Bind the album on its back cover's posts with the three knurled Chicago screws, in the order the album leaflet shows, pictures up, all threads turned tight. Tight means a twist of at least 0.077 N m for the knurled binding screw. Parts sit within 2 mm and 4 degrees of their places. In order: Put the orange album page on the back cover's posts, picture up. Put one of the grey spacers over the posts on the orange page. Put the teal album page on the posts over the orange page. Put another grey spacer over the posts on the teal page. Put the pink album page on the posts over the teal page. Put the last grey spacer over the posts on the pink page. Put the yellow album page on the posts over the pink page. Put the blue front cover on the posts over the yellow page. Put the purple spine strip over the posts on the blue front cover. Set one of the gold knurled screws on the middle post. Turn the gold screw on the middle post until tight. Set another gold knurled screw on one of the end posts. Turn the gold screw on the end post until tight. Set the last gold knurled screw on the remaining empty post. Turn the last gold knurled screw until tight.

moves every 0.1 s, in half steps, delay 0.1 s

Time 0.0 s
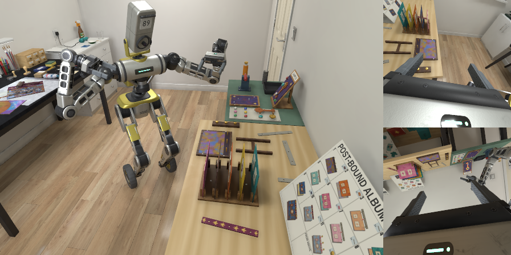C532 R398604548592539492509500600110e330651537 L523614567462546420409499542110e537650648

hold
R500496500 L500496500
R500484500e500484500 L500484500e500484500
R500468500e503470500 L500468500e499468501
R500456500e500456500 L500456500e500456500
R500448500e493446499 L500448500e503450497
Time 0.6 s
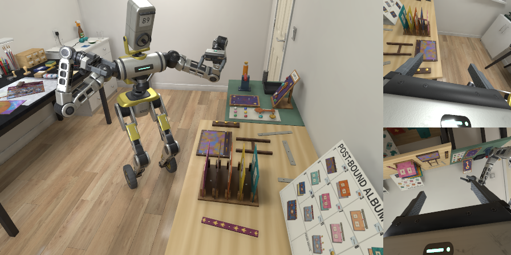C532 R398599548592539492509500600110e330647537 L523609567462546420409499542110e537647648

R500448500e492446500 L500448500e503450497
R500454500e497452500 L500452500e501454499
R500460500e501460499 L500460500e500460500
R500462500e503464500 L500464500e499464501
R500460500e501462501 L500462500e499460501
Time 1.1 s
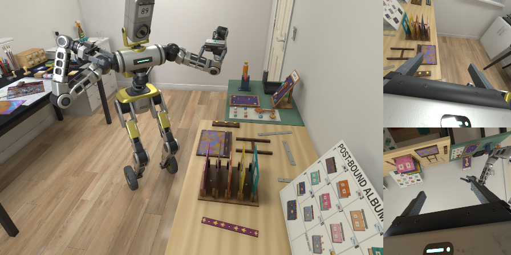C532 R398586548592539492509500600110e329634537 L523596567462546420409499542110e538634647

R500458500e500458500 L500458500e500458500
R500462500e503462500 L500460500e500460500
R500472500e510476501 L500472500e496470504
hold
hold
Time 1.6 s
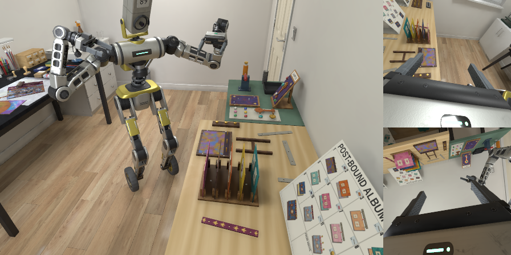C532 R398577548592539492509500600110e330624537 L523587567462546420409499542110e537624648

hold
hold
hold
hold
B501500495
B502500485
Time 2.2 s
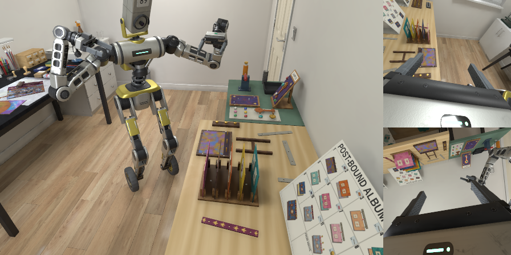C532 R398577548592539492509500600110e330624537 L523587567462546420409499542110e537624648

B503500474
B503500463
L499500499 B504500454
R497500500 B506500445
B507499438
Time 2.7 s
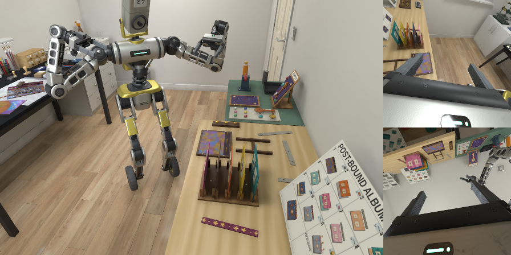C532 R388577550590539480522500598110e321624546 L514587552452546425416499554110e539623633

L500500497 B507499432
L499498499 B507499427
B508500423
L500500500 B508500421
R500500500 B508500420
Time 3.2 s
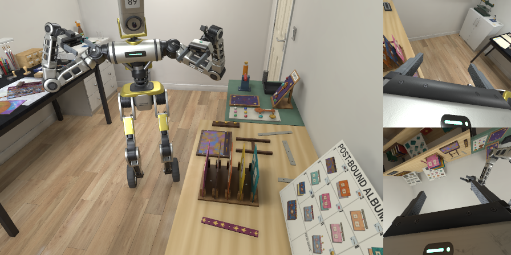C532 R369577556581539456547500588110e304624569 L491587524434546441433499574110e537623597

B508499421
B508499424
B508499429
B507500434
B506500440
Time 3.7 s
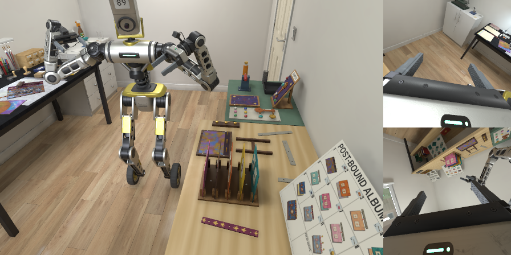C532 R351577568566539435570500571110e292624599 L459587503420546462457499590110e523623559

B505500448
B505500457
R501500499 B504500466
L503500500 B503500477
B501500488
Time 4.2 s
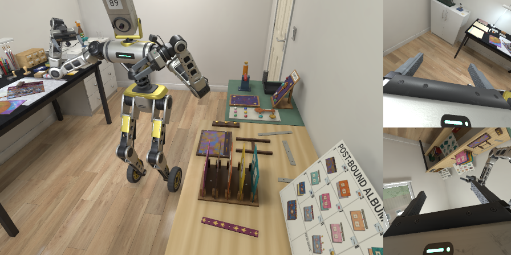C532 R342577577554539425581500558110e290624619 L438587495415546476473499596110e509623537

L504500501 B502500497
R501500499 B509500500
B519500500
B529500500
B538500500
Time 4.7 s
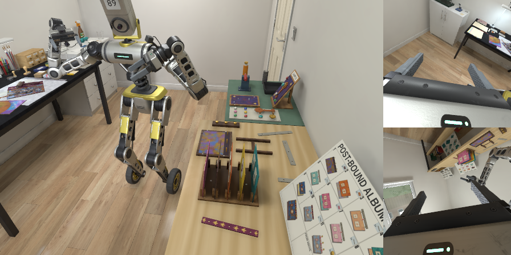C532 R340577572553539425582500557110e289624618 L435587489414546477474499596110e506623532

L499500499 B546500500
B553500500
B559500500
B564500500
B567500501
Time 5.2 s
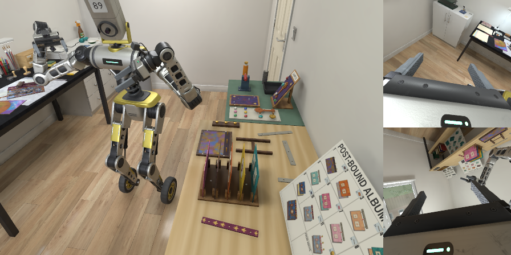C532 R331577546553539425582500557110e280624594 L426587463414546477474499596110e498623507

B568500501
B568500500
B567500500
B565500500
B561500501
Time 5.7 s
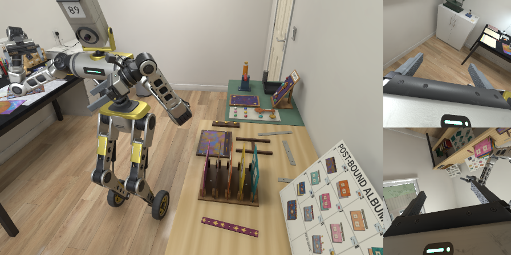C532 R319577511553539425582500557110e268624559 L414587428414546477473499596110e486623473

B555500500
B548500500
B541500500
B532500501
B523500500
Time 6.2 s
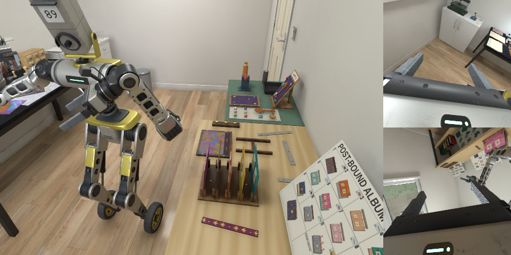C532 R310577485553539425582500558110e258624532 L405587403414546477473499596110e476623446

R502498504 B513500500
hold
B501500504
B501500510
B503500516
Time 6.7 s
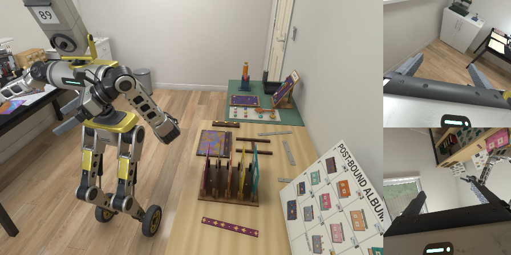C532 R309577481554539425581500558110e256624525 L404587399415546476473499596110e474623440

B505500521
B506500526
B506500532
R501500499 L503500500 B507500537
B508500542
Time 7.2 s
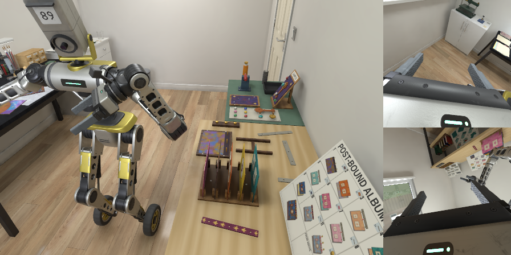C532 R312577471561539431575500566110e256624512 L415587399417546468463499593110e480623446

B509501547
B510501552
B511501556
B512500560
B512500564
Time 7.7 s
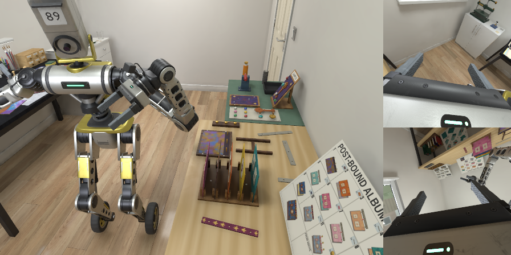C532 R322577453573539444561500579110e258624484 L438587403425546453446499584110e492623461

B513501568
L501500501 B514501571
R501500499 B514501574
B515501577
B515501580
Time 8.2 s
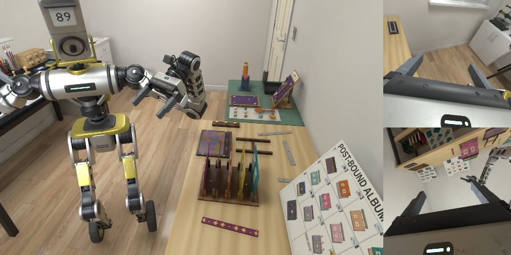C532 R341577433585539465538500592110e271624447 L466587415440546435426499567110e502623484

B515501582
B516501583
B516501584
B516502585
B517502586
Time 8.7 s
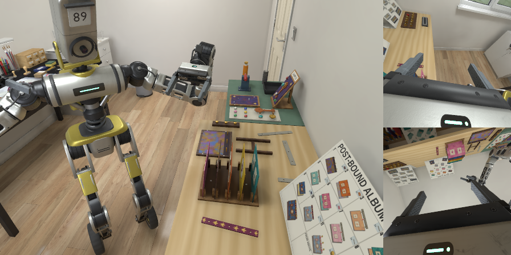C532 R369577416592539493508500600110e298624408 L493587438463546419409499541110e507623515

B517501587
B516501586
B516501585
B516501584
B516501584
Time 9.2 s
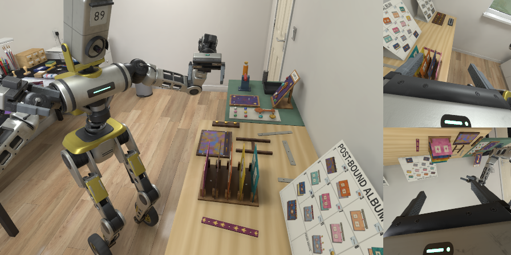C532 R402577410589539523475500597110e337624379 L513587469491546412400499510110e501623547

B516501582
B515501580
B515501577
B514501574
B514501571
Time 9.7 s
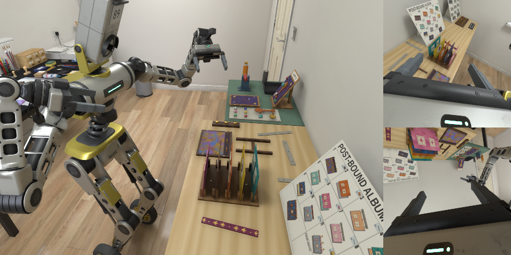C532 R434577413578539548448500585110e382624364 L522587503518546413402499479110e486623574

B513501568
B512501564
B511501560
B511501556
B510500552
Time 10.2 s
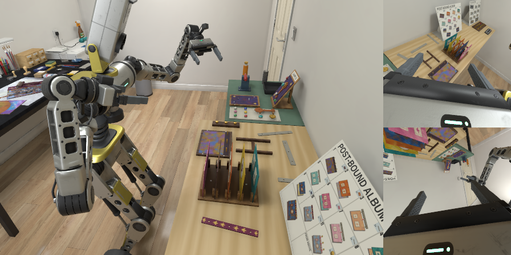C532 R457577422564539566428500570110e420624362 L521587531538546420410499456110e469623592

L501500499 B509500547
B508500542
B507500537
B506500532
R499500499 B505501527
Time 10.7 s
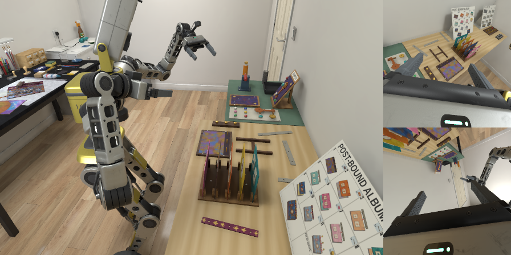C532 R472577432553539575418500557110e445624367 L516587549551546427418499442110e455623601

B504501521
B503500515
R499500499 L500500497 B502499510
hold
hold
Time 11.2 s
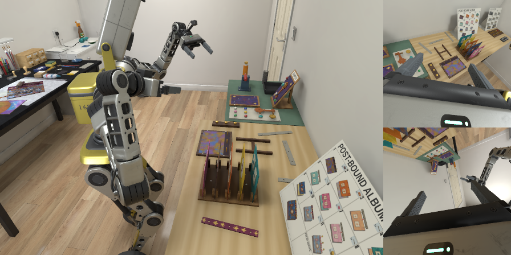C532 R476577435548539579415500552110e456624370 L514587556555546431422499437110e448623604

L500500500
hold
hold
R502474507497488500484 L515524487504510501500
R502448516494476497468 L527548474506518503500
R501448525493474496500e476426464 L530556471506518503500
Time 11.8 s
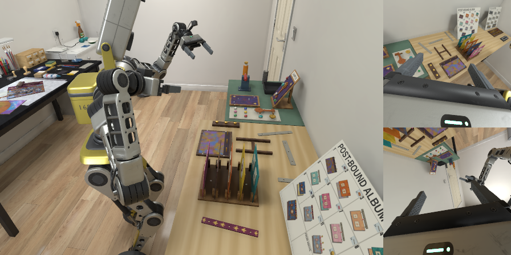C532 R476575436545540580413500549108e456621369 L515588555553547430420500439110e449624604

R497460535494476495500e475434471 L526550475506516503500
R493466540496478493500e477436478 L523546475507516501500
R496468540497478494500e474434481 L525546474506516503500
R501476542496480496484e496442493 L523546475506516503500e511508488
R509490546494486497500e546466516 L523548475507516501500e519510480
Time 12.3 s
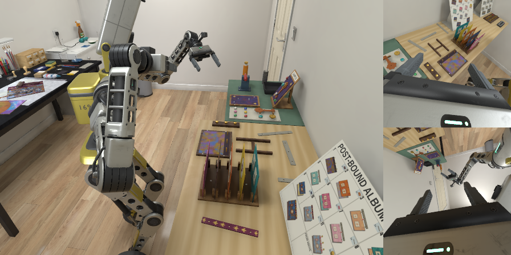C532 R475564445528543586404506528078e449602361 L523602547540552425412500453110e454628598

R510502553492490500500e579480530 L523550472507518501500
R513506556490490502500 L523552472506518503500
R515510563487492502484 L524558468507518501500
R523522584477496501500 L531580455509526503500
R534536598467502500484 L536602444511532502500
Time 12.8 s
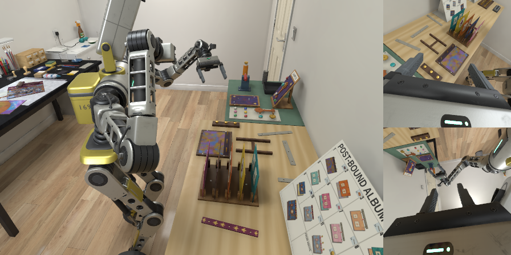C532 R478564460519551584402508517046e467593370 L529616540526558423405501469110e460631592

R546548598463506498500 L536610441514534502500
R555558585460508498500 L529608440514534502500
R569566564459510500500 L525608438513532501500
R579576544459512500500 L521600446513530501500
R586582523460510501500 L514578459511524500500e529502448
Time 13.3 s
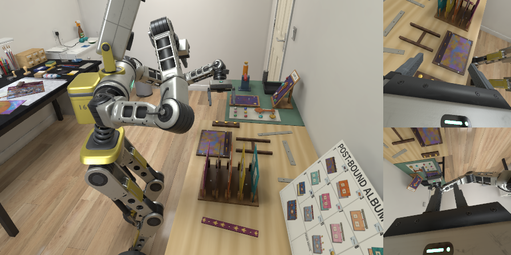C532 R491578483522577560403515517030e488580394 L538645524500567425400500500110e471633578

R588584503463508504500 L508550471507514498500
R587586483466506507500 L502524486503506500500
R584586466469506507500
R581584452471504508500
R576582440471502508500
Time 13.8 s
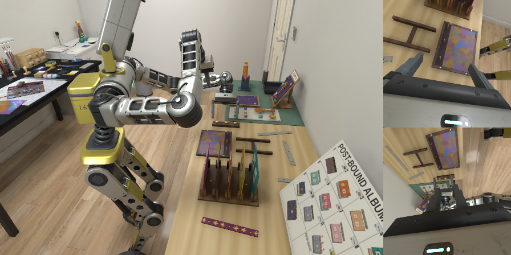C532 R514600484522593530403517518030e494583404 L540657517490570430401500513110e476633570

R570576426472502509500
R562572416473502511500
R554570408471500514500e491498480
R541566404467498518500e493484488
R525558406464498524500e496474499
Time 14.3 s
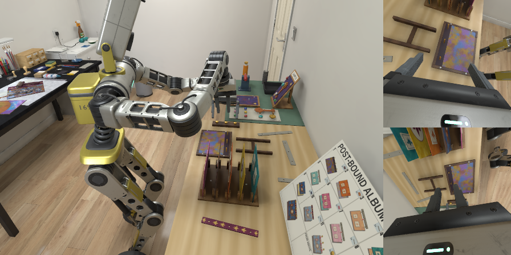C532 R532621464512599503402512515030e493588401 L540657517491570430401500513110e476633570

R513550416464500527500e500470511
R505532442471500522500e502474516
R499516469482500516500e503480517
R498506487
R500500497
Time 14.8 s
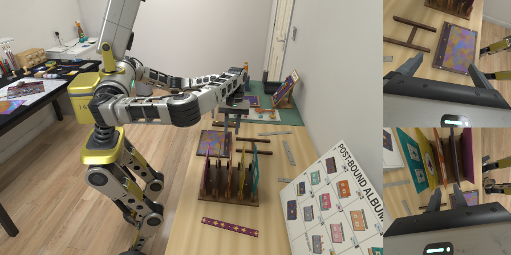C532 R536632445492597476401496513030e493581403 L540657517491570430401500513110e476633570

hold
hold
hold
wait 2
R496512477500502500500e492494485
R497526453500504500497e483492468
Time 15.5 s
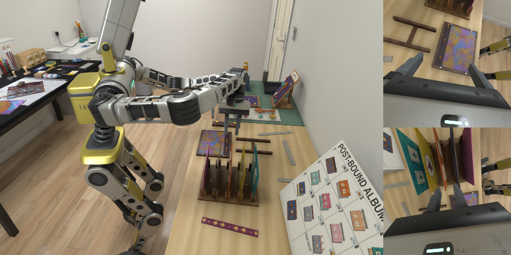C532 R536632444492597475401495513030e493581403 L540657517491570430401500513110e476633570

R495534435500504500500
R495538429500504500500
R494544437500504500500
R494544453500504500495
R495544470
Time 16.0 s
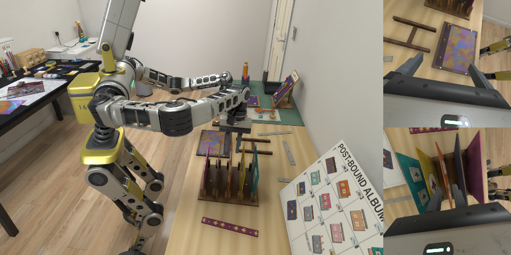C532 R534643428491597476402495517022e488583392 L540657517491570430401500513110e476633570

R497538483
R497524494
hold
R500500500
hold
R500498500500500500478 L503500497
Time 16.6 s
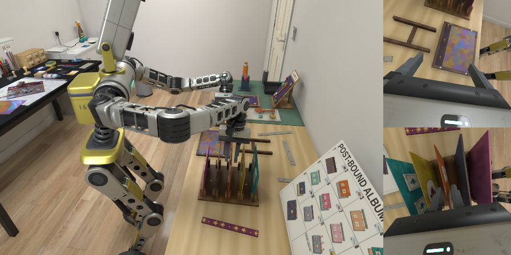C532 R534649425491597476402495518022e486586389 L540657517491570430401500513110e476633570

L509500484500502500500
R500494500 L517500470500506500500
R501472499 L520500464501506499500
R503442503503500500500 L517500467501506499500
R506422514515504495500 L509500481
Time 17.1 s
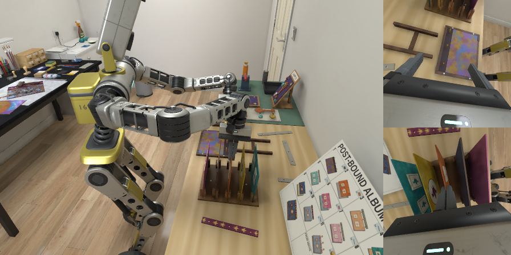C532 R534645425491597476402495518001e486585389 L543657511488571430401500516110e479630565

R511418527529506489500
R513428545542508485500
R515438563550510484500
R512448580555510486500e484500482
R509456590556510487500
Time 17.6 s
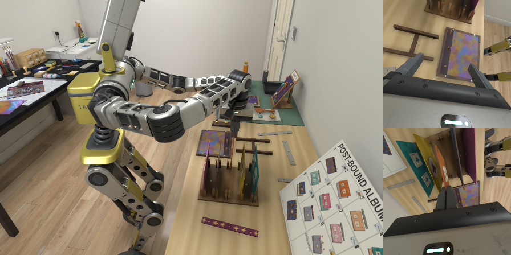C532 R537626436502599511403499524001e482581385 L544657509488571430402500518110e481629562

R500464599556510490500
R495472605556508495500
R484488608558506500500
R470506609560506504500
R452524603558506508500
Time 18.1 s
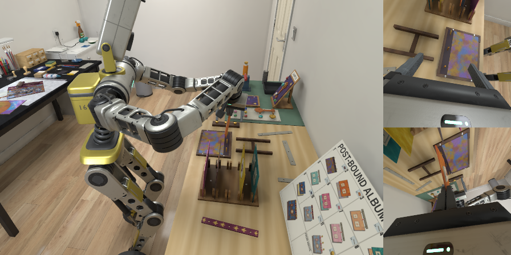C532 R535619464509580559405490529001e480587381 L544657509488571430402500517110e481629563

R438536598557508515500e485558483
R425548586556510519500e477558478
R416560572552512524500e471566478
R411568554546516527500
R408572540539518531500
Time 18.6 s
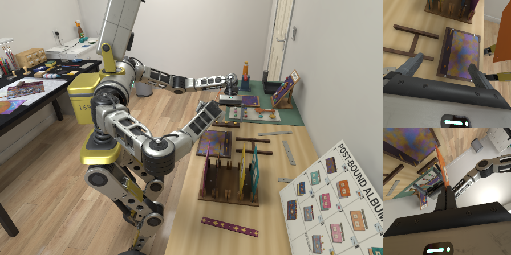C532 R516630487506543590412460526001e476602377 L544657509488571430402500517110e481629563

R409582527534522534500
R414584518528524537500
R421582514525530540500
R430576514524536542500
R450560516524542545500
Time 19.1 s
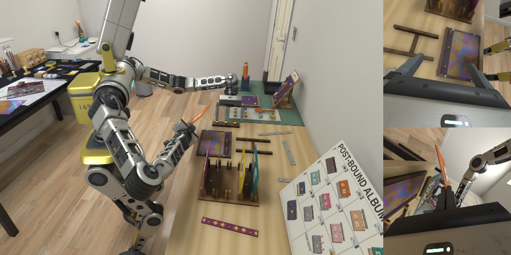C532 R494652493519521596439426528001e464621373 L544657509488571430402500517110e481629562

R475540518525548543500
R501522517525552540500e476566532
R520510514525554537500e487560540
R536504509522554535500
R547502506519556532500
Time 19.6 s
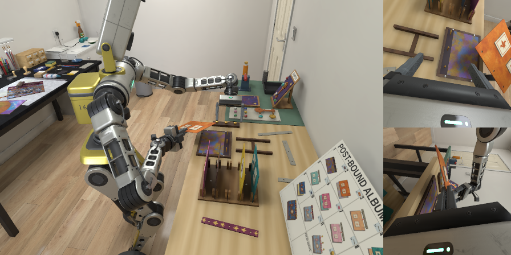C532 R492660497556514582486404526001e454640379 L544657509488571430402500517110e481629562

R551500504518558528500
R551498501516558526500
R549496497512558525500
R548496496509556525500
R542494496506556525500
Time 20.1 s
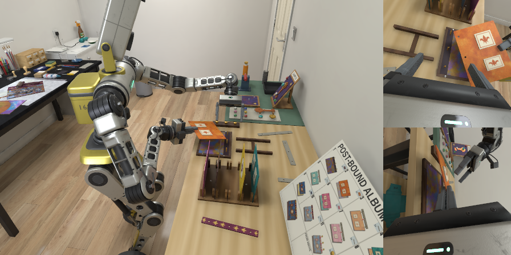C532 R505659497586523545521403509001e452657399 L544657509488571430402500517110e481629562

R534492496506554525500e504534613
R523492499504544523500
R513494501502530518500
R506496500502516510500
R501498499500506503500
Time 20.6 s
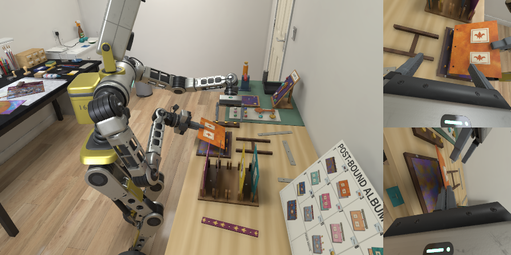C532 R512658497591541512542409493001e452665424 L544657509488571430402500517110e481629562

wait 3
R500498500
hold
hold
R517500499
R533504500500502500500
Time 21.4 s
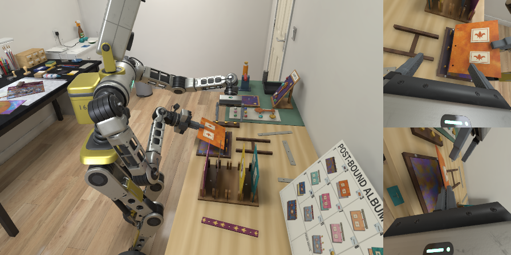C532 R512658497591541511542409493001e452665426 L544657509488571430402500517110e481629562

R531510499
R518514501
R508512500
R500510500
R497506500
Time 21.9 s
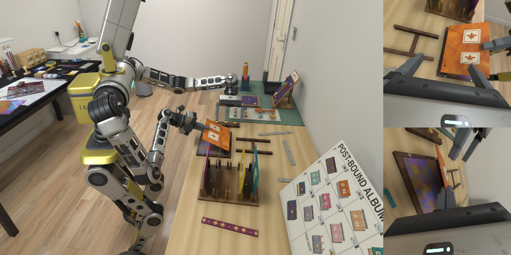C532 R518660497591541510542409493001e454664426 L544657509488571430402500517110e481629562

R496504502
R494504500500500497500
R493504502498500496500
R493506502500500494500
R490508502498500493500
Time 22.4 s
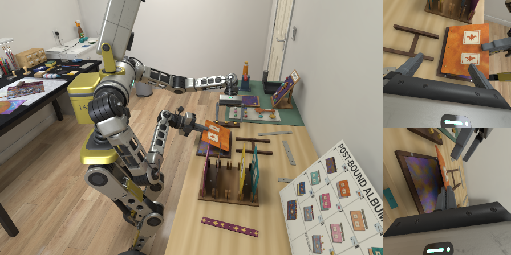C532 R517661497592539510540409493001e453664425 L544657509488571430402500517110e481629562

R490514502497500486500
R490520502495500482500
R490522502497500480500
R493524502497500480500
R496522502497500483500
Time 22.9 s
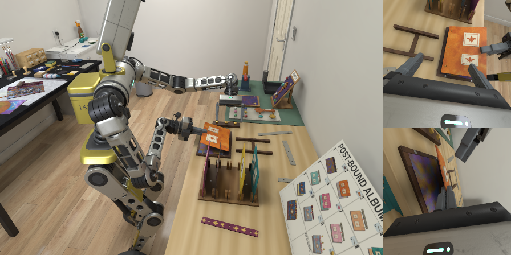C532 R515665497596525509526403495001e450665423 L544657509488571430402500517110e481629562

R497518500497500486500
R500512500
R500504500
hold
hold
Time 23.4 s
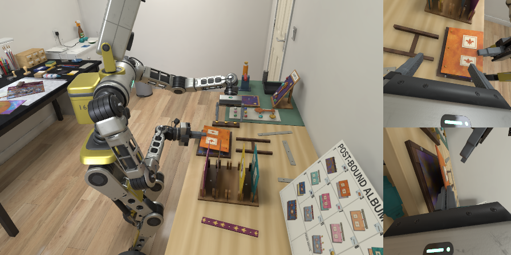C532 R515669498598515509515401497001e449665422 L544657509488571430402500517110e481629562

R501514499
R501526499500500500513
hold
R499504501
R492498503
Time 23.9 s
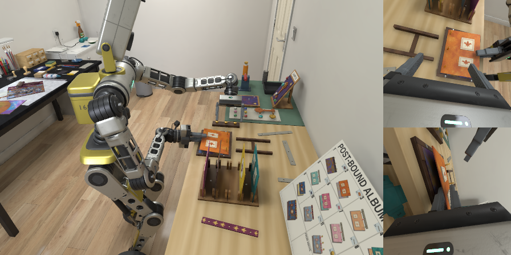C532 R515672497598515508516401497014e449665421 L544657509488571430402500517110e481629562

R483500503
R473500505e493502502
R463500507e489504503
R456494508e483506506
R455490507
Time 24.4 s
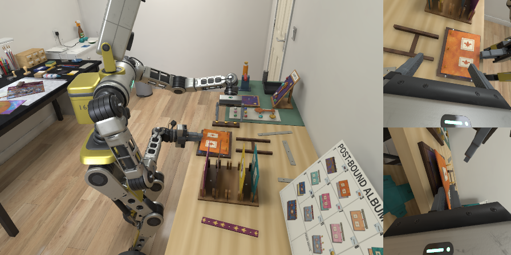C532 R510672498598515509516401497014e447666422 L544657509488571430402500517110e481629562

R470494505
hold
hold
hold
R496484504496488493503 L509486508503484506486
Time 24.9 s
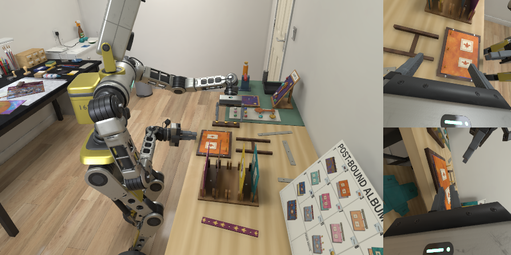C532 R503671499598515508516401497014e444667423 L544657509488571430402500517110e481629562

R492468509490474488506 L520472519506464514472
R496454510485462481500 L535470541510446518500
R503446511482454475504 L547480564513436521486
R512442511479450472500 L552490582515430519500
R520442508479450472503e568438421 L551500592513430518486e488492530
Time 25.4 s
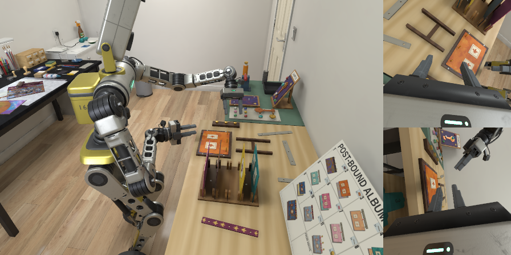C532 R503660502593502537498401511024e451663411 L553652520506576436404486474068e480627568

R528440505479450472500 L546506598513430515500e487498529
R534438499476450472503 L541510599513430512486
R537436493472450474500 L533512599513430509500
R538436489469450474500 L529514601514430508500
R539442485467452474500 L523516604514430505500
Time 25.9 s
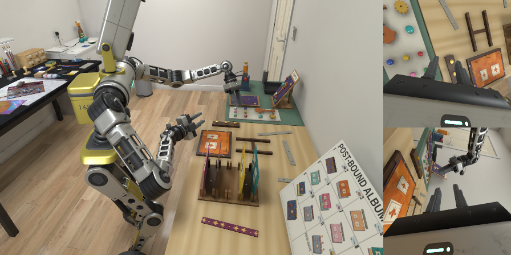C532 R511644502565495576465410525030e468641391 L563654547532585459443483420040e477625576

R538450480464454474500 L517516604513430504500
R536462473460456476500 L510518606511432500500
R540476466455458477500 L503520607513432498500
R544490462450462480500 L496524609513432495500e475516521
R547500456448466482500 L492524608512432493500
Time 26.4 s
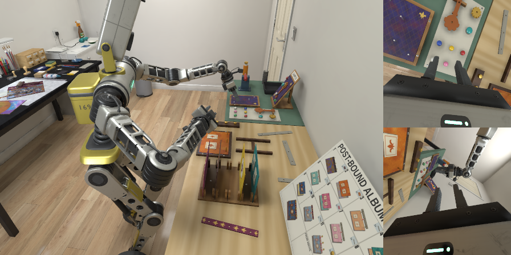C532 R522633495531516594434433533030e475615379 L566658576546588496504493400040e471626584

R549508450446470485500 L485524607512436490500
R549514445444472489500 L481522600512440487500
R550514440445474492500 L481520581510452490500
R550516438446476493500 L486514556507466493500e488496516
R547514435445478495500 L492506529504482496500
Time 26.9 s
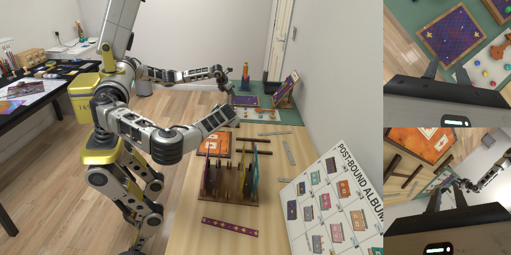C532 R536635480511559580417461540030e481598382 L562664601547583529553500415040e465630589

R545512432445478495500
R542508429445478498500
R540506428445478500500 L500502500
R537502425445478500500
R536498424445478503500
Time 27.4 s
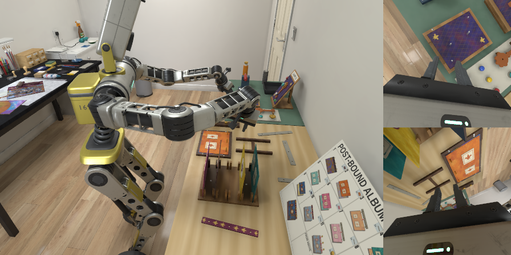C532 R548638461500590543408483535030e489587393 L561665603547582533557500418040e464629591

R531496423446480505500
R530494424445480506500
R529494423445480506500
R526494428449482507500
R518494443459486506500
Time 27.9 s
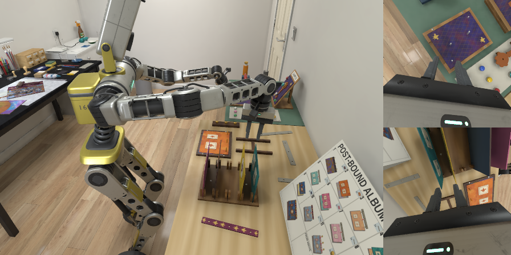C532 R557636440492600494403494523030e496580411 L561665603547582533557500418040e464629590

R513496460472490504500
R506500479484494502500
hold
hold
hold
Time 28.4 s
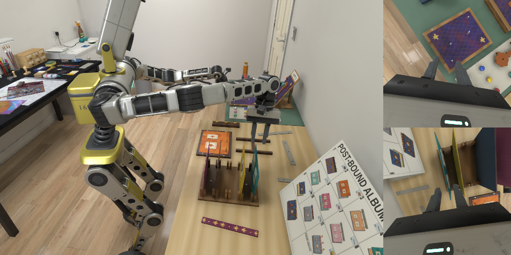C532 R559635433491597476402495518030e498580419 L561665603547582533557500418040e464629590

hold
hold
R501502501
hold
R500502500
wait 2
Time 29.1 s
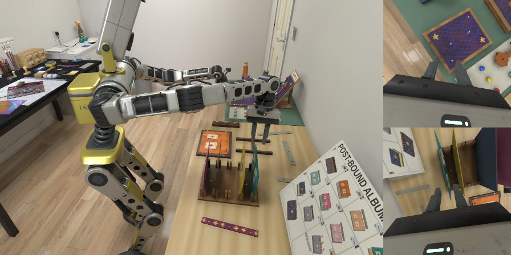C532 R559635433491597476402495518030e498580419 L561665603547582533557500418040e464629590

hold
B500500496
B500500486
B500500472
R500500497 L501500496 B500500458
B500500446
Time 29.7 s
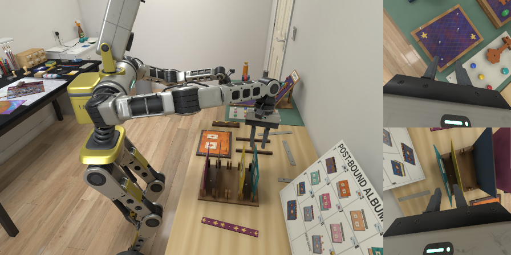C532 R556635424489597476403495524030e495580415 L568665594549582530552500415040e468629588

R500500497 L503498497 B500500437
R499500499 L501498499 B500500430
R499500499 B500500427
B500500428
L500500500 B500500433
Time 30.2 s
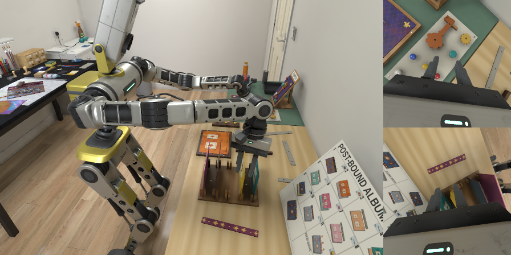C532 R536635389484597480412495547030e475580396 L590665551555582517529500404040e491629571

B500500440
B500500449
R501500501 B500500461
L500500503 B500500475
R502500504 L499500504
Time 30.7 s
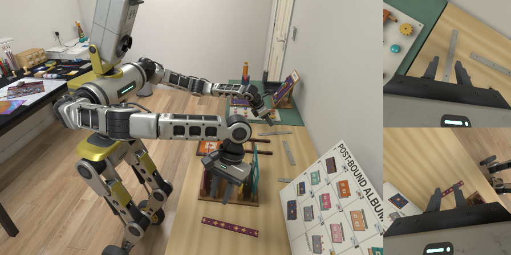C532 R515635367480597483423495563030e455580385 L599665515557582506511500401040e507629551

R502500504 L500500506
hold
hold
L499500499
hold
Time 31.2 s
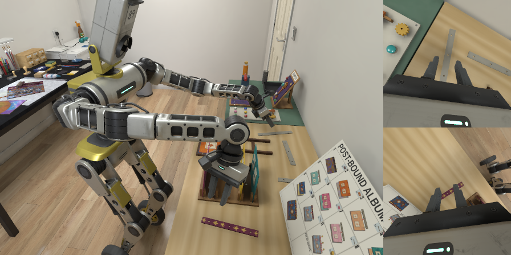C532 R514635366480597483423495564030e454580384 L599665514557582506510500400040e508629550

hold
hold
L507518498
L511538497
L515552495
L514552497e504500484
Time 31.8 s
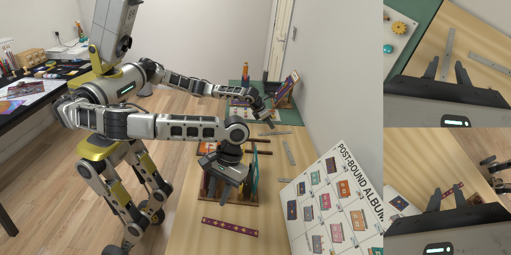C532 R514635366480597483423495564030e453580384 L600669514557582506510500400040e508630549

L508544497e503498491
L503530500
L500518500
hold
L500502500
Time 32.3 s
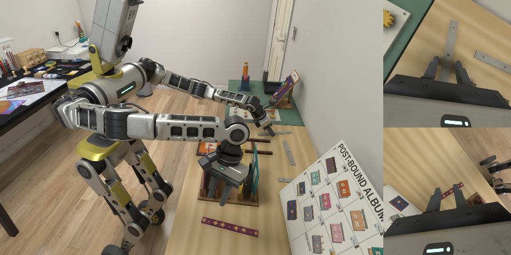C532 R514635366480597483423495564030e453580384 L602679513557582506510500400040e508630546

hold
hold
L500502500500500500460
hold
hold
hold
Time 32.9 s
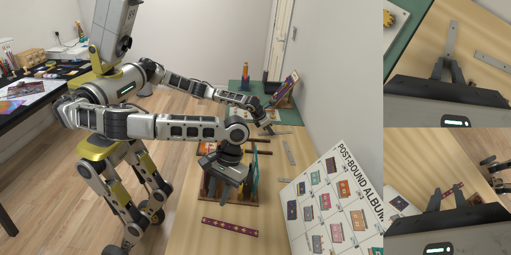C532 R514635366480597483423495564030e453580384 L602679513557582506510500400021e508630546

L500488500500502500500
L499464499500508500500
L489442498503526497500
L469438495508550494500
L440452493510568493500
L416468490511576494500
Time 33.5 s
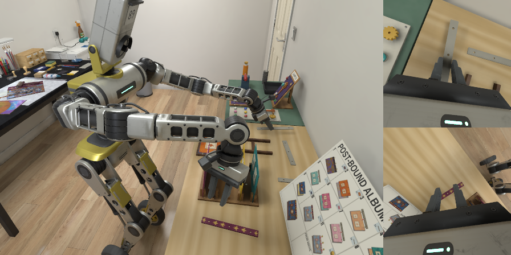C532 R514635366480597483423495564030e453580384 L599669513559580497490503401021e507628555

L398480486512580493500
L386486484512582493500
L376488486511580494500
L371488489511578494500
L368490489510576493500
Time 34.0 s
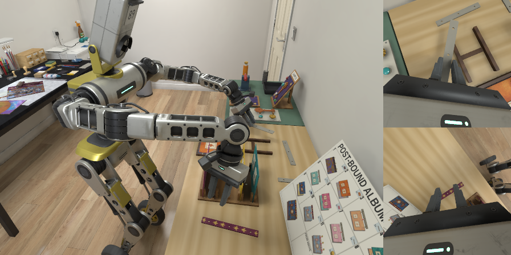C532 R514635366480597483423495564030e453580384 L572663509551579465428516433021e494620581

L367492490508574491500
L368502489507572490500
L374514486505570489500
L395522481501562487500
L427528478500550489500
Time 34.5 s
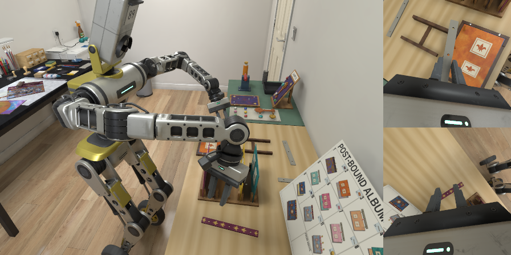C532 R514635366480597483423495564030e453580384 L537662506527579444404528494021e482603595

L461524483498532493500
L484512491498514496500
hold
L500500500500500500500
hold
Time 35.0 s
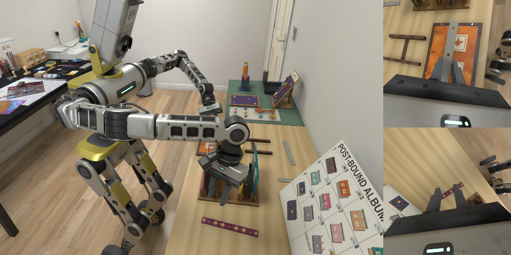C532 R514635366480597483423495564030e453580384 L526666502517577438408535518021e482602595

hold
hold
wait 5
L521502489
L543504480
L554506477
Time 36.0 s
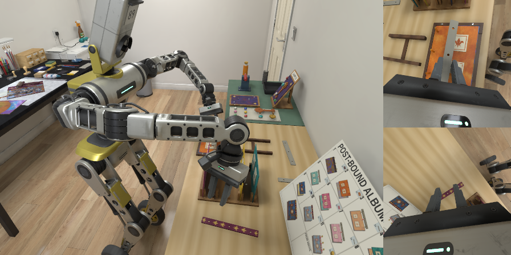C532 R514635366480597483423495564030e453580384 L528667501517577438408535517021e482604594

L553506478500498500500
L540512483
L525516491
L513514495
L504510498
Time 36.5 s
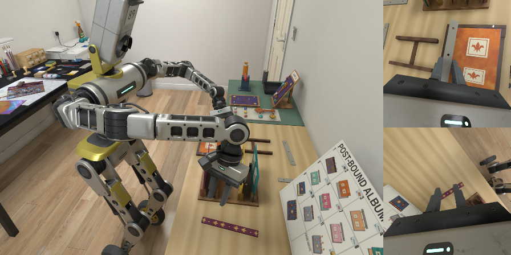C532 R514635366480597483423495564030e453580384 L540669497517577438407534517021e488616588

hold
L501502501
L503500500500500503500
L504500498500500506500
L504500498502500507500
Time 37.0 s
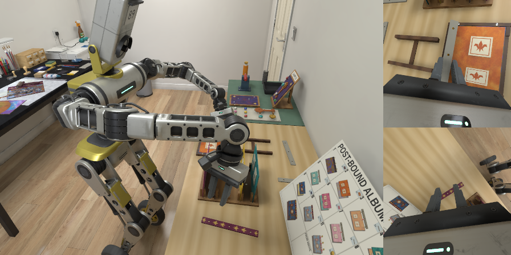C532 R514635366480597483423495564030e453580384 L541671496517577438407533517021e488617587

L503500500503500511500
L503500500503500520500
L503502500505500524500
L501502499504500525500
L500504500504500525500
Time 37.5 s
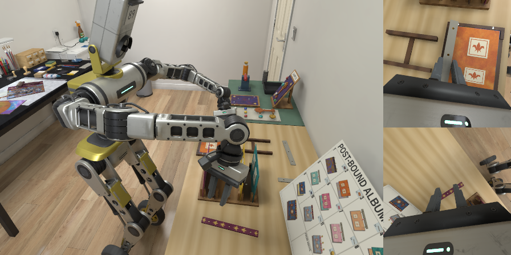C532 R514635366480597483423495564030e453580384 L541671496505580441403519518021e491620583

L500504500505500524500
L499504499505500518500
L499502499502500510500
hold
hold
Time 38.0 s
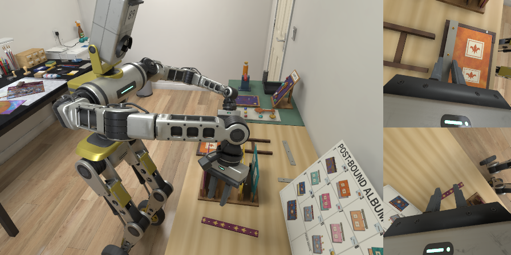C532 R514635366480597483423495564030e453580384 L541672496490582443402500518021e495623578

L500516503
L500528503500500500512
L500522500
hold
L500502500
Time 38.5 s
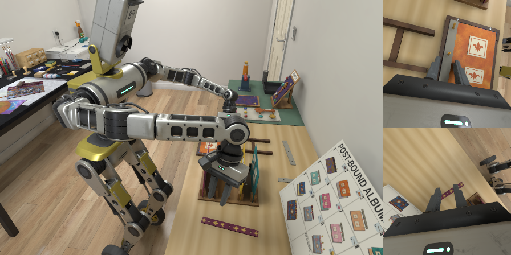C532 R514635366480597483423495564030e453580384 L541675497490581443402500518033e495624577

L500498500
L500480503
L502458507
L502450507
L500458506
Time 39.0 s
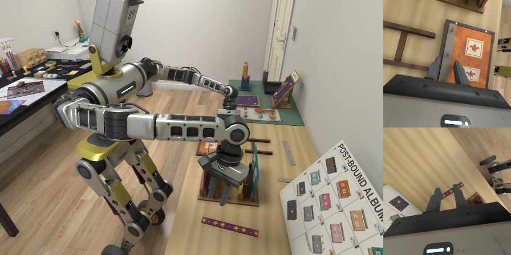C532 R514635366480597483423495564030e453580384 L541670498490581443402500518033e495622578

L500474503
hold
hold
hold
B500500504
B500500514
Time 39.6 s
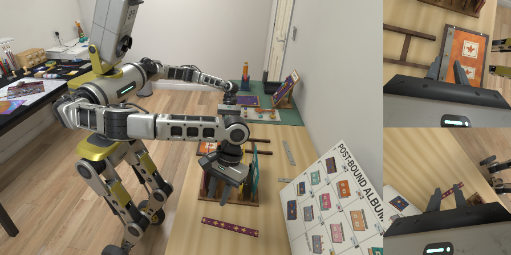C532 R514635366480597483423495564030e453580384 L541665498490581443402500518033e495620580

B500500528
R503500503 B500500541
L500500503 B500500553
B500500563
R500500503 B500500570
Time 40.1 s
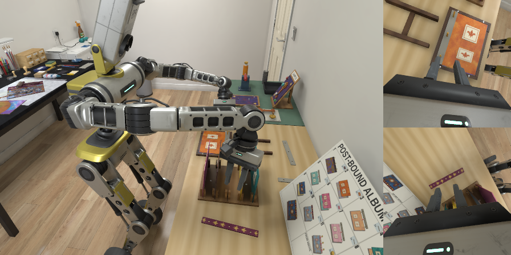C532 R531635383483597481415495552030e465581391 L538665517498581442400500504033e483620589

B500500573
L499500501 B500500572
L499500501501498501500 B500500569
L500500500 B500500563
B500500554
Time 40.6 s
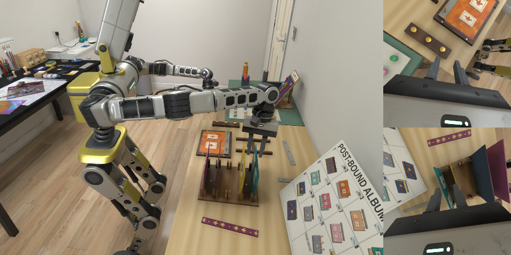C532 R553635419488597477404495528030e489581409 L525665550513582444403500476033e453620605

L501500499 B500500542
R500500497 B500500528
L500500497500502500500 B500500514
R500500494 L501500496
hold
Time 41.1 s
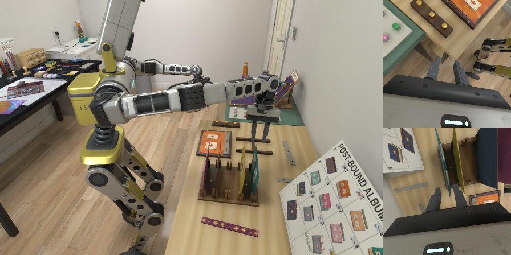C532 R560635436491597475401495516030e499581421 L517665563519582446406500466033e436620610

hold
hold
R495514476500500500497
R487530452500500500495
R485542442
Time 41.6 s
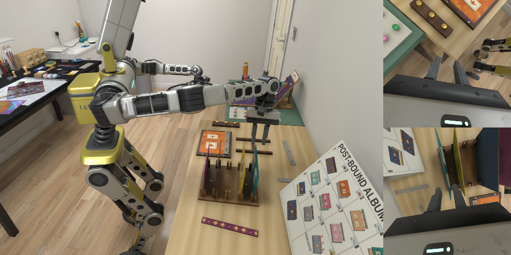C532 R559637432491597475402495517025e498581418 L517665563519582446406500466033e437620610

R489548451500500500497
R490550466
R494544480
R497524492
R499508499
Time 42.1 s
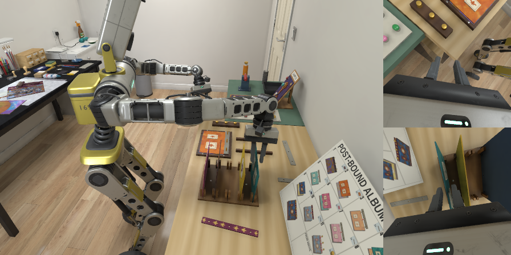C532 R557649422491597475401495517022e496585407 L517665563519582446406500466033e437620610

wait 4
R500498500
hold
R500498500
hold
hold
hold
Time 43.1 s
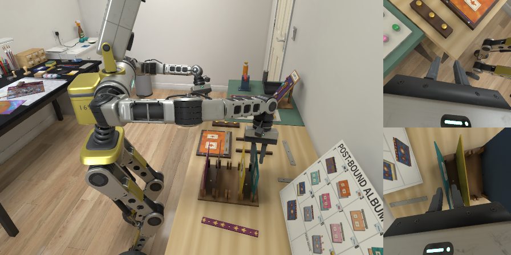C532 R557649422491597476402495517022e496585407 L517665563519582446406500466033e437620610

R500500500500500500478 L518498473496508499539
R500496500 L539496441493518499540
R503470500 L555492412490528499540
R504440501503500500500 L563488395487532499537
R505420510515504492500 L564484385487532499500
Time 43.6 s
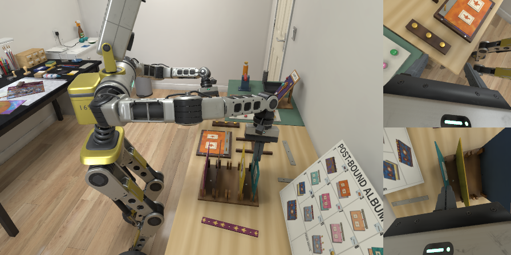C532 R557644422491597476402495517001e496584407 L527664549511578438402499481102e448625603

R506418520529508486500 L561482382490532499500
R510426534542510482500 L556478382491532497500
R510438548549512480500 L549476387491530497500
R509448561553514481500 L535480407493524499500
R508452568556514481500 L522486433496516499500
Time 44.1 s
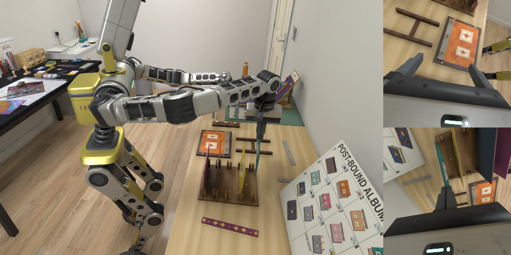C532 R559625431505599510403502525001e491577399 L542658518492571430401499511110e475625578

R501456575556514484500 L510492466
R494458579558516488500e477514460
R486462583558516494500
R474468583558516497500
R456480579559514501500
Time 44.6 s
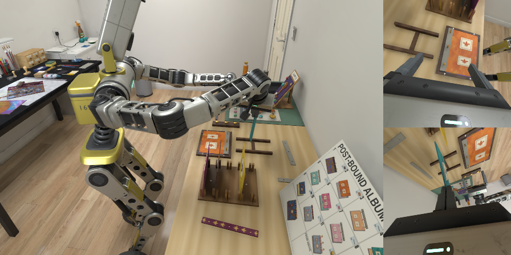C532 R557614452520580557408495539001e485581388 L544657511489571430401500516110e481623569

R439490574561512505500
R417502565561510511500
R400512557560508515500
R390524545557510518500
R387536536553516520500
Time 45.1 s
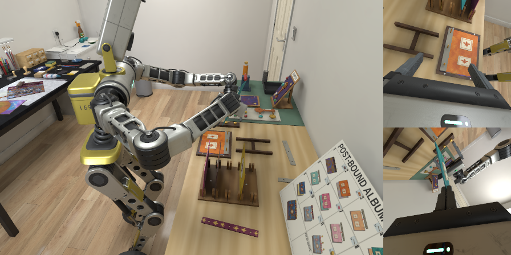C532 R537613469523541588414465538001e473594373 L544657512489571430401500515110e481623569

R395554536546524524500
R409566535541530530500
R433572536531532532500
R456576535524532530500e493564510
R467582538522534532500
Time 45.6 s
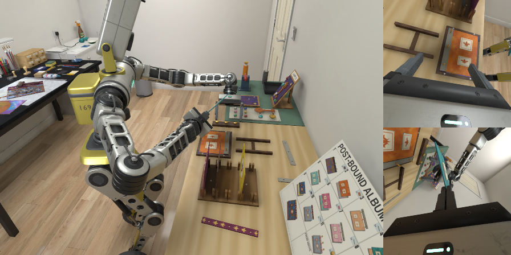C532 R513629479540515590438432539001e458607365 L544657512489571430401500515110e481623569

R470596543524542536500
R473596552527548539500
R480584553528552537500
R486568547529554536500
R493548540529556533500
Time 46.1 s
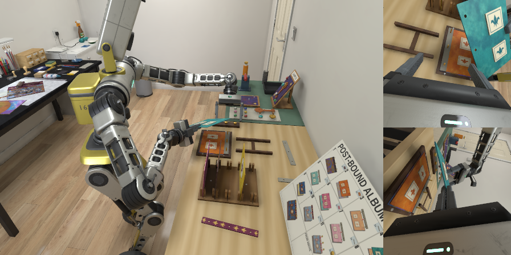C532 R506652491570514570482409536001e457638379 L544657512489571430401500515110e481623569

R500530533528556532500
R508516524525556532500e471578618
R516508515525556532500e477560621
R523500508524554533500e481544619
R521496504519548532500e488528609
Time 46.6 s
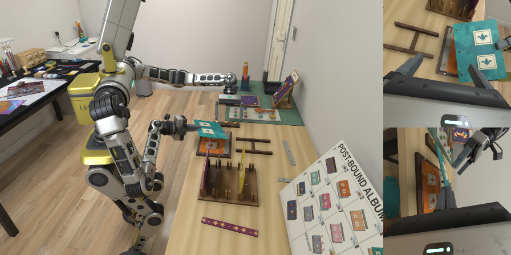C532 R508658498592526531524403510001e449663410 L544657511489571430401500515110e481623569

R517496499514536526500
R513496498509522520500
R506498500505510510500
hold
hold
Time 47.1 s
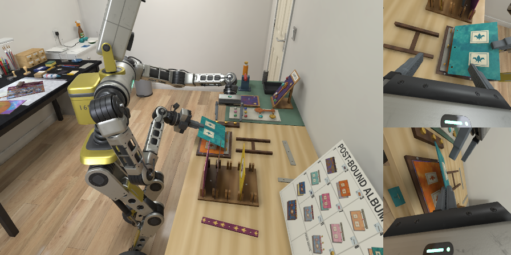C532 R511657499590541512542410493001e447667429 L544657512489571430401500515110e481623569

hold
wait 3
R517500491499502499500
R531502485
R528508485
R518512490500502500500
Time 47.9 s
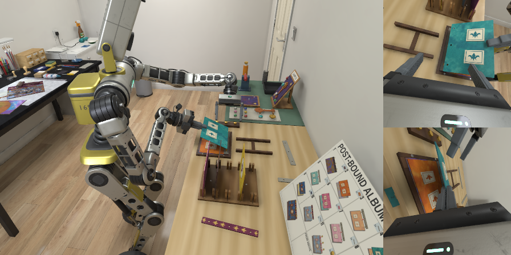C532 R515658497591541511541409493001e448667428 L544657512489571430401500515110e481623569

R507512496 L500500500
R500512500
R496508502
R496502502
R494502500500500497500
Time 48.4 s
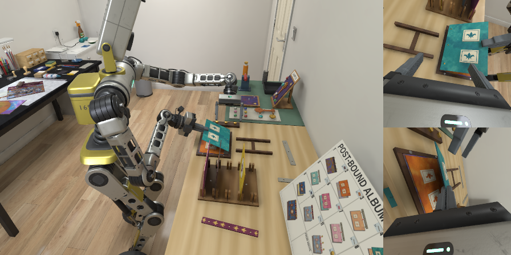C532 R517661496591541510541409493001e448667427 L544657512489571430401500515110e481623569

R494504500
R493506502500498494500
R490508502498498490500
R490514502497500486500
R490520502495500482500
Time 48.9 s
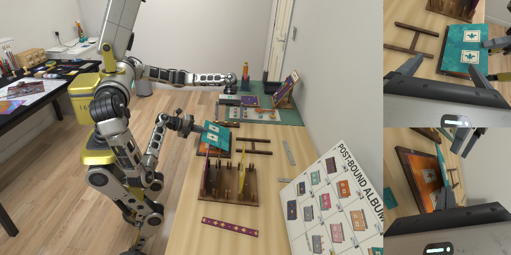C532 R515662496593534510535406494001e446667425 L544657511489571430401500515110e481623569

R490522502495498479500
R493524502495498479500
R496522502497500483500
R499518501498500487500
R500512500498500493500
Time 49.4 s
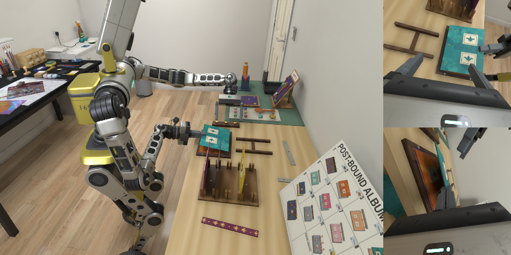C532 R514668496598517509517402497001e444667422 L544657511489571430401500515110e481623569

hold
hold
hold
R500508500
R500516500500498500500
R500514500e518494492
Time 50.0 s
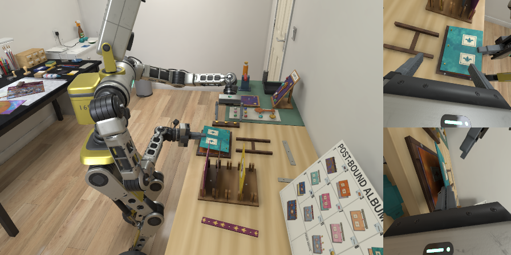C532 R514670496598515509515401497001e444667421 L544657512489571430401500515110e481623569

Re535490492
R501500501500500500513e538488495
R500498500e524492498
R500496500e510496498
R493496502
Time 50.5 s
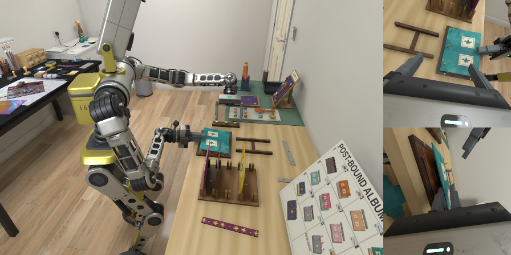C532 R514671496598515509515401498014e450665420 L544657512489571430401500515110e481623569

R486498503
R475500506
R463500507
R456496508
R455492507
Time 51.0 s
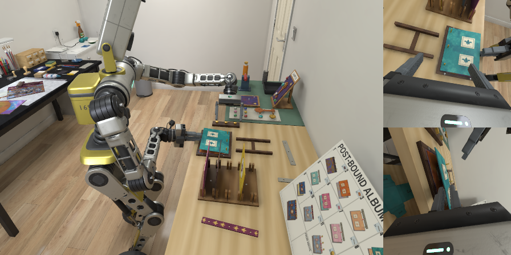C532 R508671497598515509515401498014e448666420 L544657512489571430401500515110e481623569

R468492505
hold
hold
hold
hold
R496482502500490492505
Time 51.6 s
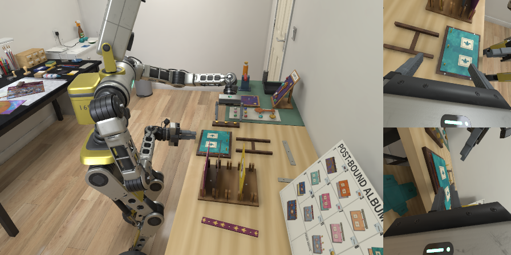C532 R502669498598515509515401498014e444667421 L544657512489571430401500515110e481623569

R493462504499478480511
R494444503498466470500e538474439
R497428500497460462505e550462423
R503418491497458459500e554448413
R511412483494458459505
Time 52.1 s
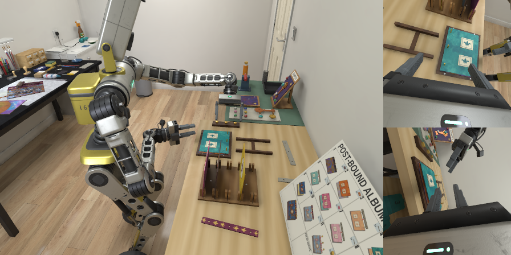C532 R501658499595495531495400500030e451662409 L544657512489571430401500515110e481623569

R519408471492458456500
R523406461490458455505
R528406447485460458500
R533408432479464461500
R541418421472470468500
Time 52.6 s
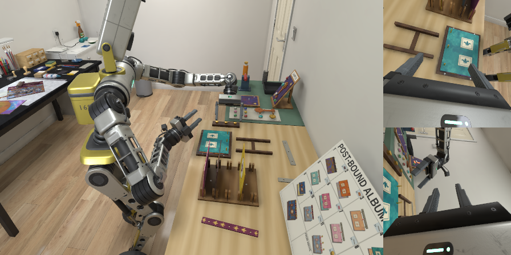C532 R507633490568466566457410499040e463638383 L544657512489571430401500515110e481623569

R547432412467478477500
R556452405459492489500
R566474400453506497500
R576498399451518503500
R583518400449528510500
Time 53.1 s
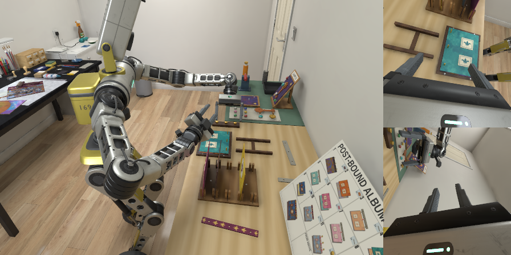C532 R521617466552483584441422520040e452607363 L544657512489571430401500515110e481623569

R583534403452534513500
R583544405454536514500
R582552404454534517500
R579552404455536518500
R577548400457536520500
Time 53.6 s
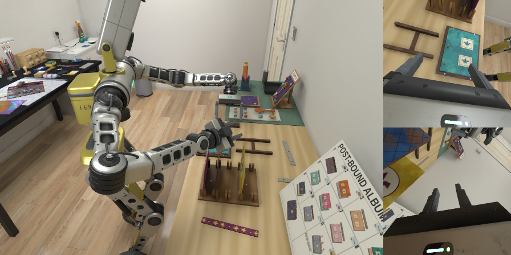C532 R543627440573525564462437568040e447600360 L544657511489571430401500515110e481623569

R576546396458536524500
R570540393461538527500e543502516
R566534392464538529500e550496520
R561528388467538532500
R556522388470538535500
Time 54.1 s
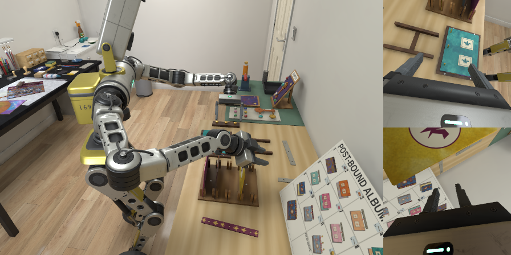C532 R563638411578559521501464593040e457601364 L544657512489571430401500515110e481623569

R549518389471536536500
R542514397473534535500
R531510417478528529500
R519506441484520520500
R509502470490512510500
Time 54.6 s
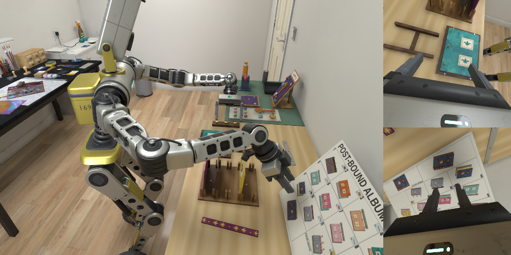C532 R576642383557580482538494592040e475600375 L544657512489571430401500515110e481623569

hold
R501500501
hold
hold
hold
B500500504
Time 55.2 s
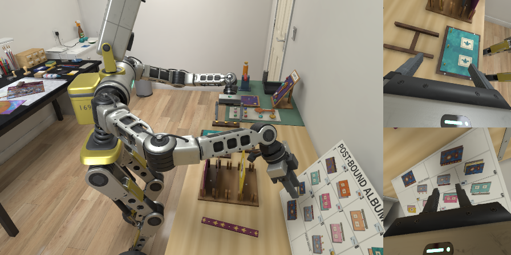C532 R577642379552582476543500590040e478599378 L544657512489571430401500515110e481623569

B500500518
B500500536
R502500504 L500500506 B500500551
R502500504 B500500559
B500500560
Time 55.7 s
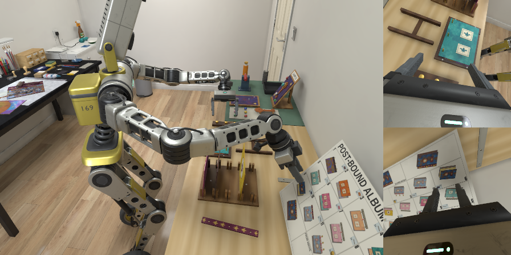C532 R588642400555582482532499595040e488600385 L540657528497571429400500504110e472623576

R500500500 B500500553
B500500539
R500500497 L500500497 B500500521
R498500496
R500500494 L501500496500502500500
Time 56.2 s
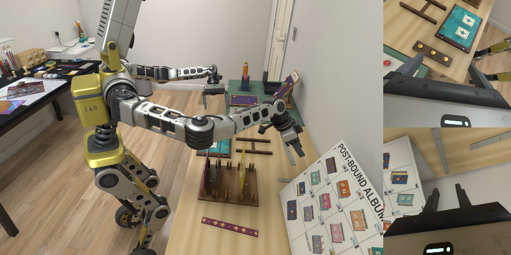C532 R599642428557582490518500598040e504600400 L532657546508571430401500489110e456623585

R500500497
hold
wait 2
L500500500
R501506501
R503520503501500499500
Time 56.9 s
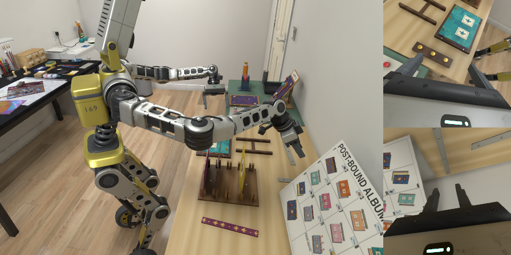C532 R599642427557582490518500598040e503600399 L533657546507571429400500490110e457623585

R502554504
R499584504500498500500
R496598502499498501500
R496592502499500501500
R499572501
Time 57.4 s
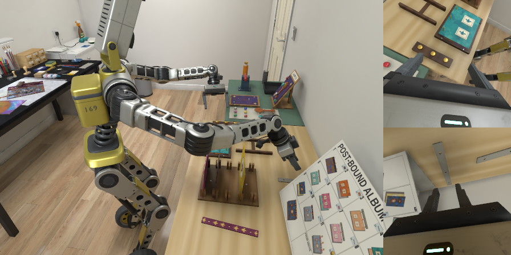C532 R599661427556582490517500599040e503605400 L533657546507571430401500490110e457623585

R503550500
R503526497
hold
R500500500
hold
hold
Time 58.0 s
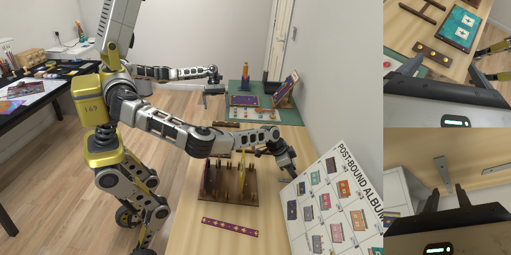C532 R599670427556582490517500599040e504610403 L533657546507571429401500490110e457623585

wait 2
R513518498
R525538496
R521544498
R510536498
R503520500
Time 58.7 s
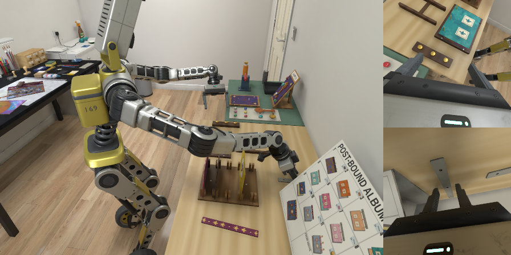C532 R603676427556582490517500599040e506613408 L533657546507571429401500490110e457623585

hold
hold
hold
hold
R500502500500500500460
hold
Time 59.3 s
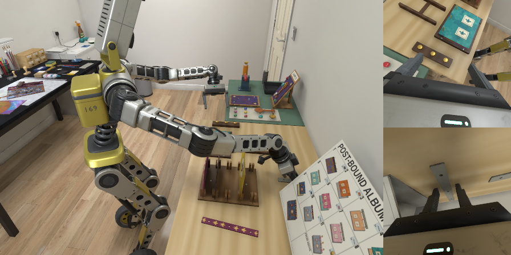C532 R603679427556582490517500598040e506614410 L533657546507571429401500490110e457623585

hold
hold
R499488501500498500500
R496462504497494500500
R482436522494480500500
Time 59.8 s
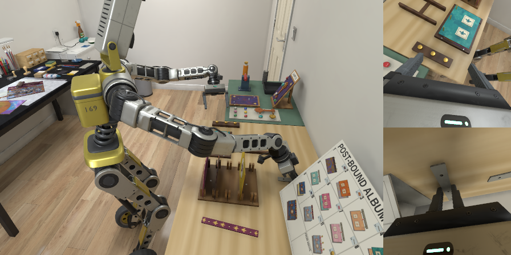C532 R603677427556582490516500599021e506614409 L533657546507571429401500490110e457623585

R461428554490458499500
R443434578486444498500
R432446596486442498500e483468462
R427456604487444499500e489472476
R421462604489444498500e490484482
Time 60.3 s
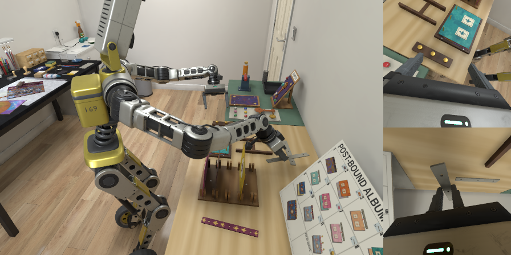C532 R589660445559580506475511596021e502606397 L533657545507571429400500490110e457623585

R411470600489444498500
R404480594490446496500
R397492587490446496500
R388504579491444495500
R382516567493446496500
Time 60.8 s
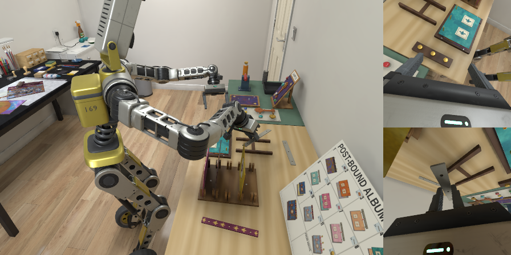C532 R564654470554580527432522570021e499603393 L533657546507571429400500490110e457623585

R377524558494448497500
R377530549494450497500e488502486
R377536544494450495500
R396538537497454492500
R424538528501460490500
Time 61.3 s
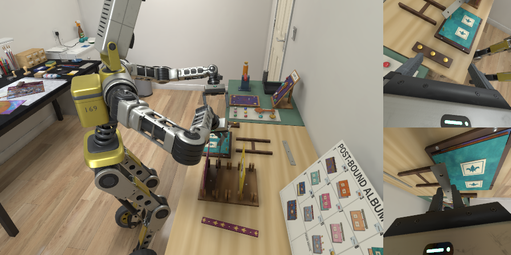C532 R531662483541579545410530530021e495605389 L533657546507571429401500490110e457623585

R457528517503472491500
R482512508
hold
hold
hold
hold
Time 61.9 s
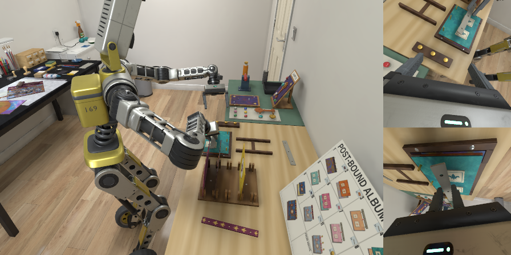C532 R523666487537577552407534516021e494608388 L533657546507571429401500490110e457623585

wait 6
R524504501
R550506503500498500500
R562506504
R560506504
R547512503
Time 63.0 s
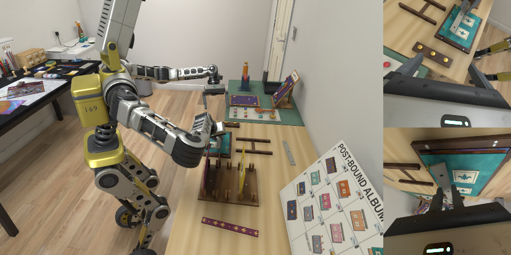C532 R532667487536577552407534515021e496608390 L533657546507571429401500490110e457623585

R530518500e510498512
R514516500
R504508501
R501504499
R501502499500498500500
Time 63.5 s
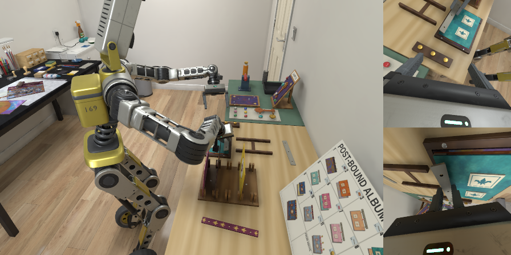C532 R539671488537577552407534515021e498608393 L533657546507571430401500490110e457623585

R504502498
R504502498502500504500
R504502498502502510500
R504500498502500513500
R503502500502500518500
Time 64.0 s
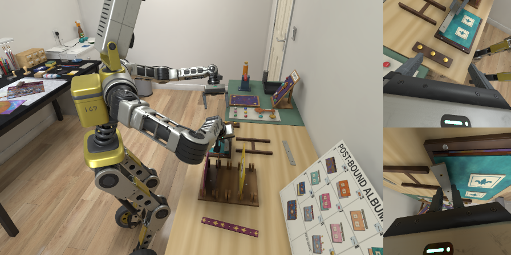C532 R539671487534578553406530515021e498607393 L533657546507571429401500490110e457623585

R503502500504500523500
R503502500505500527500
R501502499505500527500
R500504500504500523500
R499504501503498517500
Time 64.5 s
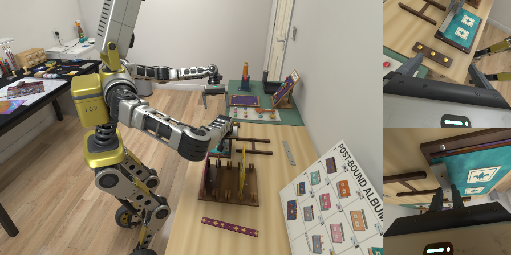C532 R540671487516581556402508516021e500606395 L533657546507571429401500490110e457623585

R499502501502498510500
hold
hold
R500510500
R500518500500500500512
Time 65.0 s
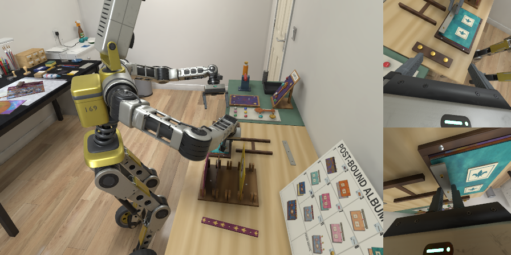C532 R540672487509582557401500515021e500607396 L533657546507571429401500490110e457623585

R499514499
R499502499
R500486497
R500472494
R498468493
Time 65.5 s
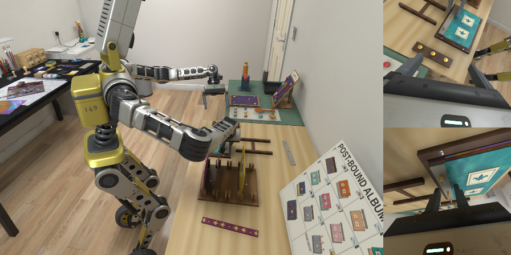C532 R539673487509582557401500515033e500607396 L533657546507571429401500490110e457623585

R497474494
R500484497
hold
hold
hold
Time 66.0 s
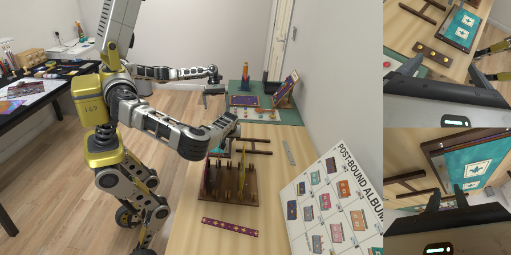C532 R539668486509582557401500515033e499605394 L533657546507571429401500490110e457623585

R496474502489496503500
R490446502473488505497
R480432501458482507500e534448543
R470436491446480507500
R462436476442482506500
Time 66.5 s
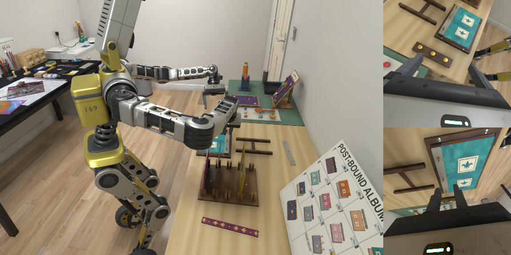C532 R536657486502593538400499506030e503599399 L533657546507571429400500490110e457623585

R456436462441484505500
R453434448439484503500
R453432442441486502500
R462442447452490502500
R473456458466494501500
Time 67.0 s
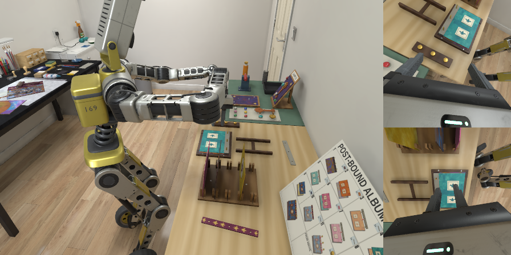C532 R525639474498599486400497493030e509585411 L533657546507571429400500490110e457623585

R485476475482496502500
R496492493493498502500
R500500500
hold
hold
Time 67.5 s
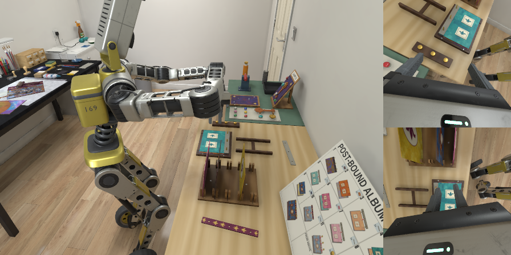C532 R522635469498597474401495491030e509581413 L533657546507571429401500490110e457623585

hold
B500500495
B500500482
R500500497 B500500464
L501500496 B500500449
B500500441
B500500440
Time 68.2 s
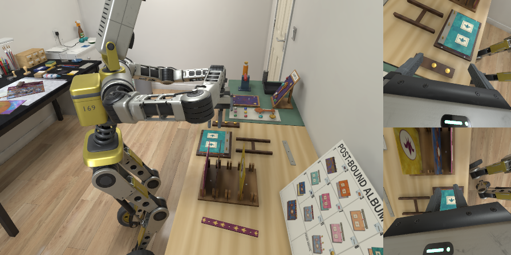C532 R520635458495597474400495501030e501581404 L538657533500570429400500500110e466623580

L500500500 B500500448
B500500462
L500500503 B500500481
R500500503
hold
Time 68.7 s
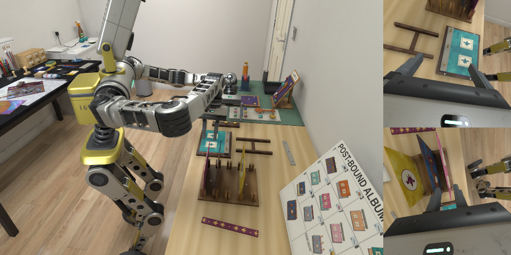C532 R514635440491597476402495517030e486581389 L544657511488571430401500516110e481623569

hold
L500500500
hold
hold
R495516476500500500497 L500500500
R490532455500502500495
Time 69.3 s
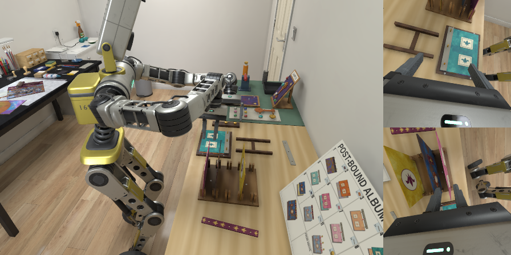C532 R514635441491597476402495517030e487581390 L544657512489571430401500516110e481623569

R488544448
R489550454500502500497
R492548468
R495542482
R498526493
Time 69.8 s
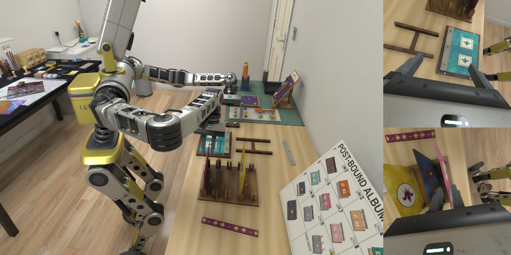C532 R512646429491597476402495518022e480587381 L544657512489571430401500516110e481623569

hold
hold
hold
R500500500500500500478
hold
hold
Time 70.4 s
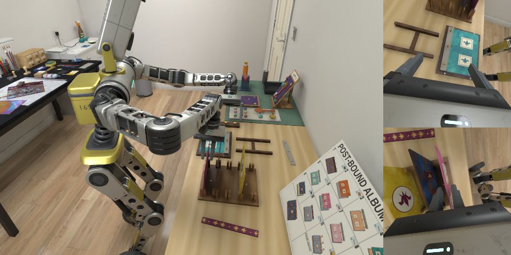C532 R512649429491597476402495518017e480588380 L544657512489571430401500516110e481623569

hold
R501484499
R501454499
R502430507507506501500
R495422523520516502500
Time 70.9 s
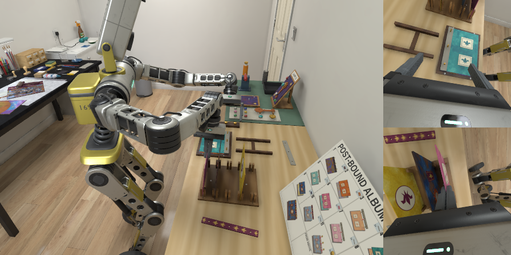C532 R512645428491597476402495518001e480587380 L544657512489571430401500516110e481623569

R493436543535526503500e483484486
R494458565545532504500e484496485
R500480585551532504500e493506493
R505494597553532505500
R503500607554532507500
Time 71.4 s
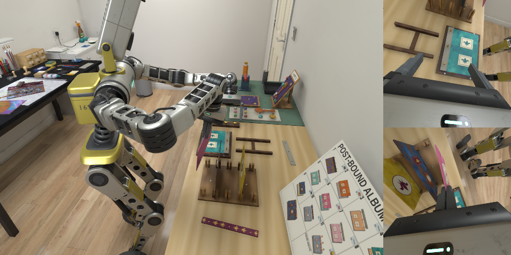C532 R511631442486598511408483536001e476584377 L544657512489571430401500516110e481623569

R499504612553530508500
R495502611553528511500
R491496609554526512500
R485490604556526514500
R480488594556524514500e496536496
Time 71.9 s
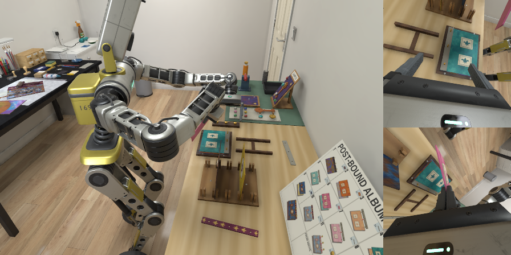C532 R510630471487579560423454544001e478592378 L544657512489571430401500516110e481623569

R481488581556524514500
R485490571554528512500
R492496555551532513500
R498504540550534511500
R504514525548538510500
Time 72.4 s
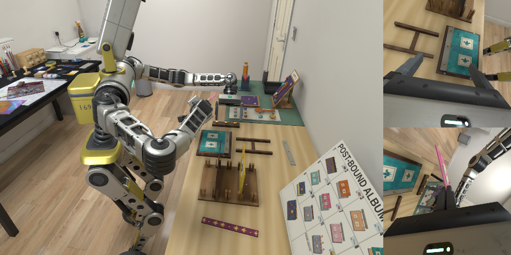C532 R506628492499540592441426532001e476603376 L544657512489571430401500516110e481623569

R507520512544544508500
R510524498538546509500
R511526486537548507500
R512526476534550507500
R510524471531552507500
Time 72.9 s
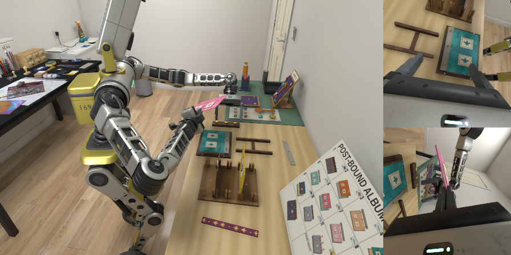C532 R508633494536504593458411520001e467621374 L544657512489571430401500516110e481623569

R510522469529552508500
R510526466526554510500
R510528466523554513500
R510532469522554515500
R509536476518554519500
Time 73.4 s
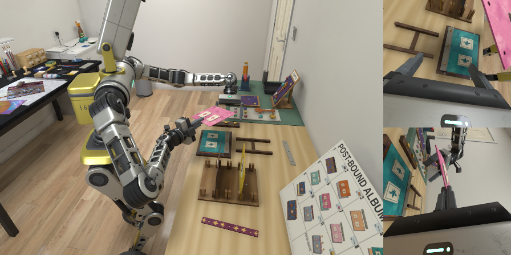C532 R511640485576489564475404513001e458638379 L544657512489571430401500516110e481623569

R508542486515552525500
R504546498512550531500
R499550513510546536500
R498546531510536545500
R496538551511526549500
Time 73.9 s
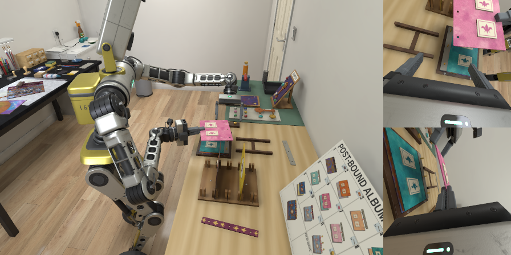C532 R512652483598506521505400505001e453658400 L544657512489571430401500516110e481623569

R498526558511516546500
R499512554512508536500
R501502537509502522500
R501498517505500510500
hold
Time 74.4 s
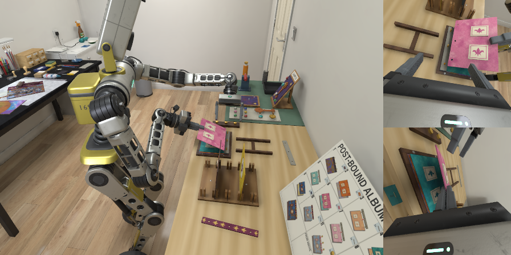C532 R512658496591540510541409493001e452665425 L544657512489571430401500516110e481623569

hold
hold
hold
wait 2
R517502502e514494497
R533504503
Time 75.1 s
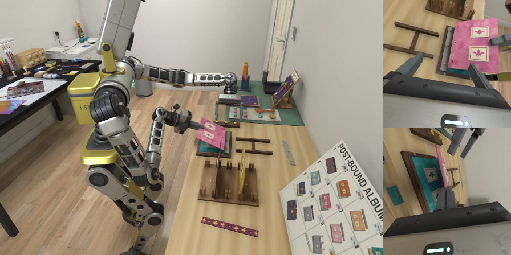C532 R512658496591541510542409492001e452665426 L544657512489571430401500516110e481623569

R533508503501500499500
R520512502
R510512501
R501510501
R496508502
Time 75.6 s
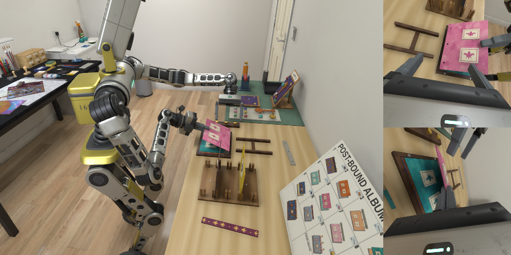C532 R518660497591540510541409492001e455664425 L544657512489571430401500516110e481623569

R494504500
R494504500
R493504502500500497500
R493506502500500494500
R492508503500500492500
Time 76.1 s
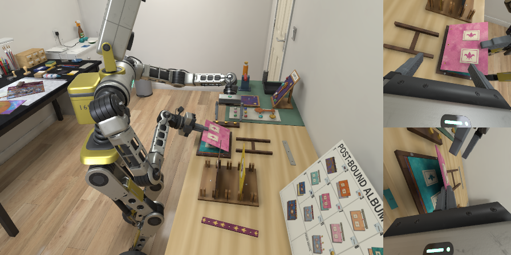C532 R517661497592538510539408492001e454664425 L544657512489571430401500516110e481623569

R492512503497498486500
R489518503497498480500
R492522503496498477500
R493524502497498480500
R496522502497500483500
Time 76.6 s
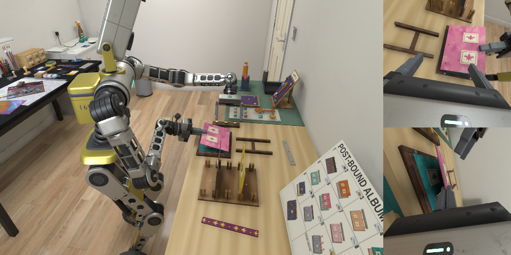C532 R515666497597522509523403495001e451665422 L544657512489571430401500516110e481623569

R499520501498500487500
R500510500498498493500
hold
hold
hold
R501504501
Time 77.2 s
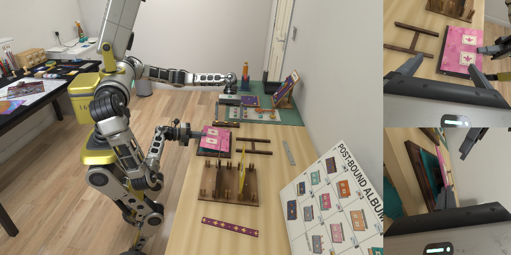C532 R515669497598515509515401496001e450665421 L544657512489571430401500516110e481623569

R503508500500500500513
hold
R499500499
R492498500
R483498503
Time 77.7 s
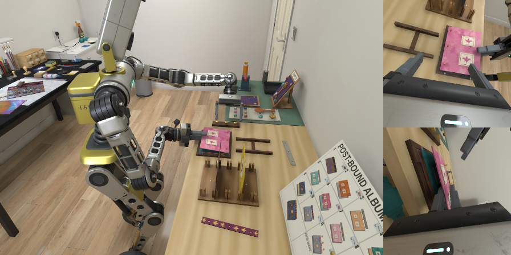C532 R515670497598515509515401496014e450665421 L544657512489571430401500516110e481623569

R472498507
R462498508
R456496508e486506506
R456492508
R473494505
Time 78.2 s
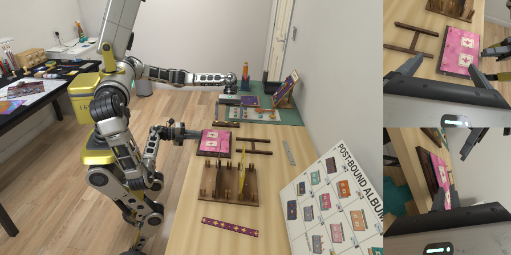C532 R507669499598515509515401496014e447666422 L544657512489571430401500516110e481623569

R490498502
hold
R500500500
R500498500499498499503 L500496500
R496488504494488495500 L500472500
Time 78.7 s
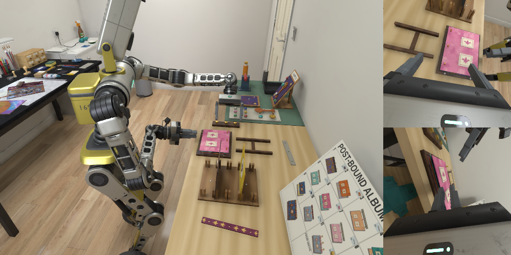C532 R503668499598515509515401497014e445667422 L544657512489571430401500516110e481623569

R493476507491474489505 L500446500
R496466507487460482500 L500426500
R503462506482450478504 L500418500
R513460504479446475500 L500426500
R521460501477444475503e566426406 L500444500
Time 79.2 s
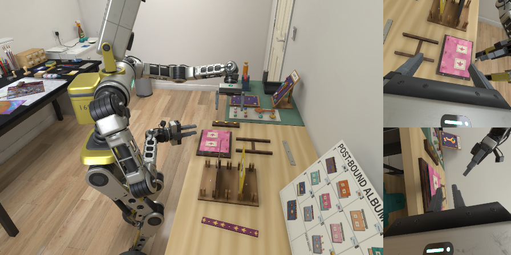C532 R503661501592504540499401511024e452662409 L544640512489571430401500516110e482617571

R530462495474444475500e566410409 L499468499
R536460490472444477503
R541460489470446480500 L500500500
R543460486467446480500
R543462483464448480500
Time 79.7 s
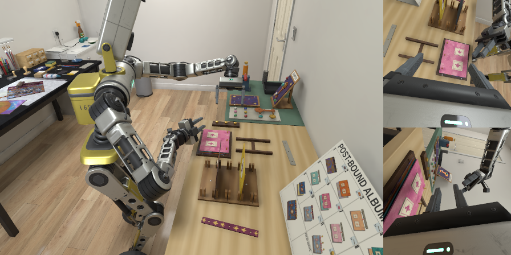C532 R512650499561503579468409527030e468638387 L544634512489571430401500516110e483613571

R543466483461448480500
R543470480458450480500
R543474475454454482500
R541480468451458485500e534424507
R543486460449460485500e532436516
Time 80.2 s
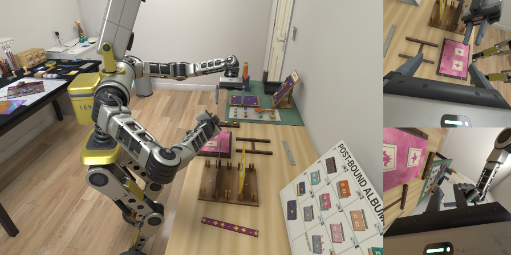C532 R524641493523529593438431537030e477613380 L544634512489571430401500516110e483613571

R539490449446464488500
R535492442446466488500
R532498437444470489500
R530500433443470490500
R527500427445472492500
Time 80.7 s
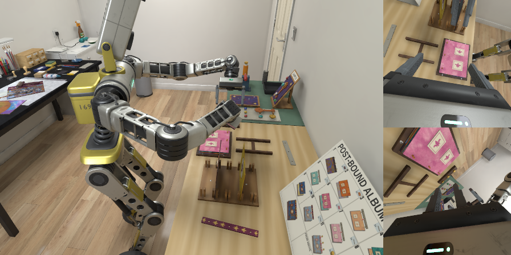C532 R535639478502570572418460541030e485597385 L544635512489571430401500516110e483613571

R526500423443472493500
R524496421443474496500
R523492420442474498500
R523490417443474499500e518454545
R523488417443474502500
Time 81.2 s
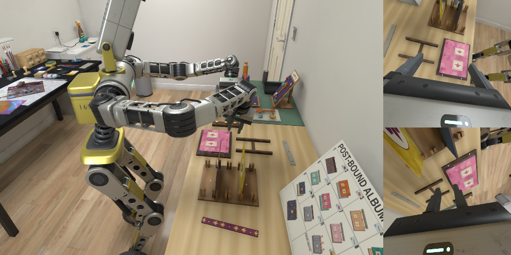C532 R542637457494596526407485533030e490585394 L544635512489571430401500516110e483613571

R523490417443476502500
R520492420446478505500
R518494434456482503500
R513498454469488504500
R508502477483494501500
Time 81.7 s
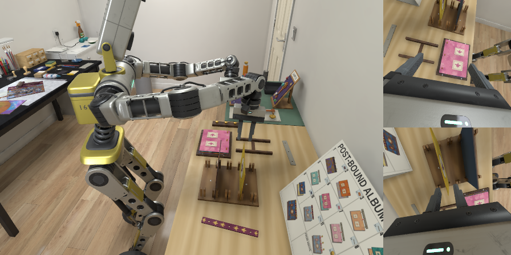C532 R548634437491598480402495519030e494577405 L544634512489571430401500516110e483613571

R503504494494498500500
R500502500
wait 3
R500502500
hold
R499502501
hold
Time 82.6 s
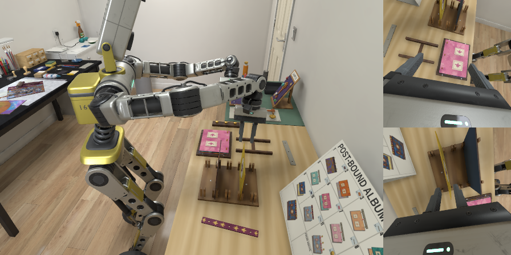C532 R548635435491596475402495518030e495577407 L544635512489571430401500516110e483613571

hold
hold
B500500498
B502500491
B504500481
R501502499 B506500470
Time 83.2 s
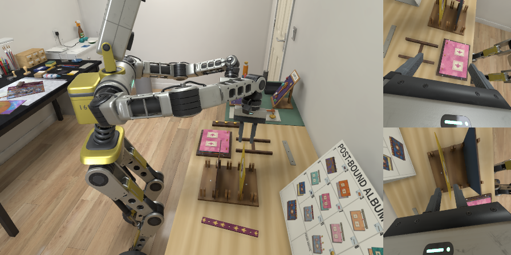C532 R548635434491596476402495519030e494577406 L544634511488571430401500517110e484613570

L500500497 B507500460
R500500497 L500500497 B509499451
B511499443
R500500497 B512499437
L501500499 B513500431
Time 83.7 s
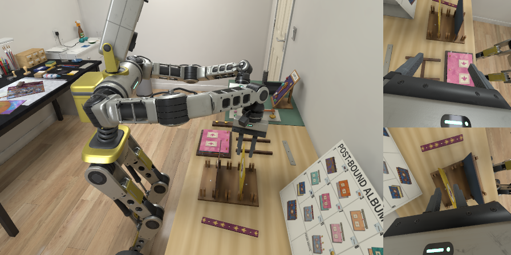C532 R542635412487597477406495534030e484577393 L551634488477571433405500532110e501613557

B513499426
B514499422
L499500499 B515499421
R499500499 B515499420
L500500500 B515499421
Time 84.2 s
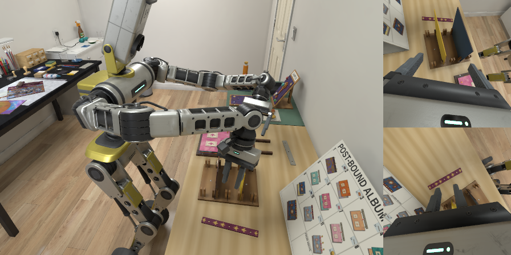C532 R524635378481597482419495559030e463577376 L553634448459571442418500557110e525613528

B514499423
B513499426
R501500501 B512499431
B512499437
R501500501 B511499445
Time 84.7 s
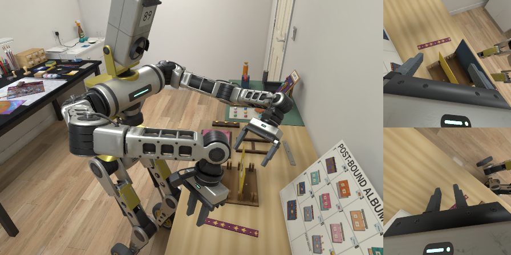C532 R496635349477597488439495579030e437577365 L544635409444571456438500578110e539613493

L501500501 B509500453
B507500461
B505500470
R501500501 L501500501 B503500481
B502500492
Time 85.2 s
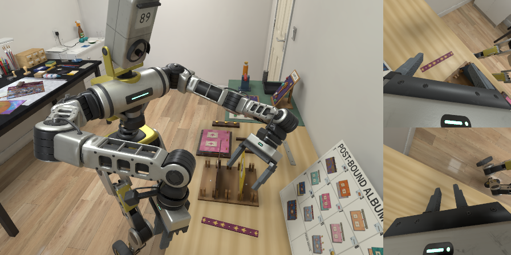C532 R476635337475597492453495588030e421577362 L534634387438571466452500588110e543613472

R503498503 L502500504
R503500500 L501500501
hold
hold
hold
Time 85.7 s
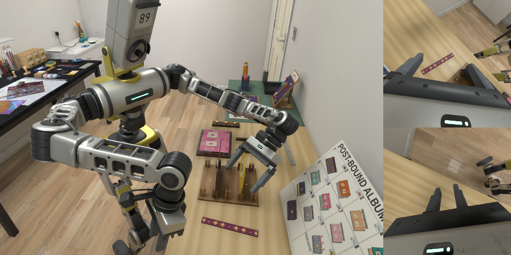C532 R475635336475597493455495589030e420577362 L533634386437571467453500588110e544613470

L522488515500492500490
L548480534501482501479
L575494557503478500500
L590516571504478501490
L596530579504478501500
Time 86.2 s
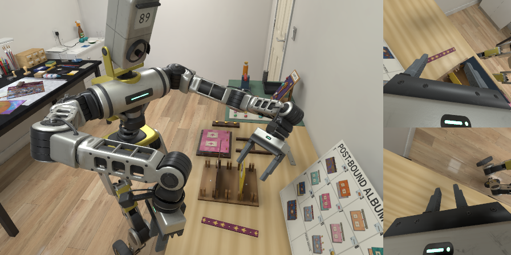C532 R475635336475597493455495589030e420577362 L545633395442571460442499581079e548613478

L595534583504478498489
L590536585504478498500
L588538588504478498490
L585540591506476497500
L582538594506476497500
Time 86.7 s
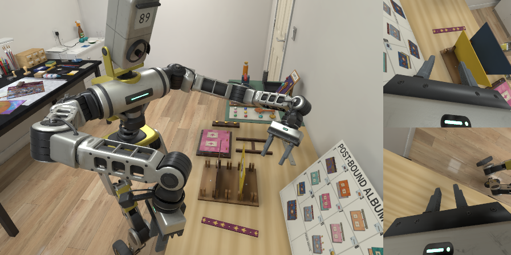C532 R475635336475597493455495589030e420577362 L570643418452573451426496567058e552616498

L579536597506476497500
L577538599504476496500
L574538602504474496500
L571538605507474496500
L568538605507474496500
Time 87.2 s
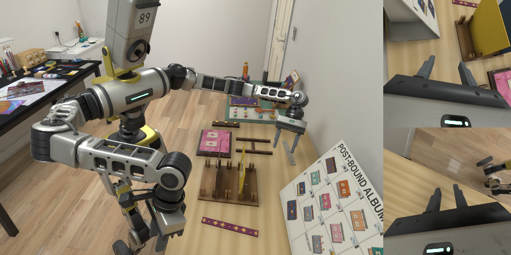C532 R475635336475597493455495589030e420577362 L590653445467577445412496548058e551616517

L566540605505472494500
L563544603505470494500
L558550596505470494500
L543552568505474494500
L527548539504480496500
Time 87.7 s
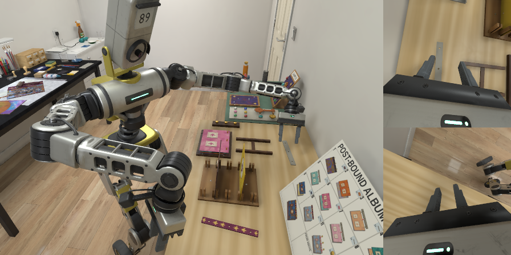C532 R475635336475597493455495589030e420577362 L607665473486581443403499523058e548615530

L513530515503488497500
hold
hold
hold
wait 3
L499520510500496500500
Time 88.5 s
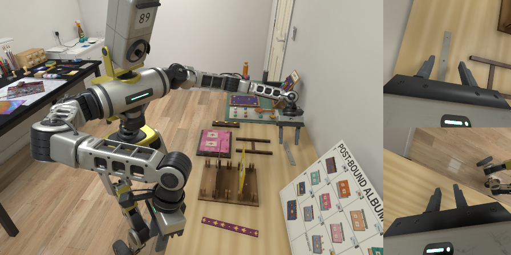C532 R475635336475597492455495589030e420577362 L609670476491582443401500516058e547616532

L498538520500492500500
L498544517500492500500
L499536507
L500522500
L500508500
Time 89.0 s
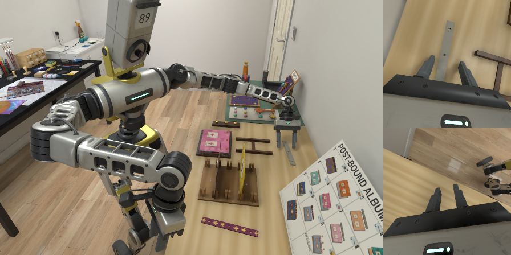C532 R475635336475597492455495589030e420577362 L609678479494582443401500511058e546618534

hold
hold
L500504500500500500460
L500504500500500500460
L500504500500500500460
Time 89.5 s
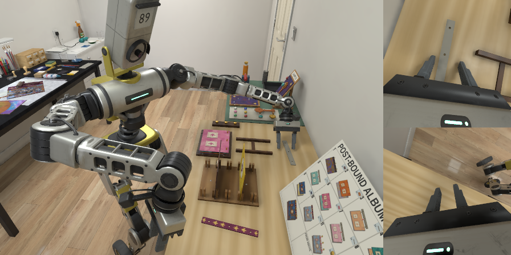C532 R475635336475597492455495589030e420577362 L609679479494582442401500511041e546619533

L500504500501500501475
hold
hold
L500490497501502499500
L498466496501504499500
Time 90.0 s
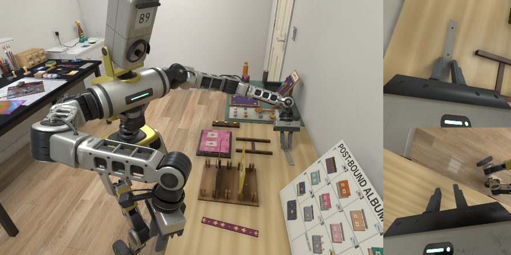C532 R475635336475597492455495589030e420577362 L609679479493582443401500511021e546619533

L490438482499510499500
L473424458496520496500
L457424435494526495500
L445432418493528496500
L438442411493528496500
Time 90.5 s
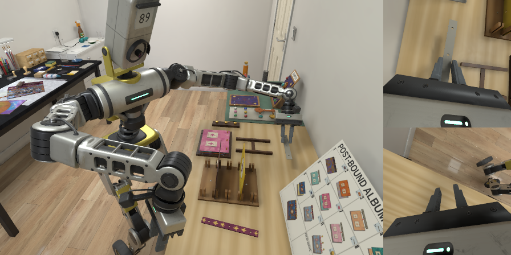C532 R475635336475596492455495589030e420577362 L602662468487581442404504526021e546614536

L433448410493526496500
L431448410491524497500
L428450410491524497500
L425452413493526496500
L421456415493526496500
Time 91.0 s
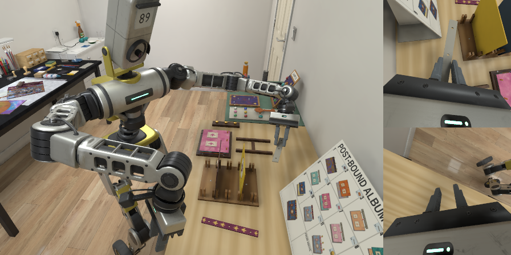C532 R475635336475596492455495589030e420577362 L584647443476577441413510548021e549614530

L417458419491524495500
L414462422493524493500
L410466424493524493500
L407472424493524493500
L404476427493524490500
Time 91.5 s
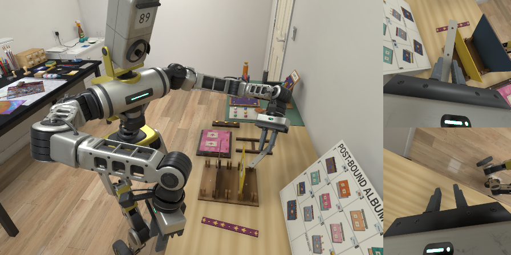C532 R475635336475596492455495589030e420577362 L561637422468576443427518566021e551616518

L400480431493524490500
L397486434494522492500
L398492437494522492500
L396498438494524489500
L398508442494522489500
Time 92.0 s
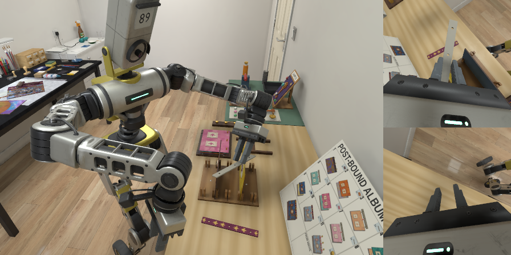C532 R475635336475596492455495589030e420577362 L533633403462576447445528579021e551619501

L411512452495518490500
L434514465497514494500
L458510480498510496500
hold
hold
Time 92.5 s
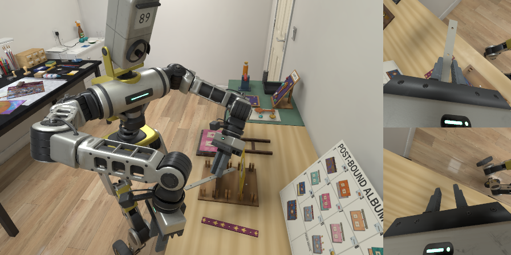C532 R475635336475597492455495589030e420577362 L515636393461577450459534585021e548621487

hold
L500500500
B500500501
B499500505
B497500514
B495500525
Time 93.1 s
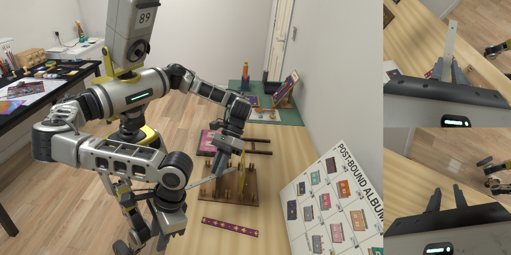C532 R477635336475597492454495589030e421577362 L516636394461577450458534584021e548621487

R501498501 L501500501 B493500536
B492500545
R503500503 L501500501 B490499553
B488499561
B487499567
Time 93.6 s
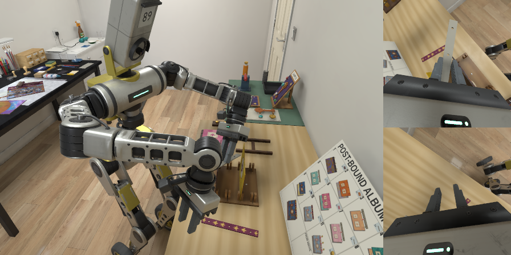C532 R496635349476596488440495580030e435577364 L525636412470577444445534576021e543621506

L500500503 B487499572
L501500501500498500500 B486499576
R500500500 L500500500 B485499579
B485499580
B485499580
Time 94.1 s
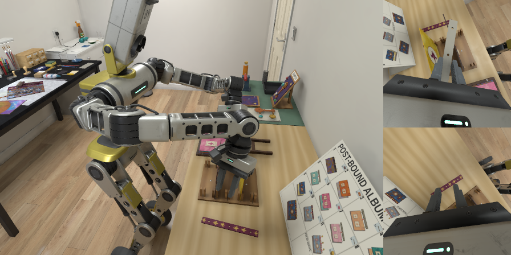C532 R523635377481596482420495560030e460577374 L534636446487577437425534557021e525621541

R501500499 B485499578
B486499575
B487499570
B488499565
B489499558
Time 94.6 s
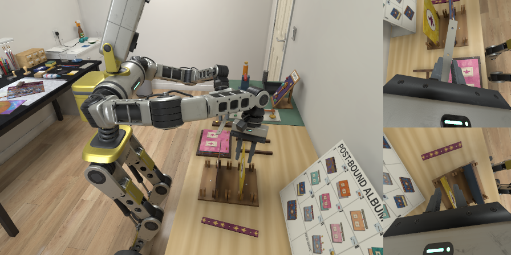C532 R542635411486596477407495535030e482577392 L533636481505577436412534534021e496621570

B491500550
B492500541
L501500499 B494500531
R499500499 L500500497 B496500521
R498500496 L500500497500502500500 B498500511
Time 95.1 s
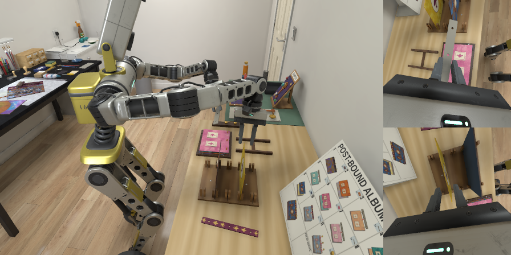C532 R548635433490596475402495520030e493577405 L528636500515577438408534519021e476621583

L500500497
hold
hold
hold
L500504500
L500522503
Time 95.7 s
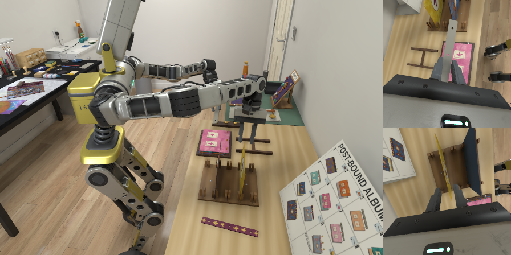C532 R548635434491597476402495519030e494577406 L527636501516577438408534519021e474621584

L499546507500498500500
L499570510
L499584513500496500500
L499590513
L498586511500496500500
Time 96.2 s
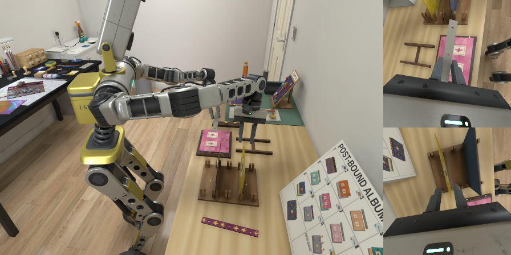C532 R548635434491597476402495519030e494577406 L527650502517577438408534518021e469627586

L498570511
L497548509
L499526504
hold
hold
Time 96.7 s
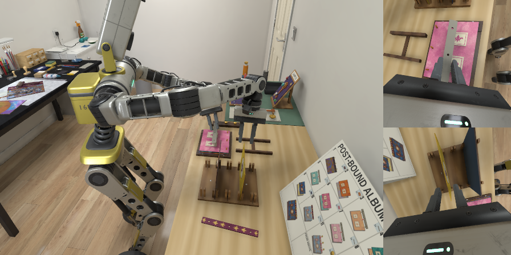C532 R548635434491597476402495519030e494577406 L527666505518577439407534516021e464633587

hold
hold
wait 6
L521502487
L543506475501502499500
L554508466
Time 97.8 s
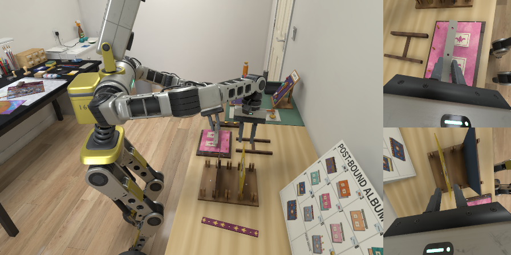C532 R548635434491597476402495519030e494577407 L530666503517577438407534516021e465633585

L553506467501502499500
L539512476
L525518485
L514516494
L506508500500500500500
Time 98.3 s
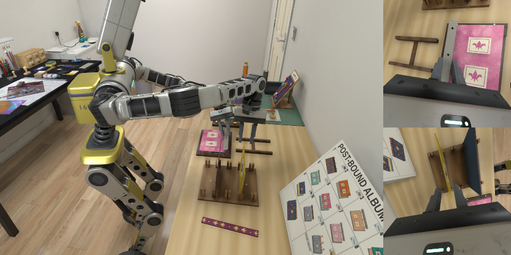C532 R548635434491597476402495519030e494577407 L540670496517577439408534518021e473633574

L503504500
hold
L503502500
L504502498502500504500
L504500498502500510500
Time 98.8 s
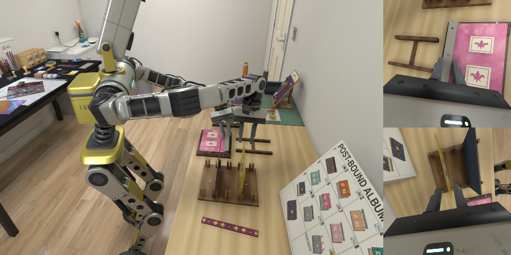C532 R548635434491597476402495519030e494577407 L541671496516577439408534518021e474633573

L504500498502500513500
L503502500502500518500
L503502500504498523500
L503502500505498527500
L500502500505500527500
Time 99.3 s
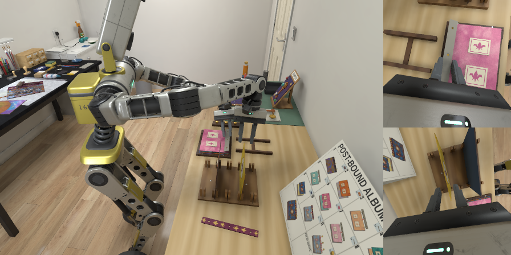C532 R548635434491597476402495519030e494577407 L541671496502581441403517519021e478630568

L500504500504500523500
L500504500503500517500
L500502500502500510500
hold
hold
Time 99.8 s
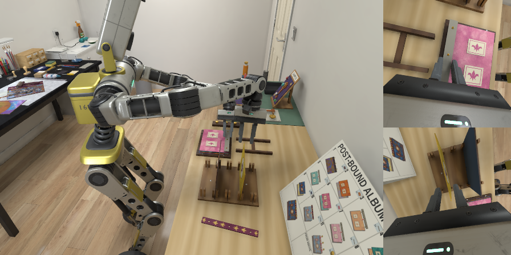C532 R548635434491597476402495519030e494577407 L541672496489581443402500519021e483626560

hold
L500506500501500501500
L497510500501500501512
hold
L499504501
hold
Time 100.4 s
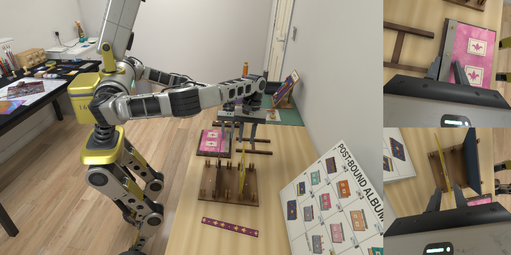C532 R548635434491597476402495519030e494577407 L541673496489582443402500519033e483626559

L501498501500500500504
L503478508
L505456518496498502540
L510442539486498503540
L513440556477498504540
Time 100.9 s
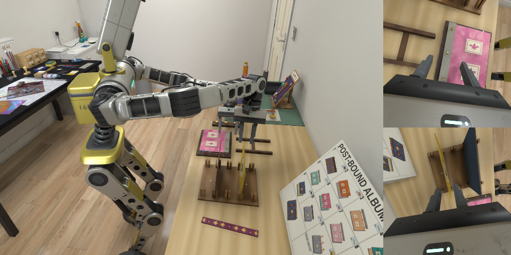C532 R548635434491597476402495519030e494577407 L542667499488580441402500519077e483625561

L513450553477496504533
L510466539483498503500
L505482521
L502494507497500500500
hold
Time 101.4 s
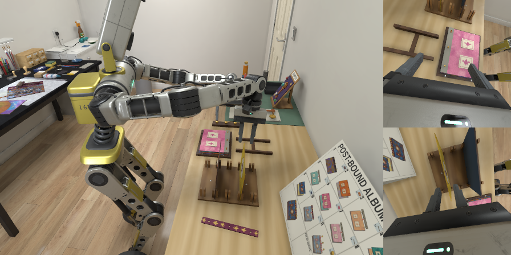C532 R548635434491597476402495519030e494577406 L544657510488571430401500517110e482622568

hold
hold
R495516479500498500497
R492532459500498500494
R490546452500498500500
R490550461
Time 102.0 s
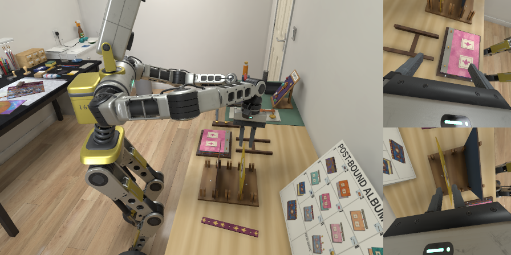C532 R547638430491597476402495518024e493578403 L544657510488570430401500517110e481622568

R492548473
R494540483
R497524492
R500508497500500500497
R500500500500500500497
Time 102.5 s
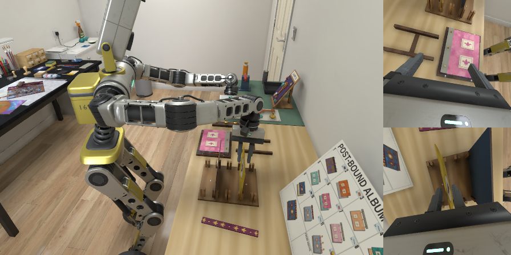C532 R545649423491596475402495517024e491583397 L544657510488570430401500517110e481622568

hold
hold
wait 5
R500500500500500500479
hold
hold
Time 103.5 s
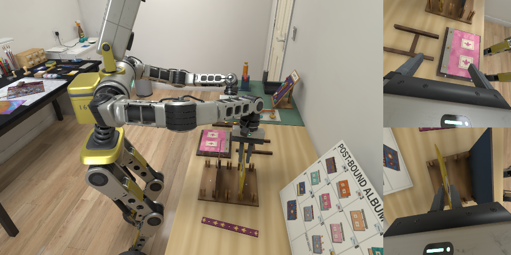C532 R545649423491596475402495517001e491583397 L544657510488570430401500517110e481622568

hold
R500484500
R503456500
R503430508508500500500
R502416521524502498500
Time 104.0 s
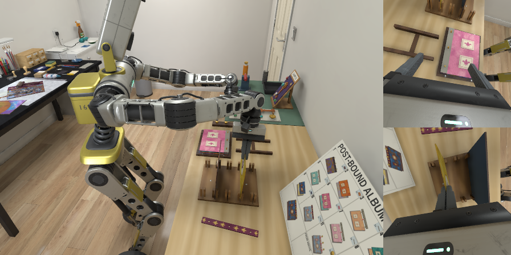C532 R546643423491597476402495517001e491581397 L544657510488570430401500517110e481622568

R500420541538504497500
R499436568549504497500
R497454593554502498500
R494468612555504500500e498506496
R486480624557504504500
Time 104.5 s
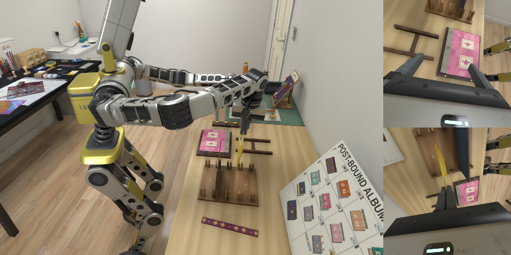C532 R545626441493598517402490517001e488578394 L544657510488570430401500517110e481622568

R477492629555506508500
R463508627556508514500
R447522621556508519500
R431532605552510524500
R421540593548512528500
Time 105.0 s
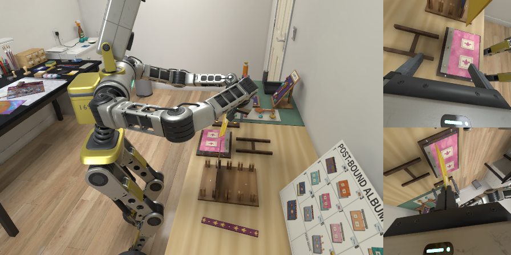C532 R535627474485576563406470513001e489587393 L544657510488570430401500517110e481622568

R412546582545514531500e479564470
R406550574542516534500
R405552567537520537500
R406552565532522539500
R409556565528524543500
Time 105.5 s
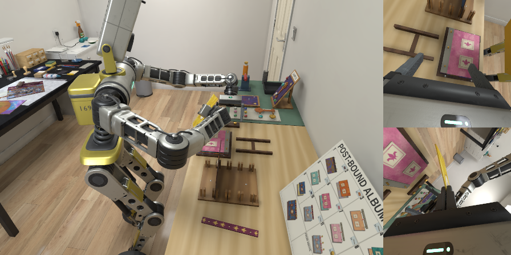C532 R511639494479542589422439510001e484605386 L544657510488570430401500517110e482623568

R413558566524526545500
R417560571520530546500
R423560573517534549500
R431556570514540549500
R444546563511548549500
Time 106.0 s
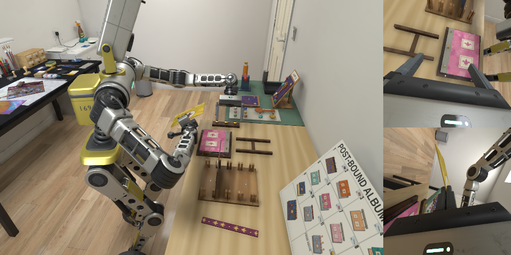C532 R489654513494517598458410513001e479627389 L544657510488571430401500517110e482623568

R463532548507552545500e447586538
R485516527505554538500e444572533
R506504505504556534500
R526496486502558530500
R542490473501558523500
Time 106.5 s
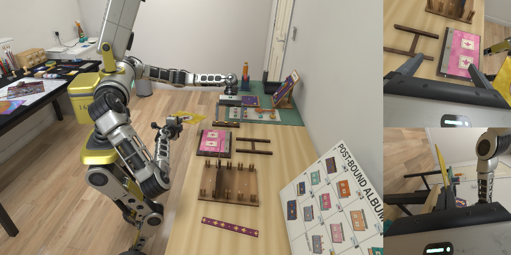C532 R484660521537516591503401517001e466648398 L544657510488570430401500517110e481622568

R550490462501558520500
R555490456499558518500
R559492451499558516500
R559494449498558514500
R558496447496558513500
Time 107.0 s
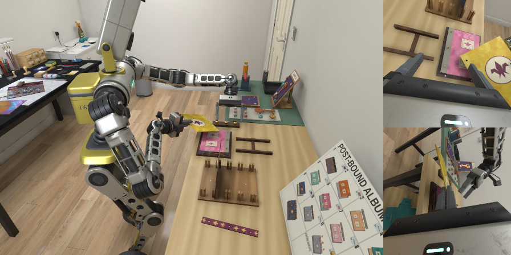C532 R499658510575527560528404508001e456658405 L544657510488570430401500517110e481623568

R554498452496558513500e493522560
R548500455496556513500
R537500463495548511500
R523500475496536510500
R512500487497524506500
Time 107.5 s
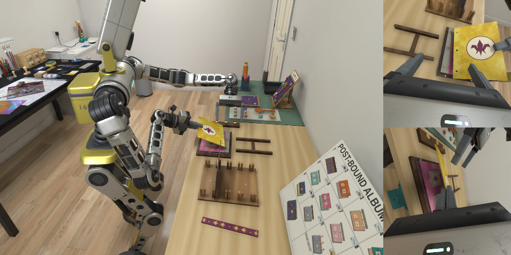C532 R511657498590539518541409495001e453664421 L544657510488571430401500517110e481622568

R505500494
hold
hold
hold
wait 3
R517500499
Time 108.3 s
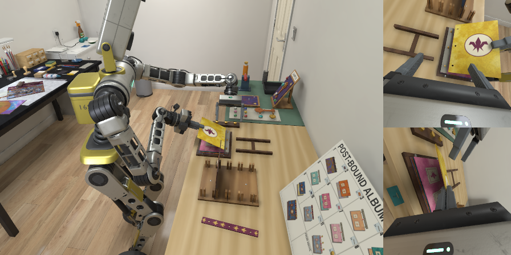C532 R512657497591541511542409493001e453664425 L544657510488570430401500517110e481622568

R531504499
R531510499
R521512498
R508512500
R500510500
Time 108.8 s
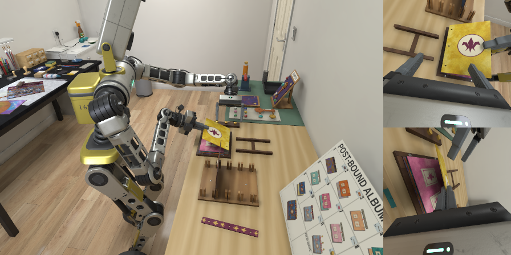C532 R517659497591541511542409493001e455663425 L544657510488570430401500517110e481622568

R496506502
R496504502
R493504502500500497500
R493504502
R493506502498500496500
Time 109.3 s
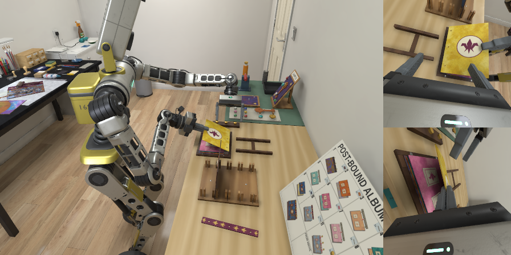C532 R517661497591540511541409493001e454664424 L544657510488570430401500517110e481622568

R492508503497500492500
R490514502497500486500
R490518502497498480500
R490522502498498479500
R493522502497500480500
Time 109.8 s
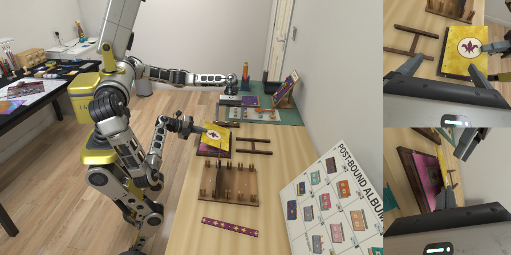C532 R516664497595529509530405495001e452664422 L544657510488570430401500517110e481622568

R496522502497500483500
R500520500497500486500
hold
hold
R500500500
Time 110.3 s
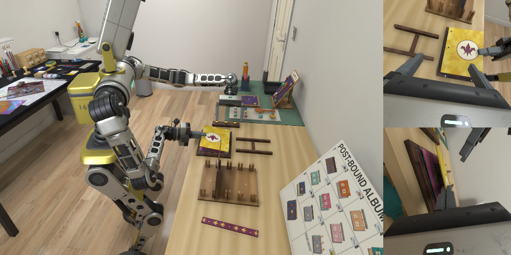C532 R515669497599515509515401497001e450665421 L544657510488571430401500517110e481622568

hold
R500500500500500500513
R500498500
R500496500
R493496502
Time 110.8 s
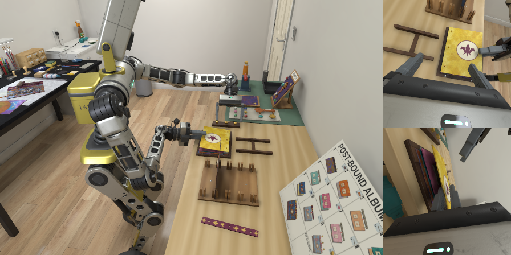C532 R515669497598515509515401497014e450665421 L544657510488570430401500517110e481622568

R484498502
R473500505
R463498507e489504503
R456496508
R455492510
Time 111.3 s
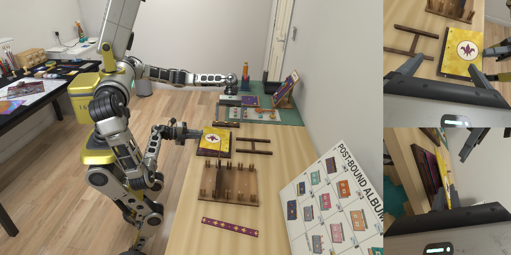C532 R509668498598515509515401497014e448666422 L544657510488570430401500517110e481622568

R470494505
R490498502
hold
hold
hold
R496490504494486495503
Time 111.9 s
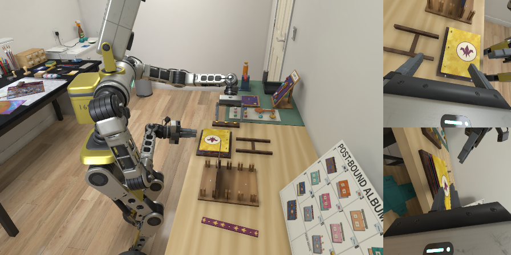C532 R503667499598515509515401497014e445667423 L544657510488570430401500517110e481622568

R492478509487472488506
R493472510482458481500
R500468511479450478504
R507470510475446477500e559446413
R512474508474444475503e564432414
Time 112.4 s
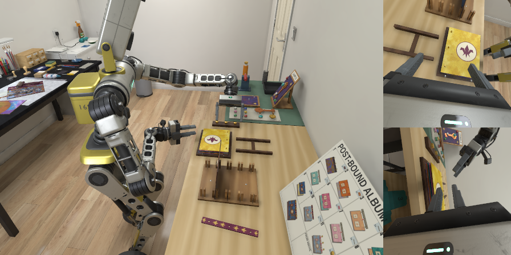C532 R502661501594505535501401512024e452661410 L544657510488570430401500517110e481622568

R517476502472444477500e560420416
R523476496471444478503
R528474493468444478500
R529472489467446480500
R529470486465446478500
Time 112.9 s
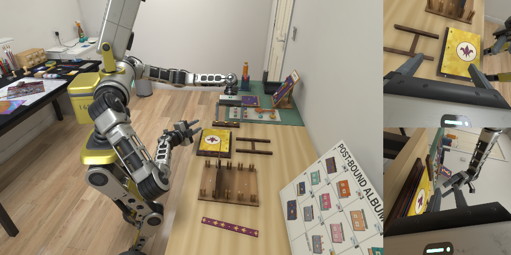C532 R507654502564503576469410530030e467640389 L544657510488570430401500517110e481622568

R528470482464446480500
R525468477460448481500
R525468471458450483500
R524468462456452483500
R521470454454456484500e520420499
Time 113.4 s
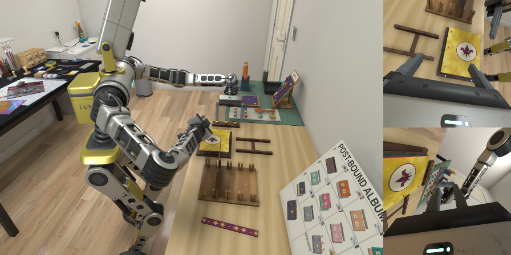C532 R515646496524525594437431535030e476614380 L544657510488570430401500517110e481622568

R520474447450460486500e517430505
R518478443446464488500e517430508
R518482437446466488500e519436518
R516486433444468489500e518438522
R516488427443472490500
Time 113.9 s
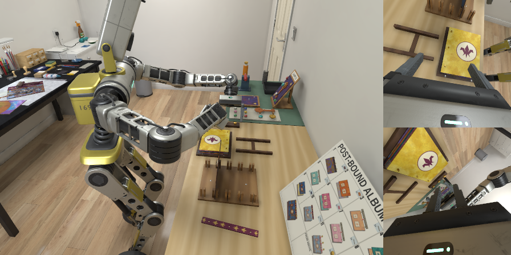C532 R521639481499565576416457534030e480594381 L544657510488570430401500517110e482623568

R516486424443476490500
R513484422445476492500
R510484419442476495500
R509484418440478496500
R504486419442480498500
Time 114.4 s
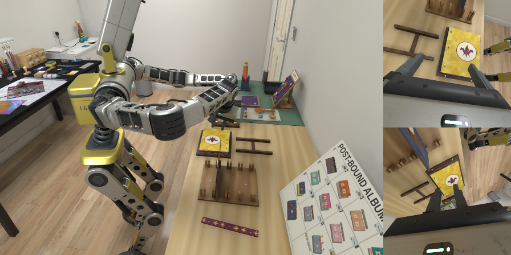C532 R525634460492594533406482529030e483580387 L544657510488571430401500517110e482623568

R500492424442482500500e512460534
R501500432445482503500e515466536
R500506450456484503500
R498512468468488502500
R497508483482494502500
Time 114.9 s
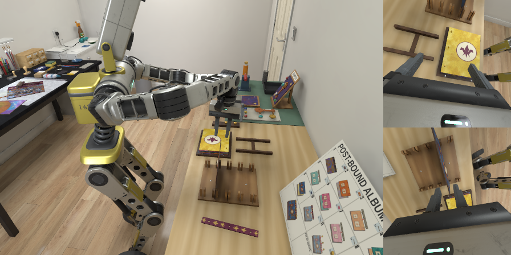C532 R526632441491598483402494519030e486571394 L544657510488570430401500517110e481622568

hold
hold
hold
hold
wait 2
R495518479500500500497
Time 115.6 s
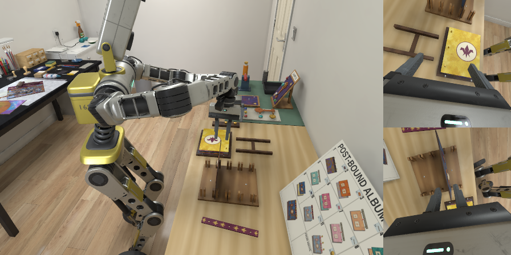C532 R526633439491596475402495517030e487570396 L544657510488570430401500517110e481622568

R490534458500500500495
R488546448
R489548456500500500497
R491548469
R495542482
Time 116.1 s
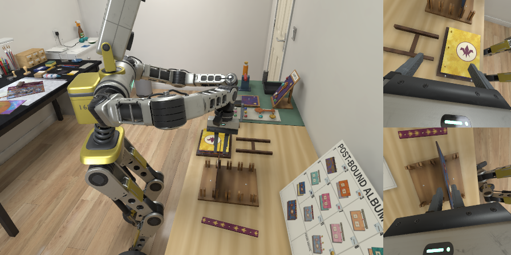C532 R523644429491596475402495517022e484575389 L544657510488570430401500517110e481622568

R497526492
hold
hold
hold
R501500501500500500478
hold
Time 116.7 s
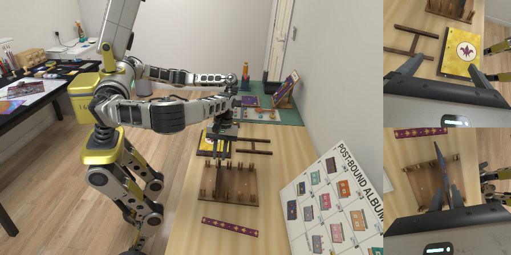C532 R523648427491596475402495517022e483578387 L544657510488570430401500517110e481622568

R500500500
hold
R500484500
R501454499
R504428504508504497500e483470492
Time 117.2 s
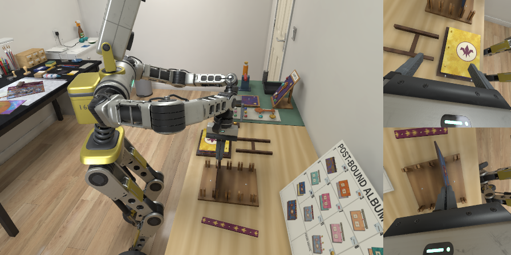C532 R523647427491596475402495517002e483577387 L544657510488571430401500517110e481622568

R507414512522510494500e472474480
R512418525538516489500e465484470
R517436535548520487500
R523454543553522487500
R528468549555524488500
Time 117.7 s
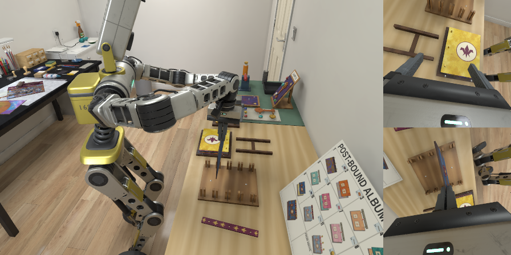C532 R525627432496600501404496527002e476573381 L544657510488570430401500517110e481623568

R533480553555524488500
R536490558553522490500
R535500563555522491500
R533510564556524493500
R528520564556524493500
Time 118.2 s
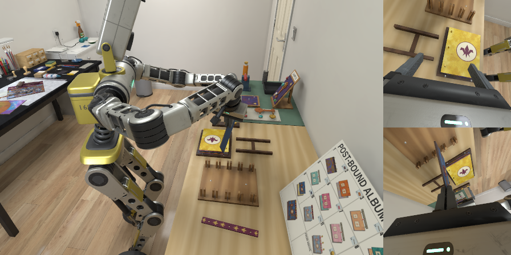C532 R534622447511586549411487543002e472580375 L544657510488570430401500517110e481623568

R522530564556524493500e488546483
R515538560556526493500e487548485
R509546555555530494500
R503552547552536497500
R494552538549542497500
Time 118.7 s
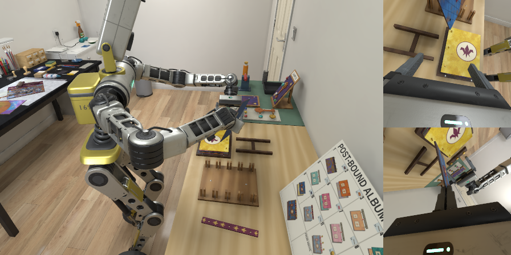C532 R539631464532550580421467552002e469594371 L544657510488571430401500517110e481623568

R485550530545546499500
R478548521544548500500
R469542515544550503500
R462534511544550506500e493574516
R454528514544550508500
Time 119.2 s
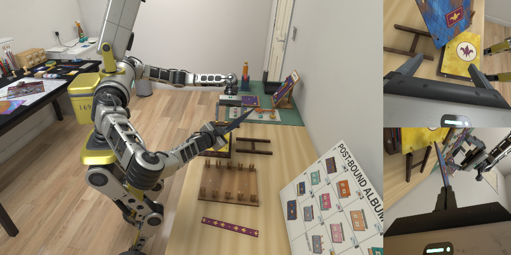C532 R535644471566516573447442561002e466610371 L544657510488571430401500517110e481623568

R445528520546550513500
R435532535546550518500
R425536553546548527500
R427534569546546535500
R436526580545542542500
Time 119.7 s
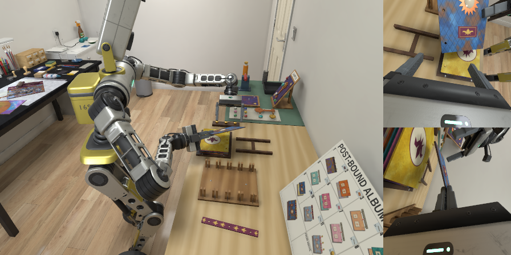C532 R519652478592506539486413546002e468637386 L544657510488571430401500517110e481622568

R457518575545538545500e492586640
R481510561545536545500
R500504544541530538500
R511500527532524530500
R512500511520516519500
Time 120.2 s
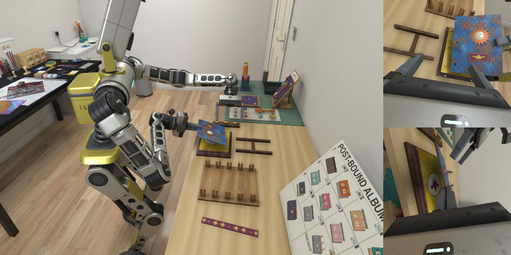C532 R510657496593534513534406504002e465658419 L544657510488570430401500517110e481623568

R506498503510506507500
hold
hold
R501500501
hold
hold
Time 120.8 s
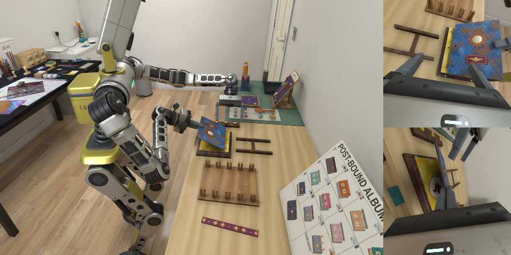C532 R511657497591541510542409492002e464659424 L544657510488570430401500517110e481623568

hold
R516500498
R530502495
R530510495
R520512497
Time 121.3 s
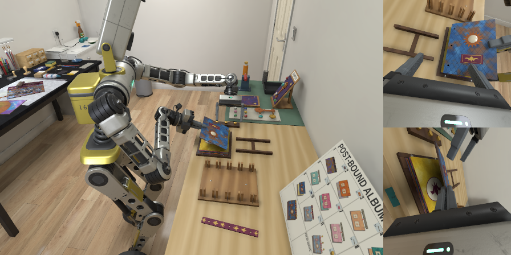C532 R515658497591541510542409493002e465659423 L544657510488570430401500517110e481623568

R508512500
R501510501
R496508502
R494504500
R494504500499500499500
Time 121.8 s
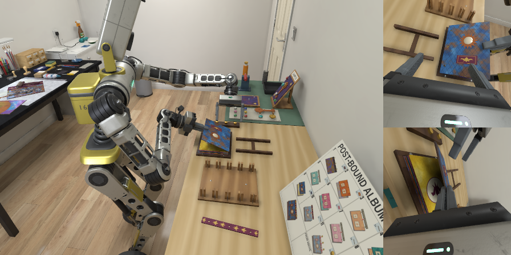C532 R517660497591540510541409493002e464658422 L544657510488571430401500517110e481623568

R493504502500500497500
R493504502500500494500
R492508503498500490500
R489514503497500486500
R489518503495498482500
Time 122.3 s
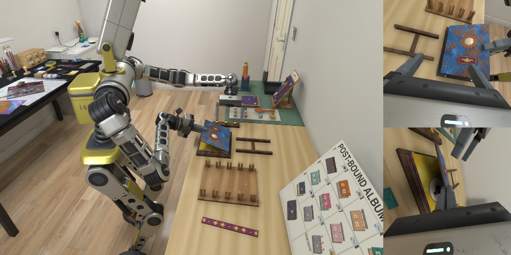C532 R516662497593534510535407494002e463659421 L544657510488571430401500517110e482623568

R492520503497500480500
R493522502497500480500
R496522502498498482500e498500496
R499518501497500486500
R500510500498500493500
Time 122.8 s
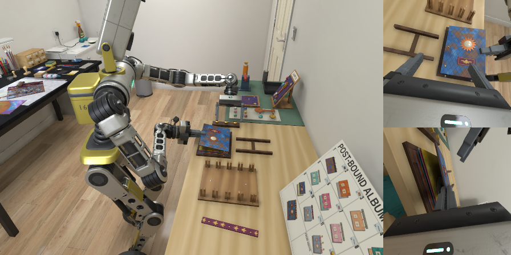C532 R514668497598517509517402497002e461660420 L544657510488571430401500517110e481623568

hold
hold
hold
R501498499500500500512
R500494500
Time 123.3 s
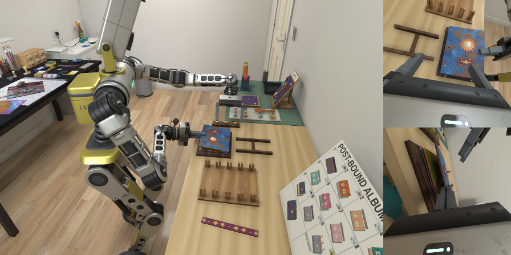C532 R514668497598515509515401497005e461660420 L544657510488570430401500517110e481623568

R493494502
R486498503
R473500505
R462498508
R455496510
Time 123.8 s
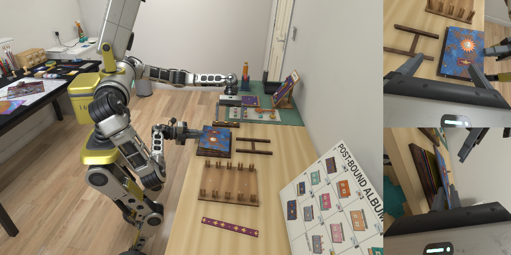C532 R510668498598515509515401497014e460661420 L544657510488570430401500517110e481623568

R455492510
R470494505
hold
hold
hold
R496476493497500486500
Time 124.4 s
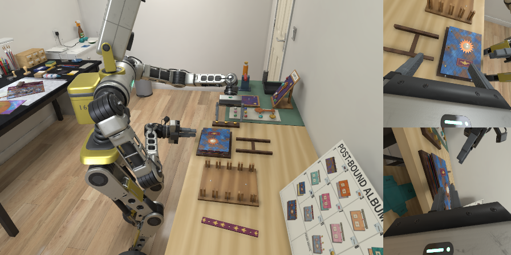C532 R503666499598515509515401497014e456663422 L544657510488570430401500517110e481623568

R490450485493500472500e514490488
R484436479493500463500e519488482
R484428476494500459500e519488482
R481426477493500458500e512490478
R481426477492500456536e498494476
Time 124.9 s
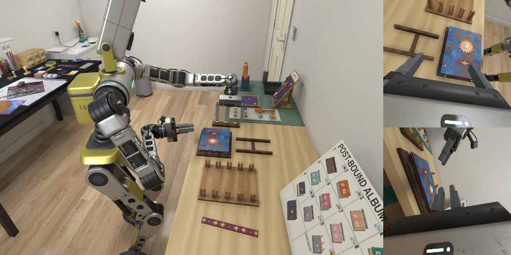C532 R500654495599491509490400502014e459661419 L544657510488570430401500517110e481623568

R479426478492500456500e499494475
R478426477493500458500e513486477
R477426478493500458500
R478428479493500458500
R481438482493502463500
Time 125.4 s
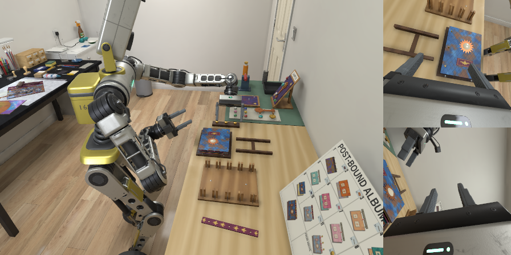C532 R494633489588454511453412508050e462657412 L544657510488570430401500517110e481622568

R484452485495502470500
R490474490497500483500
R497492497
hold
hold
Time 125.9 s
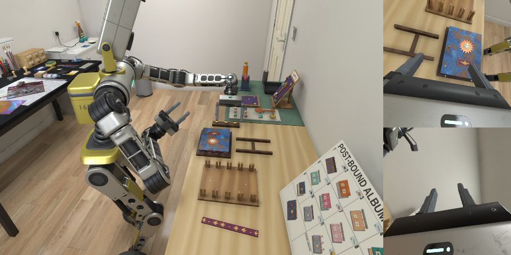C532 R490623486576436513435425512050e465654408 L544657510488570430401500517110e481622568

hold
B500500499
R500500500 B500500494
B500500486
B500500475
L500500497 B500500465
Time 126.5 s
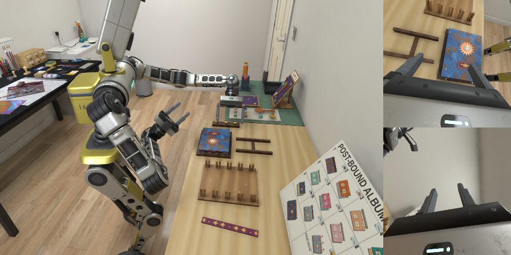C532 R490623483576436511435425513050e464654407 L545657506486570430402500520110e483622567

B500500455
R500500497 B500500446
B500500439
B500500433
L500500497 B500500428
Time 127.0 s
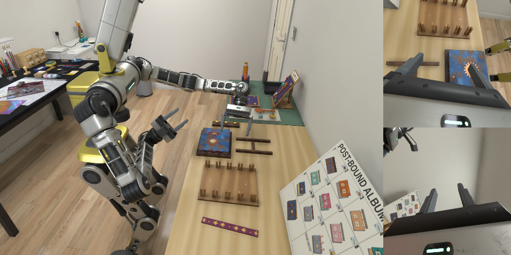C532 R488623467577436496439425526050e449654398 L546657479473570434408500538110e496622552

B500500423
B500500421
B500500420
B500500421
B500500422
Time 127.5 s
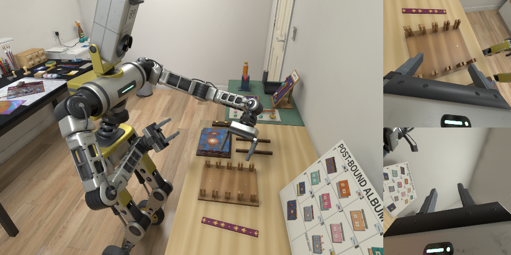C532 R479623445573436474449425542050e422654391 L538657439455570445423500564110e511622524

B500500426
B500500431
B500500436
L501500501 B500500443
B500500452
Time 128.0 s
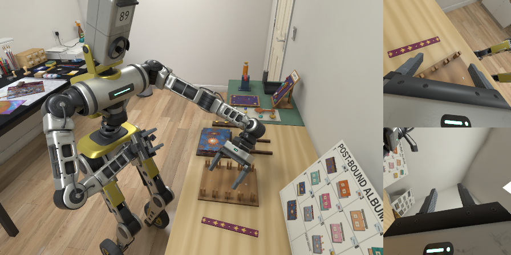C532 R466623428563436456462425554050e396654391 L521657407442571459442500582110e518622495

B500500461
L501500501 B500500470
R501500501 B500500480
L501500501
L503500503
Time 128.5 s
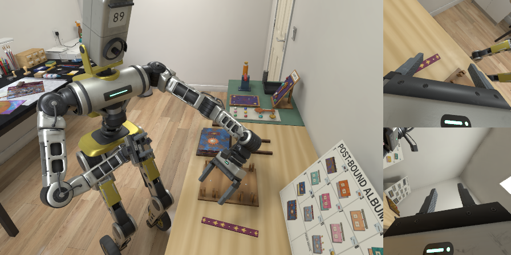C532 R459623422557436449469425558050e383654393 L511657395438571466452500588110e518622480

hold
hold
hold
L503484491508482500483
L508470480518462498466
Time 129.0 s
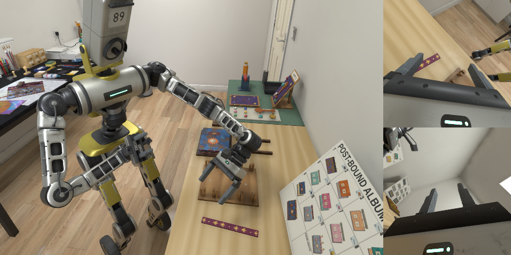C532 R459623422558436449469425558050e383654394 L512657395438571465451499587110e518622481

L509470464524446495500
L510480452527434495483
L510492446525426494500
L510500446524424492483
L507508452521424492500
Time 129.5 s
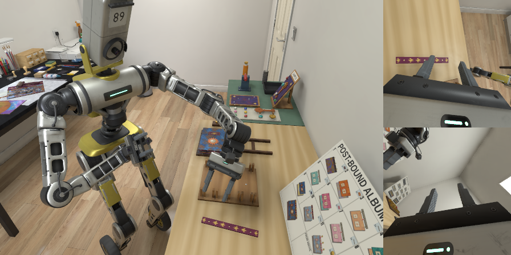C532 R459623422558436449469425558050e383654394 L514652384466582455411487544045e520618479

L504512457518424492500
L505516466515422492500
L502518472511422491500
L501520479507422490500
L500524486505424489500e465504462
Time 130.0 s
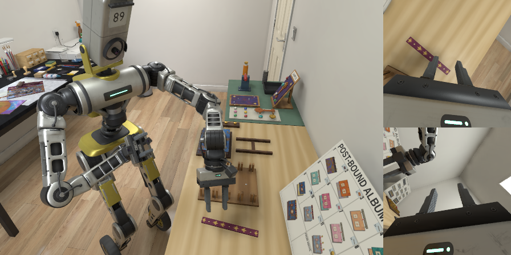C532 R459623422558436449469425558050e383654394 L516656374505590457404493474042e515613470

L497528494501424487500
L496534502497424486500
L500538508492424485500
L503542511491428483500
L505538510490444485500
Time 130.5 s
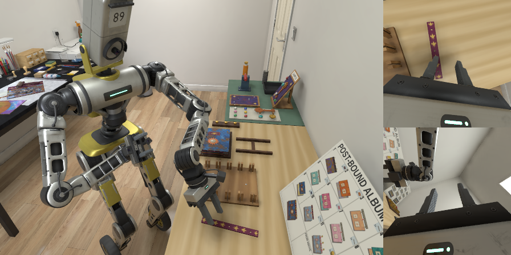C532 R459623422558436449469425558050e383654394 L515664374542586472444501417042e505616461

L506532508491460489500e472502480
L506518505494478495500
hold
hold
hold
hold
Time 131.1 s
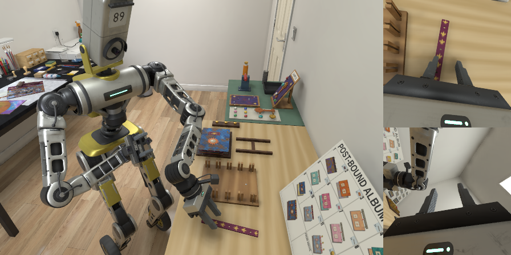C532 R459623422558436449469425558050e383654394 L516670375554582480466500406042e499617457

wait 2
L517508508501498501500
L533518515501496501500
L533528515
L523534511500498500500
L513532507
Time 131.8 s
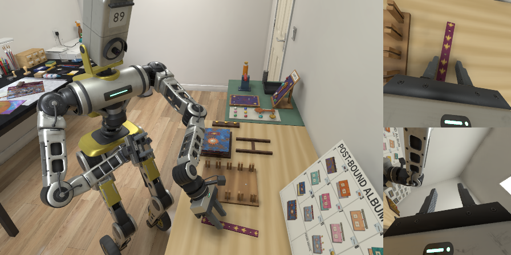C532 R459623422558436449469425558050e383654394 L522674377554582482468500405042e501619458

L506528503
L500516500
hold
hold
L500504500500500500460
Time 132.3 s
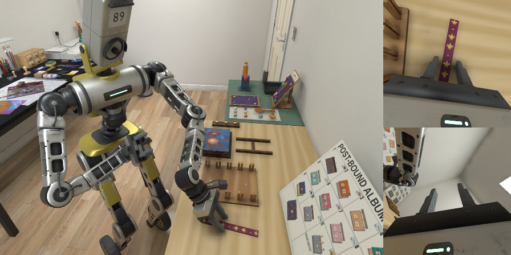C532 R459623422558436449469425558050e383654394 L523679378554582482468500405042e500621459

L500504500500500500460
L500504500500500500477
hold
L500490500501502501500
L499466499503506503500
L496448496506522508500
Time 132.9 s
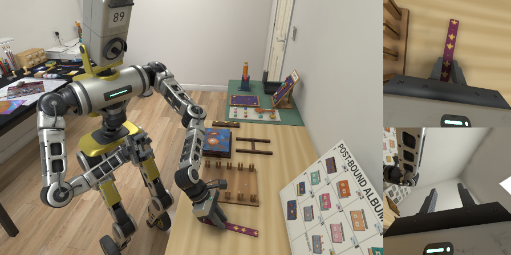C532 R459623422558436449469425558050e383654394 L523677378554582482467501406023e500621459

L491448492512544514500
L487460491515560519500
L480472492513568521500
L476480497512572519500
L472486501509572520500
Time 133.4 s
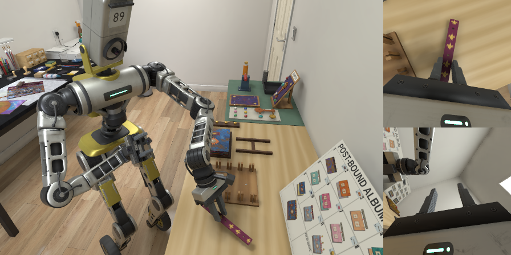C532 R459623422558436449469425558050e383654394 L519666376529591471427501432023e509615464

L469486507505572518500
L469486512502572518500
L471486519501574517500
L468486525498574517500
L467486529496574516500
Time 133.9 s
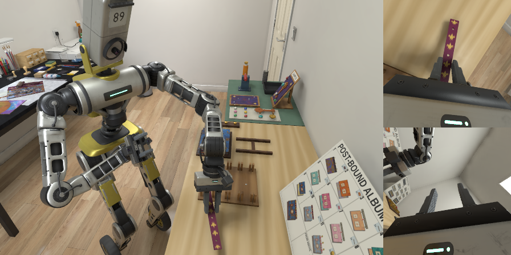C532 R459623422558436449469425558050e383654394 L511662379491594466401488493023e514614469

L469486534493574516500
L467488538492574517500
L467492543489574517500
L469498548488572519500
L472504550485570519500
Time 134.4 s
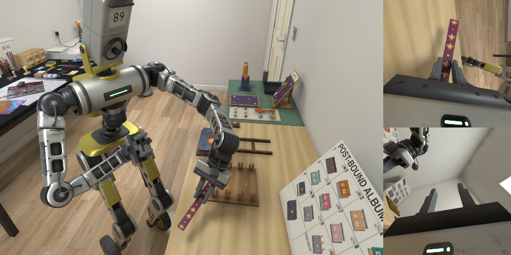C532 R459623422558436449469425558050e383654394 L502659389456587477422476558023e516616473

L476508546488562516500
L481510537491548513500
L487508523495530509500
L496506510497512503500
L499502501
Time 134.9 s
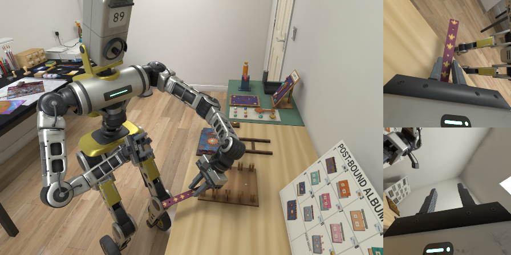C532 R459623422558436449469425558050e383654394 L497661399440579492457476587023e516619474

hold
L500500500
B500500503
B500500510
B500500519
L501500501 B500500530
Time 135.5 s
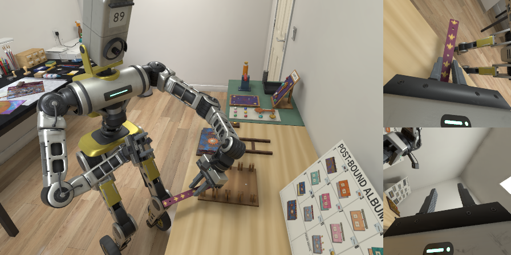C532 R460623423558436449468425558050e384654393 L498661400440580492456476587023e516619475

B500500540
R501500501 L501500501 B500500549
B500500557
B500500564
B500500570
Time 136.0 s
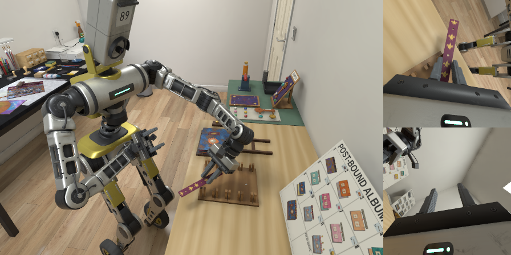C532 R470623432565436459459425552050e399654391 L511661415442580482443476578023e516619492

B500500574
L501500501 B500500577
B500500579
B500500581
B500500580
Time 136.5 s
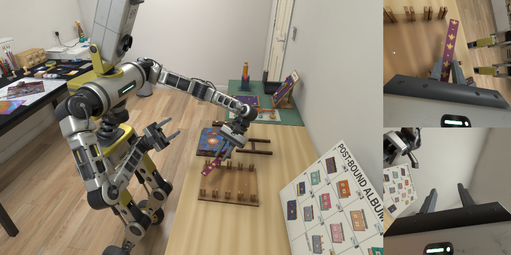C532 R482623451574436479446425538050e426654392 L527661447449579467423476559023e510619522

B500500577
B500500573
B500500569
L499500499 B500500563
B500500555
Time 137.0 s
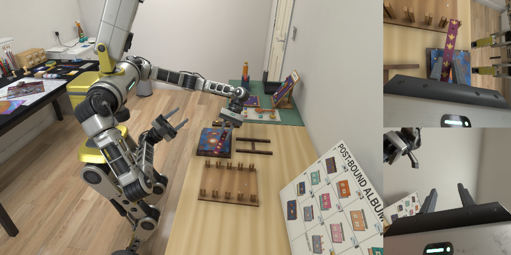C532 R489623473577436501438425522050e452654401 L533661482461579454410476535023e496619549

B500500547
B500500538
B500500528
B500500518
R500500497 L500500497
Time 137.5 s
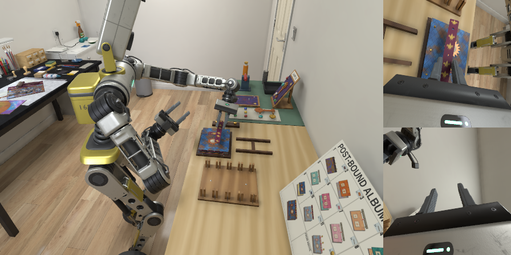C532 R490623486576436514435425511050e466654409 L532661502469579448405476520023e484619563

hold
hold
hold
hold
L499520510500498500500
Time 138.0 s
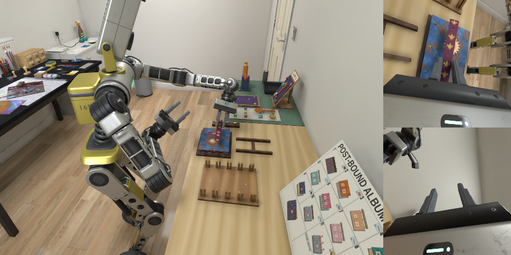C532 R490623487576436515435425510050e467654409 L532661503470579448405476519023e483619563

L498536520500496500500
L498528517
hold
hold
hold
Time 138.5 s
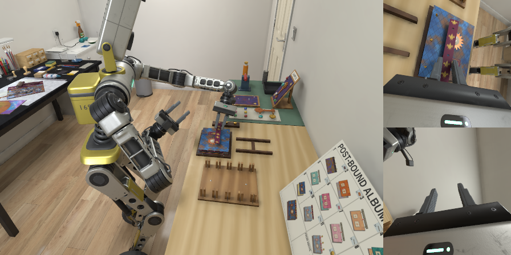C532 R490623487576436515435425510050e467654409 L531666506471579447404476517023e482622565

hold
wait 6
L518504484
L533506468
L541506459500500500500
L543506460
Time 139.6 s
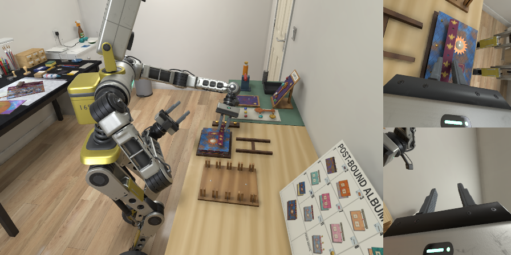C532 R491623487576436515435425510050e467654409 L536667502470579447405475517023e484620559

L534512469
L518518481
L507516493500500500500
L503510500
L499504499e499502499
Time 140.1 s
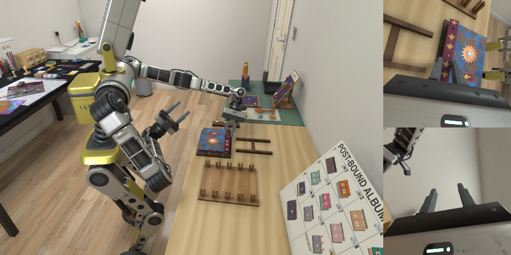C532 R490623487576436515435425510050e467654409 L542670496470579446405475517023e488612537

hold
L499504501500500497500
L496504502
L496504502498500496500
L497502500498500496500
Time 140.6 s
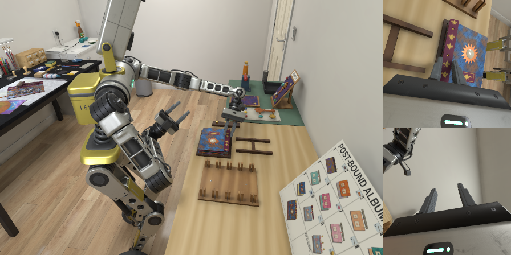C532 R490623487576436515435425510050e467654409 L541670496471579446404477518023e488615542

L497504500498500490500
L497504500497500486500
L497504500495500482500
L499504501495500479500
L499504501497500480500
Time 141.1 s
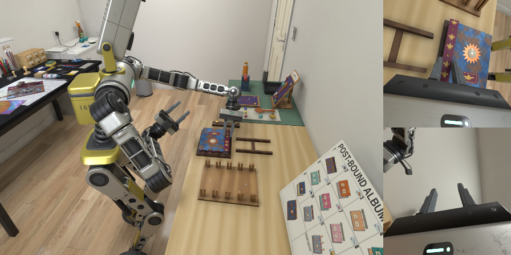C532 R490623487576436515435425510050e467654409 L541671496482581444402491518023e485621554

L500504500497500486500
L500504500498500493500
L500502500
hold
hold
L500502500500500500512
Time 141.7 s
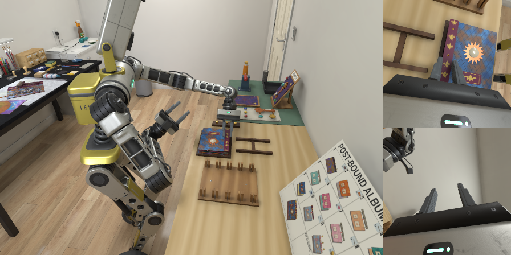C532 R490623487576436515435425510050e467654409 L541671496490581443402500518023e483624561

L500500500
L500488506
L502476510
L503480508
hold
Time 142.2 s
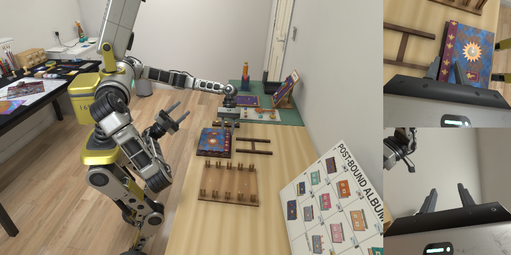C532 R490623487576436515435425510050e467654409 L541668497490581443402500518035e483623562

hold
L503486508507482507497
L506476520515462517495
L510484542521444522500
L510502562526432525500
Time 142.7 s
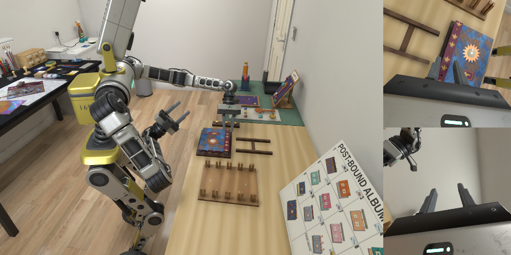C532 R490623487576436515435425510050e467654409 L542665501493585447400491499030e483620564

L508506579526424525500
L506502585526422525500
L503500590528422523500
L499500592528422520497
L492502596526420519500
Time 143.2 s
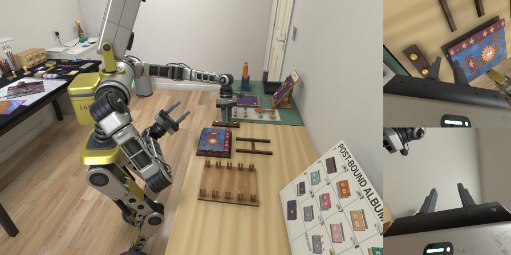C532 R490623487576436515435425510050e467654409 L544665523503595470430481432030e480616575

L489504597526420516497
L485504595526422516500
L482502590525426515497
L482502571520440511497
L486502550516458507500
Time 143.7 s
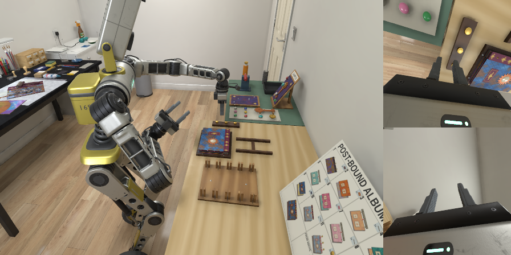C532 R490623487576436515435425510050e467654409 L539666548502600495495495400027e475612584

L492502526507478504500
L497500509
hold
hold
hold
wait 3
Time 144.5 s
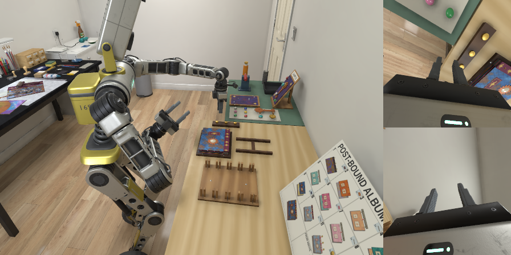C532 R490623487576436515435425510050e467654409 L538666553500600499509500400027e474611586

B500500495
B500500481
L500500497 B500500465
R500500497 L501500496 B500500459
B500500465
B500500482
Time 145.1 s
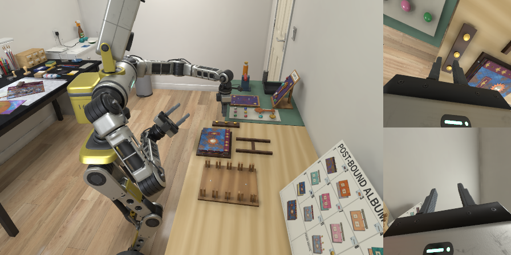C532 R490623480577436508436425516050e460654404 L543666541500600499500499400027e483611580

R500500503 L499500504
hold
hold
hold
L499524501
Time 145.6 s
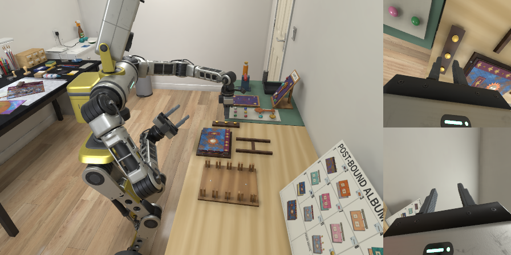C532 R490623478577436506436425518050e457654403 L545666537500600500497500400027e485611578

L500546503
L499550501
L500536500
L500520500
hold
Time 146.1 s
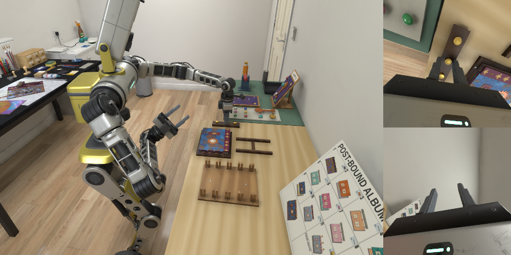C532 R490623478577436506437425518050e457654403 L545675537500600499497499400027e485615577

L500502500
hold
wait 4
L499498501
hold
hold
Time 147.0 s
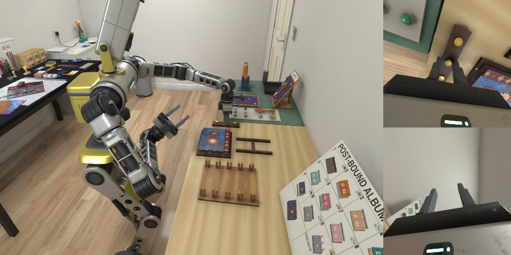C532 R490623478577436506436425518050e457654403 L545676537500600500497500400027e485616577

hold
L501500501500500500473
hold
L500502506
hold
L500490503501494499500
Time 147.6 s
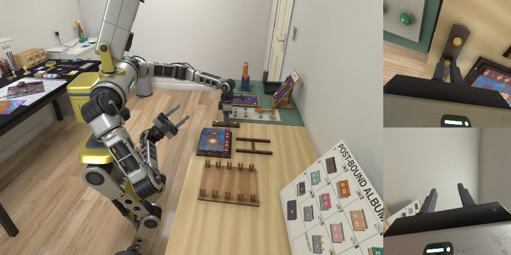C532 R490623478577436506436425518050e457654403 L545676537500600499497499400014e485616577

L500468500503482500500
L505452486501462499500
L506452462500438497500
L504466440500420497500
L502480428500410497500
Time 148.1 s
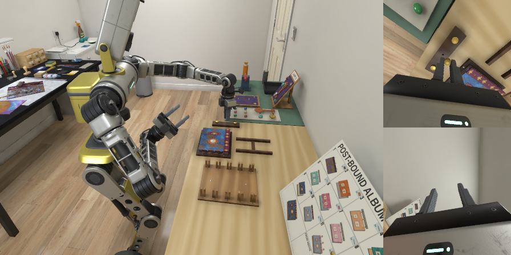C532 R490623478577436506436425518050e457654403 L545667532502600500532500405014e486613576

L500488421500408497500
L496492419499408499500
L493492420497408500500
L490492420494406500500
L486494418494408500500
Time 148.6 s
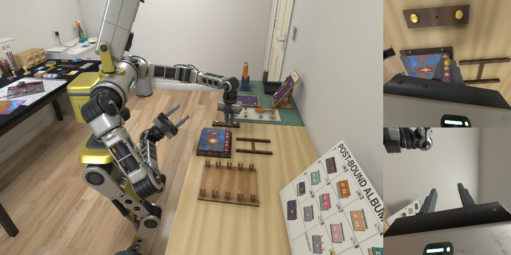C532 R490623478577436506437425518050e457654403 L545664510502600501593498462014e492614562

L482498420497410503500
L482500428499422504500
L484506444500442503500
L490508466500464500500
L495504485500484500500
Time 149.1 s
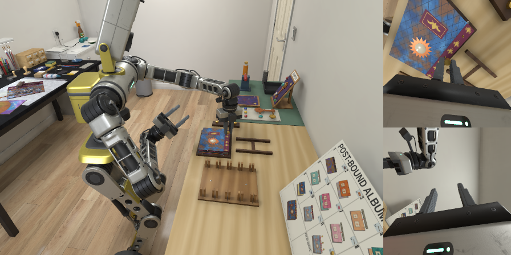C532 R490623478577436506437425518050e457654403 L541664492500600500595500530014e494616547

hold
L500500500
L501500501500500500500
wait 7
L499508501
L497518503
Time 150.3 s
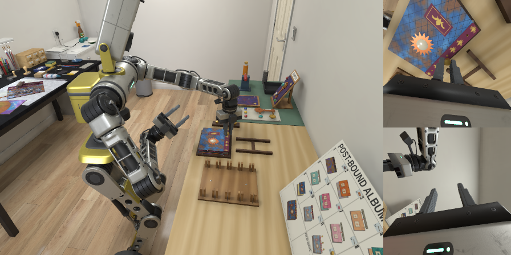C532 R490623478577436506436425518050e457654403 L541664491500600500594500534014e494616546

L497520503
L500516500
L500512500
L500510500
L500506500
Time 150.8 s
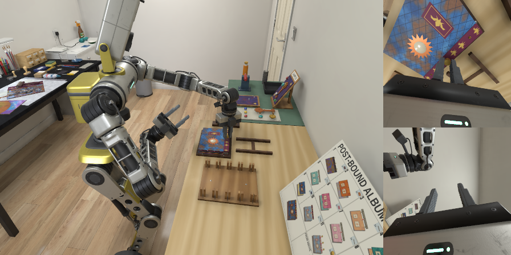C532 R490623478577436506436425518050e457654403 L540669492500600500594500534014e493618546

L500504500
L500504500
hold
L500502500
L500502500
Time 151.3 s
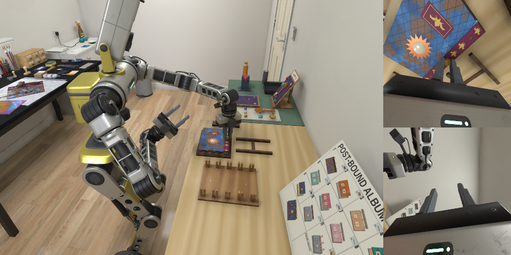C532 R490623478577436506436425518050e457654403 L540670492500600500594500534014e493619546

L500504500
L500504500
hold
hold
L500502500500548500504
L500502500500598500500
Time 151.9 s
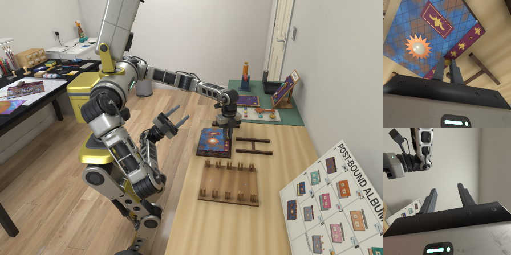C532 R490623478577436506436425518050e457654403 L540670492500600500595500530014e493619546

L500502500500618500500
L500502500500618500500
L501502501500618500500
L503502500500618500500
L503502500500618500500
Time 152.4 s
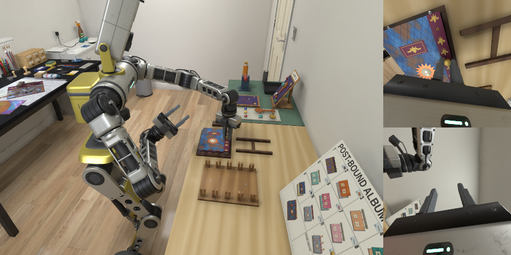C532 R490623478577436506436425518050e457654403 L540670492500600500571500430015e494616547

L503502500500618500500
L501502499500618500500
L501502499499620499500
L501502499499620499500
L501502499500618500500
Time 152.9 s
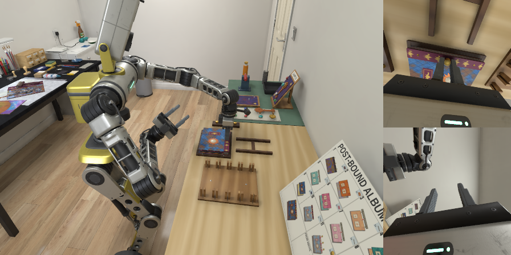C532 R490623478577436506436425518050e457654403 L540670492500600500469500405015e495613547

L501502496500618500500
L501502496499620499500
L501502496497620500500
L500502497500620500500
L498502496500618500500
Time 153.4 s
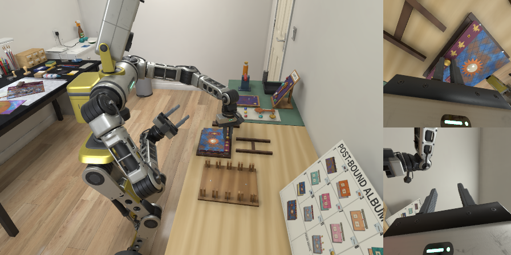C532 R490623478577436506436425518050e457654403 L541670492500600500401500485015e495610548

L498504496499618501500
L497504497499620501500
L497504497500620500500
L497504497500620500500
L496504499501620501500
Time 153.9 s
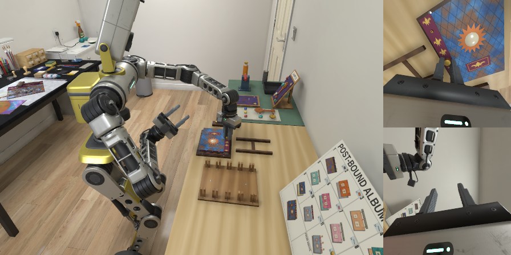C532 R490623478577436506436425518050e457654403 L541670492501600500442500582015e496608548

L496504499500618503500
L496504499500618503500
L497504500501620501500
L497504500500612500500
L497504500500570500500
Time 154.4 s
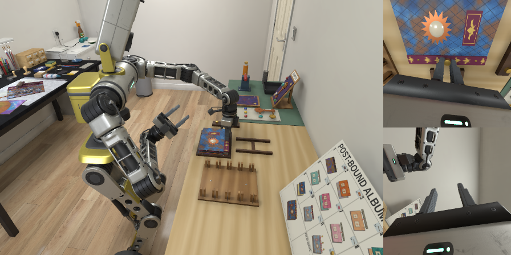C532 R490623478577436506436425518050e457654403 L541670491500600500547500588015e496607548

hold
L499504501501504501500
hold
hold
L500500500500500500500
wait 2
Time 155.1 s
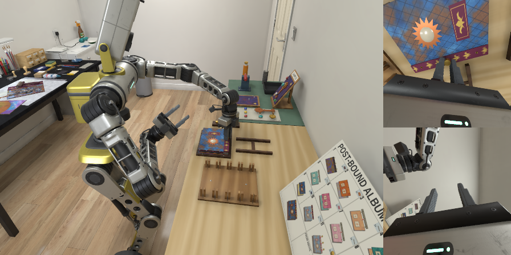C532 R490623478577436506436425518050e457654403 L541670491500600500565500576015e496607548

hold
L499502501500448500510
L499502501501398501508
L499502501501380501500
L500500500500380500500
L500500500500380500500
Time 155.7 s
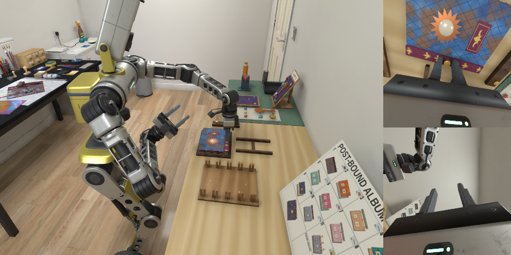C532 R490623478577436506436425518050e457654403 L540671492499600500500500600023e496607547

L500498500500380500500
L500500500500380500500
L500500500500380500500
L500500500500380500500
L500500500500380500500
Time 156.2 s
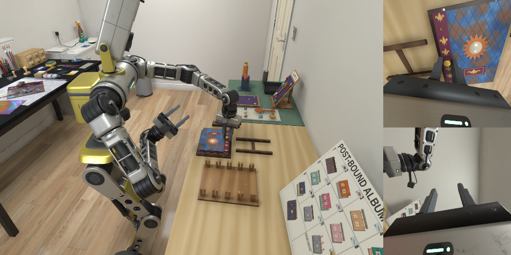C532 R490623478577436506436425518050e457654403 L540671492500600500410500543023e496609548

L500500500500380500500
L500500500501380499500
L500498500501380499500
L499498499500380500500
L500500500500378500500
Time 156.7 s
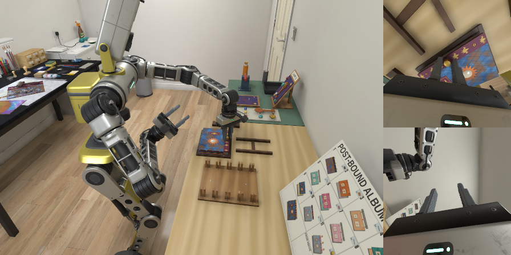C532 R490623478577436506436425518050e457654403 L540670492500600500422500438023e495610548

L500500500500378500500
L500500500500380500500
L500500500500380500500
L500500500500380500500
L500500500500380500500e497516497
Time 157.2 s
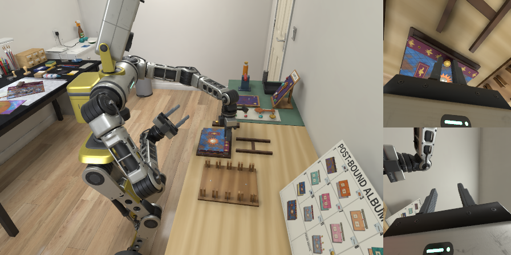C532 R490623478577436506436425518050e457654403 L540670492500600500523500403023e495612548

L500500500500380500500
L500500500500380500500
L500498500500380500500
L500500500500396500487
L499500499500478500500
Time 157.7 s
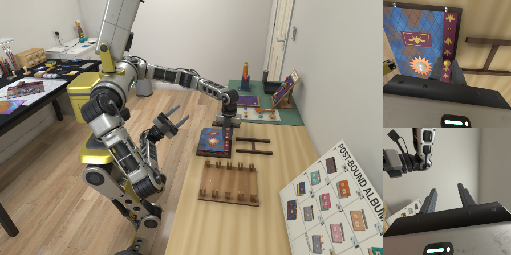C532 R490623478577436506436425518050e457654403 L540670492500600500597500477023e494615547

L500500500500568500500
L500500500500612500500
L500500500500620500500
L500500500500622500494
L500500500500622500504
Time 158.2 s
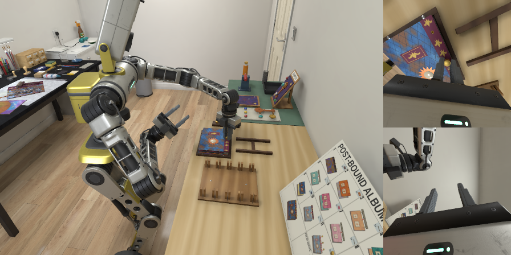C532 R490623478577436506436425518050e457654403 L540670492500600500560500420015e495613547

L500500500500620500500
L500500500500620500500
L500500500500620500500
L500500500500620500500
L500500500500620500500
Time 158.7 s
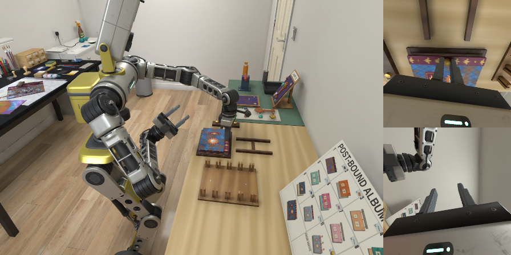C532 R490623478577436506436425518050e457654403 L540670492500600500453500412015e495611548

L500502500500620500500
L500502500500622500500
L500502500500622500500
L500502500500620500500
L500502500500620500500
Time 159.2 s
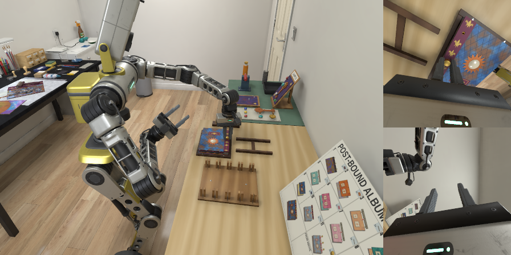C532 R490623478577436506436425518050e457654403 L540670491500600500400500504015e496609547

L500502500500620500500
L500502500500620500500
L500502500500620500500
L501502501500620500500
L501502501500620500500
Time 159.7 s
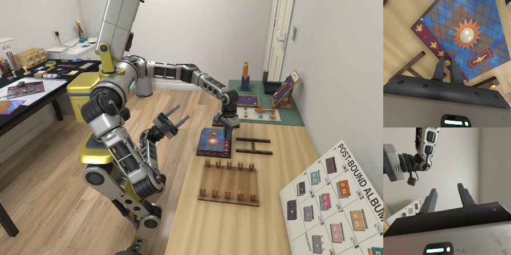C532 R490623478577436506436425518050e457654403 L540670492500600500460500592015e496607548

L500502500500620500500
L500502500500622500500
L500502500500614500500
L500502500500570500500
L500502500500526500500
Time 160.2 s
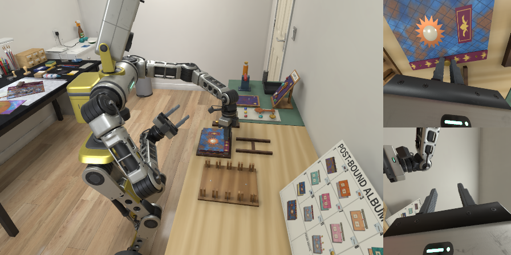C532 R490623478577436506436425518050e457654403 L540670492500600500561500580015e496606548

hold
hold
L500502500500448500510
L500502500500398500508
L500500500500380500500
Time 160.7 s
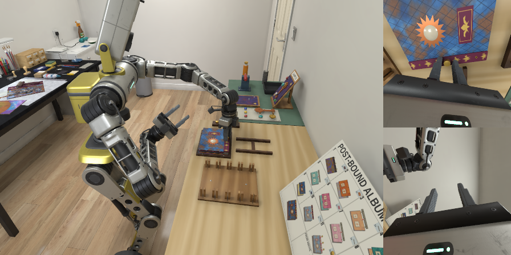C532 R490623478577436506436425518050e457654403 L540671492500600500543500590025e496606548

L500498500500380500500
L501500499500380500500
L501500499500380500500
L500500500500380500500
L500500500500380500500
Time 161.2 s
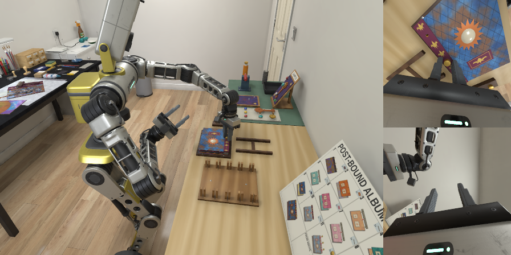C532 R490623478577436506436425518050e457654403 L540671492500600500438500578023e496607547

L500500500500380500500
L500500500500380500500e496510504
L500500500500378500500
L500500500500378500500
L500500500501380499500
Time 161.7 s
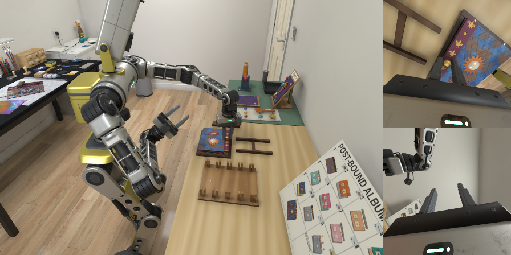C532 R490623478577436506436425518050e457654403 L540671492499600500403499477023e495609548

L500500500501380499500
L500500500500380500500
L500500500500380500500
L500500500500380500500
L499500499500380500500
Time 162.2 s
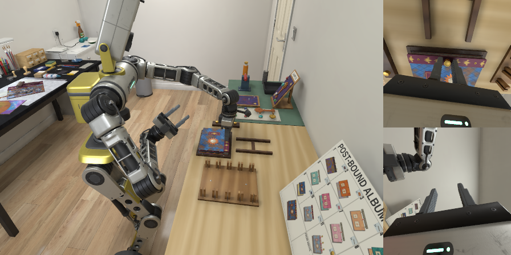C532 R490623478577436506436425518050e457654403 L540671492500600500478500402023e495611547

L500500500500380500500
L500500500500380500500
L500500500500380500500e496516499
L500500500500380500500
L500500500500380500500
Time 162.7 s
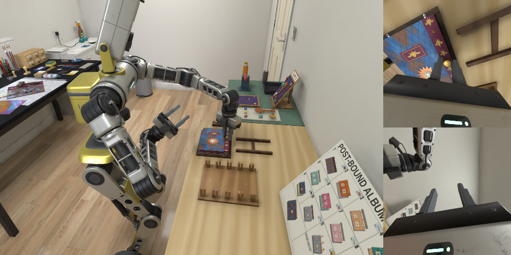C532 R490623478577436506436425518050e457654403 L540671492500600500578500438023e495613547

L500500500501396501487
L499502499500478500500
L500500500500568500500
L500500500500612500500
L500500500500620500500
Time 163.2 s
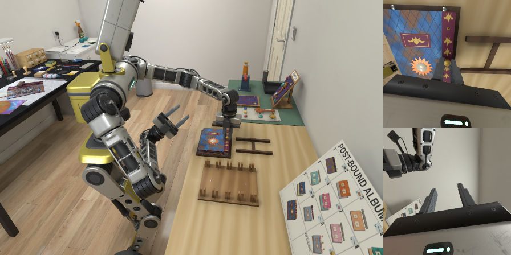C532 R490623478577436506436425518050e457654403 L540671492500600500588500453015e494615547

L500500500500622500494
L500502500500622500504
L500502500500620500500
L500502500500620500500
L500502500500620500500
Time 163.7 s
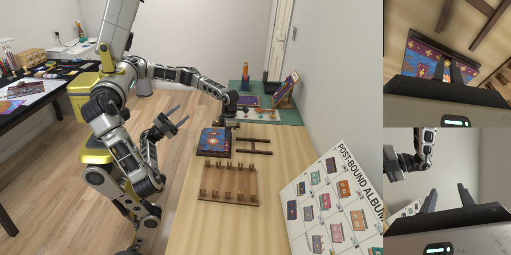C532 R490623478577436506436425518050e457654403 L540671492500600500496500400015e495612547

L500502500500620500500
L500502500500620500500
L500502500500620500500
L500502500500620500500
L500502500500622500500
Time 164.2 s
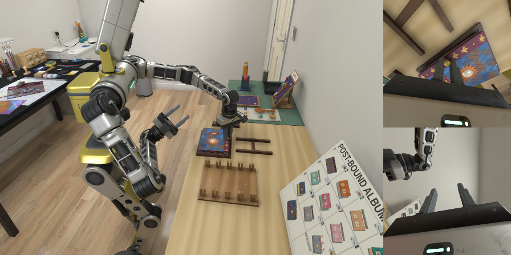C532 R490623478577436506436425518050e457654403 L540671492500600500408500460015e495610547

L500502500500622500500
L500502500500620500500
L500502500500620500500
L500502500500620500500
L500502500500620500500
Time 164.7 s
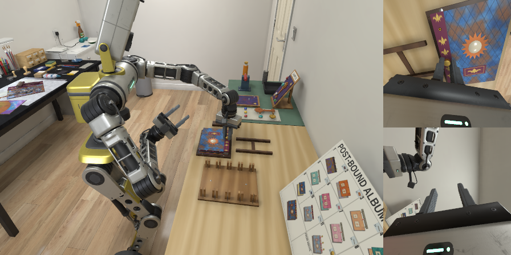C532 R490623478577436506436425518050e457654403 L540671492500600500425500566015e496608548

L500502500500620500500
L500502500500620500500
L500502500500620500500
L500502500500622500500
L500502500500614500500
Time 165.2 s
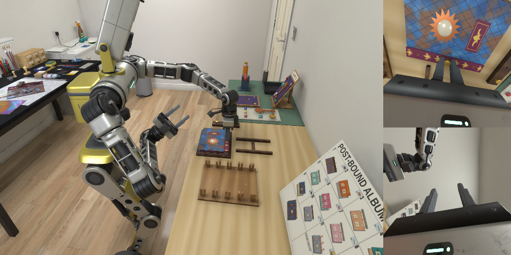C532 R490623478577436506436425518050e457654403 L540671492500600500526500597015e496607548

L500502500500570500500
L500502500500524500500
hold
L500502500500500500500
hold
L500502500500490500510
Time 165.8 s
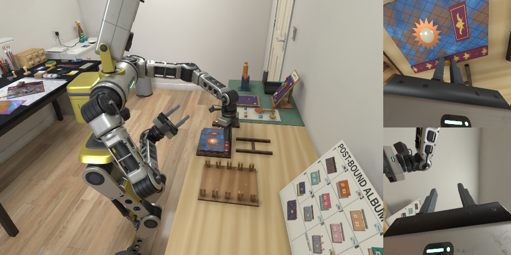C532 R490623478577436506436425518050e457654403 L540671492500600500564500576015e496606548

L500502500500450500508
L500502500500404500500
L500500500500382500500
L500498500500380500500
L500500500500380500500
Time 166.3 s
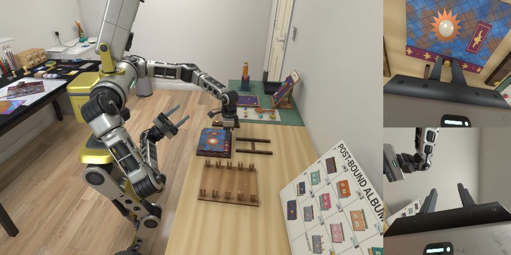C532 R490623478577436506436425518050e457654403 L540671492500600500500500600023e496607548

L500500500500380500500
L500500500500380500500
L501498499500380500500
L500500500500380500500
L500500500500380500500e497514500
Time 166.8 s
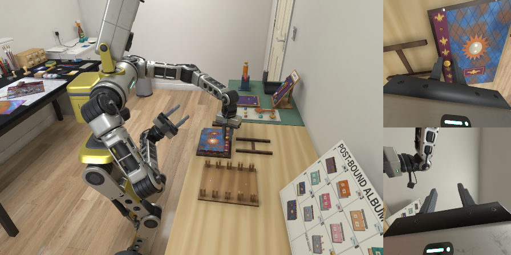C532 R490623478577436506436425518050e457654403 L540671491500600500410500543023e496608547

L500500500500380500500
L500500500500378500500
L500500500500378500500
L500502500500380500500
L500500500500380500500
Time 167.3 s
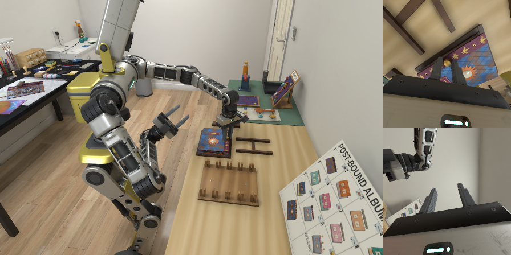C532 R490623478577436506436425518050e457654403 L540671492499600500422499437023e495610547

L500500500501380499500
L500500500501380499500
L500500500500380500500
L500500500500380500500
L500500500500380500500
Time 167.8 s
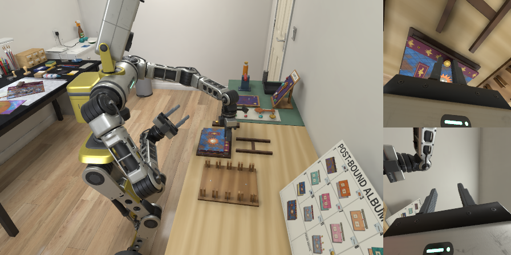C532 R490623478577436506436425518050e457654403 L540671492500600500523500403023e495612547

L499500499500380500500
L500500500500380500500
L500500500500380500500
L500500500500396500487
L500502500500478500500
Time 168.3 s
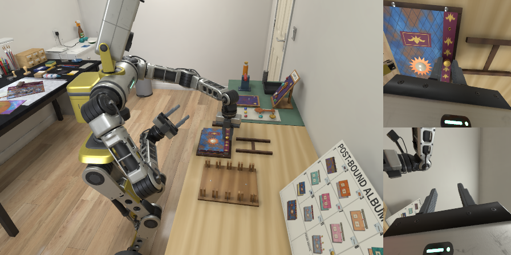C532 R490623478577436506436425518050e457654403 L540671492500600500597500477022e494614547

L500500500500568500500
L500502500500612500500
L500502500500620500495
L500502500500622500500
L500502500500622500500
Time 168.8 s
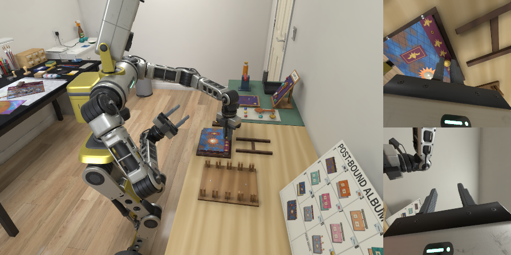C532 R490623478577436506436425518050e457654403 L540671492500600500559500420014e495613547

L500502500500620500500
L500502500500620500500
L500502500500620500500
L500502500500620500500
L500502500500620500500
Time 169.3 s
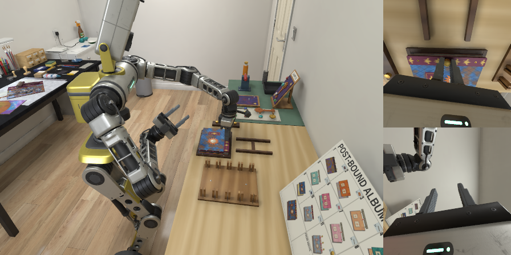C532 R490623478577436506436425518050e457654403 L540671492500600500453500412014e495611547

L500502500500620500500
L500502500500620500500
L500502500500620500500
L500502500500622500500
L500502500500622500500
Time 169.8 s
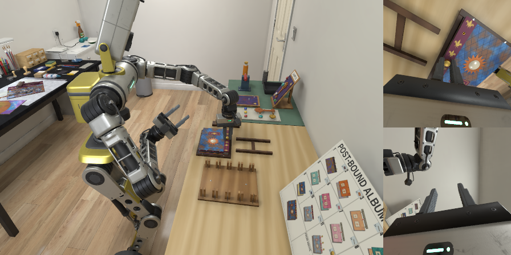C532 R490623478577436506436425518050e457654403 L540671491500600500400500504014e496609548

L500502500500620500500
L500502500500620500500
L500502500500620500500
L500502500500620500500
L500502500500620500500
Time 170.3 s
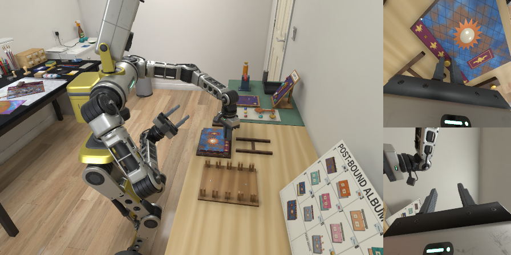C532 R490623478577436506436425518050e457654403 L540671492500600500460500592014e496607548

L500502500500620500500
L500502500500622500500
L500502500500614500500
L500502500500570500500
L500502500500524500500
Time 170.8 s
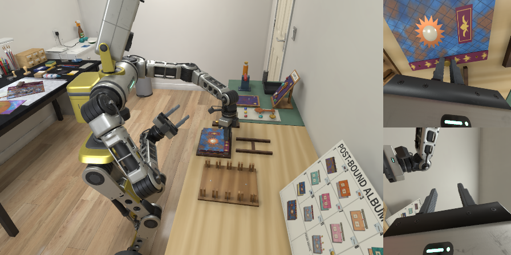C532 R490623478577436506436425518050e457654403 L540671492500600500561500580014e496606548

L500502500500504500500
hold
L500502500500490500510
L500502500500450500508
L500500500500404500500
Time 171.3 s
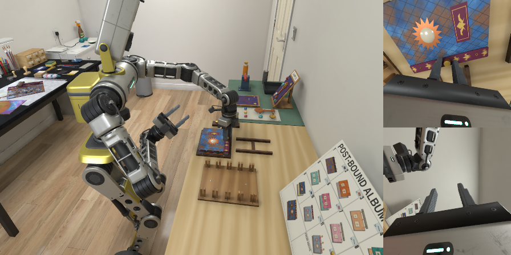C532 R490623478577436506436425518050e457654403 L540671492500600500559500581024e496606548

L500498500500384500500
L500500500500380500500
L500500500500380500500
L501500499500380500500
L501500499500380500500
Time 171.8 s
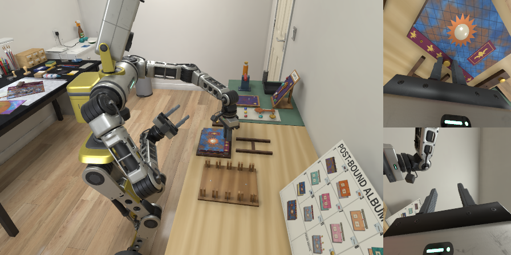C532 R490623478577436506436425518050e457654403 L540671492500600500457500590022e496607548

L500500500500378500500
L500500500500378500500e497510503
L500500500500380500500
L500500500500380500500
L500500500500380500500
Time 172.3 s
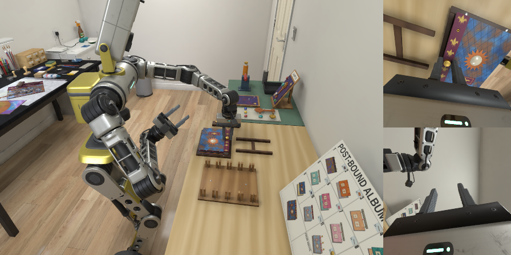C532 R490623478577436506437425518050e457654403 L540671492500600500400500500022e496609548

L500500500500380500500
L500500500501380499500
L500500500501380499500
L500500500500380500500
L500500500500380500500
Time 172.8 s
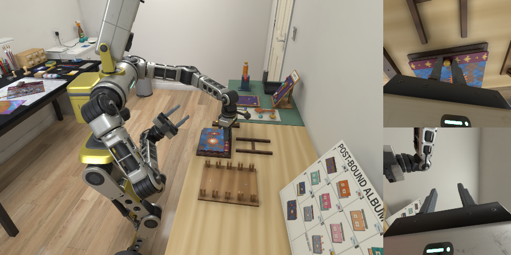C532 R490623478577436506436425518050e457654403 L540671492500600500457500410022e495610548

L500500500500380500500
L500500500500380500500
L500500500500380500500e496516499
L500500500500380500500
L499502499500380500500
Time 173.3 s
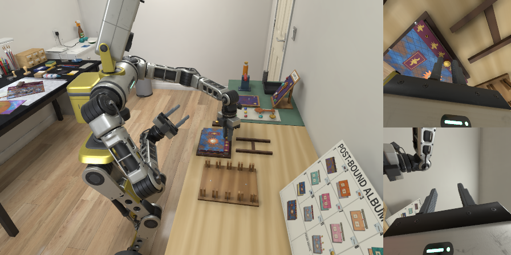C532 R490623478577436506436425518050e457654403 L540671492500600500562500422022e495613547

L500500500500378500500
L500500500500396500487
L500500500500480500500
L500500500500568500500
L500500500500612500500
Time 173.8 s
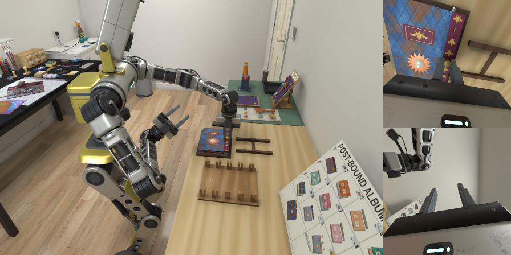C532 R490623478577436506436425518050e457654403 L540671492500600500596500473015e494615547

L500500500500620500494
L500500500500620500504
L500500500500620500500
L500500500500622500500
L500500500500622500500
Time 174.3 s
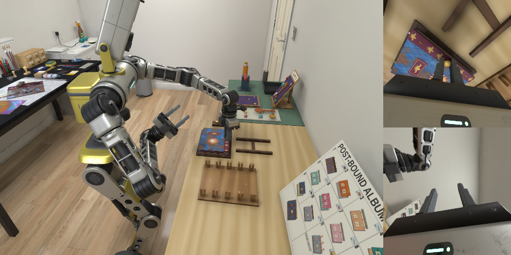C532 R490623478577436506436425518050e457654403 L540671492500600500519500402015e495612547

L500500500500620500500
L500500500500620500500
L500500500500620500500
L500502500500620500500
L499502501500620500500
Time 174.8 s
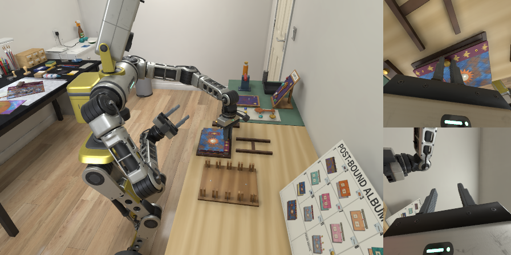C532 R490623478577436506436425518050e457654403 L540671491500600500419500441015e495610547

L499502501500620500500
L500502500500620500500
L500502500500620500500
L500502500500620500500
L500502500500622500500
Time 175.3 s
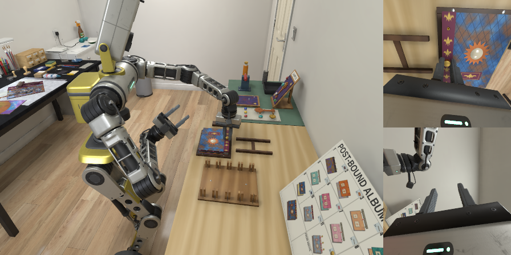C532 R490623478577436506436425518050e457654403 L540671491500600500412500547015e496609548

L501502501500622500500
L501502501500620500500
L501502501500620500500
L500502500500620500500
L500502500500620500500
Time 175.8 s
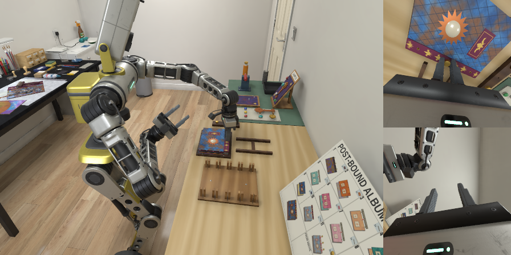C532 R490623478577436506436425518050e457654403 L540671492500600500504500600015e496607548

L500502500500612500500
L500502500500570500500
L500502500500526500500
hold
hold
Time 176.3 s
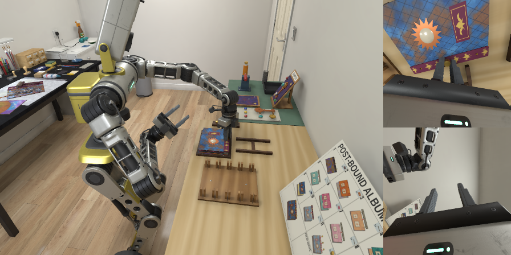C532 R490623478577436506436425518050e457654403 L540671492500600500564500577015e496606548

L500502500500450500510
L500502500500400500508
L501500499500380500500
L500500500500378500500
L500500500500380500500
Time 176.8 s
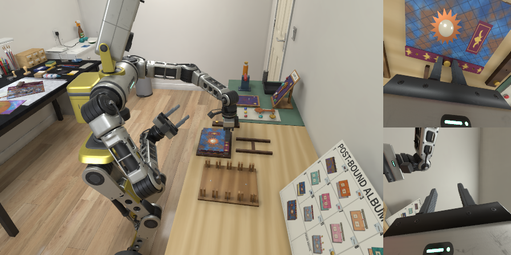C532 R490623478577436506436425518050e457654403 L540672492500600500500500600023e496607548

L500500500500380500500
L500500500500380500500
L500500500500380500500
L500500500500380500500
L500500500500378500500
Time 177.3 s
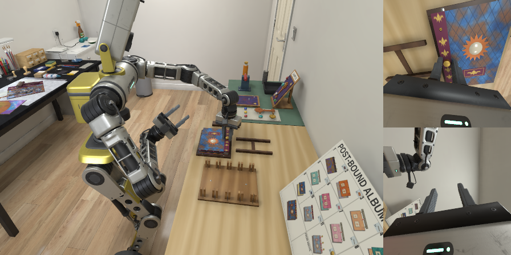C532 R490623478577436506436425518050e457654403 L540672492500600500410500544023e496608548

L500500500500378500500
L500500500500380500500e499512499
L500500500500380500500
L500500500501380499500
L500500500500380500500
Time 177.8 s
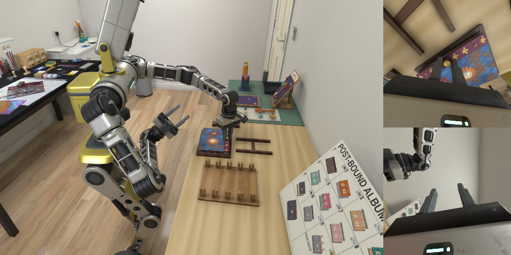C532 R490623478577436506436425518050e457654403 L540671492500600500422500437023e495610548

L500500500500380500500
L501500501500380500500
L501500499500380500500
L500500500500380500500
L500500500500380500500
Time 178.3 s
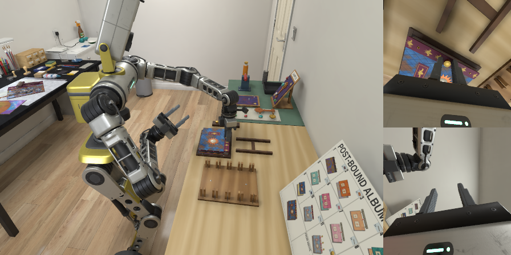C532 R490623478577436506436425518050e457654403 L540671492500600500523500403023e495612548

L500500500500380500500
L499500499501380501500
L499500499500380500500
L500500500500396500487
L501500501500478500500
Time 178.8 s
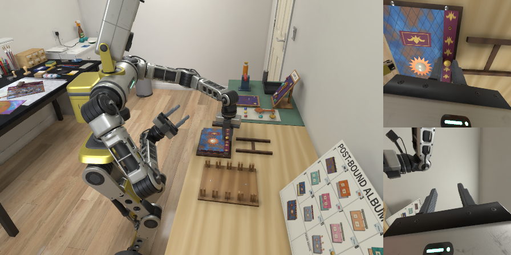C532 R490623478577436506436425518050e457654403 L540671491500600500597500476022e494614547

L500500500500568500500
L500500500500612500500
L500500500500620500494
L500500500500620500504
L500500500500620500500
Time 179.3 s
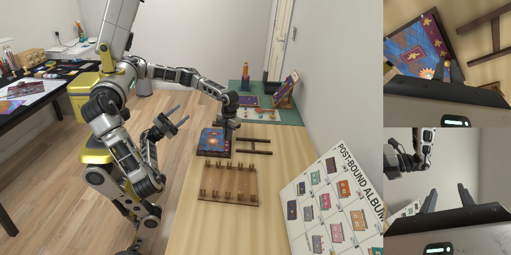C532 R490623478577436506436425518050e457654403 L540671492500600500559500420014e495613547

L500500500500622500500
L501500499500622500500
L501500499500620500500
L500500500500620500500
L500500500500620500500
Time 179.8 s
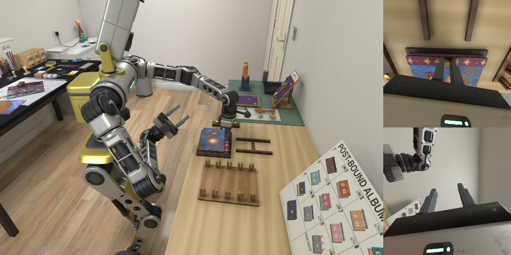C532 R490623478577436506436425518050e457654403 L540671492500600500453500412014e495611547

L500500500500620500500
L500500500500620500500
L500500500500622500500
L500500500500622500500
L500500500500620500500
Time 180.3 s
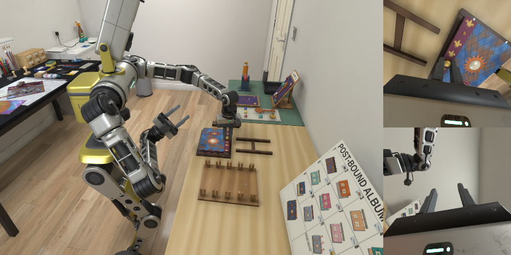C532 R490623478577436506436425518050e457654403 L540672492500600500400500504015e496609548

L500500500500620500500
L500500500500622500500
L500500500500622500500
L500500500500620500500
L500500500500620500500
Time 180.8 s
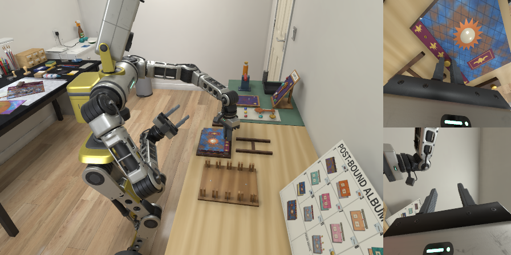C532 R490623478577436506436425518050e457654403 L540672492500600500460500592015e496607548

L500500500500622500500
L500500500500622500500
L500500500500612500500
L500500500500570500500
L500500500500526500500
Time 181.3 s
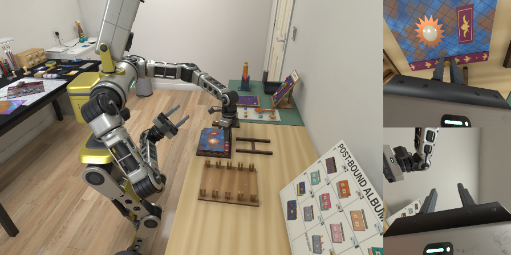C532 R490623478577436506436425518050e457654403 L540672492500600499560500580015e496606548

hold
hold
L500500500500452500510
L500500500501404501508
L500500500501386501500
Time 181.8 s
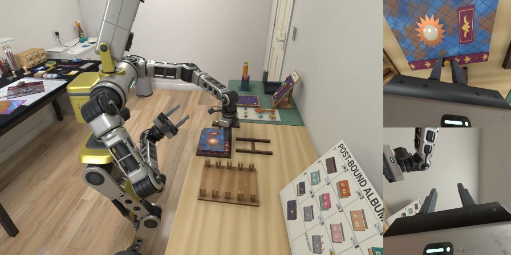C532 R490623478577436506436425518050e457654403 L540672492500600500544500590025e496606548

L500500500500384500500
L500500500500384500500
L500500500500384500500
L500500500500384500500
L500500500500384500500e497510503
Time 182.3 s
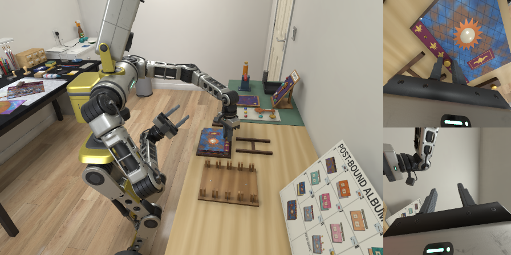C532 R490623478577436506436425518050e457654403 L540672491500600500441500581023e496607547

L500500500500384500500
L500500500500384500500
L500500500500382500500
L500500500500382500500
L500500500500384500500
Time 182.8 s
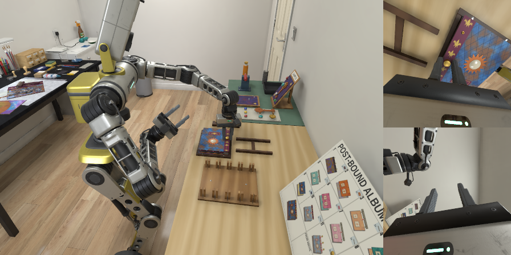C532 R490623478577436506436425518050e457654403 L540671492500600500401500485023e495609548

L500500500500384500500
L500500500500384500500
L500500500500384500500
L500500500500384500500
L500500500501384501500
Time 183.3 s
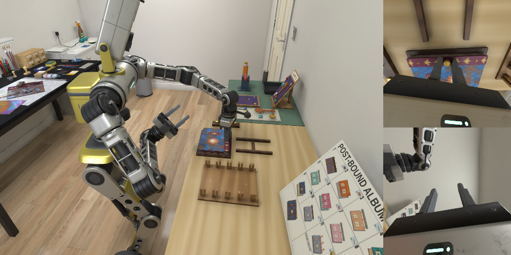C532 R490623478577436506436425518050e457654403 L540671492500600500467500406023e495611548

L500500500501384501500
L499500499500384500500
L500500500500384500500
L500500500500384500500
L500500500500384500500e496516499
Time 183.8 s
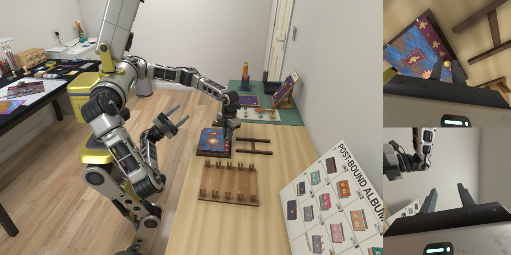C532 R490623478577436506436425518050e457654403 L541671492500600500568500426023e495612547

L499500501500400500487
L500500500500480500500
L500500500500566500500
L500500500500610500500
L500500500500618500500
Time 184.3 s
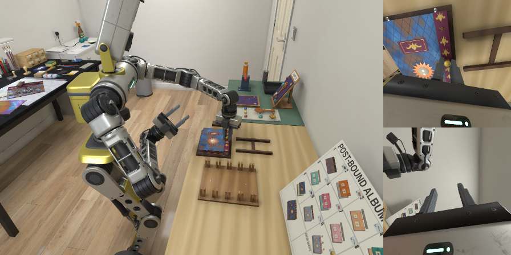C532 R490623478577436506436425518050e457654403 L540671492500600500580500440015e494614547

L500500500500618500494
L500500500500618500500
L500500500500620500500
L500500500500620500500
L500500500499618499500
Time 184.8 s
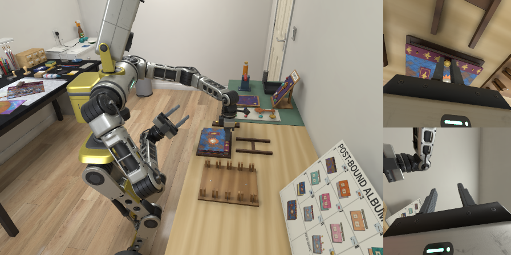C532 R490623478577436506436425518050e457654403 L540671492499600500482500402015e495612547

L500500500499610499500
L500500500500570500500
hold
L500500500500504500500
hold
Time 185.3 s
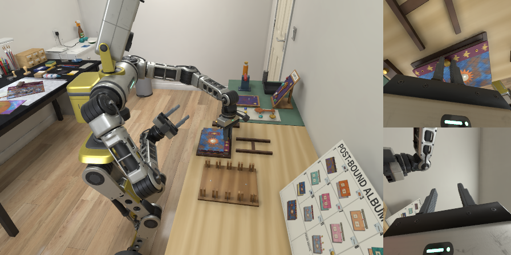C532 R490623478577436506436425518050e457654403 L540671492500600500427500432015e495610548

L500500500500500500490
hold
hold
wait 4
L500500500500508500500
L500500500500520500500
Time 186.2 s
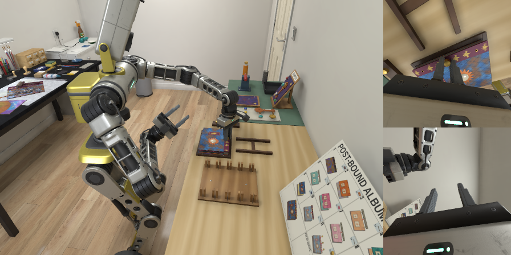C532 R490623478577436506436425518050e457654403 L540671492500600500427500432014e495610548

L500500500500528500500
L500500500500526500500
L500500500500518500500
L500500500500514500500
L500500500500500500500
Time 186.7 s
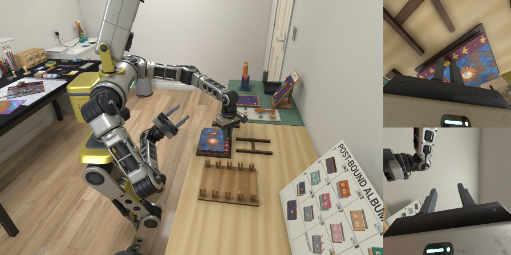C532 R490623478577436506436425518050e457654403 L540671492500600500415500448014e495610548

hold
hold
hold
hold
L500500500500500500510
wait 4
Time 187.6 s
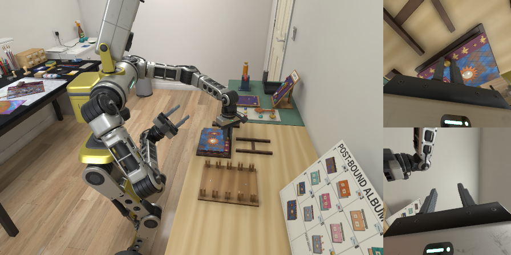C532 R490623478577436506436425518050e457654403 L540671492500600500415500447014e495610548

hold
hold
hold
L500500500500496500500
hold
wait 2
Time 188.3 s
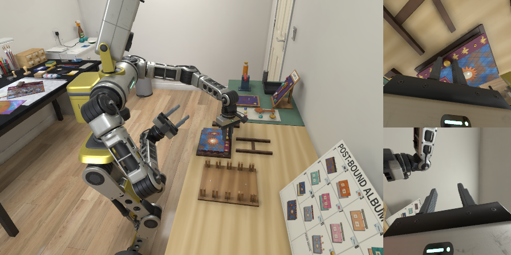C532 R490623478577436506436425518050e457654403 L540671492500600500416500446024e495610548

hold
hold
L500500500500500500475
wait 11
L500500500500502500500
L500500500500510500500
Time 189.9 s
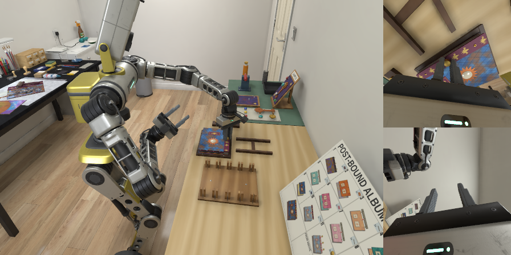C532 R490623478577436506436425518050e457654403 L540671492500600500416500446014e495610548

L500500500500518500500
L500500500500520500500
L500500500500498500500
hold
hold
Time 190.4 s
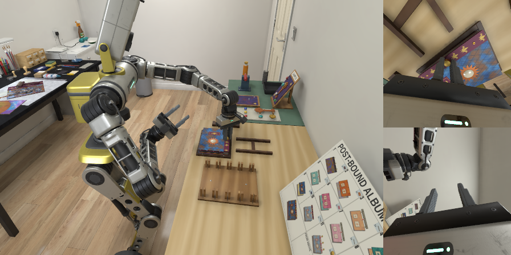C532 R490623478577436506436425518050e457654403 L540671492500600500413500451014e495610548

hold
hold
L500500500500498500510
hold
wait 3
L500500500500500500503
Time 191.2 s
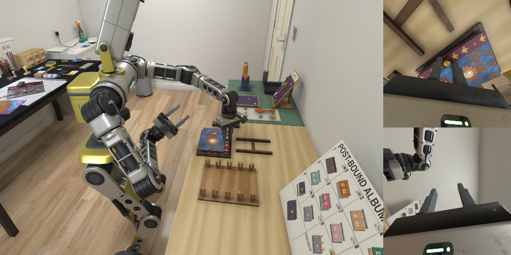C532 R490623478577436506436425518050e457654403 L540671492500600500413500450024e495610548

hold
L500496500
L500490500
L500480500
L500470500
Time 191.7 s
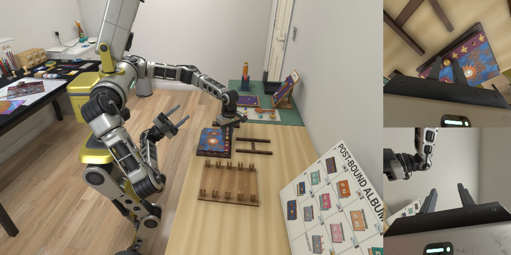C532 R490623478577436506436425518050e457654403 L540670492500600500413500450027e495609548

L500472500
L500486500
hold
hold
L509478514500484500500
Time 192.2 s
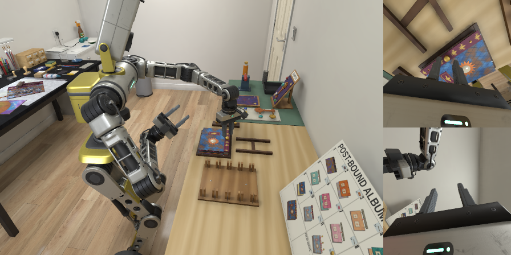C532 R490623478577436506436425518050e457654403 L540666492500600500413500450027e496607548

L520458535500466500500
L533468567499446501500
L545490592499434501500
L549506609501430501500
L545512613501430501500
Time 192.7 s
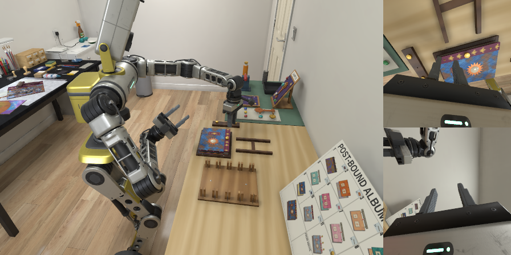C532 R490623478577436506436425518050e457654403 L548660508499600499442499418027e495604555

L539522611500432500500
L532530604501438499500
L522536579501454499500
L514534549501470499500
L508520524501484499500
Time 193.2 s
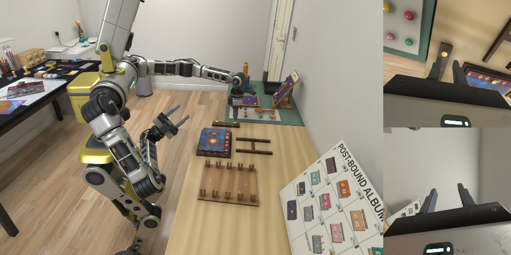C532 R490623478577436506436425518050e457654403 L556667534499600500493499400027e492607565

hold
hold
hold
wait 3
L501518496
L501534493
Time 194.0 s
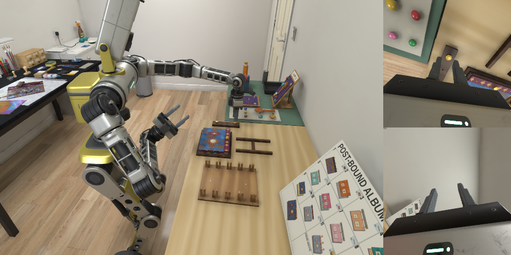C532 R490623478577436506436425518050e457654403 L557669535500600500497500400027e492608566

L501538493
L501528499
L500516500
L500506500
hold
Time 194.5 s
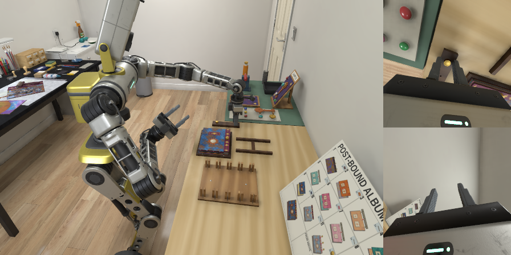C532 R490623478577436506437425518050e457654403 L557676534500600500497500400027e492611563

hold
hold
L500498500500500500472
hold
L500500500
hold
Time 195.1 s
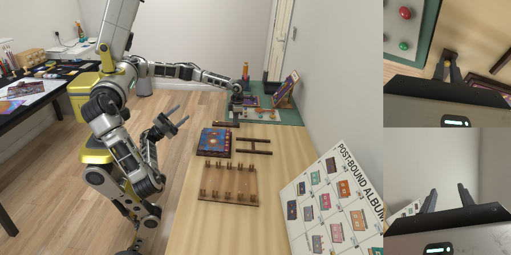C532 R490623478577436506436425518050e457654403 L557676534500600500497500400014e492611563

L500488497500496500500
L500466494501486499500
L498452476503464497500
L496456449505438494500
L486468421505422494500
L478480400504414496500
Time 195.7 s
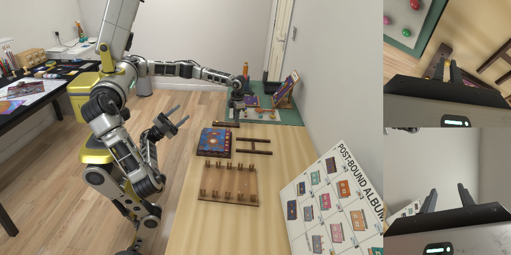C532 R490623478577436506436425518050e457654403 L557668529502600503524502403014e493607563

L471488391501410496500
L462492388500408497500
L457492388497408497500
L455490390496408499500
L454490394494410500500
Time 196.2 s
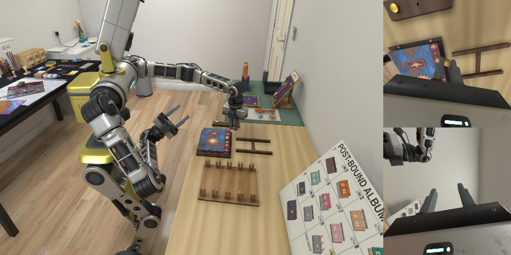C532 R490623478577436506436425518050e457654403 L549664500502600506588501452014e496607547

L454496400493412502500
L462502415492422500500
L473508439493442499500
L483508465496464499500
L492504485
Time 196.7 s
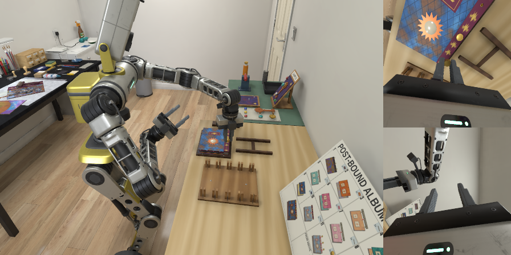C532 R490623478577436506436425518050e457654403 L538664476500600501597500522014e495610533

L498500496500496500500
hold
hold
hold
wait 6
L499510501
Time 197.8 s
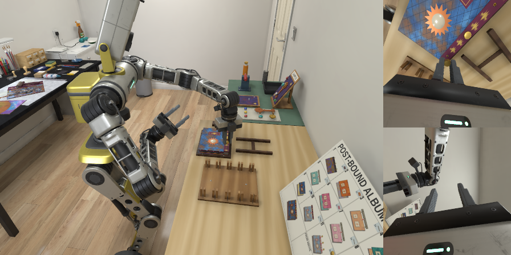C532 R490623478577436506436425518050e457654403 L537664474500600500596500529014e495610532

L499520504
L499522504
L500516500
L500512500
L500510500
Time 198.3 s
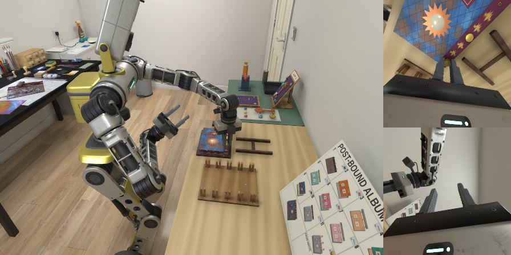C532 R490623478577436506436425518050e457654403 L537668474500600500596500529014e495612533

L500508500
hold
L500502500
L500502500
L500504500
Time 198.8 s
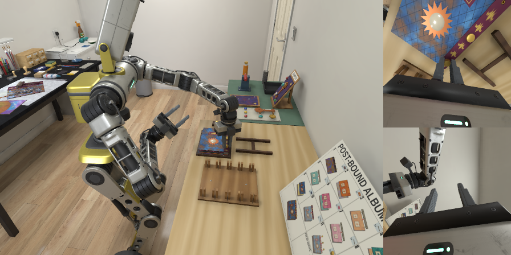C532 R490623478577436506436425518050e457654403 L537670474500600500596500529014e494613532

L500504500
hold
L500502500
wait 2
L500502500500548500504
L500502500500598500500
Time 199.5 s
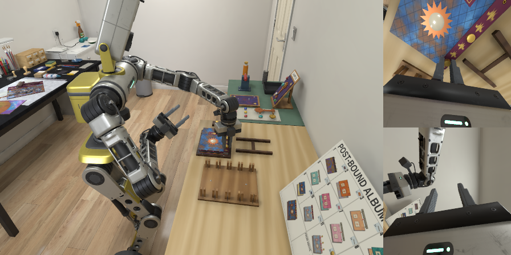C532 R490623478577436506436425518050e457654403 L537671474500600500597500525014e494613532

L500502500500618500500
L500502500500618500500
L500502500500620500500
L500502500500620500500
L500502500500620500500
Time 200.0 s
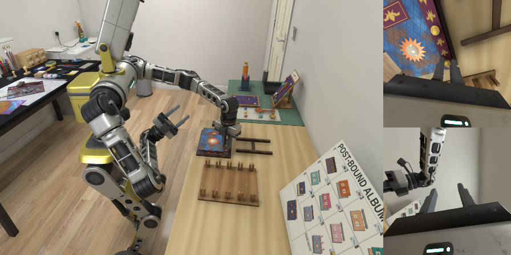C532 R490623478577436506436425518050e457654403 L537671474500600500567500426015e495611532

L500502500500618500500
L500502500500618500500
L500502500500620500500
L500502500500620500500
L500502500500620500500
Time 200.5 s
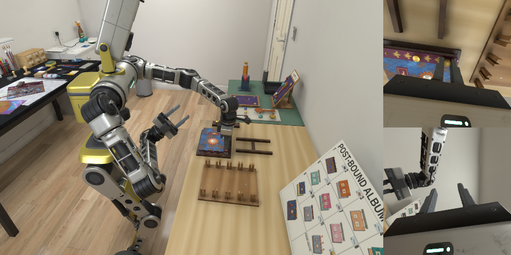C532 R490623478577436506436425518050e457654403 L537671474500600500463500407015e495609533

L500502500500620500500
L500502500500618500500
L500502500500618500500
L500502500500620500500
L500502500500620500500
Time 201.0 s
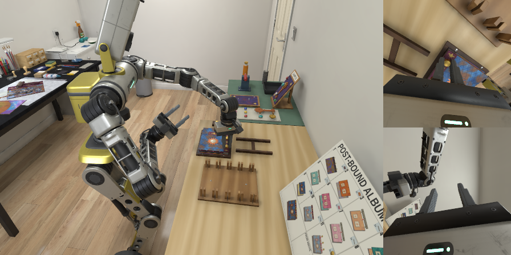C532 R490623478577436506436425518050e457654403 L537671474500600500400500491015e496608533

L500502500500620500500
L500502500500620500500
L500502500500620500500
L499504499500618500500
L499504499500618500500
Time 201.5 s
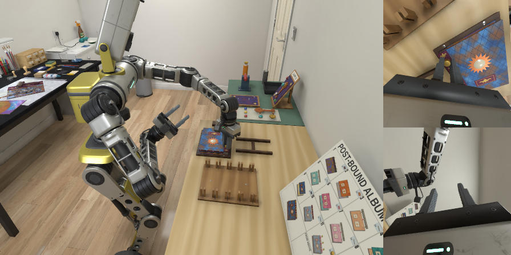C532 R490623478577436506436425518050e457654403 L537671474500600500449500586015e496607533

L500504500500620500500
L500504500500620500500
L500504500501620499500
L500504500501612499500
L500504500500570500500
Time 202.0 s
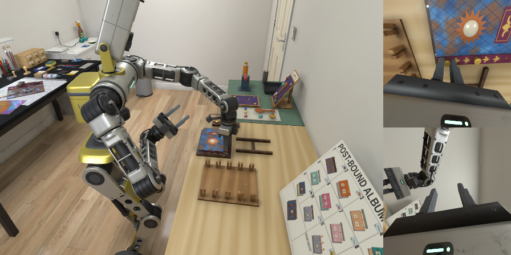C532 R490623478577436506436425518050e457654403 L537671474500600500554500584015e496606533

hold
L500502500501504501500
hold
hold
L500502500500448500510
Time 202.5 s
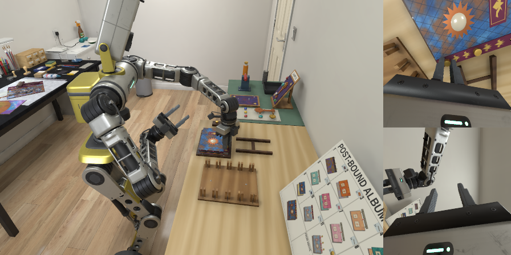C532 R490623478577436506436425518050e457654403 L537671474500600500570500571015e496606532

L500502500500398500508
L500502500500380500500
L500500500500380500500
L500500500500380500500
L500500500500380500500e499510501
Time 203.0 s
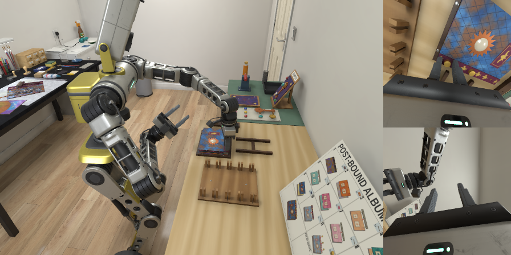C532 R490623478577436506436425518050e457654403 L537671474500600500486500599023e496606532

L500500500500380500500
L500500500500378500500
L500498500500378500500
L500500500500380500500
L500500500501380499500
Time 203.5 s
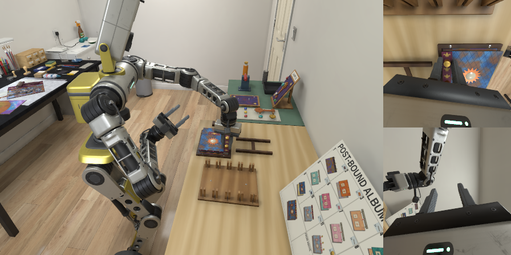C532 R490623478577436506436425518050e457654403 L537671474499600500404500529023e495608532

L500500500501380499500
L500500500500380500500
L500500500500380500500
L500500500500380500500
L499500499499380499500
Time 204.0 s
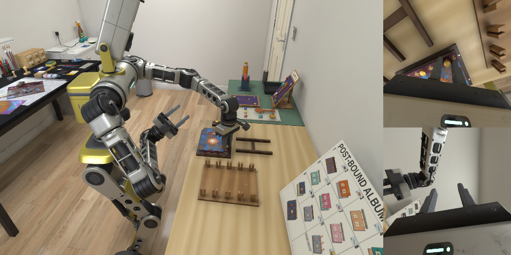C532 R490623478577436506436425518050e457654403 L537671474500600500432500427023e495609532

L500500500500380500500
L500500500500380500500
L500500500500380500500
L500500500500380500500
L500500500500378500500e498512496
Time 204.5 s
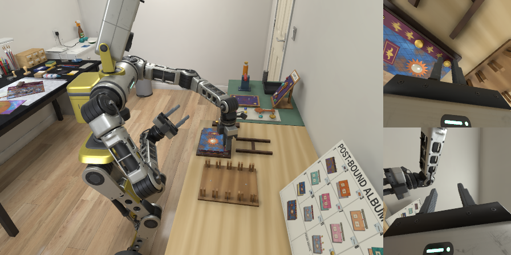C532 R490623478577436506436425518050e457654403 L537671474500600500536500407023e495610533

L500500500500378500500
L500500500500380500500
L500498500500396500487
L500500500500480500500
L500502500500570500500
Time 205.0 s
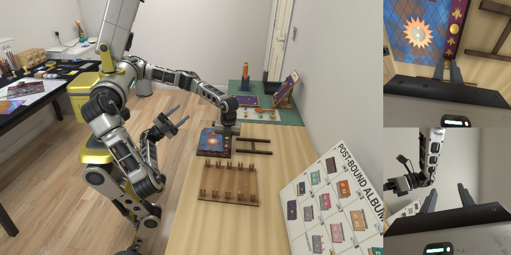C532 R490623478577436506436425518050e457654403 L537671474500600500598500480015e495612533

L500502500500612500500
L500502500500620500494
L500502500500620500504
L500502500500620500500
L500502500501620499500
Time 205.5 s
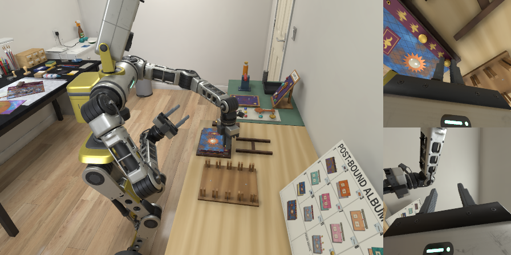C532 R490623478577436506436425518050e457654403 L537671474500600500533500406015e495610533

L500502500501620499500
L500502500500622500500
L500502500500622500500
L500502500500620500500
L500502500500620500500
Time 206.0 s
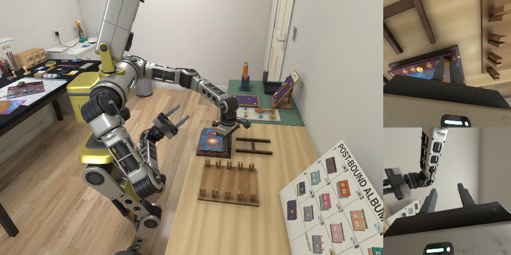C532 R490623478577436506436425518050e457654403 L537671474500600500429500430015e495609533

L500502500500620500500
L500502500501620501500
L500502500500620500500
L500502500500620500500
L499502499500622500500
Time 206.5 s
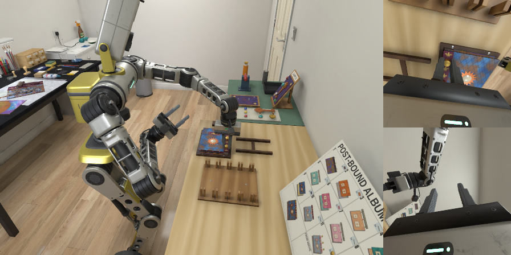C532 R490623478577436506436425518050e457654403 L537671474500600500406500533015e496607533

L499502499500622500500
L499502499500620500500
L499502499500620500500
L499502499500620500500
L500502500500620500500
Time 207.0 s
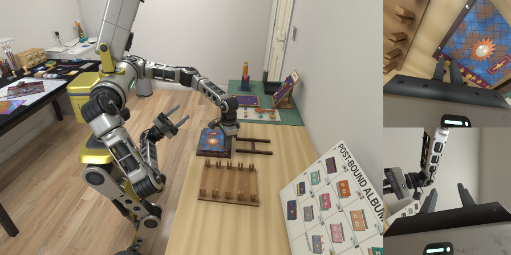C532 R490623478577436506436425518050e457654403 L537671474500600500489500599015e496606533

L500502500501622499500
L500502500501614499500
L500502500500570500500
L500502500501524501500
L500502500501504501500
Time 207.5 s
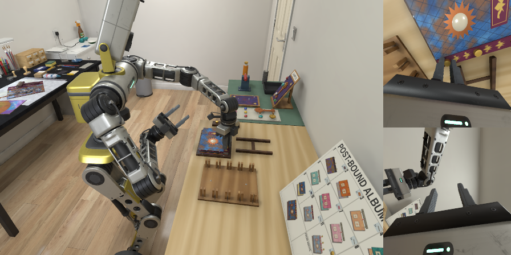C532 R490623478577436506436425518050e457654403 L537671474500600500569500572015e496606533

L500502500500500500500
hold
hold
L500502500500450500510
L500502500500398500508
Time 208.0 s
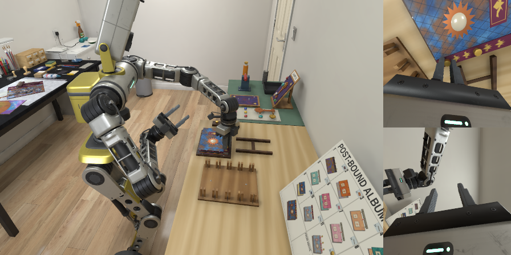C532 R490623478577436506436425518050e457654403 L537671474500600500567500574015e496606532

L500502500500378500500
L500498500500378500500
L500498500500380500500
L500500500500380500500
L500500500500380500500e497512503
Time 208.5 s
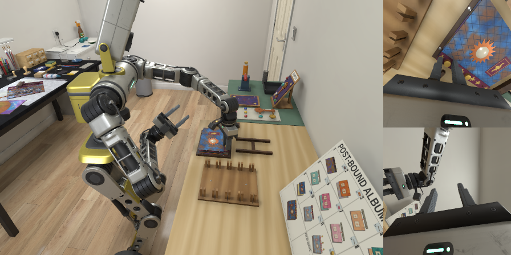C532 R490623478577436506436425518050e457654403 L537671474500600500464500593023e496606532

L500500500500380500500
L501500501500380500500
L501500501500380500500
L500500500501380499500
L500500500501380499500
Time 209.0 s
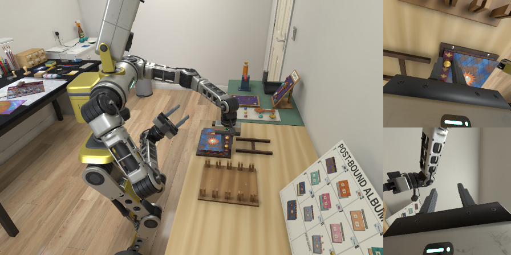C532 R490623478577436506436425518050e457654403 L537671474499600500400499508023e495608532

L499500499499380499500
L500502500499378499500
L500500500500378500500
L500500500500380500500
L500500500500380500500
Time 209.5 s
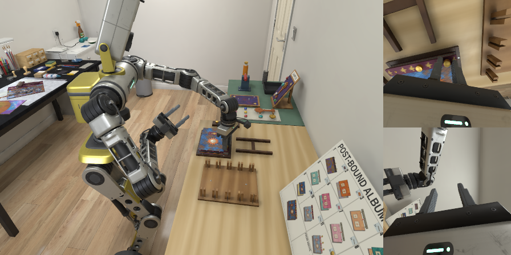C532 R490623478577436506436425518050e457654403 L537671474500600500450500413023e495609533

L500500500500380500500
L500500500500380500500
L500500500500380500500
L500500500500380500500
L500500500500380500500
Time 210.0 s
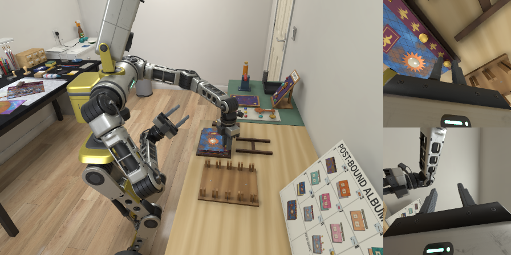C532 R490623478577436506436425518050e457654403 L537671474500600500556500417023e495611532

L500500500500380500500
L500500500500396500487
L500500500500478500500
L500500500500568500500
L500500500500612500500
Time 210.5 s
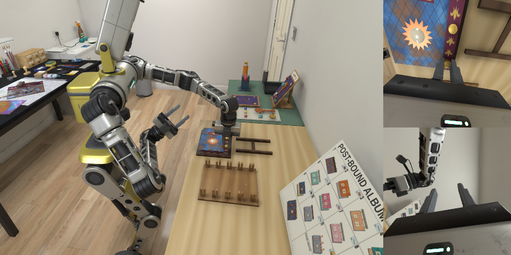C532 R490623478577436506436425518050e457654403 L537671474500600500594500466015e495612532

L500500500500620500494
L500500500500622500504
L500500500500622500500
L500500500500620500500
L500500500500620500500
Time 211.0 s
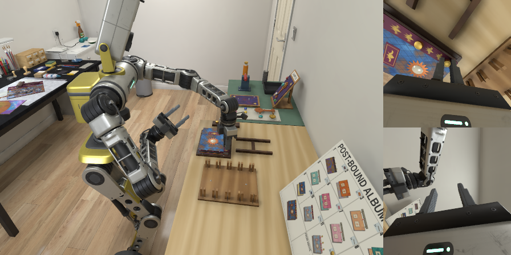C532 R490623478577436506436425518050e457654403 L537671474500600500511500401015e495610533

L500500500500620500500
L500500500500620500500
L500500500500620500500
L500500500500620500500
L500500500500622500500
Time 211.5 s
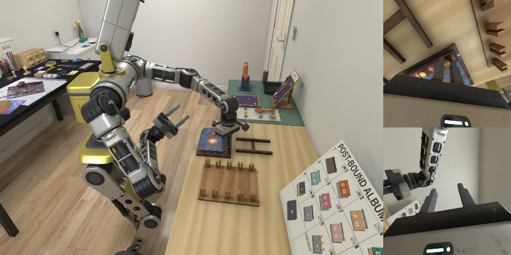C532 R490623478577436506436425518050e457654403 L537671474500600500415500447015e495608533

L500500500500622500500
L500500500500620500500
L500500500500620500500
L500500500500620500500
L500502500500620500500
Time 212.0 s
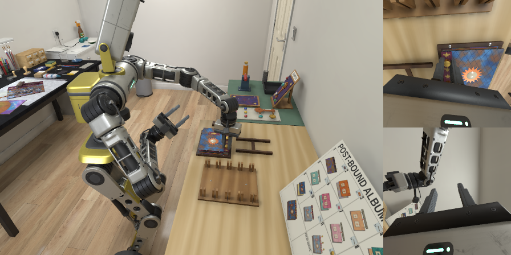C532 R490623478577436506436425518050e457654403 L537671474500600500416500554015e496607533

L500502500500620500500
L500502500500620500500
L500502500500620500500
L500502500500622500500
L500502500500622500500
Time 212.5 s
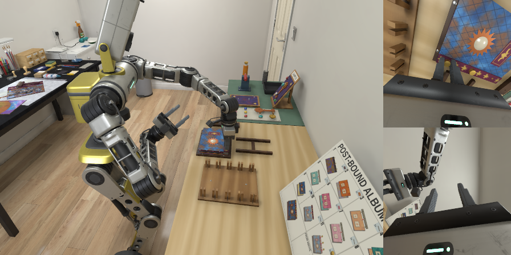C532 R490623478577436506436425518050e457654403 L537671474500600500512500599015e496606532

L500502500500612500500
L500502500500570500500
L500502500500526500500
hold
hold
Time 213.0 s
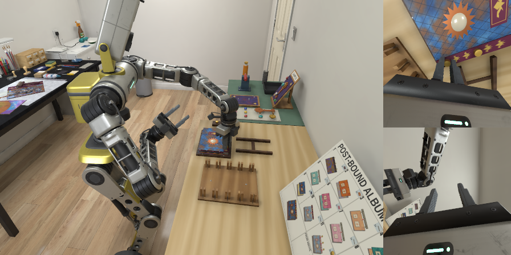C532 R490623478577436506436425518050e457654403 L537671474500600500570500571015e496606532

L500502500500448500510
L500502500500398500508
L500502500500380500500
L500498500500380500500
L500498500500380500500
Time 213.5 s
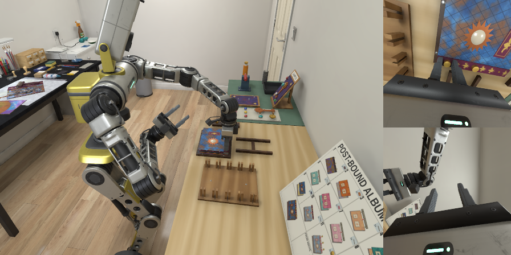C532 R490623478577436506436425518050e457654403 L537672474500600500508500600023e496606532

L500500500500380500500e499510501
L500502500500380500500
L500500500500380500500
L501498501501378499500
L500500500500378500500
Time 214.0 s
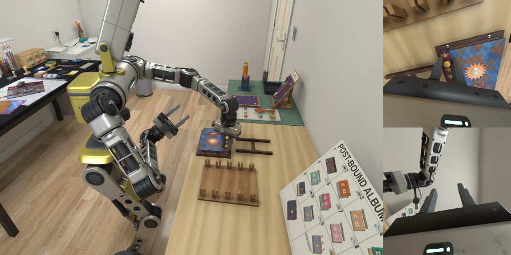C532 R490623478577436506437425518050e457654403 L537671474500600500414500550023e495608532

L499500499499380499500
L500500500500380500500
L500500500500380500500
L500500500500380500500
L500500500500380500500
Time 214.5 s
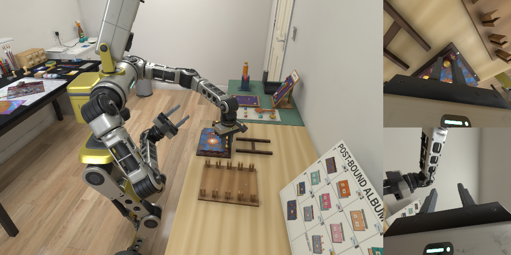C532 R490623478577436506436425518050e457654403 L537671474500600500417500444023e495609533

L500502500500380500500
L500502500500380500500
L500500500500380500500
L500498500500380500500
L500500500500380500500
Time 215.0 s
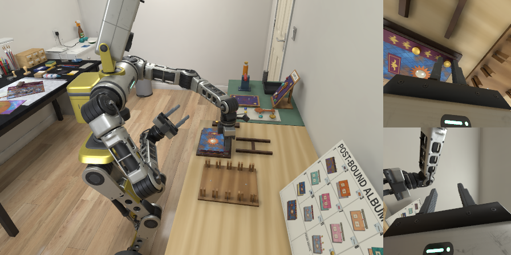C532 R490623478577436506436425518050e457654403 L537672474500600500515500401023e495610533

L500500500500380500500
L500500500500378500500e497512497
L500500500500378500500
L500502500500396500487
L500500500500480500500
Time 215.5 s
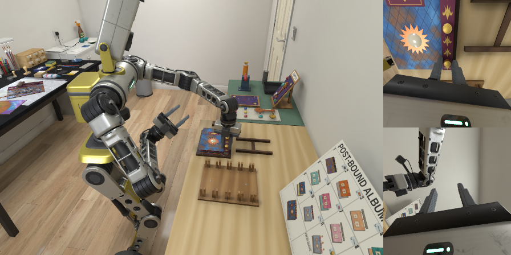C532 R490623478577436506436425518050e457654403 L537671474500600500595500470022e495612533

L500500500500570500500
L500500500500612500500
L500500500500620500494
L500500500500620500504
L500500500500620500500
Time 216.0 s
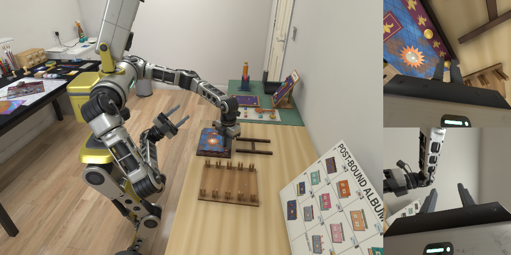C532 R490623478577436506436425518050e457654403 L537671474500600500553500415015e495611533

L500500500500620500500
L500500500501622499500
L500500500501622499500
L500500500500620500500
L500500500500620500500
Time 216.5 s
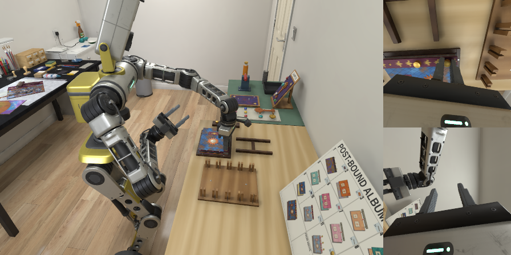C532 R490623478577436506436425518050e457654403 L537672474500600500446500416015e495609533

L500500500500620500500
L500500500500620500500
L500500500500620500500
L500500500500620500500
L500500500500620500500
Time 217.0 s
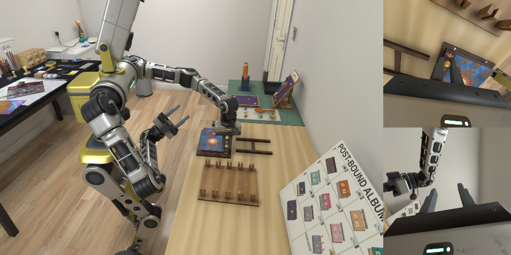C532 R490623478577436506436425518050e457654403 L537672474500600500401500512015e495608533

L500500500500622500500
L500500500501622499500
L500500500501620499500
L500500500500620500500
L500502500500620500500
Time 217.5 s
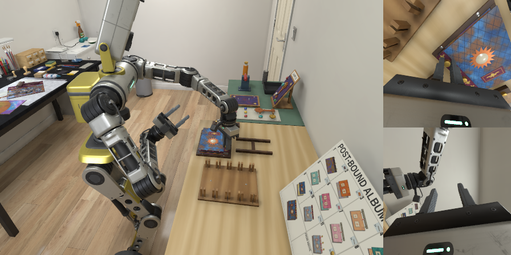C532 R490623478577436506436425518050e457654403 L537672474500600500468500595015e496607533

L500502500500620500500
L500502500500620500500
L500502500500612500500
L500502500500572500500
hold
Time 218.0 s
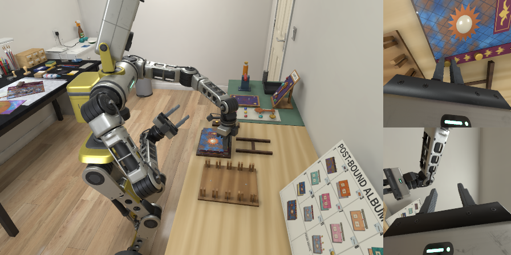C532 R490623478577436506436425518050e457654403 L537672474500600500566500575015e496606533

L500502500500504500500
hold
L500502500500492500510
L500502500500450500508
L500502500500404500500
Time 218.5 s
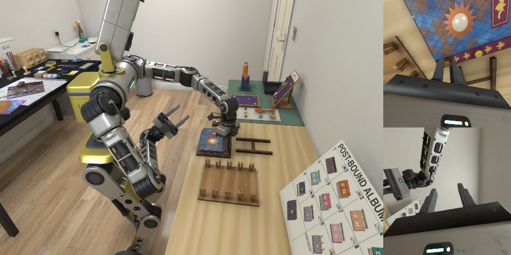C532 R490623478577436506436425518050e457654403 L537672474500600500565500576024e496606532

L500502500500382500500
L500502500500380500500
L501502499500380500500
L503502500500380500500
L501502501500378500500e499510501
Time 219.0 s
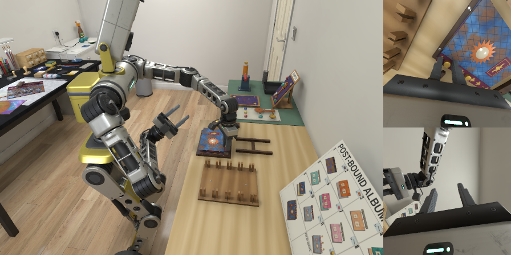C532 R490623478577436506436425518050e457654403 L537672474500600500464500593023e496606532

L499502501500378500500
L499502501500380500500
L500502500500380500500
L500502500500380500500
L500502500500378500500
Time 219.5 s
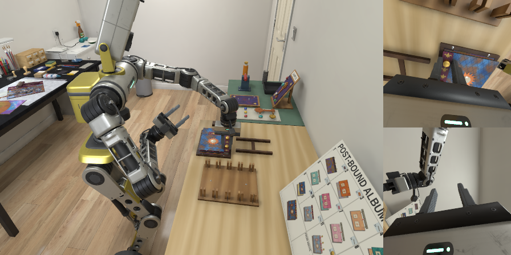C532 R490623478577436506436425518050e457654403 L537672474500600500400500508023e495608533

L500502500500378500500
L500502500500380500500
L500502500500380500500
L500502500500380500500
L500502500500380500500
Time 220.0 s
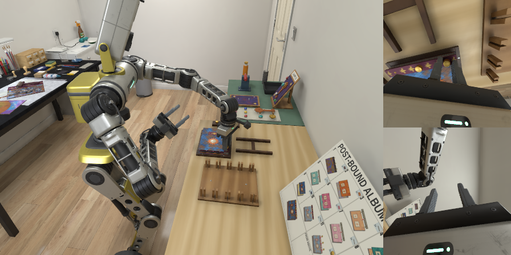C532 R490623478577436506436425518050e457654403 L537672474500600500450500413023e495609533

L500502500500378500500
L500502500500378500500
L500502500500380500500
L500502500500380500500e497514500
L500502500500380500500
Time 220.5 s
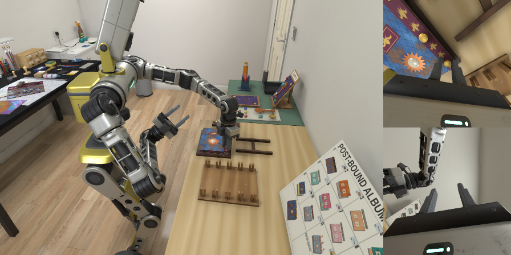C532 R490623478577436506436425518050e457654403 L537672474500600500556500417023e495610533

L499502499500380500500
L500502497500396500487
L500502497500478500500
L500502500500568500500
L500502500500612500500
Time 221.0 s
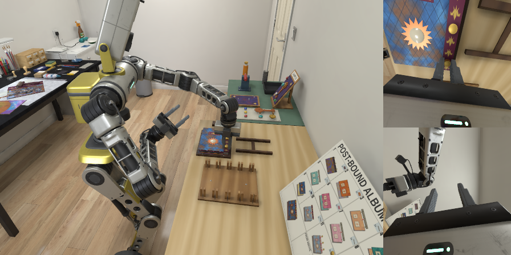C532 R490623478577436506436425518050e457654403 L537672474500600500594500467015e495612532

L500502500500622500494
L500502500500624500504
L500502500500624500500
L500502500500624500500
L500502500500624500500
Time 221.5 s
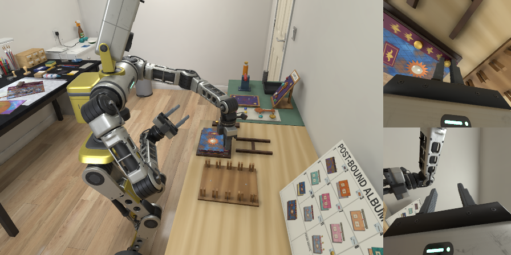C532 R490623478577436506436425518050e457654403 L537672474500600500512500401015e495610533

L501502499500624500500
L501502499500622500500
L501502499500622500500
L501502499500624500500
L501502499500624500500
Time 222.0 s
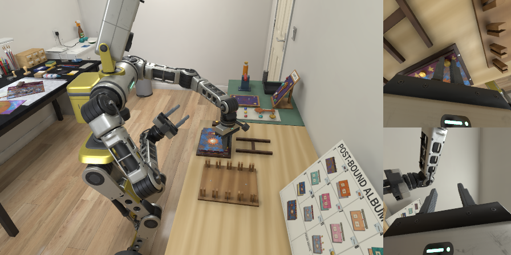C532 R490623478577436506436425518050e457654403 L537672475500600500416500446015e495609533

L501502499500624500500
L499502499500624500500
L499502499500624500500
L499502499500624500500
L499502499500624500500
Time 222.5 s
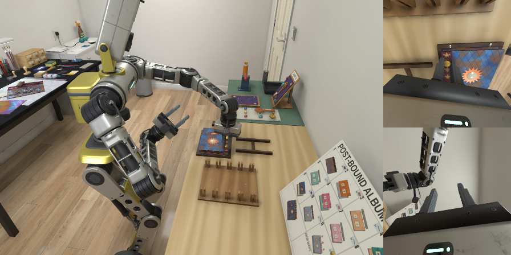C532 R490623478577436506436425518050e457654403 L537672474500600500415500553015e496608533

L500504500500624500500
L500504500500624500500
L500504500500622500500
L500504500500622500500
L500504500500624500500
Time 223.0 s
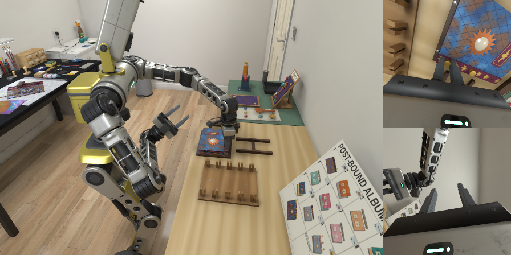C532 R490623478577436506436425518050e457654403 L537672474500600500510500599015e496607533

L500504500500616500500
L500504500500574500500
L500504500500530500500
hold
hold
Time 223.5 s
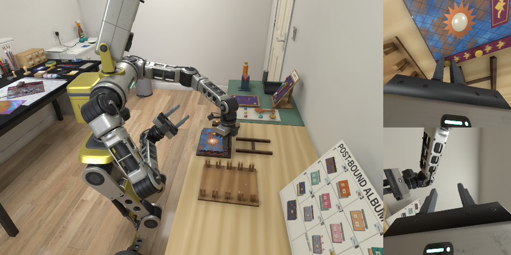C532 R490623478577436506436425518050e457654403 L537672474500600500569500572015e496606532

L500500500500500500500
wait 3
L500502500500452500510
L500504500500402500508
L499504499500382500500
L500504500500380500500
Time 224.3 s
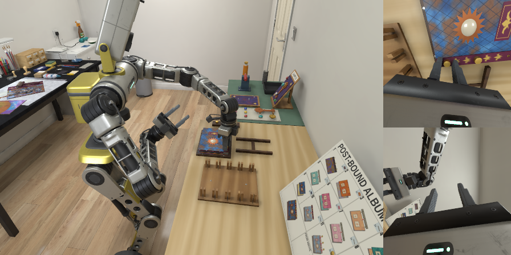C532 R490623478577436506436425518050e457654403 L537672474500600500540500592023e496606533

L503504500500380500500
L501504501500378500500
L500504500500378500500
L500504500500380500500
L501504501500380500500
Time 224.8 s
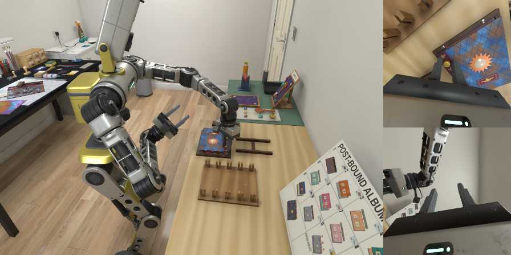C532 R490623478577436506436425518050e457654403 L537672474500600500435500576022e496607532

L499504499500380500500
L500504500500378500500
L500504500500378500500
L501504501500380500500
L500504503500380500500
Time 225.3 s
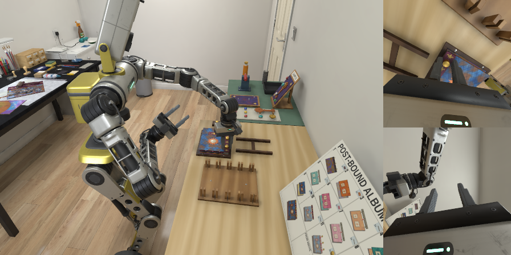C532 R490623478577436506436425518050e457654403 L537672474500600500403500474023e496607532

L501504501500378500500
L500504500500378500500
L500504500500380500500
L499504499500380500500
L501504499500378500500
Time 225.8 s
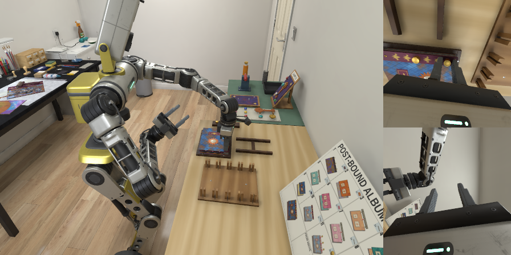C532 R490623478577436506436425518050e457654403 L537672474500600500481500402023e495608533

L499504499500378500500
L500504500500380500500
L500504500500380500500
L500504500500378500500e497512500
L500504500500396500487
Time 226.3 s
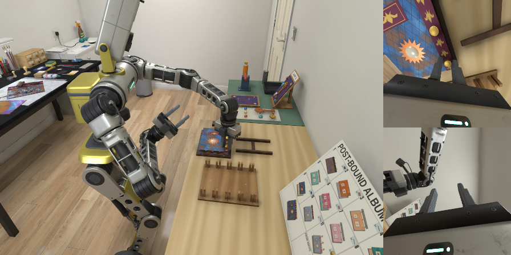C532 R490623478577436506436425518050e457654403 L537672474500600500580500440022e495609533

L501504499500480500500
L501504499500568500500
L500504500500612500500
L500504500500622500500
L500504500500624500494
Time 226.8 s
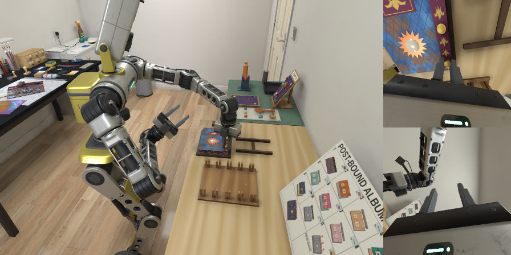C532 R490623478577436506436425518050e457654403 L537672474500600500579500438015e495610533

L500504500500624500504
L500504500500624500500
L501504499500624500500
L501504499500624500500
L501504499500622500500
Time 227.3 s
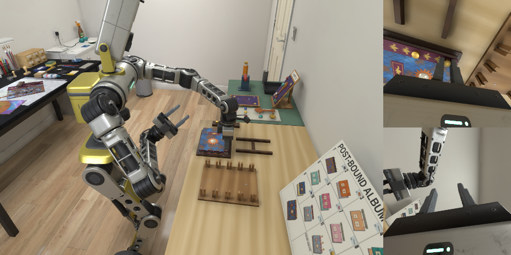C532 R490623478577436506436425518050e457654403 L537672474500600500478500402015e495609533

L501504499500622500500
L501504499500624500500
L500504500500624500500
L499504499500624500500
L499504499500624500500
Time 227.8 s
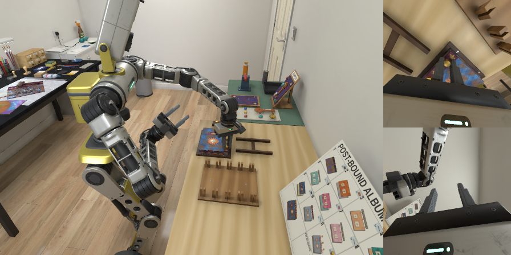C532 R490623478577436506436425518050e457654403 L537672475500600500403500477015e496607533

L499504499500624500500
L499504499500624500500
L499504499500624500500
L499504499500624500500
L500504500500624500500
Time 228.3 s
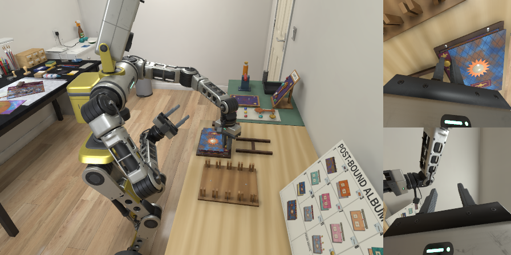C532 R490623478577436506436425518050e457654403 L537672474500600500437500578015e496607533

L500504500500624500500
L500504500500624500500
L500504500500624500500
L500504500500616500500
L500504500500574500500
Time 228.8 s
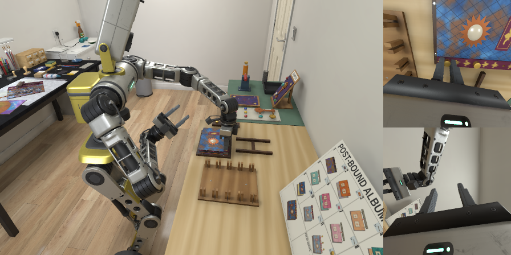C532 R490623478577436506436425518050e457654403 L537672474500600500543500590015e496606533

hold
hold
L500504500500504500500
hold
hold
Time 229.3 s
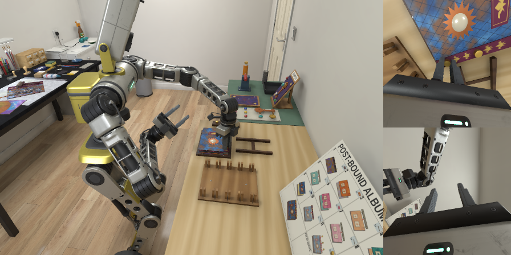C532 R490623478577436506436425518050e457654403 L537672474500600500569500572015e496606533

L500500500500500500500
hold
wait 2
L500502500500454500510
L500502500500406500508
L500504497500386500500
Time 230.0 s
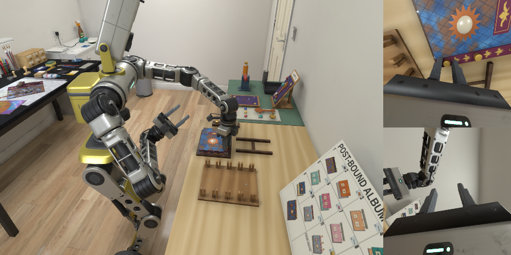C532 R490623478577436506436425518050e457654403 L537672475500600500550500586024e496606533

L501504499500384500500
L501504499500384500500
L503504500500384500500
L501504501500384500500
L501504501500384500500
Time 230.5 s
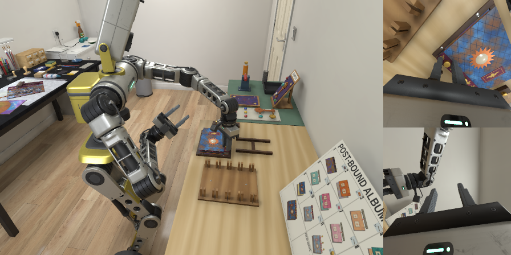C532 R490623478577436506436425518050e457654403 L537672474500600500448500586022e496606532

L501504501500382500500
L497504500500382500500
L499504501500384500500
L499504499500384500500
L500504500500384500500
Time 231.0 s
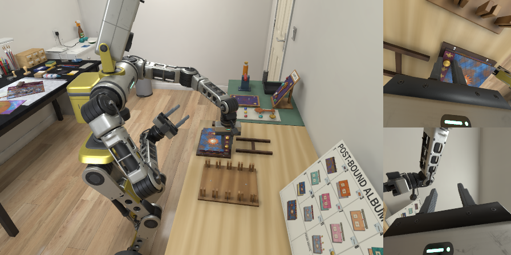C532 R490623478577436506436425518050e457654403 L537672474500600500400500494023e496607533

L500504500500384500500
L500504500500384500500
L500504500500384500500
L500504500500382500500
L500504500500382500500
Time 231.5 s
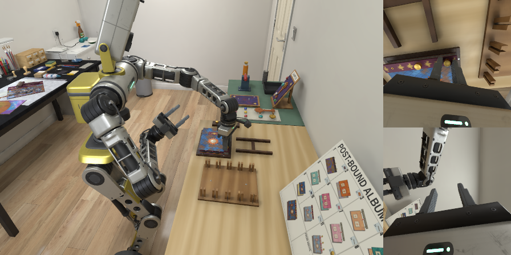C532 R490623478577436506436425518050e457654403 L537672474500600500458500409023e496607532

L499504499500384500500
L501504499500384500500
L501504499500384500500
L500504500500382500500
L500504500500382500500
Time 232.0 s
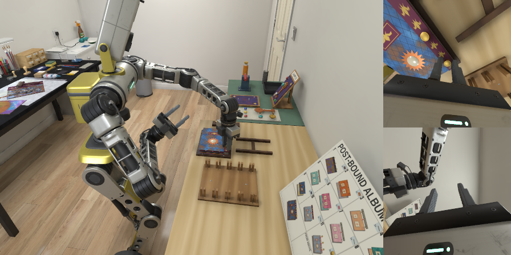C532 R490623478577436506436425518050e457654403 L537672474500600500560500420022e495608532

L500504500500400500487
L500504500500480500500
L499504499500566500500
L499504499500608500500
L499504499500618500495
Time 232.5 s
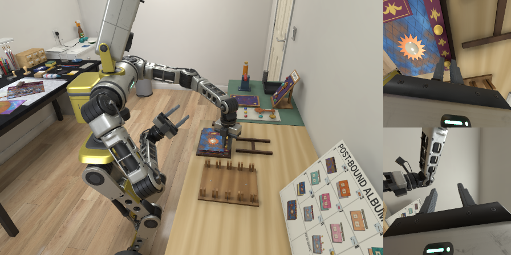C532 R490623478577436506436425518050e457654403 L537672474500600500575500434015e495608533

L499504499500620500500
L500504500500620500500
L501504501500620500500
L503504500500620500500
L503504500500620500500
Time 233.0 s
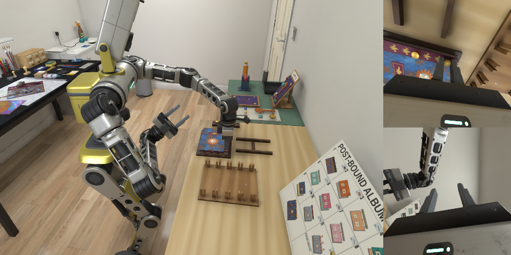C532 R490623478577436506436425518050e457654403 L537672474500600500476500403015e496607532

L500504500500610500500
L500504500500570500500
L500504500500528500500
L500504500500508500500
hold
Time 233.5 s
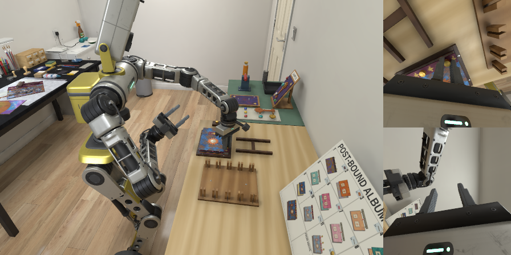C532 R490623478577436506436425518050e457654403 L537672474500600500424500435015e496607532

L500502500500502500490
hold
hold
hold
L500500500
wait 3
L500500500500508500500
L500500500500520500500
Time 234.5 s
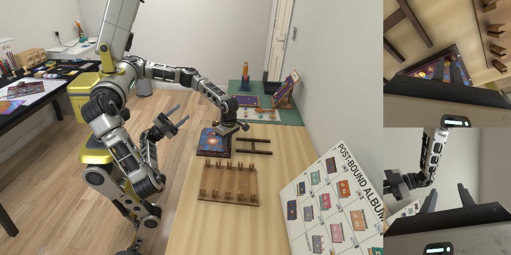C532 R490623478577436506436425518050e457654403 L537672474500600500423500436014e496607532

L500500500500530500500
L500500500500528500500
L500500500500520500500
L500500500500512500500
L500500500500510500500
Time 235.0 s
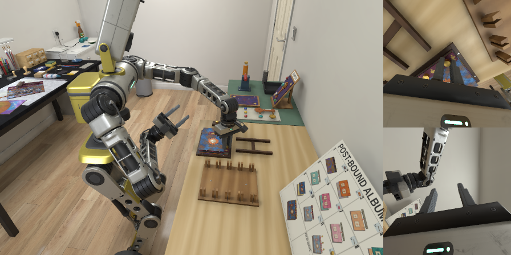C532 R490623478577436506436425518050e457654403 L537672474500600500412500452014e496607532

L500500500500512500500
L500500500500512500500
L500500500500510500500
L500500500500510500500
L500500500500512500500
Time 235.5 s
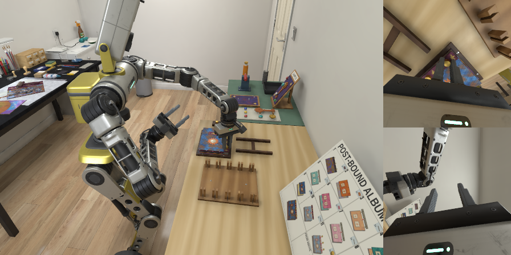C532 R490623478577436506436425518050e457654403 L537672474500600500408500461014e496607532

L500500500500516500500
L500500500500522500500
L500500500500520500500
L500500500500516500500
L500500500500512500500
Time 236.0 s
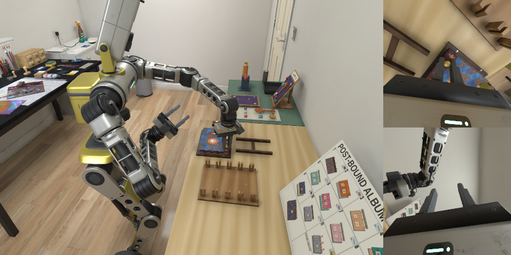C532 R490623478577436506436425518050e457654403 L537672474500600500403500475014e496606532

L500500500500510500500
L500500500500510500500
L500500500500512500500
L500500500500512500500
L500500500500512500500
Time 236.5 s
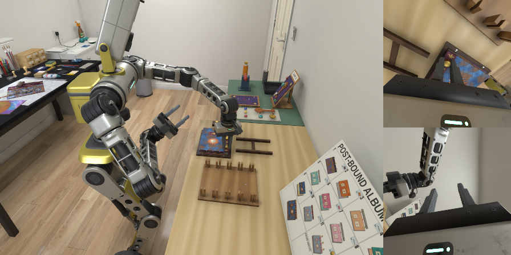C532 R490623478577436506436425518050e457654403 L537672474500600500401500485014e496606532

L500500500500498500500
L500500500500492500500
hold
hold
hold
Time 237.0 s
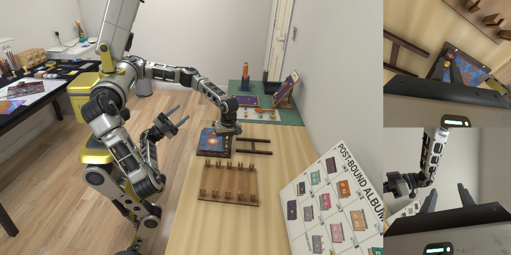C532 R490623478577436506436425518050e457654403 L537672474500600500401500486014e496606532

L500500500500500500510
hold
hold
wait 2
L500500500500482500500
L500500500500440500500
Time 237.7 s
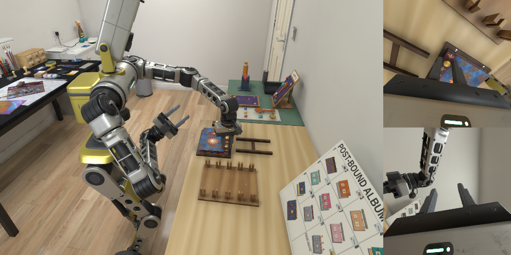C532 R490623478577436506436425518050e457654403 L537672474500600500401500486024e496606532

L500500500500404500500
L500500500500390500500
L500500500500388500500
L500500500500406500500
L499500501500448500500
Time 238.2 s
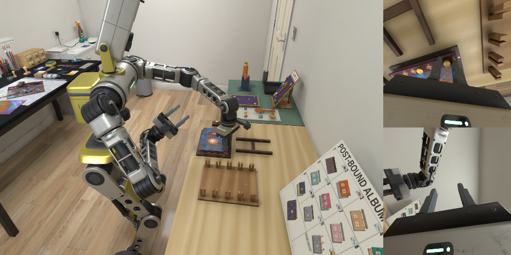C532 R490623478577436506436425518050e457654403 L537672474500600500442500418024e496607532

hold
L500500500
hold
hold
hold
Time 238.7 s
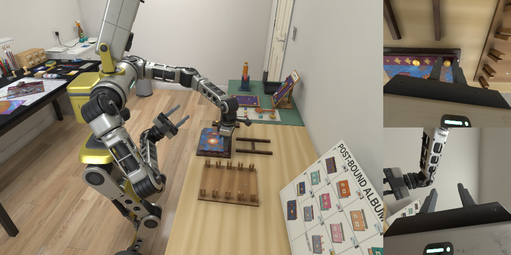C532 R490623478577436506436425518050e457654403 L537672474500600500462500407024e496607532

L500500500500500500475
hold
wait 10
L500500500500502500500
L500500500500512500500
L500500500500520500500
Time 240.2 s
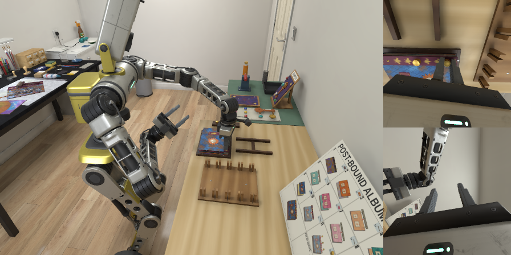C532 R490623478577436506436425518050e457654403 L537672474500600500462500407014e496607532

L500500500500500500500
hold
L500500500500494500500
hold
hold
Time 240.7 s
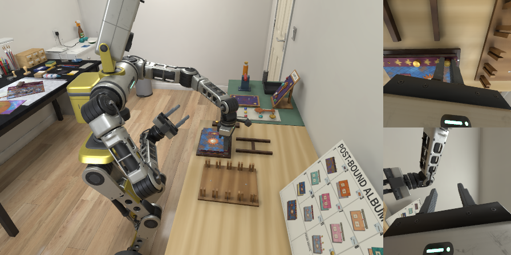C532 R490623478577436506436425518050e457654403 L537672474500600500459500409014e496607532

L500500500500498500510
hold
hold
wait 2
L500500500500500500503
hold
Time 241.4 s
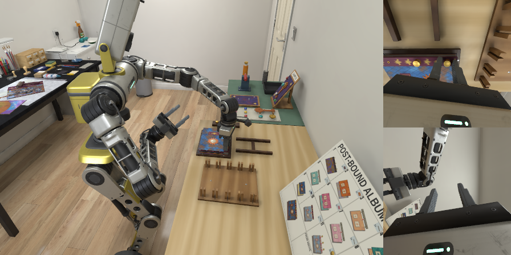C532 R490623478577436506436425518050e457654403 L537672474500600500460500408024e496607532

L500498500
L500490500
L500482500
L500472500
L500470500
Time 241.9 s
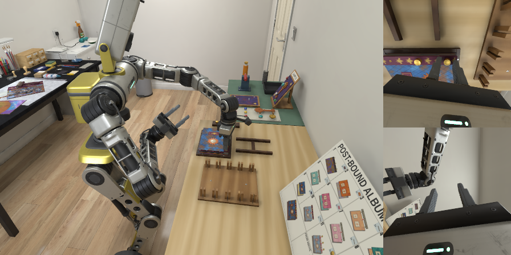C532 R490623478577436506436425518050e457654403 L537670474500600500460500408027e496606533

L500480500
hold
hold
L502480518500496500500
L503460544497490500500
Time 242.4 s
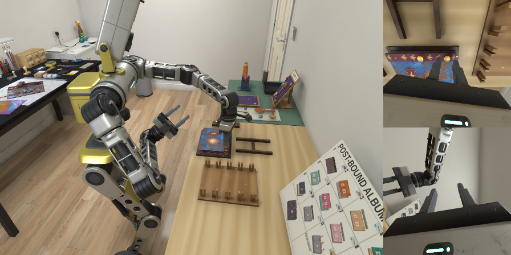C532 R490623478577436506436425518050e457654403 L537665474500600500460500408027e496604533

L505466582497484500500
L504488610499480501500
L501502624500480503500
L497508629501480501500
L493512628501480501500
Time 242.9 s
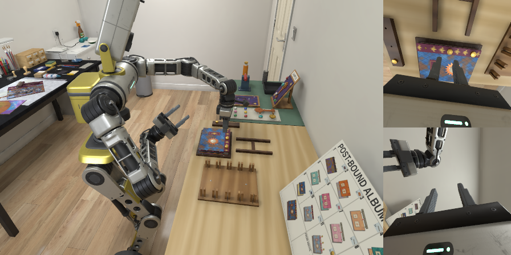C532 R490623478577436506436425518050e457654403 L538660497500600499474499404027e495601556

L488514626501480501500
L484520622501480501500
L482526615501480501500
L486530588501484499500
L490530557501490499500
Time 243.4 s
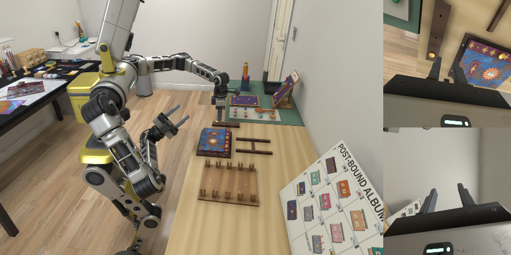C532 R490623478577436506436425518050e457654403 L534664531500600499492499400027e484602583

L497520527
L500508508501498501500
hold
hold
hold
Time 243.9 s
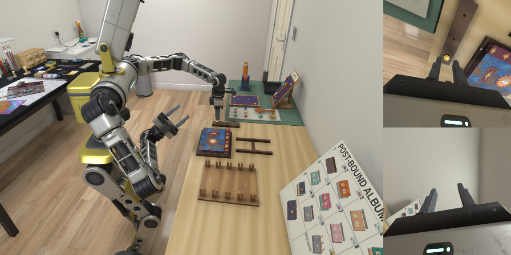C532 R490623478577436506436425518050e457654403 L533669538500600500497500400027e481604587

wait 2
L499516501
L499532504
L499538504
L500530500
L499516499
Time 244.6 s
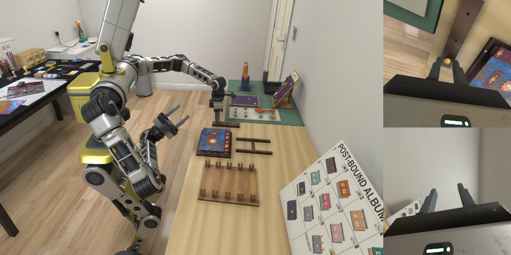C532 R490623478577436506437425518050e457654403 L533674539500600500497500400027e481606587

L500504500
hold
hold
L500500500499500499472
hold
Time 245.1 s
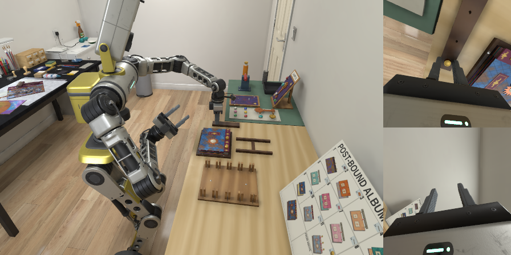C532 R490623478577436506436425518050e457654403 L533676539500600500497500400025e481607587

L500500500500500500500
hold
L501496499500498500500
L503474497501488499500
L505454494501472499500
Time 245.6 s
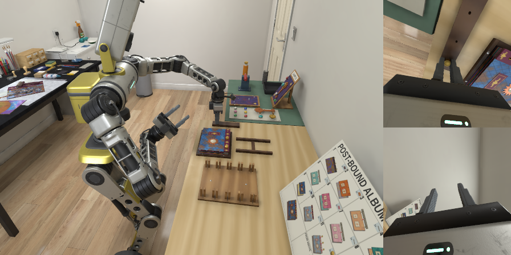C532 R490623478577436506436425518050e457654403 L533676539500600500499500400014e480607587

L514452483503446497500
L520464470504422496500
L524476460504410496500e528486461
L523486455503404497500
L520490453501404499500
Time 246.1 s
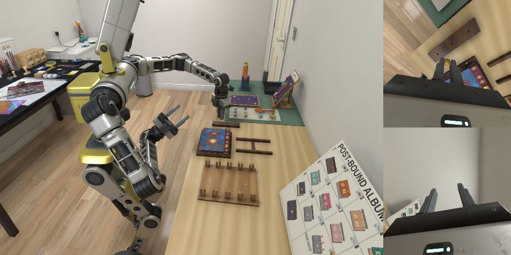C532 R490623478577436506437425518050e457654403 L537666532502600504558502419014e485603582

L517490450499404499500
L515490449497404500500
L514490447496404502500
L512496446494404500500
L511500444496410499500
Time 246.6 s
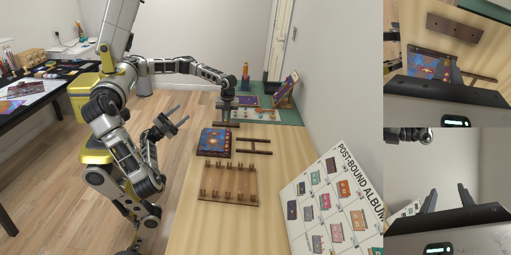C532 R490623478577436506437425518050e458655403 L542663518499600503600502495014e491604569

L510506452497428497500
L507508463498448496500
L502506480498472496500
hold
hold
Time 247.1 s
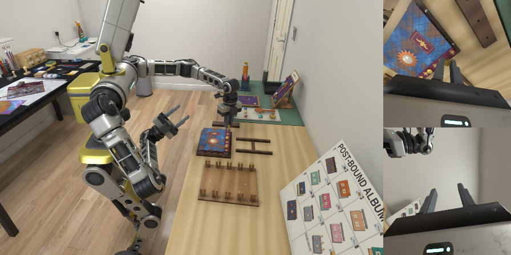C532 R490623478577436506437425518050e458655403 L544664508500600500590499544014e494605561

hold
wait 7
L500508500499498501500
L500518500
L500520500
L500518500
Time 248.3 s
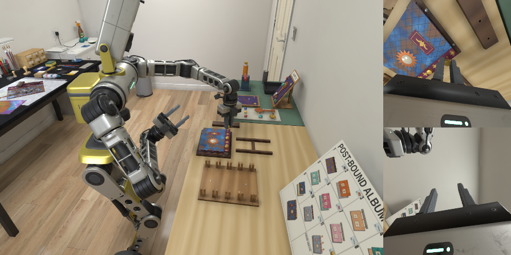C532 R490623478577436506436425518050e458655403 L544666508500600499590500544014e494606561

L500514500
L500510500
L501506501
hold
L500502500
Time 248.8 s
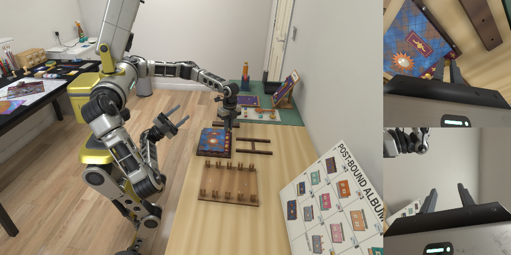C532 R490623478577436506436425518050e458655403 L544669508500600499590500544014e494608560

L500504500
hold
L500502500
L500502500
L500504500
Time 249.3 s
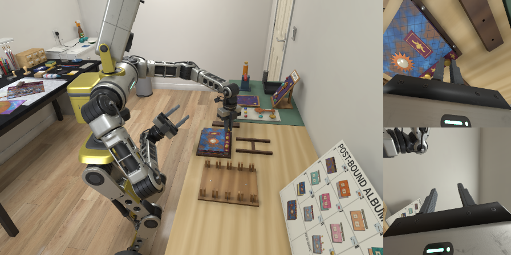C532 R490623478577436506436425518050e458655403 L544670509500600499590500544014e494608560

hold
hold
L500502500500550500504
L500502500500600500500
L500502500500618500500
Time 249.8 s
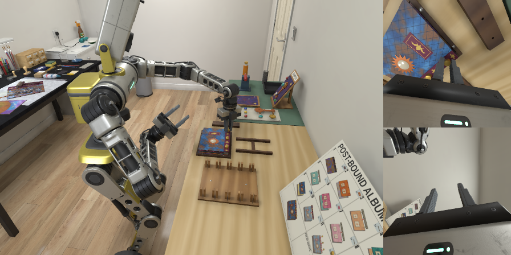C532 R490623478577436506436425518050e458655403 L544670509500600500595500531014e494608560

L500502500501618499500
L500502500500620500500
L501502499500620500500
L501502499500620500500
L501502499500620500500
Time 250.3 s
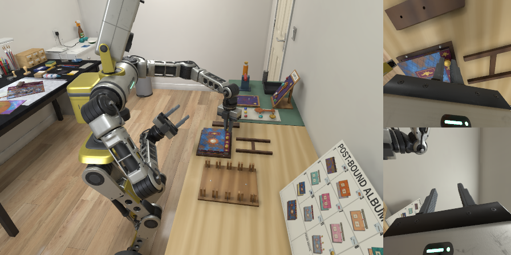C532 R490623478577436506436425518050e458655403 L543671509499600500570500429015e494607560

L501502499499620499500
L501502499499620499500
L501502499500620500500
L501502499500620500500
L503502497499620499500
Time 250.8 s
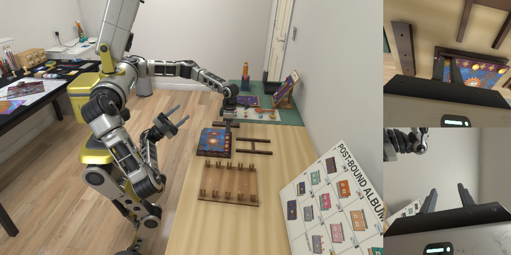C532 R490623478577436506436425518050e458655403 L543671509500600500467500406015e494606560

L503502497499620499500
L503502497500620500500
L501502496499620501500
L501502496499620501500
L500502497497620500500
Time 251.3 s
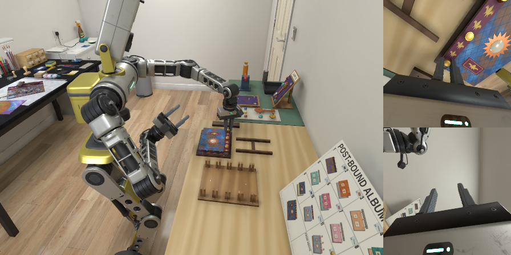C532 R490623478577436506436425518050e458655403 L544671509500600501401500489015e494606560

L500502497499620499500
L500502497500620500500
L500502497500622500500
L500502497499622501500
L500502497499620501500
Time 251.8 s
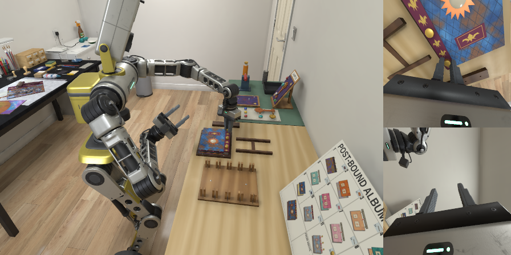C532 R490623478577436506436425518050e458655403 L544671509500600500447500584015e494605560

L500502497500620500500
L499502499500620500500
L499502499500612500500
L499502499500570500500
L499502499500526500500
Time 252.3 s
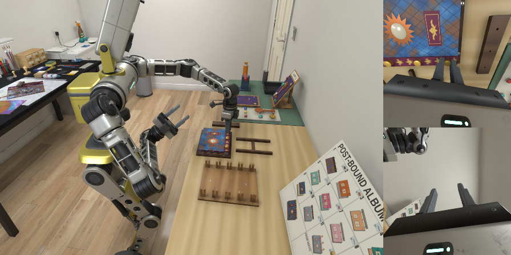C532 R490623478577436506436425518050e458655403 L544671509500600500551500586015e494605560

hold
hold
L499502499500448500510
L499502499500398500508
L500500500500380500500
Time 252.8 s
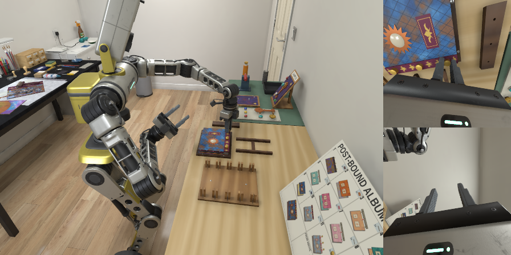C532 R490623478577436506436425518050e458655403 L544671509500600500548500587025e494605560

L501500501500380500500e500494500
L501500501500380500500
L501498499500380500500
L500500500500380500500
L500500500500380500500
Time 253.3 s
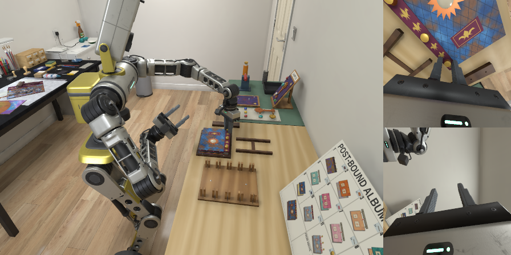C532 R490623478577436506436425518050e457654403 L544671508500600500443500582023e494604560

L500500500500380500500
L500500500500380500500
L500500500500380500500
L500500500500380500500
L500500500501378499500
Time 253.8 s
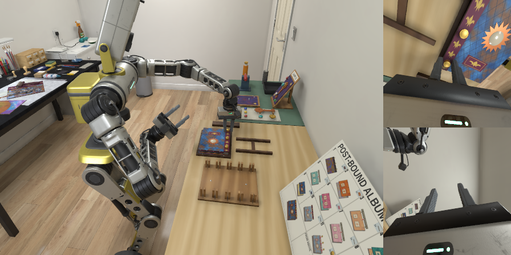C532 R490623478577436506437425518050e457654403 L544671508499600500401499484023e494605560

L500500500501378499500
L500500500500380500500
L500500500500380500500
L500500500500380500500
L500500500500380500500
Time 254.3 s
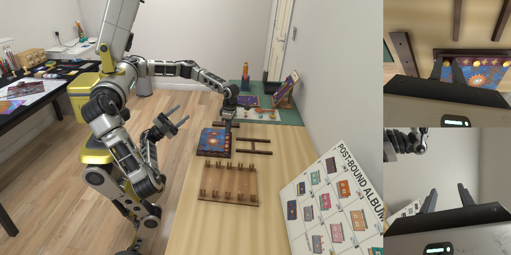C532 R490623478577436506436425518050e457654403 L544671508500600500472500404023e494606560

L500500503500380500500
L500500500500380500500
L500500500500380500500
L500500500500380500500
L500498500500380500500
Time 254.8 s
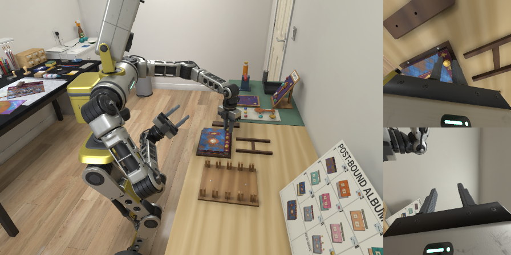C532 R490623478577436506436425518050e457654403 L544671508500600500574500433023e494608560

L500498500500396500487
L500500500500478500500
L500502500500568500500
L500502500500612500500
L500502500500620500494
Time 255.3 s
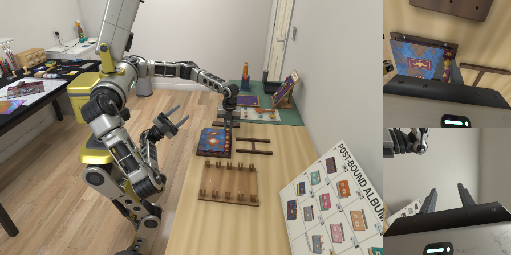C532 R490623478577436506436425518050e457654403 L544671509500600500595500468015e494608560

L501502499500620500504
L503502500500620500500
L503502500500622500500
L501502499500622500500
L501502499499620499500
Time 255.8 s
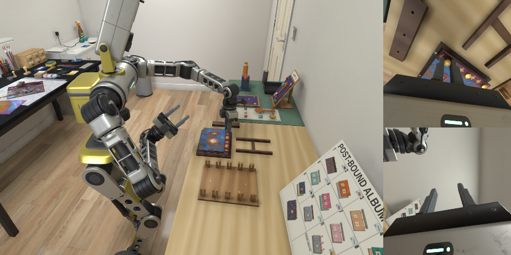C532 R490623478577436506436425518050e457654403 L543671509499600500512500401015e494607560

L503502497499620499500
L503502497499620499500
L503502497499620499500
L503502497499622499500
L501502496500622500500
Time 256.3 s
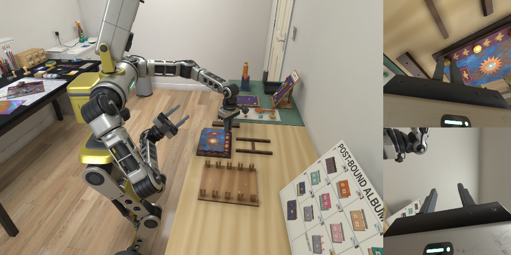C532 R490623478577436506436425518050e457654403 L543671509500600500416500446015e494606560

L501502496500620500500
L501502496499620501500
L500502497497622500500
L500502497497622500500
L500502497500620500500
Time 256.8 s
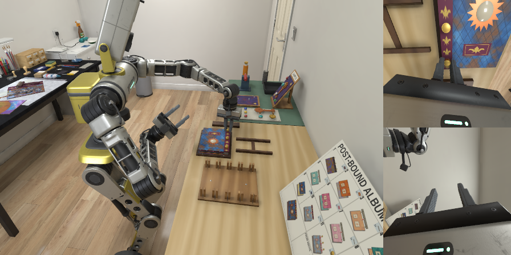C532 R490623478577436506436425518050e457654403 L544671509500600500415500552015e494605560

L500502497500620500500
L500502497500620500500
L500502497500620500500
L499502499500622500500
L499502499500614500500
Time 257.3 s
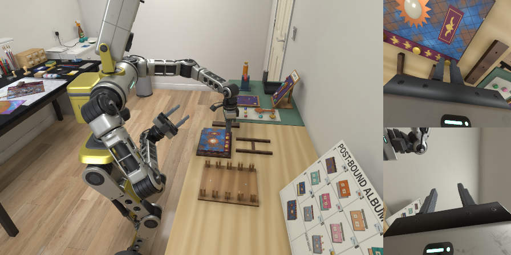C532 R490623478577436506436425518050e457654403 L544671509500600500510500599015e494605560

L499502499501570501500
L499502499501526501500
hold
hold
L499502499500448500510
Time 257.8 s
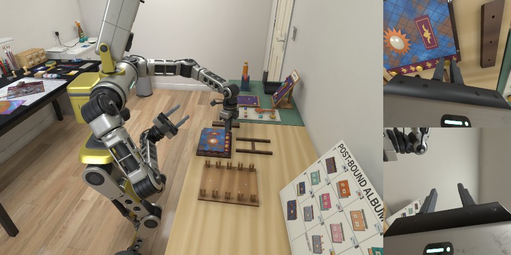C532 R490623478577436506436425518050e457654403 L544671509500600500561500580015e494605560

L499502499500398500508
L500502500500380500500
L501500501500380500500e500496500
L501500501500380500500
L500498500499380499500
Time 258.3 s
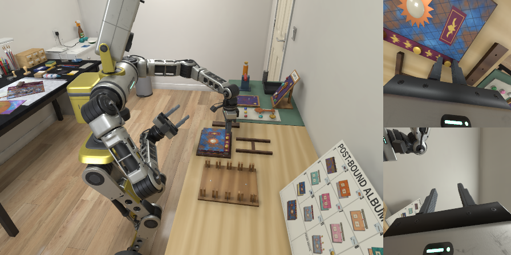C532 R490623478577436506436425518050e457654403 L544671509499600500484499599023e494605559

L500500500500380500500
L500500500500380500500
L500500500500380500500
L500500500500380500500
L501500501500378500500
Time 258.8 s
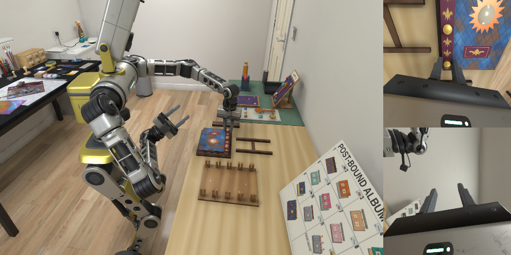C532 R490623478577436506436425518050e457654403 L544671508500600500404500528023e494605560

L500500500500378500500
L500500500500380500500
L500500500500380500500
L500500500500380500500
L500500500501380501500
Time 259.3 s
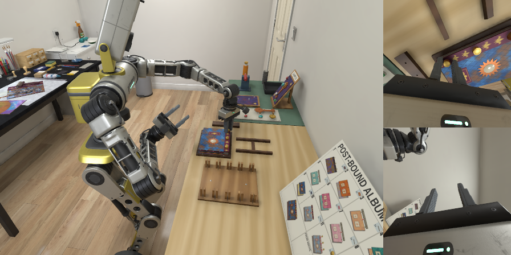C532 R490623478577436506436425518050e457654403 L544671508500600500433499426023e494606560

L500500500501380501500
L500500500501380499500
L500500500501380499500
L500500500500380500500
L500500500500380500500e500498500
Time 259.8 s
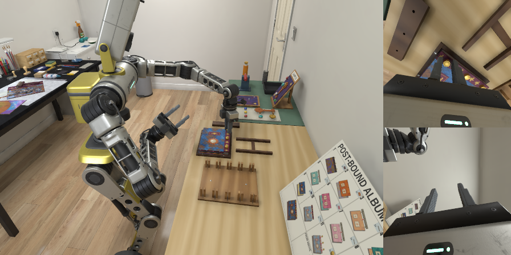C532 R490623478577436506436425518050e457654403 L544671509500600500538500407023e494607560

L500500500500380500500
L500500500500380500500
L500502500500396500487
L500500500500478500500
L500500500500568500500
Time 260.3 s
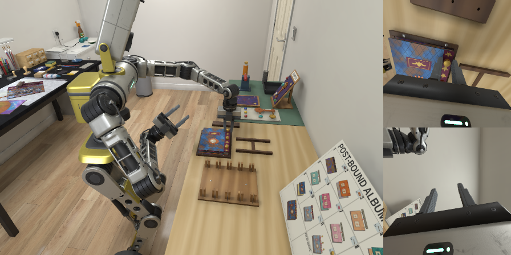C532 R490623478577436506436425518050e457654403 L544671509500600500599500489015e494608560

L500500500500612500500
L500500500500620500494
L501500499500620500504
L501500499500620500500
L501500499500620500500
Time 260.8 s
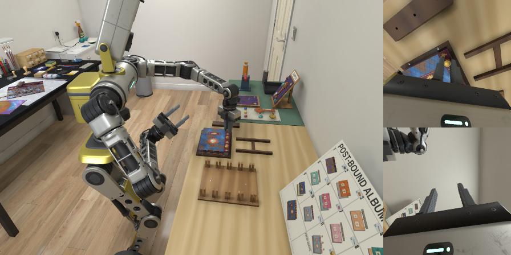C532 R490623478577436506436425518050e457654403 L543671509500600500554500416015e494607560

L501500499500622500500
L501500499500622500500
L501500499500620500500
L501500499499620501500
L503500497499620501500
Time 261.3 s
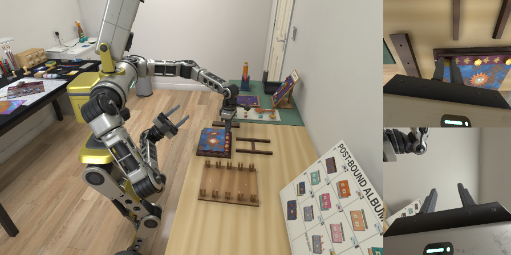C532 R490623478577436506436425518050e457654403 L543671509500600501448500415015e494606560

L501500496499620499500
L501500496499622499500
L500500497497622500500
L500500497499620501500
L500500497500620500500
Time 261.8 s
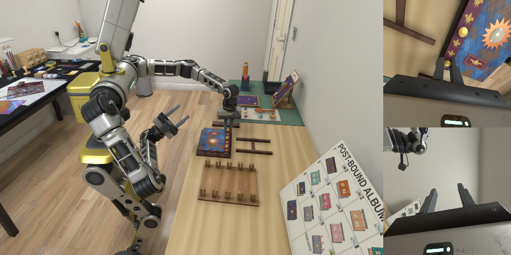C532 R490623478577436506436425518050e457654403 L544671509500600500401500510015e494605560

L500500497500620500500
L500500497500622500500
L500500497500622500500
L500500497499620501500
L500500497499620501500
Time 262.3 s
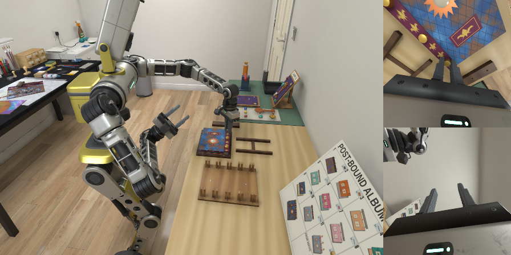C532 R490623478577436506436425518050e457654403 L544671509500600500466500594015e494605560

L499500499500620500500
L499500499500612500500
L499500499500572500500
hold
L499500499500504500500
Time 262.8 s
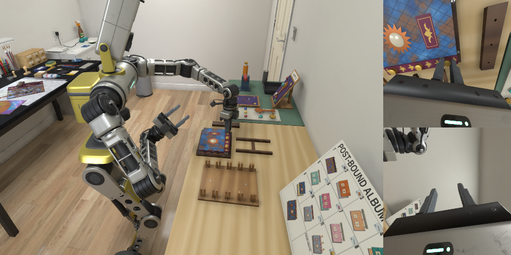C532 R490623478577436506436425518050e457654403 L544671509500600500559500581015e494605560

hold
L499500499500492500510
L500500500500450500508
L500500500500404500500
L501502501500384500500
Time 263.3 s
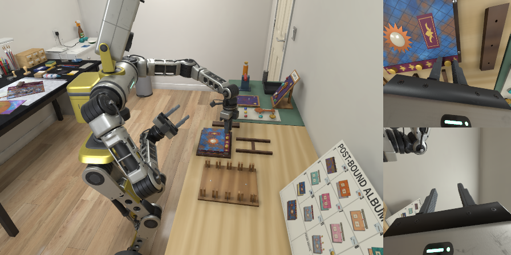C532 R490623478577436506436425518050e457654403 L544671508500600500548500588023e494605560

L500500500500380500500
L500500500500378500500
L500500500500380500500
L501500501500380500500e501498499
L500500500500380500500
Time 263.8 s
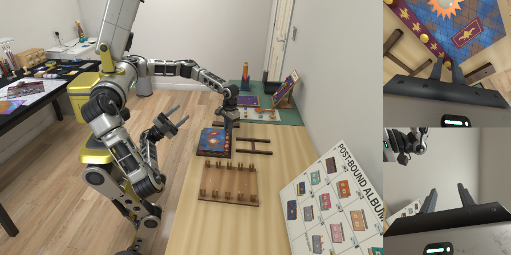C532 R490623478577436506436425518050e457654403 L544671508500600500443500582023e494606560

L500500500500380500500
L500500500500380500500
L500500500500378500500
L500500500500380500500
L500500500500380500500
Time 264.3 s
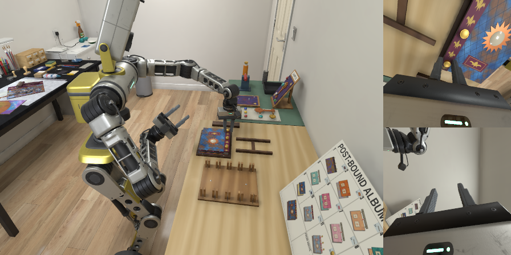C532 R490623478577436506436425518050e457654403 L544671508500600500401500483023e494606560

L500500500500380500500
L500500500500380500500
L500500500500380500500
L500500500500380500500
L500500500500380500500
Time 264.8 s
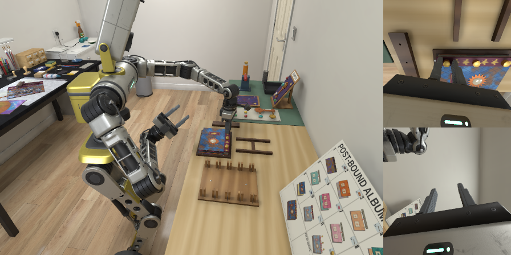C532 R490623478577436506436425518050e457654403 L544671508500600500472500404023e494607560

L500500500501378501500e500494500
L499500501501378501500
L500500500500380500500
L500500500500380500500
L500500500500380500500
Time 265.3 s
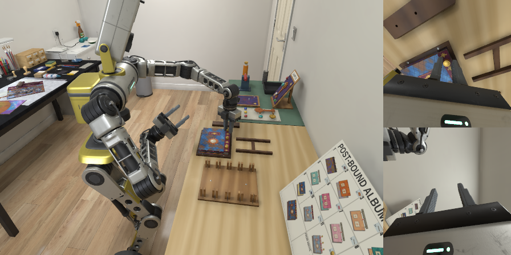C532 R490623478577436506436425518050e458655403 L544671508500600500575500433023e494607560

L500500500500396500487
L500500500500480500500
L500500500500568500500
L500500500500612500500
L500500500500620500500
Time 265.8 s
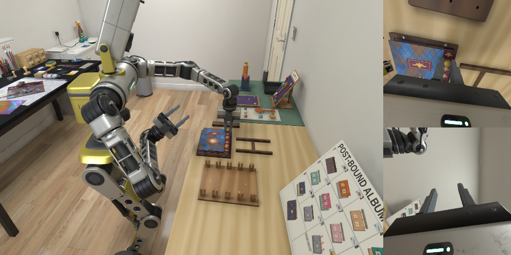C532 R490623478577436506436425518050e458655403 L544671509500600500595500468015e494607560

L501500499500620500494
L501500499500620500504
L501500499500622500500
L501500499500622500500
L501500499499620499500
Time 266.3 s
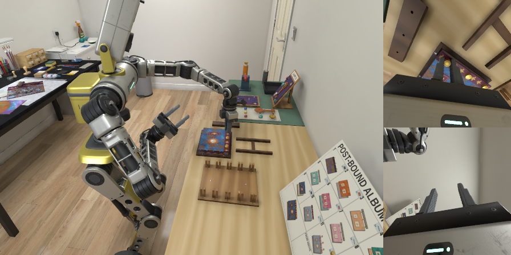C532 R490623478577436506436425518050e458655403 L543671509499600500512500401015e494607560

L501500499499620499500
L503500497499620499500
L503500497500620500500
L503500497500622500500
L501500496499622499500
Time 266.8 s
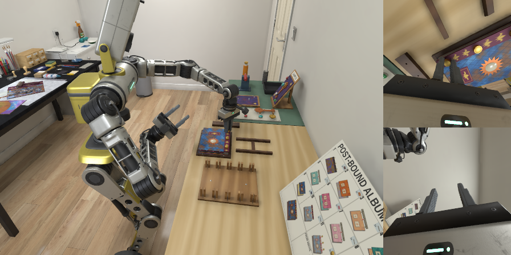C532 R490623478577436506436425518050e458655403 L543671509500600501416500446015e494606560

L501500496497620500500
L501502496499620501500
L500502497500622500500
L500502497500622500500
L500502497499620501500
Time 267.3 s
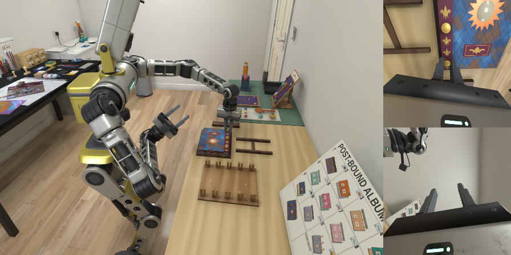C532 R490623478577436506436425518050e458655403 L544671509500600500415500552015e494605560

L500502497499620501500
L500502497500620500500
L500502497500620500500
L499502499500622500500
L499502499499614501500
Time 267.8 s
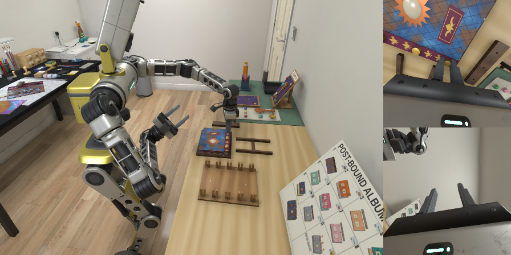C532 R490623478577436506436425518050e458655403 L544671509500600500510500599015e494605560

L499502499499570501500
L499502499500526500500
hold
hold
L499500499500448500510
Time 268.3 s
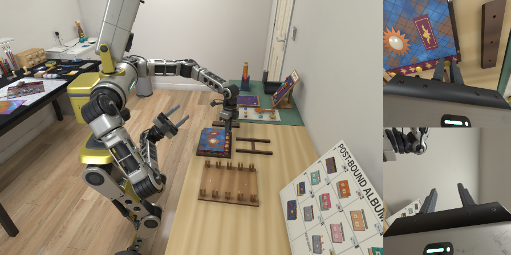C532 R490623478577436506436425518050e458655403 L544672509500600500561500580015e494605560

L499500499500398500508
L500500500500380500500
L501500501500380500500
L501500501500380500500
L500500500500380500500e500496500
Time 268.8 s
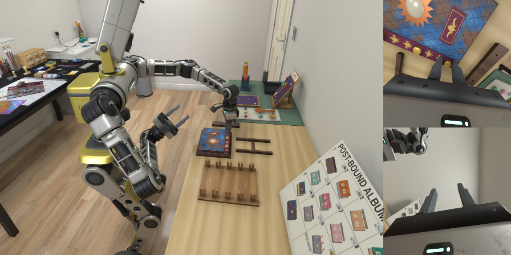C532 R490623478577436506436425518050e458655403 L544672508500600500484500599023e494605560

L500500500500380500500
L500500500500380500500
L500502500500378500500
L500500500500378500500
L501500501500380500500
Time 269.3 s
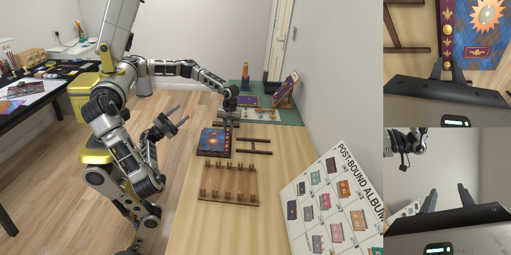C532 R490623478577436506436425518050e457654403 L544672508499600500404499528023e494605560

L501500501501380499500
L500500500501380499500
L499500499500380500500
L500500500500380500500
L500500500500380500500
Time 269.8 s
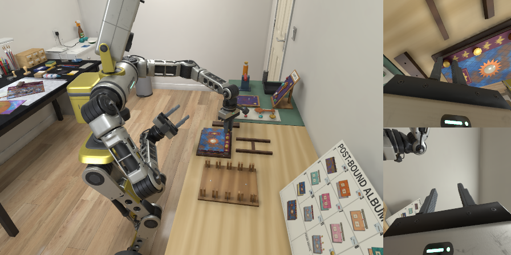C532 R490623478577436506436425518050e457654403 L544672508500600500433500426023e494606560

L500500500500380500500
L499500501500380500500
L500500500500378500500
L500500500500380500500
L500500500500380500500
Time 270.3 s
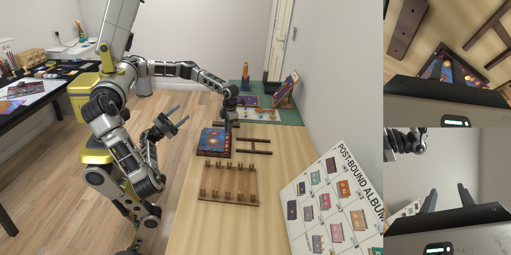C532 R490623478577436506436425518050e457654403 L544672509500600500538500408023e494607560

L500500500500380500500
L500500500500380500500e501498499
L500500500500396500487
L500500500500478500500
L500502500500568500500
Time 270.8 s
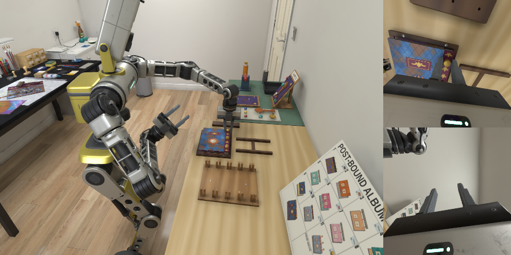C532 R490623478577436506436425518050e457654403 L544672508500600500599500489015e494608560

L500502500500612500500
L500500500500620500494
L501500501500622500500
L503500500500622500500
L501500499500620500500
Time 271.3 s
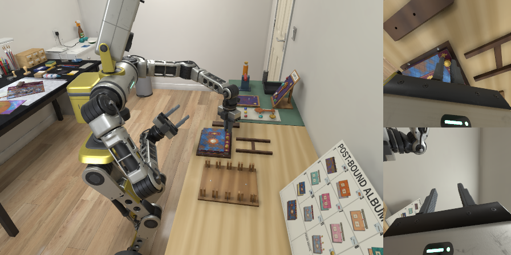C532 R490623478577436506436425518050e457654403 L543672509500600500554500416015e494607560

L500500497500622500500
L500502497500622500500
L500502497499622499500
L499502499499622501500
L499502499499622501500
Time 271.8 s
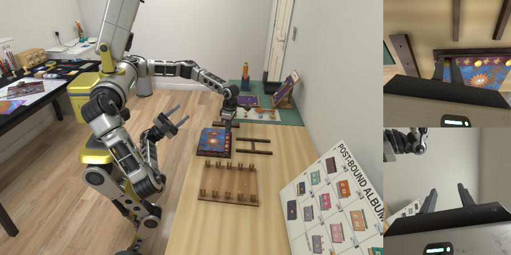C532 R490623478577436506436425518050e457654403 L544672509500600500448500415015e494606560

L500502500500620500500
L500502500500620500500
L500502500500622500500
L500502500500622500500
L501502501500620500500
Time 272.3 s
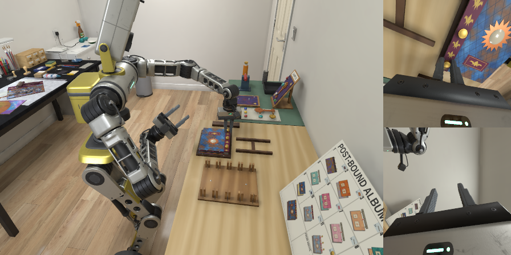C532 R490623478577436506436425518050e457654403 L544672508500600500401500510015e494606560

L501502501500620500500
L501502501500622500500
L503502500500622500500
L503502500500620500500
L501502499500622500500
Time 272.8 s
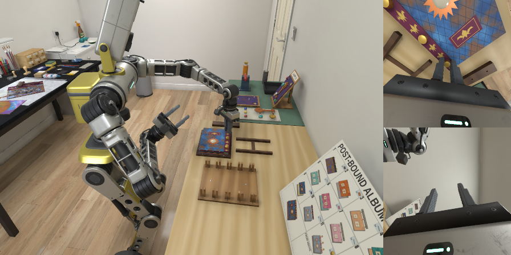C532 R490623478577436506436425518050e457654403 L543672509500600500466500594015e494605560

L500502497500622500500
L499502499500614500500
L499502499500572500500
hold
hold
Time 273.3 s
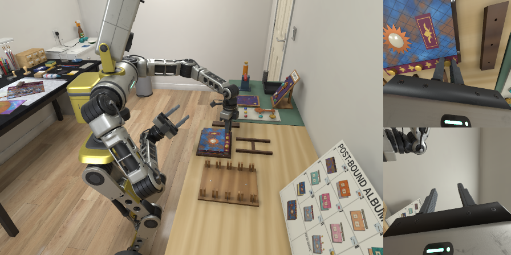C532 R490623478577436506436425518050e457654403 L544672509500600500559500581015e494605560

hold
L499502499500452500510
L499502499500400500508
L500502497499380501500
L503502500500378500500
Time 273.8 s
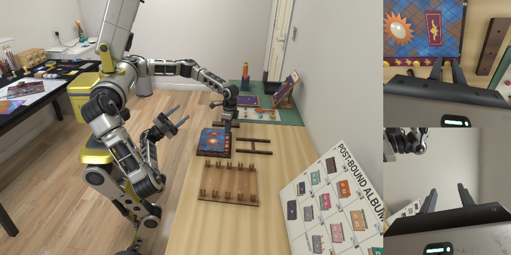C532 R490623478577436506436425518050e457654403 L543672508500600500529500596023e494605560

L503502503500378500500
L499502501500380500500
L500502503500380500500e500496503
L500502500500380500500
L500502500500378500500
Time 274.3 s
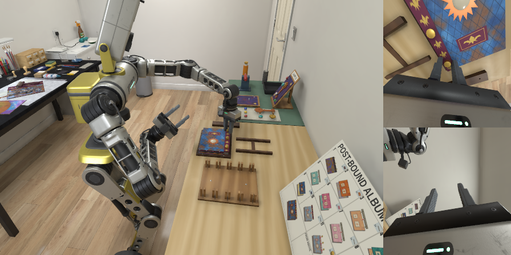C532 R490623478577436506436425518050e457654403 L544672508500600500426500567022e494605560

L499502499500378500500
L499502499500380500500
L500502500500380500500
L500502500500380500500
L501502501500380500500
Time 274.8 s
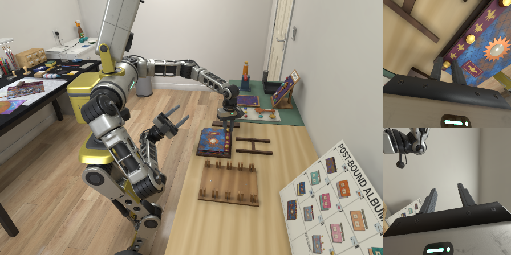C532 R490623478577436506436425518050e458654403 L544672508500600500407500462023e494606560

L500502503500380500500
L499502501500378500500
L500502500500378500500
L501502499500380500500
L500502500500380500500
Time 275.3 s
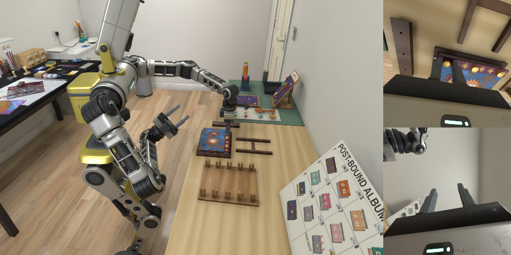C532 R490623478577436506436425518050e458654403 L544672509500600500494500400023e494607560

L499502499500380500500
L499502499500380500500
L500502500500378500500
L500502500500378500500
L500502500500396500487
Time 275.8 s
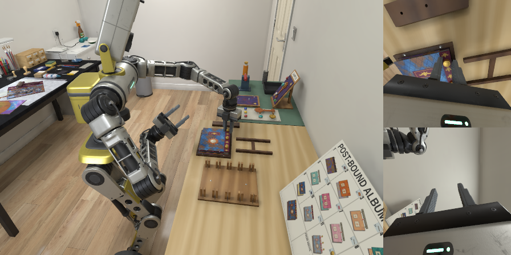C532 R490623478577436506436425518050e458654403 L544672509500600500587500451023e494608560

L501502499500480500500
L501502499500568500500
L501502501500612500500
L503502500500622500500
L503502500500624500494
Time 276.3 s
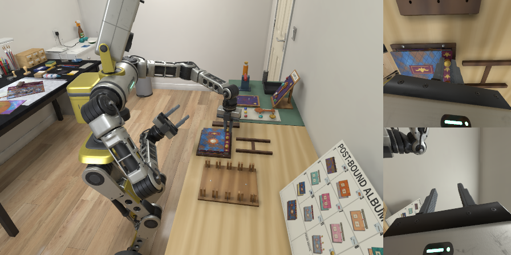C532 R490623478577436506436425518050e457654403 L543672509500600500586500449015e494608560

L503502500500624500504
L501502499499624499500
L501502499499622499500
L501502499500622500500
L503502497500624500500
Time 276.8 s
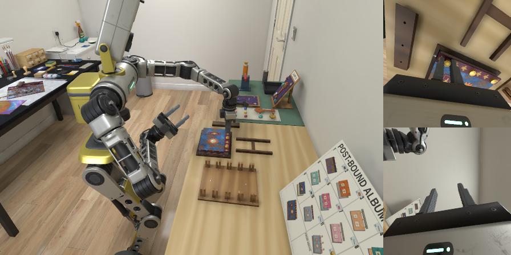C532 R490623478577436506436425518050e458654403 L543672509500600500491500400015e494607560

L503502497500624500500
L503502497500624500500
L501502496497624500500
L500502497499624501500
L500502497500622500500
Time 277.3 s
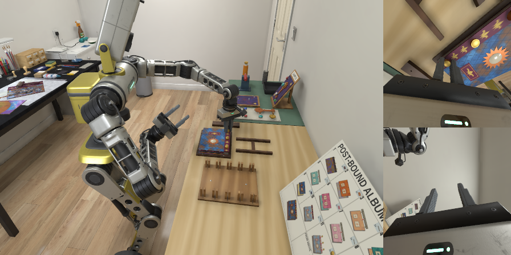C532 R490623478577436506436425518050e458654403 L544672509500600500406500465015e494606560

L500502497500622500500
L500502497499624501500
L500502497499624501500
L500502497499624501500
L500502497500624500500
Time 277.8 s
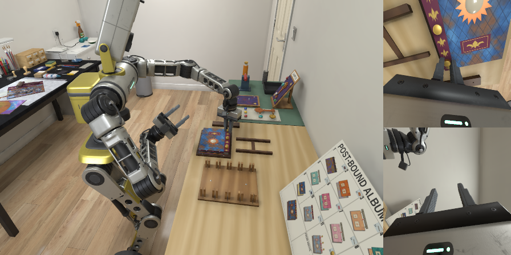C532 R490623478577436506436425518050e458654403 L544672509500600500428500569015e494606560

L500502497500624500500
L500502497500624500500
L500502497500622500500
L499502499500614500500
L499502499500574500500
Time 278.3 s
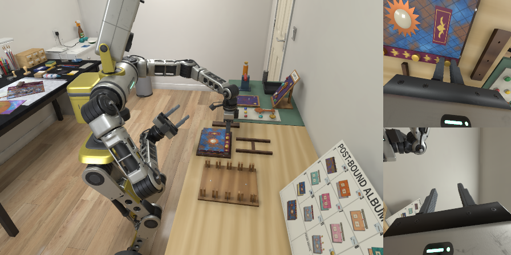C532 R490623478577436506436425518050e458654403 L544672509500600500531500595015e494605560

L499502499499530501500
hold
L499502499500502500500
hold
hold
L500500500500500500500
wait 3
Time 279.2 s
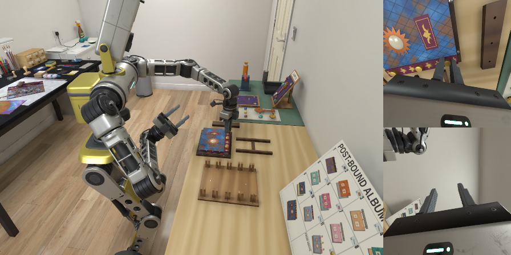C532 R490623478577436506436425518050e458654403 L544672509500600500559500581015e494605560

L500502500500454500510
L499502499500406500508
L500502497500388500500
L501502499500384500500
L501502501500384500500
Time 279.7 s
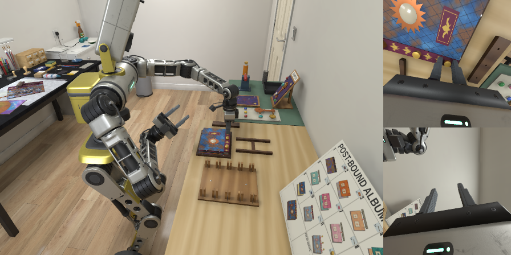C532 R490623478577436506436425518050e458654403 L543672508500600500498500600023e494605560

L501502501500384500500
L501502501500384500500
L501502501500384500500
L500502500500384500500
L499502499500384500500
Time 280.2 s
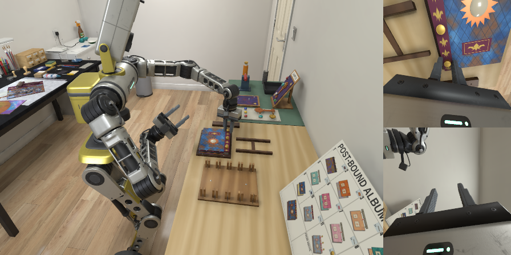C532 R490623478577436506436425518050e458654403 L544672509500600500411500545023e494606560

L499502499500384500500
L500502500500384500500
L499502501500384500500
L499502501500384500500
L500502500500384500500
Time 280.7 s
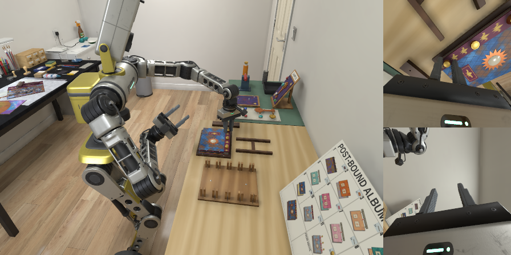C532 R490623478577436506436425518050e458654403 L544672509500600500418500442023e494607560

L500502500500384500500
L500502500500382500500
L500502500500382500500
L501502499500384500500
L501502499500384500500
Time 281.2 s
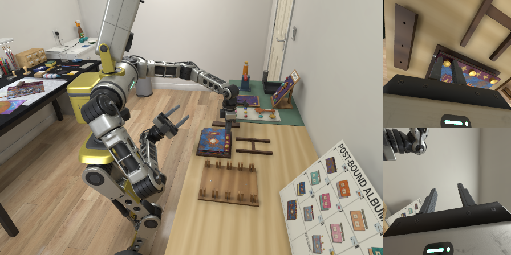C532 R490623478577436506436425518050e458654403 L544672509500600500513500401023e494609560

L500502500500384500500
L500502500500384500500
L499502499500384500500
L500502500500400500487
L500502500500480500500
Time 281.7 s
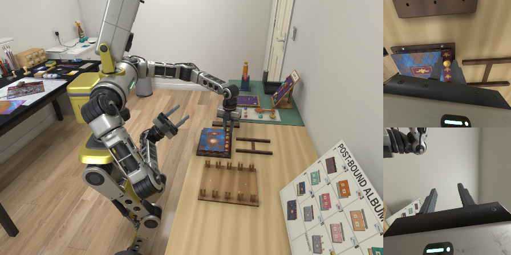C532 R490623478577436506436425518050e458654403 L544672509500600500593500463023e493610560

L500502500500564500500
L500502500500606500500
L500502500500616500500
L501502499500618500494
L501502499500618500504
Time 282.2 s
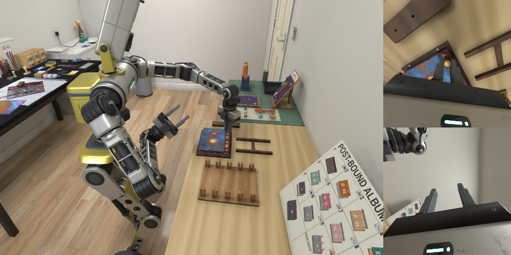C532 R490623478577436506436425518050e458654403 L543672509500600500552500414015e493610560

L501502499500618500500
L501502499500618500500
L501502499500618500500
L501502499500610500500
L501502499500570500500
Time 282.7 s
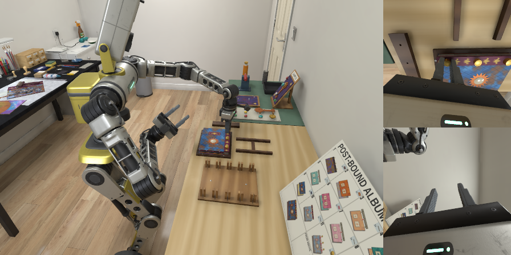C532 R490623478577436506436425518050e458654403 L543672509500600500450500413015e494608560

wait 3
L501502499500502500490
hold
hold
L501500499
hold
L500500500
hold
hold
L500500500500508500500
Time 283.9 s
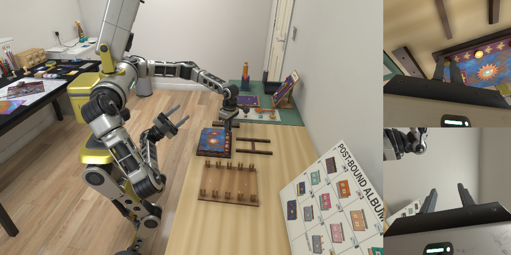C532 R490623478577436506436425518050e458654403 L543672509500600500434500425014e494608560

L500500500500520500500
L500500500500530500500
L500500500500532500500
L500500500500530500500
L500500500500530500500
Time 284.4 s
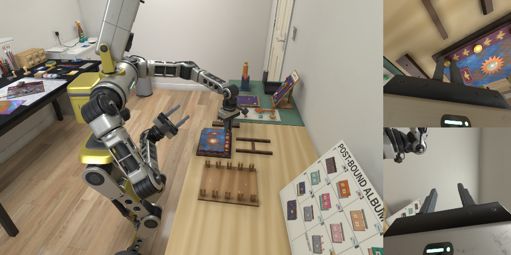C532 R490623478577436506436425518050e458654403 L544672509500600500419500441014e494608560

L500500500500532500500
L500500500500532500500
L500500500500530500500
L500500500500530500500
L499500499500530500500
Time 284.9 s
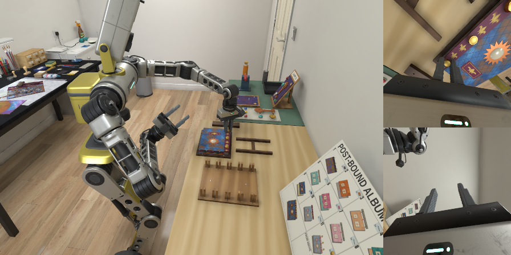C532 R490623478577436506436425518050e458654403 L544672509500600500406500467014e494607560

L499500499500530500500
L499500499500532500500
L501500499500532500500
L501500499500532500500
L500500500500526500500
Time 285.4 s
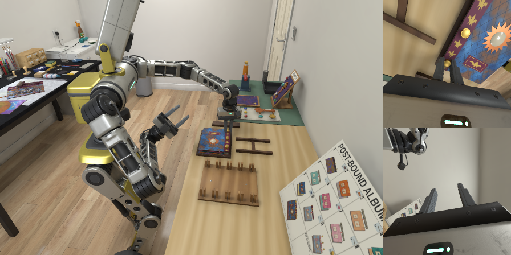C532 R490623478577436506436425518050e458654403 L544672509500600500400500495014e494607560

L500500500500518500500
L500500500500512500500
L500500500500510500500
L500500500500512500500
L500500500500520500500
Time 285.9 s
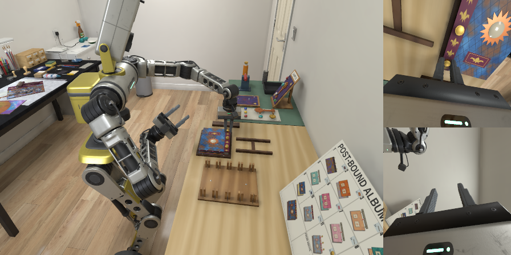C532 R490623478577436506436425518050e458654403 L544672509500600500400500510014e494607560

L500500500500520500500
L500500500500512500500
hold
hold
L500500500500504500500
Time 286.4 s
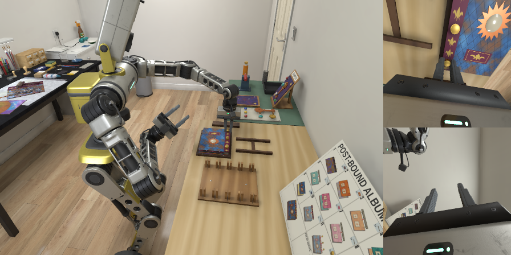C532 R490623478577436506436425518050e458654403 L544672509500600500402500521014e494607560

L500500500500532500500
L500500500500562500500
L501500499500576500500
L501500499500578500500
L501500499500578500500
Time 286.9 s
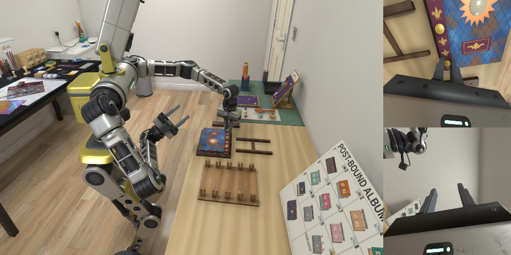C532 R490623478577436506436425518050e458654403 L544672509500600500421500561014e494607560

L500500500500578500500
L500500500500576500500
L500500500500576500500
L499500499500578500500
L499500499500578500500
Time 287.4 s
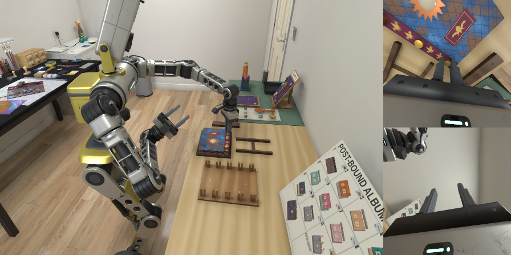C532 R490623478577436506436425518050e458654403 L544672509500600500481500598014e494606560

L499500499500578500500
L500500500500574500500
L500500500500548500500
hold
hold
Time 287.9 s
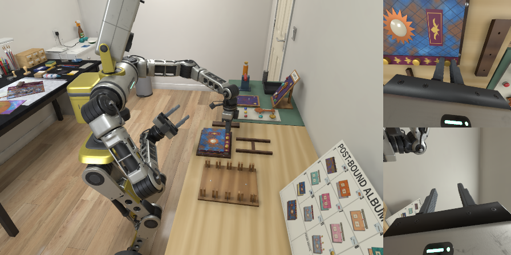C532 R490623478577436506436425518050e458654403 L544672509500600500537500593014e494606560

hold
L500500500500500500510
hold
hold
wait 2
L500500500500474500500
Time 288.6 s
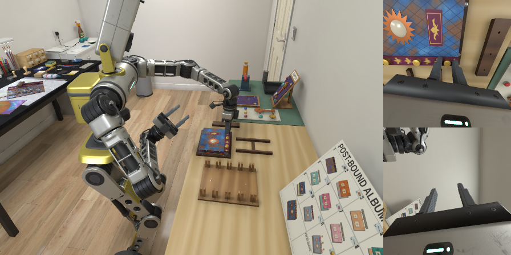C532 R490623478577436506436425518050e458654403 L544672509500600500537500593024e494606560

L500500500500426500500
L500500500500392500500
L500500500500380500500
L499500501500380500500
L499500501500380500500
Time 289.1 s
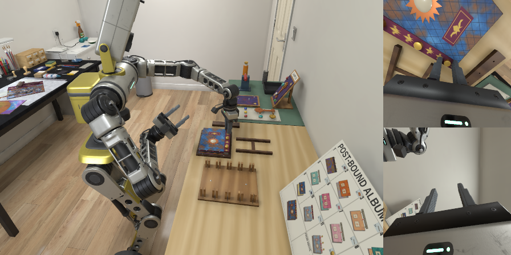C532 R490623478577436506436425518050e458654403 L544672509500600500469500595024e494606560

L500500500500380500500
L499500499500380500500
L499500499500380500500
L500500500500380500500
L501500501500378500500
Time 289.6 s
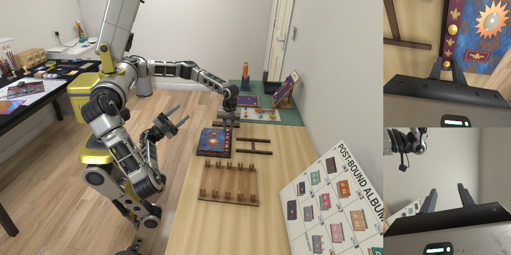C532 R490623478577436506436425518050e458654403 L543672509500600500401500514024e494607560

L501500501500378500500
L500500500500380500500
L500500500500380500500
L500500500500406500500
L500502500500454500500
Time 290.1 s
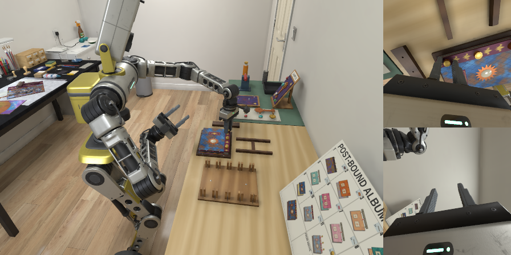C532 R490623478577436506436425518050e458654403 L544672509500600500445499416024e494609560

hold
hold
hold
hold
L500500500500500500475
hold
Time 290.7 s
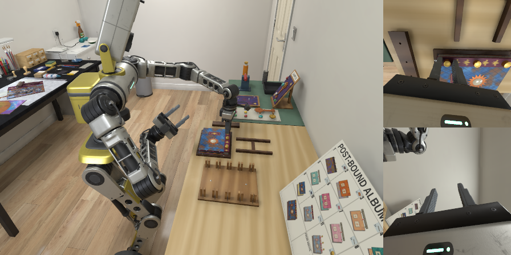C532 R490623478577436506436425518050e458654403 L544672509500600500463500407024e493609560

hold
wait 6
L500500500500518500500
L500500500500550500500
L500500500500500500500
hold
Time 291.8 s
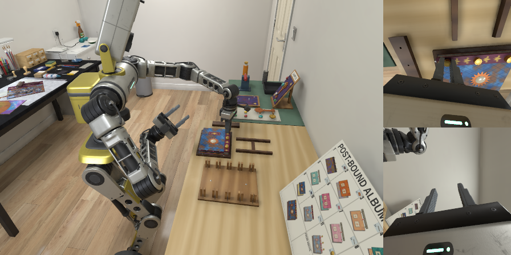C532 R490623478577436506436425518050e458654403 L544672509500600500448500414015e494609560

hold
hold
hold
L500500500500500500510
hold
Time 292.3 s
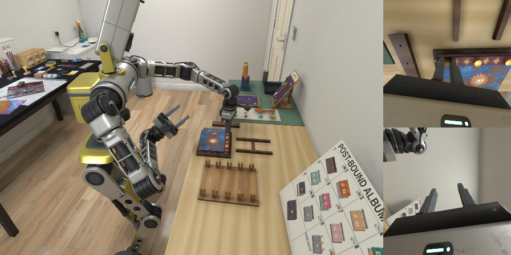C532 R490623478577436506436425518050e458654403 L544672509500600500459500409015e493609560

hold
hold
hold
L500500500500496500500
hold
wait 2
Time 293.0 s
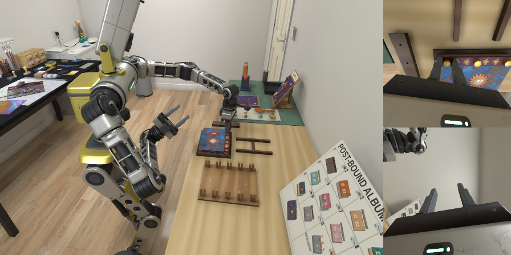C532 R490623478577436506436425518050e458654403 L544672509500600500460500408024e493609560

hold
hold
L500500500500500500476
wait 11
L500500500500502500500
L500500500500510500500
L500500500500518500500
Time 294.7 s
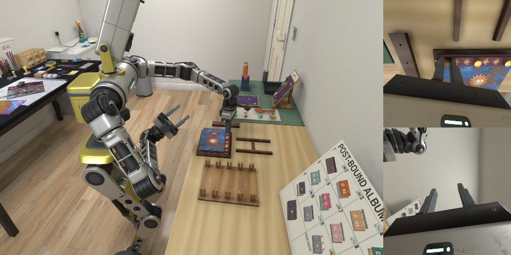C532 R490623478577436506436425518050e458654403 L544672509500600500460500408014e493609560

L500500500500494500500
hold
L500500500500494500500
hold
hold
L500500500500500500510
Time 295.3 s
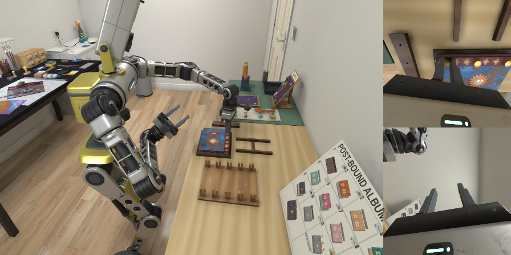C532 R490623478577436506436425518050e458654403 L544672509500600500460500408014e493609560

hold
hold
hold
hold
L500500500500500500504
hold
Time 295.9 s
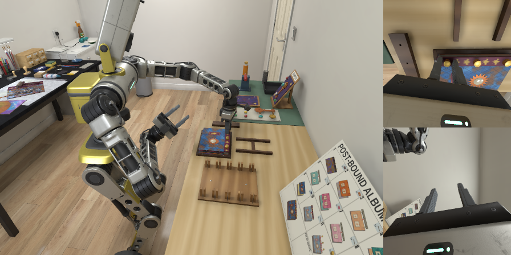C532 R490623478577436506436425518050e458654403 L544672509500600500460500408028e493609560

L499490501
L499466504
L495446517500500500508
L486440544
L477440571500500500509
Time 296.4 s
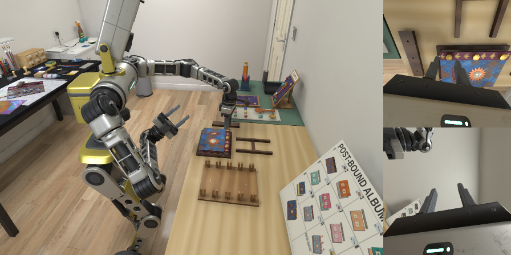C532 R490623478577436506436425518050e458654403 L543664511500600500460500408036e493606562

L472442586
L472448583500500500505
L478458567
L483472547
L492486523
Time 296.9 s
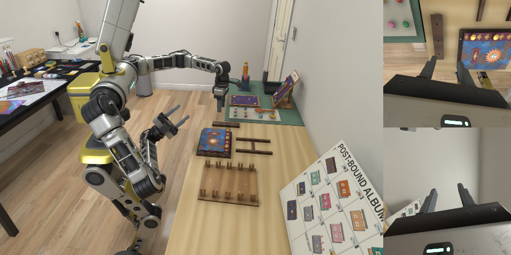C532 R490623478577436506436425518050e458654403 L536650531501600500460500408050e485600582

hold
hold
hold
hold
hold
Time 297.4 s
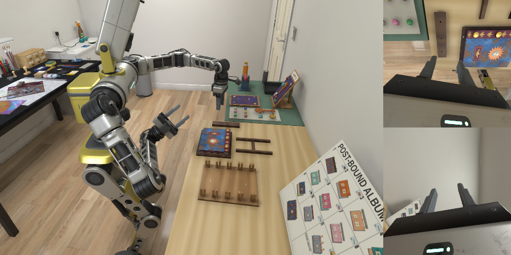C532 R490623478577436506436425518050e458654403 L535649533500600500460500408050e484599584

hold
hold
hold
hold
hold
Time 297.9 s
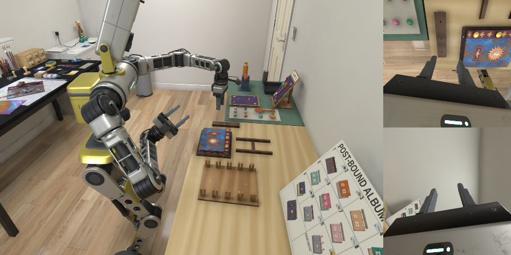C532 R490623478577436506436425518050e458654403 L535649533500600500460500408050e484599584

done
